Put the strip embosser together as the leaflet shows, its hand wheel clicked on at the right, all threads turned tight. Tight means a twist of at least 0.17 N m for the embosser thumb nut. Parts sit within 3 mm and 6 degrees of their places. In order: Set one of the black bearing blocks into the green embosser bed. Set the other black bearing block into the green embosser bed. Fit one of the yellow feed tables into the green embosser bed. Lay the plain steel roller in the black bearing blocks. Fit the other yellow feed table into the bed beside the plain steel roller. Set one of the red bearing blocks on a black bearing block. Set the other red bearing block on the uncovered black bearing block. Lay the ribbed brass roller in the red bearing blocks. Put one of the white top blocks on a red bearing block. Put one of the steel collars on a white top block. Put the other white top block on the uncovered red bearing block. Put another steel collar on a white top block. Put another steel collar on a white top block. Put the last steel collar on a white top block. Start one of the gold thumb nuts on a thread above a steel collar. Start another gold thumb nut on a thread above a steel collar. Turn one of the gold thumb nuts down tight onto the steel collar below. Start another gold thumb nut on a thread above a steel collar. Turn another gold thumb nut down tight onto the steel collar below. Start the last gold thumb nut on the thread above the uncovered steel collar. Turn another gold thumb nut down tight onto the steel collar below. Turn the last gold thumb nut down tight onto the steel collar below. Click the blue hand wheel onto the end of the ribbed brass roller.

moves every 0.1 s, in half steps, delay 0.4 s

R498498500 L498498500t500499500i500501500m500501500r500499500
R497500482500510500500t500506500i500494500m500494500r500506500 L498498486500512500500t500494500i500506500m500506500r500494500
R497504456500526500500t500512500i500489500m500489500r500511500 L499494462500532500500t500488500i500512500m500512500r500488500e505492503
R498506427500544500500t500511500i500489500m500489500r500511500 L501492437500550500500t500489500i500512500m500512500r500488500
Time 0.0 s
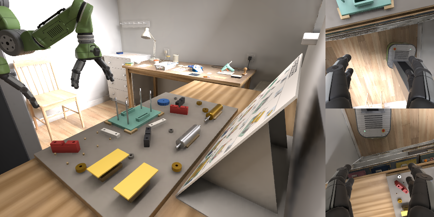C524 R389549360500600500574500567126t518426647i518574647m482574647r482426647e314502368 L427549429500600500425500433126t518574647i518426647m482426647r482574647e354511438

R498508407500556498500t500509499i500489499m500489499r500510499 L502490418500564500500t500491500i500511500m500511500r500489500
R499510397500560500500t500506500i500489500m500489500r500511500 L503490410500574500500t500494500i500511500m500511500r500489500
R498508395500562500500t500505500i500489500m500489500r500511500 L503488408498576500500t500495500i500511500m500511500r500489500
R499508397498562500500t500505500i500488500m500488500r500512500 L503488408498574500500t500495500i500511500m500511500r500489500
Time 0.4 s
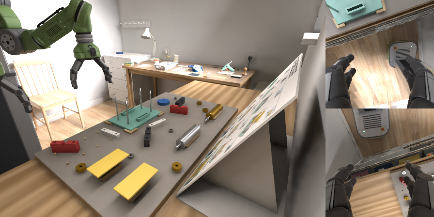C524 R389550353500600500583500556114t518435647i518565647m482565647r482435647e314502367 L427548424500600500416500446113t518565647i518435647m482435647r482565647e355510438

R497508401498558500500t500507500i500489500m500489500r500511500 L501488411498574500500t500493500i500511500m500511500r500489500
R498506417498550498500t500508500i500489500m500489500r500511500 L501488413498574500500t500492500i500511500m500511500r500489500
R497504438498538498500t500508500i500488500m500488500r500512500 L502488415498570500500t500491500i500512500m500512500r500488500
R498502462498524500500t500509500i500488500m500488500r500512500 L502488429498560500500t500491500i500512500m500512500r500488500
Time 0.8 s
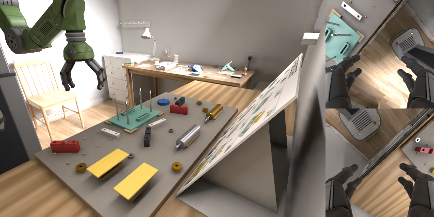C524 R389552331500600501599500513093t518443647i518552647m482552647r482448647e318503360 L428546404500600501400500498092t518556647i518448647m482448647r482552647e362510437

Rt500509500i500488500m500488500r500512500 L499490447498544500500t500491500i500512500m500512500r500488500
Rt500509500i500488500m500488500r500512500 L499494470498528498500t500492500i500512500m500512500r500488500
Rt500511500i500495500m500495500r500507500 L498496490t500489500i500506500m500506500r500494500
Rt500512500i500494500m500494500r500506500 Lt500488500i500506500m500506500r500494500
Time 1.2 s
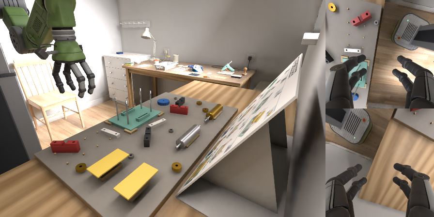C524 R389553314500600501598500479069t518453647i518538647m482538647r482462647e323502352 L429544385500600501414499550068t518546647i518462647m482462647r482538647e371509430

Rt500512500i500496500m500496500r500504500 Lt500488500i500504500m500504500
Rt500505499i500490498m500490498r500510498 Lt500494498i500511497m500511497r500489497
Rt500519493i500469487m500469487r500530487 Lt500480493i500531487m500531487r500469487
Rt500502500i500498500m500498500r500502500 Lt500496499i500504499m500504499r500496499
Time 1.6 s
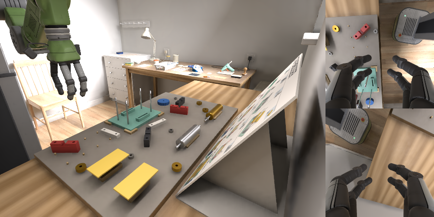C524 R389554313500600500597500477045t518466647i518527647m482527647r482473647e323502351 L429543379500600500424500565045t518534647i518473647m482473647r482527647e374508426

Rt500514496i500487495m500487495r500513495 Lt500486496i500513495m500513495r500486495 B503506502
R496498501t500494503i500517505m500516505r500484505 Lt500507504i500483507m500484506r500516506 B508515506
Ri500512503 Li500486504 B513525510
Rr500486504 L511504504500500502500t500509503 B517533514
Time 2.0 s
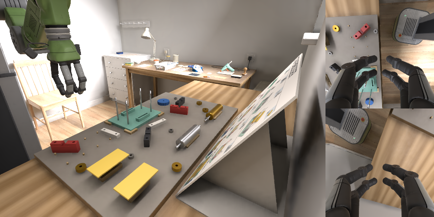C524 R389554313500600500597500477007t518483643i518506641m482507641r482493641e323502351 L429543379500600500423500564005t518516643i518494640m482493641r482507641e374508426

Ri500506502 B522541517
Rm500502501 B525548520
Lm500499500r500501500 B527554522
B529557523
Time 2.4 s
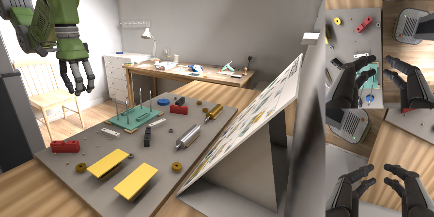C524 R402553318500600500598500480027t518478646i518521646m482521646r482479646e336502354 L440543385501600500422500562026t518522647i518479646m482479647r482521647e385508431

B530558524
B530559524
B529558524
B528555522
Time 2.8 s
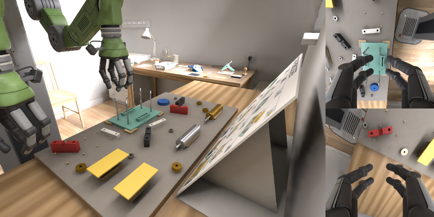C524 R430554329500600500599500486030t518477646i518523647m482523647r482477646e357502360 L464543398500600500418500558029t518523646i518477646m482477647r482523647e402508439

B526549520
B523543518
B519536515
B514528512
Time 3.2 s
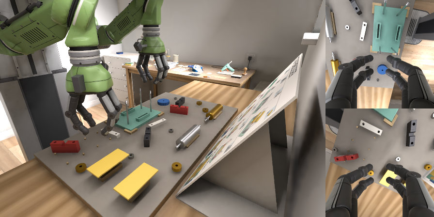C524 R464554346500600500600500493030t518477646i518523647m482523647r482477646e388502372 L493543417500600500414500552030t518523646i518477646m482477647r482523647e428508453

B509519508
B505509504
hold
hold
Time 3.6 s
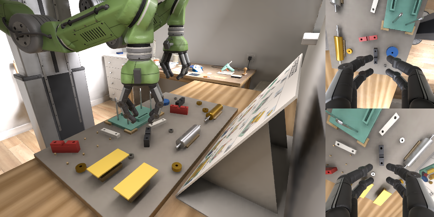C524 R487554359499600500600501498030t518477646i518523647m482523647r482477646e412502381 L513544432500600500412500547030t518523646i518477646m482477647r482523647e447508465

hold
hold
hold
hold
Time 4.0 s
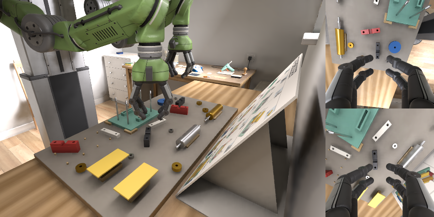C524 R491553362500600500600500499030t518477646i518523647m482523647r482477646e418502384 L516543435500600500411500546030t518523646i518477646m482477647r482523647e452508469

hold
hold
hold
hold
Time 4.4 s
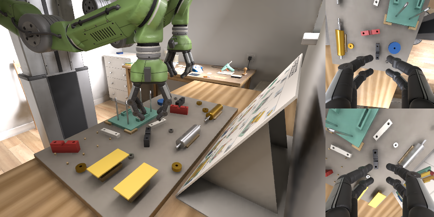C524 R491554361500600500600500499030t518477646i518523647m482523647r482477646e418502384 L516543434500600500411500546030t518523646i518477646m482477647r482523647e452508468

hold
hold
hold
hold
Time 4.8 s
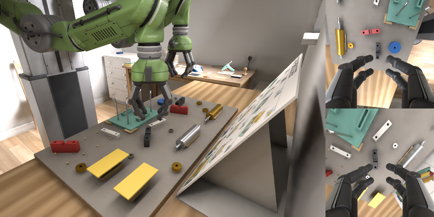C524 R491553361500600500600500499030t518477646i518523647m482523647r482477646e418502384 L516543434500600500411500546030t518523646i518477646m482477647r482523647e452508469

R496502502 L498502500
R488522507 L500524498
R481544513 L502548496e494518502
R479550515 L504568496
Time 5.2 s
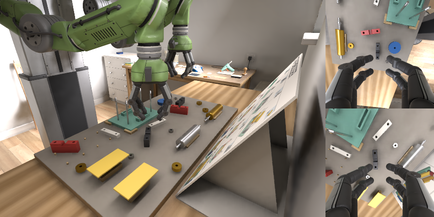C524 R491554361500600500600500499030t518477646i518523647m482523647r482477646e418502384 L516543434500600500411500546030t518523646i518477646m482477647r482523647e452508469

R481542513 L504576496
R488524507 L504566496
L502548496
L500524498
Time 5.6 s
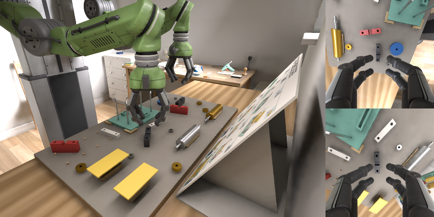C524 R489560363500600500600500499030t518477646i518523647m482523647r482477646e416505385 L516551434500600500411500546030t518523646i518477646m482477647r482523647e452510469

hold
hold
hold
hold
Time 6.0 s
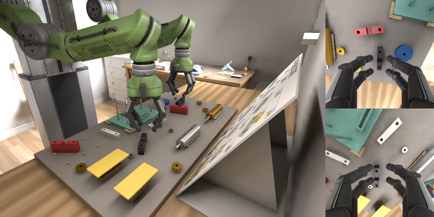C524 R487564364500600500600500499030t518477646i518523647m482523647r482477646e413507386 L518564433500600501411499546030t518523646i518477646m482477647r482523647e451515469

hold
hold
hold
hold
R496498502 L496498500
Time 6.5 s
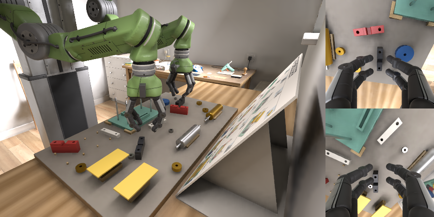C524 R487564364500600500600500499030t518477646i518523647m482523647r482477646e413507386 L518564433500600500411500546030t518523646i518477646m482477647r482523647e451516469

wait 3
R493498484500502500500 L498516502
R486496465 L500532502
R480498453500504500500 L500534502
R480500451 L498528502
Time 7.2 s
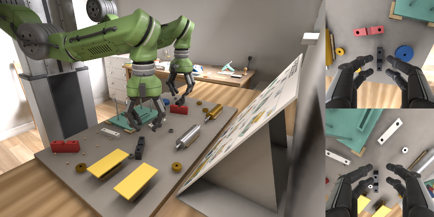C524 R487564365500600500600500499030t518477646i518523647m482523647r482477646e413507387 L517564433500600500411500546030t518523646i518477646m482477647r482523647e451516469

R482500457500502500500 L496520500
R486498467500502500500 L498514500
R493498484
L498500502
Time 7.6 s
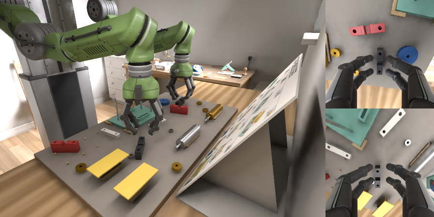C524 R484564358500600500600500497030t518477646i518523647m482523647r482477646e412507385 L518569433500600500411500546030t518523646i518477646m482477647r482523647e450517469

hold
hold
hold
hold
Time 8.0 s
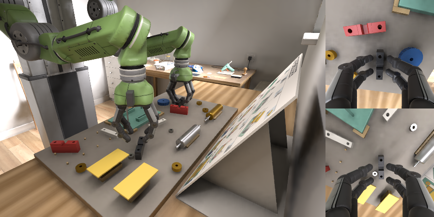C524 R482564351500600500600500496030t518477646i518523647m482523647r482477646e412507382 L518573433500600500411500546030t518523646i518477646m482477647r482523647e450517470

hold
R500514500 Lt500495500i500505500m500506500r500494500
R502528500 Lt500489500i500511500m500511500r500489500
R502530500 Lt500497499i500504499m500505498r500495498
R500526500 Lt500491497i500513496m500514495r500486495
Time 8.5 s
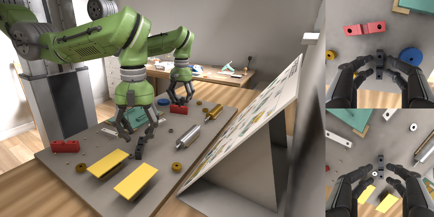C524 R482564351500600500600500496030t518477646i518523647m482523647r482477646e412507382 L518573433500600500411500546030t518523646i518477646m482477647r482523647e450518470

R498520500 Lt500497500i500503500m500503500r500497500
R498512500 Lt500497500i500504499m500505499r500495499
Lt500491497i500513495m500515494r500485494
Lt500485492i500523488m500525487r500476487
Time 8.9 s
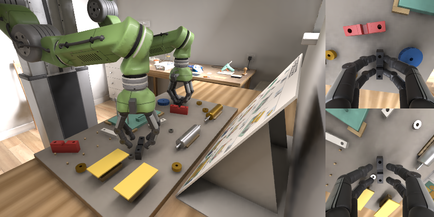C524 R483570351499600500600501496030t518477646i518523647m482523647r482477646e412509382 L518573433500600500411500546014t518516645i518485645m482485645r482515645e450518470

Lt500485492i500523488r500476487
L498496500i500522489r500476488
L498476500r500477489
L498456502
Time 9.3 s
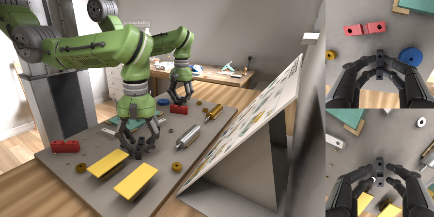C524 R483572351500600500600500496030t518477646i518523647m482523647r482477646e412509382 L518573433500600500411500546011t518514646i518486645m482487646r482514646e450518470

L498446502
L498450502
L498468500
L498490500500502500500
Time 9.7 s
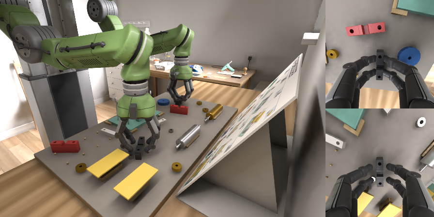C524 R483572351500600500600500496030t518477646i518523647m482523647r482477646e412509382 L518569433500600500411500546010t518513645i518487645m482487645r482513645e450517470

hold
L498498500500500500500
hold
hold
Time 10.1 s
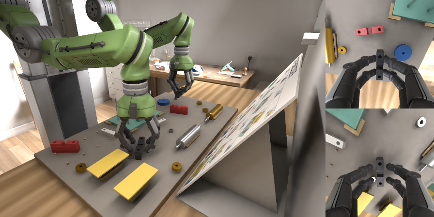C524 R483572351500600500600500496030t518477646i518523647m482523647r482477646e412509382 L517561433500600500412500547010t518513645i518487645m482487645r482513645e451515469

Rt500502500i500497500m500497500r500502500
Rt500508500i500491500m500491500r500508500
Rt500504500i500498499m500497499r500503500
Rt500505498i500491497m500491497r500509497
Rt500501500i500498500m500498500r500502500
Rt500503501i500497501m500497501r500503501
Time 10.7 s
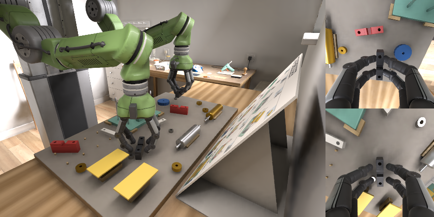C524 R483572351500600500600500496027t518478646i518522647m482522647r482478646e412509382 L517561433500600500412500547010t518513645i518487645m482487645r482513645e451515469

Ri500498501m500503501r500497501
Rt500504500i500497500
Rt500505498i500492497m500491497r500509497
R498496500t500512494i500482492m500480492r500520492
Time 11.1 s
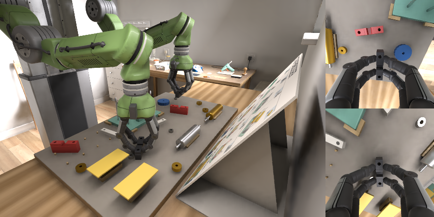C524 R483572351500600500600500496015t518484646i518515646m482515646r482484646e412509382 L517561433500600500412500547010t518513645i518487645m482487645r482513645e451515469

R498482500t500517492i500474487m500473488r500526488
R498460502t500516492m500476489r500523489
R498436504i500476488m500477489
R496420508500496500500
R487416525500480500500
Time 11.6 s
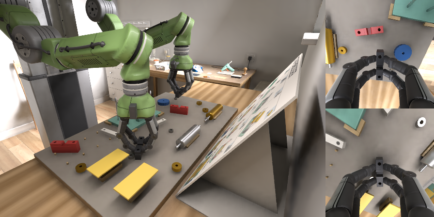C524 R483572351500600500600500496011t518486646i518514646m482513646r482486645e412509382 L517561433500600500412500547010t518513645i518487645m482487645r482513645e451515469

R476420547500462500500
R469428565500450500500
R464440574500442502500 L498498502
R460458582500436502500e456472532 Le502502498
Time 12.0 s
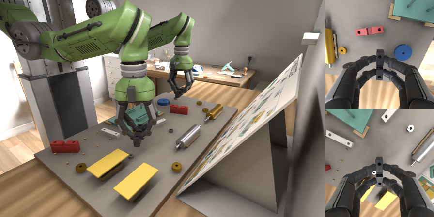C524 R483559351500600500600500497010t518487646i518513646m482513645r482486645e412506382 L517561433500600500412500547010t518513645i518487645m482487645r482513645e451515469

R456472588502432502500
R456486590502430502500
R460500582500434502500
R471516559500452502500
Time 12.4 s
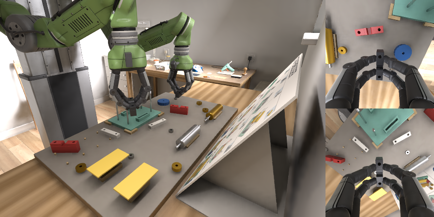C524 R477544364501600499595499531010t518487646i518513646m482513645r482486645e405502388 L517561433500600500412500547010t518513645i518487645m482487645r482513645e451515469

R482526535502472502500
R491520516
R496508504502496500500
hold
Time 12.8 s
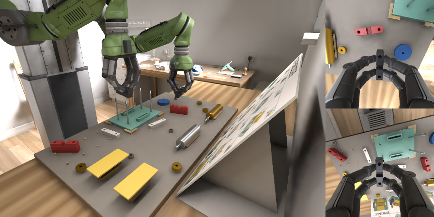C524 R468541382501600499569500573010t518487646i518513646m482513645r482486645e394499394 L517561433500600500412500547010t518513645i518487645m482487645r482513645e451515469

hold
hold
hold
hold
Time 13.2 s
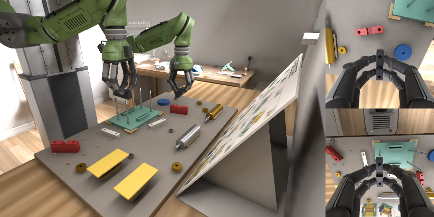C524 R466544387500600500558500581010t518487646i518513646m482513645r482486645e391500395 L518561433500600500412500547010t518513645i518487645m482487645r482513645e451515469

hold
hold
hold
hold
R488504507
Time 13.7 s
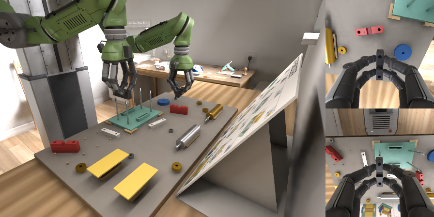C524 R466544387500600500558500581010t518487646i518513646m482513645r482486645e391500395 L518561433500600500412500547010t518513645i518487645m482487645r482513645e451515469

R481510515
R485512511
R492512506
R496512502
R498510500
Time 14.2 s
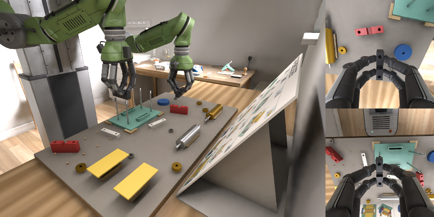C524 R465545388500600500558500581010t518487646i518513646m482513645r482486645e391501395 L518561433500600500412500547010t518513645i518487645m482487645r482513645e451515469

hold
hold
Lt500486494i500521490m500524487
hold
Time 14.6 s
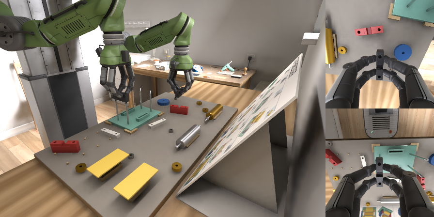C524 R463548389500600500558500581010t518487646i518513646m482513645r482486645e388502395 L517561433500600500412500547010t518513645i518487645m482487645r482513645e451515469

R498500500
R500506500
R500510500
R500510502
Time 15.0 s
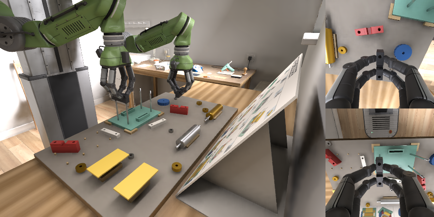C524 R463548389500600500558500581010t518487646i518513646m482513645r482486645e388503395 L518561433500600500412500547010t518513645i518487645m482487645r482513645e451515469

R500510502
hold
hold
hold
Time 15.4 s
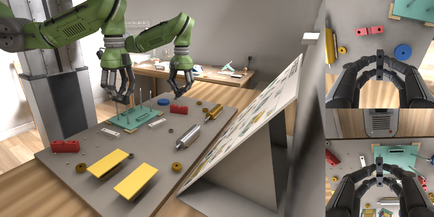C524 R464550389500600500558500581010t518487646i518513646m482513645r482486645e388503395 L518561433500600500412500547010t518513645i518487645m482487645r482513645e451515469

R496500500
R496504500
R498522500
R498542500
R498558500
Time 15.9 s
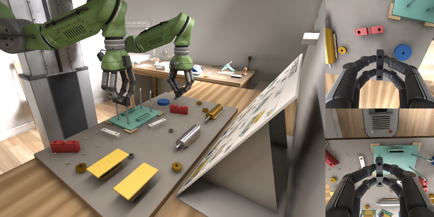C524 R464551389500600500558500581010t518487646i518513646m482513645r482486645e388504395 L518561433500600500412500547010t518513645i518487645m482487645r482513645e451515469

R498564500
R498556502
R498540502
R498522500
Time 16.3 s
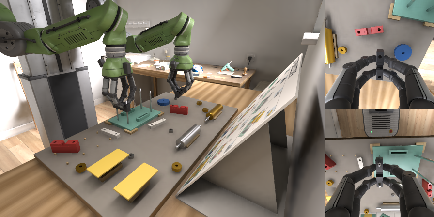C524 R464558389500600500558500581010t518487646i518513646m482513645r482486645e388506395 L517561433500600500412500547010t518513645i518487645m482487645r482513645e451515469

hold
hold
Rt500512494i500482492m500482492r500518492
Rt500504499i500494498m500494498r500506498 L496498498500504500500
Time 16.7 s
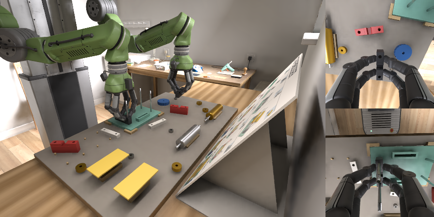C524 R464569389500600500558500581010t518487646i518513646m482513645r482486645e387510396 L518561433500600500412500547010t518513645i518487645m482487645r482513645e451515469

Rt500499500i500501500m500501500r500499500 L484490491500520500500
Rt500499500i500501500m500501500r500499500 L471480483500538500500
Rt500498500i500502500m500501500r500499500 L459470476500556500500
R498496500t500498500i500502500m500502500r500498500 L451464472500568500500
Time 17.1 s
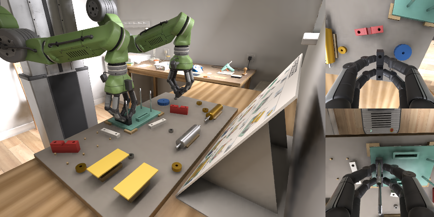C524 R464569389500600500558500581010t518486646i518513646m482513646r482486645e387511396 L517561433500600500412500547010t518513645i518487645m482487645r482513645e451515469

R498474502t500494500i500507500m500506500r500494500 L447464469500574500500
R498446502t500489500i500512500m500513500r500488500 L446464467500576500500
R498420500t500485500i500516500m500517500r500483500 L446466467500576500500
R498404500t500487500i500514500m500514500r500486500 L447472469502576502500
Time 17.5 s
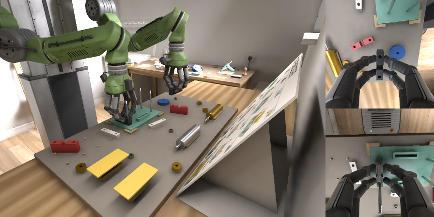C524 R464569389500600500558500581016t518483646i518516646m482515646r482484646e387511396 L510555428501600500437501578010t518513645i518487645m482487645r482513645e448514470

R500398500500498500500m500509500r500492500 L447478469502574502500
R502404492500492500500 L447482469500574502500
R512434459500474500500 L449486470500572502500
R522466425500454502500 L453490472500568500500
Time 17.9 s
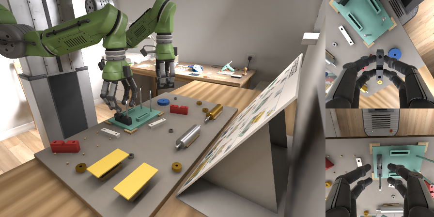C524 R464556389500600500558500581042t518471646i518528646m482529646r482471646e387508396 L499549422501600500483500598010t518513645i518487645m482487645r482513645e445513470

R529488405500442502500 L461494476500554500500
R529496401498438500500 L473498483500538502500
R529502401498436498500 L486500491500520502500
R529508403498436500500e544472464 Le489460513
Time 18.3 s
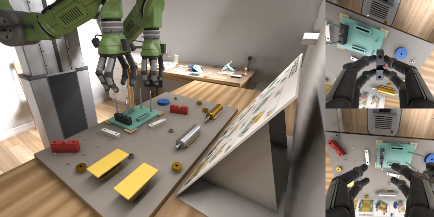C524 R466539383501600500547499589053t518465646i518534646m482534646r482466646e391499395 L489546415501600500537499593010t518513645i518487645m482487645r482513645e443511470

R529516403498438500500e544476460
R529524405498440498500e544486458 Li500521491m500524488r500476488e489460513
R529530405498440498500 Le489460513
R529534407498442498500
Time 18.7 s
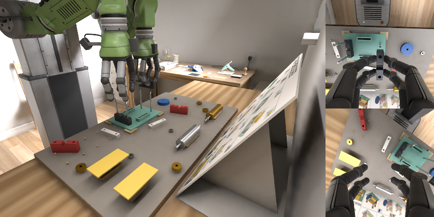C524 R472539361500600501502499600053t518465646i518535646m482535646r482466646e401493389 L484545412500600500559500581010t518513645i518487645m482487645r482513645e442511470

R529536407498442498500
R526538409498442498500
R526540415498446496500
R524544425498452496500 Le491460514
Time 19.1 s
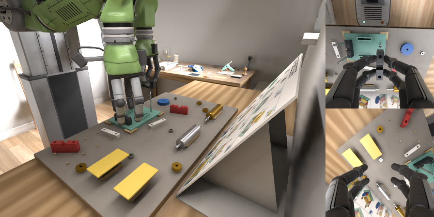C524 R479545340499600501458499591053t518465646i518535646m482535646r482466646e411489379 L484545412500600500558500581010t518513645i518487645m482487645r482513645e442511470

R514546455496470498500
R505544484496488498500
R500528500
L496498504
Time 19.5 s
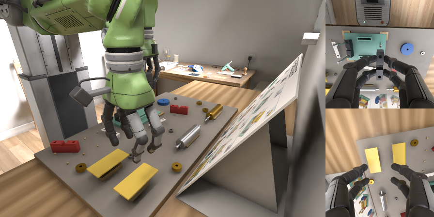C524 R485553321499600501425499566053t518465646i518535646m482535646r482466646e421486367 L484545412500600500558500581010t518513645i518487645m482487645r482513645e442511470

hold
hold
hold
hold
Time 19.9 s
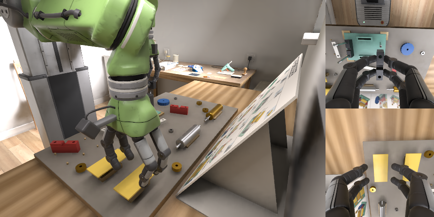C524 R486561317500600500419500558053t518465646i518535646m482535646r482466646e425487363 L484545412500600500558500581010t518514645i518487645m482487645r482513645e442511470

R498498502
hold
hold
hold
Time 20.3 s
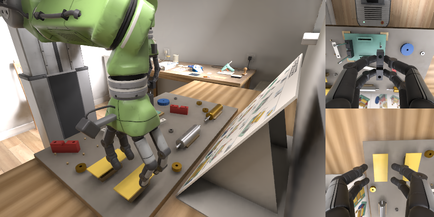C524 R486561317500600500419500559053t518465646i518535646m482535646r482466646e425487363 L484545412500600500558500581010t518513645i518487645m482487645r482513645e442511471

hold
hold
L500500502
hold
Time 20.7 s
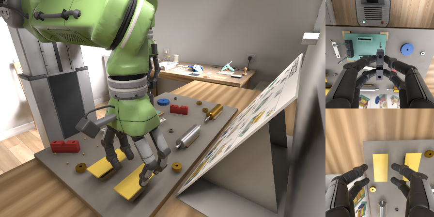C524 R486561317500600500419500559053t518465646i518535646m482535646r482466646e424487363 L484545412500600500558500581010t518513645i518487645m482487645r482513645e442511471

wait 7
R498514504 L490504510
R498528504 L481510515502500498500e487500515
R498530504 L483512513e489498513
R500524502 L492512506e496498508
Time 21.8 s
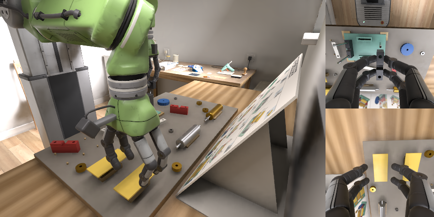C524 R486561317500600500419500559053t518465646i518535646m482535646r482466646e424487363 L484545412500600500558500581010t518514645i518487645m482487645r482513645e442511471

R498520504 L498512502
R498512502 L500510500
hold
L498500502
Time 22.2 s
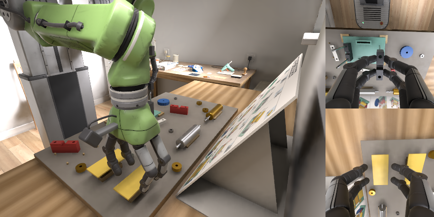C524 R486566317500600500419500559053t518465646i518535646m482535646r482466646e425488363 L481547414501600501558498581010t518514645i518487645m482487645r482513645e440511473

hold
R498498502
hold
hold
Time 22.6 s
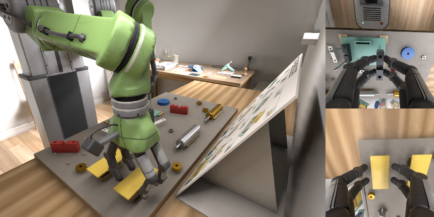C524 R486569317500600500419500559053t518465646i518535646m482535646r482466646e425489363 L481550414501600501558499581010t518513645i518487645m482487645r482513645e439512474

Rt500505500i500495500m500495500r500504500 L500504500t500487494i500519491m500522489r500478489
Rt500510500m500490500r500504500 L500510500t500488495i500518492m500520490r500479490e500498500
Rt500505500m500496500r500504500 L500512502t500489495i500517492m500520491r500480491e498498502
Rt500505500i500495500m500496500r500504500 L498510502m500519491e498500502
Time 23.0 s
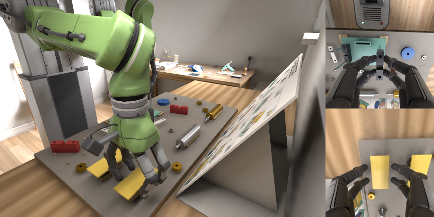C524 R486569317500600500419500559053t518465646i518535646m482535646r482466646e425489363 L481550414501600501558499581010t518514645i518487645m482487645r482513645e439512474

Rt500499500i500495500m500501500 L498508504i500516493r500481491e500502502
Rr500504500 Lt500490496i500515494m500518492
Rt500501500i500499500m500499500r500500501 L498508502
Rt500507499i500492498m500491499r500507499 Lr500482492
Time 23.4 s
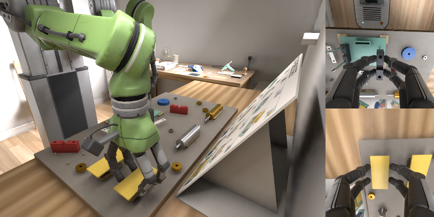C524 R486569317500600500419500559042t518472646i518530646m482529646r482470646e425489363 L481551414501600501558499581010t518514645i518487645m482487645r482513645e439511474

Rt500513497i500484496m500484496r500515496
Rt500515495i500479493m500480494r500520494
R500488500
R500476500
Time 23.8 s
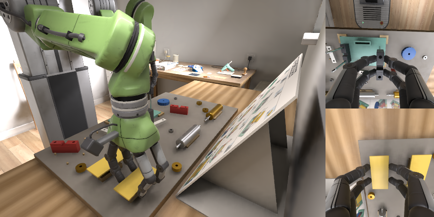C524 R486569317500600500419500559040t518472647i518528647m482529646r482472646e425489363 L481551414501600501558499581010t518514645i518487645m482487645r482513645e439511474

R500470500t500513496
R500466502r500517495
R498462502
R500458502
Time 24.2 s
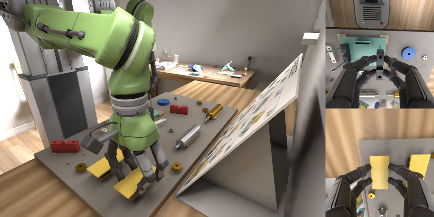C524 R486567317500600500419500559036t518474646i518527646m482527646r482474646e425488363 L481551414501600501558499581010t518514645i518487645m482487645r482513645e439511474

R500472502
hold
R498498500
hold
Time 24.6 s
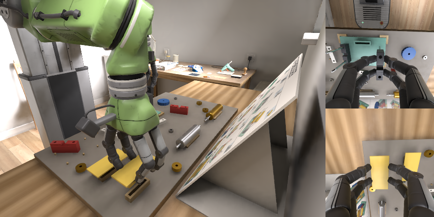C524 R486560317500600500419501559036t518474646i518527646m482526646r482474646e424487363 L481551414501600501558499581010t518514645i518487645m482487645r482513645e439511474

hold
L500506502
L500502500
Le502490498
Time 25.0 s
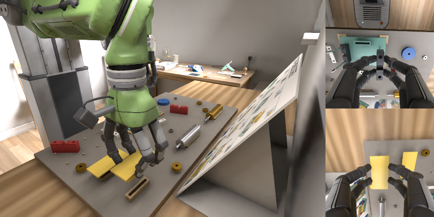C524 R486557317500600500419500559036t518474646i518527646m482526646r482474646e424486363 L481551414501600501558499581010t518514645i518487645m482487645r482513645e439511474

L500502502
L498502504
L496502506
L494502506
L496502502
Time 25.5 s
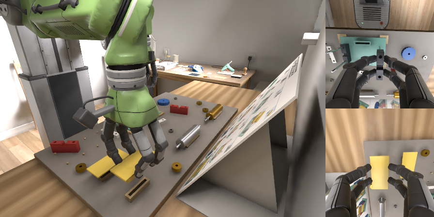C524 R486557317500600500419500559036t518474646i518527646m482526646r482474646e424486363 L481551414501600501558498581010t518514645i518487645m482487645r482513645e439510474

L498502500
L500504500
hold
hold
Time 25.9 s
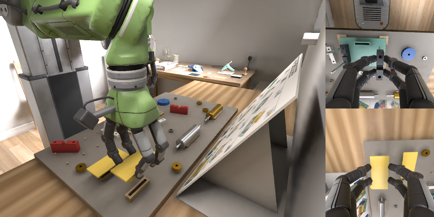C524 R486558317500600500419500559036t518474646i518527646m482526646r482474646e424486363 L481551414501600501558499581011t518514645i518487645m482487645r482513645e439510475

hold
Re502510498 L500522502e500520498
L500546502
L498560502
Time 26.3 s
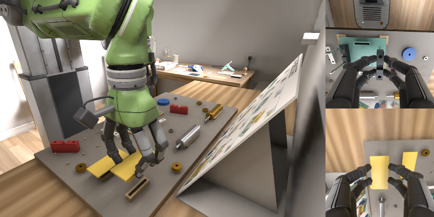C524 R486557317500600500419500559036t518474646i518527646m482526646r482474646e424486363 L481552414501600501558499581011t518514645i518487645m482487645r482513645e439511475

R500496502 L498562500
L498556502
L500542502
L500522502
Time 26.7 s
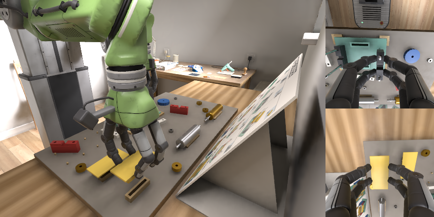C524 R486557317500600500419500559036t518474646i518527646m482526646r482474646e424487364 L481561414501600501558499581011t518514645i518487645m482487645r482513645e438515475

L498506502
hold
hold
L498500502500498500500t500492497i500511496m500513494r500486494
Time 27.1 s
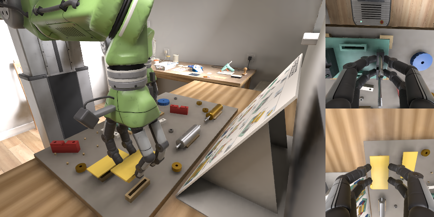C524 R486557317500600500419500559036t518474646i518527646m482526646r482474646e424487364 L481570414501600501558499581011t518514645i518487645m482487645r482513645e438518476

Lt500497499i500504499m500505498r500495498
Lt500501500i500499500m500499500r500501500
Lt500501500i500499500m500499500r500501500
Lt500502500i500498500m500499500r500502500
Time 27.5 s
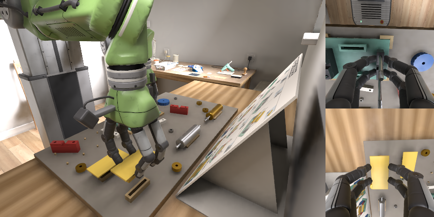C524 R486557317500600500419500559036t518474646i518527646m482526646r482474646e424487364 L481570414501600501558499581011t518514645i518487645m482487645r482513645e438518477

L498496502t500502500i500498500m500498500r500502500
L500472502t500506500i500494500m500494500r500506500
L500442500t500512501i500488501m500487501r500512501
L498416500t500511501i500488501m500488501r500512501
L498398502500502500500i500491501m500491501
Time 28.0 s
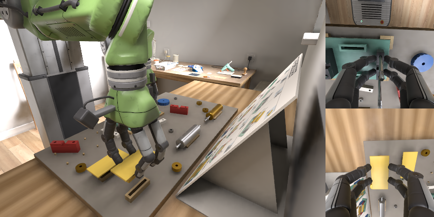C524 R486557317500600500419500559036t518474646i518527646m482526646r482474646e424487364 L481570414501600501558499582015t518516646i518485646m482485646r482516646e438518477

L500392500500504500500t500503500i500495500
L506398490500510500500m500498500r500502500
L530432461502536502500t500501500
L553472431502562502500
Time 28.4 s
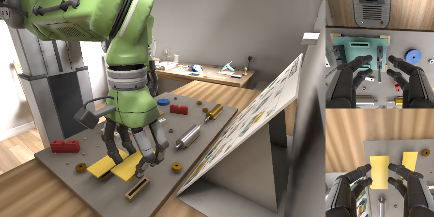C524 R486557317500600500419500559036t518474646i518527646m482526646r482474646e424487364 L481556414501600501558499582038t518528647i518474646m482473647r482527647e438515476

L564492415500576500500
L564500411498580500500
L564508413498580500500
L562516417498580500500
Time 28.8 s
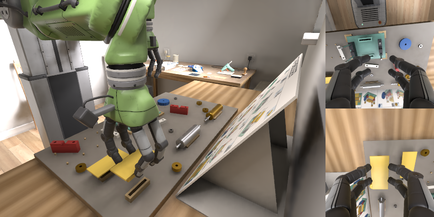C524 R486557318500600500419500559036t518474646i518527646m482526646r482474646e424487363 L486539408501600501572499569043t518530647i518470646m482471647r482530647e443504469

L560526421498578498500
L558536423496574498500
L558546425496572498500
L556552429498568498500
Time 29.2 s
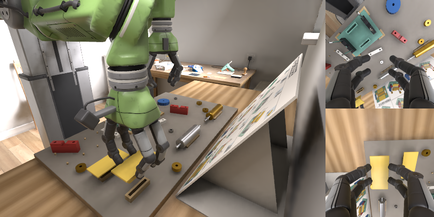C524 R486558317500600500419500559036t518474646i518527646m482526646r482474646e424487364 L500540389500600501599500517043t518530647i518470646m482470647r482530647e456504450

L545558442498556498500
L530562461496538498500
L515560483496520498500
L504550498
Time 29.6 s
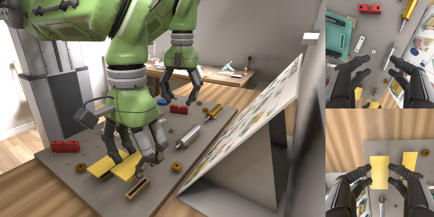C524 R486557317500600500419500559036t518474646i518527646m482526646r482474646e424487364 L515550370499600502590501457043t518530647i518470646m482470647r482530647e470503431

L500528504
L498510506
hold
L498500502
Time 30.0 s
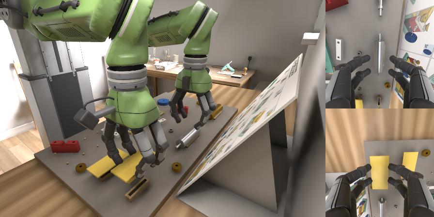C524 R486558317500600500419500559036t518474646i518527646m482526646r482474646e424487364 L519562364499600501581502441043t518530647i518470646m482470647r482530647e474499427

hold
hold
Le500478500
Le500478500
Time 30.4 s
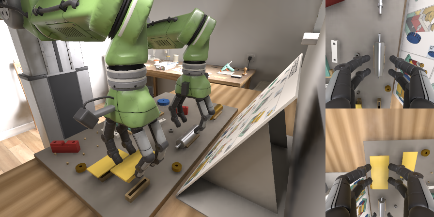C524 R486557317500600500419500559036t518474646i518527646m482526646r482474646e424487364 L519564365500600500581500441043t518530647i518470646m482470647r482530647e473500427

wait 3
L498518504
L498536504
L498540504
L498532502
L498522502
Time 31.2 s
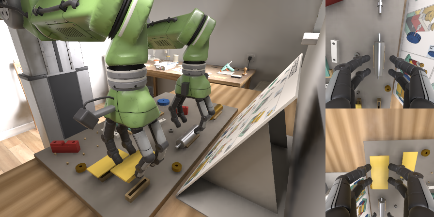C524 R486557317500600500419500559036t518474646i518527646m482526646r482474646e424487364 L519564365500600500581500441043t518530647i518470646m482470647r482530647e473500427

L498512504
L498504504
hold
hold
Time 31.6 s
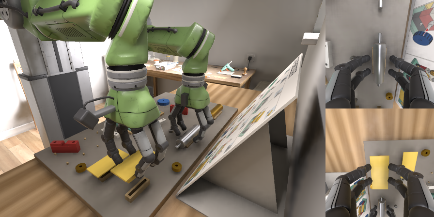C524 R486557317500600500419500559036t518474646i518527646m482526646r482474646e424487364 L519572365500600500581501441043t518530647i518470646m482470647r482530647e474499427

hold
hold
hold
hold
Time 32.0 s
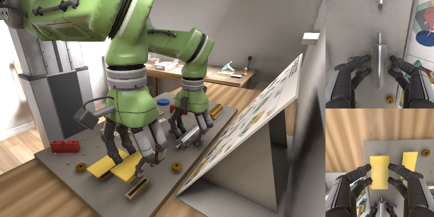C524 R486557317500600500419500559036t518474646i518527646m482526646r482474646e424487364 L519574365500600500581500441043t518530647i518470646m482470647r482530647e474499427

L498496504
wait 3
Lt500494500i500505500m500506500r500494500
Lt500489500i500511500m500511500r500489500
Lt500495498i500508498m500508498r500492498
Lt500481493i500528490m500528489r500472489
Lt500496500i500499500m500501500r500497500
Lt500486496i500520493m500521492r500479492
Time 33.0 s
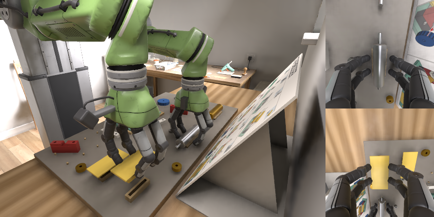C524 R486557317500600500419500559036t518474646i518527646m482526646r482474646e424487364 L519574365500600500581500441041t518529647i518471646m482471647r482529647e474499427

Lt500471485i500542476m500542476r500459476
Lt500460473i500555456m500556455r500447456
Lt500462475i500553459m500554458r500448459
L500494502t500462475i500554457m500555456r500447457
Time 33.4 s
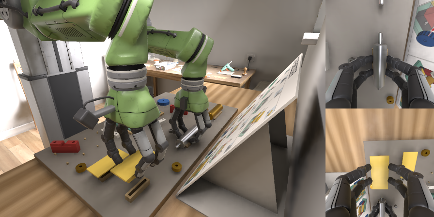C524 R486557317500600500419500559036t518474646i518527646m482526646r482474646e424487364 L519574365500600500581500441025t518520645i518479646m482479646r482520646e474499427

L500480502t500463475
L500462502
L500432502
L494416506i500553459m500553458r500448459
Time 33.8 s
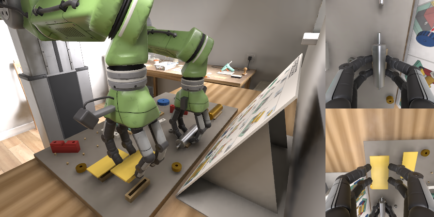C524 R486557317500600500419500559036t518474646i518527646m482526646r482474646e424487364 L519574365500600500581500441022t519517645i518479646m482479646r482519646e474499427

L473418523
L452426538
L437442551
L431452557r500449460
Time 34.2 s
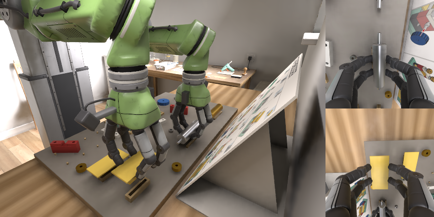C524 R486558317500600500419500559036t518474646i518527646m482526646r482474646e424487364 L519568365500600500581500441022t519518645i518479645m482480646r482518645e473500428

Ri500481494m500480493 L427456559
L425460558
L423466560
L423472562
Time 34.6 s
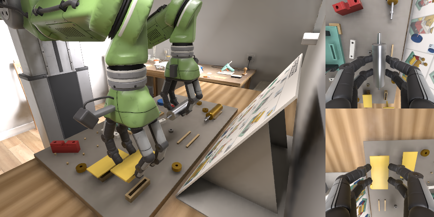C524 R486557317500600500419500559036t518474646i518527646m482526646r482474646e424487364 L510553372501600500581499441022t519517645i518479645m482480646r482518645e467507435

L421480564
L421488564
L423498560
L431506553
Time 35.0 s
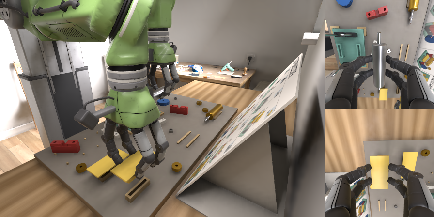C524 R486558317500600500419500559036t518474646i518527646m482526646r482474646e424487364 L493545386501600499581499441022t519517645i518479645m482480646r482518645e453510450

L456522534
L481534513
L496524504
hold
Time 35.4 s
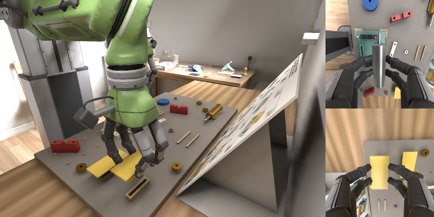C524 R486557317500600500419500559036t518474646i518527646m482526646r482474646e424487364 L478543398501600499581499441022t519517645i518479645m482480646r482518645e445509462

hold
hold
Le493460512
hold
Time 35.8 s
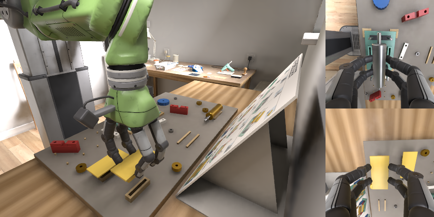C524 R486557317500600500419500559036t518474646i518527646m482526646r482474646e424487363 L472549402500600500581500441022t519517645i518479645m482480646r482518645e442512468

Le495460512
hold
Le493460512
Le493460512
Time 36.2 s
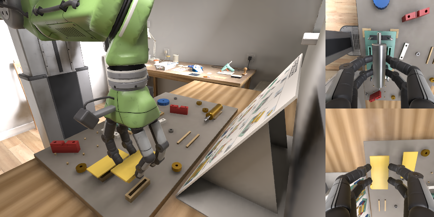C524 R486557317500600500419500559036t518474646i518527646m482526646r482474646e424487364 L472549402500600500581500441022t519517645i518479645m482480646r482518645e442512468

hold
hold
hold
hold
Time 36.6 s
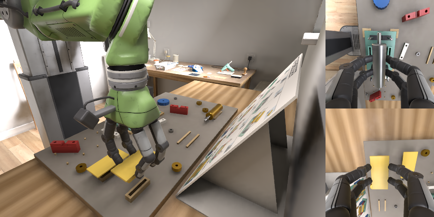C524 R486557317500600500419500559036t518474646i518527646m482526646r482474646e424487364 L472549402500600500581500441022t519517645i518479645m482480646r482518645e442512468

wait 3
L498522500
L498550500m500553459r500449462e498522508
L500566500
L500566500
L500554500
L498540502
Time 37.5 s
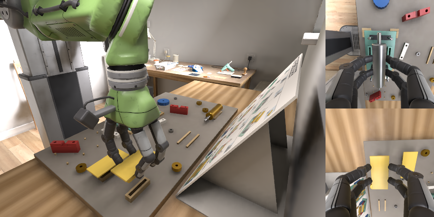C524 R486557317500600500419500559036t518474646i518527646m482526646r482474646e424487364 L472553402500600500581500441022t519517645i518479645m482480646r482518645e441515468

L498526502
L498516504
hold
L500498502
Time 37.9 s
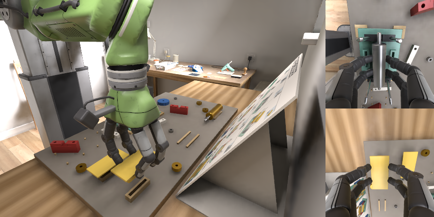C524 R486557317500600500419500559036t518474646i518527646m482526646r482474646e424487364 L472565401500600501581501441022t519517645i518479645m482480646r482518645e441518470

hold
hold
L498502502t500471484i500544473m500544473r500459475
Lt500489496i500518494m500517494r500484494
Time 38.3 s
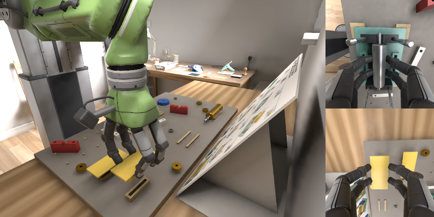C524 R486557317500600500419500559036t518474646i518527646m482526646r482474646e424487364 L472570401500600500581500441022t519517645i518479645m482480646r482518645e440520470

Lt500501500i500500501m500500501r500500501
Lt500501500i500499500m500499500r500501500
Lt500501500i500499500m500499500r500501500
L498498502t500501499i500499499m500499499r500501499
L498472502t500506500i500495500m500495500r500506500
L498440502t500510501i500492500m500492500r500510500
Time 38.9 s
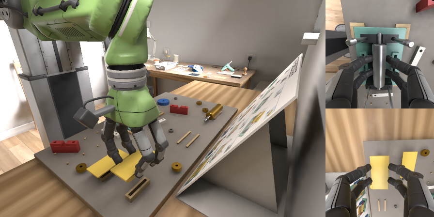C524 R486557317500600500419500559036t518474646i518527646m482526646r482474646e424487364 L472570401500600500581500441025t519519645i518478646m482479646r482519646e440520471

L498416504i500494500
R498494506 L500400502t500504501i500497500m500497500r500505500
R497484524 L502394502500496500500m500499500
R496472548 L508400506500486500500
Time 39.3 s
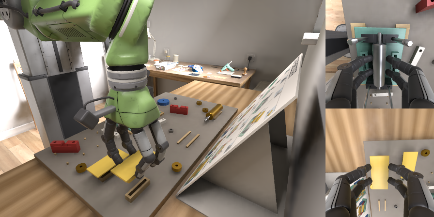C524 R486558317500600500419500559036t518474646i518527646m482526646r482474646e424487364 L472566401500600500581500441033t519524645i518474646m482475646r482524646e441518470

R492470578 L529432517502458500500
R491472598 L549472526502432500500
R491476608 L557492529500420500500
R493476608 L559498529500418500500
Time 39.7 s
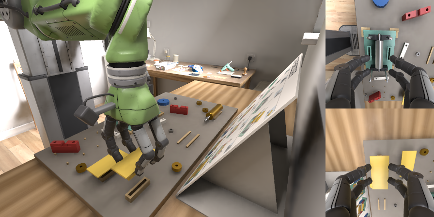C524 R486555320500600500419500559036t518474646i518527646m482526646r482474646e422488367 L473545401500600499582499443044t519530646i518470646m482470646r482530646e442507467

R493478606 L559500529500418500500
R491478606 L559498529500418498500
R491476606 L557498527500420498500
R491476608 L557498527500420498500
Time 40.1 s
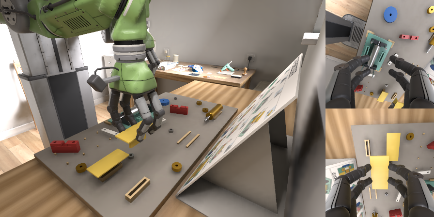C524 R484550338501600499419501559036t518474646i518527646m482526646r482474646e416490376 L482538406500600500599500483044t519530646i518470646m482470646r482530646e443502467

R491476608 L557498529500418498500
R491478608 L557500529500418498500
R491480608 L555508527500424498500
R491488602 L547520522500434498500
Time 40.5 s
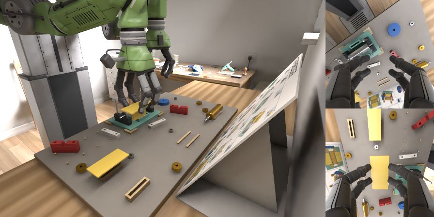C524 R483545361501600499419501559036t518474646i518527646m482526646r482474646e409491386 L495538412500600500590500543044t519530646i518470646m482470646r482530646e446499467

R494516576 L527542513500460498500e504494504
R494546546e496528510 L508556504498486498500e494496508
R497560520e498520504 L498556502e494512506
R496564506 L496550500
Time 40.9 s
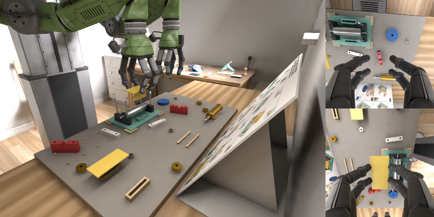C524 R481540384501600499419501559036t518474646i518527646m482526646r482474646e405491393 L508539418500600500549500587043t519530646i518470646m482470646r482530646e451496466

R496556500 L498526498
R498548500
R498528500 L496500502500500500500
R498508502 L496500502
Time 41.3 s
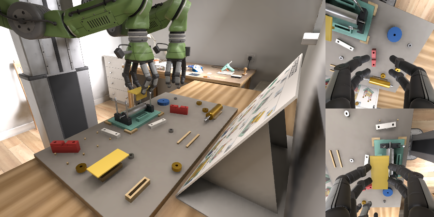C524 R480548396500600499419500559036t518474646i518527646m482526646r482474646e404494396 L512550420500600500532500595043t519530646i518470646m482470646r482530646e451497466

hold
hold
hold
hold
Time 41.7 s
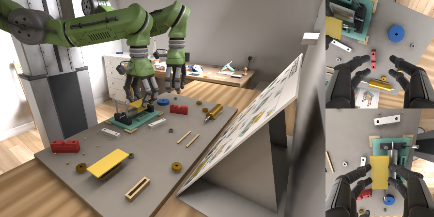C524 R480558396500600500419500559036t518474646i518527646m482526646r482474646e403498396 L512554420500600500532500595043t519530646i518470646m482470646r482530646e450498467

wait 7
L498500498
hold
hold
hold
hold
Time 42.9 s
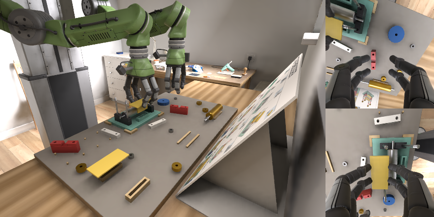C524 R480558396500600500419500559036t518474646i518527646m482526646r482474646e403498396 L512554420500600500532500595043t519530646i518470646m482470646r482530646e450498467

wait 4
R496512498500498500500
R496524498
R498522498
R498514500
R498510500
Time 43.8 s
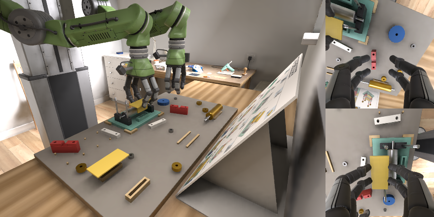C524 R480559396500600500419500558036t518474646i518527646m482526646r482474646e403498396 L512554419500600500532500595043t519530646i518470646m482470646r482530646e450498467

R496508500
R496504500
L496498500
R498500502
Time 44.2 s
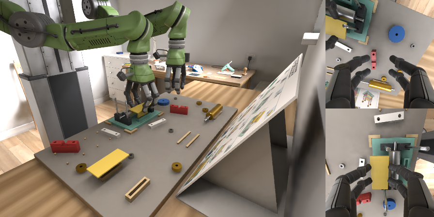C524 R480563396500600500419500558036t518474646i518527646m482526646r482474646e403500396 L512554419500600500532500595043t519530646i518470646m482470646r482530646e450498467

hold
Rt500510497i500485496m500485495r500513496
Rt500503499i500495499m500495499r500505499
Rt500499500i500501500m500501500r500499500
Rt500499500m500501500r500499500
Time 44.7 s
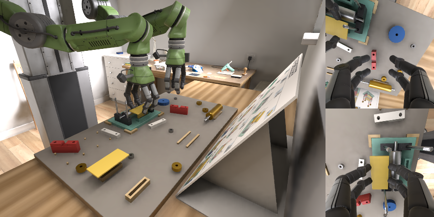C524 R480564396500600500418500558036t518474646i518527646m482526646r482474646e403501396 L511554419500600500532500595043t519530646i518470646m482470646r482530646e450498467

Rt500499500i500502500m500502500r500499500
R498496498t500498500i500502500m500502500r500498500
R500494498t500494500i500506500m500506500r500495500
R500486500t500494500r500494500
R498476500
R498458500e502498500 Le500498500
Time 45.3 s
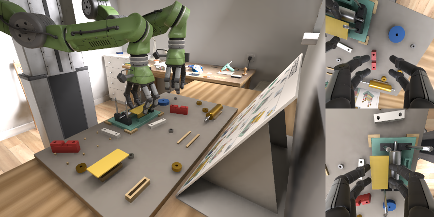C524 R480564396500600500418500558042t518471646i518529646m482529646r482471646e403500396 L511554419500600500532500595043t519530646i518470646m482470646r482530646e450498467

R498438500
R498416498i500501500
R494410490
R488438455
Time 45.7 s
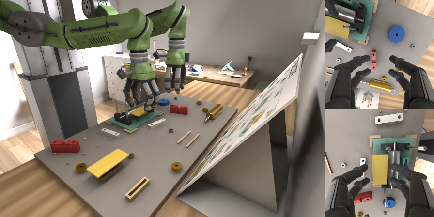C524 R480559395500600500418500558052t518466646i518534646m482534646r482466646e403500396 L511554419500600500532500595043t519530646i518470646m482470646r482530646e450498467

R482472419
R479490401
R477498397
R479504399
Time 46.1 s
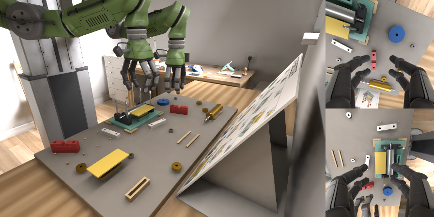C524 R479542391501600500418501558053t518465646i518535646m482534646r482465646e403493395 L511554419500600500532500595043t519530646i518470646m482470646r482530646e450498467

R479510401
R479518403
R479528407
R480536409
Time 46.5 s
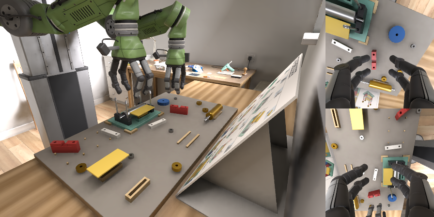C524 R475542369500600501418500558053t518465646i518535646m482534646r482465646e402492390 L511554419500600500532500595043t519530646i518470646m482470646r482530646e450498467

R480544411
R480546415
R482546421
R489544447498502498500e509504478
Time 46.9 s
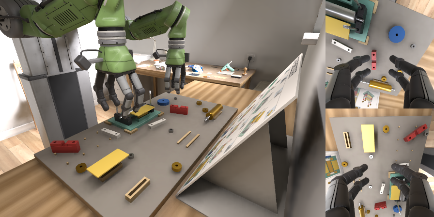C524 R471547348500600501418500558053t518465646i518535646m482534646r482465646e403494384 L511554419500600500532500595043t519530646i518470646m482470646r482530646e450498467

R493538474e505504488
R496522492e502508496
hold
R500498502
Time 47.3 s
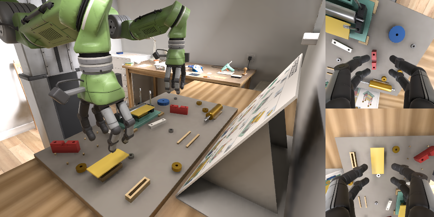C524 R468557333500600501419499558053t518465646i518535646m482534646r482465646e405496378 L511554419500600500532500595043t519530646i518470646m482470646r482530646e450498467

hold
hold
hold
hold
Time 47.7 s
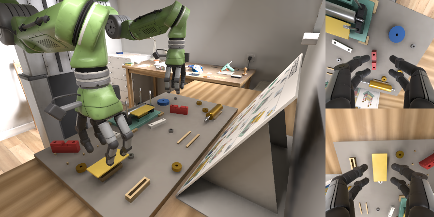C524 R467561330500600500419500559053t518465646i518535646m482534646r482465646e405497377 L511554419500600500532500595043t519530646i518470646m482470646r482530646e450498467

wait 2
R498514502 L507520486t500496500i500504500m500505500r500496500
R498528502 L513542473
R500532502 L516546469t500496500i500504500m500505500
R500526500 L511538473t500496500i500504500m500504500r500496500
R498520502 L505522484i500504500r500496500
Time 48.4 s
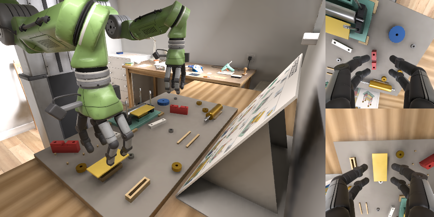C524 R467561331501600500419501559053t518465646i518535646m482534646r482465646e405497377 L512554419500600500532500595043t519529646i518470646m482470646r482530646e451499466

R496512502 Lt500490497i500515496m500516495r500485496
Lt500500501i500501500m500501500r500499500
Lt500493498i500510497m500511497r500490497
L500498502t500504501i500494502m500493502r500505502
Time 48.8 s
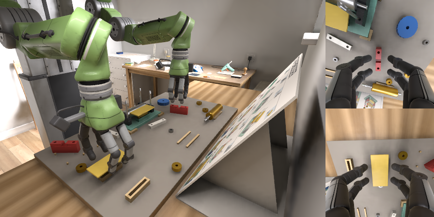C524 R468568330500600500419500558053t518465646i518535646m482534646r482465646e406499377 L515564412500600500532500595033t519524646i518475646m482476646r482525646e455501462

Lt500503501
hold
Lr500503501
hold
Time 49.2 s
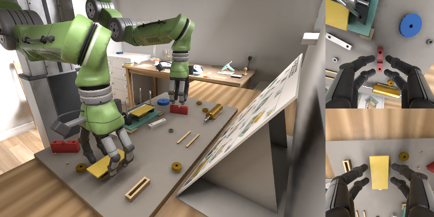C524 R467569331501600500419500559053t518465646i518535646m482534646r482465646e405500377 L514564412500600500532500595022t519520646i518482645m482483645r482519645e455501462

hold
hold
Rt500502500i500498500m500498500r500502500 L498514502
Rt500505500i500495500m500496500r500508500 L498528502
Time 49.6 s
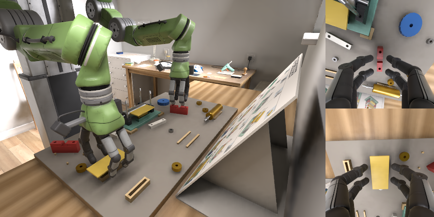C524 R467569331500600500419500559053t518465646i518535646m482534646r482465646e405500377 L515564412500600500532500595029t519522647i518477646m482478646r482522646e455501462

Rr500504500 L500532502
Rt500505500i500495500m500496500r500504500 L500526500
Rt500504500i500495500m500496500r500504500 L498518500
Rt500505500i500495500m500496500 L498512502
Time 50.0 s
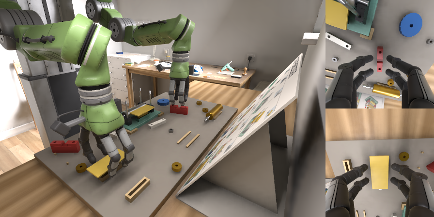C524 R467569331501600500419500559053t518466646i518535646m482534646r482466646e405500377 L515565412500600500532500595029t519522647i518477646m482477646r482523646e455501462

Rt500503500m500496500r500504500 L498506502
Rt500504499i500493499m500494499r500506499
Rt500509497i500486496m500487496r500513496
R500498502t500514495i500479493m500480494r500520493
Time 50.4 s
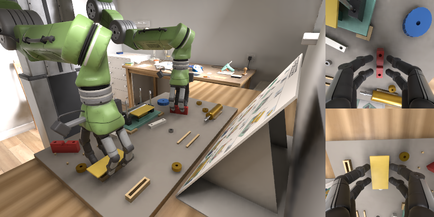C524 R467569331500600500419500559040t518472646i518528646m482529646r482472646e405500377 L515571412500600500532500595029t519522647i518477646m482477646r482523646e455504462

R500488502t500513496r500519494
R498476502
R498470502i500481494m500482495
R498464500
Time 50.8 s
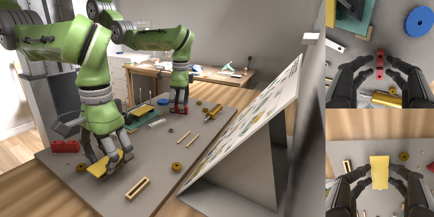C524 R467569331501600500419500559037t518474646i518527646m482527646r482474646e405500377 L515572412500600500532500595029t519522647i518477646m482477646r482523646e455504462

R498446500
R498426504
R499418524
R498418548
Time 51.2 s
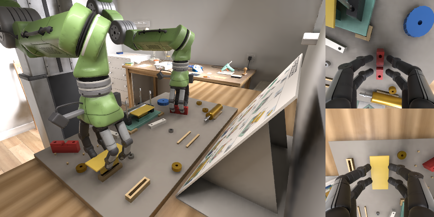C524 R467564331501600500419501559036t518474646i518527646m482527646r482474646e405499377 L515572412500600500532500595029t519522647i518477646m482477646r482523646e455504462

R494430574
R496444592
R495452598
R495456600502500502500
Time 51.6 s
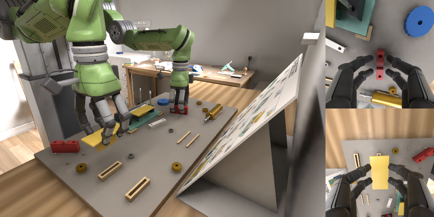C524 R467546335501600500419501559036t518474646i518527646m482527646r482474646e403492380 L515572412500600500532500595029t519522647i518477646m482477646r482523646e455504462

R495466604
R495476608
R493488608
R493496610
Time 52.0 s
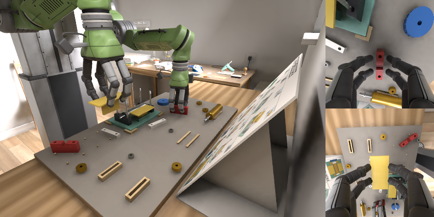C524 R466535356501600499419501559036t518474646i518527646m482527646r482474646e398489388 L515572413500600500532500595029t519522647i518477646m482477646r482523646e455504462

R493500610
R495500610
R495500610
R493506606
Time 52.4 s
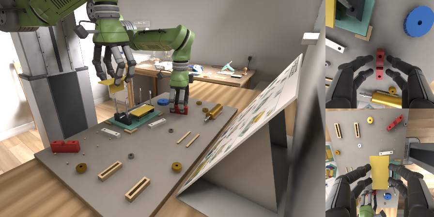C524 R465532379501600499419501559036t518474646i518527646m482527646r482474646e392490394 L515572412500600500532500595029t519522647i518477646m482477646r482523646e455504462

R494528576
R496550542
R497562518
R498564506
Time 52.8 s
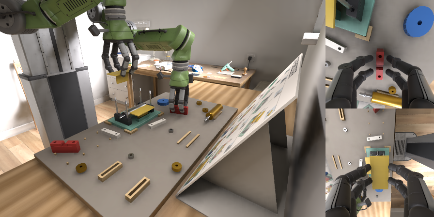C524 R464532402500600499419501559036t518474646i518527646m482527646r482474646e391492397 L515572412500600500532500595029t519522647i518477646m482477646r482523646e455504462

R498566502
R496564502
R496558500
R498546500
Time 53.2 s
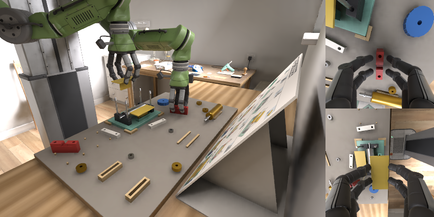C524 R464543407500600500419500559036t518474646i518527646m482527646r482474646e390497398 L515572412500600500532500595029t519522647i518477646m482477646r482523646e455504462

R498526500
R498508502
R498500502
hold
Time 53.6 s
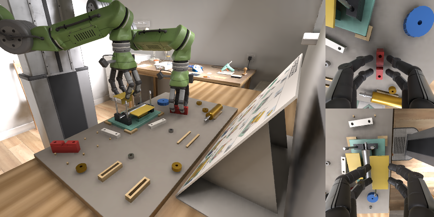C524 R464556407500600500419500559036t518474646i518527646m482527646r482474646e389505397 L515572412500600500532500595029t519522647i518477646m482477646r482523646e455504462

hold
hold
hold
hold
hold
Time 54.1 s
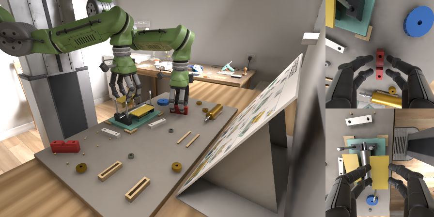C524 R464558407500600500419500559036t518474646i518527646m482527646r482474646e388506397 L515572412500600500532500595029t519522647i518477646m482477646r482523646e455504462

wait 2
R498512500t500514496i500478493m500479494r500520494 Lt500494500i500505500m500505500r500495500
R498526498t500515495i500477492m500479493 Lt500490500i500510500m500510500r500490500
R498524498r500521493 Lt500497499i500504499m500504499r500496499
R498514500m500479493 Lt500492497i500512496m500511496r500488496
R498510502 Lt500497500i500503500m500503500r500497500
R498508502 Lt500500501i500499501m500497501r500502501
R498504500 Lt500497498i500505498m500505498r500495498
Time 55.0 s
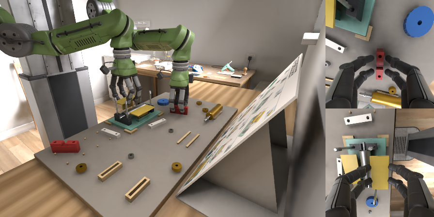C524 R464562407500600500419500559036t518474646i518526646m482526646r482474646e388508397 L515572412500600500532500595016t519516647i518483646m482483646r482517647e455504462

Lt500491495i500515493m500515493r500485493
Lt500486493i500521490m500521491r500479490
L498494500m500519492r500481491
L498476500t500488495i500519492
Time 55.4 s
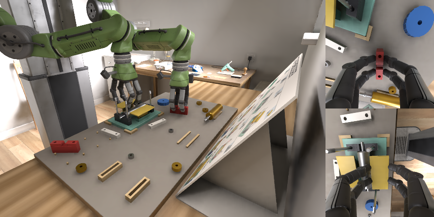C524 R464564407500600500419500559036t518474646i518526646m482526646r482474646e388508397 L515572412500600500532500595014t519515647i518484646m482484646r482515646e455504462

L498458502m500517493
L498448502
L498448500r500482492
L498466500
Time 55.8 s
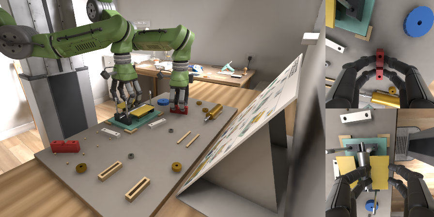C524 R464564407500600500419500559036t518474646i518526646m482526646r482474646e388508397 L515571412500600500532500595010t519513645i518487645m482487645r482513645e455503462

hold
hold
hold
Rt500508498i500488497m500489497r500511497
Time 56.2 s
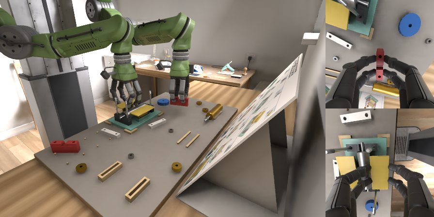C524 R464564407500600500419500559036t518474646i518526646m482526646r482474646e388508397 L515561413501600499532500595010t519513645i518487645m482487645r482513645e455500462

R498500502500498500500t500499500i500499500m500499500r500501500
Ri500501500m500501500r500499500
R498498500500500500500t500498500i500501500m500501500r500498500
R498496500t500498500i500501500m500501500r500498500
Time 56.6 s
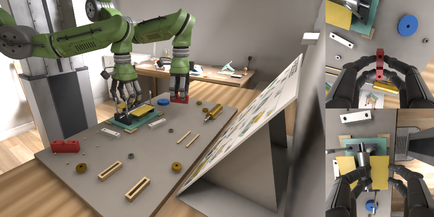C524 R464564407500600500419500559036t518474646i518526646m482526646r482474646e388508397 L515560412500600500532500595010t519513645i518487645m482487645r482513645e455500462

R496494502t500497500i500502500m500502500r500498500
R496486502t500493500i500506500m500506500r500495500
R498472502r500495500 L496494502
R498450502r500495500 L490476502500502500500
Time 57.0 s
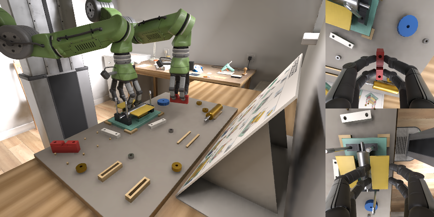C524 R464564407500600500419500558041t519472646i518529647m482529646r482472646e388508397 L515560413500600500532500595010t519513645i518487645m482487645r482513645e455500462

R496430500 L480456501500506500500
R496414492500504500500 L464440498500510500500
R493412478500510500500t500500501 L446436499500514500500
R487442443500526502500 L428448498500518500500
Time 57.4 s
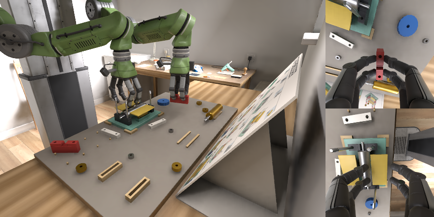C524 R464561407500600500419500558051t519466646i518533647m482533646r482468646e388507397 L515560413500600500532500595010t519513645i518487645m482487645r482513645e455499462

R480480411500540502500 L416464498502522500500
R477498395498546502500r500500501 L414480500502524502500
R473500395498546500500 L420492498500522502500
R463500400498546500500 L436502499500518502500
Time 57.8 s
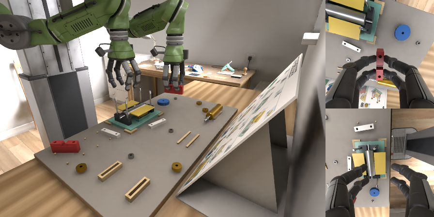C524 R463542404501600501422500563054t519465646i518535646m482535646r482465646e388499397 L506547412501600499540500591010t519513645i518487645m482487645r482513645e448495466

R448504407498546500500 L454506502502512502500
R436518419498542502500 L474504501500506502500
R427534430498538502500
R425546436498536502500 Lt500487494i500519491r500482493
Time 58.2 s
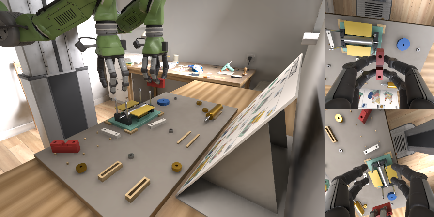C524 R458541381501600501448500585053t519465647i518535646m482535646r482465647e384500395 L489544412501600500555500584010t519513645i518487645m482487645r482513645e441493473

R427552438498534502500
R433558443498532500500
R440560449498528500500
R464558468498518502500
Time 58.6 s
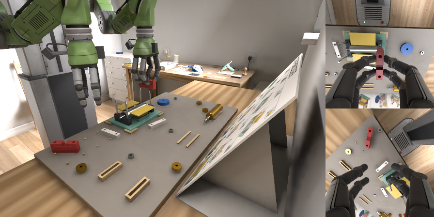C524 R446545366500600501473499596053t519465647i518535646m482535646r482465647e379502397 L484545412500600500558500581010t519513645i518487645m482487645r482513645e439493474

R485550489
R496530498498502500500
hold
hold
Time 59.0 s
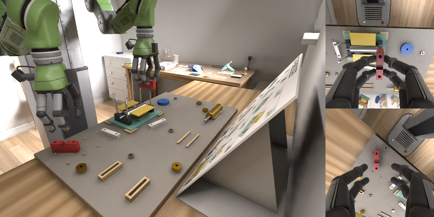C524 R432557353501600501496499600053t519465647i518535646m482535646r482465647e374507402 L484545412500600500558500581010t519513645i518487645m482487645r482513645e440493474

hold
hold
hold
hold
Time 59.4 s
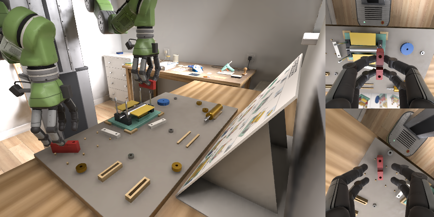C524 R430564352500600500500500600053t519465647i518535646m482535646r482465647e373510403 L484545412500600500558500581010t519513645i518487645m482487645r482513645e440493474

R500500502t500506500i500495500m500495501r500506500 L488504509500500498500
R500502502t500512500i500489500m500489501r500512500e500498500 L479508515e487518519
R498502502t500503499i500496500m500496500r500505499e500496500 L483510513500500498500e491524514
Rt500508498i500487497m500487497r500513497e500496500 L492510506e498518504
R500502502t500504500i500497500m500496500r500504500 L498510502
Rt500503499i500496499m500496499r500504499 L500512502
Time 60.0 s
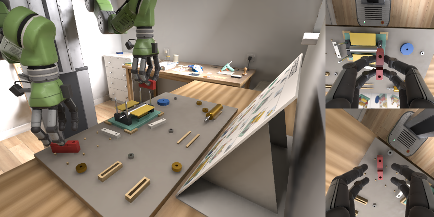C524 R430564352500600500500500600052t519466647i518534647m482534646r482466647e373510403 L483545412500600500558500581010t519513645i518487645m482487645r482513645e439494475

R500502502t500508498i500489497m500489497r500511497
R498502502t500502500i500498500m500498500r500502500
R498502502t500506499i500492498m500491498r500509498
R500504502t500496502i500506503m500506503r500493503
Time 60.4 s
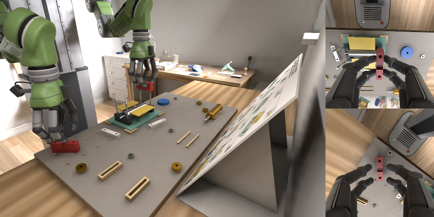C524 R430564352500600500500500600030t519477646i518523646m482523646r482478646e373509403 L481548414501600500558499581010t519513645i518487645m482486645r482513645e437498477

R500512500i500505502m500506502
R500522500
R498524502r500497500
R498520502
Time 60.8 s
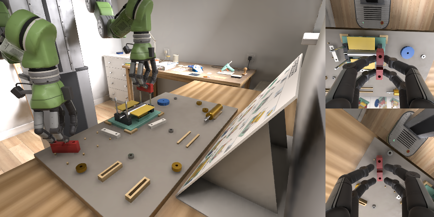C524 R430565352500600500500500600021t519481645i518518645m482517645r482484645e373510403 L481548414501600500558499581010t519513645i518487645m482486645r482513645e437498477

R498514500
R500510502 Li500520490m500516493
R500506502
hold
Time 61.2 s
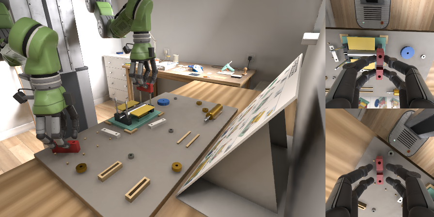C524 R430570352500600500500500600029t519477647i518522646m482523647r482478647e372511403 L481548414501600500558499581010t519513645i518487645m482486645r482513645e437498477

hold
hold
Rt500506500i500495500m500494500r500505500e500486500 L500504500e500492500
Rt500511500i500490500m500489500r500511500 L500510500e500494500
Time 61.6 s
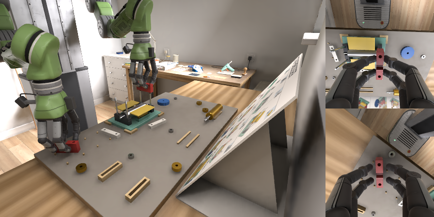C524 R430572352500600500500500600029t519477647i518522646m482523647r482477646e373512403 L481548414501600500558499581010t519513645i518487645m482486645r482513645e437498477

Rt500504499i500494499m500494499r500506499 L498514500e500500500
Rt500501500i500499500m500498500r500501500 L498512502e500506500
Rt500501500i500496500m500497500r500503500 L500504502e500504500
Rt500506499i500494498m500493498r500507498 Le500502500
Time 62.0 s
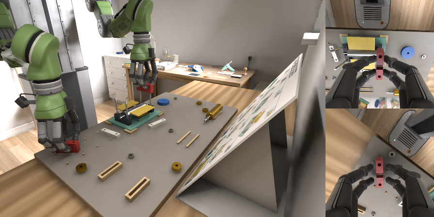C524 R430571352500600500500500600024t519480647i518520647m482520647r482479646e372511403 L481549414501600500558499581010t519513645i518487645m482486645r482513645e437497477

Rt500511496i500485494m500484494r500515494
Rt500516493i500478490m500477489r500522490
Ri500479490r500521490
R498496500m500479490
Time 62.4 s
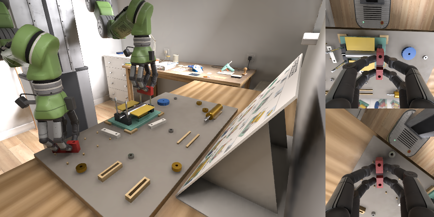C524 R430572352500600500500500600014t519485647i518515647m482515647r482485646e372510403 L481551414501600500558499581010t519513645i518487645m482486645r482513645e437498477

R498478500
R500458502
R500446502
R500448502
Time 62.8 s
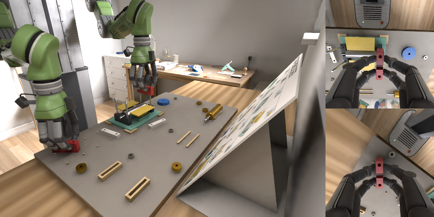C524 R430572352500600500500500600010t519487646i518513646m482513646r482486646e372510403 L481551414501600500558499581010t519513645i518487645m482486645r482513645e437498477

R500468500
hold
R498498500 L498500500
hold
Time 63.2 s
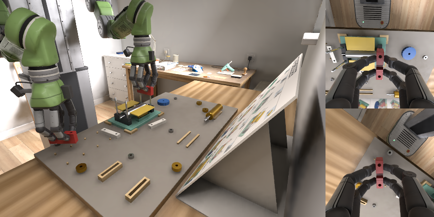C524 R430561352500600500500500600010t519487646i518513646m482513646r482486646e373507403 L481551414501600500558499581010t519513645i518487645m482486645r482513645e437498477

L498504502
L500524502
L500544502
L500550500
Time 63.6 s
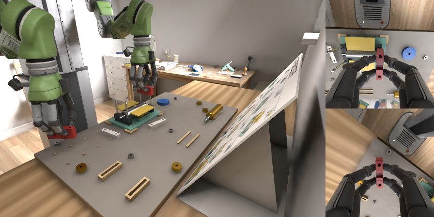C524 R430560352500600500500500600010t519487646i518513646m482513646r482486646e373507403 L481551414501600500558499581010t519513645i518487645m482486645r482513645e437498477

L500544500
L498524500
L498508502
hold
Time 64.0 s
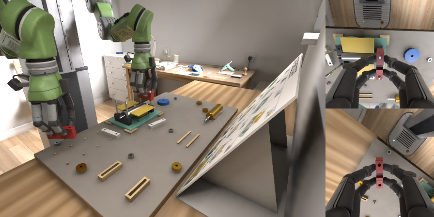C524 R430560352500600500500500600010t519487646i518513646m482513646r482486646e373507403 L481559414501600500558499581010t519513645i518487645m482486645r482513645e437501477

hold
Lt500493497i500511495m500508497r500491496
R502498504 Lt500499500i500501500m500501500r500499500
R517490519500508500500 Lt500501500i500499500m500499500r500501500
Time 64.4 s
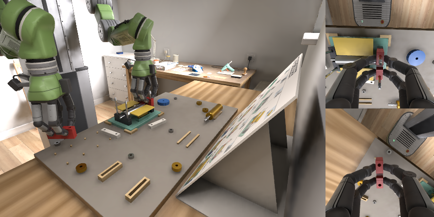C524 R430560352500600500500500600010t519487646i518513646m482513646r482486646e373507403 L481563414501600500558499581010t519513645i518487645m482486645r482513645e437502477

R534480534500518500500 Lt500502500i500499500m500499500r500502500
R548474548500524500500 Lt500502500i500499500m500498500r500502500
R559470559500530500500 L500496502t500503500i500498500m500498500r500502500
R563466563500532500500 L500470500t500509500i500491500m500491500r500510500
R563466565502534500500 L498440500t500509501i500490501m500491501
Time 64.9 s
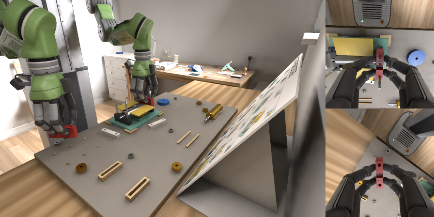C524 R433559355500600500504500600010t519487646i518513646m482513646r482486646e373507401 L481563414501600500558499581014t519515646i518485645m482485645r482515646e437502477

R565466565502534498500 L498414502r500508501
R565466565502532498500e524498491 L508404500500506500500m500496501e511476485
R561470563502532500500 L546430496502530500500e528492463
R559476559502530500500e532490496 L584464492502556502500t500501500i500499500r500501500e545500446
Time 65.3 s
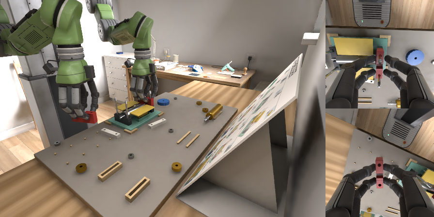C524 R446552367499600499526501597010t519487646i518513646m482513646r482486646e378507397 L481558414501600500558499581025t519521646i518480645m482480645r482520646e437500477

R550484546500524500500e522490499 L605488489502570502500m500499500e559504443
R534492532500518500500 L611500489500574500500
R519494517502510500500 L609510489500574500500
L607516491500572498500
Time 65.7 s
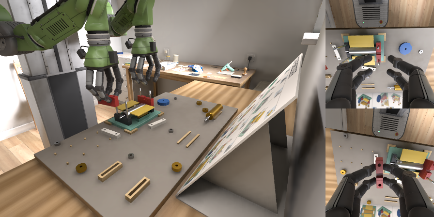C524 R458546379500600500547501589010t519487646i518513646m482513646r482486646e386505395 L485543414502600500566499575034t519525646i518475646m482475646r482526647e440497474

L603526491498570498500
L599534491498570498500
L601538491500570496500
L601542489500568496500
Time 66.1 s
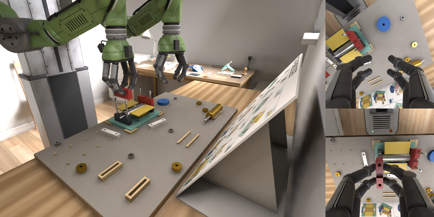C524 R466544387499600499559501581010t519487646i518513646m482513646r482486646e393503395 L509543411499600500595501531036t519526646i518474646m482474647r482526647e454498462

L595546491498564496500
L582550492498556496500
L550552496498536496500
L516546499
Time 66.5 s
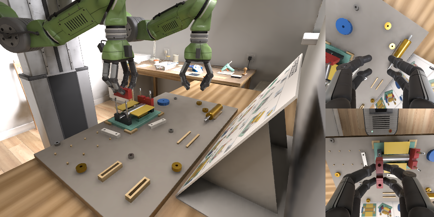C524 R466544387500600500559500581010t519487646i518513646m482513646r482486646e393503395 L532550409499600500598501478036t519526646i518474646m482474647r482526647e471501453

L498530500
R496498502 L494510500500500498500
hold
hold
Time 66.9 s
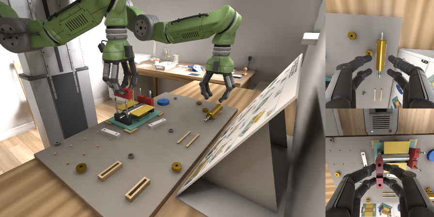C524 R466544387500600500558500581010t519487646i518513646m482513646r482486646e392503395 L550562408499600500581501442036t519526646i518474646m482474647r482526647e484500448

hold
hold
hold
hold
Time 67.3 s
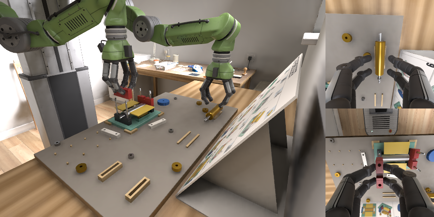C524 R466544387500600500558500581010t519487646i518513646m482513646r482486646e393503395 L549564408500600500581500442036t519526646i518474646m482474647r482526647e484500448

hold
hold
hold
hold
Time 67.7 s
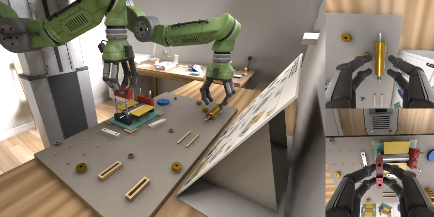C524 R466544387500600500558500581010t519487646i518513646m482513646r482486646e393503395 L549564408500600500581500442036t519526646i518474646m482474647r482526647e483500448

hold
R488504507 L498518500
R477510513500498500500 L498536502
R481510511 L498538502
R492510506 L498530502
R496512502 L498522500
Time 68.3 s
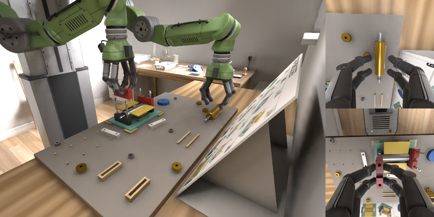C524 R466544387500600500558500581010t519487646i518513646m482513646r482486646e393503395 L549564408500600500581500442036t519526646i518474646m482474647r482526647e483500448

R498510500 L498514500
R498506500
hold
Li500499501
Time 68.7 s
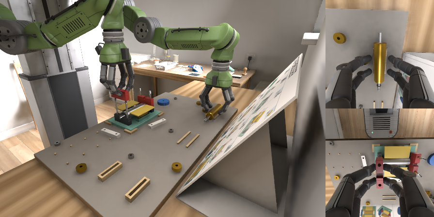C524 R463547389500600500558500582010t519487646i518513646m482513646r482486646e389505395 L549572408500600500581501442036t519526646i518474646m482474647r482526647e484502448

hold
hold
R498504500
R498510500
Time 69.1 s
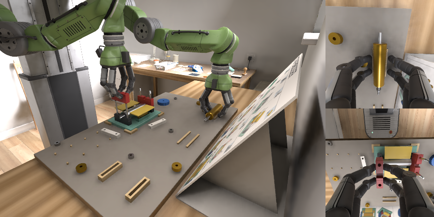C524 R463548389500600500558500582010t519487646i518513646m482513646r482486646e389506395 L549574408500600500581500442036t519526646i518474646m482474647r482526647e484502448

R498512500
R498510500
R498506500
hold
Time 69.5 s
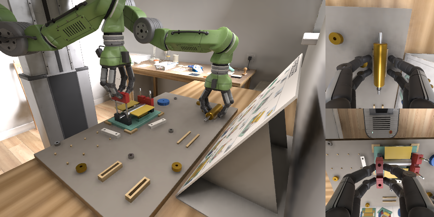C524 R463549389500600500558500582010t519487646i518513646m482513646r482486646e389506395 L549574408500600500581500442037t519526646i518473647m482474647r482526647e484502448

hold
Rt500515492i500481491m500480490
R498502502
R498524502
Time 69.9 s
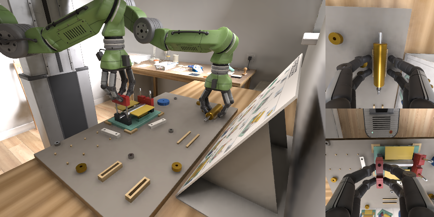C524 R463551389500600500558500582010t519487646i518513646m482513646r482486646e389507395 L549574408500600500581500442037t519526646i518473647m482474647r482526647e484502448

R498546500
R498550500
R498542500
R498524500
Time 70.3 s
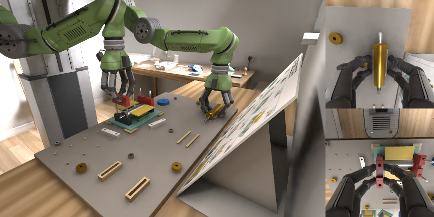C524 R463553389500600500558500582010t519487645i518513646m482513646r482487646e389509395 L549574408500600500581500442037t519526646i518473647m482474647r482526647e484502448

hold
R496500500
hold
Rt500511495i500485493m500484493r500516493 Lt500498500i500504500m500503500r500497500
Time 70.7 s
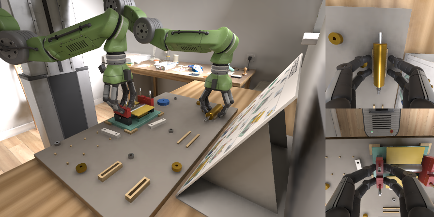C524 R463562389499600500558500582010t519487645i518513646m482513646r482487646e388512396 L549574408500600500581500442037t519526646i518473647m482474647r482526647e484502448

Rt500504498i500495498m500494498r500505498 Lt500495500i500506500m500505500r500495500
Rt500499500i500501500m500501500r500499500 Li500506500r500495500
Rt500499500i500501500m500501500r500499500 Lt500495500i500506500m500505500r500495500
Rt500498500i500501500m500502500r500499500 Lt500498500i500502499m500502500r500498500
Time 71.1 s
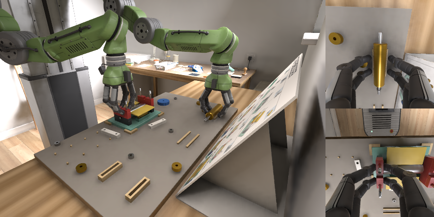C524 R463562389500600500558500582010t519487645i518513646m482513646r482487646e387512396 L549574408500600500581500442037t519526646i518473647m482474647r482526647e484502448

Rt500498500i500502500m500502500r500498500 Lt500484493i500525489m500524490r500476490
R498496502t500494500i500506500m500507500r500494500 Lt499469484i500544473m500543474r500457474
R498472502i500507500r500493500 Lt499463477i500551463m500550464r500450464
R498444500t500495500 Lt500461475i500553459m500552460r500448460
R498418500m500503500 Lt500461475i500554457m500553458r500447458
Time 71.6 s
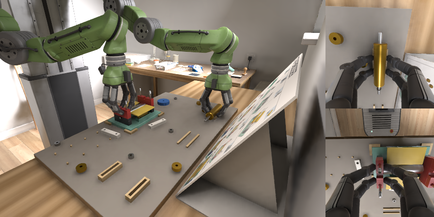C524 R463562389500600500558500582015t519484646i518516646m482516646r482484646e387512396 L549574408500600500581500442027t519521647i518479647m482478647r482522647e484502448

R496406498500504500500t500498501r500499501 L498494500t500461475i500555456m500554457r500446457
R485418479500520500500e500446498 L498478500e500498498
R468440454500542500500e484448497 L498456500e500500498
R453468434500562500500e488476497 L498422498e498488500
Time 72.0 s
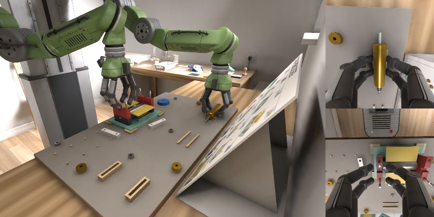C524 R463554389500600500558500582028t519478646i518522646m482522646r482478646e388510395 L549574408500600500581500442022t519518645i518480646m482480646r482520646e484502448

R442490423500574500500i500500501 L488406499t500462475i500553458m500552459r500448459
R440506417500578500500 L460414498
R442514415500580502500 L428424494t500463476i500552459m500551460r500449461
R444522415498580502500 L406440491
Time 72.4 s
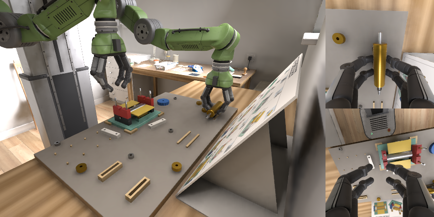C524 R460539382500600500574500567030t519477647i518523646m482523646r482477647e387500395 L550569408500600500581500442022t519519645i518481646m482481646r482519646e483502448

R444530415498580502500 L398452491
R444536417498580500500 L394458493
R444536419498578500500 L392460491
R446536419498576502500 L390464491
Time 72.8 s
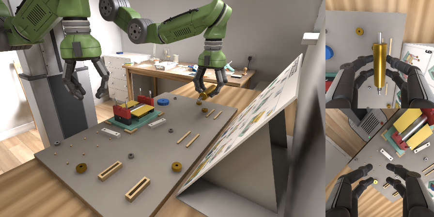C524 R447540364500600501599500514030t519477647i518523647m482523646r482477647e382503395 L539552407501600500581499442022t519519645i518481646m482481646r482519646e477502450

R450536423498572502500 L388470491
R459528438498558500500 L388476491
R470520456498540500500 L388484493
R485510479498522502500 L388490493
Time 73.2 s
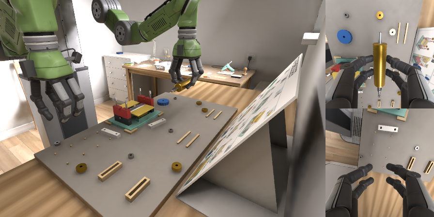C524 R435548346501600501590500456030t519477647i518523647m482523646r482477647e381509395 L516545405501600500581499442022t519519645i518481646m482481646r482519646e463504454

L388494493
L400506495
R498498502 L416520496
L450534498
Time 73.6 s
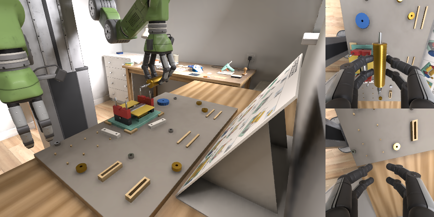C524 R428554334500600501567500425030t519477647i518523647m482523646r482477647e383514392 L492541403501600500581499442022t519519645i518481646m482481646r482519646e450503461

L482540499
L498526500
hold
hold
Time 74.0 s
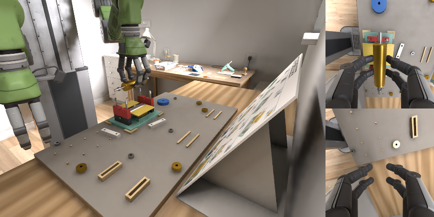C524 R427554333500600500566500425030t519477647i518523647m482523646r482477647e383514392 L473544402501600500581500442022t519519645i518481646m482481646r482519646e442503468

hold
hold
hold
hold
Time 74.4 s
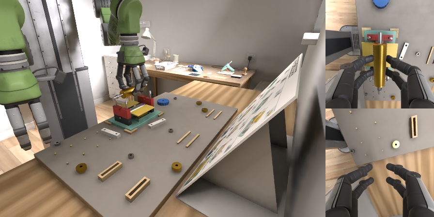C524 R428554333500600500566500425030t519477647i518523647m482523646r482477647e383515392 L472549401500600500581500442022t519519645i518481646m482481646r482519646e441506469

Lt499462476i500553458
hold
hold
hold
hold
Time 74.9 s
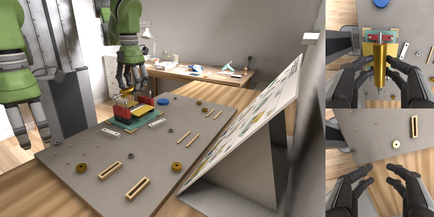C524 R427554333500600500566500425030t519477647i518523647m482523646r482477647e383515392 L472549401500600500581500442022t519519645i518481646m482481646r482519646e441506469

R500498504
L500496504
hold
hold
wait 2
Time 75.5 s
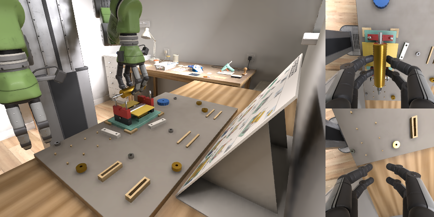C524 R428554334500600500566500425030t519477647i518523647m482523646r482477647e383515392 L472549401500600500581500442022t518519645i518481646m482481646r482519646e441506469

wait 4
L496522500
L496546498
L496548500
L498536502
L498524502
L498516502
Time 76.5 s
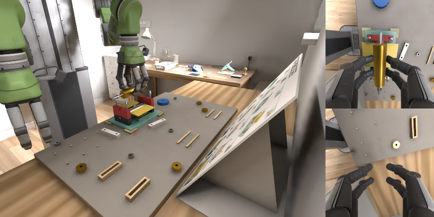C524 R428554334500600500566500425030t519477647i518523647m482523646r482477647e383514392 L472551402500600500581500442022t518519645i518481646m482481646r482519646e441507470

L498506502
hold
hold
L498500502t500479491i500532485m500531485r500470486
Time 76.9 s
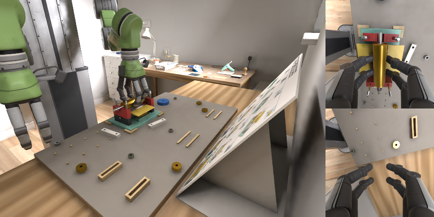C524 R428554333500600500566500425030t519477647i518523647m482523646r482477647e383515392 L472561401500600500581501442022t518519645i518481646m482481646r482519646e440511470

Lt500501500i500501500m500501500r500499500
Li500499500m500499500r500501500
Lt500501500i500499500m500499500r500501500
Lt500501500i500499500m500499500r500501500
L500498502t500502500i500498500m500499500r500501500
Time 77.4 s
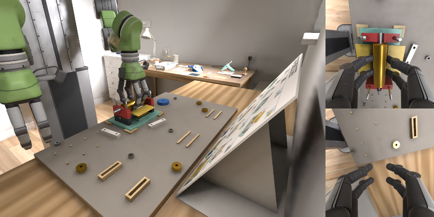C524 R428554334500600500566500425030t519477647i518523647m482523646r482477647e383514392 L472562401500600500581500442024t518520645i518480646m482480646r482520646e440511471

L500474502t500508500i500492500m500492500r500508500
L498446502t500508501i500491500m500490500
L496420502t500505501i500494500m500493500r500506500
L496410500500494500500i500498500m500498500
L487430485500470500500
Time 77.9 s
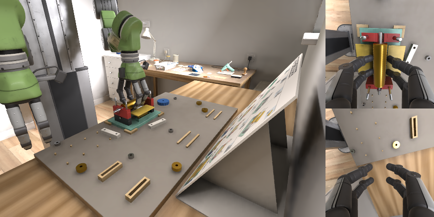C524 R428554333500600500566500425030t519477647i518523647m482523646r482477647e383515392 L472562401500600500581500442030t518523646i518477646m482477646r482523646e440510470

L475460469500442500500
L472482459500426500500
L470494456500422500500
L470498458500422500500
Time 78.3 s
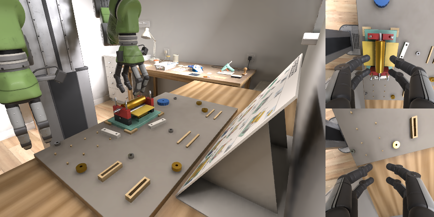C524 R428554334500600500566500425030t519477647i518523647m482523646r482477647e383515392 L471547401500600500582500443044t518530647i518470647m482470646r482530646e441505469

L470498460498422500500
L468498460498422502500
L468498460498422502500
L470498458498422500500e500488466
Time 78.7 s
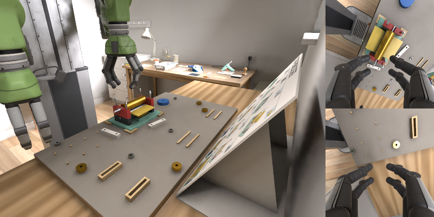C524 R428554333500600500566500425030t519477647i518523647m482523646r482477647e383515392 L466541393501600500599499490044t518530647i518470647m482470646r482530646e442498463

L470502458500424500500
L474514463500430500500
L477528473498444500500
L487546487498468500500
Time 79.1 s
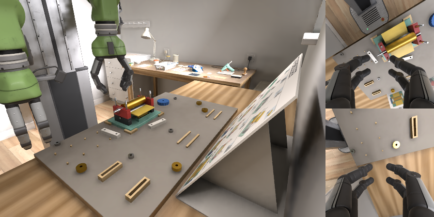C524 R427554334500600500566500425030t519477647i518523647m482523646r482477647e383515392 L459541383500600500588500547044t518530647i518470647m482470646r482530646e442493457

L496556498
L500562502
L500560504498500500500
L500554504
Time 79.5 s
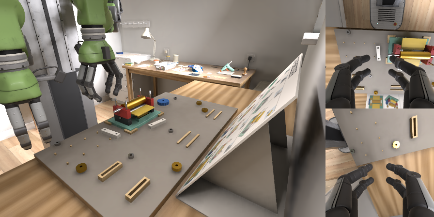C524 R428554333500600500566500425030t519477647i518523647m482523646r482477647e383515392 L454545375500600501554499584044t518530647i518470647m482470646r482530646e442492450

L500544502
L500526502
hold
hold
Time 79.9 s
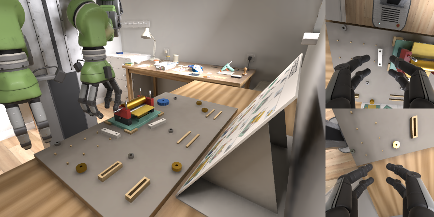C524 R427554334500600500566500425030t519477647i518523647m482523646r482477647e383515392 L453558374500600501550499587044t518530647i518470647m482470646r482530646e442497450

hold
hold
hold
hold
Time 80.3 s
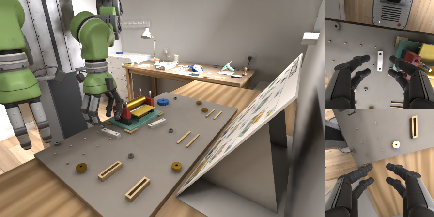C524 R427554333500600500566500425030t519477647i518523647m482523646r482477647e383515392 L453564374500600500550500587044t518530647i518470647m482470646r482530646e442499450

L500500502t500495500i500505500m500505500r500495500
L500502502
Lt500495500i500505500m500505500
L502502504t500499500i500502500m500501500r500499500
Lt500489497i500516496m500515496r500485496
L500502502t500499500i500502500m500502500r500498500
L500502502t500492498i500511497m500511497r500489497
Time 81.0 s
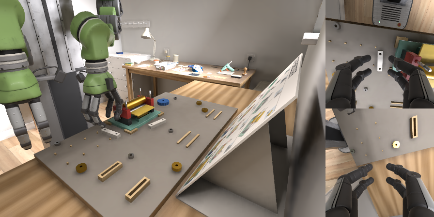C524 R427554333500600500566500425030t519477647i518523647m482523646r482477647e383515392 L453565374500600500550500587035t518525647i518474647m482474646r482526646e442499450

L500504502t500504502i500494502m500495502r500505502
L500518502
L500534502t500505501
L500538504
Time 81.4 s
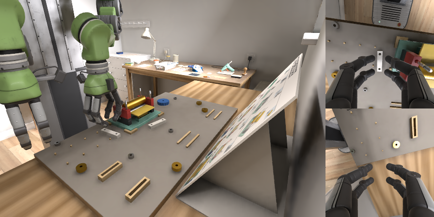C524 R427554333500600500566500425030t519477647i518523647m482523646r482477647e383515392 L454565374500600500550500587020t518519645i518483645m482482645r482518645e442499450

L500532502
L500520502
L500512502
L500506502
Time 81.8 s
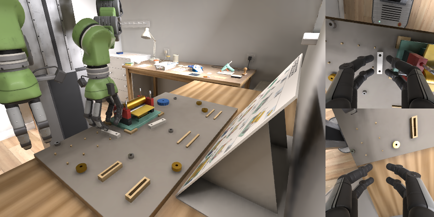C524 R427554333500600500566500425030t519477647i518523647m482523646r482477647e383515392 L454571374500600500550499587029t518523647i518478647m482478647r482522647e442501450

hold
hold
Lt500498500i500503500m500503500r500497500
Lt500492500i500509500m500508500r500492500
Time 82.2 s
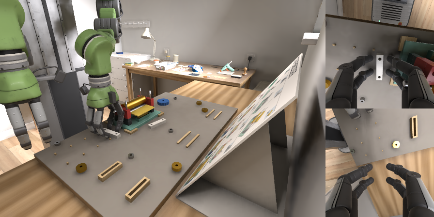C524 R427554333500600500566500425030t519477647i518523647m482523646r482477647e383515392 L454575374500600500550500587030t518523646i518477647m482478647r482523647e442502450

Lt500498500i500503499m500503499r500497499
Lt500493498i500511496m500511496r500489496
Lt500497500i500504500m500504500r500496500
hold
Lt500499500i500501500m500502500r500498500
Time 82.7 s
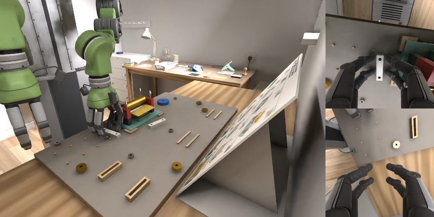C524 R427554333500600500566500425030t519477647i518523647m482523646r482477647e383515392 L454575374500600500550500587020t518518646i518482647m482482647r482518647e442502450

Lt500492496i500512494m500512494r500488494
Lt500486493i500521489m500521489r500479489
L498496502t500485493i500522489m500523489r500477489
L498478502
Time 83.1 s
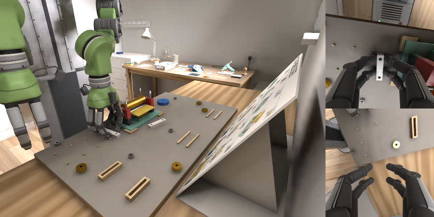C524 R427554333500600500566500425030t519477647i518523647m482523646r482477647e383515392 L454575374500600500550500587014t518516646i518486646m482485646r482515646e442502450

L500454504m500521490
L500428504
L500408502
L502396504
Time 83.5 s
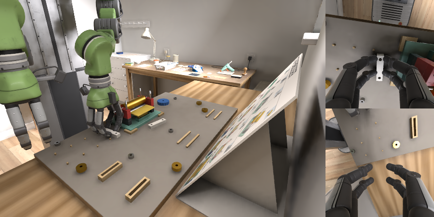C524 R428554333500600500566500425030t519477647i518523647m482523646r482477647e383515392 L454574374500600500550500587010t518514645i518488645m482487645r482513645e442502450

L507398514500502500500
L528432541500510500500
L549472566502514500500e504502546
L547498566502514500500e502512544
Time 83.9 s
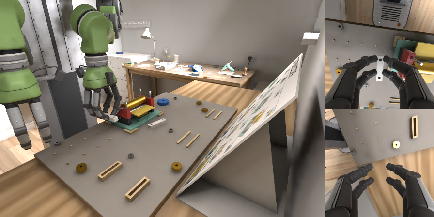C524 R427554333500600500566500425030t519477647i518523647m482523646r482477647e383515392 L454558374500600499550500587010t518514645i518488645m482487645r482513645e442498451

L532510548502510500500e500512532
L517510527e499508514
hold
hold
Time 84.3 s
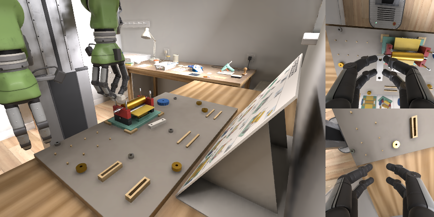C524 R428554333500600500566500425030t519477647i518523647m482523646r482477647e383515392 L462546385500600499557501582010t518514645i518488645m482487645r482513645e442494460

hold
L498500502
hold
hold
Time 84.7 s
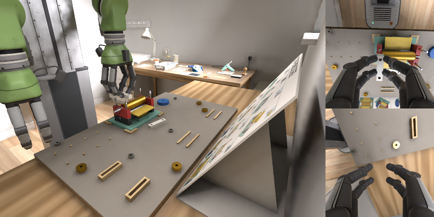C524 R428554334500600500566500425030t519477647i518523647m482523646r482477647e383515392 L464547388500600500558500581010t518514645i518488645m482487645r482513645e442495462

hold
hold
hold
hold
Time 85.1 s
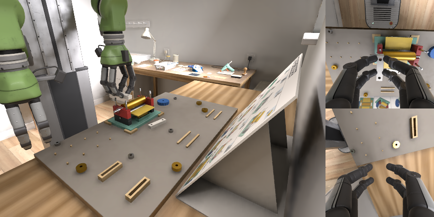C524 R428554333500600500566500425030t519477647i518523647m482523646r482477647e383515392 L464548388500600500558500581010t518514645i518488645m482487645r482513645e442495462

R489506521 L490504508500498500500
R480516541 L481508513500494500500
R471524559 L483510513
R465528570 L492510508
R464530572 L498510504
R467528566 L500508502
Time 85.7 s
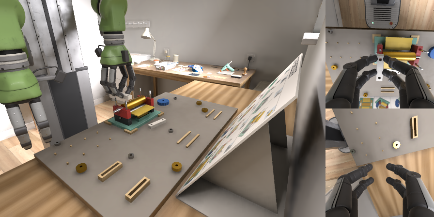C524 R427554335500600500566500425030t519477647i518523647m482523646r482477647e382515393 L463548389500600500558500582010t518514645i518488645m482487645r482513645e442495462

R473522551e458488544 L500506500
R482516535e468486531
R491510520e483494515
Re496500506
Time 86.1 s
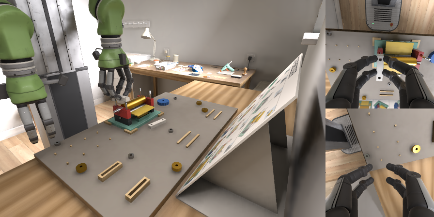C524 R419561350500600500566500425030t519477647i518523647m482523646r482477647e369518409 L461551390500600500556500583010t518514645i518488645m482487645r482513645e441496464

hold
hold
hold
Lt500487494m500522489r500478489
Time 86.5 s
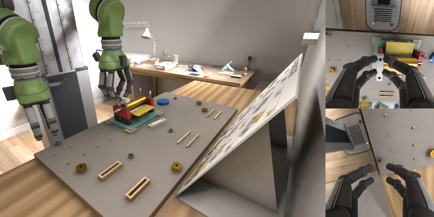C524 R416564357500600500566500425030t519477647i518523647m482523646r482477647e365516413 L461551390500600500556500583010t518514645i518488645m482487645r482513645e441496464

hold
hold
R500500500
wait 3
Rt500498500i500503500m500503501r500497500
Rt500486504i500515503m500515504r500485503
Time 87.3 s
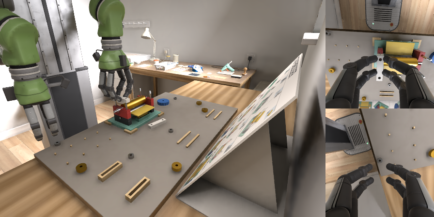C524 R416564357500600500566500425030t519477647i518523647m482523646r482477647e365516413 L461551390500600500556500583010t518514645i518488645m482487645r482513645e441496464

Rt500471504i500533504m500533504r500467504
Rt500459500i500543500m500543500r500457500
Rt500464496i500536496m500536496r500463496
hold
Rm500509497
Rt500497499r500497499
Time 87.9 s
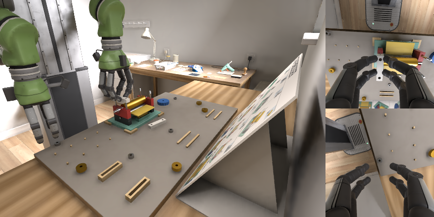C524 R416564357500600500566500425073t519456651i518545651m482545651r482455651e365516413 L461551390500600500556500583010t518514645i518488645m482487645r482513645e441496464

Ri500502500
hold
hold
hold
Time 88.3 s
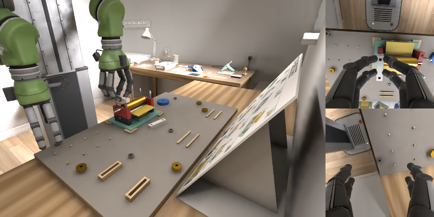C524 R416564357500600500566500425126t519427647i518573647m482573647r482427647e365516413 L461551390500600500556500583010t518514645i518488645m482487645r482513645e441496464

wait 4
R500500502t500507500i500494500m500494500r500506500 L498504502
R500502502t500512500i500488500m500489500r500512500 L498510502
R500502502t500512500m500488500r500512500 L500512500
R500502502t500509500i500490499m500489500r500511500 L500512500
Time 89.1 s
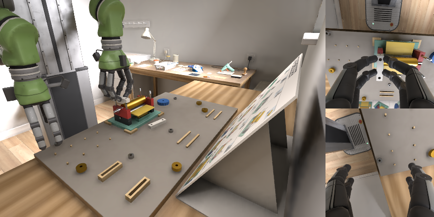C524 R416564357500600500566500425126t519426646i518574647m482573647r482426646e365516413 L461551390500600500556500583010t518514645i518488645m482487645r482513645e441496464

R500502502t500506500i500490499m500489500r500511500
R500504502t500505500i500489500m500489500r500511500
R500504500t500505500i500488500m500489500r500511500
Rt500506500i500488498m500489497r500511497
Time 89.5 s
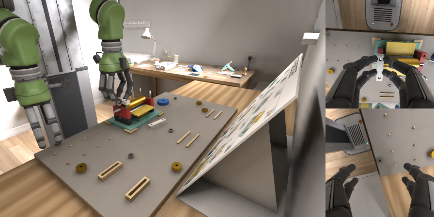C524 R416565357500600500566500425108t519438647i518563647m482562647r482438647e365516413 L461553390500600500556500583010t518514645i518488645m482487645r482513645e441497464

R500502500t500507500i500488494m500488493r500512493
R500504500t500509500i500487488m500487487r500512487 Lt500488495i500520490r500477488
Rt500509498i500488487m500488487r500512487
R500502500t500509494i500489490m500489491r500511491
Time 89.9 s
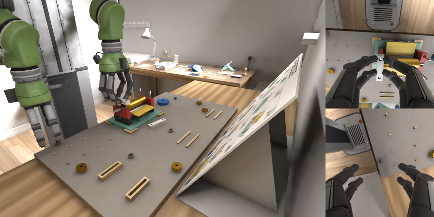C524 R416566357500600500566500425085t519446647i518547646m482547646r482453646e365516413 L461553390501600500556500583010t518514645i518488645m482487645r482513645e441497464

R502504500t500509491i500490495m500490496r500511496
Rt500510487i500491498m500491498r500509498
R500502502t500511489i500494499m500494499r500506499
R500502502t500509494i500496500r500504500
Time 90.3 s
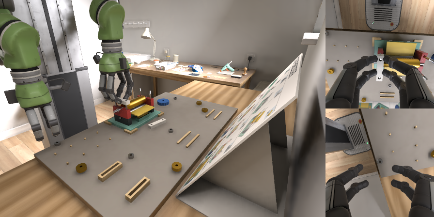C524 R416566357500600500566500425060t519456646i518532634m482532633r482468633e365516413 L461553390501600500556500583010t518514645i518488645m482487645r482513645e441497464

R500504500t500507498r500502500
R500504500t500505499m500499500
Rt500505500
R500502500t500505499i500497499m500498499r500502499
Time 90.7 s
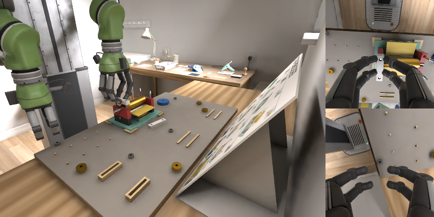C524 R416567357500600500566500425037t519470632i518523631m482522630r482478630e365516413 L461553390500600500556500583010t518514645i518488645m482487645r482513645e441497464

R500504500t500508498i500491496m500492497r500509496
Rt500501499i500498499m500498499r500502499
R500502500t500499501i500503501m500502501r500498501
R500504500i500505502r500495502
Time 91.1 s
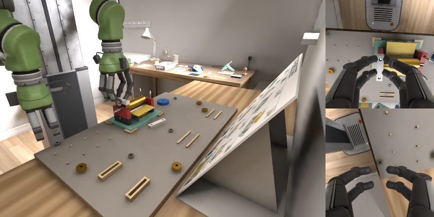C524 R416568357500600500566500425027t519478631i518521631m482521630r482479630e365516413 L461553390500600500556500583010t518514645i518488645m482487645r482513645e441497464

hold
R500506502
R500522502
R500538500
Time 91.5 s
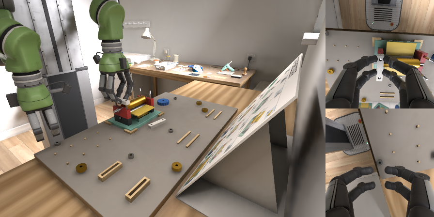C524 R416569357500600500566500425023t519479630i518519630m482519630r482481630e365516413 L461553390500600500556500583010t518514645i518488645m482487645r482513645e441497464

R502542500
R500536500
R500524500
R500514500
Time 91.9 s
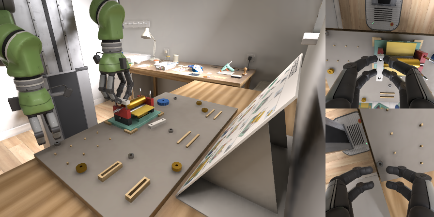C524 R416572357500600500566500425026t519479631i518521630m482521630r482479630e364517413 L461553390500600500556500583010t518514645i518488645m482487645r482513645e441497464

hold
hold
hold
Rt500507500i500495500m500495500r500505500 L500504500t500490497i500518492m500519491r500480491
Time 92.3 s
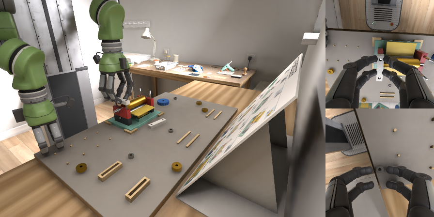C524 R416579357500600500566500425026t519479631i518521630m482521630r482479630e364518413 L461553390500600500556500583010t518514645i518488645m482487645r482513645e441497464

Rm500490500r500510500 L502502500t500491497i500516493m500518492r500482492
Ri500495500m500495500r500505500 Lt500492497i500514494m500516492r500483492
Rt500503500i500495500m500495500r500505500 Lt500492497i500513494m500515493r500484492
Rt500502500i500495500m500497500r500503500 L500502504t500493498i500513495r500484493
Rt500499500i500498500 L496502506i500512495m500514494r500485493
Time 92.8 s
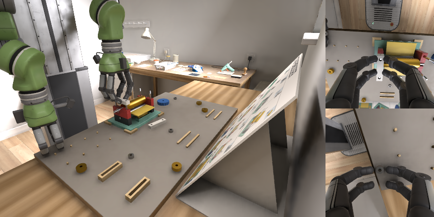C524 R416579357500600500566500425017t519484631i518518630m482517630r482483630e364518413 L461553390500600500556500583010t518515646i518488645m482487645r482514645e441497464

Rt500500498i500497498m500497498r500503498
R500502502t500503497i500494496m500495496r500505496
Rt500506496i500491495m500492495r500508495 L500502500
R498498502 L500504500t500493497i500511495m500513494
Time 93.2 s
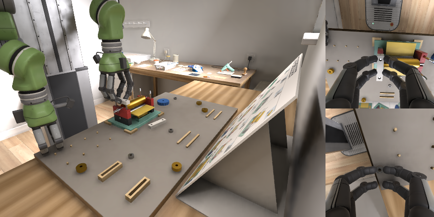C524 R416579357500600500566500425012t519486631i518514631m482512630r482488630e364518413 L461553390500600500556500583011t518515646i518488645m482487645r482514645e441497464

R498488502t500507497i500491496m500494498r500506498 L500502500
R500478502i500490496
R500470500 Lr500486494
R500464500
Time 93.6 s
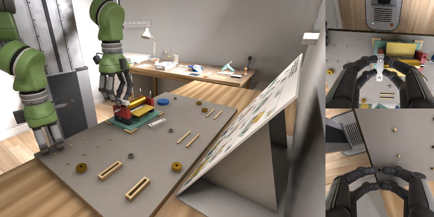C524 R416580357500600500566500425010t519486629i518512629m482507627r482493627e364518413 L461554390500600500556500583011t518515646i518488645m482487645r482514645e441497464

R500460502
R500460502
R500474500
hold
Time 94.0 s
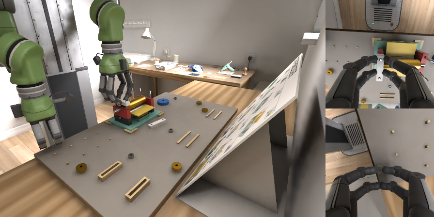C524 R416573357500600500566500425010t519487630i518513630m482506628r482494627e364517413 L461554390500600500556500583011t518515646i518488645m482487645r482514645e441497464

hold
hold
hold
Rt500506497m500496498r500504498 L500506502
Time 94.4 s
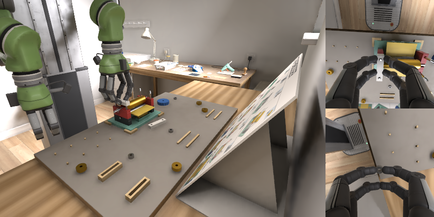C524 R416568357500600500566500425010t519487630i518513630m482506628r482494627e365517413 L461554390500600500556500583011t518515646i518488645m482487645r482514645e441497464

L500512502
Ri500491495 L500510502
hold
Rt500505498
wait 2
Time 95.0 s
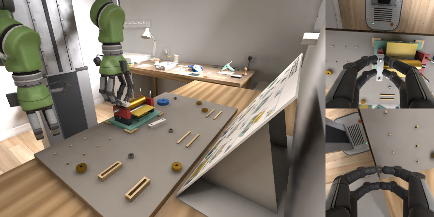C524 R416568357500600500566500425010t519487630i518512630m482506628r482494628e365517413 L461555390500600500556500583011t518515646i518488645m482487645r482514645e441498464

hold
Ri500492496m500497499r500503499
L500500500
hold
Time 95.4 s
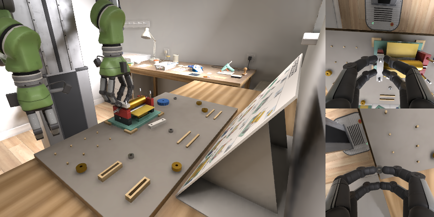C524 R416568357500600500566500425010t519486630i518512630m482506628r482494628e365517413 L461556390500600500556500583011t518515646i518488645m482487645r482514645e441498464

Rt500505498
Rt500504498i500493497m500498499r500502499
hold
Ri500494497m500499499r500501499 Lt500497499i500506498m500506498r500493497
Rm500499500r500501500 Lt499500500i500501500m500501500r500499500
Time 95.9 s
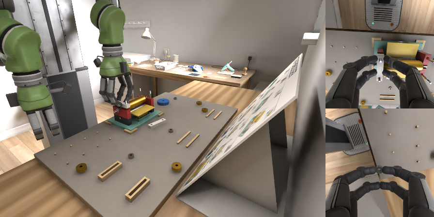C524 R416568357500600500566500425010t519486630i518512630m482506628r482494628e365517413 L461556390500600500556500583011t518515646i518488645m482487645r482514645e441498464

Lt500501500i500499500m500499500r500501500
Rm500498499 Lt500501500i500498500m500499500r500501500
Lt500502500i500498500m500498500r500502500
Lt500503500i500497500m500498500r500503500
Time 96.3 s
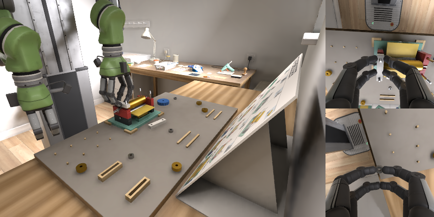C524 R416568357500600500566500425010t519486631i518513630m482507628r482493628e365517413 L461556390500600500556500583012t518515646i518487645m482487645r482514645e441498464

L500484502t500504500i500497500m500496500r500505500
L500458502i500497500m500497500r500504500
Rt500503498m500499499 L508438502500490500500t500502500i500496500m500496500
L524432503500472500500t500502500i500495501m500497501r500502501e507478488
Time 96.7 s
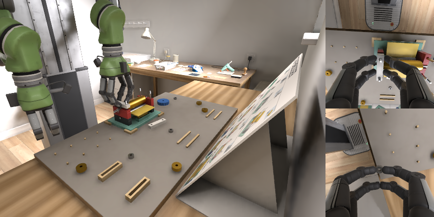C524 R416568357500600500566500425010t519486631i518513630m482507628r482493629e365517413 L461556390500600500556500583016t518517646i518485645m482485645r482516645e441498464

L542446502500452500500m500497501r500502501e513484483
Rt500505498m500498499r500502499 L560474499500434500500i500497501r500502501e517488479
Rt500506497i500493496m500497498r500503498 L570494499500424500500m500498501e521494477
R500500502i500492496 L574500502500418500500e523498479
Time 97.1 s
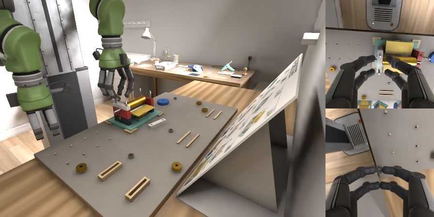C524 R416568357500600500566500425010t519486631i518513630m482507628r482493629e365517413 L462548390500600500554500584023t518521646i518482645m482481645r482520645e441495464

L572500502500418500500e525496479
Rt500505498m500497499 L572498502500420500500r500501500e527492479
L568504501500424498500
L562518503500430498500
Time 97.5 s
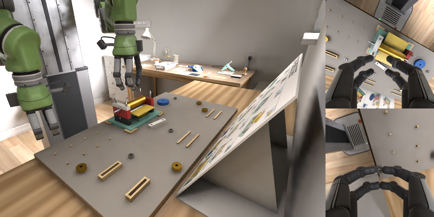C524 R416568357500600500566500425010t519486631i518513630m482507628r482494628e365516413 L474541390500600500511500599028t518522646i518478646m482478646r482522646e445492460

Rt499504498i500493497m500498499r500502499 L544534502498448498500
Ri500494497r500501500 L518552501498476498500
Rm500499500 L502562502
Rt500503498 L496564502
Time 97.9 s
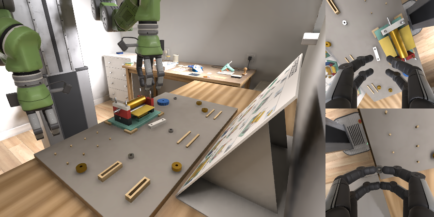C524 R416568357500600500566500425010t519486631i518512630m482506628r482494628e365516413 L490542390499600501452499588029t518522646i518478646m482477647r482523646e451491455

Ri500495498r500501500 L496562502
Rm500500499 L498554502
Rr500500499 L500538502
hold
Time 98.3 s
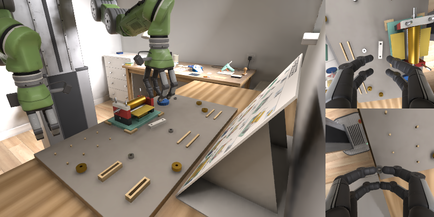C524 R416568357500600500566500425010t518486631i518513630m482507628r482493628e365516413 L496552390499600500433499574029t518522646i518478646m482477647r482523646e453494454

Rt500504498m500499500r500501499 L498502502
Rt500505497i500492496m500497499r500503499
Rt500506497i500491495m500495498r500504498
Rm500496498
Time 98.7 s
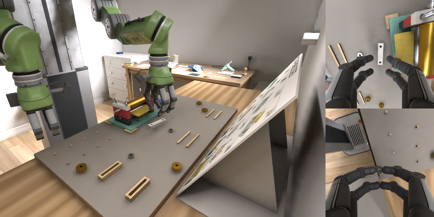C524 R416568357500600500566500425011t518486631i518513631m482507628r482493629e365516413 L496564390500600500433500574029t518522646i518478646m482477647r482523646e453498454

Rm500496498r500504498
Ri500491496m500497499r500504499
Rt500505498i500492497r500503499
Ri500493497m500498499r500502499
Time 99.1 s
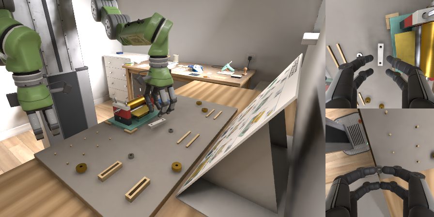C524 R416568357500600500566500425010t518486631i518512630m482506628r482494628e365516413 L496564390500600500433500574029t518522646i518478646m482477647r482523646e453498454

Rt500504498m500499499r500501499
Rt501503499i500495498m500500501r500500501 L494506500
Ri500496498m500501501r500499501 L486518493
L484532491
Ri500497498m500501500r500499500 L490544496
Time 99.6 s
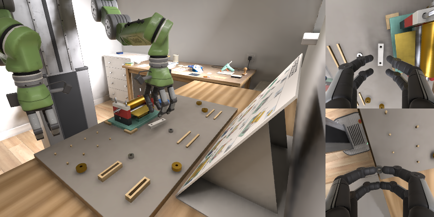C524 R416568357500600500566500425010t518486631i518513631m482506628r482494629e365516413 L496564390500600500433500574029t518522646i518478646m482477647r482523646e453498454

Rt500502499 L498542500
Ri500497499r500499500 L498532506t500503501
L494522510
Rt499503498i500495498m500499500r500501500 Lt501507502
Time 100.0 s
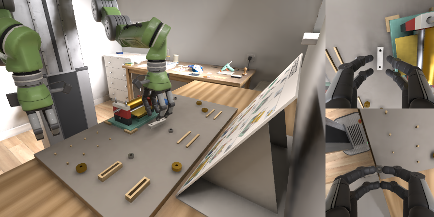C524 R416568357500600500566500425011t519486631i518513631m482508630r482493630e365516413 L494568389500600500433500574029t518522646i518478646m482477647r482523646e452500453

Rt499504498
Rt500504498m500498499r500502499 Lt501508502
Rm500499499 Lt500509502
Rt500503499r500500499 L494510508t500510502
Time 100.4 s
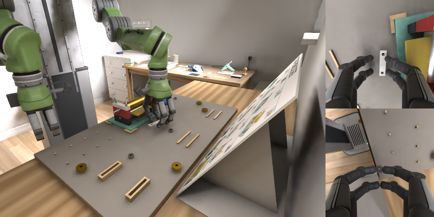C524 R416568357500600500566500425011t519486632i518513631m482508630r482492630e365516413 L495573387499600500433499574025t518518645i518478646m482477647r482523646e454500452

Rt500502499i500496498m500501500r500499500 L498504502t500510502
Rm500501501 L500500498t500509502
L502500496
Rt500503498i500495498r500501500 L504500494
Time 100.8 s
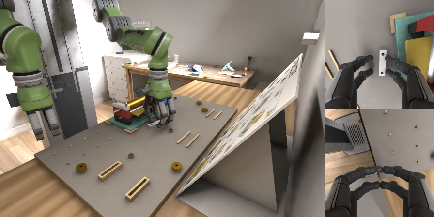C524 R416568357500600500566500425011t519486631i518513631m482507629r482493629e364516413 L495573387498600500433499574026t519520646i518478646m482477647r482523646e454500451

Rm500499499 L506500492
L506498494t499498500
L504498496t500495499r500500501
L500500500t500495498i500502500m500503499r500499500
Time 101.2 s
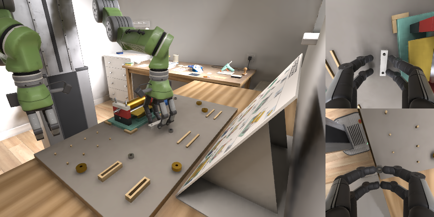C524 R416568357500600500566500425011t518486632i518513631m482508630r482492629e364516413 L496573386499600500433499574034t519528648i518478646m482477647r482523646e455500450

L496500506t500491497i500508498m500508497r500492498
L494502508t500492497i500509497m500510497r500490497
L496506506t500493498i500509497m500508497r500490497
L498506502i500502499m500502499r500497499
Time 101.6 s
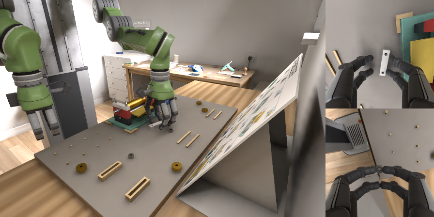C524 R416568357500600500566500425011t518486631i518513631m482508629r482493629e365516413 L497573385500600500433500574034t518527648i518478646m482477647r482523646e455500449

L500504502t500500501i500501501m500501501r500500501
Lt500501501i500498501m500500501r500502501
Lt500502501i500498501m500499501r500502501
Lt500501501i500499501m500500501r500501501
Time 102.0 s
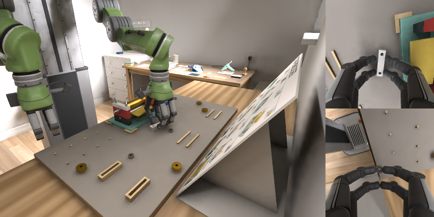C524 R416568357500600500566500425011t518486631i518513631m482508629r482493629e365516413 L496574386500600500433500574016t518518645i518486644m482486644r482515644e455501450

Li500499501
Lt500504501i500492502m500492502r500506502
Lm500492501r500506501
hold
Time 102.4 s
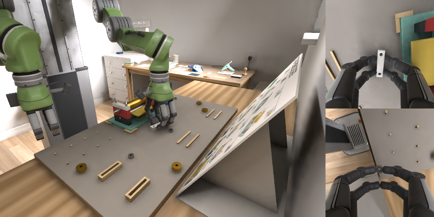C524 R416568357500600500566500425011t518486631i518513631m482508629r482493629e365516413 L496575386500600500433500574017t519519645i518485645m482485645r482517645e455501450

hold
Li500499500
hold
Lt500494500i500506500m500506500r500494500
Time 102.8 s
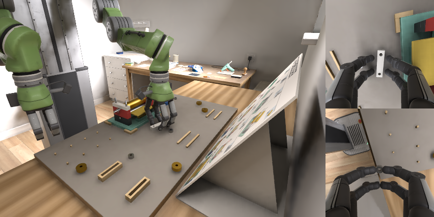C524 R416568357500600500566500425011t518486631i518513631m482508629r482493629e365516413 L496575386500600500433500574027t519522647i518479647m482479647r482521647e455501450

Lt500489500i500509500m500511500r500489500
Lt500498499i500504499m500503499r500497499
Lt500492497i500513496m500512496r500488496
Lt500497500i500504500m500504500r500496500
Lt500494499i500508498m500508498r500492498
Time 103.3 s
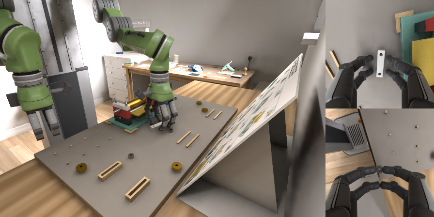C524 R416568357500600500566500425011t518486631i518513631m482508629r482493629e365516413 L496575386500600500433500574027t519521647i518478647m482478647r482522647e455501450

Lt500488496i500516493m500517493r500483493
Lt500483491i500525487m500525487r500475487
hold
Lt500484492
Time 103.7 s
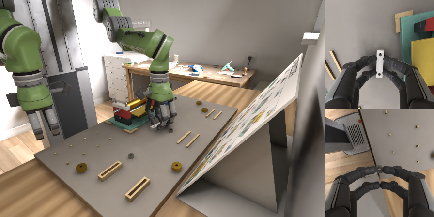C524 R416568357500600500566500425011t518486631i518513631m482508629r482493629e365516413 L496575386500600500433500574012t519515646i518486646m482486646r482514646e455501450

L498490502
L498472502
L498450500
L500428500
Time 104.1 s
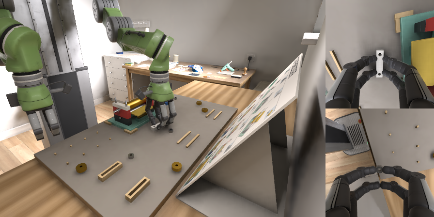C524 R416568357500600500566500425011t518486631i518513631m482508629r482493629e365516413 L496575386500600500433500574010t519513646i518487646m482487646r482513646e455501450

L498416508500506500500
L493410516500520500500
L487422529502540500500
L482446541502560500500e483496529
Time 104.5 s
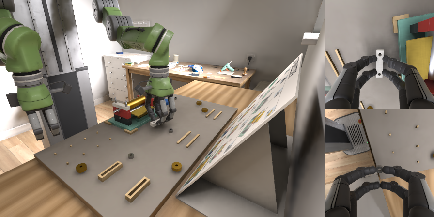C524 R416568357500600500566500425011t518486631i518513631m482508629r482493629e365516413 L496567386500600500433500574010t519513645i518487646m482487646r482513646e454498451

L478472549502572500500e478510537
L477484553502574502500e476514539
L477490553502576502500
L477496551502576500500
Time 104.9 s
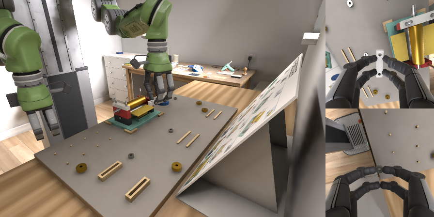C524 R416568357500600500566500425011t518486631i518513631m482508629r482493629e365516413 L495551389501600499446501584010t519513645i518487646m482487646r482513646e452494454

L477500551502574500500
L478500549502570500500
L480502543500560500500
L484504533500546502500
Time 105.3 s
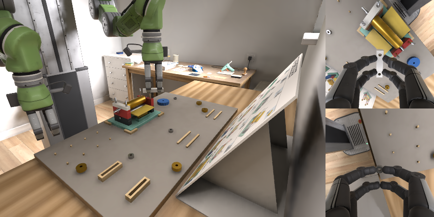C524 R416568357500600500566500425011t518486631i518513631m482508629r482493629e365517413 L490547401500600499505501600010t519513645i518487646m482487646r482513646e446497465

L491504520502528502500
L496502508502512500500
hold
hold
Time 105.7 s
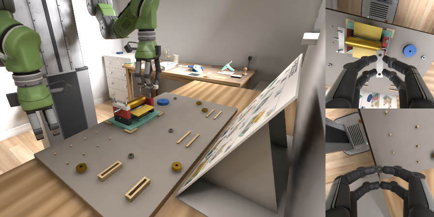C524 R416568357500600500566500425011t518486631i518513631m482508629r482493629e365517413 L486547409501600499547500588010t519513645i518487646m482487646r482513646e441499471

hold
hold
hold
hold
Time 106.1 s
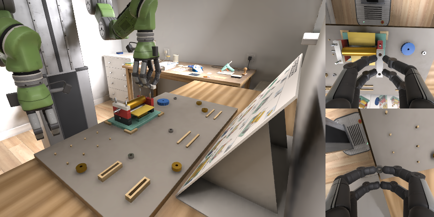C524 R416568357500600500566500425011t518486631i518513631m482508629r482493629e365517413 L484547412500600500558500581010t519513645i518487646m482487646r482513646e440500473

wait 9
L490504510
L481510515
L483512511500502500500
L492510506
L498510502
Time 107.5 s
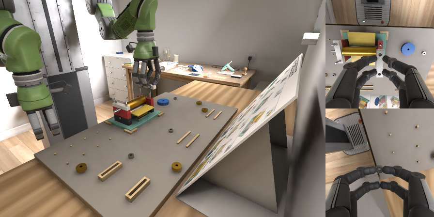C524 R416568357500600500566500425011t518486631i518513631m482508629r482493629e365517413 L484548412500600500558500581010t519513645i518487646m482487646r482513646e440500474

L500510500
L500506500
hold
hold
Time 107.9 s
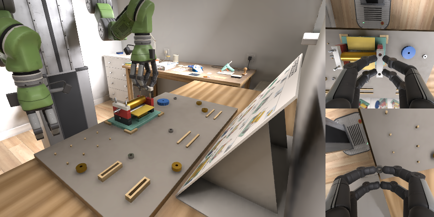C524 R416568357500600500566500425011t518486631i518513631m482508629r482493629e365517413 L482550414500600500559500581010t519513645i518487646m482487646r482513646e438501476

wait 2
L498506502
L498512500
L500512500
L500510502
L498508502
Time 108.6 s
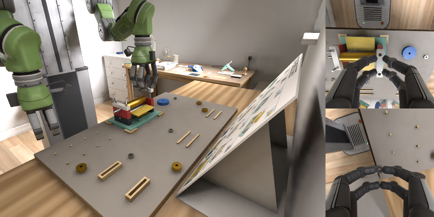C524 R416568357500600500566500425011t518486631i518513631m482508629r482493629e365517413 L482551414500600500559500581010t519513645i518487646m482487646r482513646e438501476

hold
Ri499495498
hold
L500500502
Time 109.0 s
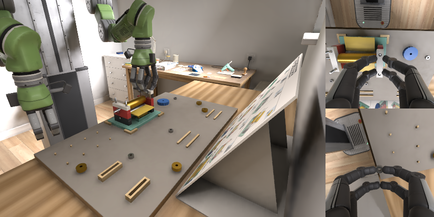C524 R416568357500600500566500425011t518486631i518513631m482508629r482493629e365517413 L481554414500600500559500581010t519513645i518487646m482487645r482513645e438502476

Ri499495498 L500512502
Ri499495498 L498522500
Ri499495498 L498516500
Ri499495498 L500504500
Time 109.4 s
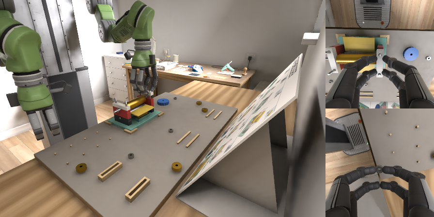C524 R416568357500600500566500425011t518486631i518513631m482508629r482493629e365517413 L482554414500600500559500581010t519513645i518487646m482487645r482513645e438503476

Ri499495498
Ri499495498
Ri499495498
Ri499495498
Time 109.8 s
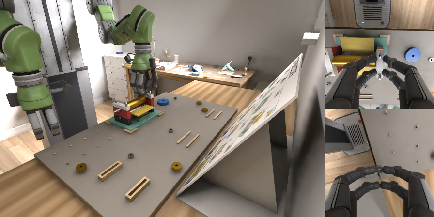C524 R416568357500600500566500425011t518486631i518513631m482508629r482493629e365517413 L481557414500600500559500581010t519513645i518487646m482487645r482513645e438504476

Ri499495497
hold
hold
hold
Ri499495498m500499500r500501500
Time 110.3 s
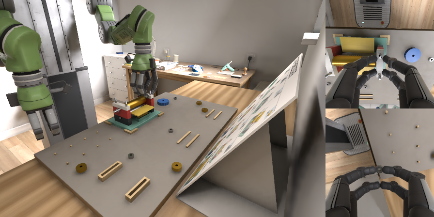C524 R416568357500600500566500425011t518486631i518513631m482508629r482493629e365517413 L482557414500600500559500581010t519513645i518487646m482487645r482513645e438504476

Rt500504498i499495497r500501499 Lt500488495i500518492m500518492r500482492
Ri499495497 Lt500496499i500506498m500506498r500494498
Ri499495497 Lt500501500i500499500m500499500r500501500
Ri499495498 Lm500499500
Ri499495498 Lt500501499i500498500m500498500r500501499
Ri499495498r500501500 Lt500502500i500498500m500498500r500501500
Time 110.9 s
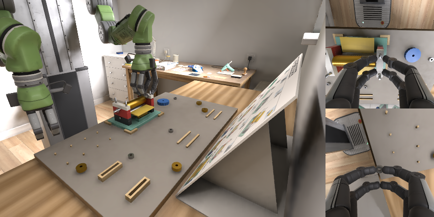C524 R416568357500600500566500425011t518486631i518513631m482507629r482493629e365517413 L482557414500600500559500581010t519513646i518487646m482487645r482513645e438504476

Ri499495498 L500496500t500506500i500493500m500494500r500506500
Ri499495498 L500476502t500507500i500491500m500494500r500507500
Ri499495498 L500452500i500493501r500506501
Rt500503499i499495498r500499500 L504430494t500502501m500497501
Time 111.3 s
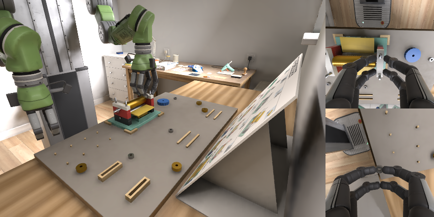C524 R416568357500600500566500425011t518486631i518513631m482507629r482493629e365517413 L482557414500600500559500581014t519516646i518486646m482485646r482515646e438504476

Ri499496498 L511424485
Ri499496498m500501500e500498500 L528450459e534480452
Ri499496498e500496500 L545480432e550494428
Ri499497499 L556500421
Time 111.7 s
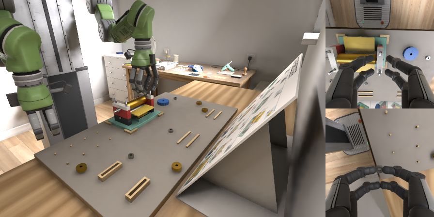C524 R416568357500600500566500425011t518486631i518513631m482507629r482493629e365517413 L482552414500600500559500581028t519523646i518478646m482479646r482521646e438502476

Ri499496498 L556510419
Rt500503498i499496498m500499500r500501500 L554520423
Ri499495498 L550530426
Ri499495498 L547544430
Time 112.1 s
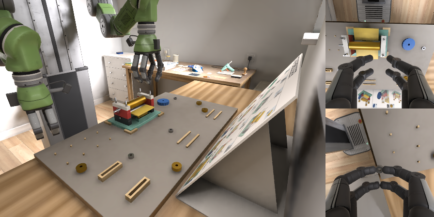C524 R416568357500600500566500425011t518486632i518513631m482508629r482492629e365517413 L489541403500600500559500581030t519523647i518477647m482477647r482523647e448497462

Ri499495498 L543552434
L539558444
Ri499496498 L532560456
Ri499496498 L517556475
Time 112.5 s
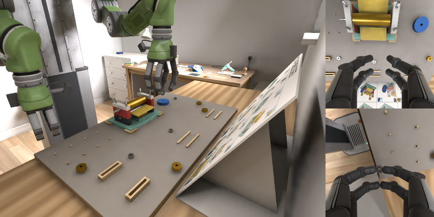C524 R416568357500600500566500425011t518486631i518513631m482508629r482493629e365517413 L501547386499600501559500581030t519523647i518477647m482477647r482523647e459496446

Ri499496498r500499500 L504546494
Ri499497498m500501500 L500528502
Ri499497498
Ri499496498m500500499
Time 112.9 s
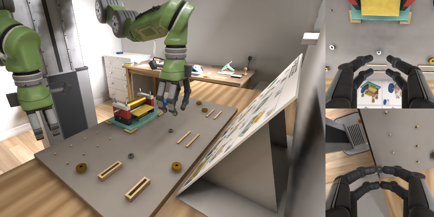C524 R416568357500600500566500425011t518486631i518513631m482508629r482493629e365517413 L508558375499600501559500581030t519523647i518477647m482477647r482523647e465496438

Rt500504498i499494498m500498499r500502499
Rt500505497i499493497m500496498r500504498 Lt500501500m500499500
Ri499493497m500497499 L498500502t500508502i500493502m500492502r500508502
Ri499493497 Lt500524504i500477504m500476504r500524504
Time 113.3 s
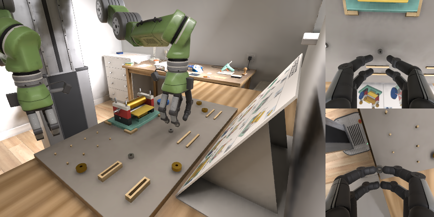C524 R416568357500600500566500425011t518486631i518513631m482508629r482492629e364517413 L509564374500600500559500581030t519523647i518477647m482477647r482523647e465498437

Ri499493497r500502499 Lt500536502i500460502m500460502r500540502
Lt500539498i500458498m500458498r500542498
Li500470496r500529496
Lt500515496m500486496
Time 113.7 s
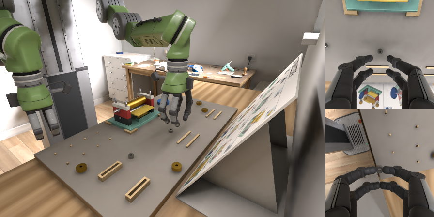C524 R416568357500600500566500425010t518487631i518513631m482507629r482493629e365517413 L509564374500600500559500581038t519528648i518473648m482473648r482527648e465498437

Li500495498m500495498r500505498
Lt500503499
hold
Rt500503499i499494498m500499500r500501500
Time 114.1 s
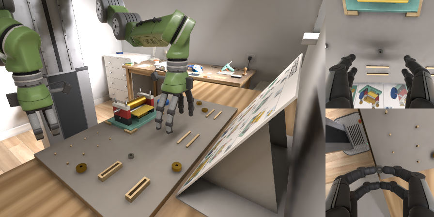C524 R416568357500600500566500425010t518487631i518513631m482507629r482493629e365517413 L509564374500600500559500581125t519570648i518429648m482429648r482571648e465498437

Ri499495498m500500501r500500501
Rt500502499i499496498m500501501r500499501
Ri499496498
Ri499497498m500501500r500499500
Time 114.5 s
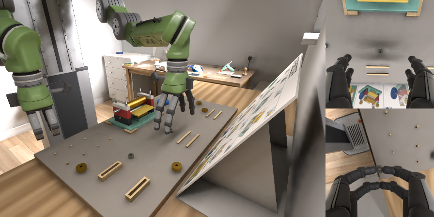C524 R416568357500600500566500425010t518487631i518513631m482507629r482493629e365517413 L509564374500600500559500581126t519574646i518426647m482427647r482574647e465498437

Ri499497499
Ri499497499m500501500
Ri499497499
Ri499496498
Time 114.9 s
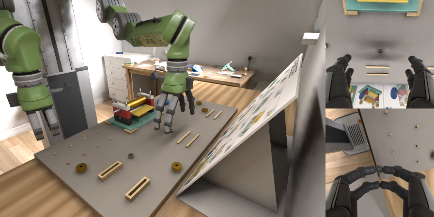C524 R416568357500600500566500425011t518486631i518513631m482508630r482492630e365517413 L509564374500600500559500581126t519574646i518426646m482426647r482574647e465498437

Ri499496498m500499500
Rt500504498i499495497m500498499r500501499 Lt500496500i500503500m500502500r500497500
Ri499494497r500502499 L500500502t500491500i500509500m500508500r500492500
Ri499495498 L500502502t500487500i500512500m500511500r500488500
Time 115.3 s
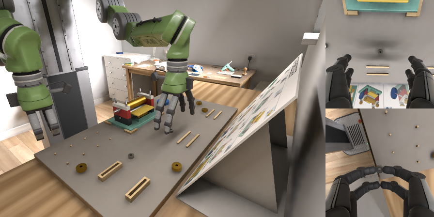C524 R416568357500600500566500425011t518486631i518513631m482509630r482492630e365517413 L509564374500600500559500581126t519574646i518426646m482426647r482574647e465498437

Rt500503498i499495498r500501500 Lt500489500i500511500m500511500r500489500
Ri499495498 L498502502t500493500i500511500m500510500r500489500
Ri499496498m500501500 L498502502t500495500i500511500m500510500r500489500
Ri499496498r500499500 L498502502t500496500i500511500m500510500r500489500
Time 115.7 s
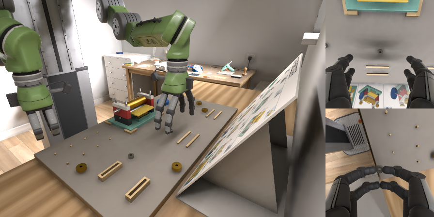C524 R416568357500600500566500425011t518486631i518513631m482507629r482493629e365517413 L509564374500600500559500581118t519567647i518433647m482432647r482568647e465498437

Rt500502499i499496498 L498502502t500495500i500511500m500510500r500489500
Ri499496498 L498502502t500493500i500511495m500510498r500489496
Rt500503499i499495498m500498500r500501500 L500502502t500492500i500512491m500511494r500489491
Rt500505498i499493497m500497499r500503499 L500502502t500491500i500512485m500512489r500488486
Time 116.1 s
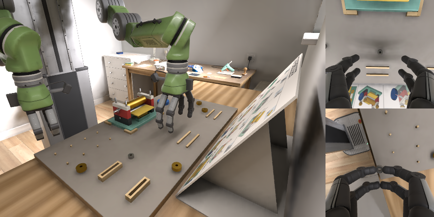C524 R416568357500600500566500425011t518486631i518513631m482508629r482493629e365517413 L509565374500600500559500581092t519556647i518448647m482447647r482552647e465498437

Ri499493497 L498502502500498500500t500491496i500511488m500512486r500489488
Rt500504498i499494497r500502499 L498502502t500491492i500510493m500511489r500489492
Rt500503498i499495498m500499500r500500499 L500502502t500492489i500510498m500510494r500490497
Ri499495498m500501500r500499500 L500502502t500489488i500506499m500510498r500494499
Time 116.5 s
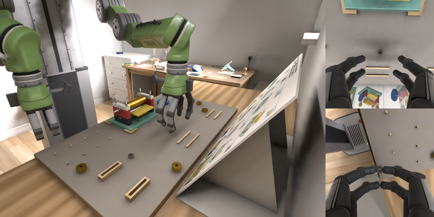C524 R416568357500600500566500425010t518486631i518513631m482507629r482493629e365517413 L509566374500600500559500581067t519547647i518464638m482461641r482537638e465499437

Rt500502498i499496498 L498502502t500490492i500505500m500505500r500495500
Rt500502499i499496499 L498502502t500491495i500503500m500505500r500496500
Ri499496499 Lt500494499
Rt500504498i499495498m500499500r500501500 L500502502t500495500m500502500
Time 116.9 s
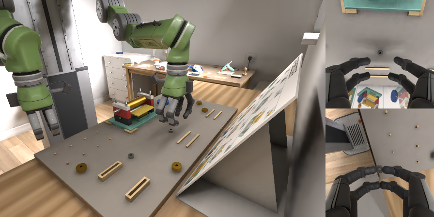C524 R416568357500600500566500425010t518486631i518513631m482507629r482493629e365517413 L509567374500600500558500581042t519534635i518476631m482474631r482525631e465499437

Ri499495497 L500502502t500496500
Ri499495497 L500502502t500494498i500505498m500504498r500495498
Rt500503499i499496498 L498502502t500498500i500501500m500500499r500500499
Ri499496498m500501500r500499500 Lt500499500m500499500r500501500
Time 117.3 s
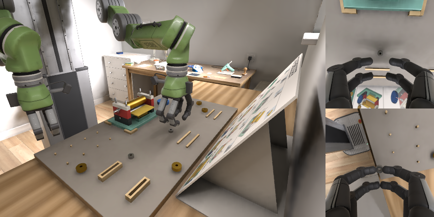C524 R416568357500600500566500425011t518486631i518513631m482508629r482492629e365517413 L509567374500600500558500581031t519525631i518478631m482479631r482521631e465499437

Ri499497498 L498502502i500498501m500498501
Rt500502499i499497499 L500502502
Ri499497499 L500502502
Rt500503498i499496498 L498506502
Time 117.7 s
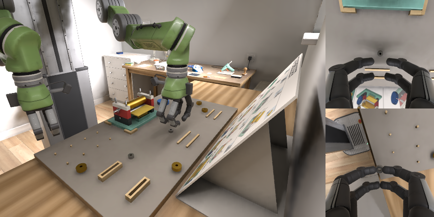C524 R416568357500600500566500425011t518486632i518513631m482507629r482493629e365517413 L509568374500600500558500581024t519521630i518481630m482480630r482519630e465499437

Ri499495498m500499500r500501500 L498522502
Ri499495498 L498538502
Rt500504497i499494497m500498499r500502499 L500540502
Rt500504498i499495498 L500534502
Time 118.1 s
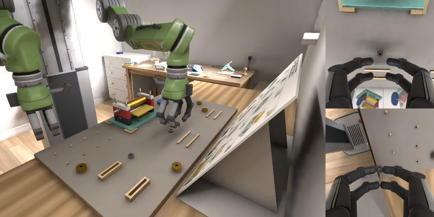C524 R416568357500600500566500425011t518486632i518513631m482508630r482492629e365517413 L509569374500600500558500581025t519521631i518479631m482479630r482521630e465499437

Ri499495498m500499500r500501500 L500524502
Rt500503499i499495498 L498514504
Ri499496498m500501500r500500501 L498504502
Ri499496498r500499500
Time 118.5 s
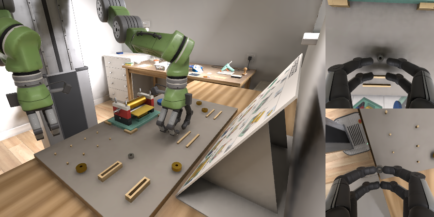C524 R416568357500600500566500425010t518487631i518513631m482507629r482493629e365517413 L509577374500600500558500581025t519521631i518479631m482479630r482521630e465501436

Rt500502498i499496498m500501500
Rt500502499i499497499r500499500
Ri499497499
Rt500503498i499496498m500499500r500501500
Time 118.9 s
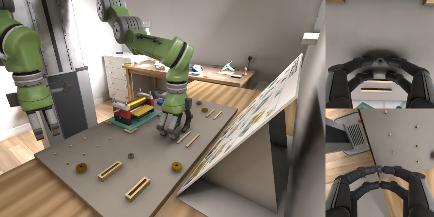C524 R416568357500600500566500425011t518486632i518513631m482508629r482493630e365517413 L509579374500600500558500581025t519521631i518479631m482479630r482521630e466501436

Rt500504498i499495498
Ri499495498
hold
Rt500502499i499496498 Lt500498500i500501500m500501500r500499500
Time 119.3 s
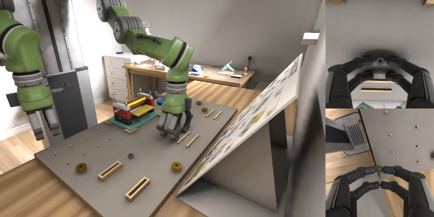C524 R416568357500600500566500425011t518486631i518513631m482508629r482492630e365517413 L509579374500600500558500581025t519521631i518479631m482479630r482521630e466501436

Ri499496498m500501500r500499500 Lt500494500i500505500m500507500r500495500
Ri499496498 Lm500510500
Ri499497498 Li500505500m500505500r500495500
Ri499496498 Lt500498500i500505500m500505500r500495500
Rt500503498i499495498m500499500r500501500 Lt500498500i500505500r500495500
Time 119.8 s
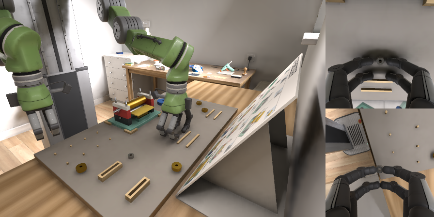C524 R416568357500600500566500425011t518486631i518513631m482508630r482493630e365517413 L509579374500600500558500581024t519520631i518480631m482480630r482520630e466501436

Rt500504498i499494498m500498499r500502499 Lt500497500
Rm500497499r500503499 Lt500500499i500502499m500501499r500499499
Ri499495497m500498499r500502499 Lt500499498i500505497m500504498r500497498
Rt500503498i499495498m500499500r500500499 Lt500497497i500508495m500507496r500494496
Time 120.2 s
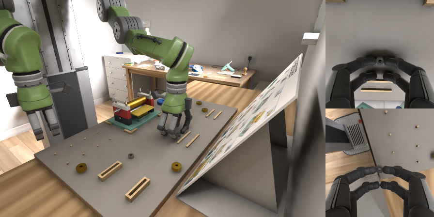C524 R416568357500600500566500425011t518486631i518513631m482508630r482492630e365517413 L509579374500600500558500581013t519515631i518485631m482487631r482514630e466501436

Ri499496498m500501500r500499500
Rt500502499i499496499 L500492502t500494498i500508497m500506498r500494498
Ri499497499 L498480502
Rt500503499i499496498 L498468502t500494498
Ri499496497 L498460502i500509496
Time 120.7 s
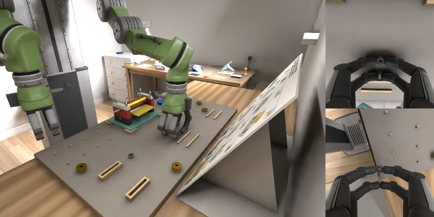C524 R416568357500600500566500425010t518486631i518513631m482507629r482493629e365517413 L509580374500600500558500581010t519515630i518488629m482493628r482508628e466501436

Ri499496497 L496446510
Rt500503498i499496498m500499500 L489430521i500508497m500502499r500498499
Rt500504498i499495498r500501500 L478430543t500496498i500506497m500501499r500499499
Ri499494498m500498500r500502500 L467440566r500499500
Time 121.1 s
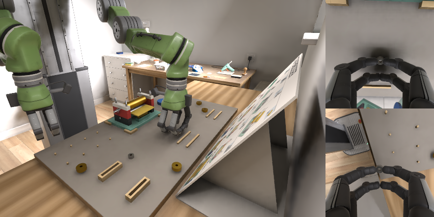C524 R416568357500600500566500425011t518486632i518513631m482508629r482492629e365517413 L509575374500600500558500581010t519514630i518488630m482494628r482507628e465500437

Ri499494498 L460448578t500497498i500505497m500500499r500500501
Rt500503498i499495498m500499500r500501500 L458450580m500500501e459506564
Ri499496498m500501500r500499500 L458458580i500505498m500501500e459506562
Ri499496498 L460470578t500496498r500499499
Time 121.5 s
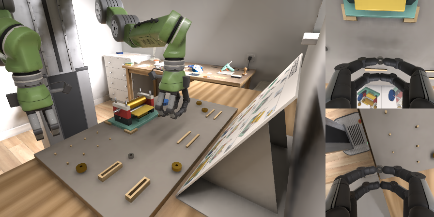C524 R416568357500600500566500425011t518486631i518513631m482508629r482492629e365517413 L506563379500600500558500581010t519514631i518488631m482494628r482507628e462500442

Rt500502499i499497498 L467488564i500506497
Ri499497498m500501500 L476508547
Ri499497499 L487512527t500497498
Ri499496499
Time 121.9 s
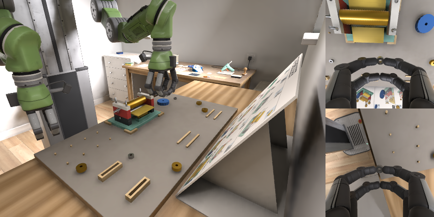C524 R416568357500600500566500425011t518486631i518513631m482508630r482492630e365516413 L497551397501600499558500581010t519514631i518487631m482494629r482508629e450501461

Rt500504498i499495498m500499499r500501499 L498502502
Ri499495498 Lt500496498m500502499r500498499
Rt500503498i499495498 Lt500495498i500507497
Ri499495498m500499500
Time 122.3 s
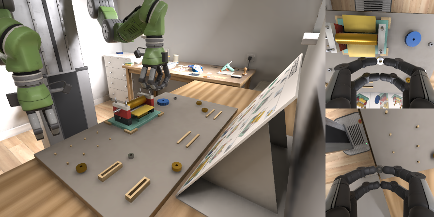C524 R416568357500600500566500425011t518486632i518513631m482508630r482492630e365516413 L492552406500600500558500581010t519514630i518488631m482494629r482508629e446502466

hold
Lt500496498i500506497
Lt500497498m500501499r500499499
Li500505498m500500499
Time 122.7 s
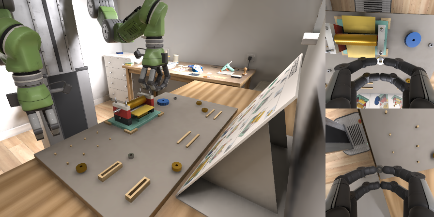C524 R416568357500600500566500425011t518486631i518513631m482508629r482493629e365516413 L492552406500600500558500581010t519514630i518488631m482494629r482508629e446502466

Ri499496498 Lr500500499
Ri499496498
Ri499496498 Lt500495498i500507496m500502499r500498499
Ri499496498 Lt500495497i500509495m500504498r500496498
Ri499496498r500500501 Lt500494497
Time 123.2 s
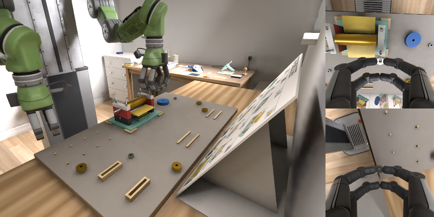C524 R416568357500600500566500425011t518486631i518513631m482508629r482493629e365516413 L492552406500600500558500581010t519514631i518487631m482494628r482508628e446502466

Ri499496498
Ri499496498m500500501 Lt500495498i500508496m500503499r500497499
Rt500502499i499496498 Lm500502499r500498499
Ri499497498m500501500r500499500 Lt500496498i500507497
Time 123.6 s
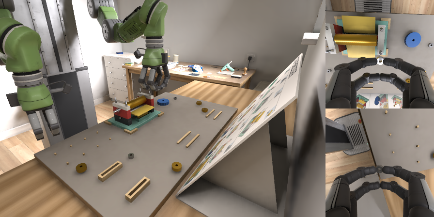C524 R416568357500600500566500425011t518486631i518513631m482508629r482493629e365516413 L492552406500600500558500581010t519514630i518488630m482494628r482507628e446502466

Rm500501500 Lm500501500r500499500
Lt500497498i500506497
Li500505497m500500501
Rt500504498i499495498m500498499r500502499 Li500505498r500500499
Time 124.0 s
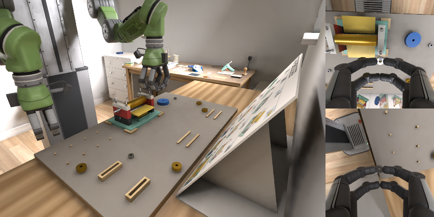C524 R416568357500600500566500425011t518486631i518513631m482508630r482492630e365516413 L492552406500600500558500581010t519514631i518488631m482494628r482507628e446502466

Ri499494497r500503498 Li500504498r500501500
Rm500497499 L494502506
Ri499494498m500499500r500501500 L487508511i500505498m500501499r500499500
Rt500503498i499495498 L488512509t500496498i500506497r500498499
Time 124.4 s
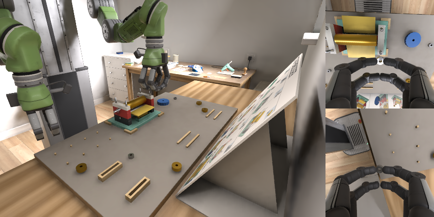C524 R416568357500600500566500425011t518486631i518513631m482508630r482491630e365516413 L492552406500600500558500581010t519514631i518488631m482494629r482508629e446502466

Ri499496498m500501500r500500501 L494510506i500507497m500502499r500497499
Ri499496498r500499500 L498508502m500502499
Rt500502499i499497499m500501500 L500508500
Ri499497499r500499500 L500506500i500506497m500501499r500499499
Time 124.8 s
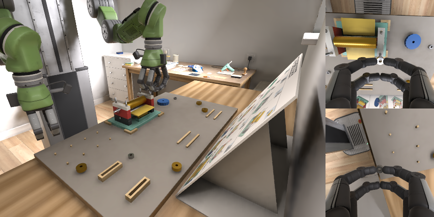C524 R416568357500600500566500425010t518486631i518513631m482507629r482493629e365516413 L491553407500600500558500581010t519514631i518487631m482494629r482508629e445503467

Ri499496499
Rt500503499i499495498m500499500r500501500 Li500505497
Rt500503498i499495497
Ri499496498 Li500506497
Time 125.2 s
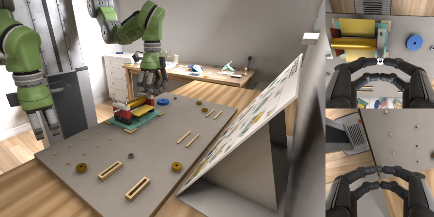C524 R416568357500600500566500425011t518486631i518513631m482508630r482492629e365516413 L490555407500600500558500581010t519514631i518488631m482494629r482507629e444504468

Ri499496498 L498504502m500502499r500498499
Rt500502499i499497499m500501500r500499500 L498512502t500495498i501507497
Ri499497499 L498516502
Ri499497499 L500516502
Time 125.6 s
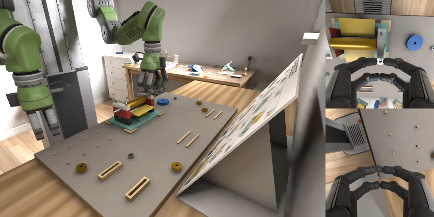C524 R416568357500600500566500425011t518486631i518513631m482508630r482492630e365516413 L490555407500600500558500581010t519514631i518487631m482494629r482508628e444504468

Rt500503499i499496498 L500510502t500496498
Rt500504498m500499499r500501499 Li501506497m500501500r500499500
Ri499495497r500502499 L498500502t499497498
Ri499495498 Li501505498m500500499r500500501
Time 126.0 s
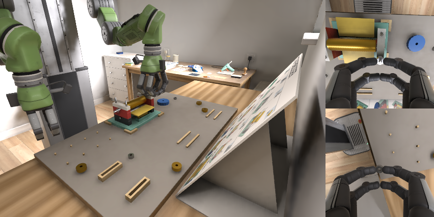C524 R416568357500600500566500425011t518486631i518513631m482508630r482492630e365516413 L490558407500600500558500581010t519514631i518487631m482494628r482507628e444505468

Ri499495498m500499500 Li501505498m500500499
Ri499495498 Li501505498
R504496504500498500500t500503498i499495498 Lt500498499i500503498r500500499
R521488517500490500500i499496498r500500501 Lt500499500i500501500
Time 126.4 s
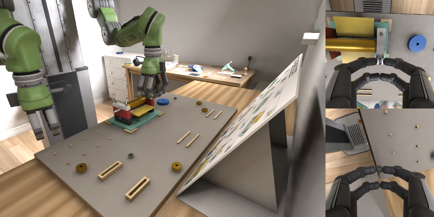C524 R416568357500600500566500425010t518486631i518513631m482508629r482493629e365516413 L490559408500600500558500581010t518514631i518487631m482494629r482508629e444505468

R540478532500482500500i499496498m500501500 Lt500501500i500499500m500499500r500501500
R556472543500476500500t500502499r500499501 Lt500502500i500499500
R568468549500472498500 Lt500502500i500498500m500497501r500502501
R571466554500468498500i499498499m500501501 Lt500503499i500497499m500497500r500503500
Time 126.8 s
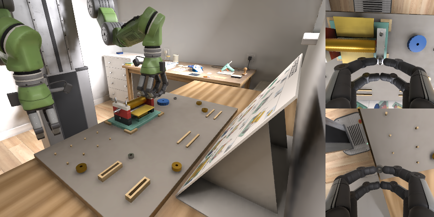C524 R418567358500600500568500427010t518486631i518513631m482508629r482493629e364516412 L490559408500600500558500581011t518514631i518487631m482493628r482508629e444505468

R571466556502468500500r500499500 Lt500506500i500494500m500490501r500509501
R573466554502468500500 Li500494500m500489502r500510501
R571468554502468498500 L500490500i500496500m500490502
R569472553502470498500 L498464500t501500500r500505501
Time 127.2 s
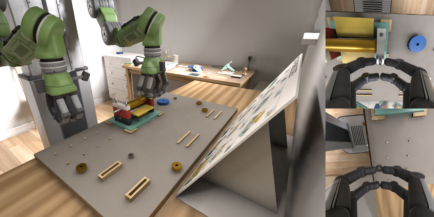C524 R430561367500600499580500440009t518487631i518512631m482508629r482492630e365516406 L490559408500600500558500581015t518516631i518485631m482492629r482509629e444505468

R564478549502472500500e551482484 L502442508e502490498
R548484538502478500500 L517436529500498500500
R533492526500484498500 L532446552500494500500r500501500
R515498515 L544476574500492500500
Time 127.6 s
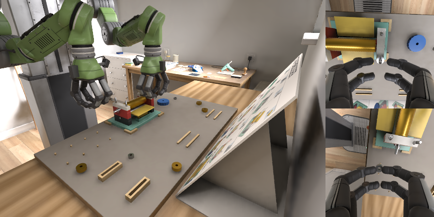C524 R446555379500600500592500461009t518487631i518512631m482509630r482491630e374515398 L490558407500600500558500581026t518522631i518479631m482481630r482519630e444505468

L554504587500492500500
L556524589502492500500
L556534587502492500500
L554544583502492498500
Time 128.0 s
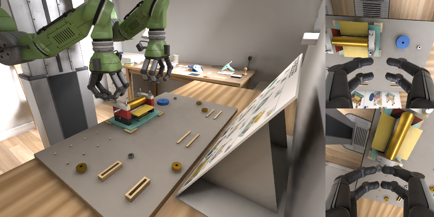C524 R456552386500600499597500475009t518487631i518512631m482509630r482491630e383513396 L495546415500600499556501583025t519521631i518479631m482479631r482521631e444502469

L550550581502490498500
R498498500 L546554574500492498500
L539556564500494498500
L522556537
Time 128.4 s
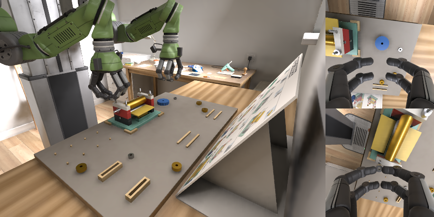C524 R456552386500600500597500475009t518487631i518512631m482509630r482491630e383513396 L508551434499600499551501586025t519521631i518479631m482479631r482521631e443504473

L507548512
L500526502
hold
hold
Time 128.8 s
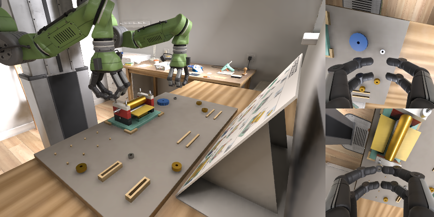C524 R456552386500600500597500475009t518487631i518512631m482509630r482491630e383513396 L517563449499600499546501589025t519521631i518479631m482479631r482521631e445509474

hold
hold
hold
hold
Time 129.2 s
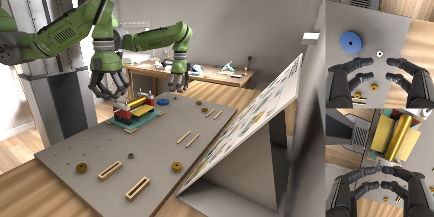C524 R456552386500600500597500475009t518487631i518512631m482509630r482491630e383513396 L518568450500600499546501589025t519521631i518479631m482479631r482521631e445511474

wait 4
R496500500 L496498500
hold
hold
hold
L498498500
hold
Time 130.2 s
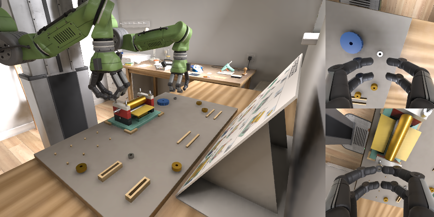C524 R456552386500600500597500475009t518487631i518512631m482509630r482491630e383513396 L517568449500600500546500589025t519521631i518479631m482479631r482521631e445511474

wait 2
R500498510 L496522502e498518500
R503498516 L496544502
R501502512 L498546502
R500504504 L498538500
R498508502e496496500 L498528500e498506500
R498508500 L496514500
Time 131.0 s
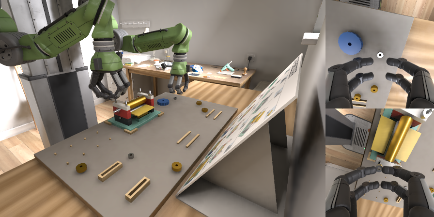C524 R456552387500600500597500475009t518487631i518512631m482509630r482491630e383513396 L517572449500600500546500589025t519521631i518479631m482479631r482521631e444512474

L496504500
hold
hold
R498500502
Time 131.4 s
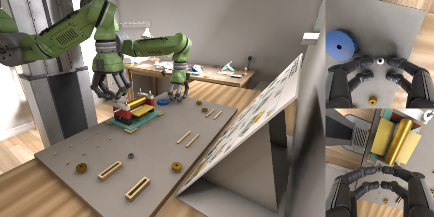C524 R457553388500600500597500475009t518487631i518512631m482509630r482491630e384514396 L517579449500600500546500589025t519521631i518479631m482479631r482521631e444515474

Lt499500500
hold
hold
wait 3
R498506500 Lt501497500i500503500m500503500r500497500
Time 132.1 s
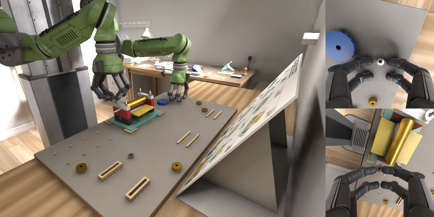C524 R457554388500600500597500475009t518487631i518512631m482509630r482491630e383514396 L517579449500600500546500589025t518521631i518479631m482479631r482521631e444515474

R498514500 Lt501495500i500505500m500505500r500491500
R498516500 Li500505500r500495500
R498514500 Lt500497500i500505500m500505500r500495500
R498508500 Lt500498500i500505500m500505500r500495500
Lt500497500i500505500m500505500
Lt500497500r500497500
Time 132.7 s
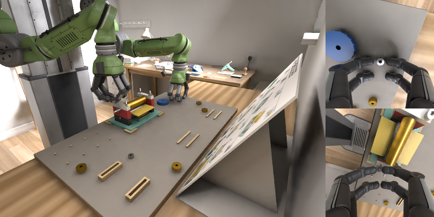C524 R457555388500600500597500475009t518487631i518512631m482509630r482491630e383514396 L517579449500600500546500589020t519518630i518481631m482482631r482518631e444515474

Lt500500499i500502499m500501499r500499499
Lt500498498i500505497m500503498r500496498
Lt500496497i500508495m500506496r500494496
L500490502
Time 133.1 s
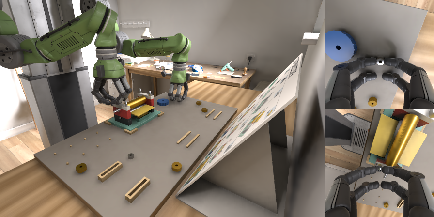C524 R457558388500600500597500475009t518487631i518512631m482509630r482491630e383515396 L517579449500600500546500589012t519515631i518487631m482488631r482512631e444515474

L500478502t500494497i500509496m500506497r500494497
L498468500t500494498m500504499r500496499
L496462500
L498458500
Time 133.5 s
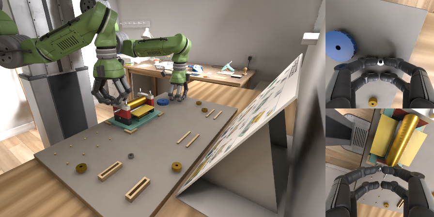C524 R457558388500600500597500475009t518487631i518512631m482509630r482491630e383515396 L517579449500600500546500589010t519515630i518488630m482493628r482507628e444515474

L498460502
L498474502
Li500508497m500503499r500497499
Lt500495498m500502499r500498499
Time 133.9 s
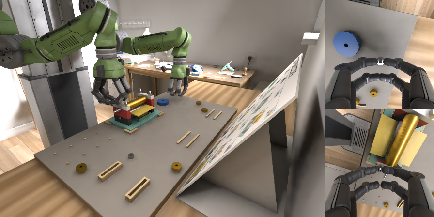C524 R457557388500600500597500475009t518487631i518512631m482509630r482491630e383515396 L517571449500600500546500589010t519514630i518488630m482494628r482506628e444513474

Lt500496498i500507497
Ri500499499 L496498498t500497498i500506497m500501500r500499500
Rt500501500i500499500 L481488483i500505497m500499500r500501500
Rt500499500i500501500 L464478466500504500500
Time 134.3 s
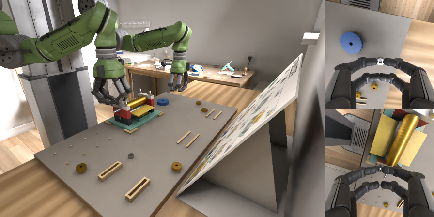C524 R457558388500600500597500475009t518487631i518512631m482509630r482491630e383515396 L517568450500600500546500589010t519514630i518488631m482493628r482506628e444512474

Rt500498500m500502500r500498500 L448470451500506500500t500497499i500504498
Rt500497500i500503500m500503500r500497500 L437466441500508500500t500496498i500507497m500502499r500498499
Rt500493500i500507500m500509500r500490500 L433464437500508500500t499494497i500509496m500504498r500496498
Ri500508500m500511501r500489501 L433466435500508502500m500505498r500495498
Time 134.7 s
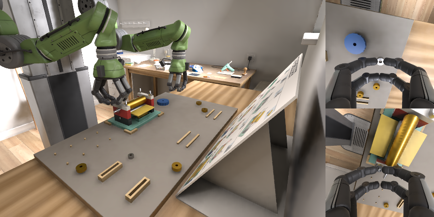C524 R457558388500600500597500475009t518487631i518512631m482509630r482491630e383515396 L515567447500600500546500589010t519514631i518488631m482493629r482507629e444512474

L433466435500508502500t500493497i500510496m500505498r500495498
R500496500m500505500 L433468437500508502500t500494497
R500472498500496500500r500498500 L433472437498508502500t500495498i500508496m500503499r500497499
R504452490500486500500 L437480439498506502500t500496498i500507497m500501500r500499500
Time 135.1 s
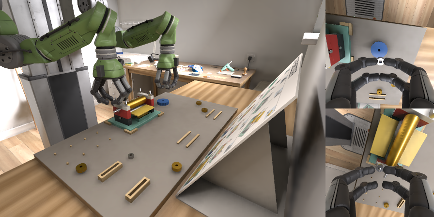C524 R457557388500600500597500475019t518482631i518517631m482514630r482486630e383515396 L502559434501600500551499586010t518514631i518488631m482493628r482506628e438509476

R515460471500460500500 L448488449500506502500t500497498i500506497r500500501
R526480451500436500500 L462494464t500497498i500505497m500499500
R535492442500424500500 L479496481t500497499i500504498m500499500r500501500
R535500438500418500500 Lt500497499
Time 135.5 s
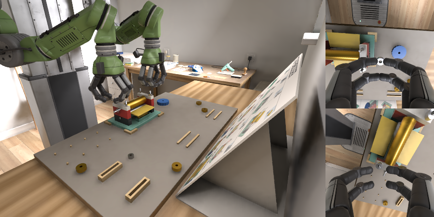C524 R457552387500600500598500479026t518479631i518521631m482521631r482479631e384513396 L486553418501600500557499582010t518514631i518488631m482493629r482506629e438504477

R535504438500418500500 Lr500501500
R533508440500420498500 L500500502498502500500i500503498m500499500
R533514442498420498500 Lm500499501
R533522442498420498500 L498498502500500500500
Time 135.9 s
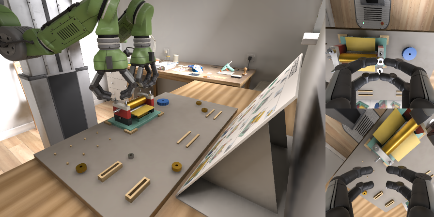C524 R463550377500600500597500525026t518479631i518521631m482521630r482479631e390509394 L481552414500600501558499581010t518515631i518488631m482492629r482507630e438504476

R533532440498418498500 Li500505498m500501500
R533540440498418498500 L498500500r500499500
R535544442498422498500
R533544446500428498500
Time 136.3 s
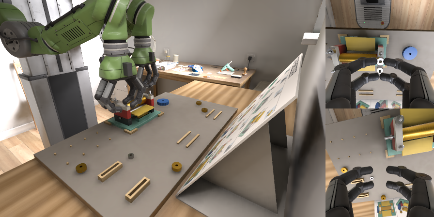C524 R471552364500600501565500576026t518479631i518521631m482521630r482479631e399506389 L481552414500600500559500581011t518514631i518487631m482491630r482508630e438504476

R522542459498444498500 Li500504498r500501500
R513538477498464498500
R504524490498482498500 Lm500499500
hold
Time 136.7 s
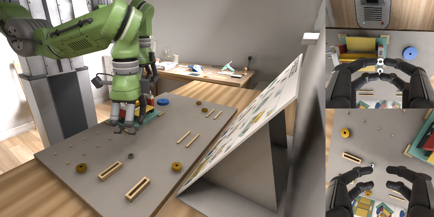C524 R479561350500600501511499599026t518479631i518521631m482521630r482479631e408505383 L481552413500600500558500581011t518514631i518488631m482492630r482507630e438504476

hold
Li499504498m500501500r500499500
Lt500496498i499505498m500502499
R498500502 Li499505498r500498499
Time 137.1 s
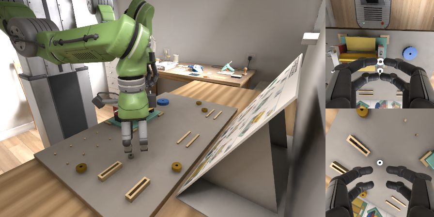C524 R482568345500600501487499599026t518479631i518521631m482521630r482479631e413505380 L481552413500600500558500581011t518514631i518488631m482492630r482508630e438504476

Li499505498
Lt500497498i499505498r500500499
Li499504498m500499500r500501500
Li499504498
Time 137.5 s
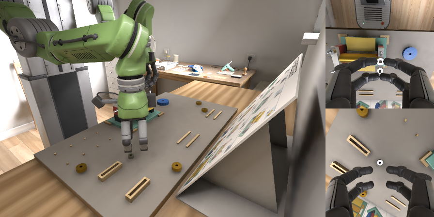C524 R482568345500600500487500599026t518479631i518521631m482521630r482479631e413505380 L481552414500600500558500581010t518514631i518488631m482492629r482507630e438504476

Li499504498
Li499506497m500501500r500499500
Lt500496498i499507497m500503499r500497499
Li499507497
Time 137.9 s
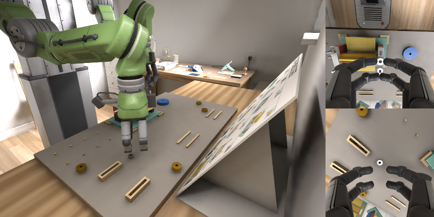C524 R482568345500600500487500599026t518479631i518521631m482521630r482479631e412505380 L481552413500600500558500581011t518514631i518487631m482492629r482508629e438504476

Li499507497
Li499506497m500501500r500499500
Lt500497498i499505498m500499500r500501500
Li499504498
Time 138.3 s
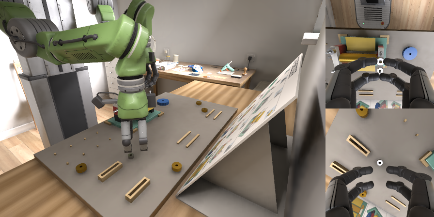C524 R482568345500600500487500599026t518479631i518521631m482521630r482479631e412505380 L481552413500600500558500581010t518514631i518488631m482493629r482507629e438504476

Li499504498m500499500r500501500
Lt500498499i499504499
Lt500497499i499506498m500501500r500499500
Lt500496498i499507496m500502499r500498499
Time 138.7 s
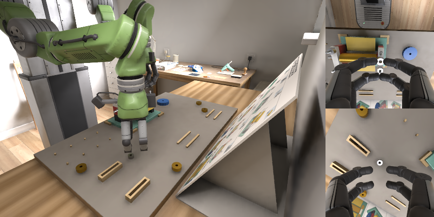C524 R482568345500600500487500599026t518479631i518521631m482521630r482479631e412505380 L481552413500600500558500581010t518514631i518488631m482492629r482507629e438504476

Li499507496
Li499506497
Li499505498
Lt501497498i499504498m500500501r500500501
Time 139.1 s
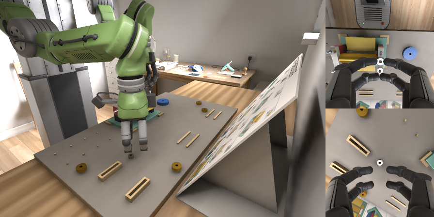C524 R482568345500600500487500599026t518479631i518521631m482521630r482479631e412505380 L481552413500600500558500581010t518514631i518488632m482492629r482507629e438504476

Li499504498
Li499504497
Lt500497499i499504498
Li499504498m500499500r500501500
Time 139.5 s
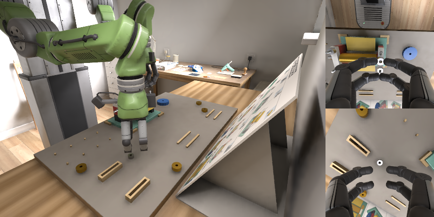C524 R482568345500600500487500599026t518479631i518521631m482521630r482479631e412505380 L481552413500600500558500581010t518514631i518488631m482493629r482507629e438504476

R498502502 L496500502i499503499
R498522502 L492506508t500498499i499503499
R498540502 L487510511i499503499
R498544502 L490510510i499504498
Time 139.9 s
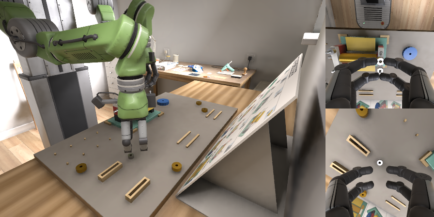C524 R482568345500600500487500599026t518479631i518521631m482521630r482479631e412505380 L481552413500600500558500581011t519514631i518488631m482492630r482507630e438504476

R500538500 L496508504t500497499i499505498m500501500r500499500
R498528500 L498508500t500497498m500501499r500499499
R498514500500500500500 L498508500
R498506502 Li499504498
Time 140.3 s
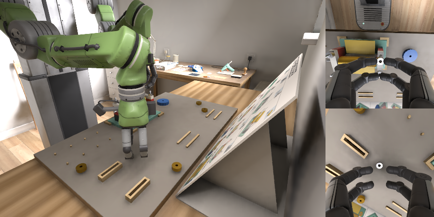C524 R482575346500600500487500599026t518479631i518521631m482521630r482479631e413507380 L479554415500600500558500581011t519515631i518487632m482491630r482508630e437504478

Li499505498
R498500502 Lt500496498i499506497m500502499r500499499
Lr500498499
hold
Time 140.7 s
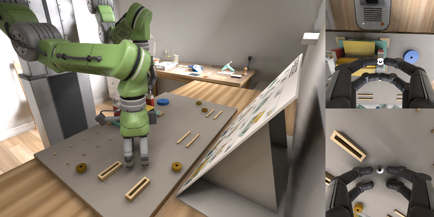C524 R482579345500600500487500599026t518479631i518521631m482521630r482479631e413507380 L479556415500600500558500581011t519514631i518488632m482492629r482507629e437505478

hold
Lr500499500
Rt500499500 Lm500501500
hold
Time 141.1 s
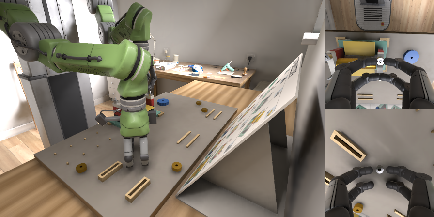C524 R482579345500600500487500599026t518479631i518521631m482521630r482479631e413507380 L479555415500600500558500581010t519514631i518488631m482493629r482507629e437505478

Lt499497498i500505497m500500501r500499500
Lt499497499i500505498r500501500
Li500504498m500499500
Rt500505500i500495500m500495500r500505500 L500502500t500498499
Rt500510500m500490500r500510500 L500510500r500501501
Rt500505500i500495500m500495500r500505500 L500514502
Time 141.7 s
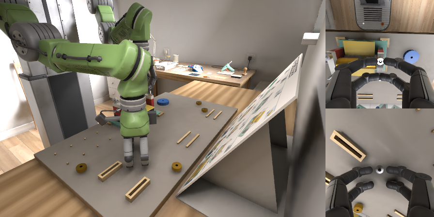C524 R482579345500600500487500599026t518479631i518521631m482521630r482479630e413507380 L479555415500600500558500581010t519514631i518488631m482493630r482507629e437505478

Rt500502500i500495500m500495500r500505500 L498516502t500497498i499504498m500501500r500499500
Rt500501500i500495500m500496500r500504500 L498514502t500496498i499505498
Rt500502500i500495500 Li499505498r500498499
Rt500499499i500498499m500499499r500501499
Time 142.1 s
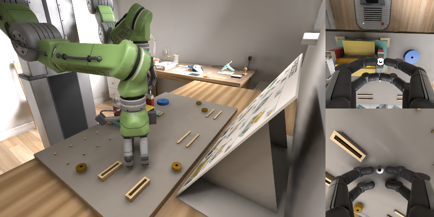C524 R482579345500600500487500599019t518483631i518518631m482517631r482483631e413507380 L480556415500600500558500581011t518515632i518488631m482492630r482508629e437505478

Rt500502498i500495497m500496497r500504497 L498500500i499505498
Rt500504496i500491494m500493495r500507495 Lt500497499i499504498r500500499
Rt500506497i500491495m500492496r500508496 Li499504498r500501500
R498494500t500507497i500490496m500493497r500507497 Li499504498m500499500
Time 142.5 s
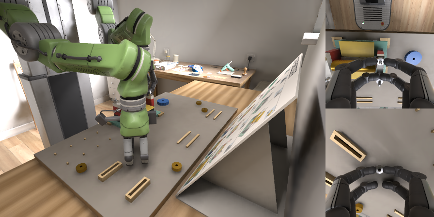C524 R482579345500600500487500599012t518486631i518514631m482512631r482488631e413507380 L480559415500600500558500581010t518514631i518488631m482492630r482507630e436506478

R498484502 Li499504498
R498474502t500507497 Li499504498m500500499
R500466502 Lt500497498i499505497m500501499r500499499
R500460500 Lt500496498i499506497m500502499r500498499
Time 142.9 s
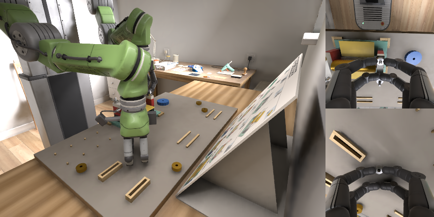C524 R482580345500600500487500599010t518486629i518512629m482506627r482493627e413507380 L480559415500600500558500581010t518514631i518488631m482492630r482507629e437506478

R498458500 Lt500495498i499507497m500503499r500497499
R498466502 Lt500495497i499508496m500504498r500496498
R500482502 Li499508497m500503499r500497499
Rt500506497m500496498r500504498 Lt500496498i499507497m500501499r500498499
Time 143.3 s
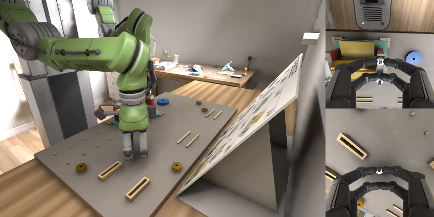C524 R482574346500600500487500599010t518487630i518512630m482506628r482494627e413506380 L480559415500600500558500581010t518514631i518488631m482492629r482508629e436506478

R498498500 Li499506497m500501500r500499500
Lt500497499i499505498m500500501r500500501
Rt500505498i500491496r500504499 Lt500498499i499503499m500501500r500500501
Lt500500499i500501500m500501500r500500499
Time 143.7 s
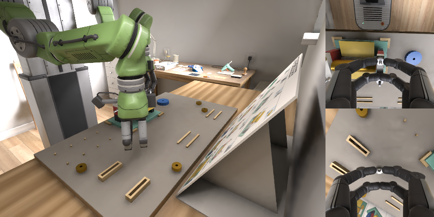C524 R482568346500600500487500599010t518487630i518512630m482506628r482494627e413505380 L480559415500600500558500581010t518514631i518488631m482493629r482506629e437506478

Rm500496499 Lt500501500i500499500m500500499r500500499
Ri500492496m500497499r500503499 Lt500501500i500499500m500498499r500501499
R497494512500502500500t500504498i500493496m500498499r500502499 Lt500502500i500498500r500502500
R494480532500504500500i500494497m500499499r500501499 Lt500503500i500497500m500497500r500503500
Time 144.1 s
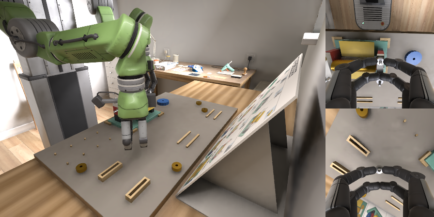C524 R482568345500600500487500599010t518486630i518512631m482506628r482494628e413505380 L480559415500600500558500581011t518514631i518487631m482493630r482507630e436506478

R489466554500506500500t500503499i500495498m500499500r500499500 Lt500507500i500492499m500489501r500511501
R486456573500508500500i500496498m500500501 Lt500505500i500493499m500489501r500511501
R484454585500510500500 L498486502t500502499i500496499m500491501r500509501
R486454589500510500500t500503498 L498460502r500505501
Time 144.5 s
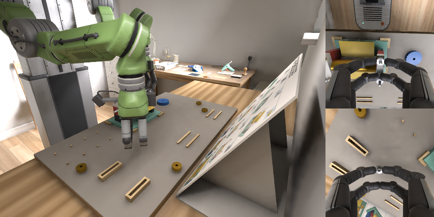C524 R482567347500600500488500599010t518486631i518512631m482506628r482494628e412505380 L480559415500600500558500581015t518516631i518486632m482491629r482508629e436506478

R486460589500508502500m500500499 L510444504500486500500
R486468589502508502500 L531448512500460500500
R486480581502510500500m500499499r500501500 L549466520500438500500e511484485
R489490566502508500500t500505498i500493497m500497499r500503499e489504511 L557484523500426500500e515492485
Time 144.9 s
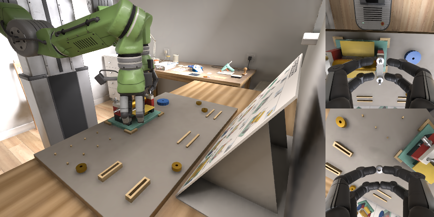C524 R479558363501600500495500600011t518486631i518513631m482507629r482492629e407505387 L480557415500600500558500581026t518521630i518479631m482481630r482519630e437506478

R492496544t500506497i500492496m500496498r500504498 L563498525500420500500
R495498520 L563506527502418500500
Rt500504498m500498499r500502499 L563508525502418498500
Rt500503498i500494497m500499500r500501500 L561512525500420498500
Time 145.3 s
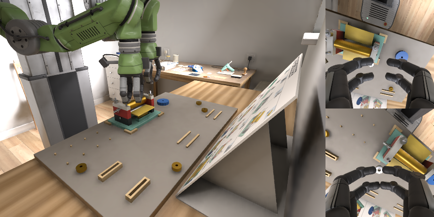C524 R476552381500600499501501600011t518486631i518513631m482507629r482493629e402505392 L487548418500600500528501596026t518521630i518479631m482480630r482520631e438501476

Ri500495497m500500499r500501500e500478498 L561516525500420498500
Rt500502499i500495498m500501500r500499500 L561520525500418498500
Ri500496498 L561522525500418498500
Rt500503498i500495498m500499500r500500499e502490498 L563524525500420498500
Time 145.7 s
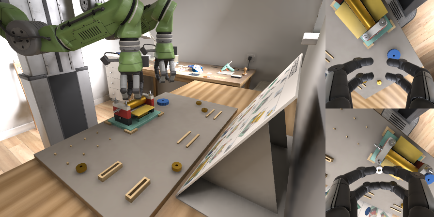C524 R475552385500600500502500600010t518487631i518513631m482506629r482493628e400506394 L502549424499600500467500594025t518521630i518479631m482480630r482520631e443499472

Rt500505497i500494497m500497499r500502499 L563526525500420498500
Ri500492496m500496498r500504498 L561526525500418498500
Rt500505497 L561524525500420498500e541504490
Re502496500 L561524525500422498500
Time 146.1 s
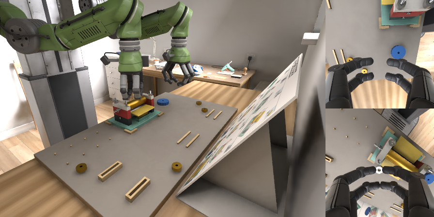C524 R475552385500600500502500600011t518486631i518513631m482508629r482492629e400504394 L516554429499600500418499558025t518521630i518479631m482480630r482520631e449498469

R498498500m500498499r500502499 L553522521502430498500
Rt500504498i500493497 L539520516500446498500
L524516509500466496500
Ri500494497 L510506502500484496500
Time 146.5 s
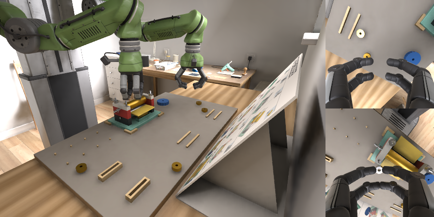C524 R475552385500600500502500600010t518486630i518513631m482506628r482494628e400504394 L530560435499600499400499500025t518521630i518479631m482480630r482520631e458498467

Rm500499499r500501500
L496498500
Rt500503499m500499500 L496498500500502500500
hold
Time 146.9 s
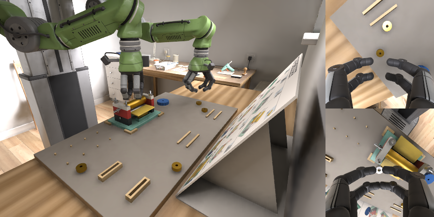C524 R476552385500600500502500600010t518486630i518513631m482506628r482494628e400503394 L538564438500600500406500465025t518521630i518479631m482480630r482521631e466497466

L498498500
Ri500495498m500499500r500501500
Rt500503498i500496498r500499500
Rm500500499
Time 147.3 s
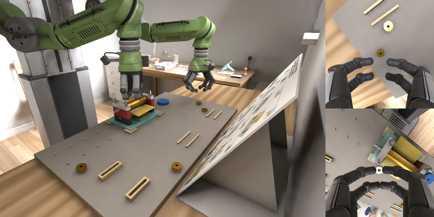C524 R475552385500600500502500600010t518486631i518513631m482507629r482493629e400503394 L538564438500600500406500465025t518521630i518479631m482480630r482521631e466497466

Rm500501500
Rm500500499r500501500
Rt500504498i500494497m500498499r500503499
Rt500506497i500492496m500496498r500504498
Rm500496498r500504498
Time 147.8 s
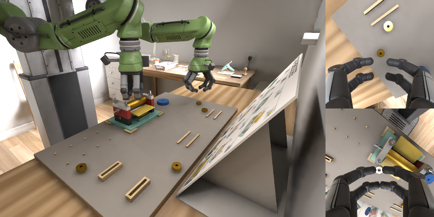C524 R476552385500600500502500600011t518486631i518513631m482507629r482492629e400503394 L538564438500600500406500465025t518521630i518479631m482480630r482521631e466497466

Ri500491496m500496498r500504498
Lt500501502i500498501m500498502r500502501
Lt500511511i500488510m500488511r500512510
Rr500503499 Lt500529517i500469517m500469517r500531517
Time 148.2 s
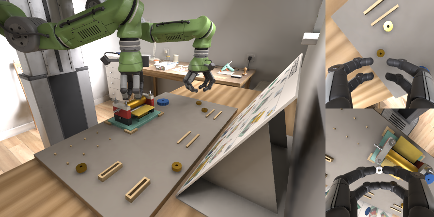C524 R476552385500600500502500600010t518487631i518513631m482507628r482494628e400503394 L538564438500600500406500465025t518521630i518479631m482480630r482521631e466497466

Lt501541514i500455514m500455514r500545514
Lt501537506i500460506m500460506r500540506
Lt500525499m500475499r500525499
Lt500512498i500490498r500510498
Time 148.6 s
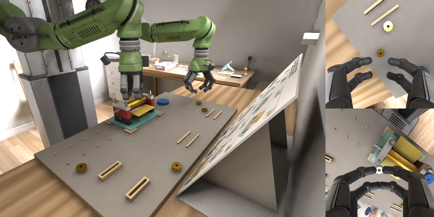C524 R476552385500600500502500600010t518487631i518513631m482506628r482494628e400503394 L538564438500600500406500465039t518528638i518472637m482473637r482527637e466497466

hold
hold
Rt500505498i500492497m500497500r500502499
Rt500504498i500494497m500499500r500501499
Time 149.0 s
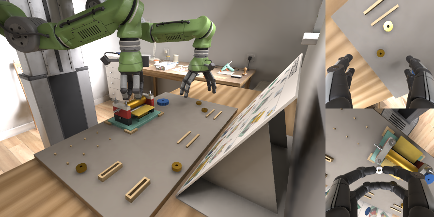C524 R476552385500600500502500600010t518487631i518513631m482506628r482494629e400503394 L538564438500600500406500465126t518572647i518427647m482427647r482573647e466497466

Rt500503499i500495498r500500501
Rm500501500
Rt500503499i500496498r500499500
Rt500503499
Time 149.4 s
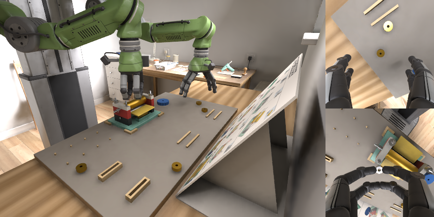C524 R476552385500600500502500600010t518486631i518513631m482506629r482493629e400503394 L538564438500600500406500465126t518574646i518426646m482426647r482574647e466497466

Rr500499500
Ri500497499m500501501
R496500500t500502499 Lt500496500i500503500m500503500r500497500
R488506501 L498500500t500491500i500509500m500508500r500491500
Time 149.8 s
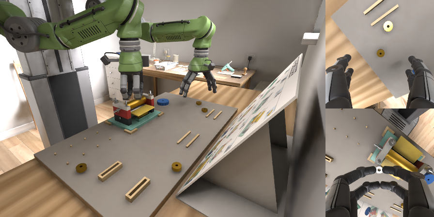C524 R476552385500600500502500600011t518486631i518513631m482508629r482493630e400503394 L538564438500600500406500465126t518574646i518426646m482426647r482574647e466497466

R482510503t500502498 Lt500488500i500512500m500512500r500488500
R484510501 L496502500t500490500i500512500m500511500r500489500
R492508500 Lt500493500i500512500m500511500r500489500
R496508500500502500500 L496502500t500495500i500512500m500511500r500489500
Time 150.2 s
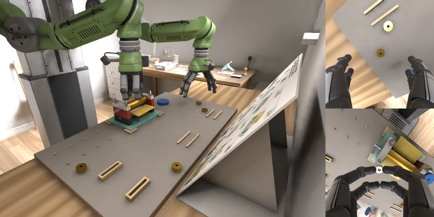C524 R475552385500600500502500600011t518486632i518513632m482508630r482492630e400503394 L538564438500600500406500465126t518571647i518428647m482428647r482572647e466497466

R500508500t500503499i500495498m500499500r500501500 L498502500500502500500t500495500i500512500m500511500r500489500
Rt500504498i500495497m500498499 Lt500494500i500512500m500511500r500489500
Rr500501499 L498502502t500493500i500512500m500511500r500489500
Rt500503498m500499499 Lt500492500i500512500m500511500r500489500
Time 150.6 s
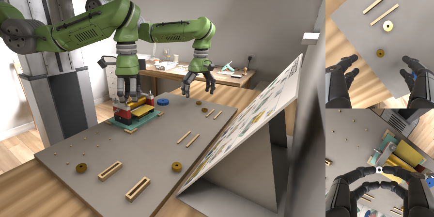C524 R473554385500600500502500600011t518486631i518513632m482508630r482492630e397505394 L538565438500600500406500465099t518559647i518443647m482443647r482557647e466498466

L498500500t500491500i500512500m500511500r500489500
Rt500503499i500496499m500501500r500500501 L498500500t500491500i500512500m500512500r500488500
L498502500t500491500i500512500m500512500r500488500
Ri500496498m500499500r500501500 L498502500t500490500i500505500m500511500r500489500
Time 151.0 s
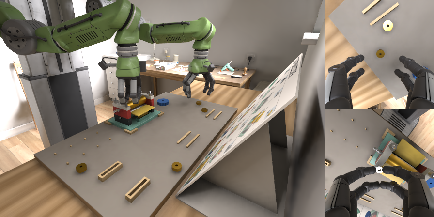C524 R473555385500600500503500600011t518486631i518513631m482507630r482493629e397505394 L538566438500600500406500466077t518551647i518458647m482456647r482544647e466498466

Rm500499500r500500499 L498502500t500488500i500505500m500506500r500494500
Ri500496498 L496502500500502500500t500488500m500504500r500496500
Rm500501500r500499500 L496502500t500499499i500504499m500504499r500496499
Rt500502498 L496502502t500496499i500509498m500510498r500491498
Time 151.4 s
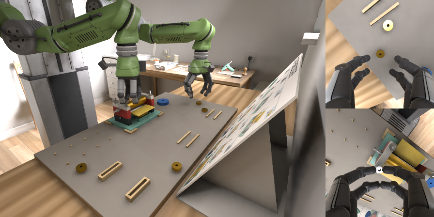C524 R473555385500600500503500600011t518486631i518513632m482508630r482492630e397505394 L538566438500600500406500466052t518540647i518472647m482470647r482530647e466498466

Ri500497499 L498502502t500496500i500501500m500501500r500499500
L498502500t500495499i500503499m500503499r500497499
Rt500504498i500495498m500499499r500501500 L498502500t500500501i500496501m500496501r500504501
Rt500505498i500493497m500497499r500503499 Lt500499501
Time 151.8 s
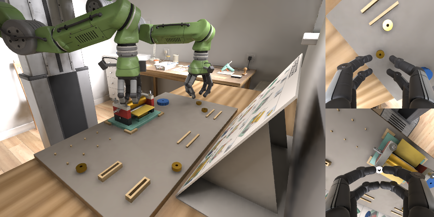C524 R473555385500600500503500600011t518486631i518513631m482508630r482492629e397505394 L537567438500600500406500467038t518530646i518476646m482476646r482524647e466498466

Ri500493496m500496498 L496500500t500499501
Rm500497499 L496502500500502498500t500498500
Rt500503498i500494497m500499499r500501499 L498504502
Ri500495498m500500501r500501500 L498512502
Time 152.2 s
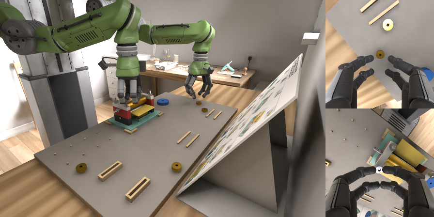C524 R473555385500600500503500600011t518486631i518513632m482508629r482492629e397505394 L537568438500600500406499467032t518526646i518478646m482478646r482522646e466499466

Ri500496498m500501500r500499500 L498520500
Rt500503499 L498522500
Rt500502499m500501500r500499500 L498520500
Ri500496498 L498514500
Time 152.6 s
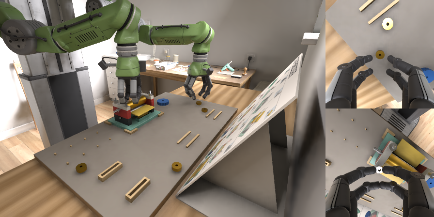C524 R473555385500600500503500600010t518486631i518513631m482507629r482493629e397505394 L537569438500600500405500468033t518525647i518476647m482476647r482524647e465499466

L498510500500500500500
Rt500503499i500495498m500499500r500501500 L498504500
Rt500504498
Rm500498499r500502499
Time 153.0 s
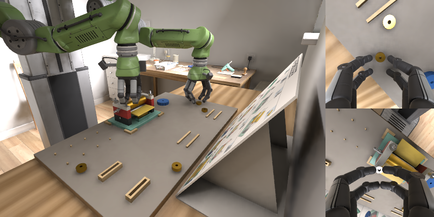C524 R473555385500600500503500600011t518486631i518513631m482508629r482492629e397505394 L537574438500600500405500468033t518525647i518476647m482476647r482524647e466501466

hold
Rt500503498i500496498m500499500r500500501 Lt500497500i500503500m500503500r500497500
R496506500m500501500r500499500 Lt500491500i500508500m500509500r500491500
R496514500t500502499 Lt500488500i500512500m500511500r500488500
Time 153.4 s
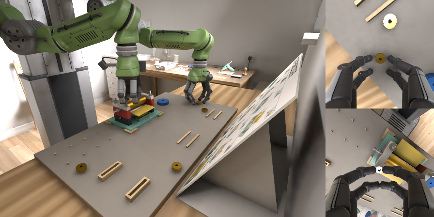C524 R473555385500600500503500600011t518486631i518513631m482507629r482493629e397505394 L537575438500600500405500468033t518525647i518476647m482476647r482524647e466501466

R498516500m500501500r500499500 Lt500496498i500506498m500506498r500494498
R498514500 Lt500493496i500512495m500511495r500489495
Rt500504498i500495498m500498500r500502500 Lt500488494i500519492m500515493r500485493
Ri500494497m500498499r500502499 Lt500486495i500518493m500514494r500486494
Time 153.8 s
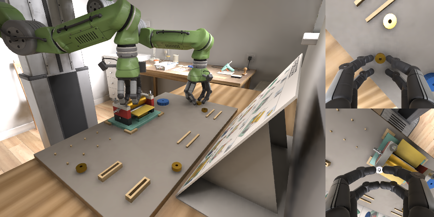C524 R473557385500600500503500600011t518486631i518513631m482507629r482492630e397505394 L537575438500600500405500468023t518519647i518480647m482481647r482519647e466501466

R498500500m500498499r500503499 Li500518493m500510496
Rr500501499 Lt500486495r500492497
Rt500503499i500495498m500499500
Ri500496498m500500501r500499500 L498496500
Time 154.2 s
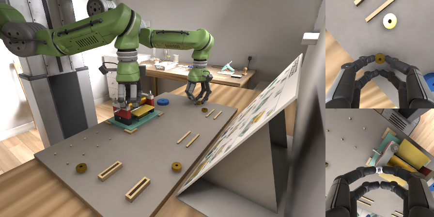C524 R473559385500600500503500600011t518486631i518513631m482507629r482493630e397506394 L537575438500600500405500468017t518517646i518483646m482494642r482506642e466501466

Rt500502499 L498488500
Rm500501501 L498478500
Rm500501500 L498468500
Ri500497499r500500501 L498460500
L498456500e500494500
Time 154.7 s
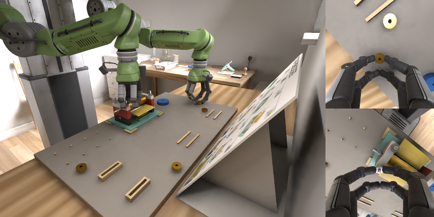C524 R473559385500600500503500600011t518486631i518513631m482507630r482492629e397506394 L537575438500600500405500468017t518516646i518483646m482494642r482506643e466501466

Rt500503499i500495498m500499499r500501500 L498460500
L498476500
L498490500
Ri500496498
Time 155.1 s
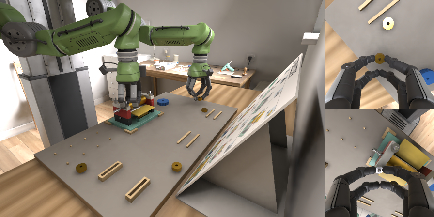C524 R473559385500600500503500600011t518486631i518513631m482508630r482492630e397506394 L537569438500600500405500468017t518516646i518483646m482494642r482506643e465499466

hold
Rt500502499m500500501r500499500
hold
hold
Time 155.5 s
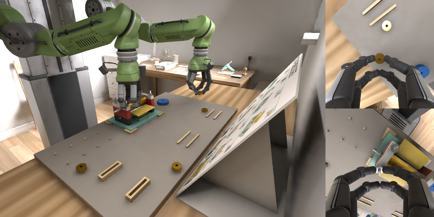C524 R473559385500600500503500600011t518486631i518513631m482508629r482492630e397507394 L537563438500600500405500468017t518516646i518483646m482494642r482506643e465498466

hold
hold
hold
hold
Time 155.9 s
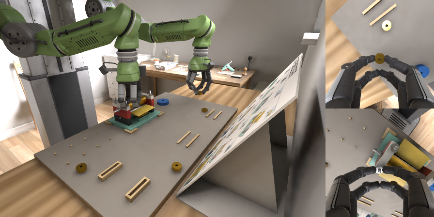C524 R473559385500600500503500600011t518486631i518513631m482508630r482492630e397507394 L537563438500600500405500468017t518516646i518483646m482494642r482506643e465498466

Rt500501499i500498499 L481490475500498500500
Rt500501500i500499500 L460480450500496500500
Rt500499500i500501500m500501500r500499500 L443472433500494500500
Rt500498500i500502500m500502500r500498500 L429468428500492500500
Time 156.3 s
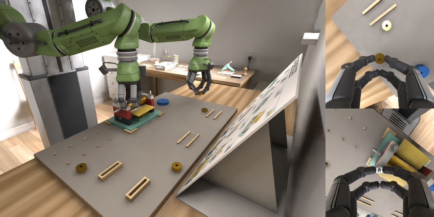C524 R473559385500600500503500600011t518486631i518513631m482508630r482492630e397507394 L537563438500600500405500468017t518516646i518483646m482494642r482506643e465498466

Rt500497500i500502500m500503500r500497500 L415466446500492500500
Rt500497500i500503500m500504500r500497500 L401466467
Rt500492500i500508500m500511500r500491500 L394466491498496502500e434502533
R498494502t500491500i500509499m500511500r500490500e500494500 L392468507498496502500e432516543
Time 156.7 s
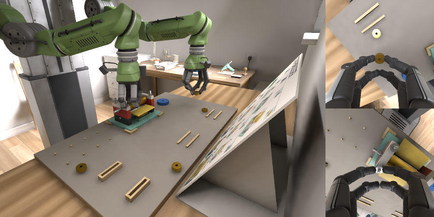C524 R473559385500600500503500600012t518485631i518514632m482508630r482491630e397507394 L530560429500600500406500465017t518516646i518483646m482494642r482506643e461497464

R498470502t500495499i500508499m500508500 L389474513500496502500e434516547
R496446498500496500500t500501500i500502500r500496501e502482500 L389478515500496502500e439506551
R489438481500480500500t500503500i500499500 L391488515500496502500e447506555
R480442463500460500500e500482496 L395494513e457506554
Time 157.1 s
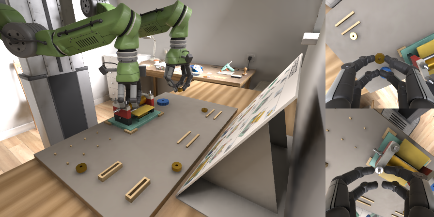C524 R473559385500600500503500600023t518479631i518519631m482515630r482485630e397507394 L507552421501600500408501460017t518516646i518483646m482494642r482506643e445496471

R469466444500440500500i500498500 L413498512502498504500e472506547
R461492430500426500500e488494495 L435500509502498504500e482508533
R460506424498418502500 L466498504500498502500
R460516426498416500500
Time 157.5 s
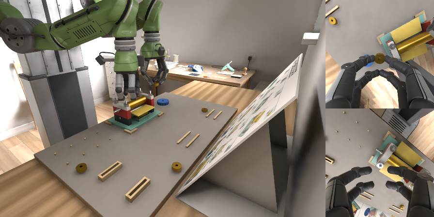C524 R472548382500600500492500600028t518478631i518523631m482521630r482479631e397502393 L484548424502600499409501458017t518516646i518483646m482494642r482506643e432498483

R460522426498418500500
R460530426498418500500
R460536426500418500500
R460538426498418500500
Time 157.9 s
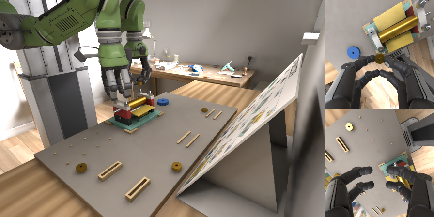C524 R464546367500600500440500580027t518479631i518521630m482521630r482479631e392501392 L473548425501600500410500457017t518516646i518483646m482494642r482506643e430499488

R459538428498420500500
R463538434498426500500
R472538451498446500500
R483538471498466500500
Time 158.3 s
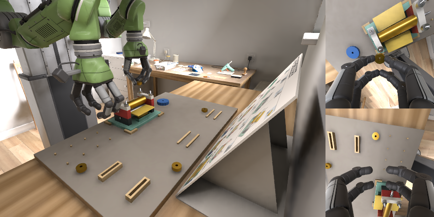C524 R456552353500600501408500538026t518479631i518521630m482521630r482479631e390500390 L473548425500600500410500457017t518516646i518483646m482494642r482506643e430499488

R493524488498484500500
Re498468502
R498498502
hold
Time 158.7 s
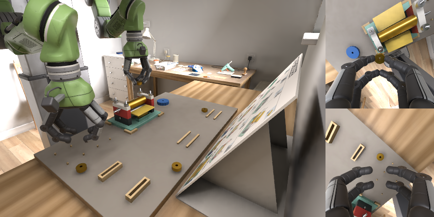C524 R449561339500600501401500487026t518479631i518521630m482521630r482479631e390500388 L473548425500600500410500457017t518516646i518483646m482494642r482506643e430499488

hold
hold
hold
hold
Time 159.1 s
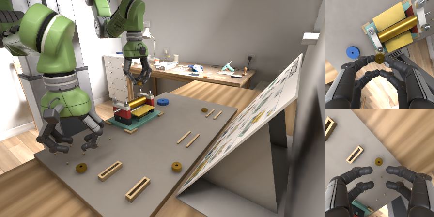C524 R448564337500600500402500480026t518479631i518521630m482521630r482479631e390499388 L473548425500600500410500457017t518516646i518483646m482494642r482506643e430499488

R500498502
hold
hold
hold
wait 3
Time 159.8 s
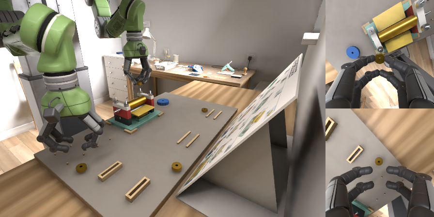C524 R448564337500600500402500480026t518479631i518521630m482521630r482479631e390499388 L473548425500600500410500457017t518516646i518483646m482494642r482506643e430499488

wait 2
Rt500499502i500502502m500502502r500498502
Rt500488511i500513511m500513511r500487511
Rt500472516i500532517m500532517r500468517
Rt500456513i500541514m500541514r500459514
Rt500460505i500535506m500536506r500465506
Ri500524499m500524499r500476499
Rm500512498
Rt500498499 Lt500487495i500519492m500507496r500493496
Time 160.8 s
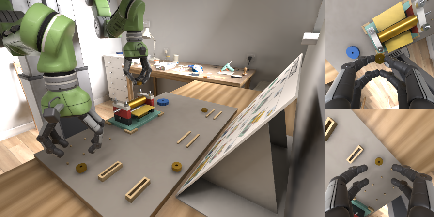C524 R448564337500600500402500480068t519459645i518542645m482542645r482458646e390499388 L473548425500600500410500457017t518516646i518483646m482494642r482506643e430499488

Rr500498499 Lm500506496r500494496
R500500502t500506500i500495500m500494500r500505500 L500502494m500507496r500493496
R500502502t500512500i500489500m500488500r500511500 L505504482
Rt500512500i500489500m500489500r500511500 L507506480
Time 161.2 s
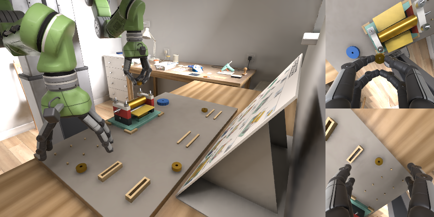C524 R448564337500600500402500480126t519426647i518573647m482573647r482427647e390499388 L473548425500600500410500457017t518516646i518483646m482494642r482506642e430499488

R498502500t500509499i500490499m500490499r500510499 L502508490
R498504502t500506499i500489499m500489499r500510499 L500508498
Rt500505500i500489500m500489500r500510500 L498508502
R498502502t500505500i500488500m500488500r500512500 L498506502
Rt500507500i500487500m500487500r500512500
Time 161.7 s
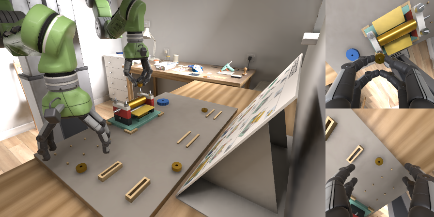C524 R448564337500600500402500480110t519437647i518563647m482563647r482437647e390499388 L474549422500600500410500457017t518516646i518483646m482494642r482506642e432499485

R500502502t500508500i500488500m500488500r500511500
R500502502t500508500i500488500m500488500r500512500
R500502500500498500500t500508500i500488500m500488500r500512500
R498502500t500509500i500488500m500488500r500512500
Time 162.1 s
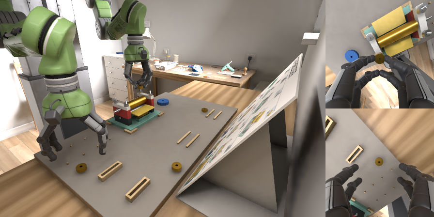C524 R448566337500600500402500480087t519446647i518549647m482548647r482451647e390500388 L474551422500600500410500457017t518516646i518483646m482494642r482506642e432500485

R498502502t500509500i500489500m500489500r500512500
R498502502t500511500i500495500m500495500r500505500
R500502502t500512500i500495500m500496500r500505500
R500504502t500512500r500503500
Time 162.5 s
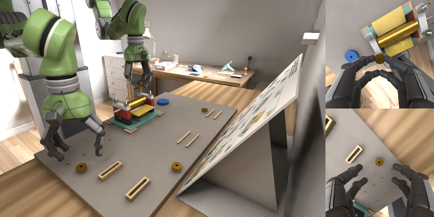C524 R448566337500600500402500480062t519456647i518534647m482533647r482465647e390500388 L474551422500600500410500457017t518516646i518483646m482494642r482506642e432500485

Rt500502500i500493499m500493499r500508499
R498502500t500501500i500499500m500499500r500502500
R498502500t500503499i500498499m500498499r500503499
R498502502t500510498i500491497m500492497r500509497
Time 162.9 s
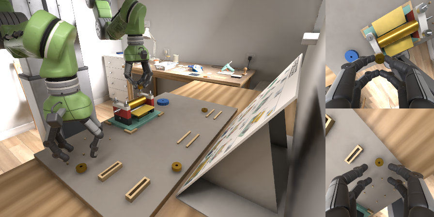C524 R448567337500600500402500479040t519470647i518526647m482526647r482473647e390500388 L474551422500600500410500457017t518516646i518483646m482494642r482506642e432500485

R500502502t500501500i500501500m500501500r500499500
R500502502t500499501i500504501m500504501r500496501
R500502502m500506502
hold
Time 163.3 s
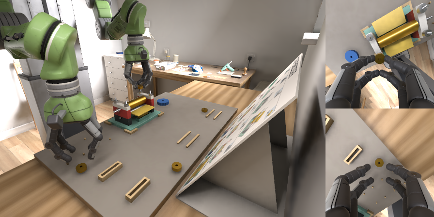C524 R448568337500600500402500480034t519473646i518523646m482523646r482477646e390500388 L474551422500600500410500457017t518516646i518483646m482494642r482506642e432500485

R498508500
R498518500
R498524502
R498522502
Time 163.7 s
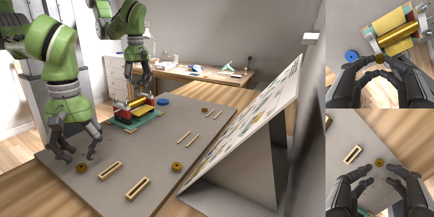C524 R448568338500600500402500480032t519475647i518523646m482523646r482477646e390501388 L474551422500600500410500457017t518516646i518483646m482494642r482506642e432500485

R498518502
R500512502
R500508500
hold
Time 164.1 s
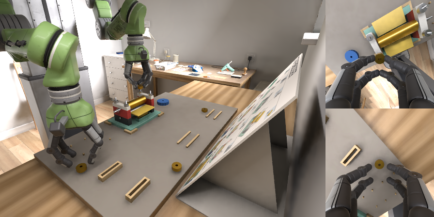C524 R448572338500600500402500480033t519475647i518524646m482524647r482476646e390502387 L474551422500600500410500457017t518516646i518483646m482494642r482506642e432500485

R498500502
Re498482502
hold
hold
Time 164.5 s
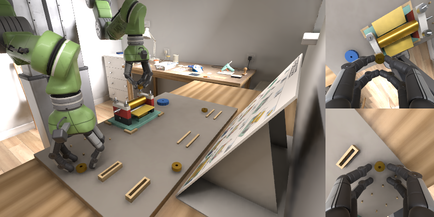C524 R448575337500600500402500480033t519475647i518524646m482524647r482476646e391503387 L474551422500600500410500457017t518516646i518483646m482494642r482506642e432500485

hold
hold
hold
hold
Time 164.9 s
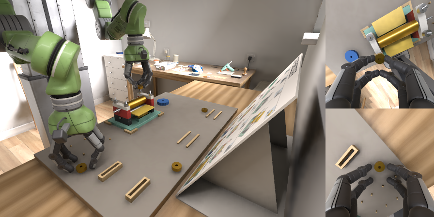C524 R448575338500600500402500480033t519475647i518524646m482524647r482476646e390502387 L474551422500600500410500457017t518516646i518483646m482494642r482506642e432500485

Rt500504500i500497500m500497500r500503500 L498504502t500484493i499523490m500511495r500489495
Rt500509500i500492500m500491500r500509500 L498506500t500479490i499529485m500518491r500482491
Rt500512500i500489500m500488500r500512500 L498506500i499530484m500519490r500482490
Rt500505498i500494498m500494498r500506498 L500504502500502500500t500478490i499531484m500520490r500481490
Rt500512495i500482493m500483493r500517493 L502502502500516500500i499531484
Rt500520490i500471485m500475486r500525486 L504500502500536500500i499531484m500519489
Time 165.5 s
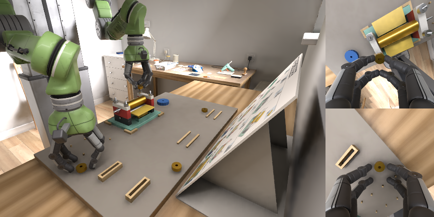C524 R448575338500600500402500480030t519477647i518523646m482523647r482477647e390502387 L474551422500600500410500457017t518516646i518483646m482494642r482506642e432500485

Rt500522490i500470485m500475487r500525487 L508498502500558500500i499531485r500480489
Rt500523490i500469485 L510498502500578500500
Re500498500 L512500499500594498500e506524490
L514500497500604500500
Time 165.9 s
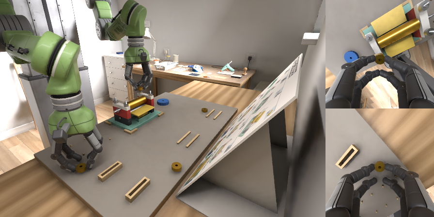C524 R448575338500600500402500480017t519484646i518517646m482508643r482492643e390502387 L475552422500600500406500465016t518516646i518484645m482495642r482506642e432501485

R498490502i500468484 L514498495500606500500
R498478500 L512500491500608500500
R498468500 L511500489500608500500
R500460500 L507500486500608500500
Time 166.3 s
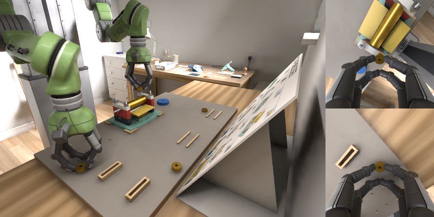C524 R448575338500600500402500480016t519485646i518517646m482505641r482495641e391502387 L477552422500600500401500516016t518516646i518484646m482495642r482505642e433504484

R500458500 L505500486500608500500
R500462500 L501500484500608500500
R498476502 L497500484500606500500
L495500484498608500500
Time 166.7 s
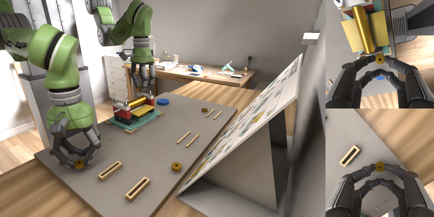C524 R448571338500600500402500480016t519485646i518517646m482505641r482495641e390500388 L480552420500600500443500582016t518516646i518484646m482495642r482505642e435508480

L491500486498608500500
L489500487500608500500i499531484e502502496
L487500489500606498500e500494500
L484500493500606500500e498498502
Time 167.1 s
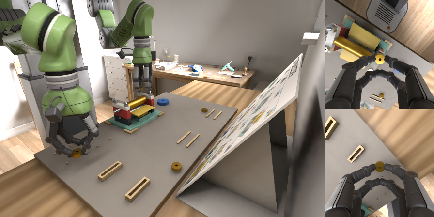C524 R448564338500600500402500480016t519485646i518517646m482505641r482495641e390498388 L480552416500600500531500595016t518516646i518484646m482495642r482505642e438511476

L482500495500608500500e498502504
L482500499498608500500e496500506
L482500503498608500500e494500510
L484500505500604500500e496500510
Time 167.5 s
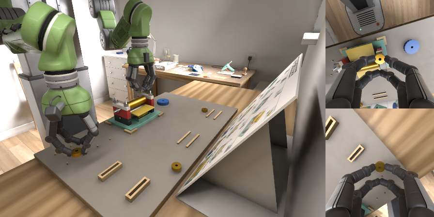C524 R448564338500600500402500480016t519485646i518517646m482505641r482495641e390497388 L478552414500600500585500552016t518516646i518484646m482495642r482505642e438511476

L486500507500592500500e496502508
L490500508500576500500e496500508
L494500504500544500500e498498506
hold
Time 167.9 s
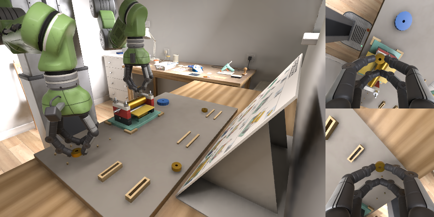C524 R448564338500600500402500480016t519485646i518517646m482505642r482495641e390497388 L475552414500600500594500465016t518516646i518484646m482495642r482505642e437511478

L498500500500502500500
hold
L498500500500498500500t500483493i499524489m500515492r500485492
L500500500500490500500t500494498i500509497m500505498r500495498
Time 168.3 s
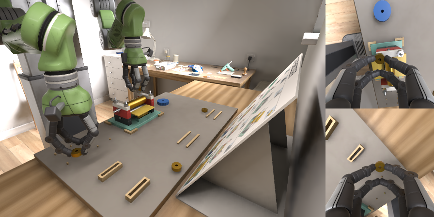C524 R448564338500600500402500480016t519485646i518517646m482505641r482495641e390497388 L473552415500600500569500428016t518516646i518484646m482495642r482505642e436511479

L500500498500478500500t500501500i500499500m500499500r500501500
L504494496500452500500t500501500i500499500m500499500r500501500
L508490494500424500500t500502500i500499500m500499500r500501500
L512490495498402500500t500502500i500499500m500498500r500502500
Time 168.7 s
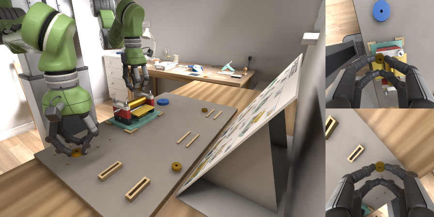C524 R448564338500600500402500480016t519485646i518517646m482505641r482495641e390497388 L473552415500600500570500428016t518516646i518484646m482495642r482506642e436511479

L514492499498392500500t500505500i500496500m500493501r500507501
L516494503500386500500t500505500i500495500m500489502r500510502
L516498505500384500500t500502500i500497500m500489503r500510503
L516500509500384500500m500491502r500508502
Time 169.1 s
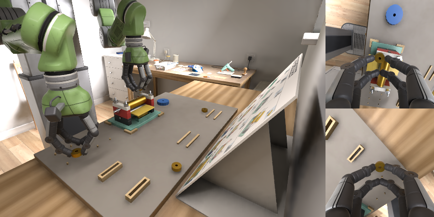C524 R448564337500600500402500480016t519485646i518517646m482505641r482495641e390497388 L475551413500600500597500474022t518519647i518481647m482493643r482508643e437508477

L513500513500384500500i500501500
L509498514500384500500m500497501r500503501e496490508
Re500502500 L505498516500384498500e494488510
L503500518500384498500
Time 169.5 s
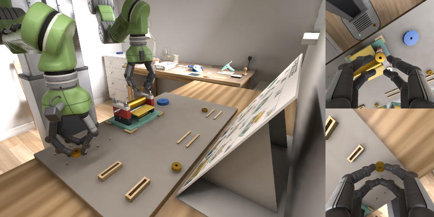C524 R448564338500600500402500480016t519485646i518517646m482505641r482495641e390497388 L478551414500600500588500548030t518523647i518477647m482482645r482518645e437504477

L499500520500384500500r500501500
L495500520500384500500e489492513
L493498518500386500500e489498513
L489498515500384500500e489500513
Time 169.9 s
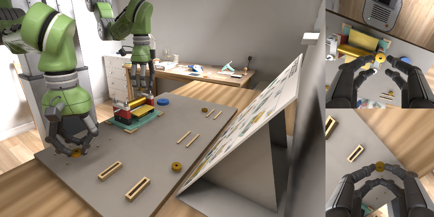C524 R448564338500600500402500480016t519485646i518517646m482505641r482495641e390497388 L480550417500600500508500600029t518522647i518478647m482478647r482522647e436499479

L485500513500384500500e489502513
L481508511500384500500e491506514
Re500494500 L482510505500386500500e493506514
L484508503500400500500e496506510
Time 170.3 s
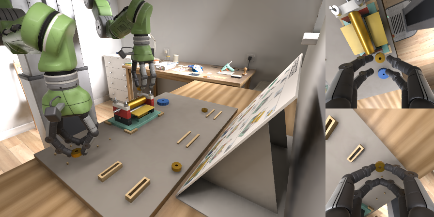C524 R448564338500600500402500480016t519485646i518517646m482505642r482495641e390498388 L479550421500600500429500571028t518522647i518478647m482478647r482522647e434498482

L488504501500420500500e498502508
L492502502500452500500e498500504
hold
hold
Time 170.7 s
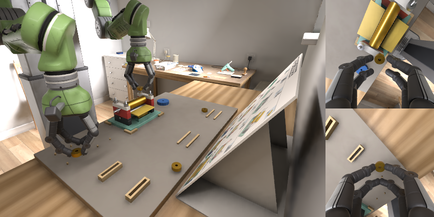C524 R448564338500600500402500480016t519485646i518517646m482505642r482495641e390497388 L476552422500600500400500496028t518522647i518478647m482478647r482522647e432499485

hold
L498500502500504500500t500495500i500505500m500505500r500495500
L500500504500510500500
L502498502500520500500t500495500i500505500m500505500r500495500
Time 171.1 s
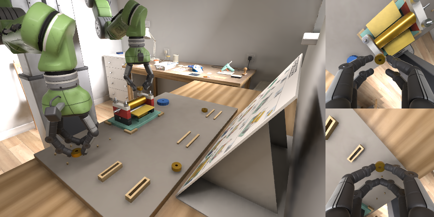C524 R448564338500600500402500480016t519485646i518517646m482505641r482495641e390497388 L475552422500600500403500475028t518522647i518478647m482478647r482522647e432499485

L504498502500532500500t500497499i500504499m500504499r500497499
L506498502500556500500t500489495i500515494m500515494r500486494
L510500500500578500500t500482492i500526488m500525488r500475488
L512500497500596500500t500479489i500531483m500527485r500473485
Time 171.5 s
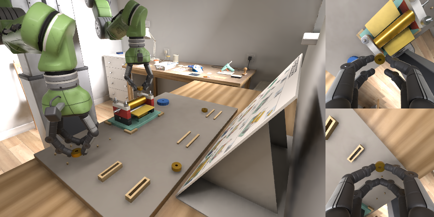C524 R448564338500600500402500480016t519485646i518517646m482505641r482495641e390497388 L475553422500600500402500483020t518518647i518481647m482483647r482518647e432499485

Re500498500 L514498493500606500500t500480490i500530484m500518490r500482490e509524484
L512498491498612500500t500479491i500531485r500482491
L511498489498614500500m500518490
L507498484500614500500t500478490i500531484r500481490
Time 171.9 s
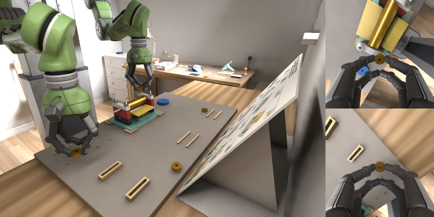C524 R448564338500600500402500480016t519485646i518517646m482505641r482495641e390497388 L477553422500600500404500527016t518516646i518483646m482495642r482506642e432501484

L503498484500612498500t500479491i500530485m500517491r500483491
L499498484500612500500t500481492i500526488m500514493r500486493
L497498484500612500500t500483493i500523490m500512495r500489495
L493498484500612500500t500485494i500521491m500509496r500491496
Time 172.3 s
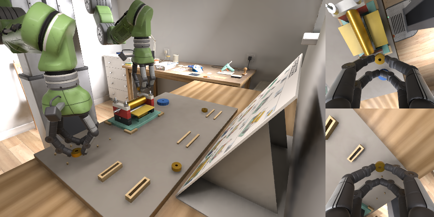C524 R448564338500600500402500480016t519485646i518517646m482505641r482495641e390497388 L480553419500600500466500594016t518516646i518484646m482495642r482505642e435506480

L489498485500612500500t500487495i500519492m500507497r500493497
L485500489500614500500t500489496i500516494m500505498r500495498
L484500491500614500500t500490496i500514495m500503499r500497499
L482500495500612500500t500491497i500512496m500502500r500499500
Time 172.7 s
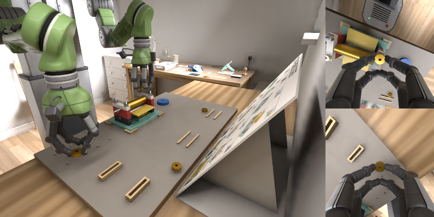C524 R448564338500600500402500480016t519485646i518517646m482505641r482495641e390497388 L480553416500600500538500593016t519516646i518484646m482495642r482506642e437509477

L480500499500612502500t500492497i500511496m500501500r500500501e498500506
L482500503500612502500t500493498i500509497m500499500r500501500e496494510
L482500505500612500500t500494498i500508497m500498500r500502500e493498512
L484500509500612500500t500495499i500506498m500497501r500503501e493502512
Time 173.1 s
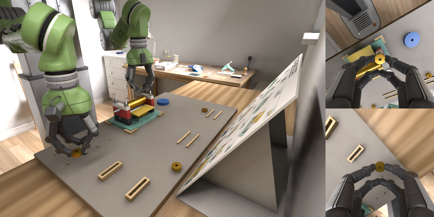C524 R448564338500600500402500480016t519485646i518517646m482505641r482495641e390497388 L477553413501600500598499522017t519517647i518483646m482494643r482507643e438513476

L485500511500610500500m500497501r500503501e491500514
L487500511500598500500t499493498i500509497m500501500r500499500e493500514
L491500512500580500500m500501499r500499499e493500512
L496500508500546500500t499495498i501507498m500499500r500501500e496500508
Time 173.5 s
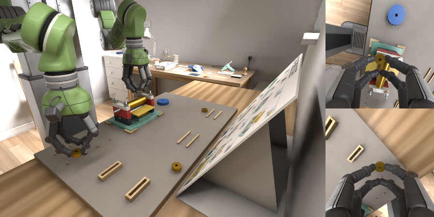C524 R448564338500600500402500480016t519485646i518517646m482505641r482495641e390496388 L474553414500600500587500450018t519517647i518483646m482492644r482508643e437512477

Lt500496498i501506498m500497501r500503501e498498502
L498500502500502502500t500497499i501505499m500496502r500504502
Lt500495498i501508497m500500501r500500501
Lt500491497i501513496m500506498r500494498
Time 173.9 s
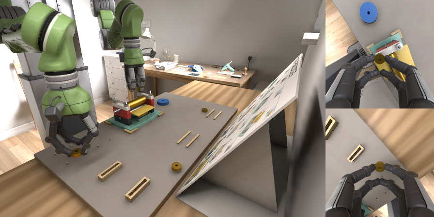C524 R448564338500600500402500480016t519485646i518517646m482505642r482495641e390496388 L472553416500600500538500407018t518517647i518483647m482492644r482509644e436512480

L498500502500498500500t500492497i500512496m500507497r500493497
L498500500500490500500t500498499i500504499m500501499r500499499
L500498498500478500500t500501500i500499500m500495501r500505501
L502494494500452500500t500502500i500498500m500494502r500506502
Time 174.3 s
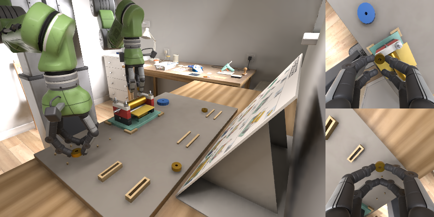C524 R448564338500600500402500480016t519485646i518517646m482505641r482495641e390496388 L472553416500600500535500406018t518517647i518483647m482489645r482511645e435511480

L504490492500426498500t500502500i500497500m500494501r500506501
L508490492500404498500t500503500i500497500m500495501r500505501
L512492493498392500500t500504500i500496500m500493501r500507501
L514494495498388500500i500498500m500493501r500507501
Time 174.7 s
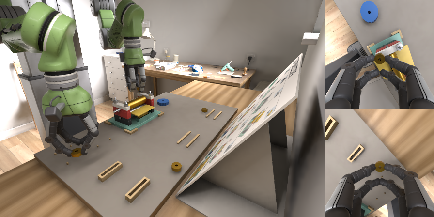C524 R448564338500600500402500480016t519485646i518517646m482505641r482495641e390496388 L472553416500600500547500412020t518518647i518482647m482491644r482510644e436511480

L516496497500386500500t500501500m500494501
L516498503500386500500m500496501r500504501
L516500507500388500500
L514500509500386500500
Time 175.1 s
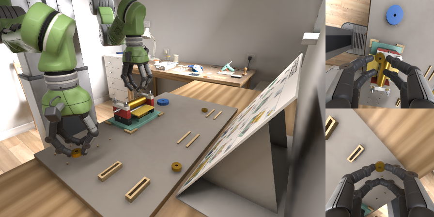C524 R448564337500600500402500480016t519485646i518517646m482505641r482495641e390496388 L475551413500600500594500466028t518522647i518478647m482484645r482517645e437507478

L511498511500386498500m500499500e498490504
L509498514500386498500
L505500518500386500500
L503500518500386500500
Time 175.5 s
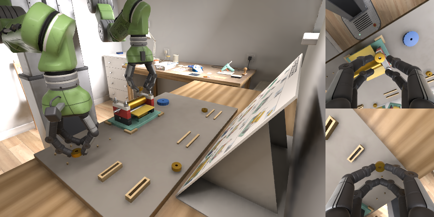C524 R448564338500600500402500480016t519485646i518517646m482505641r482495641e390496388 L478551414499600500587500549029t518522647i518477647m482479646r482522646e437502477

L499498518500388500500e491490512
L497498518500386500500e489500511
L493498518500386500500e489502513
L489500515500388500500e489502515
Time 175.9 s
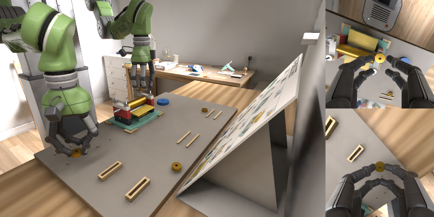C524 R448564338500600500402500480016t519485646i518517646m482505641r482495641e390496388 L480551417500600500519500598029t518522647i518477647m482478646r482522647e436499479

L485500513500386500500e489504515
L484498509500386498500e491500514
Re500498500 L482500507500386500500e493504512
L482506503500386500500
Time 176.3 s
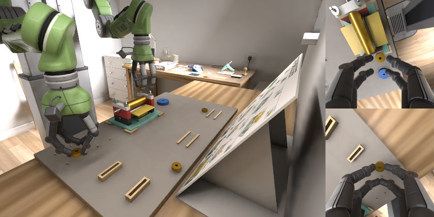C524 R448564338500600500402500480016t519485646i518517646m482505641r482495641e390497388 L479551421500600500431500572029t518522647i518477647m482478646r482522647e434498482

L482512501500388500500
L484508499500402500500
L486504497500420500500
L492502498500454500500
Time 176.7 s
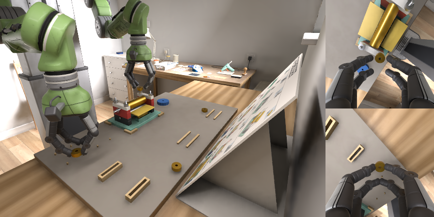C524 R448564338500600500402500480016t519485646i518517646m482505642r482495641e390497388 L476551422500600500400500505029t518522647i518477647m482478646r482522647e432498484

hold
hold
hold
L500498502498504500500t500495500i500506500m500505500r500495500
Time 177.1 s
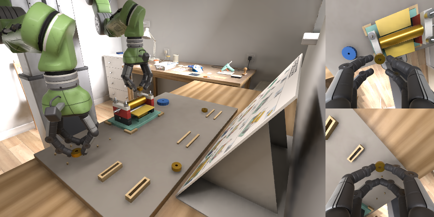C524 R448564338500600500402500480016t519485646i518517646m482505641r482495641e390497388 L473553421500600500418500442029t518522647i518477647m482478646r482522647e432495486

L500498502498508500500e500508500
L500498504500520500500t500495500i500506500r500495500
L502498504500534500500t500498499i500503499m500503499r500497499
L508498504500556500500t500490496i500515494m500513495r500487495
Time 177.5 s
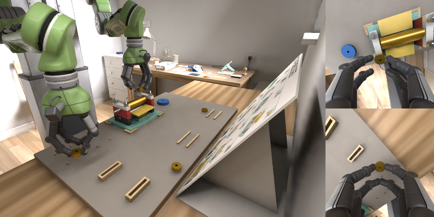C524 R448564338500600500402500480016t519485646i518517646m482505641r482495641e390497388 L473553421500600500420500440028t518522647i518478647m482478646r482522647e432494486

L512500505500578500500t500482492i500527487m500524489r500476489
L514500503500594498500t500479490i500531484m500527486r500473486
L514498501500606498500m500518490r500482490
L514498497500612500500t500479491i500529486m500516492r500484492
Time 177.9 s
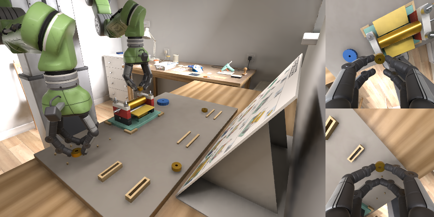C524 R448564338500600500402500480016t519485646i518517646m482505641r482495641e390497388 L474553422500600500409500458019t518518647i518482647m482484646r482516646e431496486

L514498493500612500500t500481492i500527487m500515493r500485493
L512498491500612500500i500526488m500513494r500487494
L509498488500612500500t500483493i500524489m500512494r500488494
L507498486500612500500t500485494i500522491m500509496r500491496
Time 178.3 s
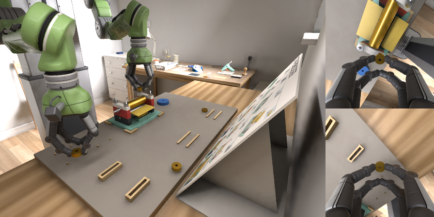C524 R448564338500600500402500480016t519485646i518517646m482505642r482495641e390497388 L477553422500600500404500529016t519516646i518484646m482495642r482505642e432499484

L503498484500612500500t500486495i500519492m500507497r500493497
L499498484500612500500t500488496i500517494m500505498r500495498
L497500484498612500500t500489496i500515494m500504498r500496498
L493500486498612500500t500491497i500512496m500501500r500499500
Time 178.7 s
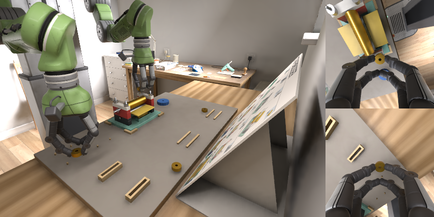C524 R448564338500600500402500480016t519485646i518517646m482505641r482495641e390497388 L480553420500600500458500591016t519516646i518484646m482494642r482505642e434503481

L489500487500612500500t499493498i500509497m500498501r500502501
L487500489500612500500t499494498i500508497m500497501r500503501
L484500491500612500500t500495498i500506498m500496501r500504501
L482500495500612500500t500496498i500505498m500496501r500504501
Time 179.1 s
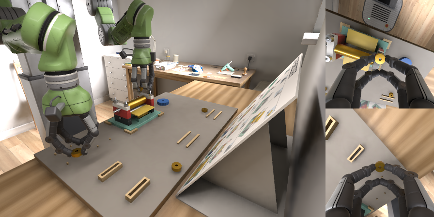C524 R448564338500600500402500480016t519485646i518517646m482505641r482495641e390497388 L480553416500600500540500592017t519517647i518484646m482494643r482506643e437506478

L482500499500612500500m500496501
L482500503500612500500t500493498i500510497m500502500r500498500
L482500505500612500500t500489496i500516494m500509497r500491497e496506510
L484500509500612500500t500483493i500525489m500517492r500483492e493498514
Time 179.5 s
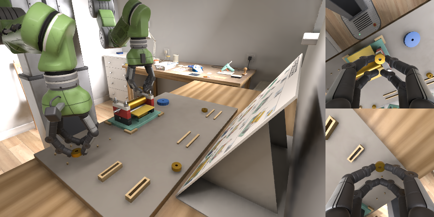C524 R448564338500600500402500480016t519485646i518517646m482505641r482495641e390497388 L477553413500600500598500521018t519517647i518483647m482490644r482510644e438510476

L485500511498608500500e491498514
L489500511498596500500t499487495i501519492m500507497r500493497e493500514
L491498512500578500500t499491497i501515495m500502499r500498499
L496498508500546500500t500493497i501512496m500499500r500501500
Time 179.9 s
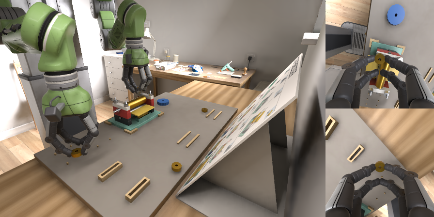C524 R448564337500600500402500480016t519485646i518517646m482505641r482495641e390497388 L473553414500600500580500441017t519516646i518483647m482494643r482506643e437512478

L498500502500516500500t500494498i501509497m500498501r500503501
Lt500495498i501507497m500496501r500504501
Li501508497m500497501
L498500502500498500500t500496499i501507498m500499501r500501501
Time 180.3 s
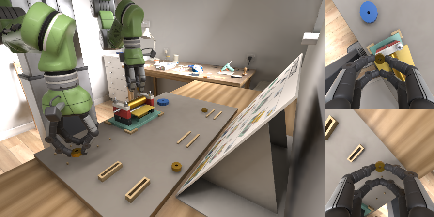C524 R448564338500600500402500480016t519485646i518517646m482505641r482495641e390497388 L472553416500600500538500408017t518517647i518483647m482493643r482506643e435512480

L498500500500490500500t500499500i500503500m500501500r500499500
L500498498500478500500t500501500i500499500
L502494494500452500500t500501500i500499500m500500499r500500499
L504490492500426500500t500502500i500498500m500499500r500502500
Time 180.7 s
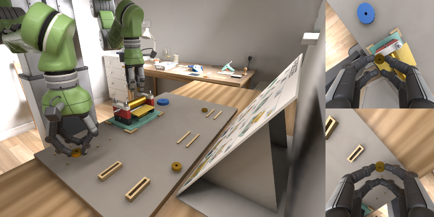C524 R448564338500600500402500480016t519485646i518517646m482505642r482495641e390497388 L472553416500600500535500406018t519516646i518482647m482490644r482510644e435512480

L508490492500404500500t500502500i500498500m500497500r500503500
L512492493500392500500t500505500i500496500m500493501r500507501
L514494495500386500500i500498500m500491502r500509502
L516498499500386500500t500502500m500491502r500509502e504484494
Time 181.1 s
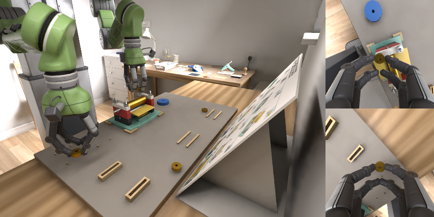C524 R448564338500600500402500480016t519485646i518517646m482505641r482495641e390497388 L473552415500600500559500419021t519518647i518480647m482491644r482509644e436511480

L516498503500386500500e502490496
L516498505500386498500i500500499m500496501r500504501
L514500509500388498500
L511500513500388500500
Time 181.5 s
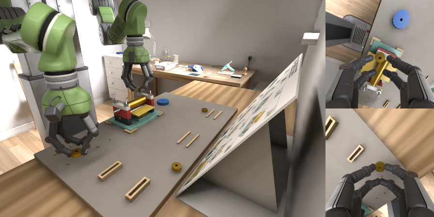C524 R448564338500600500402500480016t519485646i518517646m482505641r482495641e390497388 L476551413500600500600500498029t519523647i518478647m482482645r482518645e437505477

L509498514498386500500
L507498516500386500500m500499500
L503500518500386500500
L499498518500386498500e491494512
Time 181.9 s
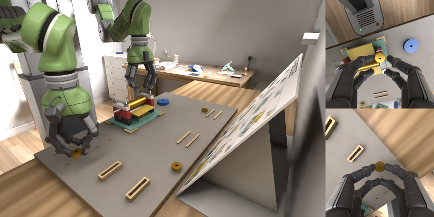C524 R448564338500600500402500480016t519485646i518517646m482505641r482495641e390496388 L479551414500600500575500566029t519523647i518478646m482479646r482521646e437503477

L495498518500386498500e489506513
L493498518500386500500e489502513
L489500515500386500500e489498513
L485500513500386500500e489502513
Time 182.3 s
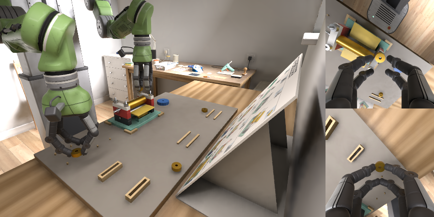C524 R448564338500600500402500480016t519485646i518517646m482505641r482495641e390496388 L481551418500600500498500600029t519523647i518478646m482478646r482522646e436498479

L483500511500388500500e489504513
Re500500500 L482500507500386500500e493504512
L482504503500386500500
Rt500521490i500468483 L482510501500388500500
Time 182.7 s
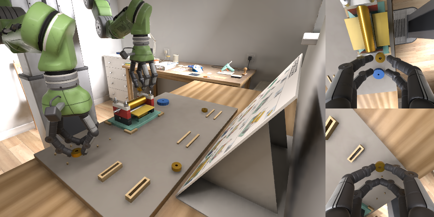C524 R448564338500600500402500480016t519485646i518517646m482505641r482495641e390497388 L479551421500600500417500555029t519523647i518478646m482478646r482522646e433498483

L484508497500402500500
L488504495498422500500
L492502498498454500500
L496502502500484500500
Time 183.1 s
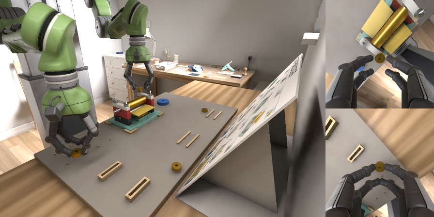C524 R448564338500600500402500480016t519485646i518517646m482505642r482495641e390497388 L475552422500600500404500474029t519523647i518478646m482478646r482522646e432497485

hold
hold
L500498500500504500500t500496499i500502500m500502500r500498500
Re500498500 L500498500500510500500t500494499i500504500m500504500r500495500e500510498
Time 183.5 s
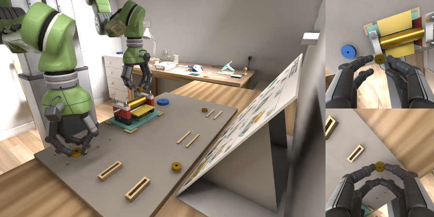C524 R448564338500600500402500480016t519485646i518517646m482505641r482495641e390497388 L473553421500600500420500440029t519523647i518478646m482478646r482522646e431495486

Re500496500 L502498502500520500500t500495500i500504500m500504500e500518498
L504498504500532500500t500496500i500504500m500504500r500496500
L506498504500556500500t500499499r500498499
L510500506500578500500t500491496i500514495m500513495r500487495
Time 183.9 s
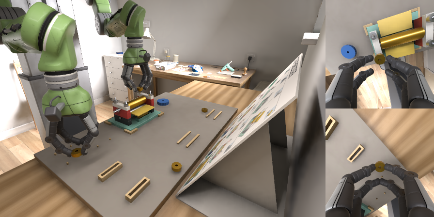C524 R448564338500600500402500480016t519485646i518517646m482505641r482495641e390497388 L474553421500600500418500443024t519519646i518479646m482479646r482520646e432496486

L514500505500596500500t500483492i500525488m500524488r500476488
L516500501500606500500t500479490i500530484m500527485r500473485
L516498497500612498500i500529485m500518490r500482490
L514498493500612498500t500478490i500529485m500518491r500482491
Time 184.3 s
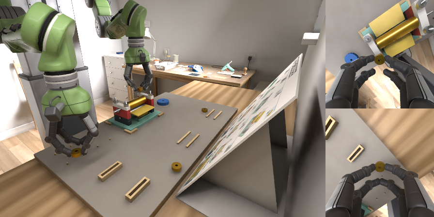C524 R448564338500600500402500480016t519485646i518517646m482505642r482495641e390497388 L475553422500600500404500471020t519517646i518481647m482483646r482516646e432498485

L512498491500612500500
L511498489500612500500
L509498486500612500500
L505498484500612500500
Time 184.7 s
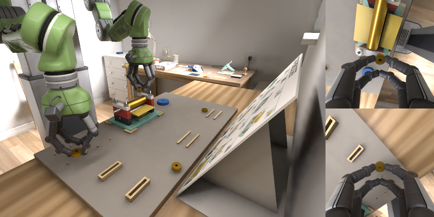C524 R448564338500600500402500480016t519485646i518517646m482505641r482495641e390497388 L478553421500600500413500549016t519516646i518484645m482494641r482505641e433502483

L501498482500612500500
L497498484498612500500
L495498484498612500500
L491498486500612500500
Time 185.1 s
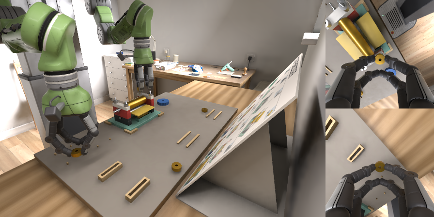C524 R448564338500600500402500480016t519485646i518517646m482505641r482495641e390497388 L480553419500600500478500598016t519516646i518484645m482494642r482505642e435505480

L487498487500612500500
L485498489500612500500
L484498493500612500500t499480491i500529486m500517491
L482498495500612500500
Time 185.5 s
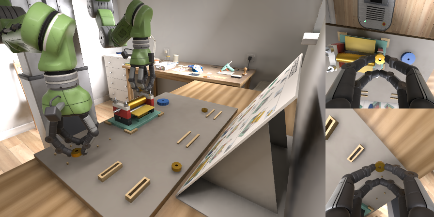C524 R448564338500600500402500480016t519485646i518517646m482505641r482495641e390497388 L480553415500600500558500581016t519516646i518484645m482494642r482505642e437509477

L482498499500612500500r500483491e496502506
L482498503500614500500t500481492i501528487m500516492r500485492e493494512
Re500504500 L482498507500612500500t500482492i501527487m500515492r500486492e493494514
L484500509500610500500t500484493i501526488m500514493r500487493e493500512
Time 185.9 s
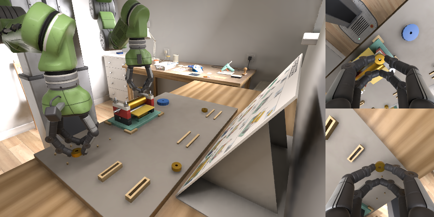C524 R448564338500600500402500480016t519485646i518517646m482505641r482495641e390497388 L477553413500600500599500511016t519515645i518483646m482494642r482505642e438512476

L487500511500598500500t500485493i501524489m500512494r500489494e493498512
L492498510500578500500t500486494i501523490m500510495r500490495
L494498506500544500500t500486495i501522491m500509496r500491496
L496500502500516500500t500487495
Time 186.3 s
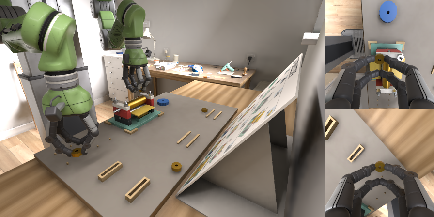C524 R448564338500600500402500480016t519485646i518517646m482505641r482495641e390497388 L473553415501600500567500426016t519515646i518483646m482494642r482505642e436512479

Li501521491r500491496
Lt499488495i501519492m500507497r500493497
L498498500500498500500t500492497i501514495m500504498r500496498
L498498498500490500500t500497499i500505498m500502499r500498499
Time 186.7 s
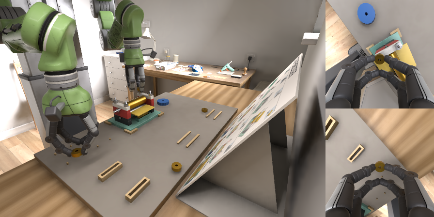C524 R448564338500600500402500480016t519485646i518517646m482505641r482495641e390497388 L472553416501600500536500407016t519516646i518483646m482494642r482505642e436512480

L500498496500478502500t500501500i500499500m500499500r500501500
L502494494500452500500r500501500
L504490492500424500500t500502500i500499500m500498500r500502500
L508490492500404500500t500503500i500499500m500498500r500502500
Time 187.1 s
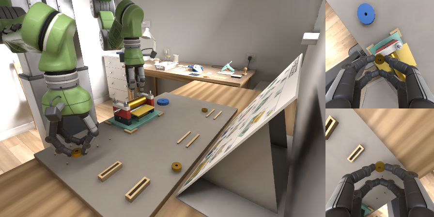C524 R448564338500600500402500480016t519485646i518517646m482505641r482495641e390497388 L472553416501600500536500407017t519516646i518482646m482493643r482506643e436512480

L512492493500392500500t500505500i500496500m500493501r500507501
L514496495500386500500m500490502r500511502
L514498499500386498500t500502500i500498500m500490503r500511503
L516500503500386498500i500501500m500493502r500508502
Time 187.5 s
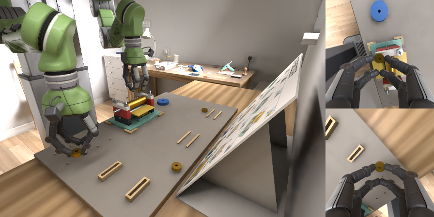C524 R448564338500600500402500480016t519485646i518517646m482505642r482495641e390497388 L474551414500600500579500438023t519518646i518479647m482491643r482508643e437508478

L516498505498386500500i500501500m500495502r500505502e500488498
L514498509498386500500r500503501
L511498513500386500500
L509500516500386500500
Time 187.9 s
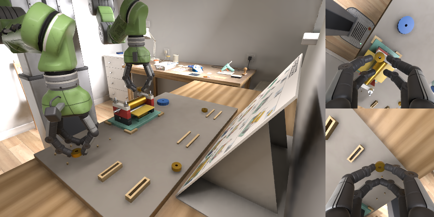C524 R448564337500600500402500480016t519485646i518517646m482505641r482495641e390497388 L477551413500600501600500508029t519522646i518477647m482482645r482518645e437505477

L507500516500386500500
Re500498500 L503500518500386500500e494496508
L499498518500386500500e492504510
L495498518500388500500e491502512
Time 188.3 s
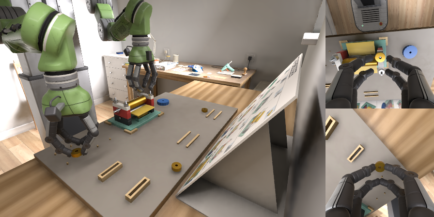C524 R448564338500600500402500480016t519485646i518517646m482505641r482495641e390497388 L480551415500600500559500581028t519522646i518477647m482478647r482521646e437501478

L493498518500388500500e491500514
L489500515500386500500e489502515
L485500513500386500500e489500513
Re500498500 L483498511500386500500e491502512
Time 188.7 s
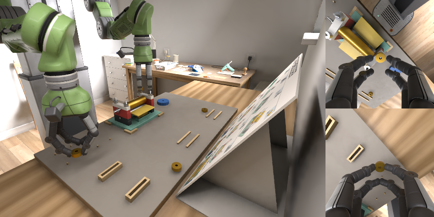C524 R448564338500600500402500480016t519485646i518517646m482505641r482495641e390496388 L480551419500600500467500594028t519522646i518477647m482478647r482522646e435499480

L482500507500386500500e491502512
L482506503500386500500
L482510501500388500500
L484508497500400500500
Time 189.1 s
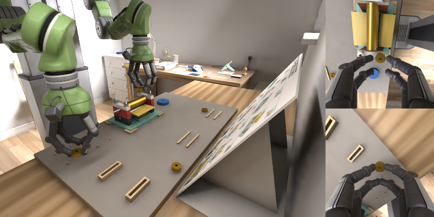C524 R448564338500600500402500480016t519485646i518517646m482505642r482495641e390496388 L478551421500600500411500546028t519522646i518477647m482478647r482522646e433499483

L488504495500422500500
L492502498500454500500
hold
hold
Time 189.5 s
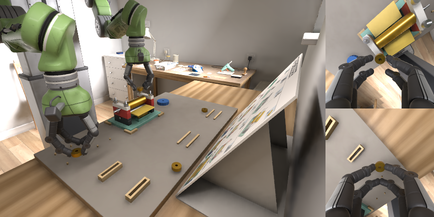C524 R448564338500600500402500480016t519485646i518517646m482505641r482495641e390496388 L475552422500600500406500465028t519522646i518477647m482478647r482522646e432497485

hold
hold
L500498502498504500500t500498500i500503500m500503500r500498500
L500498504498508500500t500496500i500505500m500505500r500495500e498508500
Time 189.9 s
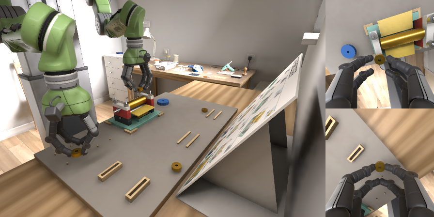C524 R448564338500600500402500480016t519485646i518517646m482505641r482495641e390496388 L474553421500600500420500440028t519522646i518477647m482478647r482522646e432495486

L502500504500518500500t500496500i500505500m500505500
L504500504500532500500t500496500i500505500m500504500r500496500
L506498504500556500500t500496499i500507498m500507498r500494498
L510498504500578500500t500487495i500518492m500518492r500483493
L514500503500596500500t500480491i500529485m500527486r500473486
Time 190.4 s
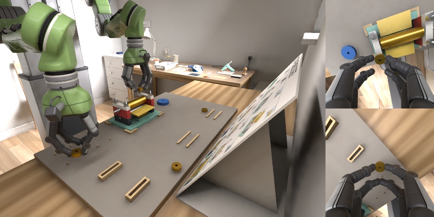C524 R448564338500600500402500479016t519485646i518517646m482505641r482495641e390496388 L474553422500600500417500444023t519519646i518481647m482481647r482519646e431496486

L516500501500608498500t500479490i500530484m500523487r500476487
L516498497500612498500t500478490i500530485m500519490r500481490
L514498493500612500500t500479491i500529486m500517491r500482491
L512498491500612500500i500528487m500516492r500483492
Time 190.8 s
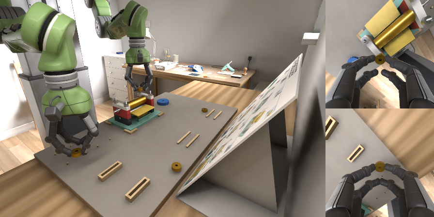C524 R448564338500600500402500480016t519485646i518517646m482505641r482495641e390497388 L476553422500600500401500488017t519517646i518484646m482494642r482507643e432498485

L511498489500612500500t499481491i500527487m500515492r500485492
L507498486500612500500t499482492i500525488m500513493r500487493
L505498484500610500500t500484494i500522490m500511495r500489495
L501498484500612500500t500485494i500520491m500509496r500491496
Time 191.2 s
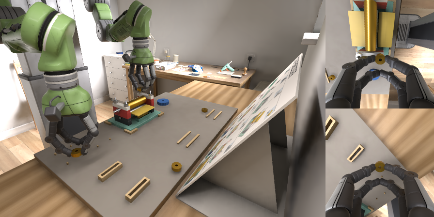C524 R448564338500600500402500480016t519485646i518517646m482505641r482495641e390497388 L479553421500600500425500566016t519517646i518485646m482495642r482506642e433502482

L497498484498612500500t500486494i500519492r500492496
L495498486498612500500t500487495i500517493m500507497r500493497
L491498488500612500500t500488496i500516494m500505498r500495498
L489498487500612500500t500490496i500515494m500504498r500496498
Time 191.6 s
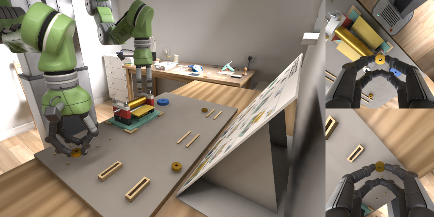C524 R448564338500600500402500480016t519485646i518517646m482505641r482495641e390497388 L481553417500600500509500600016t519517646i518484646m482495642r482506643e437507478

L486500491500612500500i500514495m500503499r500497499
L484500495500612500500t499492497i500512495m500501499r500499499
L482498497500612500500t499493498i500511496m500501500
L482500501498612500500t499494498m500501500r500499500e496502508
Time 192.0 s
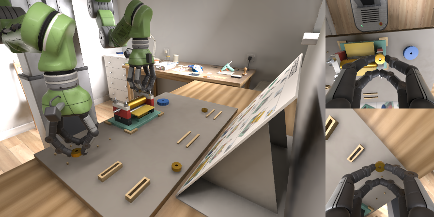C524 R448564338500600500402500480016t519485646i518517646m482505641r482495641e390497388 L479553414500600500574500567017t519517646i518484646m482494643r482506643e438509477

L482500505498612500500t500493497i500513495m500502499r500498499e493498512
L484500509500612500500t500494498i500512496r500499500e493498512
L485500511500610500500i500511497m500501500e493500512
L489500511500596500500i500511496e493500512
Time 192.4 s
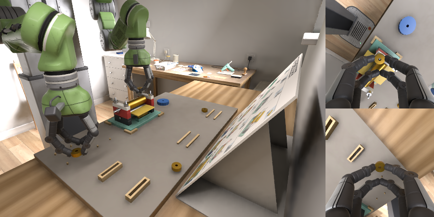C524 R448564338500600500402500480016t519485646i518517646m482505641r482495641e390496388 L475553413500600500598500479017t519516646i518482647m482493643r482507643e437512477

L492500510500578500500r500499500e494500510
L496500508500546500500t500495498i500510497m500499500r500501500
L498500504t500497499i500509498m500498501r500502501
Li500507498m500497501r500503501
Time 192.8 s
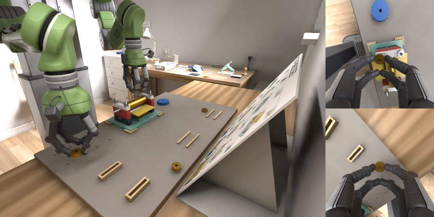C524 R448564338500600500402500480016t519485646i518517646m482505641r482495641e390496388 L473553415500600500560500420018t519516646i518482647m482493643r482508644e436512479

L498500500500500500500i500508498
Lt500497499i500506498m500499500r500501500
L500500500500492500500t500499500i500502500m500501500r500499500
L500498498500478500500t500501500i500499500
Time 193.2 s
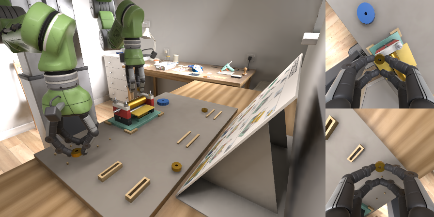C524 R448564338500600500402500480016t519485646i518517646m482505641r482495641e390496388 L472553416500600500536500407018t519517646i518482647m482491644r482510645e435512480

L502494494500450500500t500501500i500499500m500499500r500501500
L506490490500424500500t500502500i500498500m500498500r500502500
L508490490500404500500t500503500i500498500m500497500r500503500
L510492492500392500500t500505500i500496500m500493501r500507501
L514494495500388498500t500503500i500497499m500490501r500509501
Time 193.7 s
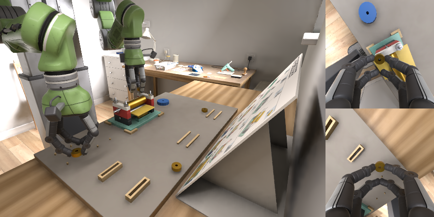C524 R448564338500600500402500480016t519485646i518517646m482505641r482495641e390496388 L472553416500600500542500409020t519517647i518481647m482491644r482510645e436512480

L516498499500386498500i500499499m500491501r500508501
L516498503498386500500m500494501r500506501e502486498
L516498505498386500500m500496501e500490500
L514498509500386500500
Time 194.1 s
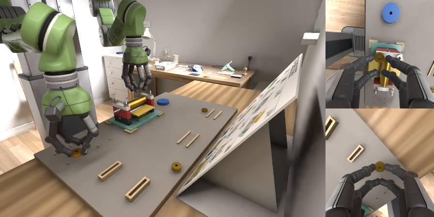C524 R448564338500600500402500480016t519485646i518517646m482505641r482495641e390496388 L474551413500600500590500457026t519521647i518478647m482488645r482513645e437507478

L511500513500386500500
L509500516500388500500
L507498516500386500500e494492508
L503500518500386500500e494500510
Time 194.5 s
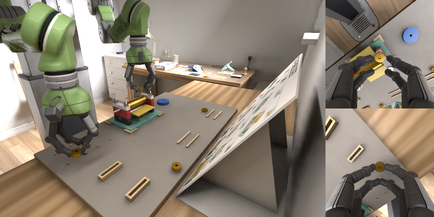C524 R448564338500600500402500480016t519485646i518517646m482505641r482495641e390496388 L478551414500600500592500540029t519522647i518477647m482479646r482521646e437503477

L499500518500388500500e491502512
L495498518500386500500e491502512
L501498522502384498500e491502512
L501502518500384500500m500505499e489500514
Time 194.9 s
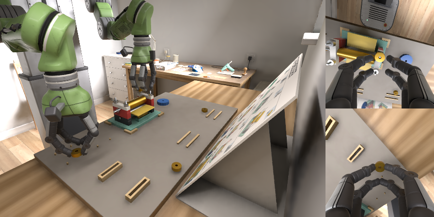C524 R448564338500600500402500480016t519485646i518517646m482505641r482495641e390496388 L481551416500600500530500595029t519522647i518477647m482478646r482522646e436500478

L493502516500384500500m500502500e491500514
L485500511500384500500e491500514
L480500507500386500500e493502512
L478504503500386500500e496504510
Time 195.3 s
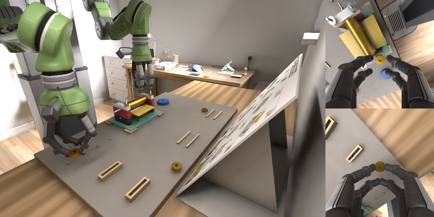C524 R447564337500600500402500480016t519485646i518517646m482505641r482495641e390496388 L479551420500600500448500585029t519522647i518477647m482476647r482522646e434500481

Re500500500 L478510499500388500500e498510508
L484508497500402500500e500502506
L490504496500420500500e500496504
L494502498500454500500
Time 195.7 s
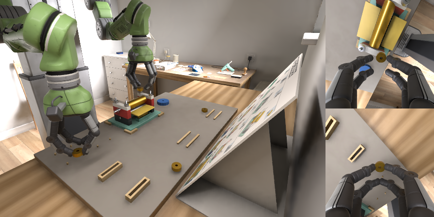C524 R448564338500600500402500479016t519485646i518517646m482505642r482495641e390497388 L477552422500600500400500505029t519522647i518477647m482478647r482522646e432501484

hold
L498500502498498500500
hold
L498498502500500500500
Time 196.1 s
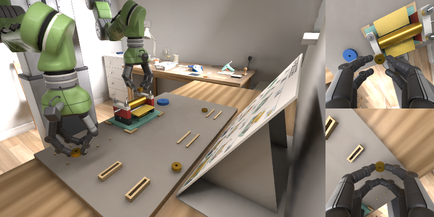C524 R448564338500600500402500480016t519485646i518517646m482505642r482495641e390496388 L474553421500600500418500442029t519522647i518477647m482478647r482522646e432501485

hold
hold
hold
hold
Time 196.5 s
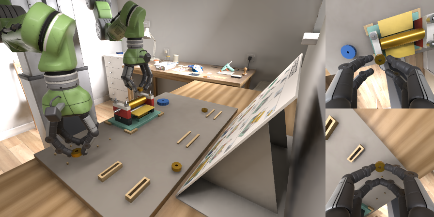C524 R448564338500600500402500480016t519485646i518517646m482505641r482495641e390496388 L474553421500600500420500440029t519522647i518477647m482478647r482522646e432501485

L498500502500504500500t500494500i500505500m500505500r500496500
L498500502500508500500
L502500504500520500500t500495500i500505500m500505500r500496500
L504500504500534500500i500501500m500502500r500499500
L506500504500556500500t500491496i500512495m500512495r500489496
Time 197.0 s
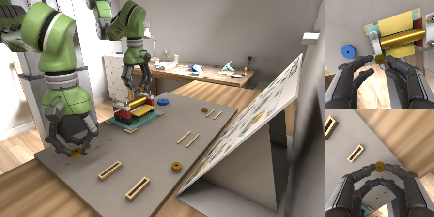C524 R448564338500600500402500480016t519485646i518517646m482505641r482495641e390496388 L474553421500600500420500440029t519522647i518477647m482478647r482522646e432500485

L510498504500578500500t500482492i500524489m500523489r500477490
L514498503500596500500t500479489i500530484m500527485r500473486
L518498501500610500500t500480490i500529485m500518490r500482490
L516498497498616500500t499480491i500527487m500515493r500485492
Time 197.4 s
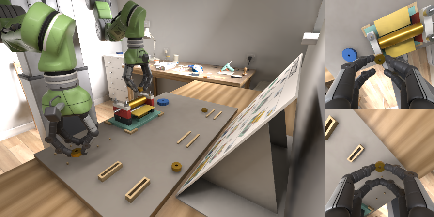C524 R448564338500600500402500480016t519485646i518517646m482505641r482495641e390496388 L474553422500600500412500453020t519518647i518481647m482483647r482518646e432501485

L516498493498616498500i500526488r500486493
L515496489500616498500m500514493
L513496487500616500500t500481492i500525489m500513494r500487494
L509498484500616500500t500482493i500523491m500511495r500488495
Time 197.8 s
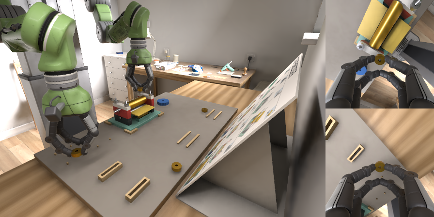C524 R448564338500600500402500480016t519485646i518517646m482505642r482495641e390496388 L477554422500600500402500521016t519516646i518484645m482495641r482506641e433504483

L505498482500616500500t500483493i500521491m500509495r500490495
L501498482500616500500t500485494i500518493m500507497r500492497
L497498482498616500500t500488495i500514494m500503498r500496498
L493498484498616500500t500490496i500511496m500501500r500499500
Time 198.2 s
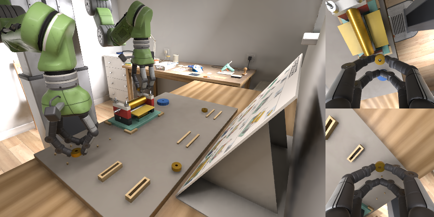C524 R448564338500600500402500480016t519485646i518517646m482505641r482495641e390496388 L480554420500600500453500588016t518516646i518484646m482496642r482506642e435508480

L489498485500616500500t499492497i500509497m500499501r500501500
L489498489500602500500i500509497m500498501r500501501e502504496
L488498491500582500500t499493498r500501501e500496500
L492500496500548500500i500509497e500496500
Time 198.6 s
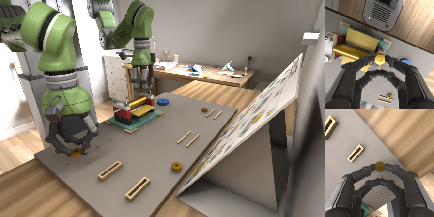C524 R448564338500600500402500480016t519485646i518517646m482505641r482495641e390496388 L480554416500600500538500593016t519516647i518484646m482495642r482507643e438511477

Lr500501500e500500502
Lt500494498i500507498m500498501r500502501
Lt500495498i500506498m500496501r500504501
L498498500500498500500t499493498i500510497m500501500r500499500
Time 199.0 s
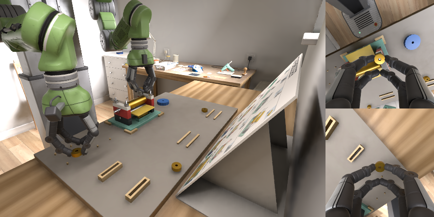C524 R448564338500600500402500480016t519485646i518517646m482505641r482495641e390495388 L478553414500600500593500538018t519517647i518482647m482493643r482509644e438513476

L500498500500490500500t499480491i500528487m500518490r500481490
L502500502498480500500t499467481i500544471m500535475r500464475
L500500502498482500500t499461473i500551459m500539466r500460466
L498498500500498500500m500538469r500462468
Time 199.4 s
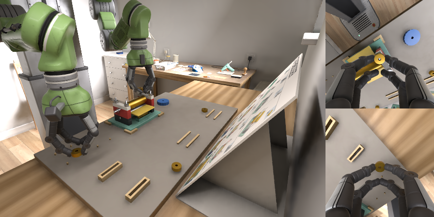C524 R448564338500600500402500480016t519485646i518517646m482505641r482495641e390496388 L478553414500600500593500536018t519516647i518482647m482490644r482511645e438513476

L492498498500540500500t500461474i500551459m500538469r500462468
L486498495500578500500e498502502
L484498497500586500500i500552459e498502504
L486498501500576500500e496500506
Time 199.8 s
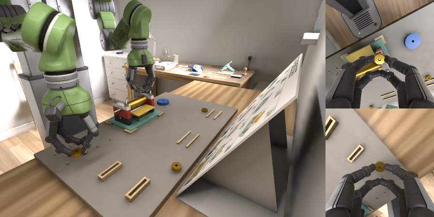C524 R448564338500600500402500480016t519485646i518517646m482505641r482495641e390496388 L478554414500600500589500545015t518515646i518483646m482496641r482505642e438512476

L486498503500572500500e496502506
L488498503500570500500e496500506
L488498505500570500500e496500508
L490498508500566500500e496500508
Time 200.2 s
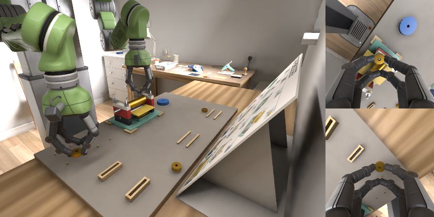C524 R448564338500600500402500480016t519485646i518517646m482505641r482495641e390496388 L476554413500600500599500488015t519514646i518483646m482497641r482505642e438513477

L494498506500542500500e498500506
hold
hold
hold
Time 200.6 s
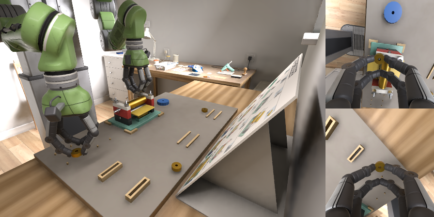C524 R448564338500600500402500480016t519485646i518517646m482505641r482495641e390496388 L474554414500600500581500441015t520514646i518483646m482497641r482505642e437513478

hold
L498498504500516500500
L496498506500526500500
L498498504500520498500
hold
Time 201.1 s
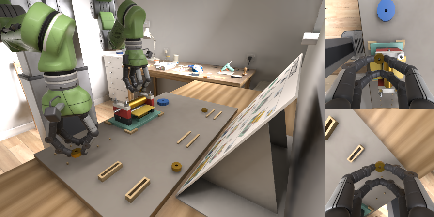C524 R448564337500600500402500480016t519485646i518517646m482505641r482495641e390496388 L473554414500600500577500437015t520514646i518483646m482497641r482505642e437513478

hold
R505494514500480500500e498510504 Lt498470483i501543473m500530479r500469478
R513488529500458500500e496520508 Lt499489496i500517494m500512494r500488494e500500498
R518484539500440500500e496514510 Lt500501500i500500501m500501500r500500501
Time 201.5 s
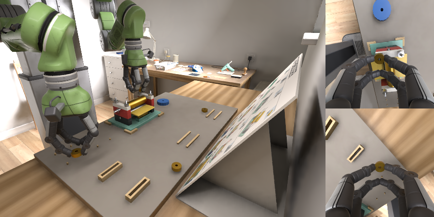C524 R448564337500600500402500480016t519485646i518517646m482505641r482495641e390496388 L473554414500600500569500428015t520514646i518483646m482497641r482505642e436513479

R522480545500428500500 Lt500501500i500499500m500499500r500501500
R522482549500424500500 Lt500502499i500499499m500499499r500501499
R522480549500424500500 L498494502t500502499i500499499m500499499r500501499
R519480553502424500500e496514510 L498472502t500505500i500496500m500493501r500507501e500472500
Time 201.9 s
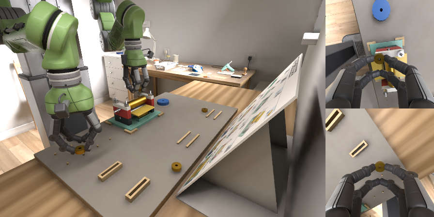C524 R449563340500600500406500465016t519485646i518517646m482505642r482495641e390498389 L473554414500600500569500428016t520515646i518482646m482496642r482506642e436513479

R517476561502424500500e494524510 L502450502500494500500t499507501i500494500m500487504r500512503
R510472573502428500500 L516452503500468500500i500495500m500486504r500512503
R500468584502434500500 L530466503500438500500i500499500m500489503r500510502
R488468592502454500500e465502518 L538482504500424500500t499501500m500493501r500506501
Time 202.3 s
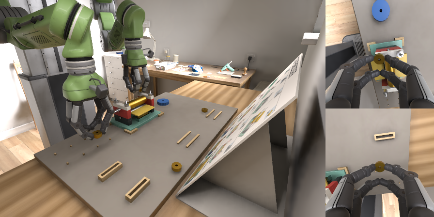C524 R454559350500600499439499421016t519485646i518517646m482505642r482495641e389496391 L473553415500600500569500427022t520517646i518479647m482494642r482508643e437513478

R477468593500476500500e461514516 L540492504500422500500m500496501
R471478593500486500500e457510512 L542498504498420500500m500497501r500502501
R472486589502488500500 L542498504500420498500
R476496573502492500500 L540498502500420498500
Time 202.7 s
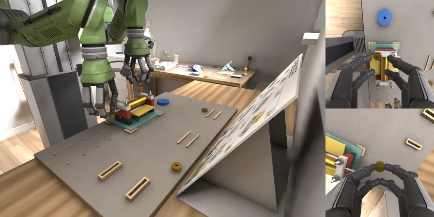C524 R457552368500600500493499400016t519485646i518517646m482505642r482495641e384498395 L478544415500600500588500452033t519524647i518475647m482479646r482522646e438504476

R483500551502496500500 L540498502500420500500
R491502528 L542500504500420500500
L542500504500420498500
L542500504500420498500
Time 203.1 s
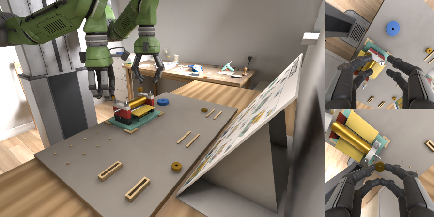C524 R452548385500600499505499400016t519485646i518517646m482505642r482495641e377499397 L486543416500600500600500503033t518524647i518475647m482476647r482524646e440501473

R498500500502500500500 L542502502500420498500e521496485
L542504502500420498500
L540506504498420500500e523502485
L540506504498420500500e523502487
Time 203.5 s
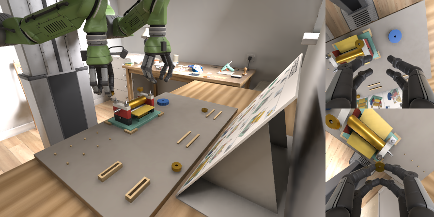C524 R450548392500600499507499400016t519485646i518517646m482505642r482495641e374499396 L495543416500600500580500559033t518524647i518475647m482476647r482524647e444498470

L540510504500420498500e523500487
L542512504500420498500
L542514504500420500500
L540516504500420500500
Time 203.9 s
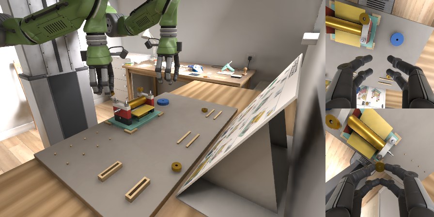C524 R450548392500600500507500400016t519485646i518517646m482505642r482495641e374500397 L505544417500600500532500595033t518524647i518475647m482476647r482524647e449497467

L540518504500422498500
R498498502 L540518504500420498500
L540518504500420498500
L540518504500420498500
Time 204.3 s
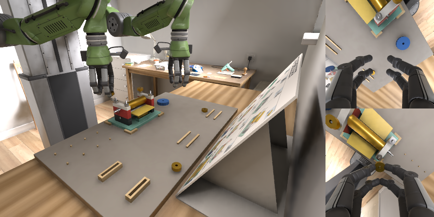C524 R450548392500600500507500400016t519485646i518517646m482505642r482495641e374500396 L514548417499600500472500596033t518524647i518475647m482476647r482524647e454496464

L540520504500422498500
L540518502498422498500
L540520504498420498500
L540520504500422498500e533498490
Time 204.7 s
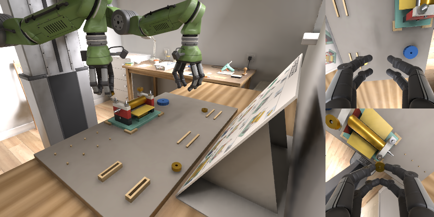C524 R450548392500600500507500400016t519485646i518517646m482505642r482495641e374500396 L524552418499600500422499563033t518524647i518475647m482476647r482524647e460494461

L536524504500428498500e531502489
L526530503500448498500
L514534501500468498500
L506522500500486498500
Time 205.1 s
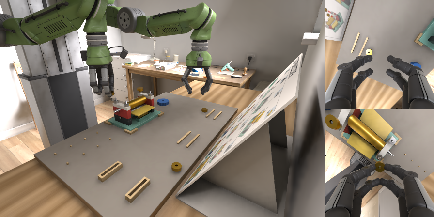C524 R450548392500600500507500400016t519485646i518517646m482505642r482495641e374500396 L533557419500600500400500508033t518524647i518475647m482476647r482524647e467492459

hold
L498498502498500500500
hold
hold
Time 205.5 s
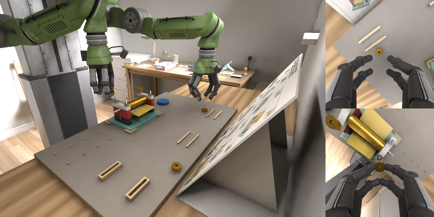C524 R450548392500600500507500400016t519485646i518517646m482505642r482495641e374500396 L539563419500600500406500467033t518524647i518475647m482476647r482524647e473493457

Rt500520490i500467482
hold
hold
hold
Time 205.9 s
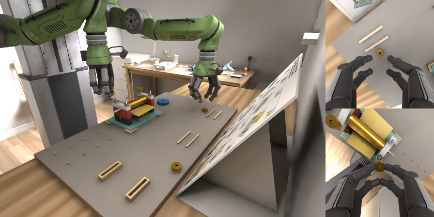C524 R450548392500600500507500400016t519485646i518517646m482505642r482495641e374500396 L540564419500600500406500465033t518524647i518475647m482476647r482524647e473493457

R512502503e516492499 L496520500e502496496
R524504503 L498540498
R520506503 L500544498
R508510500 L498538500500500498500
R500508500 L498524500
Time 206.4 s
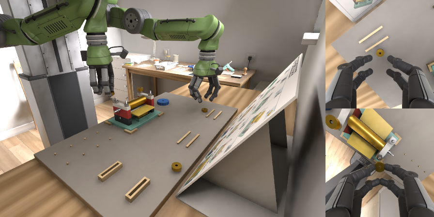C524 R450548392500600500507500400016t519485646i518516646m482505642r482495641e375500396 L540565419500600499406500466033t518524647i518475647m482476647r482524647e473493457

R496506502 L496512502
R494504502
hold
hold
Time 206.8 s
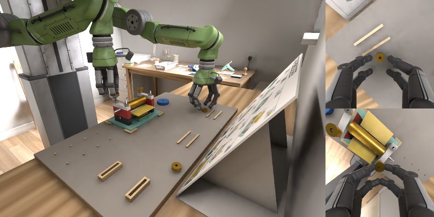C524 R454550393500600500507500400016t519485646i518516646m482505642r482495641e378500396 L540574419500600500406500465033t518524647i518475647m482476647r482524647e474495456

L500500500
Rt500519491i500470484m500483491r500517491 Lt500497500i500503500m500503500r500497500
Rt500517492i500472486m500486493r500514493 Lt500492500i500508500m500509500r500491500
R498502500t500516493i500475488m500488494r500512494 Lt500488500i500512500m500512500r500488500
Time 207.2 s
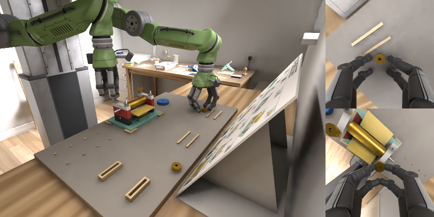C524 R454551393501600500507500400016t519485646i518516645m482505642r482495641e377501396 L539575419500600500406500466033t518524647i518475647m482476647r482524647e474495456

Rt500515494i500476489m500489495r500511495 Lt500498499i500504499m500505499r500496499
R498502502i500477490m500490495r500510495 Lt500494497i500510496m500510496r500491496
R496502502t500514495i500478491m500490496r500510496 Lt500489495i500518492m500514493r500486493
R494502504i500479491m500491496r500509496 Lt500486495i500519492m500516493r500484493
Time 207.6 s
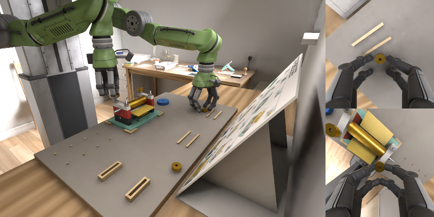C524 R454551393501600500507500400016t519484646i518516645m482505642r482495642e377501396 L540575419500600500406500466027t518521647i518478647m482478647r482522647e474495456

Lt500486495i500519493
R494502502 Lr500492497
R494504500i500480491m500492496
R494504498t500514494r500508496 L498496500i500520492
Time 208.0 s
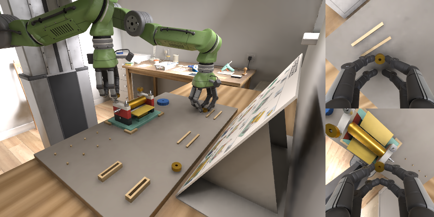C524 R454551393501600500507500400016t519484647i518516645m482505642r482494642e378501396 L540575419500600500406500466018t518517646i518483646m482491643r482510643e474495456

R496502498i500481492 L498488500
R498502496 L498478500
L498468500
R498502500 L498460500
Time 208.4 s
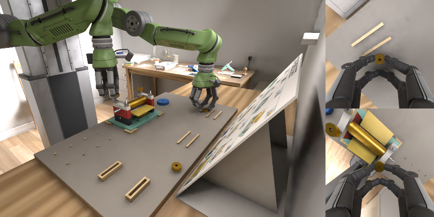C524 R454551393501600500507500400016t519483647i518516645m482506642r482494642e377501396 L540575419500600500406500466017t518516646i518483646m482494642r482506642e474495456

R500500504 L496458500
L498460502
R498498504 L500476502
R498498506 L498492502
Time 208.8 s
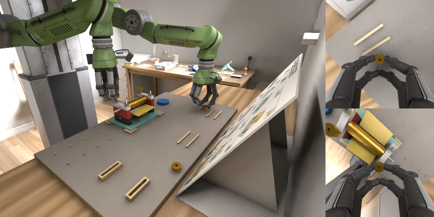C524 R454551392500600500507500400016t519483647i518516645m482506642r482494642e377501396 L540571419501600500406500466017t518516646i518483646m482494642r482506642e473494456

R496500504
R494500502
R496500502
R500498500
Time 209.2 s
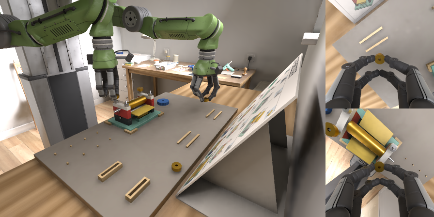C524 R454551393500600500507500400016t519484647i518516645m482506642r482494642e377501396 L540564419501600500406500466017t518516646i518483646m482494642r482506642e473491457

hold
hold
hold
R500502500t499520491i501473487m500484492r500516492
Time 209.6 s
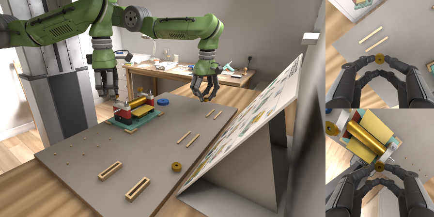C524 R453551393500600500507500400016t519484647i518516645m482506642r482494642e377501396 L540564419500600500406500466017t518516646i518483646m482494642r482506642e472491457

R500506502t499522490i501470485m500481490r500519490
R498506502t500523489i501468484m500480489r500520489
R498504502498502500500i501468484
R498502504500516500500i501468484
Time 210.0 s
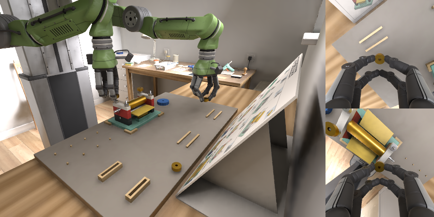C524 R453551393500600500507500400016t519484647i518516645m482506642r482494642e377501396 L540564419500600500406500466017t518516646i518483646m482494642r482506642e473491457

R500500506500534500500
R502500510500558500500
R503500512500580500500
R507500514500596500500
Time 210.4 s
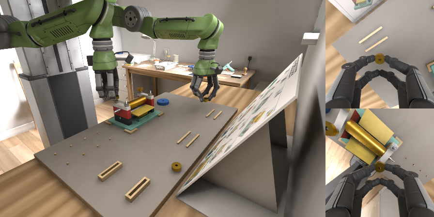C524 R453552393500600500506500400016t518485646i518517646m482505642r482495642e377501396 L539564419500600500406500466017t518516646i518483646m482494642r482506642e473491457

R509500514498608500500
R511500511500612500500
R516500509500614500500
R516500505500614500500
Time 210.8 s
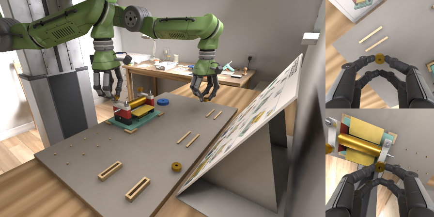C524 R454552395500600500465500406016t518485646i518517646m482505642r482495642e378503396 L539564419500600500406500466017t518516646i518483646m482494642r482506642e473491457

R516502501500614500500
R516500497500612500500
R514500495500612500500
R512502491500612500500e516508499
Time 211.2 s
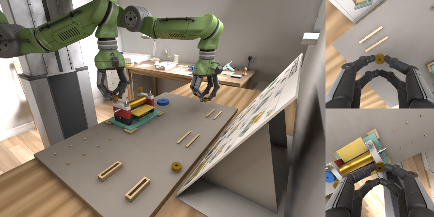C524 R457552397500600500404500472016t518485646i518517646m482505642r482495642e383509396 L540564419500600500406500466017t518516646i518483646m482494642r482506642e473491457

R511500489500612500500e514504499 L498498500e502496500
R507500486500614500500
R503500484500612500500e508500498
R499502484500612500500e502496498 Le502504498
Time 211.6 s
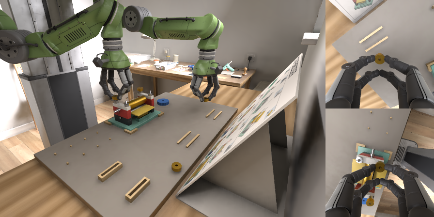C524 R460552397500600500411500545016t518485646i518517646m482505642r482495642e386512396 L540564419500600500406500466017t518516646i518483646m482494642r482506642e473491457

R497502484500612500500e498498498
R493500486500614500500e496500498
R489500485500614500500e492500500
R487500489500614500500e488502499
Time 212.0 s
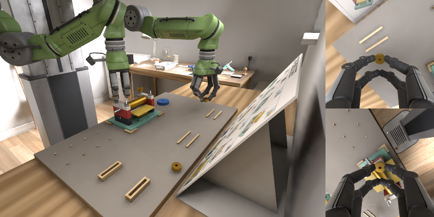C524 R463552394500600500475500597016t518485646i518517646m482505642r482495642e389513396 L540564419500600500406500466017t518516646i518483646m482494642r482506642e473490457

R484500491500612500500e486502499
R482500495500614500500e484502501
R482500499498614500500e486502501
R482500501498614500500e484502501
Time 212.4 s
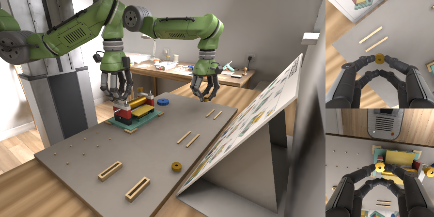C524 R461552390500600500564500577016t518485646i518517646m482505642r482495642e388512396 L540564419500600500406500466017t518516646i518483646m482494642r482506642e473491457

R482500505500610500500e482502501
R486502507500598500500
R490502508500578500500
R494500506500546500500
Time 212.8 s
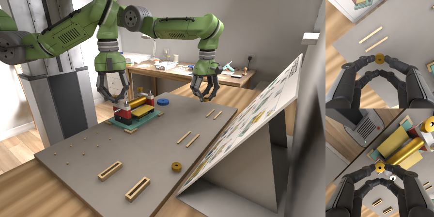C524 R458552388500600500600500502016t518485646i518517646m482505642r482495642e384512396 L539564419500600500406500466017t518516646i518483646m482494642r482506642e473491457

hold
hold
R500500500498490500500t500517493i500474489m500485492r500515492
R502500498498478500500t500506498i500491497m500495498r500505498
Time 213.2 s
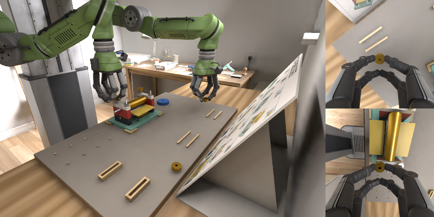C524 R455552389500600500583500444016t518485646i518517646m482505642r482495642e382514396 L539564419500600500406500466017t518516646i518483646m482494642r482506642e473491457

R506496498500450500500t500499500i500501500m500501500r500499500
R510492496500422500500m500501500r500499500
R514490499500404500500t500499500i500501500m500501500r500499500
R516490499500392500500t500498500i500501500m500502500r500498500
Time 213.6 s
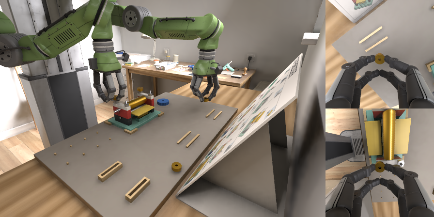C524 R455552389500600500580500440016t518485646i518517646m482505642r482495642e382514396 L540564419500600500406500466017t518516646i518483646m482494642r482506642e473491457

R516494503500388500500t500496500i500504500m500507501r500493501
R514498505500388498500t500496499m500511502r500490502
R512498509500388498500i500502500m500511503r500489503
R509498512500388500500t500499500m500508502r500492502
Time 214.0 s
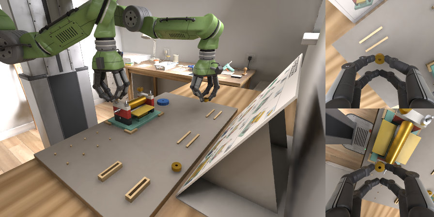C524 R457551389500600500599500488021t518482647i518519646m482507643r482492643e384511396 L540564419500600500406500466017t518516646i518483646m482494642r482506642e473491457

R507500516500388500500m500505501
R505500516500388500500m500503501r500497501
R501498516500388500500
R497498518500388500500
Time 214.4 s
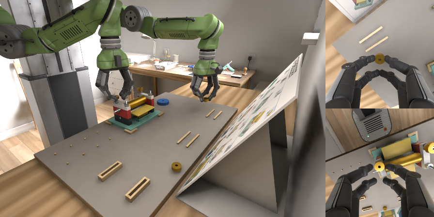C524 R461551390500600500568500574029t518477646i518523646m482518645r482482645e387506396 L540564419500600500406500466017t518516646i518483646m482494642r482506642e473491457

R493498518502388500500m500501500
R489500515500388500500
R487500513500388498500
R483498511502388500500
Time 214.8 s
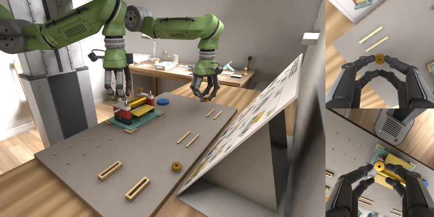C524 R463551393499600500500500600029t518477647i518522646m482521646r482479646e387504396 L540564419500600500406500466017t518516646i518483646m482494642r482506642e473491457

R482498507500388500500
R482500503500388500500e484492499
R482500501500388500500e486500499
R482498497500388500500e484504499
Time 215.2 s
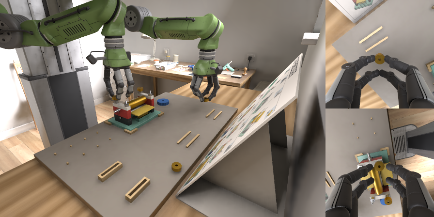C524 R461551396500600500425500566029t518477647i518522646m482522647r482478647e385500396 L540564419500600500406500466017t518516646i518483646m482494642r482506642e473491457

R482498495500388500500e486502499
R482500491500388500500e488502499
R487500487500388500500e490502500
R489500487500388500500e492498500
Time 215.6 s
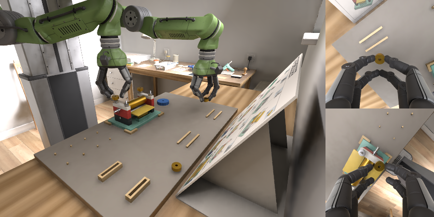C524 R457551397500600500403500477029t518477647i518522646m482522647r482478647e380499396 L540564419500600500406500466017t518516646i518483646m482494642r482506642e473491457

R493504486500386500500e496502500
R495510484500390500500e500500500
R497510486500404500500e502496500
R499504488500422500500e504500500
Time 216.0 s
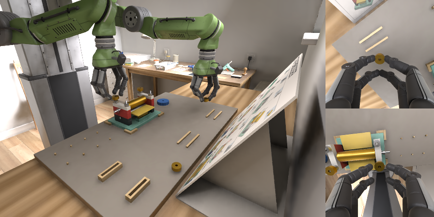C524 R454551395500600500443500418029t518477647i518522646m482522647r482478647e378499396 L540564419500600500406500466017t518516646i518483646m482494642r482506642e473491457

R500502494500454500500e506506500
R500500500500484500500
hold
hold
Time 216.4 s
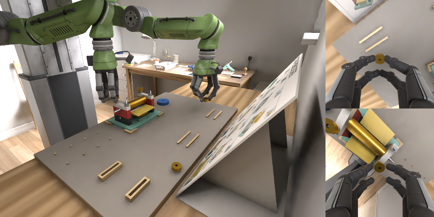C524 R454552392500600500519500402029t518477647i518522646m482522647r482478647e377498396 L540564419500600500406500466017t518516646i518483646m482494642r482506642e473491457

R496500500500504500500t500505500i500495500m500495500r500505500
R496498500500508500500
R496498504500518500500t500505500m500495500r500505500
R498500506500534500500t500502499i500497499m500497499r500503499
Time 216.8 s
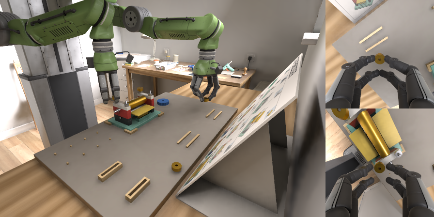C524 R454553391500600500539500408029t518477647i518522646m482522647r482478647e377499396 L540564419500600500406500466017t518516646i518483646m482494642r482506642e473491457

R498500510500556500500t500509496i500487495m500488495r500512495
R497498512500578500500t500517492i500476489m500477489r500523489
R499498514500596500500t500522489i500469484m500472485r500528485
R503498516498606500500t500521490i500471485m500481490r500519490
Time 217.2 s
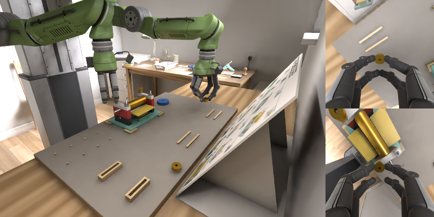C524 R454553391500600500532500405021t518482647i518519647m482518647r482483647e377499396 L540564419500600500406500466017t518516646i518483646m482494642r482506642e473491457

R505498516498610500500t500522490i500471485m500482491r500518490
R507498514500612498500
R511498511500612498500
R514498509500610500500
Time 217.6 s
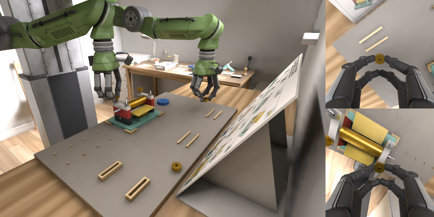C524 R454553394500600500468500405016t518484646i518516645m482506641r482495641e378504396 L540564419500600500406500466017t518516646i518483646m482494642r482506642e473491457

R514498505500610500500
R514498501500612500500
R514498497500612500500
R512498495500610500500t500521491i500472486m500483491r500517491
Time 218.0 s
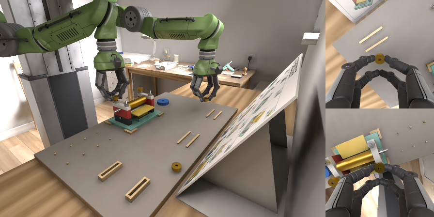C524 R456553397500600500413500451016t518484646i518516645m482505642r482495642e380507396 L540564419500600500406500466017t518516646i518483646m482494642r482506642e473491457

R510498492498610500500
R509498488498610500500t500520491m500484491r500516491e514504499
R507498486500610500500t500519491i500474487m500485492r500515492e508498498
R505498484500612500500t500518493i500475489m500487494r500513494e506498498
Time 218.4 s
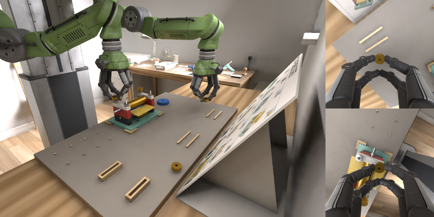C524 R459553397500600500405500532016t518484646i518516645m482505642r482495642e385511396 L540564419500600500406500466017t518516646i518483646m482494642r482506642e473491457

R501498484500610500500t500517493i500477489m500488494r500512494e504500498
R497498484500610500500t500516493i500477490m500489495e500500498
R493498486500610500500t501515494i500479491m500491496r500510496e496502498
R491498486500612500500t501513495i500481493m500493497r500508497e494502498
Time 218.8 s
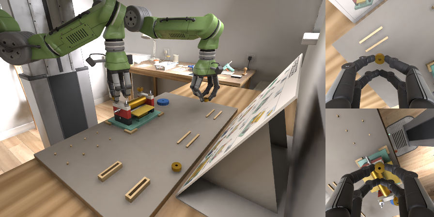C524 R462553395500600500459500591016t518484646i518516646m482505642r482495642e388513396 L540564419500600500406500466017t518516646i518483646m482494642r482506642e472491457

R487500487500612500500t500512495i499482493m500494497r500507497e490498500
R484500491498610500500t500511496i499484494m500495498r500505498e488498499
R482500493498610500500t500510496i499486494m500497498r500503498e488500499
R482500497500610500500t500509497i499487495m500498499r500502499e486502501
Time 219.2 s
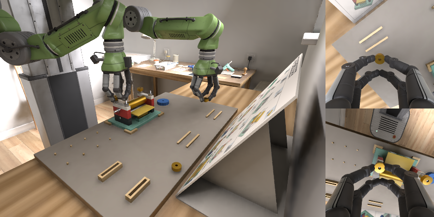C524 R462553391500600500540500592016t518484646i518516646m482506642r482495642e388513396 L540564419500600500406500466017t518516646i518483646m482494642r482506642e473491457

R482500499500612500500t500508497i499488495m500499499r500502499e488500501
R482500503500610500500t500509497i499487495m500498499r500503499
R484500505500596500500t500510496i499487495m500497499
R488500505500576500500i499485494m500496498r500504498
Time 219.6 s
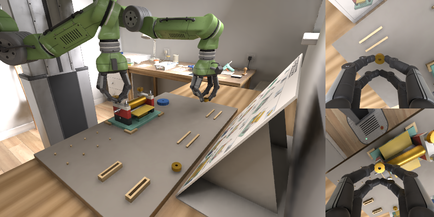C524 R459553389500600499595500532017t518484646i518517646m482506643r482494643e386513396 L540564419500600500406500466017t518516646i518483646m482494642r482506642e473491457

R492498504500544500500i499485494
Ri499485494
R498500500500502500500t500511496i499485494m500495498r500505498
hold
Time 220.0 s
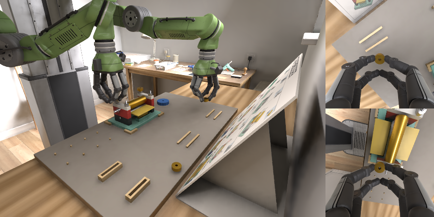C524 R456553389500600500586500449017t518484646i518517646m482507643r482494643e383515396 L540564419500600500406500466017t518516646i518483646m482494642r482506642e473491457

Rt500509497i499488496m500496499r500504499
R498500500500492500500t500503499i500496499m500499500r500501500
R500498498500478500500t500499500i500501500m500501500r500499500
R504494496500450500500t500499500i500501500m500501500r500499500
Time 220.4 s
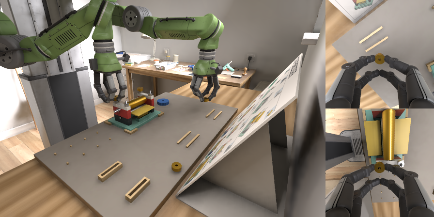C524 R455553389500600500579500438017t518484646i518517646m482507642r482494643e383515396 L540564419500600500406500466017t518516646i518483646m482494642r482506642e473491457

R510490496500424500500t500498500i500502500m500502500r500498500
R512490499500404500500t500498500i500502500m500503500r500497500
R514490501500394500500t500496500i500504500m500504500r500496500
R514494503500388498500
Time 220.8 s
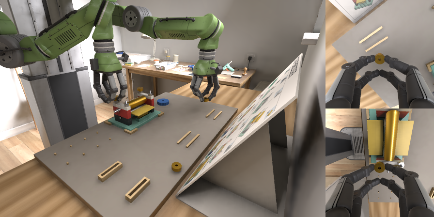C524 R456553389500600500586500448020t518482647i518518646m482508643r482493643e383515396 L540564419500600500406500466017t518516646i518483646m482494642r482506642e473491457

R514498505500388498500t500498500i500501500m500507502r500492502
R512500509500388500500m500508503r500491503
R511498513500388500500m500508503r500491503
R507498514500388500500m500506502
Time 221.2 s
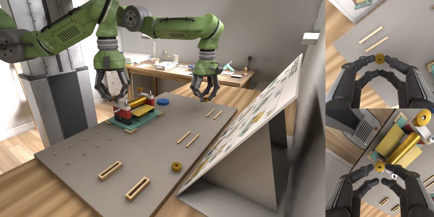C524 R459551389500600500595500530028t518478647i518522647m482511643r482490643e386510396 L540564419500600500406500466017t518516646i518483646m482494642r482506642e473491457

R505498516500388500500r500496501
R501500518500388500500
R497498518500388500500
R493498516502388500500m500501500
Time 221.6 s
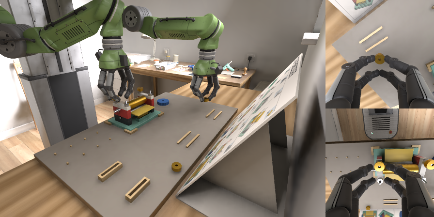C524 R462551391500600500550500586028t518478647i518522646m482519646r482481646e387507396 L540564419500600500406500466017t518516646i518483646m482494642r482506642e473491457

R489498515502388500500
R485500513500388498500
R485500511500388498500
R484500507500388500500
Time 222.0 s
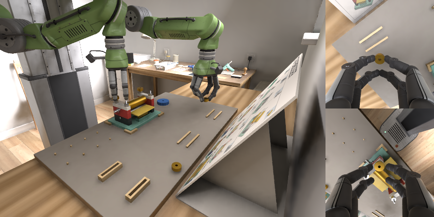C524 R462551394499600499469500595028t518478647i518522646m482521647r482478647e387504396 L540564419500600500406500466017t518516646i518483646m482494642r482506642e473491457

R482498505500388500500
R480498501500388500500e484492499
R480500497500388500500e486502499
R482500493500388500500e486504499
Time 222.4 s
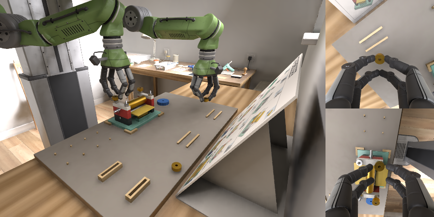C524 R459551397500600500404500530028t518478647i518522646m482522647r482478647e383499396 L540564419500600500406500466017t518516646i518483646m482494642r482506642e473491457

R484498491500388500500e488500499
R487498489500388500500e490502500
R489500487500386500500e494506500 Le500500500
R493506484500386500500e496502500
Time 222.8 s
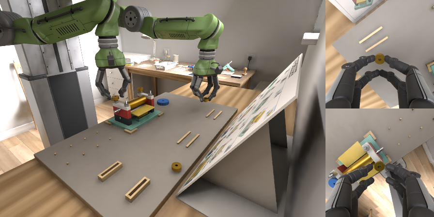C524 R456551397500600500414500448028t518478647i518522646m482522647r482478647e379499396 L540564419500600500406500466017t518516646i518483646m482494642r482506642e473491457

R495510484500390500500e498494500
R497510486500404500500e500492500 Le502502498
R499506488500422500500e504500500
R500502494500454500500e504504500
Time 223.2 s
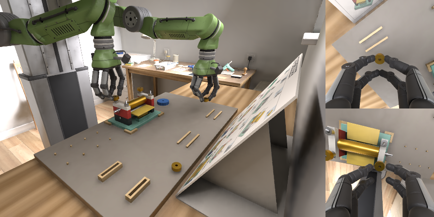C524 R454551394500600500483500402028t518478647i518522646m482522647r482478647e377499396 L540564419500600500406500466017t518516646i518483646m482494642r482506642e473491457

hold
hold
hold
R496498502500504500500t500506500i500495500m500495500r500505500
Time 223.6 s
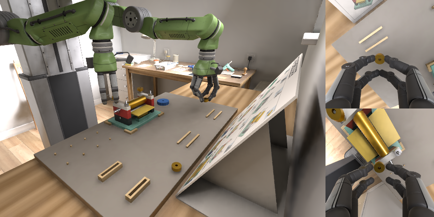C524 R454553391500600500536500407028t518478647i518522646m482522647r482478647e377499396 L540564419500600500406500466017t518516646i518483646m482494642r482506642e473492457

R496498502500508500500
R496498504500518500500t500506500i500495500m500495500r500505500
R498498506500532500500t500504498i500495498m500495498r500506498
R498500510500556500500t500512495i500483493m500484493r500517493
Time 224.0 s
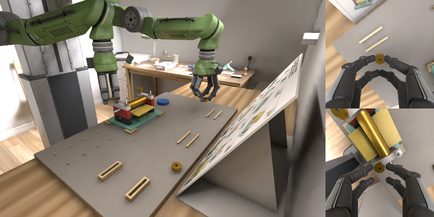C524 R454553391500600500538500408026t518479647i518521646m482521647r482479647e377499396 L540564419500600500406500466017t518516646i518483646m482494642r482506642e473492457

R497500512500578500500t500519491i500472486m500474487r500526487
R499498514500596500500t500521490i500470485m500476487r500524487
R503498516500606500500m500484491r500516491
R505498516498610500500t501519491i500474487m500486493r500514492
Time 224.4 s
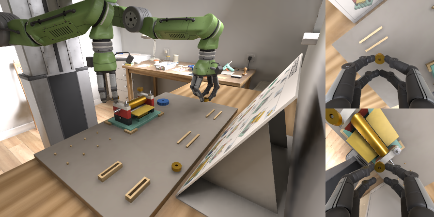C524 R453553392500600500520500402019t518483647i518518646m482515646r482485646e377499396 L540564419500600500406500466017t518516646i518483646m482494642r482506642e473492457

R507498514498610500500t501518492i500475488m500487494r500513493
R511498511500612500500r500512494
R514498507500610498500t500517492i500476489m500488494
R514498505500610498500
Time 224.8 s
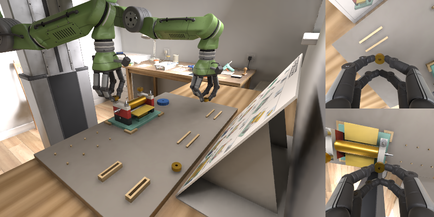C524 R454553396500600500441500419016t518484646i518516646m482506641r482495642e379504396 L540564419500600500406500466017t518516646i518483646m482494642r482506642e473492457

R514498501500612500500t500516493i500477490m500489495r500511495
R514498497500612500500
R512498495500610500500
R510498492500610500500i500478490m500490495r500510495
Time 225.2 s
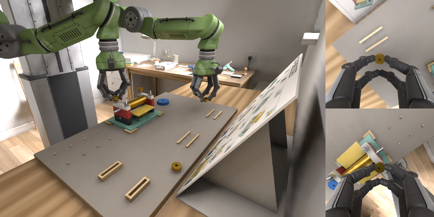C524 R458553397500600500401500490016t518484646i518516646m482506642r482495642e382509396 L540564419500600500406500466017t518516646i518483646m482494642r482506642e472492457

R509498488500612500500t500515493i500479490m500491495r500509495
R507498486500610500500t500514494i500480491m500491496e512502499
R503498486500610500500m500492496r500508496e508494498
R499498484498610500500e506498498
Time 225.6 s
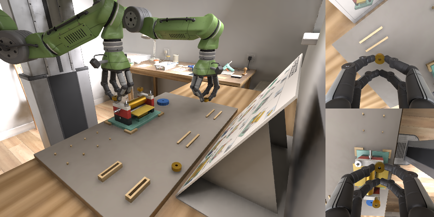C524 R461553396500600500426500567016t518484646i518516646m482506642r482495642e387513396 L540564419500600500406500466017t518516646i518483646m482494642r482506642e472492457

R497498484500610500500e504502498
R493498486500612500500t500515494i500479491m500491496r500509496e500500498
R489498485500612500500e496498498
R487498489500610500500e494500500
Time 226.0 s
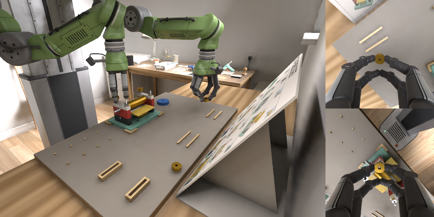C524 R462553393500600500500500600016t518484646i518516646m482506642r482495642e388513396 L540564419500600500406500466017t518516646i518483646m482494642r482506642e472491457

R484498491500610500500e492500500
R482498493500610500500t501514494i500481492m500492496r500508496e488498499
R482500497500612500500t501513494i500482492m500493496r500507496e486498501
R482500501500610500500t501512495m500494497r500506497e486500501
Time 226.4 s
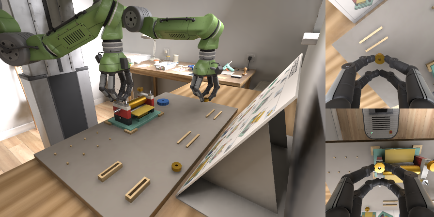C524 R461553390500600500567500574016t518484646i518516646m482506642r482494642e388513396 L540564419500600500406500466017t518516646i518483646m482494642r482506642e472491457

R482498503500608500500i500483493e486502501
R484498505500596500500t500515494i500480491m500491496r500509496e488504501
R488498507500578500500t500516493i500478490m500490495r500510495
R492498506500544500500
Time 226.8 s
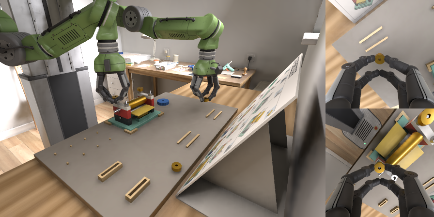C524 R458553388500600500600500501017t518484646i518516646m482506642r482494642e385513396 L540564419500600500406500466017t518516646i518483646m482494642r482506642e472491457

R496498504500516500500
hold
hold
R500498500500490500500t500511496i500484494m500493497r500507497
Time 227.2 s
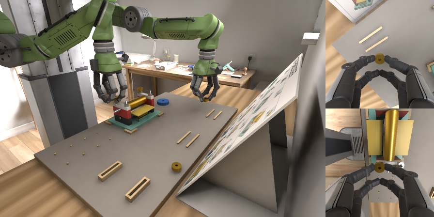C524 R455553389500600500580500440016t518484646i518516646m482506642r482495642e382514396 L540564419500600500406500466017t518516646i518483646m482494642r482506642e472491457

R500498500500476500500t500504499i500494498m500498499r500502499
R504494498500450500500t500499500i500501500m500501500r500499500
R508490496500424500500t500499500i500501500m500501500r500499500
R512488499500404500500t500498500i500501500m500502500r500498500
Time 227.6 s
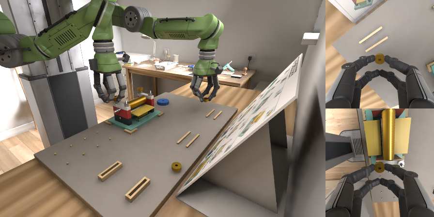C524 R455553389500600500579500439016t518484646i518516646m482506642r482494642e382515396 L540564419500600500406500466017t518516646i518483646m482494642r482506642e472491457

R514490501500394500500t500498500i500501500m500502500r500498500
R514496503500390500500t500497499i500502499m500503500r500497500
R514498505502388500500m500505501r500495501
R514498509502388500500t500498500i500502500m500508503r500491503
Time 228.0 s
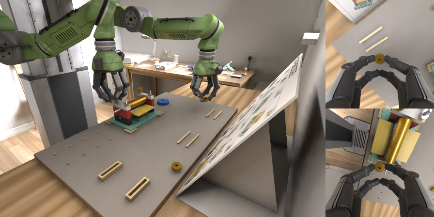C524 R457552389500600500598500479022t518482647i518519647m482508642r482493642e383513396 L540564419500600500406500466017t518516646i518483646m482494642r482506642e472491457

R511498511500388498500m500509503r500490503
R507500514500386498500m500508503r500492503e502478500 Le502502500
R503500516500388500500m500506502r500495502
R499498518500388500500r500497501
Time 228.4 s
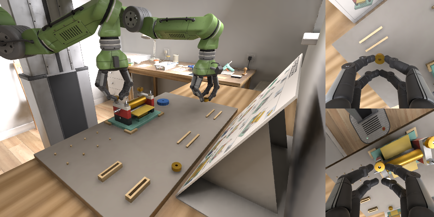C524 R460551389499600500582500558026t518479646i518521646m482512643r482489643e386508396 L540564419500600500406500466017t518516646i518483646m482494642r482506642e472491457

R497500518500388500500r500498500
R493498516500388500500
R489498515500388500500r500499500
R487498513502390500500
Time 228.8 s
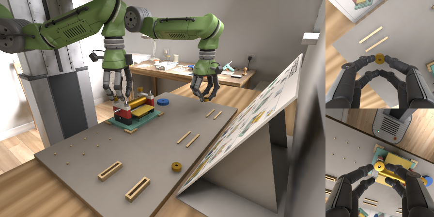C524 R462551392500600500510500599028t518478646i518522646m482521646r482480646e387504396 L540564419500600500406500466017t518516646i518483646m482494642r482506642e472492457

R485498511502388500500
R484500507500388498500
R482500505500388498500e482500499
R480498501500388500500e484506499
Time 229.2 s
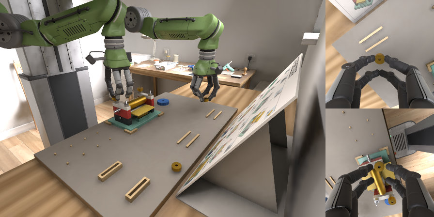C524 R461551396499600500425500566028t518478646i518522646m482522647r482478646e385500396 L540564419500600500406500466017t518516646i518483646m482494642r482506642e472492457

R480498497500388500500e486504499
R482498493500388500500e486502499
R482502491500388500500e488502499
R487500489500388500500e492500500
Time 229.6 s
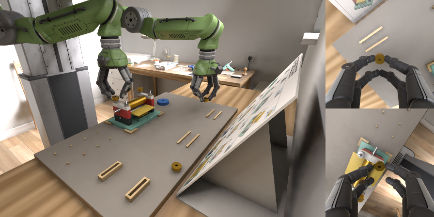C524 R458551397500600500400500498028t518478646i518522646m482522647r482478646e382498396 L540564419500600500406500466017t518516646i518483646m482494642r482506642e472492457

R489500487500388500500e494500500
R493504486500388500500e496500500
R497510484500390500500e500502500
R499510486500402500500e502500500
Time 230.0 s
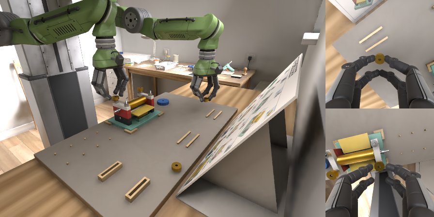C524 R454551396500600500435500424028t518478646i518522646m482522647r482478646e378499396 L540564419500600500406500466017t518516646i518483646m482494642r482506642e472492457

R501504488500422500500
R500500494500456500500
R498500500500484500500
hold
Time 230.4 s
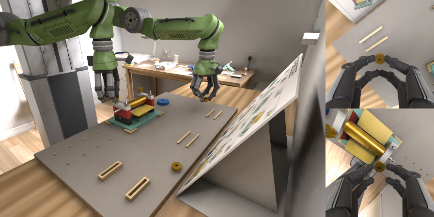C524 R453553392500600500512500401028t518478646i518522646m482522647r482478646e377499396 L540564419500600500406500466017t518516646i518483646m482494642r482506642e472492457

hold
hold
hold
R496498500500504500500t500505500i500496500m500495500r500505500
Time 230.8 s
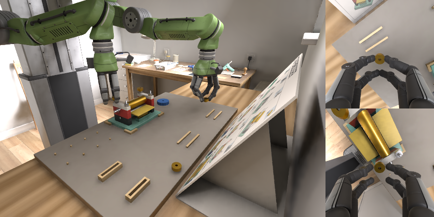C524 R454553391500600500540500408028t518478646i518522646m482522647r482478646e377498396 L540564419500600500406500466017t518516646i518483646m482494642r482506642e472492457

R496498500500510500500
R498500502500520500500i500496500m500495500
R498500506500532500500t500501500i500499500m500499500r500501500
R498498510498556500500t500508497i500488496m500488496r500512496
R497498512498578500500t500517493i500477490m500477489r500523490
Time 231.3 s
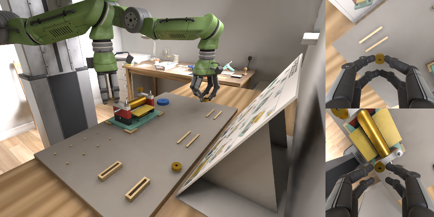C524 R454553391500600500538500407024t518480646i518520646m482520647r482480647e377498396 L540564419500600500406500466017t518516646i518483646m482494642r482506642e472492457

R499500514500596498500t500522489i500470484m500471484r500529484
R503500516500606498500t500521490i500471485m500481489r500519489
R505498516500610500500t500522491i500471486m500482491r500518491
R507498514500610500500t501522490m500482490r500518490
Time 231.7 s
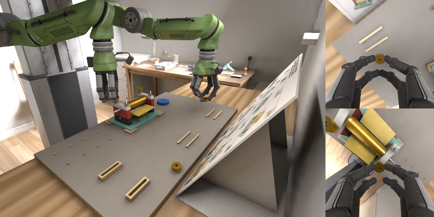C524 R453553393499600499497499400017t518483646i518516646m482507643r482493643e377500396 L540564419500600500406500466017t518516646i518483646m482494642r482506642e472492457

R511498511500612500500i500470485
R514498507500612500500t500520491i500473487m500484492r500516492
R514500503500610500500t500518493i500476489m500487494r500513494
R514500501500610500500t500516494i500478491m500489495r500511495
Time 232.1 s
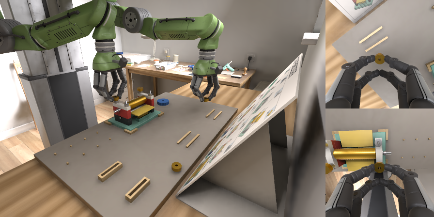C524 R455553396500600500433500426016t518484646i518516646m482505642r482495642e378504396 L540564419500600500406500466017t518516646i518483646m482494642r482506642e472492457

R514498497500610500500t500515494i500480492m500491496r500510496
R512500495500612500500t500513495i500483493m500493497r500507497
R510500490498612500500t500510496i500486495m500496499r500504499
R509500488498610500500t500508497i500489496m500499500r500501500
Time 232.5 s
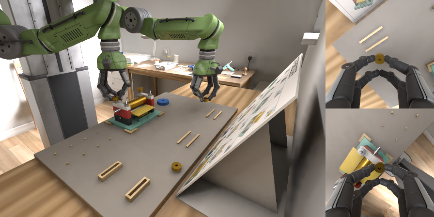C524 R458553397500600500400500500016t518484646i518516646m482505642r482494643e383508396 L540564419500600500406500466017t518516646i518483646m482494642r482506642e472492457

R505500486500610500500t500506498i500491497m500501500r500499500
R503500484500612500500t500505499i500493498m500503501r500497501e510506498
R499500484500612500500t501505498i500494498m500503501r500497501e504498498
R497500484500610500500e502500498
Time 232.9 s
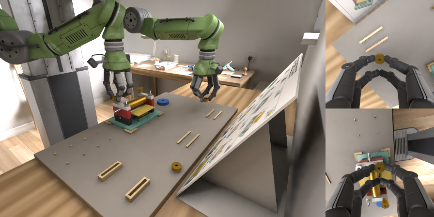C524 R462553395500600499441500581017t518484646i518517646m482506643r482493644e388513396 L540564419500600500406500466017t518516646i518483646m482494642r482506642e472492457

R493500484500610498500i500494498e498504498
R489500485500610498500t500506498i500492498m500499500r500501500e494502500
R487500489500610500500t500509497i500487496m500495498r500505498e492498500
R484500491500610500500t500510496i500485494m500493496r500508496e492498500
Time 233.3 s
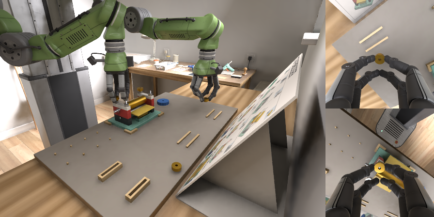C524 R462553392500600500511500599018t518483647i518517646m482509644r482491644e389513396 L540564419500600500406500466017t518516646i518483646m482494642r482506642e472492457

R482500493500612500500m500494497r500506497e490500502
R482500497500612500500t500509497i500488496m500498499r500502499e488500501
R480500499498610500500i500487495m500497499r500503499e486498501
R482500503498608500500t500510497e488502501
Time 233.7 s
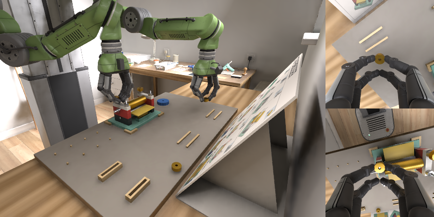C524 R460553389500600500586500551017t518483646i518517646m482506643r482493643e387514396 L540564419500600500406500466017t518516646i518483646m482494642r482506642e472492457

R484500505500596500500t500509497e490506502
R486500505500578500500i500488496m500498499r500502499
R492500504500544500500t500507498i500489497m500499500r500501500
R496500502500516500500t500506498i500490497m500501500r500499500
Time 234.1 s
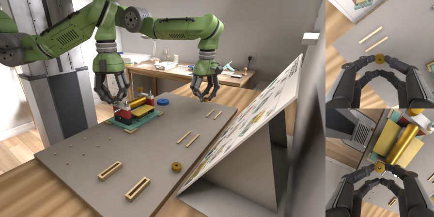C524 R457553389500600499596500471017t518483647i518517646m482506643r482493643e383514396 L540564419500600500406500466017t518516646i518483646m482494642r482506642e472492457

R498500500i500491497m500501501
Rt500505498i500493498m500503501r500497501
R498500500500498500500t500503499i500495499m500502501r500498501
R500500500500490500500t500501500i500498500m500500499r500500501
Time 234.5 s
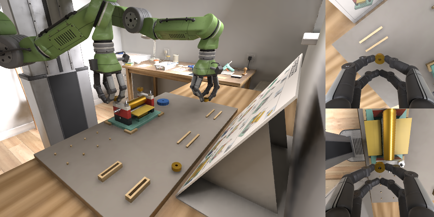C524 R455553389500600500578500438018t518484647i518517646m482507643r482493644e382515396 L540564419500600500406500466017t518516646i518483646m482494642r482506642e472492457

R500498498500478500500t500499500i500501500m500499499r500501499
R504494496500452500500t500499500i500501500m500500499r500500499
R508490496500424500500t500498499i500502499m500502500r500498499
R512490499500404500500t500498499i500502499m500503500r500497500
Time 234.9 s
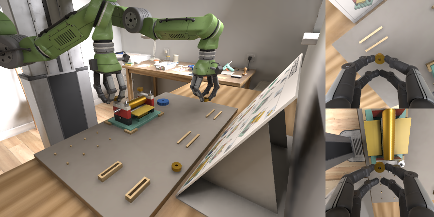C524 R455553389500600500579500439018t518483647i518518647m482509644r482491644e382515396 L540564419500600500406500466017t518516646i518483646m482494642r482506642e472492457

R514492501500394500500t500495500i500505500m500508501r500492501
R516494503500388500500t500497500i500504500m500510502r500491502
R514498507500388498500i500502500m500509502r500491502
R512500509500388498500i500499500m500507502r500494502
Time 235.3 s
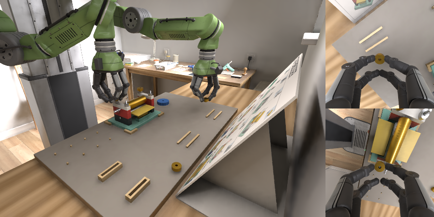C524 R457552388500600500599500488024t518481646i518520646m482509643r482490643e384512396 L540564419500600500406500466017t518516646i518483646m482494642r482506642e472492457

R510498510500388500500
R507498514500388500500r500498501
R505498516500388500500m500501501
R501498518500388500500m500501501
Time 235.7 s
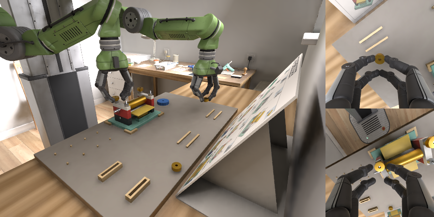C524 R460552389500600500582500558030t518478646i518523646m482519645r482481645e386509396 L540564419500600500406500466017t518516646i518483646m482494642r482506642e472492457

R497498518500388500500r500499500
R493500516500388500500
R489500515502388500500
R487500513502388500500
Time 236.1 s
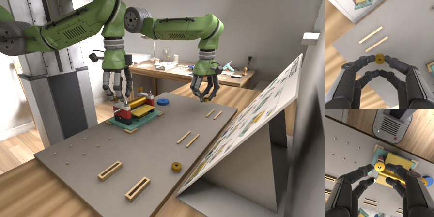C524 R462551393500600500500500600028t518478646i518522646m482522646r482479646e387505396 L540564419500600500406500466017t518516646i518483646m482494642r482506642e472492457

R485498511500386498500
R482498507500388498500
R482498505500388500500
R482500501500388500500e486492499
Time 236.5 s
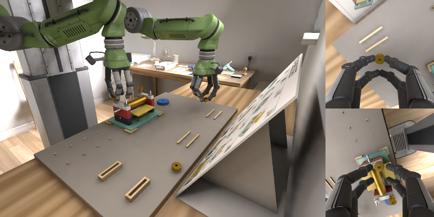C524 R461551396499600500433500574028t518478646i518522646m482522647r482478646e386502396 L540564419500600500406500466017t518516646i518483646m482494642r482506642e472492457

R480500497500388500500e484502499
R480498493500388500500e486506499
R484498491500388500500e488500499 Le504492498
R487500489500388500500e490500500
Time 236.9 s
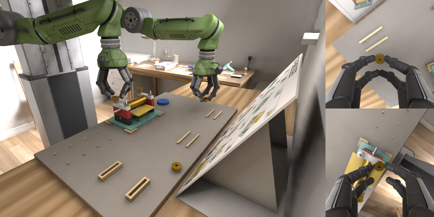C524 R458551397500600500400500498028t518478646i518522646m482522647r482478646e382499396 L540564419500600500406500466017t518516646i518483646m482494642r482506642e472492457

R489502487500388500500e494502500
R493506486500388500500e496502500
R497508484500390500500e498498500
R499508486500402500500e502500500
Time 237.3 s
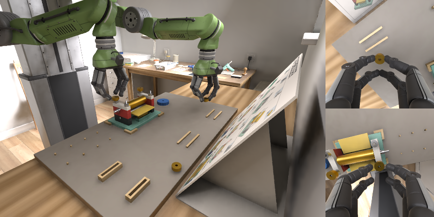C524 R455551396500600500435500424028t518478646i518522646m482522647r482478646e378499396 L540563419500600500406500466017t518516646i518483646m482494642r482506642e473492457

R501504488500422500500e502502500
R498502494500454500500
R498500498
hold
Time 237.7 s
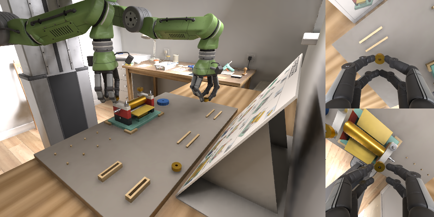C524 R454553392500600500520500402028t518478646i518522646m482522647r482478646e377499396 L540564419500600500406500466017t518516646i518483646m482494642r482506642e473492457

hold
R498498502500504500500t500502500i500498500m500497500r500502500
R498498504500508500500t500504500i500495500m500495500r500504500
R498498504500518500500t500504500m500495500r500504500
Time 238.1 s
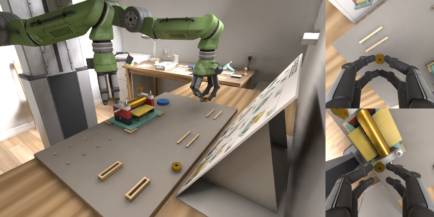C524 R454553391500600500539500408028t518478646i518522646m482522647r482478646e377499396 L540564419500600500406500466017t518516646i518483646m482494642r482506642e473492457

R498500506500532500500t500504500i500495500m500495500r500504500
R496500510498556500500t500502500i500497499m500496499r500503499
R495500514498580500500t500509496i500485494m500486494r500514494
R499500516500600498500t500517492i500474487m500476487r500524488 Li501519493
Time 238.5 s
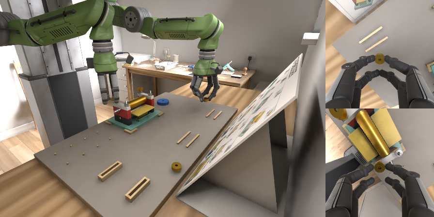C524 R454553391500600500535500406023t518480646i518519647m482519647r482480646e377499396 L540564419500600500406500466017t518516646i518483646m482494642r482506642e473492457

R503498516500612498500t500520490i500469484m500474485r500526486
R507498516500616500500i500470485m500482490r500517491
R509498514500618500500t501521490i500470485m500482491r500518491
R511498511500618500500
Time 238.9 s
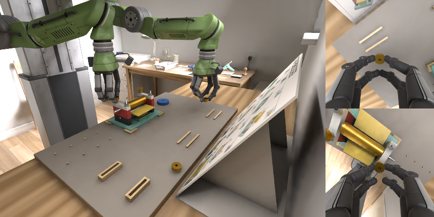C524 R454553393500600499487499401018t518483646i518517646m482509644r482490643e377501396 L540564419500600500406500466017t518516646i518483646m482494642r482506642e473492457

R514498509500618500500
R516498503500618498500
R516498499500618498500
R514498495500618500500
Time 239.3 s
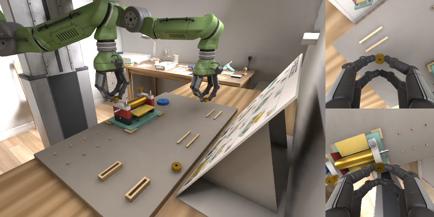C524 R455554397500600500416500446016t518484645i518516646m482505641r482494641e379506396 L540564419500600500406500466017t518516646i518483646m482494642r482506642e472492457

R512498493500618500500
R511498489500618500500
R507498486500620500500e516508499
R503498484500618500500e510502498
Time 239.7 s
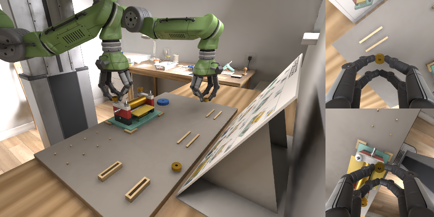C524 R459554397500600500405500531016t519484645i518516646m482505642r482494642e384510396 L540564419500600500406500466017t518516646i518483646m482494642r482506642e472492457

R499498484500616500500e506500498
R495498484500618500500e502498498
R493498484500616500500e498498498
R491498488500602500500e498500498
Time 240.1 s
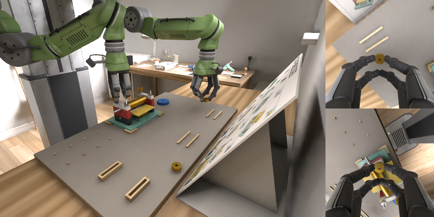C524 R462554394500600500465500594016t519484645i518516646m482505642r482494642e388514396 L540564419500600500406500466017t518516646i518483646m482494642r482506642e472492457

R488498491500582500500e496500500
R492498496500548500500e498500500
Re502500500
hold
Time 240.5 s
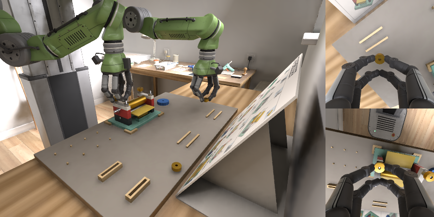C524 R462554390500600500556500583016t519484645i518516646m482505642r482494642e388514396 L540564419500600500406500466017t518516646i518483646m482494642r482506642e472492457

Li501519492
R498498502500498500500t500525487i501464479m500476485r500524486
R498498504500490500500t500536478i501452464m500464471r500536472
R500498504500480500500t500537477i501451462m500463469r500537470
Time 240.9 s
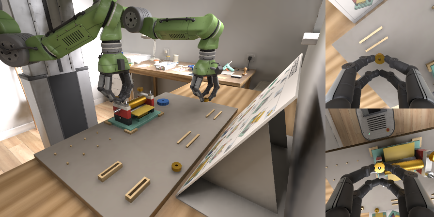C524 R461554390500600500572500570016t518484645i518516646m482505642r482494642e387514396 L540564419500600500406500466017t518516646i518483646m482494642r482506642e472492457

R500498504500482500500t500537476i501450461m500462468r500538469
R498498502500498500500i501450461
R492498498500538500500
R488498495500576500500e496502500
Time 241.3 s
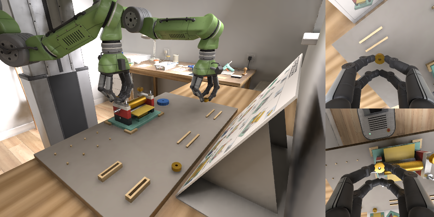C524 R461554390500600500568500574015t518484645i518516646m482504641r482495641e387514396 L540564419500600500406500466017t518516646i518483646m482494642r482506642e472492457

R486498495500582500500e494498500
R486498497500576500500e492498500
R488498499500570500500e496500500
R488498499500568500500e496500500
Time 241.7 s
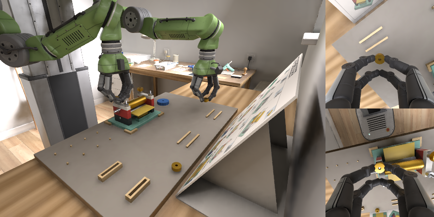C524 R460554389500600500583500556015t518484645i518515645m482504641r482495641e387514396 L540564419500600500406500466017t518516646i518483646m482494642r482506642e472492457

R488498501500568500500e494500502
R488498501500564500500e494498502
R492498502500540500500e496498500
R496498502500516500500e500500500
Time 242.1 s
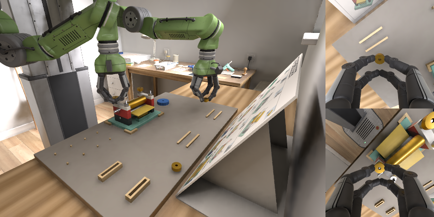C524 R458554388500600500600500506015t517485645i518516645m482504641r482495641e385514396 L540564419500600500406500466017t518516646i518483646m482494642r482506642e472492457

hold
hold
hold
hold
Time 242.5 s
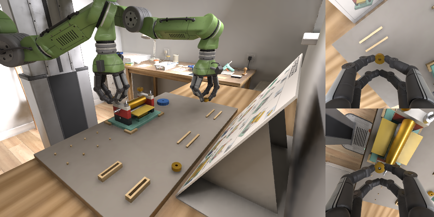C524 R457554389500600500597500476015t517485645i518516645m482504641r482495641e384514396 L540564419500600500406500466017t518516646i518483646m482494642r482506642e472492457

hold
R496496500
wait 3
R494496502500518498500
R492496504500534498500 Li501520492
R492496502500526500500
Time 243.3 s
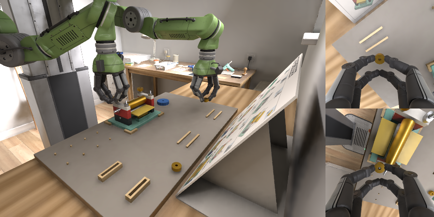C524 R457554389500600500597500476015t517485645i518516646m482504641r482495641e383514396 L540564419500600500406500466017t518516646i518483646m482494642r482506642e472492457

hold
hold
Rt502529484i499458473m500469478r500530479 L472488501500506500500
Rt501511496i500484494m500488494r500512494 L444478499500514500500
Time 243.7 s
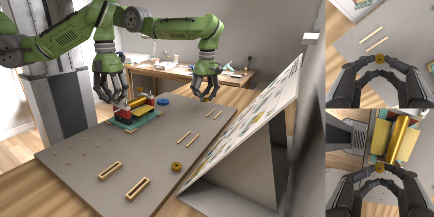C524 R456554389500600499593499462015t517485645i518516646m482504641r482495641e383515396 L540564419500600500406500466017t518516646i518483646m482494642r482506642e472492457

Rt500499500i500500501m500500501r500500501 L424470498500520500500
Rt500499500i500501500m500501500r500499500 L410464500500524500500
Rt500498499i500501499m500501499r500499499 L404462499500526500500e433508529
R498496500t500498500i500500499m500501499r500499499e502500500 L404464499502526502500e436524531
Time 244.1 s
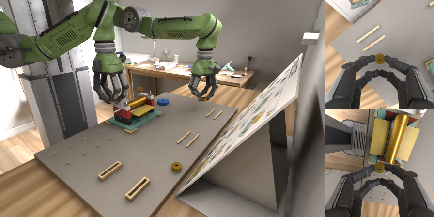C524 R456554389500600499592500461016t517484645i518516646m482504642r482495641e383515396 L536562419500600500405500469017t518516646i518483646m482494642r482506642e471492457

R500472500t500494500i500503499m500507501r500493501e502476500 L406466499502526502500e443528529
R502446496500494500500t501494501i500505500m500513503r500488503e502478500 L404466497500526502500e446522531
R513450485500464500500t501496501m500514504r500487504e510492498 L406472499500526502500e450518534
R529468471500434500500t501498501i500502500m500511503r500490503e518496497 L408480502502526502500e458512534
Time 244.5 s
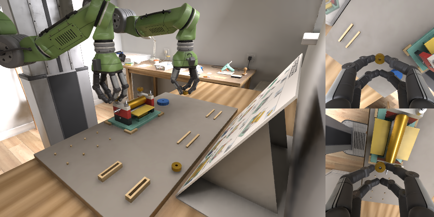C524 R456553389500600499592500461022t517482645i518520647m482507642r482492642e383515396 L517555419501600500401501486017t518516646i518483646m482494642r482506642e456492464

R536484464500420502500r500494502 L426490500500520502500
R538494462500416502500t501500500m500503501r500496501 L446500499500514504500
R538498462500414500500m500502500 L472502499
R536498462500416500500 L492500500500502502500
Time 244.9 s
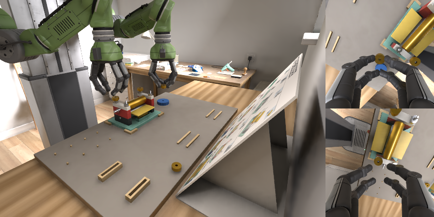C524 R458544386501600499598499478032t517476646i518524647m482519646r482481645e385511396 L497548418502600500400502506017t518516646i518483646m482494642r482506642e443498471

R536498462500416500500
R534500464498416498500
R534502464498416498500
R534502464500416498500 L496498502
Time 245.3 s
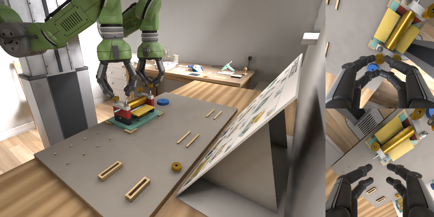C524 R467543377500600500588500547032t518476646i518524646m482524646r482476647e397505393 L488548418500600500401500514017t518516646i518483646m482494642r482506642e438498476

R534504464500416498500
R534508464498416498500
R536512462498416500500
R536514462498416500500
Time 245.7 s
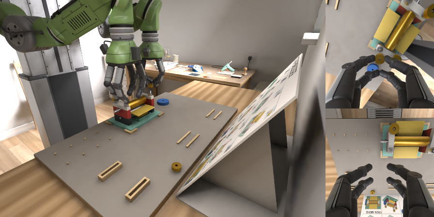C524 R475544370499600500550500587032t519476646i518524646m482524646r482476647e402503390 L488548418500600500401500514017t518516646i518483646m482494642r482506642e438498476

R534516464500416498500
R534518464500416498500
R534520462498416498500
R534520462498416498500
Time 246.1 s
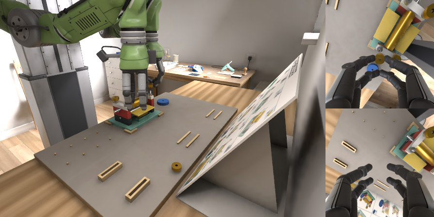C524 R484547360499600500481500598032t519476646i518524646m482524646r482476647e413498385 L488548418500600500401500514017t518516646i518483646m482494642r482506642e438498476

R534520464500416498500
R536520464500416498500
R536520462498416498500
R534520462498416498500
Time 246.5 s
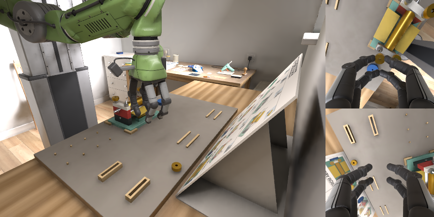C524 R491550353499600500432500573032t519476646i518524646m482524646r482476647e418496381 L488548418500600500401500514017t518516646i518483646m482494642r482506642e438498476

R534522464500418498500
R532524467500422498500 Li501520491
R521532475498442498500e533474480 Le502502498
R511538487498466498500e521490487
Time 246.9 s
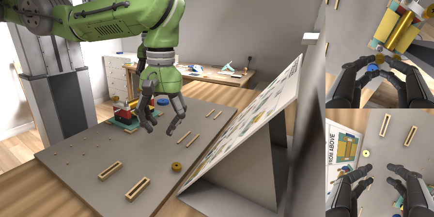C524 R499555344500600500402499518032t519476646i518524646m482524646r482476647e427491376 L488548418500600500401500514017t518516646i518483646m482494642r482506642e438498476

R504524496498486498500e510504494
R498508500e502506498
R498498502e500500500
R496500502500500500500e502500498
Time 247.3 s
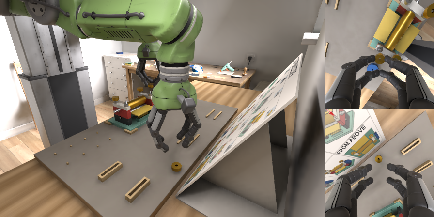C524 R505562338499600500405500469032t519476646i518524646m482524646r482476647e436485370 L488548418500600500401500514017t518517646i518484646m482494642r482506642e438498476

R498498502e502500498
hold
hold
hold
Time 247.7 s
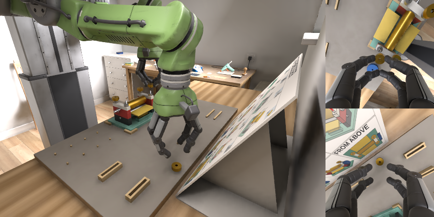C524 R506564338500600500406500466032t519476646i518524646m482524646r482476647e437486370 L488548418500600500401500514017t518517646i518484646m482494642r482506642e438499476

Li501519492
hold
hold
R494516500500488500500e504492496 L497502486
R492532500500478500500 L495506474
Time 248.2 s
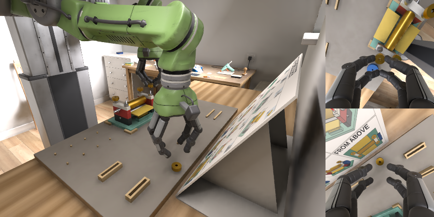C524 R506564338500600500406500465032t519476646i518524646m482524646r482476647e437486370 L488548418500600500401500514017t518517646i518484646m482494642r482506642e438499476

R494542500500484500500 L495508480
R498544500 L496508492
R498532502 L498506500
R498514502 L498506502
R498504502 L498504502
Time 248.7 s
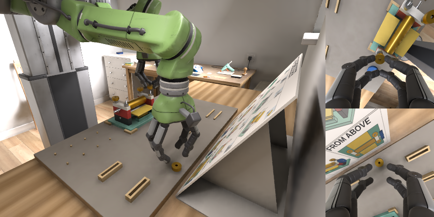C524 R505570337500600500410500456032t519476646i518524646m482524646r482476647e438486369 L487549415500600500401500514017t518517646i518484646m482494642r482506642e439499474

hold
hold
hold
Rt500503500i500498500m500498500r500503500 L498502500t500484494i501523490m500511495r500489495
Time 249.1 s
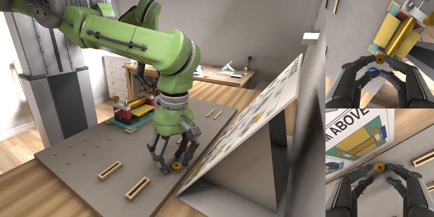C524 R505575337500600500410500456032t519476646i518524646m482524646r482476647e439487369 L487551414500600500401500514017t518517646i518484646m482494642r482506642e439499474

Rt500508500i500492500m500492500r500508500e498506500 L498506500t500479490i501530484m500518490r500483490
Rt500511500i500489500m500489500r500512500 L498506502t500478490i501531484m500519490r500482490
Rt500502499i500496499m500496499r500504499e498510500 L498504502500504498500t500477489i501532483m500520489r500481489e500500500
Rt500509496i500486495m500487495r500514495e500504500 L500500500500518498500i501532483e502500496
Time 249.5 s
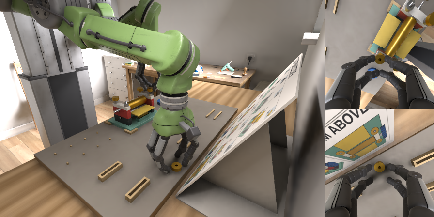C524 R505575338500600500410500456031t519477646i518524646m482524646r482476647e439487369 L487551414500600500401500514017t518517646i518484646m482494642r482506642e439499474

Rt500517492i500475488m500478489r500522488 L502500500500534500500i501532483
Rt500522490i500470485m500474486r500527485 L506500498500558500500i501532483
Rm500482490r500518490 L508500494502580500500
Rt500522490i500469485m500482491r500518491 L508500490502596500500
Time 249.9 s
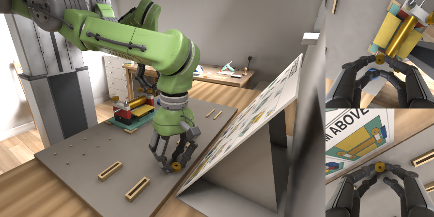C524 R505575337500600500410500456020t519482647i518519647m482516646r482485646e438489369 L487552414501600500402501517016t518516646i518484646m482495642r482506642e439500474

R498496502 L509500488500608500500
R498488500r500518490 L507500486500614500500
R498478500i500469484m500482490 L503500484500614500500
R498468500 L499500482500614500500i501532483
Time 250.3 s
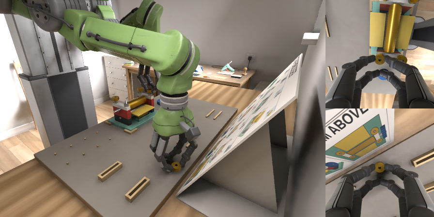C524 R505575338500600500410500456016t519484646i518517646m482506641r482495641e438489369 L489552413500600500421500562016t519516646i518484646m482495642r482506642e441502473

R498460502 L497500484500614500500i501532483
R496456502 L493500484500614500500i501531483
R496460500 L489500485500614500500i501531483
R498476500 L485500487498614500500i501531483
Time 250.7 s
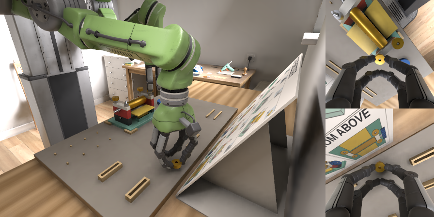C524 R505572338500600500410500456016t519485646i518517646m482506642r482495642e438489369 L491552410500600500494500600016t519516646i518484646m482495642r482506642e443505470

L483500489498614500500i501531484
L482500493500612500500i501531484
L480500497500612500500i501531484
R496498500 L480500501500614500500i501531484
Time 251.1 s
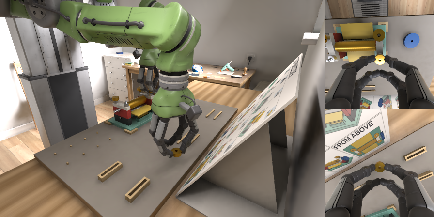C524 R505563338500600500410500456016t519485646i518517646m482506642r482495642e436487370 L489552407500600500579500561015t519516646i518484646m482495642r482506642e445509467

L480500503500614500500i501531484e494504506
Re500504500 L482500507500614500500i501531484e494498510
L484500509500612500500i501531484e491498512
L487500511500598500500i501532484e494500510
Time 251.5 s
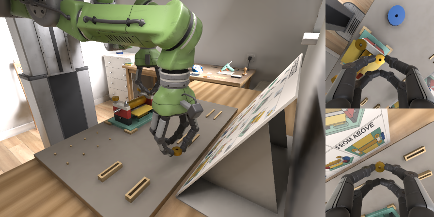C524 R505564338500600500410500456016t519485646i518517646m482506642r482495642e436486370 L486552406500600500600500491016t519516646i518484646m482495642r482506642e444511467

L490500510500578502500i502531484e496500508
L494500506500546502500i502532483
L496500502500516500500i502532483
Li502532483
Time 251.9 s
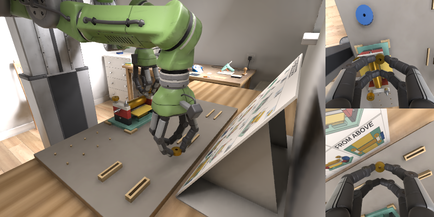C524 R505563338500600500410500456016t519485646i518517646m482506642r482495642e436487370 L483552408501600500560500420016t519516646i518484646m482495642r482506642e442512469

Li502532483
Lt499483493i501525489m500515493r500485493
L496500498500490500500t500494498i501509497m500505498r500495498
L498500496500478500500t500501500i500499500m500499500r500501500
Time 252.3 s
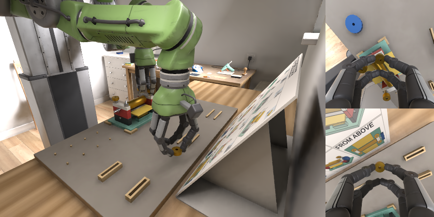C524 R505564338500600500410500456016t519485646i518517646m482506642r482495642e436487370 L483552409500600500535500406016t519516646i518484646m482495642r482506642e442512470

L500502494500450500500t500501500
L502502490500422500500t500502500i500499500m500499500r500501500
L508500490500402500500t500502500i500499500m500498500r500502500
L512498493498388500500t500504500i500497500m500493501r500507501
L514498495498384500500t500504500i500496500m500489502r500510502
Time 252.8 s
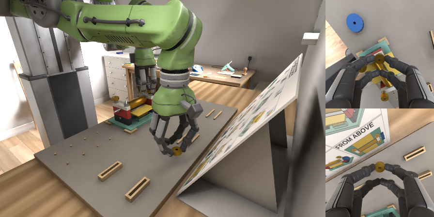C524 R505564338500600500410500456016t519485646i518517646m482506642r482495642e436487370 L483552408501600500542500409018t519517646i518482646m482494643r482507643e442511470

L516498499500384500500t500502500i500498500m500489503r500510503
L518498503500384500500i500499500m500491503r500508503
L516500505500384498500r500505502e504488496
L512500509500384498500m500497501r500503501e502492500
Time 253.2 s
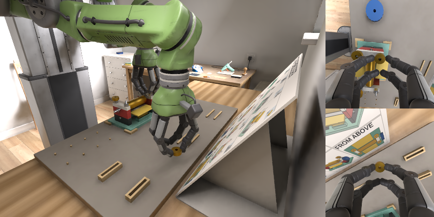C524 R505564337500600500410500456016t519485646i518517646m482506642r482495642e436487370 L485553406500600500594500467025t519521647i518480647m482489643r482511643e443507468

L511498513500384500500
L509498514500384500500m500499500
L505498516500384500500r500501500
L501498518500384498500
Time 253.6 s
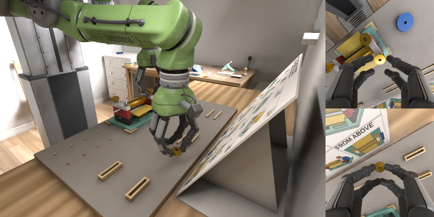C524 R505564337500600500410500456016t519485646i518517646m482506642r482495642e436487370 L489553406500600500586500552028t519522647i518478647m482479646r482521646e444503468

L499498520500384498500
L495500518498386498500e491490514
L491500516498386500500e491500512
L487498515500384500500e492506510
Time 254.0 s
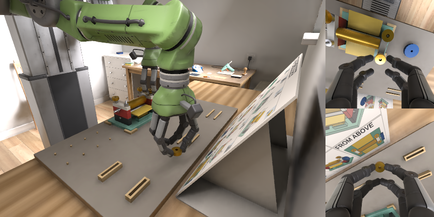C524 R505564337500600500410500456016t519485646i518517646m482506642r482495642e436486370 L491553409500600500526500597028t519522647i518478647m482478647r482521646e444500469

L485498513500386500500e492502510
L486500509500398500500e494502508
L486500505500418500500e496500506
L490500504500454500500
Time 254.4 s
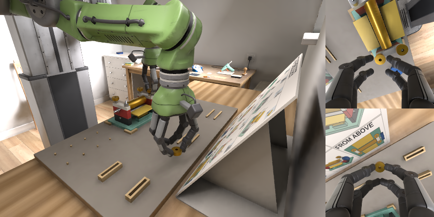C524 R505564338500600500410500456016t519485646i518517646m482506642r482495642e436486370 L490553412500600500443500582028t519522647i518478647m482478647r482522646e441498472

hold
hold
L498498500500500500500
hold
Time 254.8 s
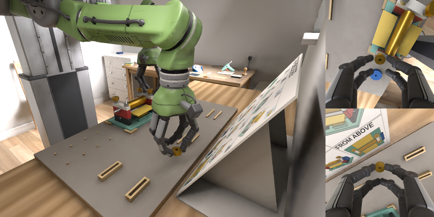C524 R505563338500600500410500456016t519485646i518517646m482506642r482495642e436486370 L487553414500600500401500517028t519522647i518478647m482478647r482522646e439498475

hold
L500500502500504500500t500497500i500503500m500503500r500498500
L500500502500510500500t500495500i500505500m500505500r500495500
L500498502500520500500t500495500i500505500m500505500
L502498500500532500500t500496500i500504500m500504500r500495500
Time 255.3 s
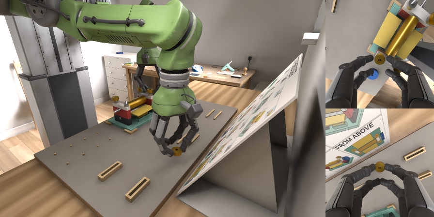C524 R505564337500600500410500456016t519485646i518517646m482506642r482495642e436486370 L487553414500600500401500514028t519522647i518478647m482478647r482522646e439498475

L506498496500556500500t500496498i500507497m500506498r500494498
L510498494500578500500t500488495i500520492m500517493r500483493
L510500492500596500500t500480490i500530485m500527486r500474486
L511498489500608500500t500479490i500530484m500524487r500477487
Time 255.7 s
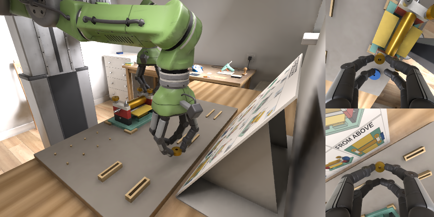C524 R505564337500600500410500456016t519485646i518517646m482506642r482495642e436486370 L488553415500600500403500525021t519518647i518481647m482483647r482518646e439498475

Re502496498 L507498486500612500500t500478490i500531484m500519490r500482490e515524483
L503498484500612500500i500530485r500482491
L501498484500614500500r500483491
L497498484500614500500t499479491i500529486m500517491r500483492
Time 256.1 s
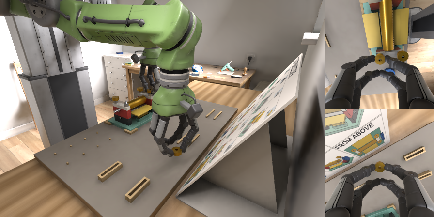C524 R505564337500600500410500456016t519485646i518517646m482506642r482495642e436486370 L490553413500600500445500583016t519516646i518484646m482495642r482506641e442501472

L493498484500612500500t499481492i500527487m500515492r500485493
L491498486500614500500t499482492i500526488m500513493r500486493
L487498487500614500500t500484493i500523490m500511494r500489494
L485498489500614500500t500486494i500520492m500508496r500491496
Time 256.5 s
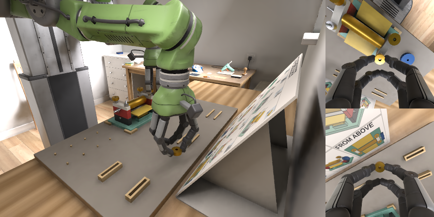C524 R505564338500600500410500456016t519485646i518517646m482506642r482495642e436486370 L491553409500600501526499596016t519516646i518484646m482495642r482506642e444506468

L482498493500614502500t500487495i500519493m500507497r500493497
L480498497500614502500i500518493m500506497r500494497
L480500501500614500500t500488495
L482500505500614500500t500489496i500516494m500505498r500496498
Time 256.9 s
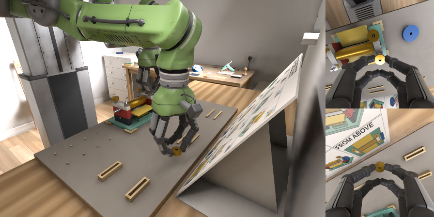C524 R505564338500600500410500456016t519485646i518517646m482506642r482495642e436486370 L489553406501600501590499543016t519516646i518484646m482495642r482506642e444509467

L482500507500614500500i500515494m500504498
L484500509500612500500r500497499e494500510
Rt500521491i501468484e500506500 L487498511500598500500t500490496i500514495m500503499e494494510
L491500512500578500500r500497499e496494508
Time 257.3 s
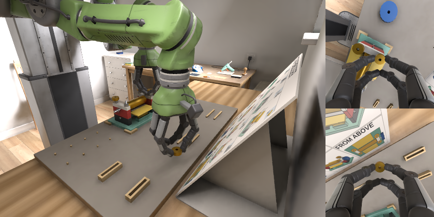C524 R505564338500600500410500456016t519485646i518517646m482506642r482495642e436486370 L485553406500600500592500460017t519516646i518484646m482494643r482506643e443512468

L494500506500546500500t500491497i500513495m500502499r500498499
Rt499521490i501469484
L498500500500502500500t499492497m500501499r500499499
Li500512496r500499500
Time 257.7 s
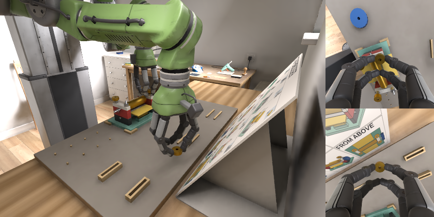C524 R505564338500600500410500456016t519484646i518516646m482506642r482495642e436487370 L483553408501600500542500409017t519516646i518483646m482494643r482507643e442512470

L498498500500498500500t500494498i500509497m500501500
L498498500500492500500t500498499i500503499r500499500
L498500498500478500500t501501500i500499500m500499500r500500499
L500500494500450500500t500501500i500499500r500501500
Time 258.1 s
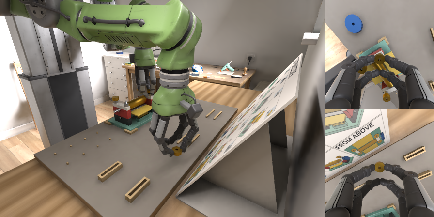C524 R505564338500600500410500456016t518484646i518516646m482506642r482495642e436487370 L483553409500600500535500406017t519516646i518483646m482493643r482507643e442512470

L504500492500424500500t500502500i500499500m500498500r500502500
L508498490500404500500t500502500i500498500m500497500r500503500
L512498493500390500500t500504500i500496500m500492501r500508501
L514498495498386500500m500490502r500510502
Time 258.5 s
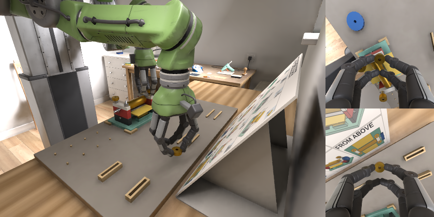C524 R505564337500600500410500456016t518484646i518516646m482506642r482495642e436487370 L483553408500600500547500412020t519518647i518481647m482493643r482508643e442511470

L516500499498384498500t500502500i500498500m500490503r500509503
L516498503500384498500r500507503
L516498505500384500500m500495502
L514498509500384500500e504488498
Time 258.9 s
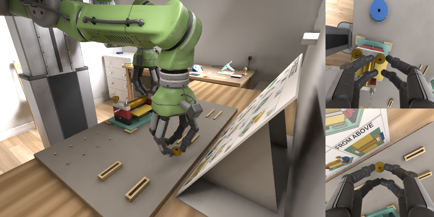C524 R505564337500600500410500456016t518484646i518516646m482506642r482495642e436487370 L485553406500600500594500467027t519521647i518479647m482488644r482513643e443508468

L511498513500384500500m500498500r500502500
L509500514500384500500r500501500
L505500516500384500500
L501498518500384498500
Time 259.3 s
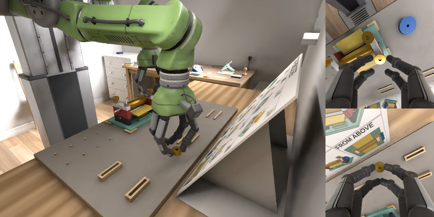C524 R505564337500600500410500456016t518484646i518516646m482506642r482495642e436487370 L489553406500600500586500551029t519522647i518477647m482479647r482521647e444503468

L499498520500384498500
L495498518500384500500e491488512
L491498516500384500500e491500512
L487498513500384500500e491504512
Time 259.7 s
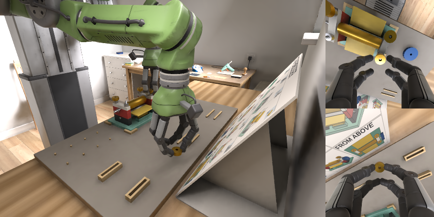C524 R505564337500600500410500456016t518484646i518516646m482506642r482495642e436487370 L491553409500600500516500599029t519522647i518477647m482478646r482522647e443500469

L485500513500388500500e489502511
L486498509500400498500e492502510
L486500505500418500500e494502508
L492500504500454500500e498500502
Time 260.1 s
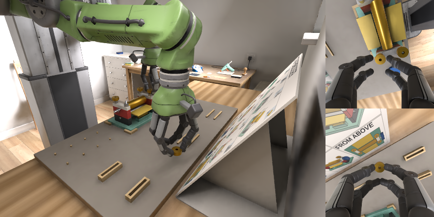C524 R505564338500600500410500456016t518484646i518516646m482506642r482495642e436487370 L490553413500600500434500575029t519522647i518477647m482478646r482522647e441497472

L496500502500484500500
hold
hold
L498498500500504500500t500497500i500504500m500502500r500497500
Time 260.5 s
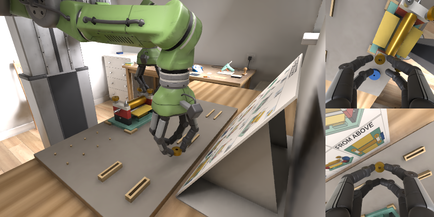C524 R505563338500600500410500456016t518484646i518516646m482506642r482495642e436487370 L487553414500600500401500517029t519522647i518477647m482478646r482522647e439498474

Rt501522489i499470484 L498496502500510500500t500495500i500506500m500504500r500495500
L500498502500520500500t500495500m500504500r500495500
L504498500500532500500t500496500i500504500m500504500r500496500
L506498496500556500500t500496498i500507497m500505498r500495498
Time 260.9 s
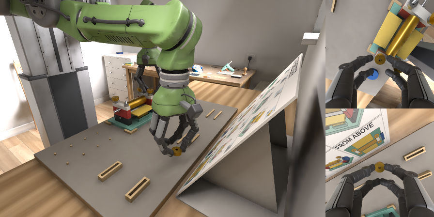C524 R505564337500600500410500456016t518484646i518516646m482506642r482495642e436487370 L487553414500600500401500515028t519522647i518478647m482478646r482521647e439498475

L508500494500578500500t500488495i500519492m500516494r500483493
L510500490500596500500t499481490i500529485m500526487r500474486
L511498489500608500500t499479490i500532483m500525487r500475486
L507498486500614500500t500478490i500531484m500518490r500482490
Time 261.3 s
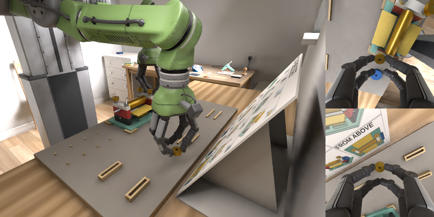C524 R505563338500600500410500456016t519484646i518516646m482506642r482495642e436487370 L488553414500600500409500540019t519517647i518482647m482483646r482516646e440499474

L505498484500614500500m500518491
L501498484498614500500t500478490
L497498484498614500500
L493498484500614500500t499479490i500529485m500516491r500484491
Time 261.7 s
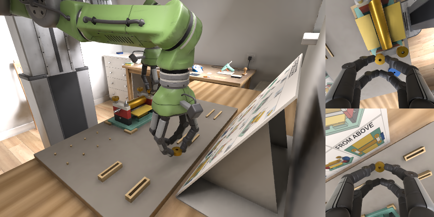C524 R505564337500600500410500456016t519484646i518516646m482506642r482495642e436487370 L491553412500600501463499593016t518516646i518484646m482494641r482504641e442502471

L489498485500614500500t500480491i500528486m500515492r500485492
L487498487500612500500t500481492i500527488m500514493r500486493
L485498489500612500500i500526488m500513493
L482498493500614500500t500482493m500513494r500487494
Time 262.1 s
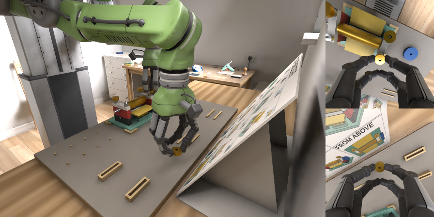C524 R505564338500600500410500456016t519484646i518516646m482506642r482495642e436487370 L491553409500600500537500593016t519516646i518484646m482494642r482505641e444504469

L482498497500614500500t499483493i500524489m500511495r500488495
L480498501500612500500t499484493i500523490m500510495r500490495
L482498503500614500500t499486495i500520492m500507497r500493497
L482498507500614500500t500488496i500517494m500505498r500495498
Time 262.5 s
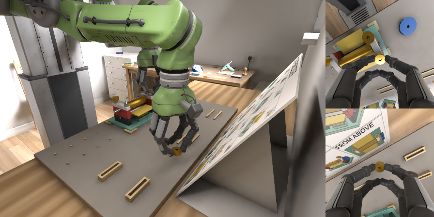C524 R505564338500600500410500456016t519484646i518516646m482506642r482495642e436487370 L488553406500600500594500533016t519516646i518484646m482494642r482505642e444507467

L484498509500612500500t500490496i500516494m500503499r500497499
L487500511500598500500t500492497i500513495m500500499r500499500
L490500510500578500500t500494498i500510497m500498501r500502501e496502506
L494500506502546500500t500495498i500508497m500496501r500504501e498496502
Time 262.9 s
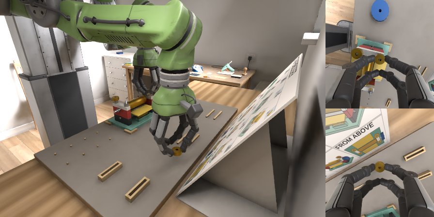C524 R505564338500600500410500456016t519484646i518516646m482506642r482495642e436487370 L485553406501600500587500450016t518516646i518483647m482493643r482505642e443511468

Lt500496499i500507498m500496502r500505502
Lt500497499i500506498m500495502r500505502
Lt500495498i500509497m500499500r500501500
Lt500496498i500507497m500501499r500499499
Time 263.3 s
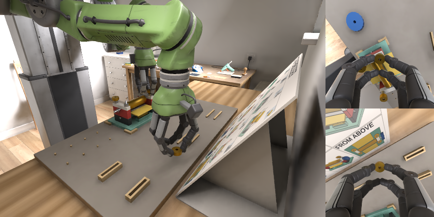C524 R505563338500600500410500456016t519484646i518516646m482506642r482495642e436486370 L483553408501600500538500407017t519516647i518483647m482491643r482506643e442513470

L498500500500492500500t500499499i500503499r500499499
L498498498500478500500t500501500i500499500m500500501
L500498494500452500500t500501500i500499500m500498500r500502500
L504500490498424500500t500502500i500498500m500497500
L510500490498402500500t500502500i500497500m500497500r500504501
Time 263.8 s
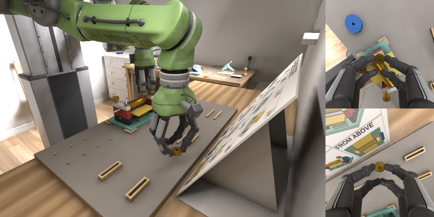C524 R505564338500600500410500456016t519484646i518516646m482506642r482495642e436486370 L483553408500600500536500407018t519517646i518482647m482488644r482510644e442512470

L512498493500390500500t500505500i500495500m500494501r500508501
L514498495500384500500t500503500i500497500m500494502r500509502
L516498497500384500500t499502500i500499500m500494502
L516498501500384500500m500496501r500505501
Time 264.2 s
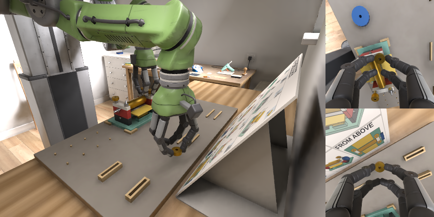C524 R505564337500600500410500456016t519484646i518516646m482506642r482495642e436486370 L483553407500600500565500424022t519519647i518480647m482487644r482511644e442511469

L514498505500384498500
L513500511500384498500m500498500
L511498513498384500500
L507498514498386500500e498492506
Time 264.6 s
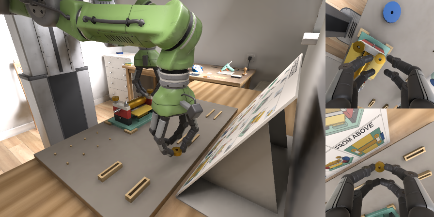C524 R505564337500600500410500456016t519484646i518516646m482506642r482495642e436486370 L487553405500600500599500510029t519523647i518477647m482480646r482520646e444505467

L505498516500384500500
L503498518500384500500
L499500520500384500500
L493500518500384500500
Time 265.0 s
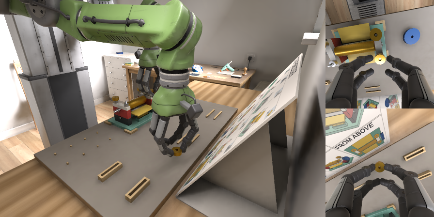C524 R505564337500600500410500456016t519484646i518516646m482506642r482495642e436486370 L490553407500600500556500583029t518523647i518477647m482478646r482522646e444502469

L489498517500384500500e491494512
L487498515500384500500e491500512
L485500513500386500500e492502510
L486500509500400500500e494500508
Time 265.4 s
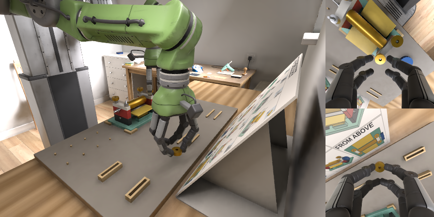C524 R505564337500600500410500456016t519484646i518516646m482506642r482495642e436486370 L491553411500600500473500596029t518523647i518477647m482478646r482522646e442498471

L488500505500418500500e496504504
L492498502500454500500e500502500
L496500502500484500500e502502498
hold
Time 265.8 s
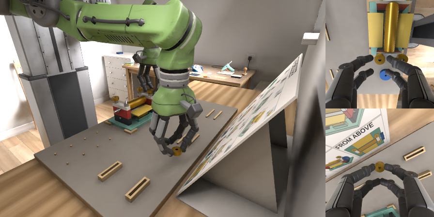C524 R505563337500600500410500456016t519484646i518516646m482506642r482495642e436487370 L489553414500600500414500551029t518523647i518477647m482478646r482522646e440498474

hold
L498496502500504500500t500497500i500504499m500502500r500498500
L498496502500510500500t500495500i500506499m500504500r500496500
L500498500500520500500t500495500i500506500m500504500
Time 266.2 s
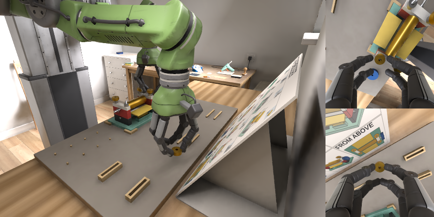C524 R505563337500600500410500456016t519484646i518516646m482506642r482495642e436487370 L487553414500600500401500514029t518523647i518477647m482478646r482522646e439498475

L502500498500532500500t500496500i500504500m500504500r500496500
L506500496500556500500t500496499i500505499m500505499r500496499
L510498494500578500500t500488495i500517493m500516494r500484494
L510500492500596498500t500481491i500528486m500526487r500475488
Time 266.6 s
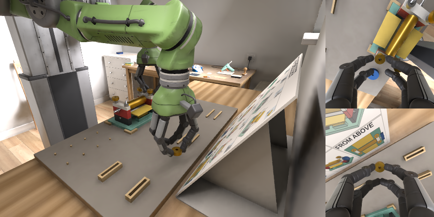C524 R505564337500600500410500456016t519484646i518516646m482506642r482495642e436487370 L487553415500600500402500518024t518520647i518480646m482479646r482520646e439498475

L511500489500608498500t500479489i500531483m500525486r500475486
L507498486500612500500t500477489i500531484m500518490r500482490
L505498484500614500500t500478491i500529486m500516492r500483492
Ri501470485 L501498484500614500500t500478490i500530485m500517491r500483491
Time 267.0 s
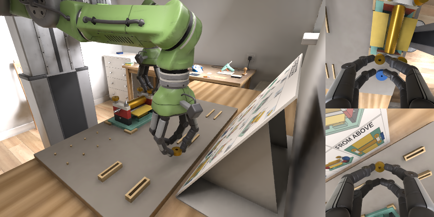C524 R505564338500600500410500456016t519484646i518516646m482506642r482495642e436487370 L489553414500600500416500555018t518517646i518483647m482487645r482513645e440500473

Ri501470485 L497498484500612500500r500483491
Ri501470485 L495498484500614500500t500480491i500528487m500515493r500486493
Ri501470485 L491498484500614500500t500483493i500525489m500512495r500489495
Ri501469485 L487498487500614500500t500484494i500522491m500510496r500491496
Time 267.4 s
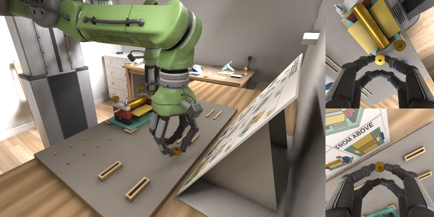C524 R505563338500600500410500456016t519484646i518516646m482506642r482495642e436487370 L491553411500600500484500599016t518516646i518484646m482495641r482505641e443503470

Ri501469485 L485498489500614500500t500486495i500520492m500507497r500493497
Ri501469484 L482498493500614500500t500487495i500517493m500505498r500495498
Ri501469484 L480498495500614500500t499490496i500514495m500502499r500498499
Rt499521490i501469484 L480500499500614500500t499493497i501511496m500499500r500501500
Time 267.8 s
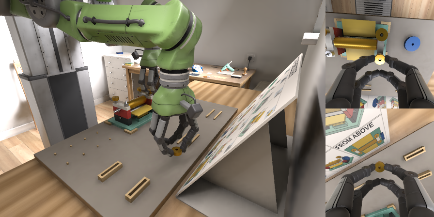C524 R505563338500600500410500456016t519484646i518517646m482506642r482495642e436487370 L490553407500600500564500577016t519516646i518484646m482495642r482505642e444506467

Ri502469484 L482500503500614502500t499494498i501508497m500497501r500504501
Ri502469484 L482498507500612502500t500495499i501507498m500496502r500504502
Ri502469484 L484500509500612500500t500494498i501510497m500498501r500501501
Ri501469484 L487500511500600500500t500492497i501513496m500502499r500497499e494506510
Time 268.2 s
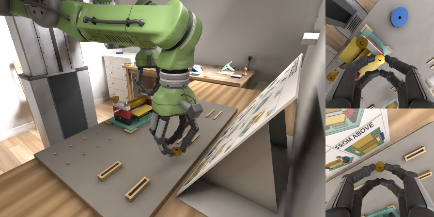C524 R505564338500600500410500456016t519485646i518517646m482506642r482495642e436487370 L487553406501600500600499502017t519516647i518483646m482494643r482506643e444509467

Ri501469484 L490500510500578500500t500493497i501511496m500502499r500498499e494498510
Ri501469484 L494500506500544500500t500495498i501509497m500499500r500501500e498498504
Ri501469484 L496500504500516500500t499496499i501507498m500496502r500504502
Lt499497499i501507498
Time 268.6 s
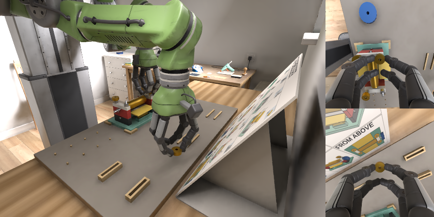C524 R505564338500600500410500456016t518485646i518517646m482506642r482495642e436487370 L484553407500600500567500426018t519516647i518482647m482490644r482510644e443513469

L496500500t499495498i501510497m500499500r500501500
Lt500496499i501507498
L498498500500492500500t500499500i500502500
L498498498500478500500t500501500i500499500
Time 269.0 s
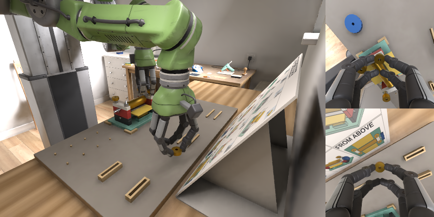C524 R505564338500600500410500456016t518485646i518517646m482506642r482495642e436486370 L483553409501600500535500406018t519516647i518482647m482491644r482509644e442513470

L500500494500450500500t500501500i500499500m500498501r500502501
L504500490500424500500t500502500i500498500m500497501r500503501
L508498490500404500500t500502500i500497500m500496501r500504501
L512498493500390500500t500505500i500495500m500493501r500507501
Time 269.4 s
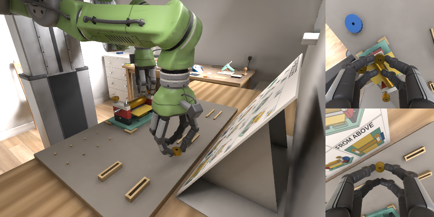C524 R505564338500600500410500456016t518485646i518517646m482506642r482495642e436486370 L483553408501600500539500408019t518517647i518482647m482490644r482510644e442512470

L514500495500384500500t500504499m500492501r500508501
L516500497498384498500t500502499i500499499m500493501r500507501
L516498501498384498500
L514498507500384500500
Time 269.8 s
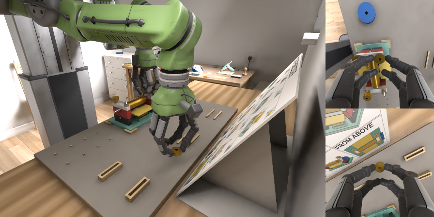C524 R505564337500600500410500456016t518485646i518517646m482506642r482495642e436486370 L484553406500600500579500438024t518519647i518480647m482487645r482513645e443510469

L513498511500386500500i500501500
L511498513500386500500m500499500r500501500
L509498514500384500500e500492504
Re502502498 L505498516500384498500e498490508
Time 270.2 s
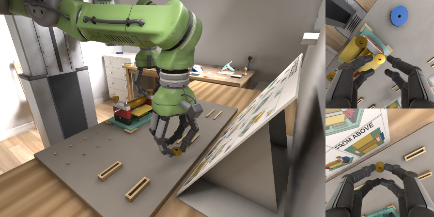C524 R505564337500600500410500456016t518485646i518517646m482506642r482495642e436486370 L488553406500600500598500521029t518523646i518477646m482479646r482520646e444505468

L503500518500384498500
L499500518500384500500
L493500518500384500500
L489498517500384498500e489494513
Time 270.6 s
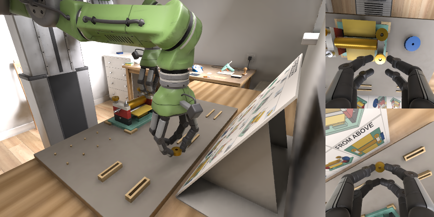C524 R505564338500600500410500456016t518485646i518517646m482506642r482495642e436487370 L491553408500600500537500593028t518522646i518478646m482478646r482522646e444501469

L487498515500384498500e489504513
L485498511498386500500e491504512
L486498507500400500500e494502508
L488500505500420500500e496504506
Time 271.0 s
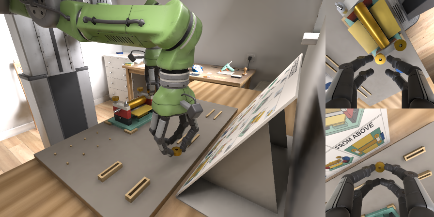C524 R505563337500600500410500456016t518485646i518517646m482506642r482495642e436487370 L490553412500600501452499588028t518522646i518478646m482478646r482522646e441497472

L492500504500454500500e498504502
L496498502500484500500
hold
hold
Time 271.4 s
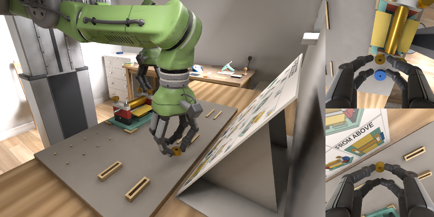C524 R505564338500600500410500456016t518485646i518517646m482506642r482495642e436487370 L488553414500600500404500528028t518522646i518478646m482478646r482522646e439498474

L498500502500504500500t500498500i500502500m500502500r500498500
L498500502500508500500t500496500i500505500m500504500r500496500
L500500500500518500500
L504498498500534500500t500496500i500505500m500504500r500496500
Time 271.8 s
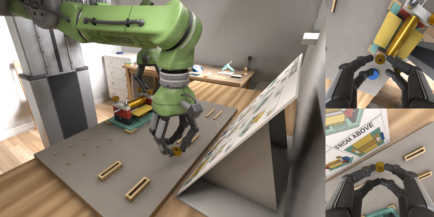C524 R505564337500600500410500456016t518485646i518517646m482506642r482495642e436488370 L487553414500600500401500515028t518522646i518478646m482478646r482522646e439498474

L506498496500556500500t500501500i500501500m500501500r500499500
L508500496500578500500t500494498i500510496m500509497r500491497
L510500492500596500500t500486494i500521490m500520491r500480491
L509500488500608500500t500478490i500531483m500528485r500472485
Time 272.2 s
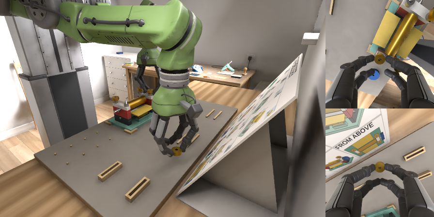C524 R505564338500600500410500456016t518485646i518517646m482506642r482495642e436488370 L487553415500600500402500522022t518519646i518481647m482481646r482519646e439499474

L507498486500614500500i500530485m500521489r500479489
L503498486500614500500t500478490i500530485m500518491r500482491
L501498484500614500500
L497498484500614500500
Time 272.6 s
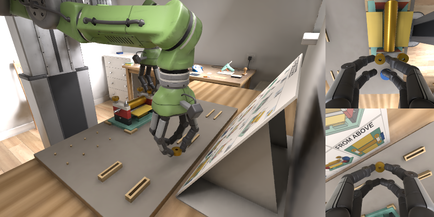C524 R505564337500600500410500456016t518485646i518517646m482506642r482495642e436488370 L490553413500600500428500569018t518517646i518483646m482490643r482510643e441501472

L493498484500614500500
Rt501521490i499469484 L491498486500614500500
Ri499469484 L487498487500614500500
Ri499469484 L484498491500614500500
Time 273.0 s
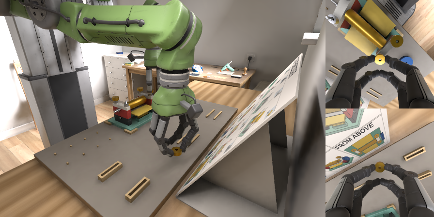C524 R505564337500600500410500456016t518485646i518517646m482506642r482495642e436488370 L491553410500600501505499600016t518516645i518484645m482495642r482505642e443504469

Ri499469484 L482498493500614502500
Ri499469484 L482498497500612502500
Ri499469483 L482498501500612500500
L482498503500614500500
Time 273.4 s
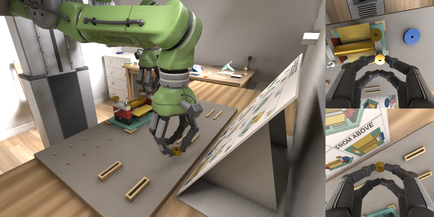C524 R505564338500600500410500456016t519485646i518517646m482506642r482495642e436488370 L489553407501600501579499561016t519516645i518484646m482495642r482505642e444507467

L482498507500614500500
L483498511500610500500
L487498511500598500500e494504508
L492498510500580500500e496496508
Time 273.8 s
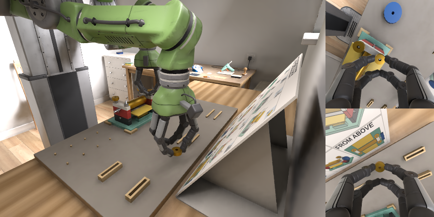C524 R505564338500600500410500456016t519485646i518517646m482506642r482495642e436488370 L486553406500600500598500480016t519516645i518484646m482495642r482505642e444510468

L494498506500546500500e498496504
hold
L498498500500502500500t500480491r500483491
hold
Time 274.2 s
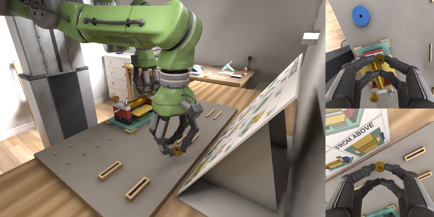C524 R505564338500600500410500456016t519485646i518517646m482506642r482495642e436487370 L483553408500600500553500416016t519516645i518484646m482495642r482505642e442513470

L498498500500498500500t500485494i500524490m500513494r500487494
L498498498500490500500t500495498i500509497m500505498r500495498
L498498498500478500500t500501500i500499500m500499500r500500499
L500498494500452500500t500501500r500501500
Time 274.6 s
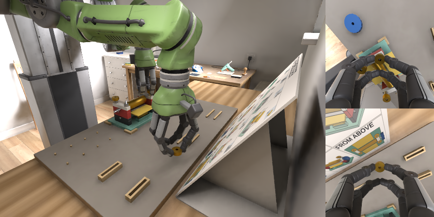C524 R505564338500600500410500456016t519485646i518517646m482506642r482495642e436487370 L483553409500600500535500406016t519516645i518483646m482495642r482505642e442512470

L504500490500426500500t500501500i500498500m500499500r500501500
L508500490500404498500t500502500i500498500m500498500r500502500
L512498493500390498500t500503500i500497500m500497500r500503500
L514498495500384500500t500503500
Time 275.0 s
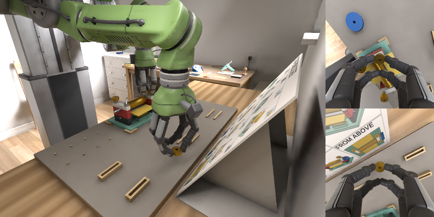C524 R505564338500600500410500456016t519485646i518517646m482506642r482495642e436487370 L483553408500600500547500412019t519517646i518482646m482493643r482507642e442511470

L516500499500384500500i500499500m500493502r500507502
L516498503500384500500m500491503r500509503
L514498507500384500500m500491503r500509503
L514498509500384498500m500493502r500507502
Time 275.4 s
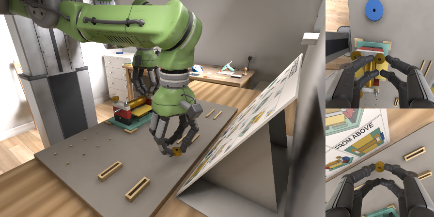C524 R505564337500600500410500456016t519485646i518517646m482506642r482495642e436487370 L485553406500600500594500467025t519520646i518479646m482491643r482509642e443507468

L511498513500384498500m500495501r500505501
L507500514500384500500t500501501m500497501r500503501
L505500516500386500500e498492508
L503498518500384498500i500499500
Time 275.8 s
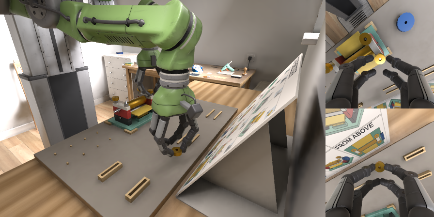C524 R505564337500600500410500456016t519485646i518517646m482506642r482495642e436487370 L488553406499600500591500542027t519521646i518478647m482483645r482517645e444504468

L499498520500384498500
L495498518500384500500
L489500517500384500500e491492512
L487500515500384498500e489500513
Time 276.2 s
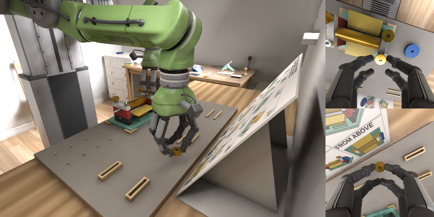C524 R505564337500600500410500456016t519485646i518517646m482506642r482495642e436487370 L491553409500600500527500596028t519522647i518478647m482478646r482522646e444501469

L485500511500386498500e489504511
L486498507498400500500e494502508
L486500505500420500500e496504506
L492498504500454500500e498502502
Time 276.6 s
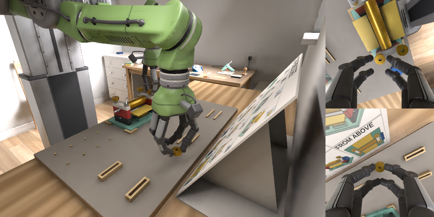C524 R505564338500600500410500456016t519485646i518517646m482506642r482495642e436487370 L490553413500600500443500582029t519523647i518477647m482478647r482522646e441498472

L496500502500484500500e500502500
hold
hold
L498498502500504500500t500496500i500503500m500503500r500498500
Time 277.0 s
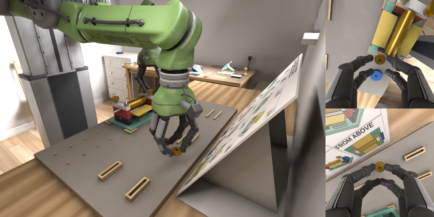C524 R505563338500600500410500456016t519485646i518517646m482506642r482495642e436488370 L488553414500600500402500521029t519523647i518477647m482478647r482522646e439498474

L500498502500510500500t500494500i500505500m500505500r500495500
Rt499521490i501469484 L502498502500520500500t500494500m500505500
L502498500500532500500i500505500m500504500r500495500
Ri501469484 L506498498500556500500t500494498i500507498m500507498r500494498
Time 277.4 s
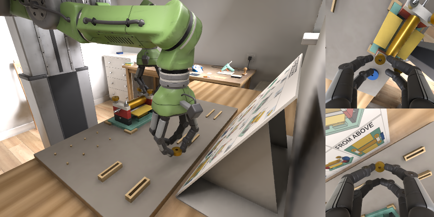C524 R505564337500600500410500456016t519485646i518517646m482506642r482495642e436488370 L487553414500600500401500515029t519522647i518477647m482478647r482522646e439498475

Ri501469484 L510498494500578500500t500487494i500518492m500517492r500483493
Ri501469484 L510500490500596500500t500481491i500526487m500524488r500477488
Ri501469484 L511498489500608500500t500484493i500522490m500515493r500485493
L507498486500612500500i500521491m500510496r500490496
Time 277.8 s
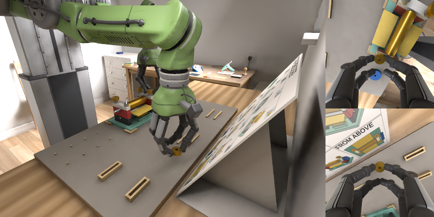C524 R505564338500600500410500456016t518485646i518517646m482506642r482495642e436488370 L488553415500600500404500529020t519517647i518481647m482483647r482517646e439499474

L503498484500614500500t500485494i500520492m500508497r500491497
L501498482500614500500t500486494i500519493m500507497r500492497
L497498482500614500500t500487495i500517494m500506498r500494498
L493496484498614500500t500489496i500514495m500503499r500497499
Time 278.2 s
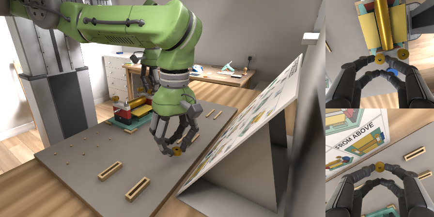C524 R505564338500600500410500456016t518485646i518517646m482506642r482495642e436488370 L491553412500600500454500589016t519516646i518483646m482495642r482506642e442502471

L489498485500614500500t499490496i500513495m500502499r500498499
L487498487500614500500t499492497i500511496m500500501r500501500
L484498491500614500500t500493498i500508498m500498501r500502501
L482498493500614500500t500494498m500497501r500503501
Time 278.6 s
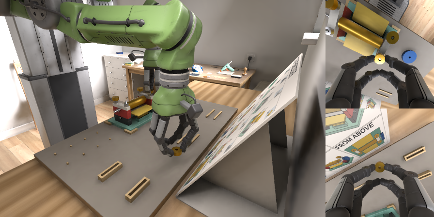C524 R505564338500600500410500456016t518485646i518517646m482506642r482495642e436488370 L491553409500600501527499596017t519516646i518483646m482494642r482506643e444505469

L480498497500614500500i500507498m500497501
L480500501500614500500t500495498i500506498m500496501r500504501
L482500505500612500500t500496498i500505498m500496501r500504501
L482498509502612500500t500496499
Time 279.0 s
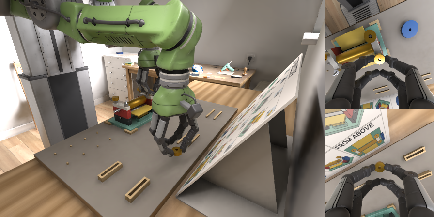C524 R505564337500600500410500456016t518485646i518517646m482506642r482495642e436488370 L489553406500600500590500543018t518516647i518483646m482493644r482508644e444508467

L483500511502612500500t500493498i500509497m500502499r500498499
L487500511500598500500t500489496i500514495m500509497r500491497
L491498512500578500500t500485494i500520492m500514494r500486494e496502508
L496498508500546500500t499487495i500518493m500509496r500491496e498496504
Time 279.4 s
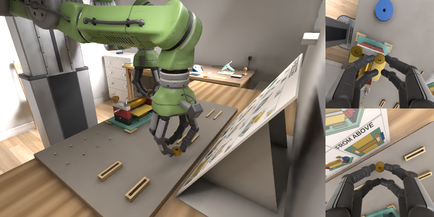C524 R505564338500600500410500456016t518485646i518517646m482506642r482495642e436488370 L485553406500600500592500460018t519517647i518482647m482489645r482512645e443511468

Lt499490496i500513495m500502499r500498499e500498500
L498498502500502500500t500493498i500510497m500499501r500501501
Lt500494498i500508498m500497502r500503502
L498498500500498500500t500496498i500505498m500497501r500503501
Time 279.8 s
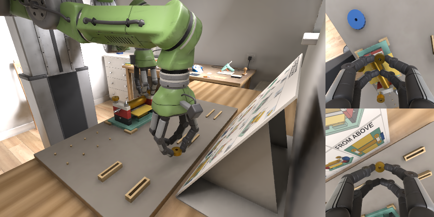C524 R505564337500600500410500456016t518484646i518517646m482506642r482495642e436487370 L483553408500600500542500409017t519516647i518483646m482494643r482507643e442513470

L498500500500490500500t500498499i500502499m500500499r500500499
L498500498500478500500t499500500i500500499
L502498494500452500500t500501500i500499500
L504498492500424500500t500502500i500499500m500499500r500501500
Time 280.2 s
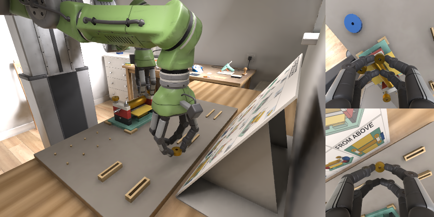C524 R505564337500600500410500456016t518485646i518517646m482506642r482495642e436487370 L482553408500600500535500406018t519516647i518482647m482492644r482508644e442513470

L508500492500402500500t500502500i500498500m500497500r500503500
L512500491500390500500t500505500i500495500m500492501r500508501
L514498495500386500500t500504499m500490502r500510502
L514498499500384500500t500502499i500498500m500490503r500509503
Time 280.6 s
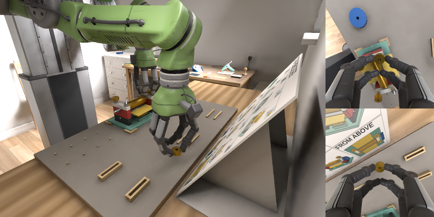C524 R505564337500600500410500456016t518485646i518517646m482506642r482495642e436487370 L483553407500600500559500419021t518518647i518481647m482493643r482508643e442512470

L516498501500384498500i500501500m500493503r500507503
L516498505500384498500m500495502
L514500509500384500500
L511498513500384500500
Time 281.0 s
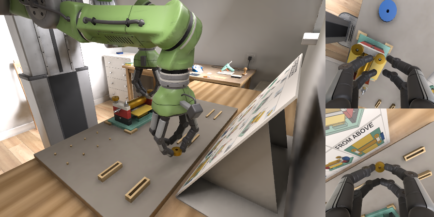C524 R505564337500600500410500456016t518485646i518517646m482506642r482495642e436487370 L486553406499600500599501488030t518523647i518476647m482485644r482516644e443508468

L509498516500384498500r500501500e498490506
L505498516500384498500
L501498518500384500500
L497500518498384500500
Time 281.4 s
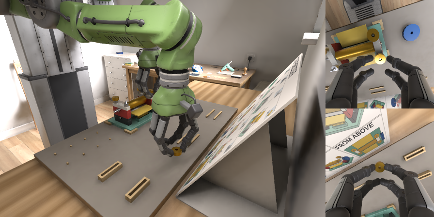C524 R505564337500600500410500456016t518485646i518517646m482506642r482495642e436487370 L490553407500600501573500569028t518522646i518478647m482479647r482521647e444503468

L495500518500384498500
L491498518500384500500e491488512
L487498515500384500500e491498512
L485500511500386500500e491504512
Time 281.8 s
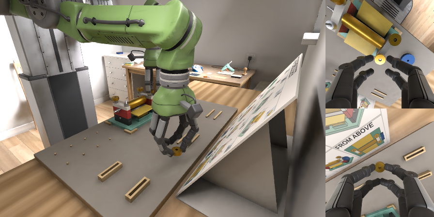C524 R505564337500600500410500456016t518485646i518517646m482506642r482495642e436487370 L491553410500600500494500600028t518522646i518478647m482478647r482522647e443500470

L486500507500400500500e494502510
L486500505500420500500e494502506
L492498504500454500500e498502502
L496500502500484500500
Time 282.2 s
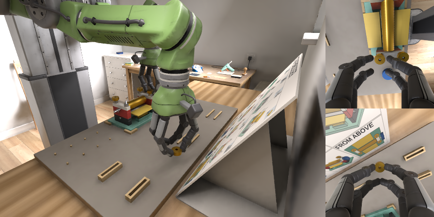C524 R505564338500600500410500456016t518485646i518517646m482506642r482495642e436487370 L489553414500600500420500559028t518522646i518478647m482478647r482522647e441498473

L498498502
hold
hold
L498500502500504500500t500498500i500503500m500503500r500497500
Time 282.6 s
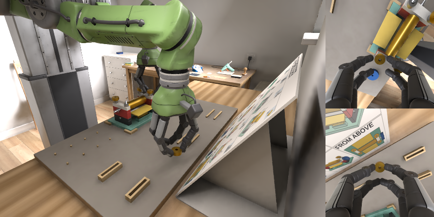C524 R505564338500600500410500456016t518485646i518517646m482506642r482495642e436487370 L487553414500600500401500515028t518522646i518478647m482478647r482522647e439498475

L500498502500508500500t500496500i500505500m500505500r500495500
L502498500500518500500t500496500i500505500m500505500r500495500
L502498498500532500500t500496500i500504500m500504500r500496500
L506500496500556500500t500497499i500506498m500506498r500494498
L508498494500578500500t500489496i500518493m500517493r500483493
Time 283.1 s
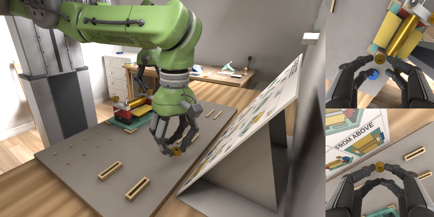C524 R505564337500600500410500456016t518485646i518517646m482506642r482495642e436487370 L487553415500600500401500516027t518522646i518478647m482479647r482521647e439498475

L508498492500596500500t500481491i500528486m500527486r500473486
L508498490500606500500t500479490i500531484m500525486r500475486
L507498486500610500500t500479490i500532484m500520489r500480489
L505498484498610500500t500480491i500531485m500519490r500481490
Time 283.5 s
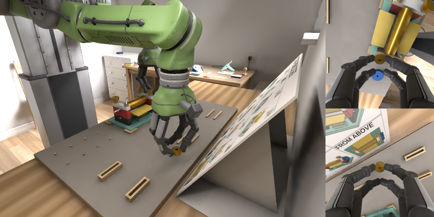C524 R505564338500600500410500456016t518485646i518517646m482506642r482495642e436487370 L488553414500600500409500540019t518518646i518482647m482485646r482516646e440499474

L501498484498612500500i500530485
L497498484500612500500i500529486m500518491r500482491
L495498486500610500500t500481492i500528486m500517491r500483491
L491498486500608500500t500482493i500526488m500515492r500485492
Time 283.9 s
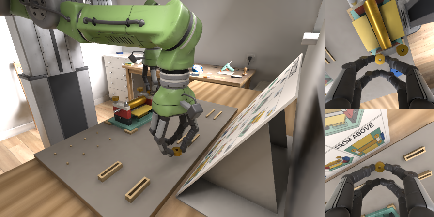C524 R505564337500600500410500456016t518485646i518517646m482506642r482495642e436487370 L491553411500600500472499596016t518516646i518484646m482495642r482505642e443503470

L490498490500596500500t500484494i500525489m500514493r500486493
L490498494500576500500t500485494i500522490m500512494r500488494
L494498496500544500500t500487495i500520492m500509496r500491496
Lt500489496i500517493m500506497r500494497e502516496
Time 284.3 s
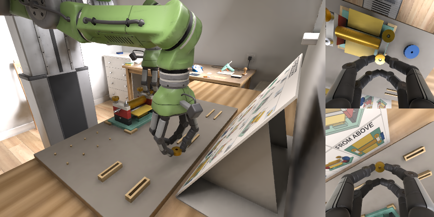C524 R505564337500600500410500456016t518484646i518517646m482506642r482495642e436487370 L490553408500600500552500585016t518516646i518484646m482495643r482505643e444506468

Lt500491496i500515494m500504498r500496498e502514498
Lt500492497i500512495m500502499r500498499
Lt500493498i500511496m500501500r500499500
L498498502500498500500t499489496i500517493m500507497r500493497
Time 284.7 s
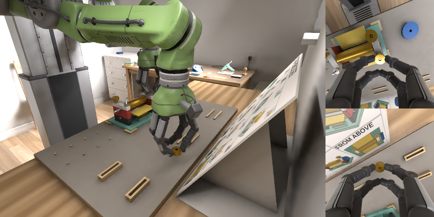C524 R505563338500600500410500456016t518485646i518517646m482506642r482495642e436487370 L489553406500600500585500553016t519517646i518484646m482495643r482506643e445508467

L500498502500488500500t499477489i500534482m500523486r500477486
L500500502500480500500t500465478i500548465m500537470r500462470
L500498502498482500500t500462474i500551459m500540465r500460465
L498498502498496500500t500461474i500551459m500540466r500460466
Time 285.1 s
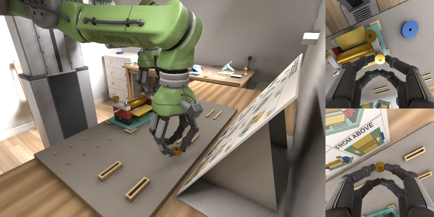C524 R505564338500600500410500456016t518485646i518517646m482506642r482495642e436487370 L489553406500600500585500553017t519517646i518483647m482493644r482507643e445508467

L492498498500538500500
L486498495500576500500
Re502496498 L486498495500582500500e502518494
L486498497500574500500
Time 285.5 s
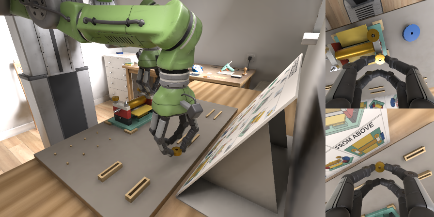C524 R505564338500600500410500456016t518485646i518517646m482506642r482495642e436487370 L489553407500600500579500561015t518515645i518484646m482496642r482504642e444508467

L486498499500570500500
L488498501500568500500
L488498503500566500500
L488498503500562498500
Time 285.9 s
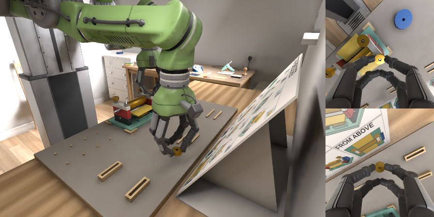C524 R505564338500600500410500456016t518485646i518517646m482506642r482495642e436487370 L487553406500600500600500509015t518515645i518484646m482496642r482504642e444511467

L492498502500540498500
L496498502
hold
hold
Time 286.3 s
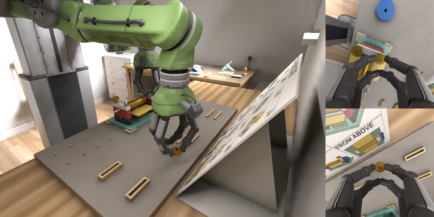C524 R505564337500600500410500456016t518484646i518517646m482506642r482495642e436487370 L485554406500600500592500461015t519515645i518484646m482496642r482504642e443513468

L494498504500524500500
L492498504500542500500e498494502
L494498504500532500500
hold
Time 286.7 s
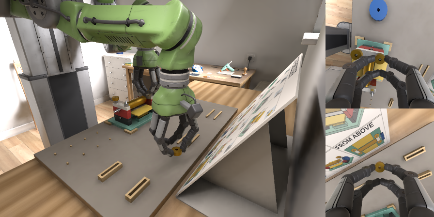C524 R505564337500600500410500456016t518485646i518517646m482506642r482495642e436487370 L485554406500600500590500456015t519515645i518484646m482496642r482504642e443513468

Ri499469484
Ri499469484
Ri499469484 L498498502500504500500t498462475i501552459
Ri499469484 L496498502500514500500i501552459
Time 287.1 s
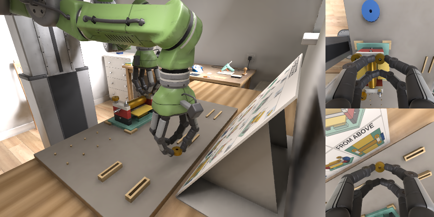C524 R505563337500600500410500456016t518485646i518517646m482506642r482495642e436486370 L484554407500600500579500439015t519515645i518484646m482496642r482504642e443513469

Ri499469484 L494498504500524500500i501552459
Ri499469484 L496498504500520500500i502552459
Ri499469484 L496498502t499462475i502551459
Ri499469484 Li502552459
Ri499469484 Li502551459
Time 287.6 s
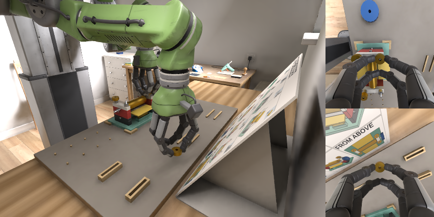C524 R505564337500600500410500456016t518485646i518517646m482506642r482495642e436486370 L484554407500600500577500436015t519515646i518484646m482496642r482504642e443513469

Ri499469484 Lt499470483i502543472m500532477r500468477
Ri499469484 Lt500489496i501517494m500512494r500488494
R494496506i499469484 Lt500501500i500500501m500500501r500500501
R483490523500508498500i498469484 Lt500501500i500499500m500499500r500501500
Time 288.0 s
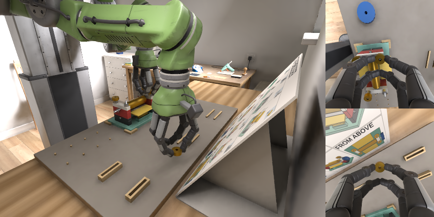C524 R505564337500600500410500456016t518485646i518517646m482506642r482495642e436486370 L483553407499600500571500430015t519516646i518484646m482496642r482505642e443513469

R470482545500514500500i498469484 Lt499501499i500499499m500499499r500501499
R457474566500520500500i498469484 Lt499501500i500499499m500499499r500501499
R448468580500524500500i498469484 L498494502500500498500t499505500i500495500m500493501r500507501
R444468585500526500500i498469484 L500470502t500507500i500494499m500488502r500512502
R446468585500526502500i498469484 L504446508t500506500i500496500m500487503r500513503
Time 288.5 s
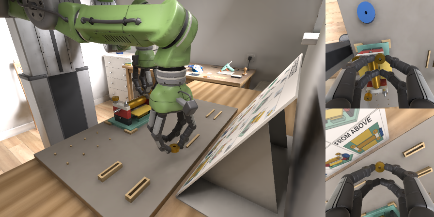C524 R502562342500600500408500461016t518485646i518517646m482506642r482495642e431489374 L483553407499600500571500429020t519518646i518482647m482493643r482507643e443513469

R446468585502526502500i498469484 L522450535500496500500t500501500m500490502r500510502
R446468585502526502500i498469484 L545470566500492500500r500506502
R446470587502526502500i498469484 L558488585500488500500m500497501
R446474587502528502500i498469484 L562502591500488500500t500499501m500498501
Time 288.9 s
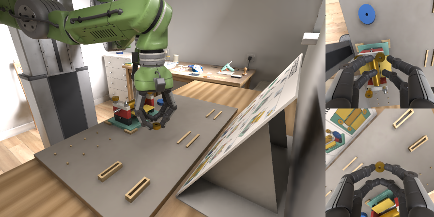C524 R492556357501600499403501476016t518485646i518517646m482506642r482495642e420493382 L484549407500600500571500429030t519524646i518477646m482485644r482515644e443512469

R446484585502526502500i498469484 L562512593502488500500r500501500
R446492581500524502500i498469484 L562516593502488498500
R457498566500520502500i498469484 L562518591502488498500
R468502546502516502500i498469484 L562518591502488498500
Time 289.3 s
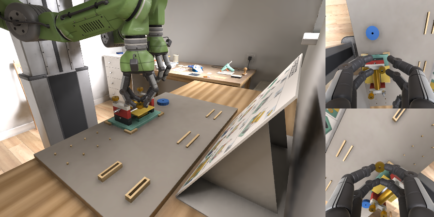C524 R481549376501600499400501495016t518485646i518517646m482506642r482495642e406496390 L494544422500600499575500434031t519524646i518476647m482478646r482523647e442508472

R483502525i498469484 L560520591502488498500
Ri498469484 L562520591502488498500
Ri498469484 L562520589502488498500
Ri498469484 L558518585502488498500
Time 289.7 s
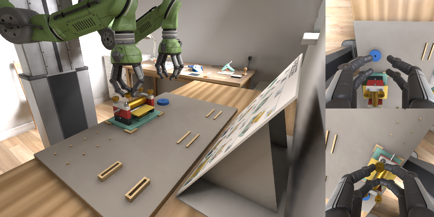C524 R471548391501600499401501512016t518485646i518517646m482506642r482495642e395497395 L507547442499600499581500441031t519523647i518476647m482477647r482523647e442510474

R498500500i498469484 L547514570502492498500
Ri498469484 L532508552500494498500
Ri498469484 L517502529
Ri498469484 L504500508502498498500
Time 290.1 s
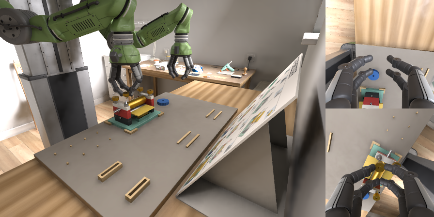C524 R469548393500600500401500514016t518485646i518517646m482506642r482495642e393498396 L521552461499600500586500449031t519523647i518476647m482477647r482523647e448514474

Ri498469484
Ri498469484
Ri498469484
Ri498469484 L498498500
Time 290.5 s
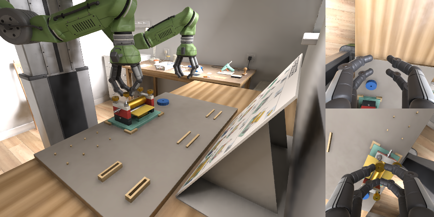C524 R470548394500600500401500514016t518485646i518517646m482506642r482495642e393498396 L527554471500600499588500452031t519523647i518476647m482477647r482523647e454515475

Ri498469484
Rt501521490i498469484
Ri498469484
Ri498469484
Ri498469484
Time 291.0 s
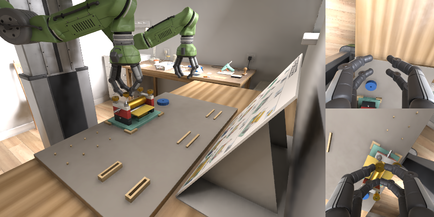C524 R469548393500600500401500514016t518485646i518517646m482506642r482495642e393498396 L527554470500600500588500452031t519523647i518476647m482477647r482523647e454515475

Rt499521490i498469484
Ri498469484
Ri498469484
Ri498469484
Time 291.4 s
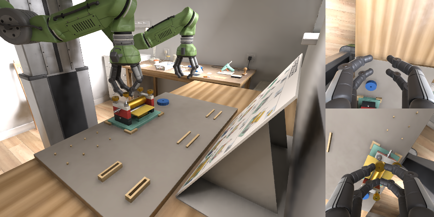C524 R469548393500600500401500514016t520485646i518517646m482506642r482495642e393498396 L527554470500600500588500452031t519523647i518476647m482477647r482523647e454515475

Ri498469484
Ri498469484
R496500498i498469484
R497502486i498469484
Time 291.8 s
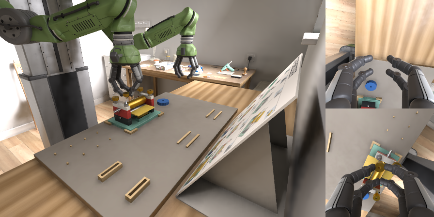C524 R469548393500600500401500514016t519485646i518517646m482506642r482495642e393498396 L527554470500600500588500452031t519523647i518476647m482477647r482523647e454515475

R495504476i498469484
R495506482i498469484
R496508492i498469484
R498508498i498469484
R498508500i498469484
Ri498469484
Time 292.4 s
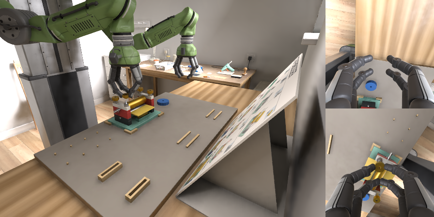C524 R469549391500600500401500514016t519485646i518517646m482506642r482495642e393498395 L527554470500600500588500452031t519523647i518476647m482477647r482523647e454515475

Ri498469484
Ri498469484
Ri498469484
Ri498469484
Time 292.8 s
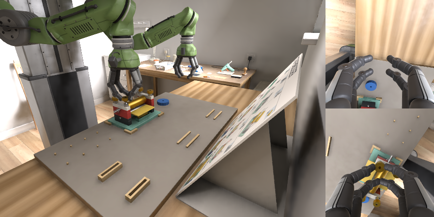C524 R469551390499600500401500514016t519485646i518517646m482506642r482495642e393499395 L527554470500600500588500452031t519523647i518476647m482477647r482523647e454515475

R498502500i498469484
R498506500i498469484
R496506500i498469484
R498504500500504498500i498469484
R500502498500518498500i498469484
R502500498500534500500i498469483
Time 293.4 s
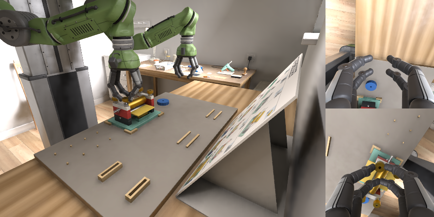C524 R469551390500600500401500514016t519485646i518517646m482506642r482495642e393499395 L527554470500600500588500452031t519523647i518476647m482477647r482523647e454515475

R504500496500558500500i498469484
R506500494500580500500i498469484
R508500490500594500500i498469484
R507500488500602500500i498469484
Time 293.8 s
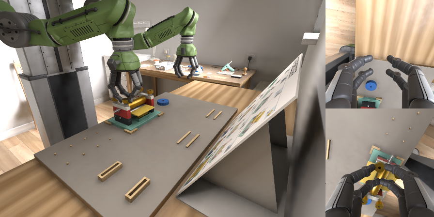C524 R470552389500600500404500527016t518484646i518517646m482506642r482495642e393500395 L527554470500600500588500452031t519523647i518476647m482477647r482523647e453515475

R505500486500606500500i498469484
R501500484500608500500i498469484
R497500484500606500500i498469484
R495500484500606500500i498469484
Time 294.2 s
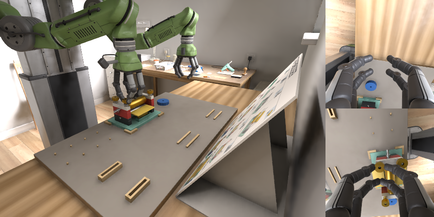C524 R472552388500600500434500575016t518484646i518516646m482506642r482495642e396503395 L527554470500600500588500452031t519523647i518476647m482477647r482523647e454515475

R493500486500608500500i498469484
R489500485500608498500i498469484
R485500487500606498500i498469484e492510498
R484500491500606500500i498469484
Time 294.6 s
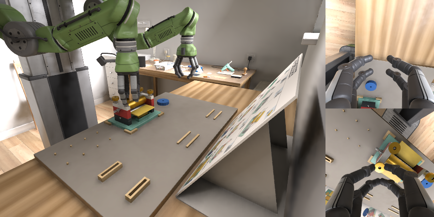C524 R473552385500600500508500600016t518484646i518516646m482506642r482495642e398506394 L527554470500600500588500452031t519523647i518476647m482477647r482523647e453515475

R482500493500606500500i498469484
R480500497500604500500i498469484
R482500499500594500500i498469484
R486500501500576500500i498469484
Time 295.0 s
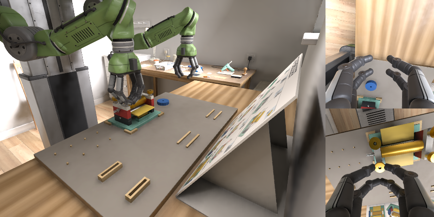C524 R471552382500600500577500563016t518485646i518517646m482506642r482495642e397509393 L527554470500600500588500452031t519523647i518476647m482477647r482523647e453515475

R490500502500542500500i498469484
Ri498469484
Ri498469484
Ri498469484
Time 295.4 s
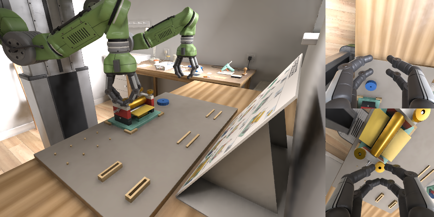C524 R468552381500600500600500495016t518484646i518517646m482506642r482495642e395513394 L527554470500600500588500452031t519523647i518476647m482477647r482523647e453515475

Rt500516493i498476489m500486493r500514493
R498500500500490500500t500506498i499491497m500495498r500505498
R502500500500478500500t500499500i500501500m500501500r500499500
R506500500500452500500t500499500m500501500r500499500
R510500500500424500500t500498500i500501500m500501500r500499500
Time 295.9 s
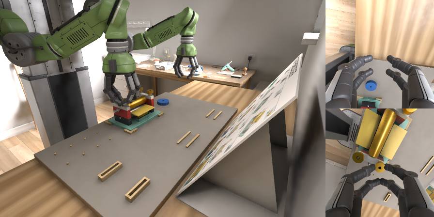C524 R467552381500600500599500483016t518485646i518517646m482506642r482495642e395513394 L527554470500600500588500452031t519523647i518476647m482477647r482523647e453515475

R512500503500408500500t500498500i500502500m500502500r500498500
R512500507500400500500t500496500i500503500m500503500r500497500
R510498508500396498500t500496500i500503500m500503500r500497500
R510498510500396498500t500498500i500501500m500504501r500496501
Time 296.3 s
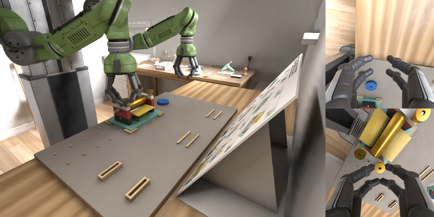C524 R469552381500600500600500510020t518483646i518519646m482508643r482493643e396513393 L527554470500600500588500452031t519523647i518476647m482477647r482523647e453515475

R505498514500396500500m500508502r500492502
R503498516500396500500m500509503r500490503e500478504 Le500502500
R501498514500398500500m500508503r500491503
R497500516500396500500m500505502r500494502
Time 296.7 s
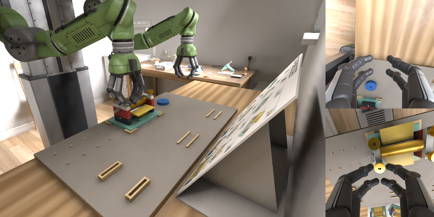C524 R472552382500600500566500575028t518478646i518522646m482510643r482490643e397510393 L527554470500600500588500452031t519523647i518476647m482477647r482523647e453515475

R493500516500396498500m500503501
R491498514500400498500
R491498512500410500500r500499500
R492500510500428500500m500501500
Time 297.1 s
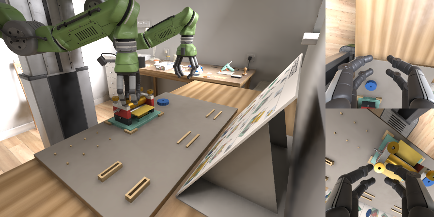C524 R473552386500600500493500600028t518478646i518522646m482519646r482480646e398506394 L527554470500600500588500452031t519523647i518476647m482477647r482523647e454515475

R492500504500458500500
hold
R498498500 L498498500
hold
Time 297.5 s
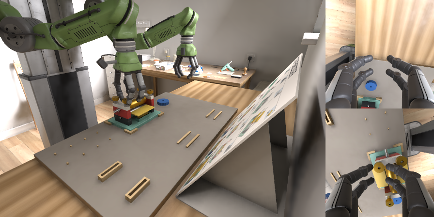C524 R471553389500600500426500568028t518478646i518522646m482521646r482478646e395503395 L527554470500600500588500452031t519523647i518476647m482477647r482523647e454515475

Rt500502500i500498500m500498500r500502500
R498498498500504500500t500505500i500495500m500496500r500504500
R500498498500508500500m500496500r500504500
R500500498500518500500t500504500i500495500m500496500r500504500
R500500496500534500500t500504498i500494498m500494498r500505498
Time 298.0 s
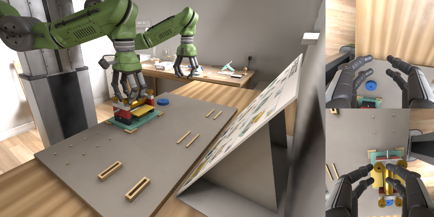C524 R471552389500600500422500563028t518478646i518522646m482522646r482478646e395503395 L527554470500600500588500452031t519523647i518476647m482477647r482523647e454515475

R502500492500556500500t500512495i500483493m500483493r500517493
R504498490500578498500t500520491i500472486m500474487r500526487
R503498488500592498500t500521490i500470484m500476487r500524487
R501498486500598500500t500522490i500469484r500519491
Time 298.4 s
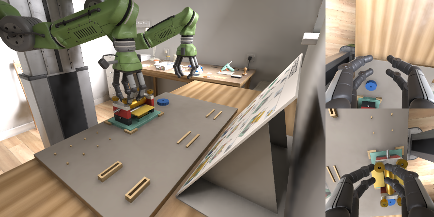C524 R471552388500600500427500568020t518482647i518518647m482518646r482482646e396503395 L527554470500600500588500452031t519523647i518476647m482477647r482523647e454515475

R499498484500600500500t500523490m500482491r500518491
R497498486500600500500
R493498486500600500500t500521490i500470485m500483491r500517491
R491498488500600500500t500519491i500473487m500485492r500514492e498508498
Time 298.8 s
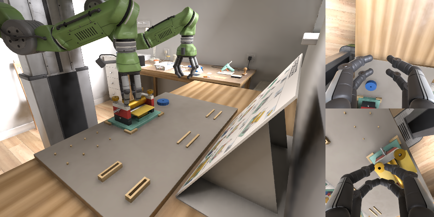C524 R473553386500600500481500598016t518484646i518516646m482505641r482495641e398506394 L527554470500600500588500452031t519523647i518476647m482477647r482523647e454515475

R487498489500600500500t500517492i500476489m500488494r500511494e494508498
R484498491500600500500t501515494i500478491m500491496r500509496e494512498
R484498493500600500500t501514494i500480491m500492496r500508496e494512500
R484498495500598500500t501514495i500480492m500493497r500507497
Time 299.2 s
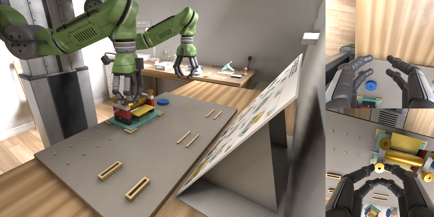C524 R472553383500600500546500589016t518484646i518516646m482505642r482495642e398509394 L527554470500600500588500452031t519523647i518476647m482477647r482523647e454515475

R484500497500586500500t500513495i500481492m500494497
R486500501500568500500i500482493r500506498
R492500502500540500500t500511495i500484493m500496498r500504498
R496500500502514500500t500510496i500485494m500497499r500503499
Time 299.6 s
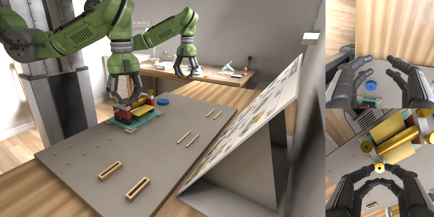C524 R470553381500600500594500534016t518484646i518516646m482506642r482494642e396511393 L527554470500600500588500453031t519523647i518476647m482477647r482523647e454516475

Rt500509496i500486495m500498499r500502499
R498498500500500500500t500510497m500497499r500503499
Rt500510496i500485494
R498498500500498500500t500508497i500488496
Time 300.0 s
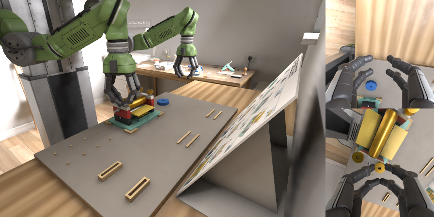C524 R468553381500600500599500484017t518484646i518516646m482506642r482494643e395513394 L527554470500600500588500453031t519523647i518476647m482477647r482523647e454516475

R498500500500490500500t500503499i500496499m500499500r500501500
R500500500500478500500t500499500i500501500m500501500r500499500
R504500500500452500500t500499500i500501500m500501500r500499500
R510500502500426500500t500498500i500502500m500502500r500498500
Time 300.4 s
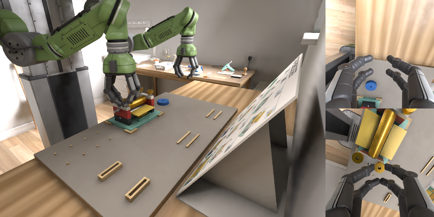C524 R468553381500600500598500483017t518483646i518516646m482507643r482494643e395513393 L527554470500600500588500452031t519523647i518476647m482477647r482523647e454516475

R512498505500408498500t500497500i500502500m500503500r500497500
R512498505500400498500t500496499i500503499m500504500r500496500
R510498508500396500500t500497499
R507498512500396500500t500499500m500507501r500493501
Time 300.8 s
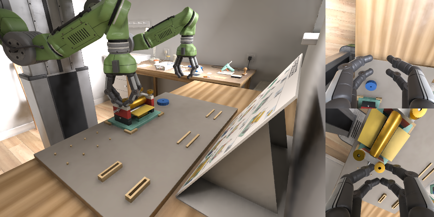C524 R468553381500600500600500502021t518482647i518519647m482508643r482493643e396512393 L527554470500600500588500452031t519523647i518476647m482477647r482523647e454516475

R507498514500396498500i500501500m500508502r500492502
R505498514500396498500m500508503r500492503
R499500514500396500500m500506502r500494502
R495500516500396500500r500496501
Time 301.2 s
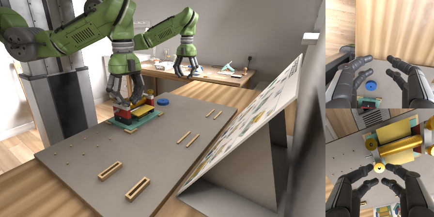C524 R472553382500600500566500575028t518478646i518522646m482512643r482489643e398509394 L527554470500600500588500452031t519523647i518476647m482477647r482523647e454516475

R495498516500396498500m500502501e492482504
R491500516500400500500e490480504 Le500498500
R489500511500410500500
R490500508500428500500m500501500
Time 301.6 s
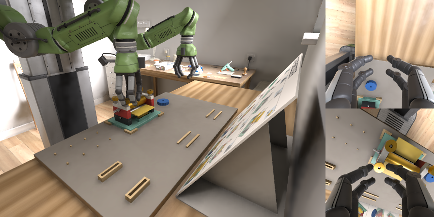C524 R473553386500600500493500600028t518478646i518522646m482520646r482480646e398506394 L527554470500600500588500452031t519523647i518476647m482477647r482523647e454516475

R494498504500458498500
hold
hold
hold
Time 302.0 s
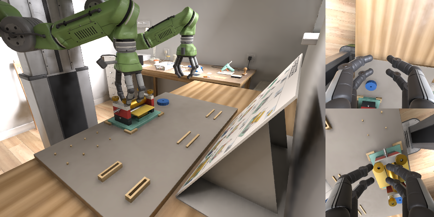C524 R472553388500600500435500576028t518478646i518522646m482522647r482478646e396503395 L527554470500600500588500452031t519523647i518476647m482477647r482523647e454515475

hold
hold
hold
R496500498
hold
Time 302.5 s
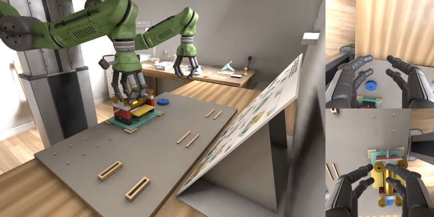C524 R471553389500600500422500563028t518478646i518522646m482523647r482478646e395502395 L527554470500600500588500452031t519523647i518476647m482477647r482523647e454515475

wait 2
R498498500500502500500t500505500i500496500m500495500r500504500
R500498500500508500500
R500498498500520500500t500505500m500495500
R502498498500532500500t500500501i500496500m500496500r500504500
R502500494500556500500t500504499i500495499m500494498r500505499
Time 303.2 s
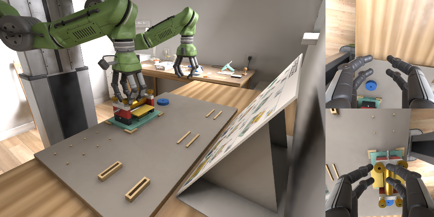C524 R471553389500600500422500563028t518478646i518522646m482522647r482478646e395502395 L527554470500600500588500452031t519523647i518476647m482477647r482523647e454515475

R502500490500578500500t500513494i500483493m500483492r500517493
R503498486500590500500t500522490i500473487m500473486r500526487
R501498486500596500500t500522489i500472486m500476487r500524487
R499498486500600500500t500523489i500470485
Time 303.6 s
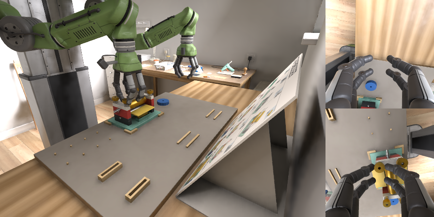C524 R472552388500600500432500573021t518482647i518519646m482517647r482483646e396503395 L527554470500600500588500452031t519523647i518476647m482477647r482523647e454515475

R497498486500602500500t500522490i500472486m500483491r500518491
R493498486500600500500t500521491i500472487m500484492r500517492
R491498488500600500500t500520491i500473487r500516492
R488498489500600500500t500519491i500475488m500486493r500514492
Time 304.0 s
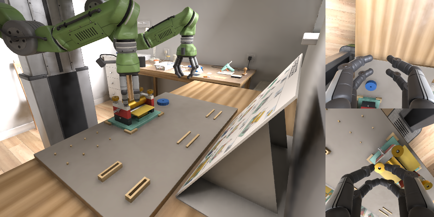C524 R473553386500600500490500600016t518484646i518516645m482505641r482494642e397506394 L527554470500600500588500452031t519523647i518476647m482477647r482523647e454516475

R486498491500602500500t500517493i500478491m500489495r500511495
R484498493500602500500t501515494i500480492m500491496r500509496
R482498495500600500500t501514495i500482493m500493497r500507497
R482498499500600500500t500513495i500483493m500494497r500506497
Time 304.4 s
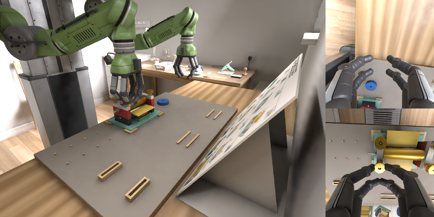C524 R472553382500600500562500579016t518484646i518516646m482505642r482494642e398509394 L527554470500600500588500452031t519523647i518476647m482477647r482523647e454515475

R484498501500598500500t500511496i500485494m500496498r500504498e490506502
R486500503500588500500t500509497i500488496m500499500r500501500
R488500503500570500500t500508497i500490497m500500501r500499500
R492498502500540500500t500507498i500492498m500502501r500498501
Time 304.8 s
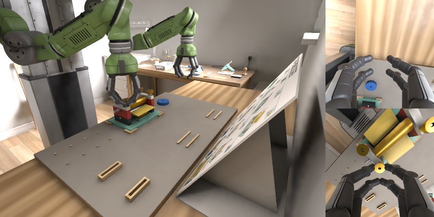C524 R469553381500600500599500514017t519484646i518517646m482505642r482494643e396513393 L527554470500600500588500452031t519523647i518476647m482477647r482523647e454515475

R496498500500514500500t500505498i500494498m500503501r500497501
R498500500t500504498i500495498m500504501r500496501
Ri500496499m500505502r500495502
Rt500503499i500498499m500503501r500497501
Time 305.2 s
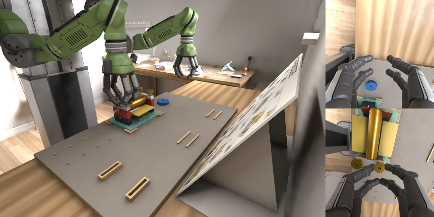C524 R466553381500600500588499452017t518484647i518517646m482506643r482493643e394515394 L527554470500600500588500452031t519523647i518476647m482477647r482523647e454515475

R498500500500492500500t500501500i500499500m500499500r500501500
R500500498500478500500t500500501i500501500r500503499
R504500496500450500500t500499500i500501500m500499499r500501499
R508498496500424500500t500498500i500502500m500501499r500499499
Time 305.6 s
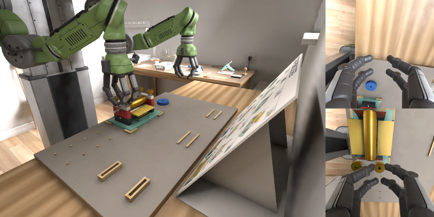C524 R466553381500600500585500447018t518483647i518517646m482510644r482489645e394515394 L527554470500600500588500452031t519523647i518476647m482477647r482523647e454515475

R512498499500408500500t500497500i500502500m500502500r500497500
R514498501500400500500t500496500i500505500m500507501r500493501
R514498503500396500500i500504500m500509502r500492502
R512498507500396500500t500499499i500501500m500509502r500493502
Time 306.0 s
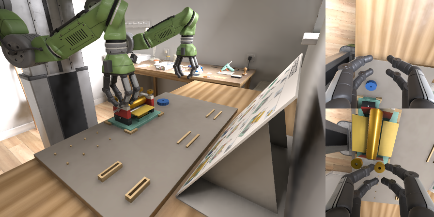C524 R467553381500600500593500464021t518482648i518519647m482510644r482489644e394514394 L527554470500600500588500452031t519523647i518476647m482477647r482523647e454515475

R510500510500396500500r500495501
R508500510500396500500m500504501r500497501
R505498512500396498500
R503498514500396498500
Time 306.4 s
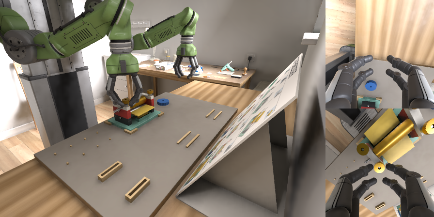C524 R470553381500600500593500536029t518478647i518523647m482515645r482484645e397511393 L527554470500600500588500452031t519523647i518476647m482477647r482523647e454515475

R499500516500398500500r500499500
R497500516500398500500
R495498516500396500500
R491498516500396500500
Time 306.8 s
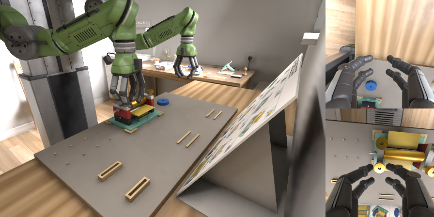C524 R472553383500600500541500591028t518478646i518522647m482521646r482479646e398508394 L527554470500600500588500452031t519523647i518476647m482477647r482523647e454515475

R489498511500396500500
R485498511500398500500
R486500507500410500500
R488500505500428500500
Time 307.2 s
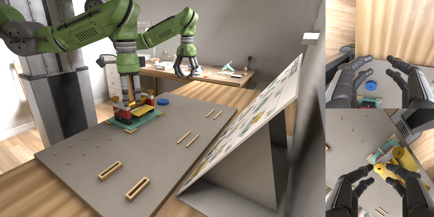C524 R472553387500600500465500594028t518478646i518522647m482522647r482478647e397506394 L527554470500600500588500452031t519523647i518476647m482477647r482523647e454515475

R492498502500458500500
hold
R498500500
hold
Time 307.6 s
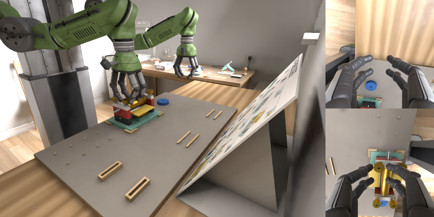C524 R470553389500600500411500545028t518478646i518522647m482522647r482478647e394503395 L527554470500600500588500452031t519523647i518476647m482477647r482523647e454515475

hold
hold
R498498500502504498500t500505500i500495500m500495500r500505500
R498498500502508498500
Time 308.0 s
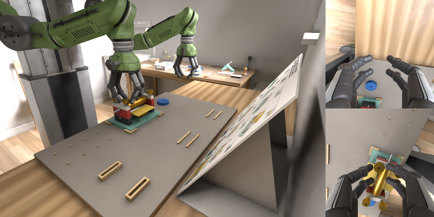C524 R470553390500600500404500528028t518478646i518522647m482522647r482478647e394502395 L527554470500600500588500452031t519523647i518476647m482477647r482523647e454515475

R500498498500518500500t500505500i500495500m500495500r500505500
R502498496500534500500t500502499i500497499m500497499r500503499
R504498494500556500500t500509496i500487495m500488495r500512495
R506500492500578500500t500517492i500476488m500477489r500523489
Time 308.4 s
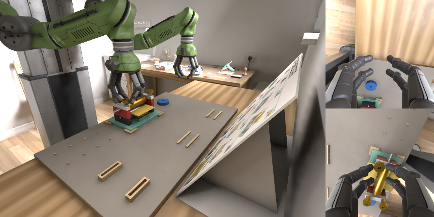C524 R470553390500600500405500530024t518480646i518520647m482520647r482480647e394502395 L527554470500600500588500452031t519523647i518476647m482477647r482523647e454515475

R508498490500598500500t500521490i500471485m500473486r500527486
R507498486500610500500m500482490r500518490
R505498484500616500500t500522490i500470485m500482490r500518490
R501498482500616500500
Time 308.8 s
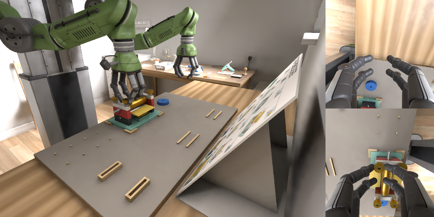C524 R471553389500600500425500566017t518483646i518516646m482507642r482493642e395504395 L527554470500600500588500452031t519523647i518476647m482477647r482523647e454515475

R497498482500616500500
R493498484500616500500r500518491
R489498485500618500500
R487498485500618500500
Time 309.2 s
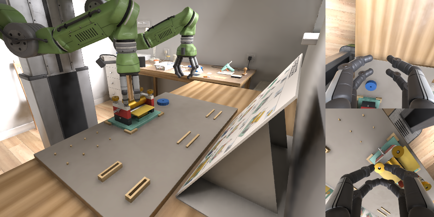C524 R473553386500600500489500599016t518484645i518516645m482505641r482495641e397507394 L527554470500600500588500452031t519523647i518476647m482477647r482523647e454515475

R485498489500616502500
R480498493500616502500
R480498497500616500500e488510501
R480498499500614500500t501520491i500470485m500483491r500517491e486502501
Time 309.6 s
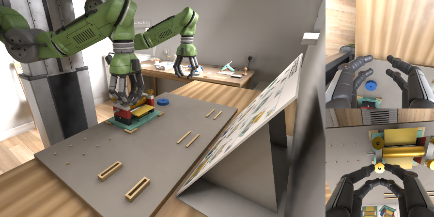C524 R471553382501600500577499564016t518484645i518516646m482505642r482495642e397512393 L527554470500600500588500452031t519523647i518476647m482477647r482523647e454515475

R482498503500600500500e488500501
R486498503500582500500t501519492i500472486m500484492r500516492e490500502
R490498504500548500500t500518492r500515492e494500502
Ri500473487m500485492r500514492e500500500
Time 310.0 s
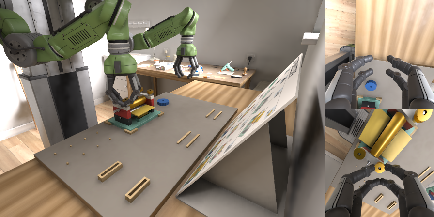C524 R468553381500600500598500482016t518484646i518516646m482505642r482495642e395514394 L527554470500600500588500452031t519523647i518476647m482477647r482523647e454515475

Rt500517493i500475488m500487493r500512493
Rt500516493i500476489m500488494r500511494
Rt500512496i500482493m500491496r500508496
R498498500500492500500t500504499i500494498m500497499r500503499
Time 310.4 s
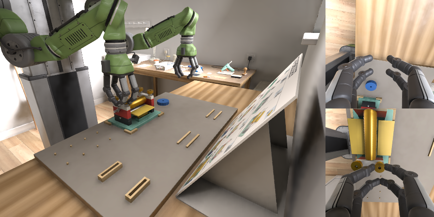C524 R466553381500600500584500446016t519484646i518516646m482506642r482495642e393514394 L527554470500600500588500452031t519523647i518476647m482477647r482523647e454515475

R500498498500478500500t500499500i500501500m500501500r500500501
R504500496502450498500m500501500r500499500
R508500496502426498500t500498500i500501500m500501500r500499500
R512500499500408500500t500498499i500501499m500502499r500498499
R514498501498400500500t500497500i500503500m500503500r500497500
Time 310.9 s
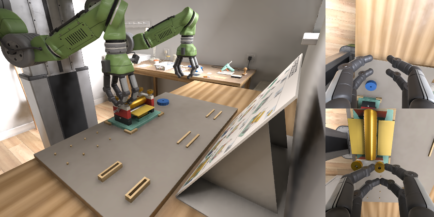C524 R466553381500600500587500450018t518483646i518517646m482506643r482494643e394514394 L527554470500600500588500452031t519523647i518476647m482477647r482523647e454515475

R512498503500396500500r500497500
R512498507500396500500i500502500m500507501r500493501
R512498509500396498500m500509502r500491502
R510498510500396498500t500499500m500509503r500491503e504480502 Le500502500
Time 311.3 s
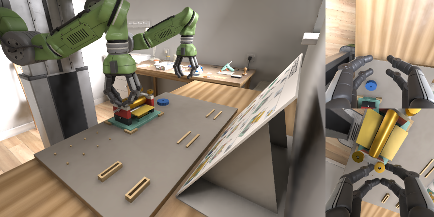C524 R468553381500600500600500497023t519481646i518519646m482508643r482493643e395512393 L527554470500600500588500452031t519523647i518476647m482477647r482523647e454515475

R505500514500396500500m500507503r500493503e502478502 Le502504500
R503500516500396500500i500501501r500495502
R501498514500396498500
R497498516500396498500m500502500
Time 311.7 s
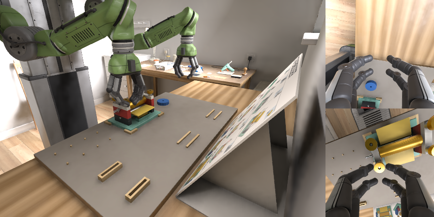C524 R471553382500600500573500568027t519479646i518522646m482514643r482486643e397509393 L527554470500600500588500452031t519523647i518476647m482477647r482523647e454515475

R493498516500396500500m500501500
R489500513500396500500r500499500
R489498511500396500500
R487498511500398500500
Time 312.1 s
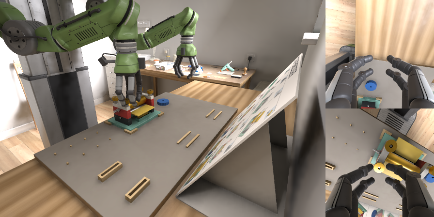C524 R473553385500600500494500600028t519478646i518523647m482521646r482479646e397504394 L527554470500600500588500453031t519523647i518476647m482477647r482523647e454516475

R486498509500410500500
R488500505500428498500
R492500502500460500500
R496500500500488500500
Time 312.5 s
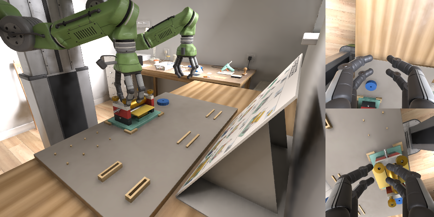C524 R472553388500600500432500573029t519478646i518523647m482522646r482478646e396502395 L527554470500600500588500452031t519523647i518476647m482477647r482523647e454516475

hold
hold
R498498500500504500500t500502500i500496499m500498500r500503500
R498498500500508500500t500504500i500494499m500496500r500505500
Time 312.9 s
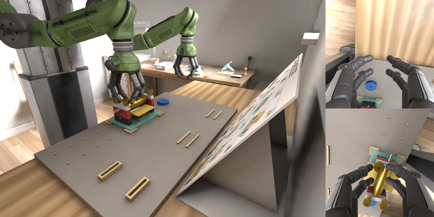C524 R470553390500600500404500529029t519478646i518523647m482522646r482478646e393500395 L527554470500600500588500452031t519523647i518476647m482477647r482523647e454516475

R500498498500518500500t500504500i500494500
R502498496500532500500t500504500i500496500m500496500r500505500
R504500494500556500500t500503499i500495498m500495498r500505498e508504498
R506500492500578500500t500511495i500483492m500484493r500517493
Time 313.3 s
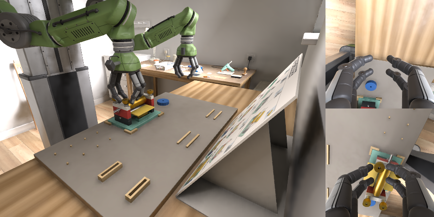C524 R470553389500600500404500529028t519478646i518522647m482522646r482478646e393500395 L527554470500600500588500452031t519523647i518476647m482477647r482523647e454516475

R508500490500598500500t500519491i500472486m500474487r500526487
R509498486500610498500t500521490i500471485m500476488r500524487
R505496484500616498500t500522490i500470485m500482491r500518490
R501498482500618500500
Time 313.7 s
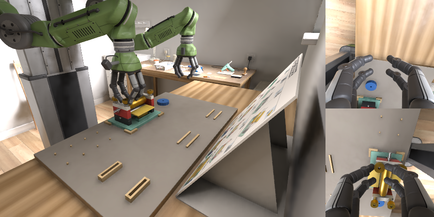C524 R471553389500600500419500559019t518482646i518517646m482515645r482485645e395502395 L527554470500600500588500452031t519523647i518476647m482477647r482523647e454516475

R497498482500618500500
R493498484500616500500
R489498485500616500500
R487498485500616500500
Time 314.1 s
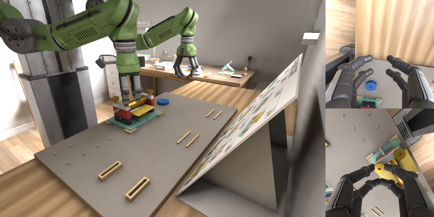C524 R473553386500600500489500599016t518484645i518516645m482506641r482495641e397506394 L527554470500600500588500452031t519523647i518476647m482477647r482523647e454516475

R485498489500616500500e494510498
R482498491500616500500e492508500
R480498495500616500500
R480498499500616500500
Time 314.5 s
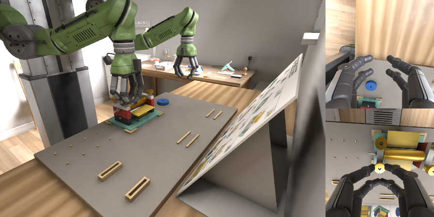C524 R471553382501600500570500572016t518484645i518516646m482505641r482495641e397510393 L527554470500600500588500452031t519523647i518476647m482477647r482523647e454516475

R482498501502602500500
R486498503502582500500
R490498502500546500500
R494498500500516500500
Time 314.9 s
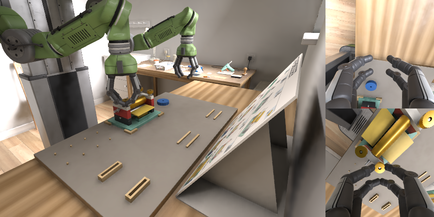C524 R468553381501600500600499504016t518484645i518516646m482505641r482495641e395512394 L527554471500600500588500452031t519523647i518476647m482477647r482523647e454516475

hold
hold
R498498498500488500500t500516493i500476489m500487493r500514493
R500498498500476500500t500505498i500491497m500495498r500505498
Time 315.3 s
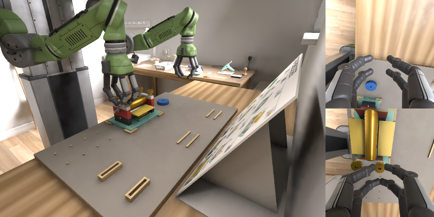C524 R466553381501600500585499447016t518484645i518516646m482505641r482495641e393514394 L527554471500600500588500452031t519523647i518476647m482477647r482523647e454516475

R504498496500450500500t500499500i500501500m500501500r500499500
R508498496500424500500t500499500i500501500m500501500
R510500496500406500500t500499500i500502500m500501500r500499500
R512500501500398500500t500498500i500502500m500502500r500498500
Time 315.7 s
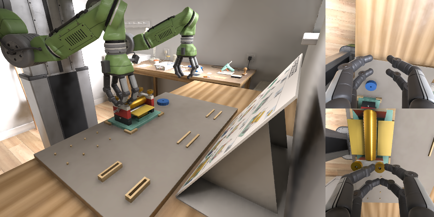C524 R466553381500600500585500448016t519484645i518516646m482505641r482495642e393514394 L527554471500600500588500452031t519523647i518476647m482477647r482523647e454516475

R514498505500396500500t500497500i500502500m500503500r500497500
R512498507500396500500m500502500
R510498508500396500500t500499500m500507502r500492502
R510498510500396498500i500501500m500509503r500490503e504478502 Le500502500
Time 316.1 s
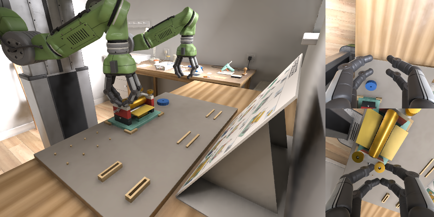C524 R468553381500600500600500497021t519482646i518519646m482507642r482493642e395512394 L527554470500600500588500452031t519523647i518476647m482477647r482523647e454516475

R507500514500396498500t500499500m500510503r500490503
R503500514500396500500m500507502r500493502
R499498516500396500500m500505502r500496502
R497498516500398500500
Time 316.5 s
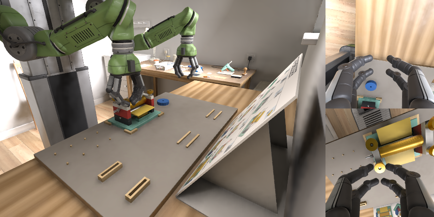C524 R472553382500600500566500575026t519479646i518521646m482512643r482487643e397507394 L527554470500600500588500452031t519523647i518476647m482477647r482523647e454516475

R493498516500396500500t500500501
R491500514500396498500
R489498513500396498500
R485498511500398500500
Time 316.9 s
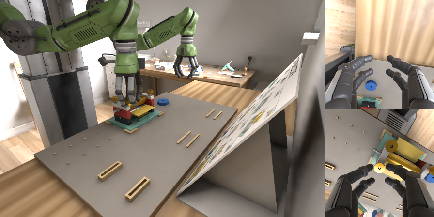C524 R473553385500600500503500600027t519478646i518522646m482521646r482479646e397505394 L527554470500600500588500452031t519523647i518476647m482477647r482523647e454516475

R486500507500410500500
R488500503500428500500
R492498502500460500500
R496498502500486500500
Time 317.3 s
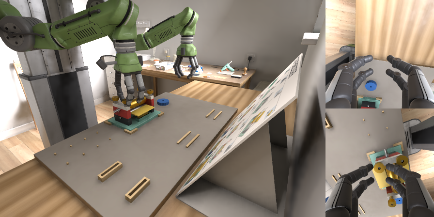C524 R472553388500600500432500573027t519478647i518522646m482522646r482478647e395502395 L527554470500600500588500452031t519523647i518476647m482477647r482523647e454516475

hold
hold
R498500498500504500500t500504500i500498500m500497500r500503500
R500500498500510500500t500506500i500496500m500495500r500505500
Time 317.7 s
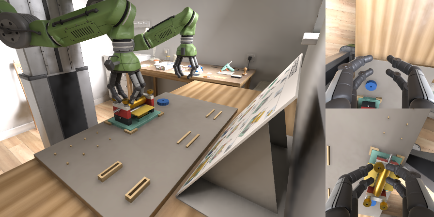C524 R469553389500600500404500529027t519478647i518522646m482522646r482478647e393500395 L527554470500600500588500452031t519523647i518476647m482477647r482523647e454516475

R500500498500520500500i500496500r500505500
R502500498500532500500i500496500m500496500r500504500
R504500496500556500500t500506498i500494498m500494498r500507498e508504498
R506498492500578500500t500514494i500483493m500483493r500518492
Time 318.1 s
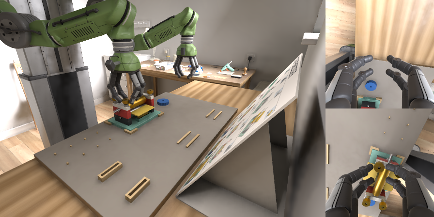C524 R470553390500600500404500529026t519479647i518521646m482522647r482479647e393500395 L527554470500600500588500452031t519523647i518476647m482477647r482523647e454516475

R507500488500598500500t500521490i500474487m500476487r500525487
R507498486500612500500t500518492i500478490m500484492r500516492
R503498484500616500500t500516494i500480492m500490496r500509496
R499498482500616500500i500481493m500492497r500508497
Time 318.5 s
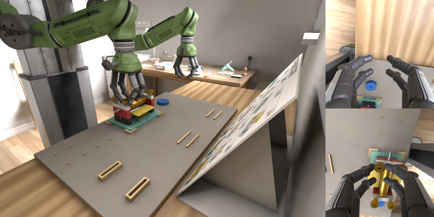C524 R471553389500600500415500553019t519483647i518518647m482516646r482485646e395501395 L527554470500600500588500452031t519523647i518476647m482477647r482523647e454516475

R495498484500618500500t500515494i500482493m500492497r500507497
R493498484500616500500t500512495i500484494m500495498r500505498
R489498485500616500500t500509497i500488496m500499500r500501500
R487498487500618500500t500507497i500491497m500501501r500498501e494510498
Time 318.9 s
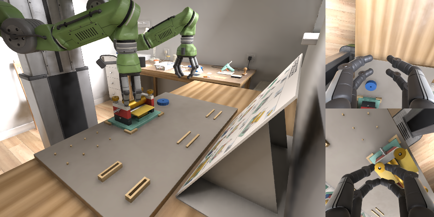C524 R473553386500600500478500598016t518484646i518517646m482506642r482495642e397505394 L527554470500600500588500452031t519523647i518476647m482477647r482523647e454516475

R484500491500618500500t500506498i500493498m500503502r500496502
R482500493500616500500t500505499i500495499m500504502r500496502
R480498497500616500500i500496499m500505502r500496502
R480498499500614500500t500504499i500497499r500496501
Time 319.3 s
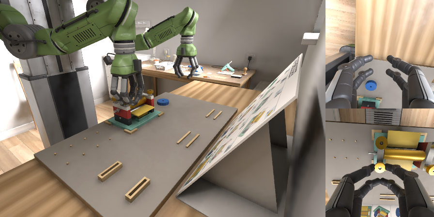C524 R472553382500600500561500579017t518484647i518517646m482507643r482494643e397508393 L527554470500600500588500452031t519523647i518476647m482477647r482523647e454516475

R484500503500600502500m500504501
R488500503500580502500t500503499r500497501
R492500502500548500500i499497499
Ri499498499
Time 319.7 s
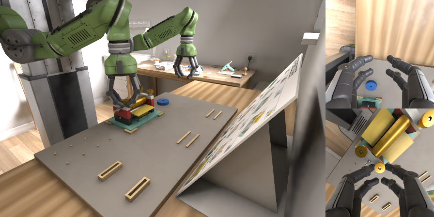C524 R468553381501600500600499503018t518483647i518518647m482511645r482490645e395512394 L527554470500600500588500452031t519523647i518476647m482477647r482523647e454516475

Ri499498499m500501500r500499500
Ri499498500
Rt500502499i499498500
R498500500500492500500t500501500i500499500
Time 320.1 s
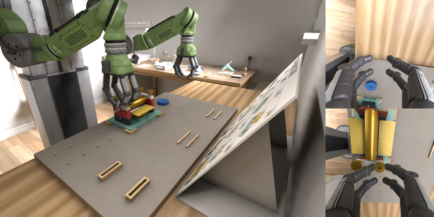C524 R466553381500600500584500446019t518483648i518518647m482514646r482487646e393514394 L527554471500600500588500452031t519523647i518476647m482477647r482523647e454516475

R500500498500478500500t500499500i500501500
R504500496500450500500m500501500r500499500
R508500496500426500500t500498500i500502500m500502500r500498500
R512498499500410498500t500497500i500503500m500503500r500497500
R512498501500400498500t500494499i500505499m500505500r500494500
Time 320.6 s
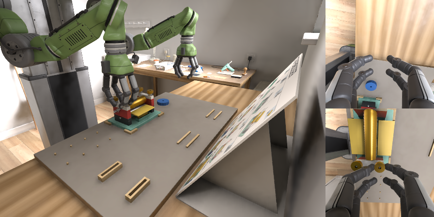C524 R466553381500600500586500448020t518483648i518519647m482515646r482486646e394514394 L527554470500600500588500452031t519523647i518476647m482477647r482523647e454516475

R512498505500396500500t500496499m500505500r500494500
R512498507500396500500t500499499i500501500
R512498509500396500500i500499501m500502501r500497501
R510500510500396498500m500501501
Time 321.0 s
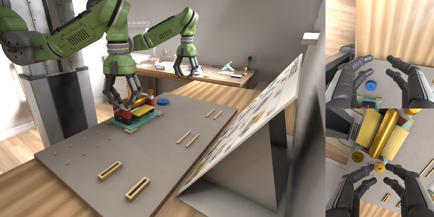C524 R468553381500600500600500497024t518480648i518521647m482517646r482484646e395512393 L527554470500600500588500452031t519523647i518476647m482477647r482523647e454516475

R507500512500396498500i500499500
R503498514500396500500
R499498516500396500500
R497498516500396498500
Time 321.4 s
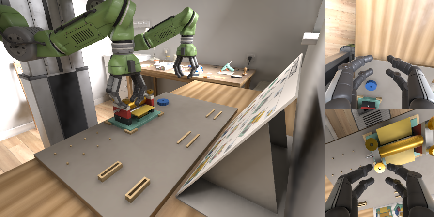C524 R471553382500600500573500568030t518477647i518524647m482521646r482479646e397509393 L527554470500600500588500452031t519523647i518476647m482477647r482523647e454516475

R493498516500396498500
R491500514500396500500
R489500513500396500500
R487498511500398498500
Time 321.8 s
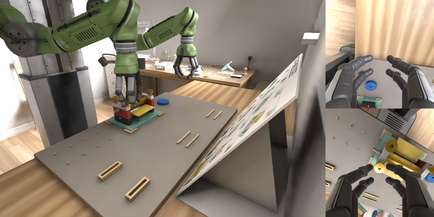C524 R473553385500600500494500600029t518477647i518522647m482522647r482477647e397506394 L527554470500600500588500452031t519523647i518476647m482477647r482523647e454516475

R486498507500412498500
R488500505500428500500
R492500502500458500500
R496498500500486500500
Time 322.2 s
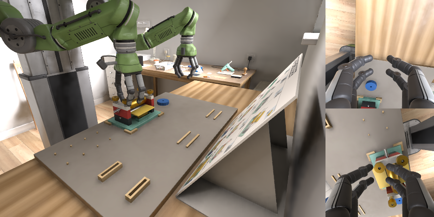C524 R471553389500600500425500566029t518477647i518522647m482522647r482477647e395503395 L527554470500600500588500452031t519523647i518476647m482477647r482523647e454516475

R498498500
hold
Rt500503500i500497500m500497500r500503500
R498498500500504500500t500505500i500495500m500494500r500506500
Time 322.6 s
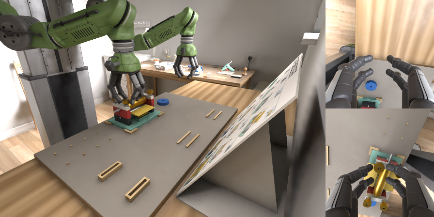C524 R470553389500600500404500528029t518477647i518522647m482522647r482477647e393502395 L527554470500600500588500452031t519523647i518476647m482477647r482523647e454516475

R498498500500508500500t500505500
R500500500500520500500t500504500i500495500r500505500
R502500498500534500500t500505498i500493497m500492497r500508497
R504500494500556500500t500513494i500482492m500482491r500518491
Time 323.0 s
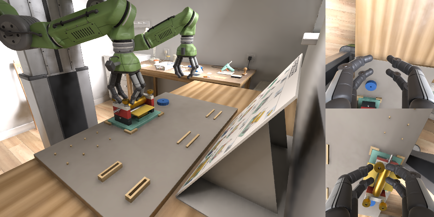C524 R470553389500600500404500529026t518479647i518521647m482521647r482479647e393502395 L527554470500600500588500452031t519523647i518476647m482477647r482523647e454516475

R506500492500578500500t500520490i500472485m500473485r500527485
R507498488500598500500t501521490i500472486m500478488
R507498486500610500500t501522490i500470485m500481490r500519490
R503498484500614500500
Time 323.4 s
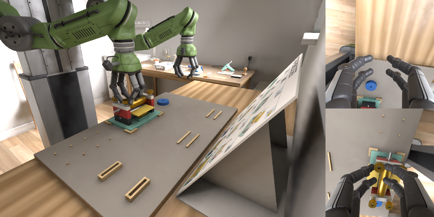C524 R471553389500600500415500553017t518483646i518516646m482509644r482490644e395503395 L527554470500600500588500452031t519523647i518476647m482477647r482523647e454516475

R499498482500616500500
R495498482500618500500
R491498484500616500500
R487498485500616500500t500520491i500472486m500483491r500517491
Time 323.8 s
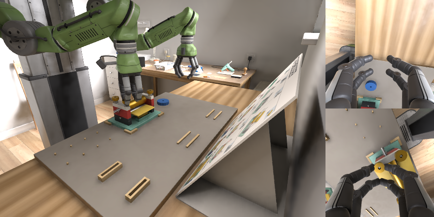C524 R473553387500600500468500595016t518484646i518516645m482505642r482495642e397506394 L527554470500600500588500452031t519523647i518476647m482477647r482523647e454516475

R485498487500618500500
R482498491500616502500t500518492i500473487m500484492r500516492
R480498493500616502500
R478498497500616500500i500475489m500485493r500514493
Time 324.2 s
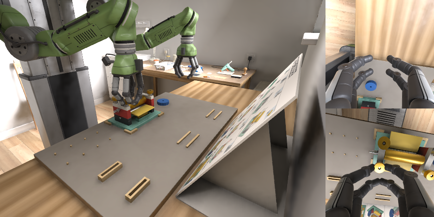C524 R472553383501600500552500585016t518484646i518516646m482505642r482495642e398509394 L527554470500600500588500452031t519523647i518476647m482477647r482523647e454516475

R478498501500614500500t500517493m500486493
R482498503500602500500t500516493i500476489m500487493r500513493
R486498505500580500500t500514494i500477490m500489494r500511495
R490498504500546500500t500513495i500479491m500490495r500510496
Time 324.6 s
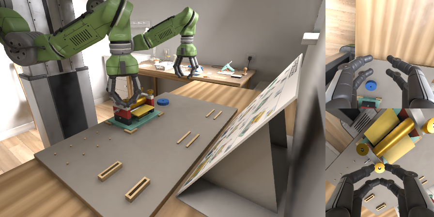C524 R468553381500600500600500503016t518484646i518516646m482505642r482494642e396514393 L527554470500600500588500452031t519523647i518476647m482477647r482523647e454516475

Rt500512495i500480492m500491496r500509496
R498498500502502500500i500481492m500492496r500508496
Rt501511496i500482493m500493497r500507497
R498498500500498500500t500508497i500487495m500495498r500505498
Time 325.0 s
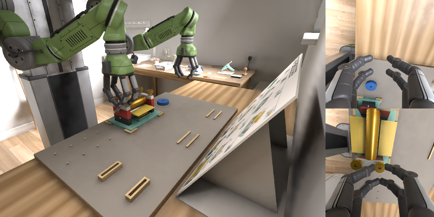C524 R466553381500600500586500449016t518484646i518517646m482505643r482494643e394516394 L527554470500600500588500452031t519523647i518476647m482477647r482523647e454516475

R498498500500490500500t500503499i500495499m500498499r500502499
R500498498500478500500t499500500i500501500m500500499r500499500
R504500498500452500500t500499500i500501500m500501500r500499500e502486500 Le502502500
R508500496500424500500t500498500i500502500m500502500r500498500
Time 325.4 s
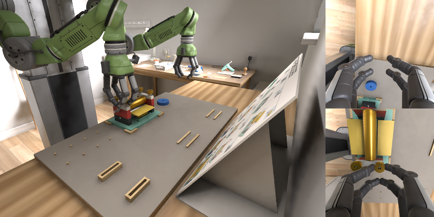C524 R466553381500600500584500446017t518484646i518517646m482505643r482494643e394516394 L527554470500600500588500452031t519523647i518476647m482477647r482523647e454516475

R510500498500406500500t500498500i500502500m500502500r500498500
R512500501500400498500t500496500i500503500m500507501r500493501
R514498503500396498500i500503499m500511502r500490502
R512498505500396500500i500502500m500511503r500490503
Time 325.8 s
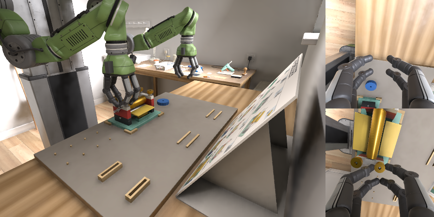C524 R467553381500600500595500470021t518482647i518519647m482507643r482492643e395515394 L527554470500600500588500453031t519523647i518476647m482477647r482523647e454517475

R510498508500396500500m500508502r500492502
R509498512500396498500m500505501
R507498512500396498500m500503501
R503498514500398500500
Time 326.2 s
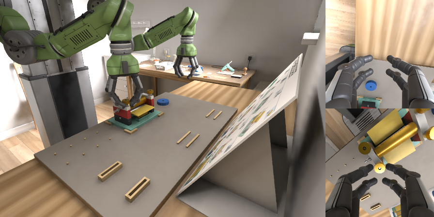C524 R470553381500600500590500544028t518478647i518522646m482515644r482485645e397512393 L527554470500600500588500453031t519523647i518476647m482477647r482523647e454517475

R499498516500396500500
R497500516500396498500r500499500
R495500516500396498500e492482504 Le500502500
R491500514500396500500
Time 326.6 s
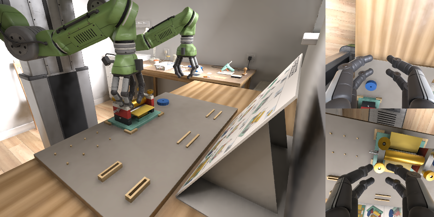C524 R473553384500600500523500597029t518478647i518523647m482522646r482479646e398508394 L527554470500600500588500452031t519523647i518476647m482477647r482523647e454517475

R487498511500398500500
R485498511500400500500
R486498509500410500500
R488500505500428498500
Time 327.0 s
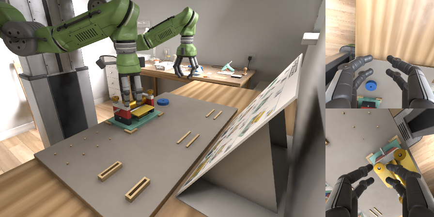C524 R472553387500600500456500590029t518478647i518523647m482522647r482478646e397506394 L527554470500600500588500452031t519523647i518476647m482477647r482523647e454517475

R492500502500458498500
hold
hold
hold
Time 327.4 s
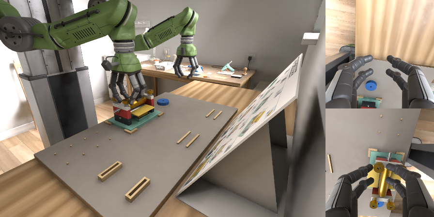C524 R470553389500600500408500540029t518478647i518523647m482522647r482478646e394503395 L527554470500600500588500452031t519523647i518476647m482477647r482523647e454517475

R498498500500504500500t501505500i500495500m500495500r500504500
R500498500500508500500
R500498498500520500500t500505500i500495500m500495500r500504500
R502498496500534500500t500501500i500496500m500497500r500504500
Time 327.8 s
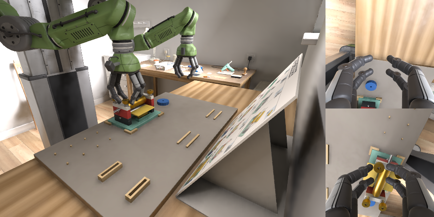C524 R469553389500600500404500528029t518478647i518523647m482522647r482478646e393503395 L527554470500600500588500452031t519523647i518476647m482477647r482523647e454517475

R504498494500556500500t500506498i500492497m500492497r500507498
R506500492500578500500t500512495i500484493m500484493r500515494
R508500490500596500500t500518492i500476488m500478489r500522490
R507498486500610500500t500519491i500474487m500481490r500519490
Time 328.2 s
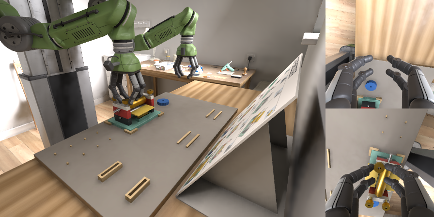C524 R470553389500600500409500542021t518481647i518518647m482517647r482482646e394503395 L527554470500600500588500452031t519523647i518476647m482477647r482523647e454517475

R505498484500616500500t500520490i500472486m500484491r500516491
R501498482500616500500t500520490i500472485m500484491r500516491
R497498482500616500500i500471485
R493498484500616500500t500520491m500484491r500517491
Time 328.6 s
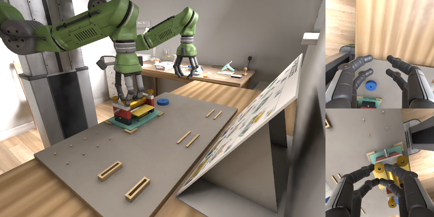C524 R472553387500600500448500586016t518483646i518516646m482505641r482494642e396505395 L527554470500600500588500452031t519523647i518476647m482477647r482523647e454517475

R489498483500616500500
R487498485500618500500
R485498489500616500500
R482498491500616500500
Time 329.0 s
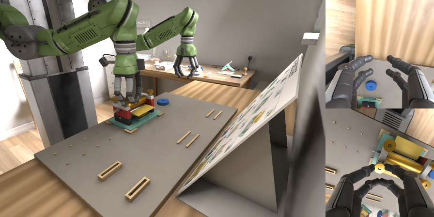C524 R472554383500600500543500591016t518484645i518516646m482504641r482494642e398509394 L527554470500600500588500452031t519523647i518476647m482477647r482523647e454517475

R480498495500616502500
R480498499500614502500
R482498501500600500500
R484498503500580500500i500472485r500516491
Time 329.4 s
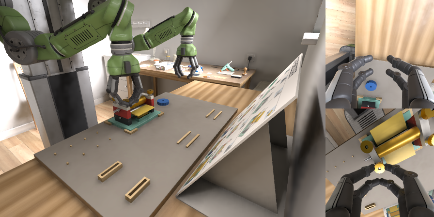C524 R470553381500600500594499535016t518484646i518516646m482504641r482494642e397512393 L527554471500600500588500452031t519523647i518476647m482477647r482523647e454517475

R490498502500546500500
R494498500500516500500t500519491i500472486m500485492r500515492
hold
hold
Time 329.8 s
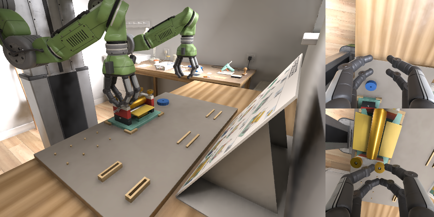C524 R467553381500600500591500458016t518484646i518516646m482504641r482494642e395515394 L527554471500600500588500452031t519523647i518476647m482477647r482523647e454517475

R498498498500490500500t500510496i500485494m500492496r500508496
R500498498500476500500t500501500i500499500m500499500r500501500
R502498496500450500500t500499500i500501500m500501500r500499500e504484498 Le502502500
R506498494500424500500t500499500i500501500m500501500r500499500
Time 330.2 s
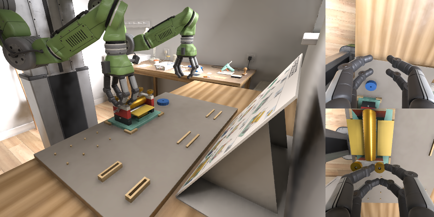C524 R466553381500600500584500446016t518484646i518516646m482504641r482494642e394516394 L527554471500600500588500452031t519523647i518476647m482477647r482523647e454517475

R510500496500406500500t500498500i500501500m500502500r500498500
R514500501500398500500t500498500i500501500m500502500r500498500
R514500505502396500500t500497499i500502499m500503500r500498500
R512498507500396500500t500499499m500502500r500498500
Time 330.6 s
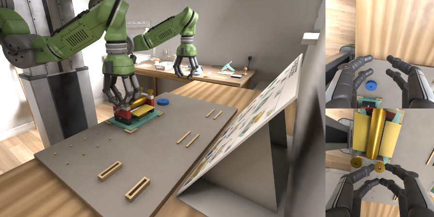C524 R467553381500600500595500470020t518482646i518519646m482506642r482492643e394515394 L527554470500600500588500452031t519523647i518476647m482477647r482523647e454517475

R510498510500396498500t500499500i500501500m500509502r500493502
R507498512500396498500t500499501i500501501m500510504r500491503
R505498512500396500500m500510504r500491503
R503500514500398500500m500507502r500494502
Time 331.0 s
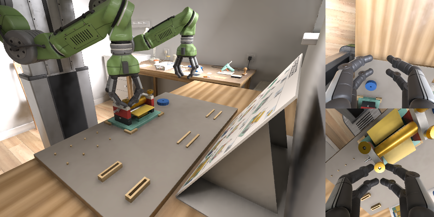C524 R470553381499600500590500544025t518479646i518520646m482508642r482490643e397512393 L527554470500600500588500452031t519523647i518476647m482477647r482523647e454517475

R501500516500396500500m500504501r500496501
R499498516500396500500
R493498516502396500500
R491498514500396500500m500501500e488482503 Le500502500
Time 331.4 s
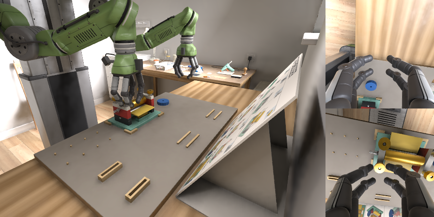C524 R472553384500600500532500595027t518478646i518522647m482519646r482481645e398509394 L527554470500600500588500452031t519523647i518476647m482477647r482523647e454517475

R487500513500396498500e486480503 Le502504500
R487500511500400498500
R486500507500410500500
R488498505500428500500
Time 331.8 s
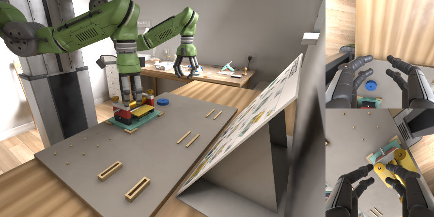C524 R472553387500600500456500590028t518478646i518522647m482521646r482479646e397506394 L527554470500600500588500452031t519523647i518476647m482477647r482523647e454517475

R492498502500460500500
R496498500500486500500
hold
hold
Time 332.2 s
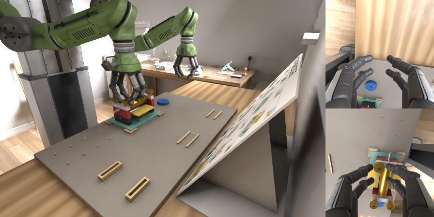C524 R470553390500600500406500534028t518478646i518522647m482522646r482478646e394502395 L527554470500600500588500452031t519523647i518476647m482477647r482523647e454518475

R498500500500504500500t500503500i500497500m500498500r500501501
R498500498500508500500t500505500i500495500m500496500r500504501
R500498498500520500500i500495500
R502498498500534500500t500504500i500496500m500496500r500505500
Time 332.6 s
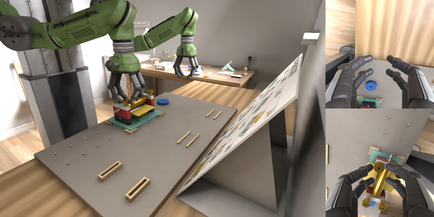C524 R470553390500600500404500528028t518478646i518522647m482522646r482478646e393502395 L527554470500600500588500452031t519523647i518476647m482477647r482523647e454518475

R504500496500556500500t500504499i500494498m500496499r500506498
R506500492500576500500t500512495i500482493m500484494r500517493
R506500490500592500500t500520490i500472485m500474487r500526486
R507498488500600500500t500522489i500470484m500476487r500524486
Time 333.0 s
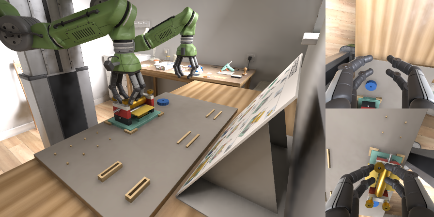C524 R470553389500600500408500539020t518482647i518518647m482519646r482482647e394502395 L527554470500600500588500452031t519523647i518476647m482477647r482523647e454518475

R505498486500602500500t500522490i500470485m500483491r500517491
R501498484500602498500t501521491i500471486m500484493r500516493
R497498484500602500500
R495498486500602500500t500520491i500471486m500485492r500515492
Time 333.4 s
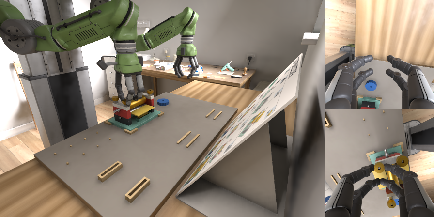C524 R472554387500600500454500589016t518484646i518516646m482506641r482495641e397505395 L527554470500600500588500452031t519523647i518476647m482477647r482523647e454518475

R493498486500602500500t500517493i500475489m500488494r500512494
R489498487500600500500t500514494i500479491m500492496r500508496
R489498489500590500500t500512496i500482493m500495498r500505498
R490500492500572502500t500510496i500485494m500497499r500502499
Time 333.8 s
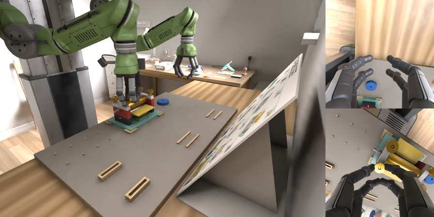C524 R473554384500600501520500598016t518484646i518516646m482506643r482496642e398508394 L527554470500600500588500452031t519523647i518476647m482477647r482523647e454518475

R492500496500540502500t500509497i500486495m500498500r500501500
R496498498500514500500t501508497i500488496m500501500r500499500
Ri500489496m500501500r500499500
Rt501506498i500491497m500502501r500498501
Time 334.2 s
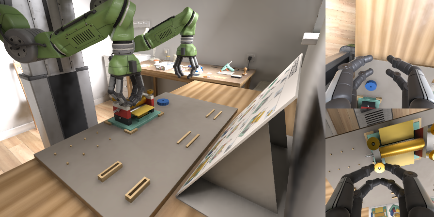C524 R471554382500600500578499562017t518483646i518516646m482507643r482495643e397511393 L527554470500600500588500452031t519523647i518476647m482477647r482523647e454518475

R498500500500498500500t500510497i500486495m500497499r500503499
R498500502500488500500t500522490i500469484m500480489r500519489
R500498502500480500500t500535479i500454468m500465474r500535474
R500498502500484500500t500539473i500449458m500461467r500538467
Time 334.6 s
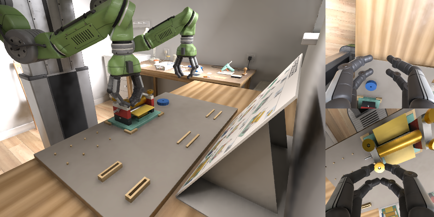C524 R471553381500600500585500552017t518483647i518517647m482508643r482493643e397511393 L527554470500600500588500452031t519523647i518476647m482477647r482523647e454518475

R498498500500498500500t500539473i500448457m500461467r500539467
R492498498500540500500t500539474i500448458m500461468r500538468
R486498495500580500500
R486498495500588500500
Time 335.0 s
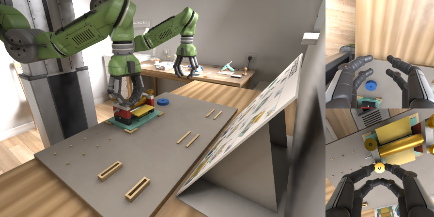C524 R471554382500600500579500561015t518485646i518516646m482505642r482496641e398511393 L527554470500600500588500452031t519523647i518476647m482477647r482523647e454518475

R486498497498580500500
R486498499498574500500
R488498501500574500500
R488498501500574500500
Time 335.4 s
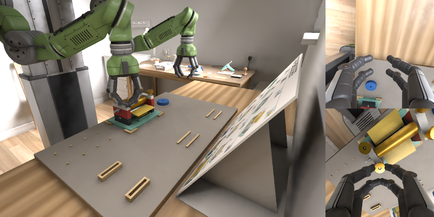C524 R469554381500600501596500527015t518485646i518516646m482505642r482496641e397512393 L527554470500600500588500452031t519523647i518476647m482477647r482523647e454518475

R488498503500568500500
R492498502500542500500
R496498500500516500500
hold
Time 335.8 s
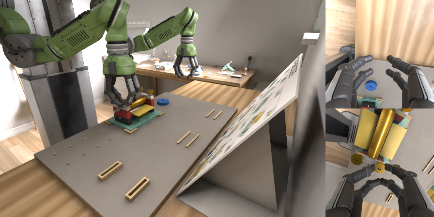C524 R467554381500600500594500465015t517485646i518516646m482505642r482496641e394515394 L527554470500600500588500452031t519523647i518476647m482477647r482523647e454518475

hold
Rt501521490i500468484m500478487r500522487
Rt500499500i500499500m500499500r500501500
Ri500501500m500501500r500499500
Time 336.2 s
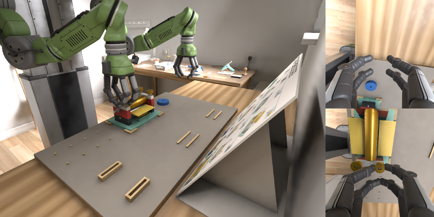C524 R466554381500600500586500449015t517485646i518516646m482505642r482496641e394516394 L527554471500600500588500452031t519523647i518476647m482477647r482523647e454518475

Rt500499500i500501500
Rt500499499i500501499m500501499r500499499
R498494500t500499500i500502500m500501500r500499500
R498472500t501494500i500506500m500510502r500489502
R500450504500496500500t502493500i500505500m500512503r500487503
R509452524500470500500t502495500i500503500m500512503r500487503
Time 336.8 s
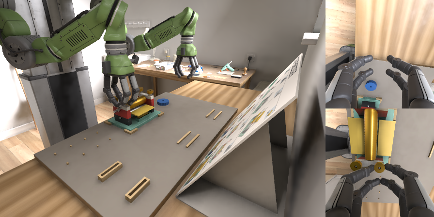C524 R466553381500600500586500449020t517482646i518518647m482508643r482494642e394516394 L527554470500600500588500452031t519523647i518476647m482477647r482523647e454518475

R522466545500440500500t501500500r500491503
R529482555500426500500m500504501
R533492558502420500500r500497501
R533498558502420500500m500502501
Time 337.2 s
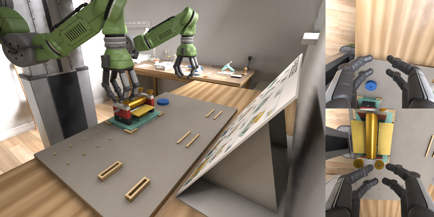C524 R467546382500600500588500452032t518476646i518523647m482517645r482484644e396511394 L527554470500600500588500452031t519523647i518476647m482477647r482523647e454518475

R533500558500420500500
R531498558500420498500
R531498560502420498500
R531498560502420498500
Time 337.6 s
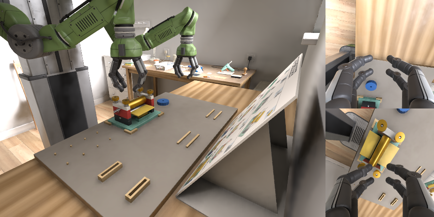C524 R474543394500600500600500506031t518477646i518523647m482522646r482477647e402507396 L527554470500600500588500452031t519523647i518476647m482477647r482523647e454518475

R531498558502420498500
R531498558500420500500
R531500558500422500500
R531504558502422498500
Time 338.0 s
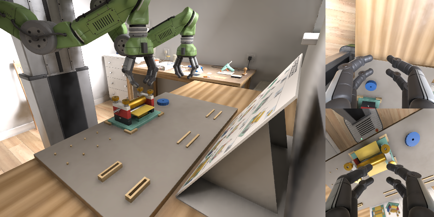C524 R481543407500600500578500562031t518477646i518523647m482524647r482477647e409504400 L527554470500600500588500452031t519523647i518476647m482477647r482523647e454518475

R531510558502420498500
R531524558502420498500
R529540557500420498500
R528558551500428498500
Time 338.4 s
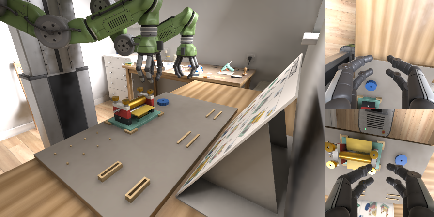C524 R489544420499600500529501596031t518477646i518523647m482524647r482477647e417501405 L527554470500600500588500452031t519523647i518476647m482477647r482523647e454518475

R524572545502438498500
R515568529502460498500
R503552512502482498500
R498528500
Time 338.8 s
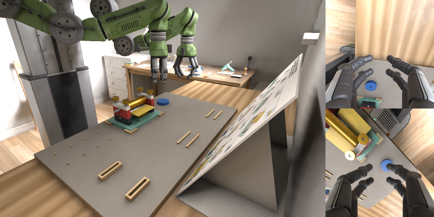C524 R495549431499600499476500597031t518477646i518523647m482524647r482477647e423499409 L527554470500600500588500452031t519523647i518476647m482477647r482523647e454518475

R496508498
R496498498500500498500
hold
R498500500
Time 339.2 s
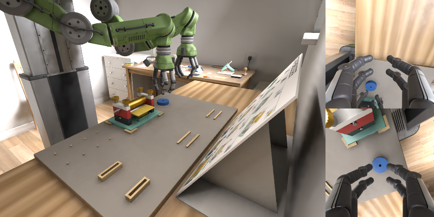C524 R499563439499600500446500584031t518477646i518523647m482524647r482477647e427500413 L527554471500600500588500452031t519523647i518476647m482477647r482523647e454518475

hold
hold
hold
R496502498t500497500i500503500m500503500r500497500e500516500 Le508510500
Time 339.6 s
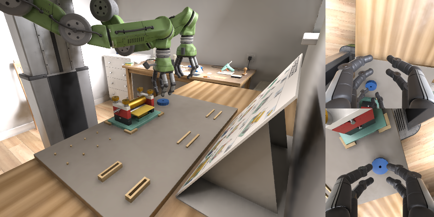C524 R499564438500600500446500584031t518477646i518523647m482524647r482477647e426500412 L527554470500600500588500452031t519523647i518476647m482477647r482523647e454518475

R496508500t500491500i500509500m500508500r500491500e500516500
R496512500t500489500i500511500m500511500r500489500e502508500
R498510500r500491500e502498500
R496514500
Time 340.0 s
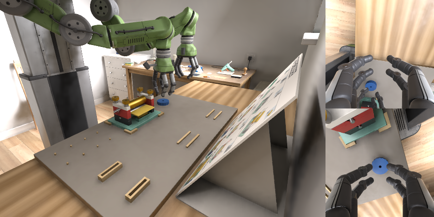C524 R499564438500600500446500584031t518477646i518523647m482524647r482477647e426500413 L527554471500600500588500452031t519523647i518476647m482477647r482523647e454518475

R496512500
R496518500
R496522500
R496524498
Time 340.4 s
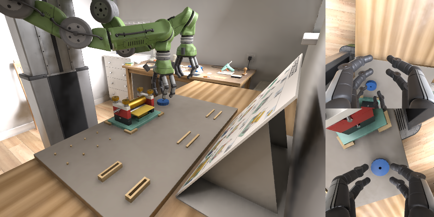C524 R499567438500600500446500584051t518466646i518533647m482533647r482467647e426503412 L527554470500600500588500452031t519523647i518476647m482477647r482523647e455519475

R498520500
R498514500
R498510500
hold
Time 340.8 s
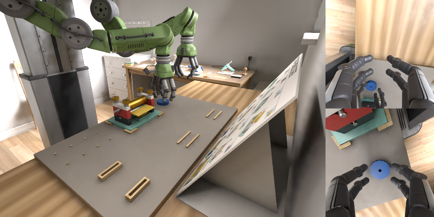C524 R499571438500600500446500584053t518465646i518535647m482535647r482465647e426503413 L527554470500600500588500452031t519523647i518476647m482477647r482523647e455519475

hold
hold
Rt500505500i500495500m500495500r500505500 Lt500495500i500505500m500505500r500495500
Rt500510500
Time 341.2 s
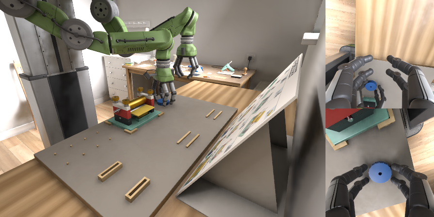C524 R499575438500600500446500584053t518465646i518535647m482535647r482465647e426504413 L527554470500600500588500452031t519523647i518476647m482477647r482523647e455519475

Rt500505500i500495500m500495500r500505500 Li500505500
Rt500505500i500495500m500494500r500505500 Lt500490496i500514495m500514495r500487495
Ri500495500m500495500r500505500 Lt500499500i500501500m500501500r500499500
Rt500508498i500488497m500487497r500512497
Rt500525490i500465485m500465485r500534485
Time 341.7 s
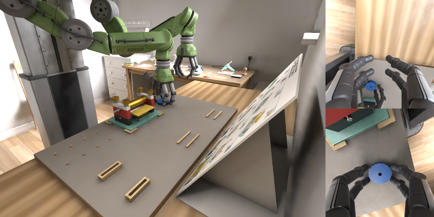C524 R499575438500600500446500584046t518470646i518532647m482532647r482468647e426504413 L527554470500600500588500452024t519520647i518479647m482480647r482520647e455519475

Rt500538480i500451470m500450469r500548470
Rt500532485i500459478m500458477r500541478 Lt500501500
Rt499524490i500467485m500467485r500532486
Rt498516495i500476491m500476491r500523492
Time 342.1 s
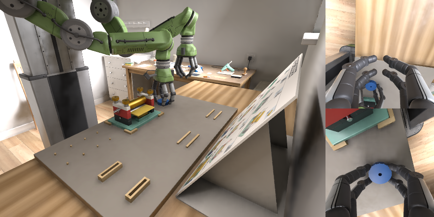C524 R499575438500600500446500584037t519473647i518526647m482527647r482475646e426504413 L527554470500600500588500452015t519516646i518484646m482485646r482516646e455519475

Rt498510497i500484495m500484495r500515496
Rt499509497i500486496m500486496r500513496
Rt499509497i500489496m500488496r500512496
Rt499508498i500490497m500489497r500511497
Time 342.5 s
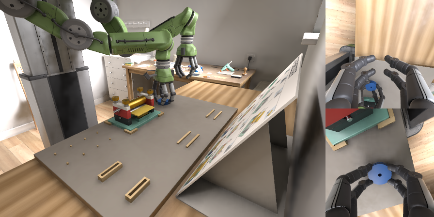C524 R499575438500600500446500584030t520477645i518524645m482524645r482477645e426504413 L527554470500600500588500452020t519518647i518482646m482482647r482518646e455519475

hold
R496496500t499509497i500488497m500487496
R496490500
R498480500
R498470500
R498458498
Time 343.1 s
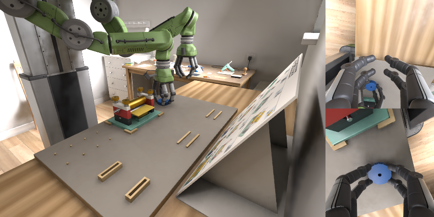C524 R499575438500600500446500584033t519475646i518524646m482525646r482476646e426504413 L527554470500600500588500452020t519518647i518482646m482482647r482518646e455519475

R498448498
R511454485494498492500t499511497i501487496m501486496r501513496
R536474462483492479500t499512496i501484495m501483495r501516495
R557486437473486469500t499511497i501487496m501486496r501513496
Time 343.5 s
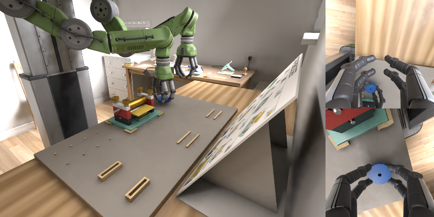C524 R499570438500600500446500584033t519476646i518525646m482525646r482476646e426503412 L527554470500600500588500452020t519518647i518482646m482482647r482518646e455519475

R574478422466482460500t499510497i501487497m501486496r501513496
R580468416462480458500t499511496i501485496m501485495r501514495 L491500488498502502500
R580456416460478456500t499513496i501484495m501483495r501516495 L478504467494502506500
R576446422458478456500i501483494m501482494r501516494 L465506446490504510500
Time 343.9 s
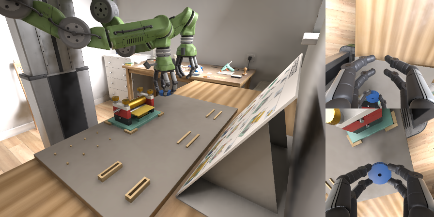C524 R503563434507600495444508583033t519476646i518524646m482525646r482476646e425503412 L527554470500600500588500452020t519518647i518482646m482482647r482518646e455519475

R574436425456476456500i501483495m501482494r501516495 L455508430487506513500
R571424431454472456500t499512496i501484495m501483494r501515495 L452510420485506515500
R567416437452470458500 L450512417485504517500
R563408445448466457500t499511496i501485495m501484495r501515495 L450512417485506517500
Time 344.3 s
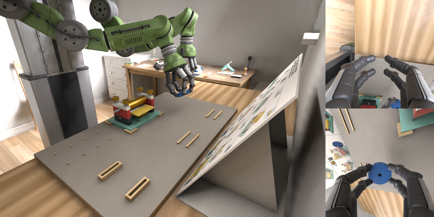C524 R523555414542586471442550564032t519476646i518525646m482525646r482477645e423506409 L524555466497600497587501451020t519518647i518482646m482482647r482518646e453518475

R558398453444462457500 L450512417483506517500
R548398464438458457500 L450512419483504517500
R537400478434454459500t499512496i501484495m501483495r501515495 L452512422485504515500
R520414493432450465500t499513496i501483495m501482494r501516495 L457510432487504513500
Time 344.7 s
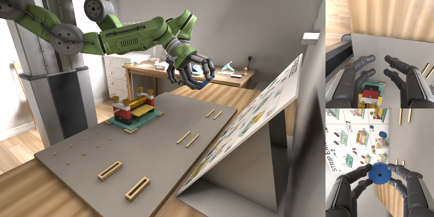C524 R538540401569560459451580534032t519476646i518524646m482525646r482477645e420508407 L515557450487598489585506448020t519518647i518482646m482482647r482518646e451515473

R506434504431446469500i501482495m501481494r501517495 L468506448489504511500
R492462510441450477500i501483495m501482494r501517495 L473506469494502508500
R480484507455460484500i501483495m501482494r501516495 L473506489
R474494505465468486500t499512496i501484495m501483495r501515495 L472508505498500500500
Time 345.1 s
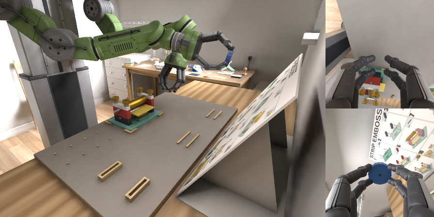C524 R551515393594513470479594475032t519476646i518524646m482525646r482477645e414512400 L503560431473594479582511443020t519518647i518482646m482482647r482518646e449515472

R472500507468470490500i501485495m501484495r501515495e491456484 L472508507
R464510504466468492500t499511496i501485495m501484495r501514495 L468508504
R438536499458456494500i501485495m501484495r501514495 L462510496
R410560492454446494500t499512496i501485495m501484495r501515495 L461510488
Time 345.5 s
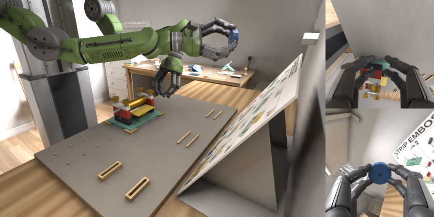C524 R550508395600493501506578437032t519476646i518524646m482525646r482477645e409505395 L497562425468592476580513442020t519518647i518482646m482482647r482518646e447516472

R393568483460446496500t499513496i501483495m501482494r501516495 L471504485
R387566474468452496500i501482494m501481493r501517494 L485500485
R385558470474460495500i501482495m501482494r501517495 L492500494
R383552470480466493500i502483494m502482494r501516494
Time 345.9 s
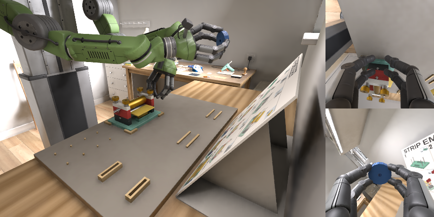C524 R539513397595492532530556423032t519476646i518524646m482525646r482477645e404502391 L490564425468591475580512442020t519518647i518482646m482482647r482518646e441517475

R383544470484468493500i502483495m502482495r502516495 L498498502
R381542468486472491500i502484495m502483495r502516495
R382538466489476487500i502484495m502483495r502516495
R380534466489478483500t499512496i502484495m502483494r502515495
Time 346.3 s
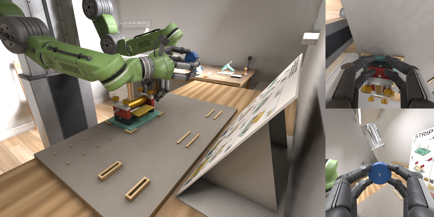C524 R514527392579501561557537427032t519476646i518524646m482525646r482477645e398504387 L487564423468592475580512442020t519518647i518482646m482482647r482518646e440517475

R377532468489482481500i502484495m502483495r502515496
R381530470489486479500i502485495m502484495r502515496
R391528475487490479500i502484495m502483495r502515496
R405526479487494479500i502485495m502484495r502515495
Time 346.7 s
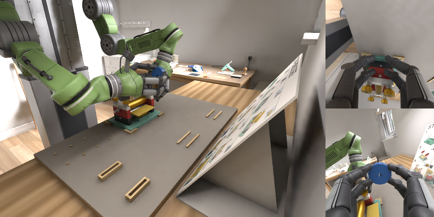C524 R488536386566503575572525436032t519476646i518524646m482525646r482477645e392506385 L487564423468591475580512442020t519518647i518482646m482482647r482518646e440517475

R427522484491496482500i502485495m502484495r502515495
R452516492495498488500i502485495m502484495r502514495
R478510499496498492500i502485495m502484495r502514495
R496508504t499511496i502486496m502485495r502513496
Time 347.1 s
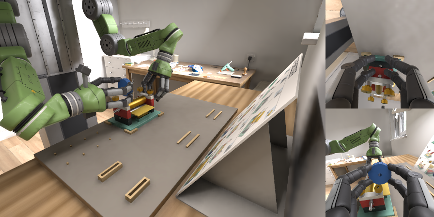C524 R463543379560501580580509440032t519476646i518524646m482525646r482477645e386508386 L487564423468591475580512442020t519518647i518482646m482482647r482518646e440517475

Rt499508498i502491498m502490497r502508498
R500500502500500500500i502490498m502489497r502509498
Ri502490497m502489497r502509498
Rt499509497i502490497m502489497r502509497
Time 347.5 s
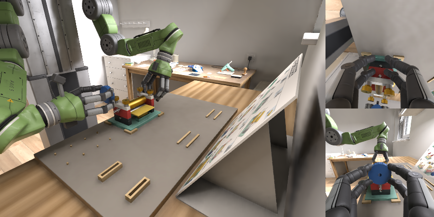C524 R455546378559500581581500441032t519476646i518524646m482525646r482477645e386508386 L487564423468591475580512442020t519518647i518482646m482482647r482518646e440517475

Ri502490497m502489497r502509497
Ri502490497m502489497r502509497
Ri502490497m502489497r502509498
Ri502489497m502489497r502509498
Ri502489497m502488497r502510498
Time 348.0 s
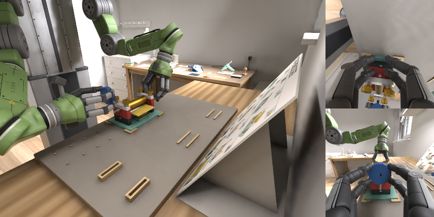C524 R455547378559500581581500441033t519476646i518525646m482525646r482476645e386508386 L487564423468591475580512442020t519518647i518482646m482482647r482518646e440517475

Ri502489497m502489497r502510497
Ri502490497m502489497r502510497
Ri502490497m502489497r502509497
Ri502490497m502489497r502509498
Ri502489497m502489497r502509498
R500498502i502489497m502488497r502509498
Ri502489497m502489497r502510497
Ri503490497m503489497r502510497
Ri503490497m503489497r503509497
Ri503489497m503489497r503509498
Ri503489497m503488497r503509498
Ri503489497m503488497r503509498
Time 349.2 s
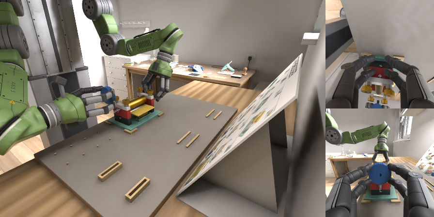C524 R455547378559500581581500441033t519476646i518525646m482525646r482476645e386508386 L487564423468591475580512442020t519518647i518482646m482482647r482518646e440517475

Ri503489497m503488497r503510497
Ri503489497m503489497r503510497
Ri503490497m503489497r503509497
Ri503490497m503489497r503509498
Ri503489497m503488497r503509498
Ri503489497m503488497r503509498
Ri503489497m503488497r503510497
R500500502i503490497m503489497r503509497
R500516502i503490497m503489497r503509497 L498500500
R498536504i503489497m503488497r503509498 L496500498
R498552504i503489497m503488497r503509498 L496498496
R500558504t499510497i503487497m503486496r503511497 L496498496
R500550504t499512496i503485496m503484495r503514496
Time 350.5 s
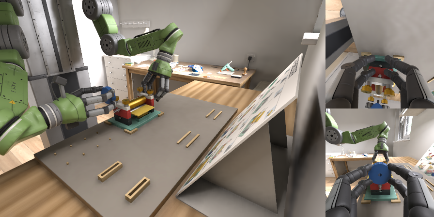C524 R455548378559500581581500441033t519476646i518525646m482525646r482476645e386509385 L487564423468591475580512442020t519518647i518482646m482482647r482518646e440517475

R502536506t499513495i503483494m503482494r503516495 L496500500
R502522508i503483494m503482494r503515495
R502508508t499512496i503484495m503483495r503515496 L498498502
R504500508t499509497i503489497m503487496r503510497
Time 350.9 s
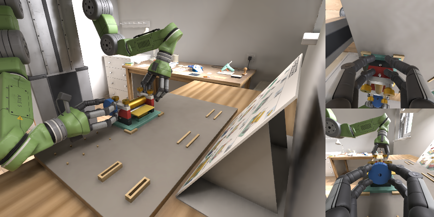C524 R455560379559499581581500441033t519476646i518525646m482525646r482476645e389512380 L487564422468592475580512442020t519518647i518482646m482482647r482518646e440517475

R504498508i503490498m503489497r503509498
R502498506i503489497m503488497r503510497
Ri503488496m503487496r503511497
Ri503487496m503486496r503511497
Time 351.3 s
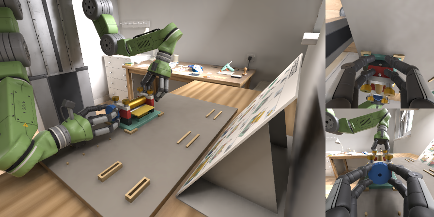C524 R456563380559499581581500441032t519476645i518524646m482525646r482477645e390513380 L487564421468592475580512442020t519518647i518482646m482482647r482518646e440517475

Rt499510497i503487496m503486496r503511497
Ri503487497m503486496r503512497
R502498506i503487497m503486496r503512497
R506498510i503487497m503486496r503511497 L498500500
R505498512i503488496m503486496r503511497
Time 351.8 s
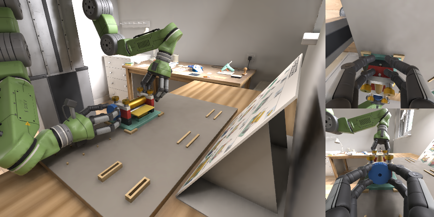C524 R457563381559500581581500441033t519476645i518525646m482525646r482477646e389513381 L487564421468591475580512442020t519518647i518482646m482482647r482518646e440517475

R506498510i503488496m503487496r503511497
R506498510t499511497i503486496m503485496r503512497 L496498498
R507498512t499512496i503484495m503483494r503515495 L492498494
R509498514t499514495i503481494m503480493r503518494 L489498489
R511498519i500480493m500479493r500519493 L487498485
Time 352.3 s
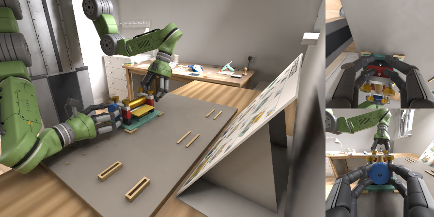C524 R458563382559500581581500441033t519476646i518525646m482525646r482477646e389514382 L487564421468592475580512442020t519518647i518482646m482482647r482518646e440517475

R513498523t500516495i500477492m500476492r500522492 L485498481
R513498525t500520493i500473489m500472489r500527489 L483500479m500499501
R513500525t499524490i500468486m500467485r500532486 L481498477m500499501r500500501
R513500525t499525490i500466485m500466485r500534485 Lm500499501
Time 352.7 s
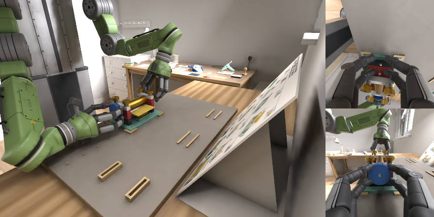C524 R459563383559500581581500441031t519476645i518524645m482524645r482477645e389514382 L486564421469592476580512442020t519518647i518482646m482483646r482518646e440517475

Rt499526489m500465484r500535484
R511498525i500465484m500464484r500536484
R507498520t498526489 L485500481
R503498512m500465484 L489500487m500498502r500500502
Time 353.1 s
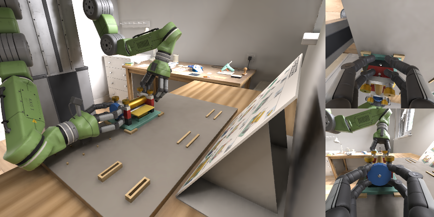C524 R459563384559500581581500441030t520477645i518522644m482523644r482476644e389514383 L486564421470592477580512442020t519518647i518482646m482482646r482518646e440517475

R498498506 L494498496
R492498500 L498498504
R492498496 L500500506
Rt499524490i500467485m500466485r500533486
Rt499522492i500469487m500468487r500530488 Lm500501499r500500499
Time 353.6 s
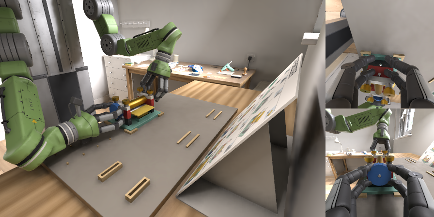C524 R459563383559500581581500441029t520477645i518522644m482523644r482477644e389514382 L486564421469592476580512442020t519518647i518482646m482482647r482517647e440517475

Rt499520492i500471488m500471488r500528489
Rt498518493i500474490m500473490r500526490
R496498498t498516494i500477492m500476492r500523492
R494498496t498514495i500479493m500478493r500521493
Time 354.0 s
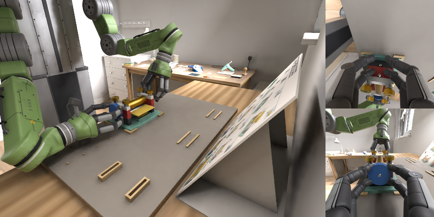C524 R458563383559500581581500441030t520477645i518523645m482524645r482477644e389514382 L487564422468591475580512442020t519518647i518482646m482482647r482518647e440517475

Rt499513495i500480493m500480493r500519494
R494498496t499512496i500482494m500481494r500517495
Rt499511496i500483495m500482494r500516495
Ri500484495m500483494
Rt499510497i500485496m500484495r500515496
Rm500485495r500514496
Rt499509497i500487496m500486496r500513496
Rt499504499i500494499m500494499r500506499 L506496510
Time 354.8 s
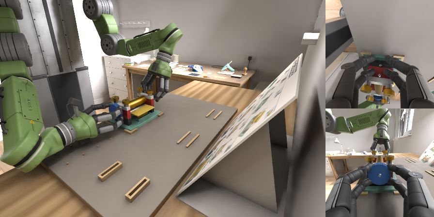C524 R458563383559500581581500441031t520477646i518524645m482524645r482476645e389514382 L487564422468591475580512442020t519518647i518482646m482482647r482518647e440517475

R496498500t500500499i500501500m500501500r500501500 L515490523
Rt500499500r500499500 L525482529
Rt500499500i500501500m500501500r500498500 L535474530
R489498487t500498500i500501500m500501500r500498500e502502498 L543466528e531470489
R475498471t500496500i500503500m500503500r500496500 L547462524
R468482460t499489500i500511500m500510500r500489500 L539466520
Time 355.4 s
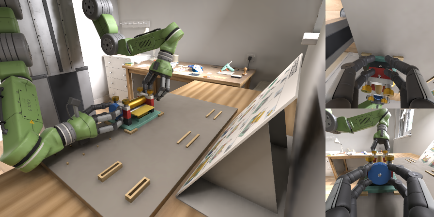C524 R458563383559500581581500441033t520476646i518525646m482525646r482475645e389514382 L489564424468591475580512442020t519518647i518482646m482482647r482518647e440516475

R468460458i500509500m500509500r500491500 L529472515
R474448467r500493500 L515482511
R479450477r500497501 L504492506
R487466487i500501501
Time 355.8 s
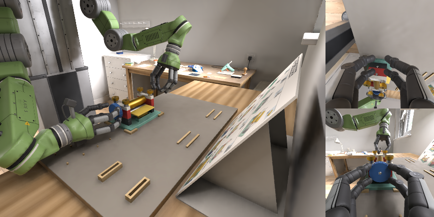C524 R456563379559500581581500441038t520473646i518527646m482528646r482473646e389514380 L498557430468591475580512442020t519518647i518482646m482482647r482518647e446511473

Ri500501501
R500496500 L500500500
Rt499500500
hold
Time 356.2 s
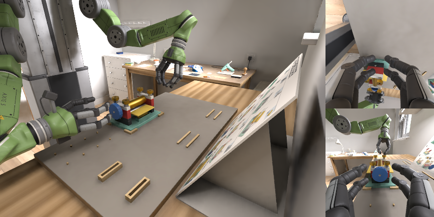C524 R450553372559500581581500441056t519464646i518536646m482536646r482464646e387509379 L502553432468591475580512442020t519518647i518482646m482482647r482518647e450508472

hold
hold
R498498502 L498498502
hold
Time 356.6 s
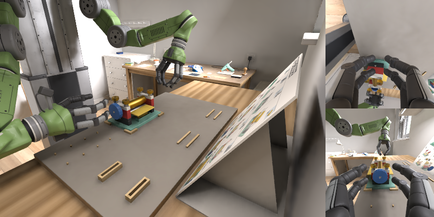C524 R450552371559500581581500441057t519463646i518537647m482537646r482463647e388508379 L502553432468591475580512442020t519518647i518482646m482482647r482518647e450508472

hold
hold
hold
hold
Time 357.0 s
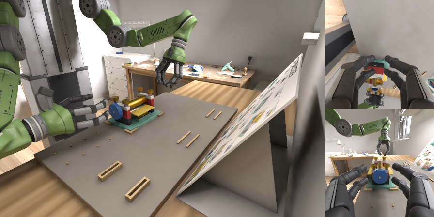C524 R450552371559500581581500441057t518463646i518537647m482537646r482463647e388508379 L502553432468591475580512442020t519518647i518482646m482482647r482518647e450508472

hold
hold
hold
hold
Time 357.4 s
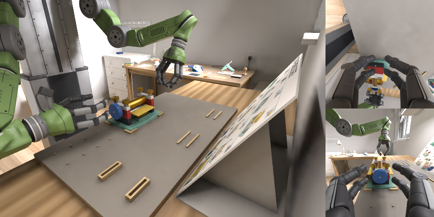C524 R450552371559500581581500441057t518463646i518537647m482537646r482463647e388508379 L502553432468591475580512442020t519518647i518482646m482482647r482518647e450508472

hold
hold
hold
hold
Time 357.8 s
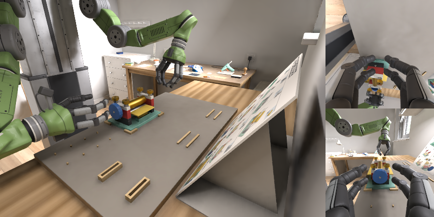C524 R450552371559500581581500441057t518463646i518537647m482537646r482463647e388508379 L502553432468591475580512442020t519518647i518482646m482482647r482518647e450508472

done
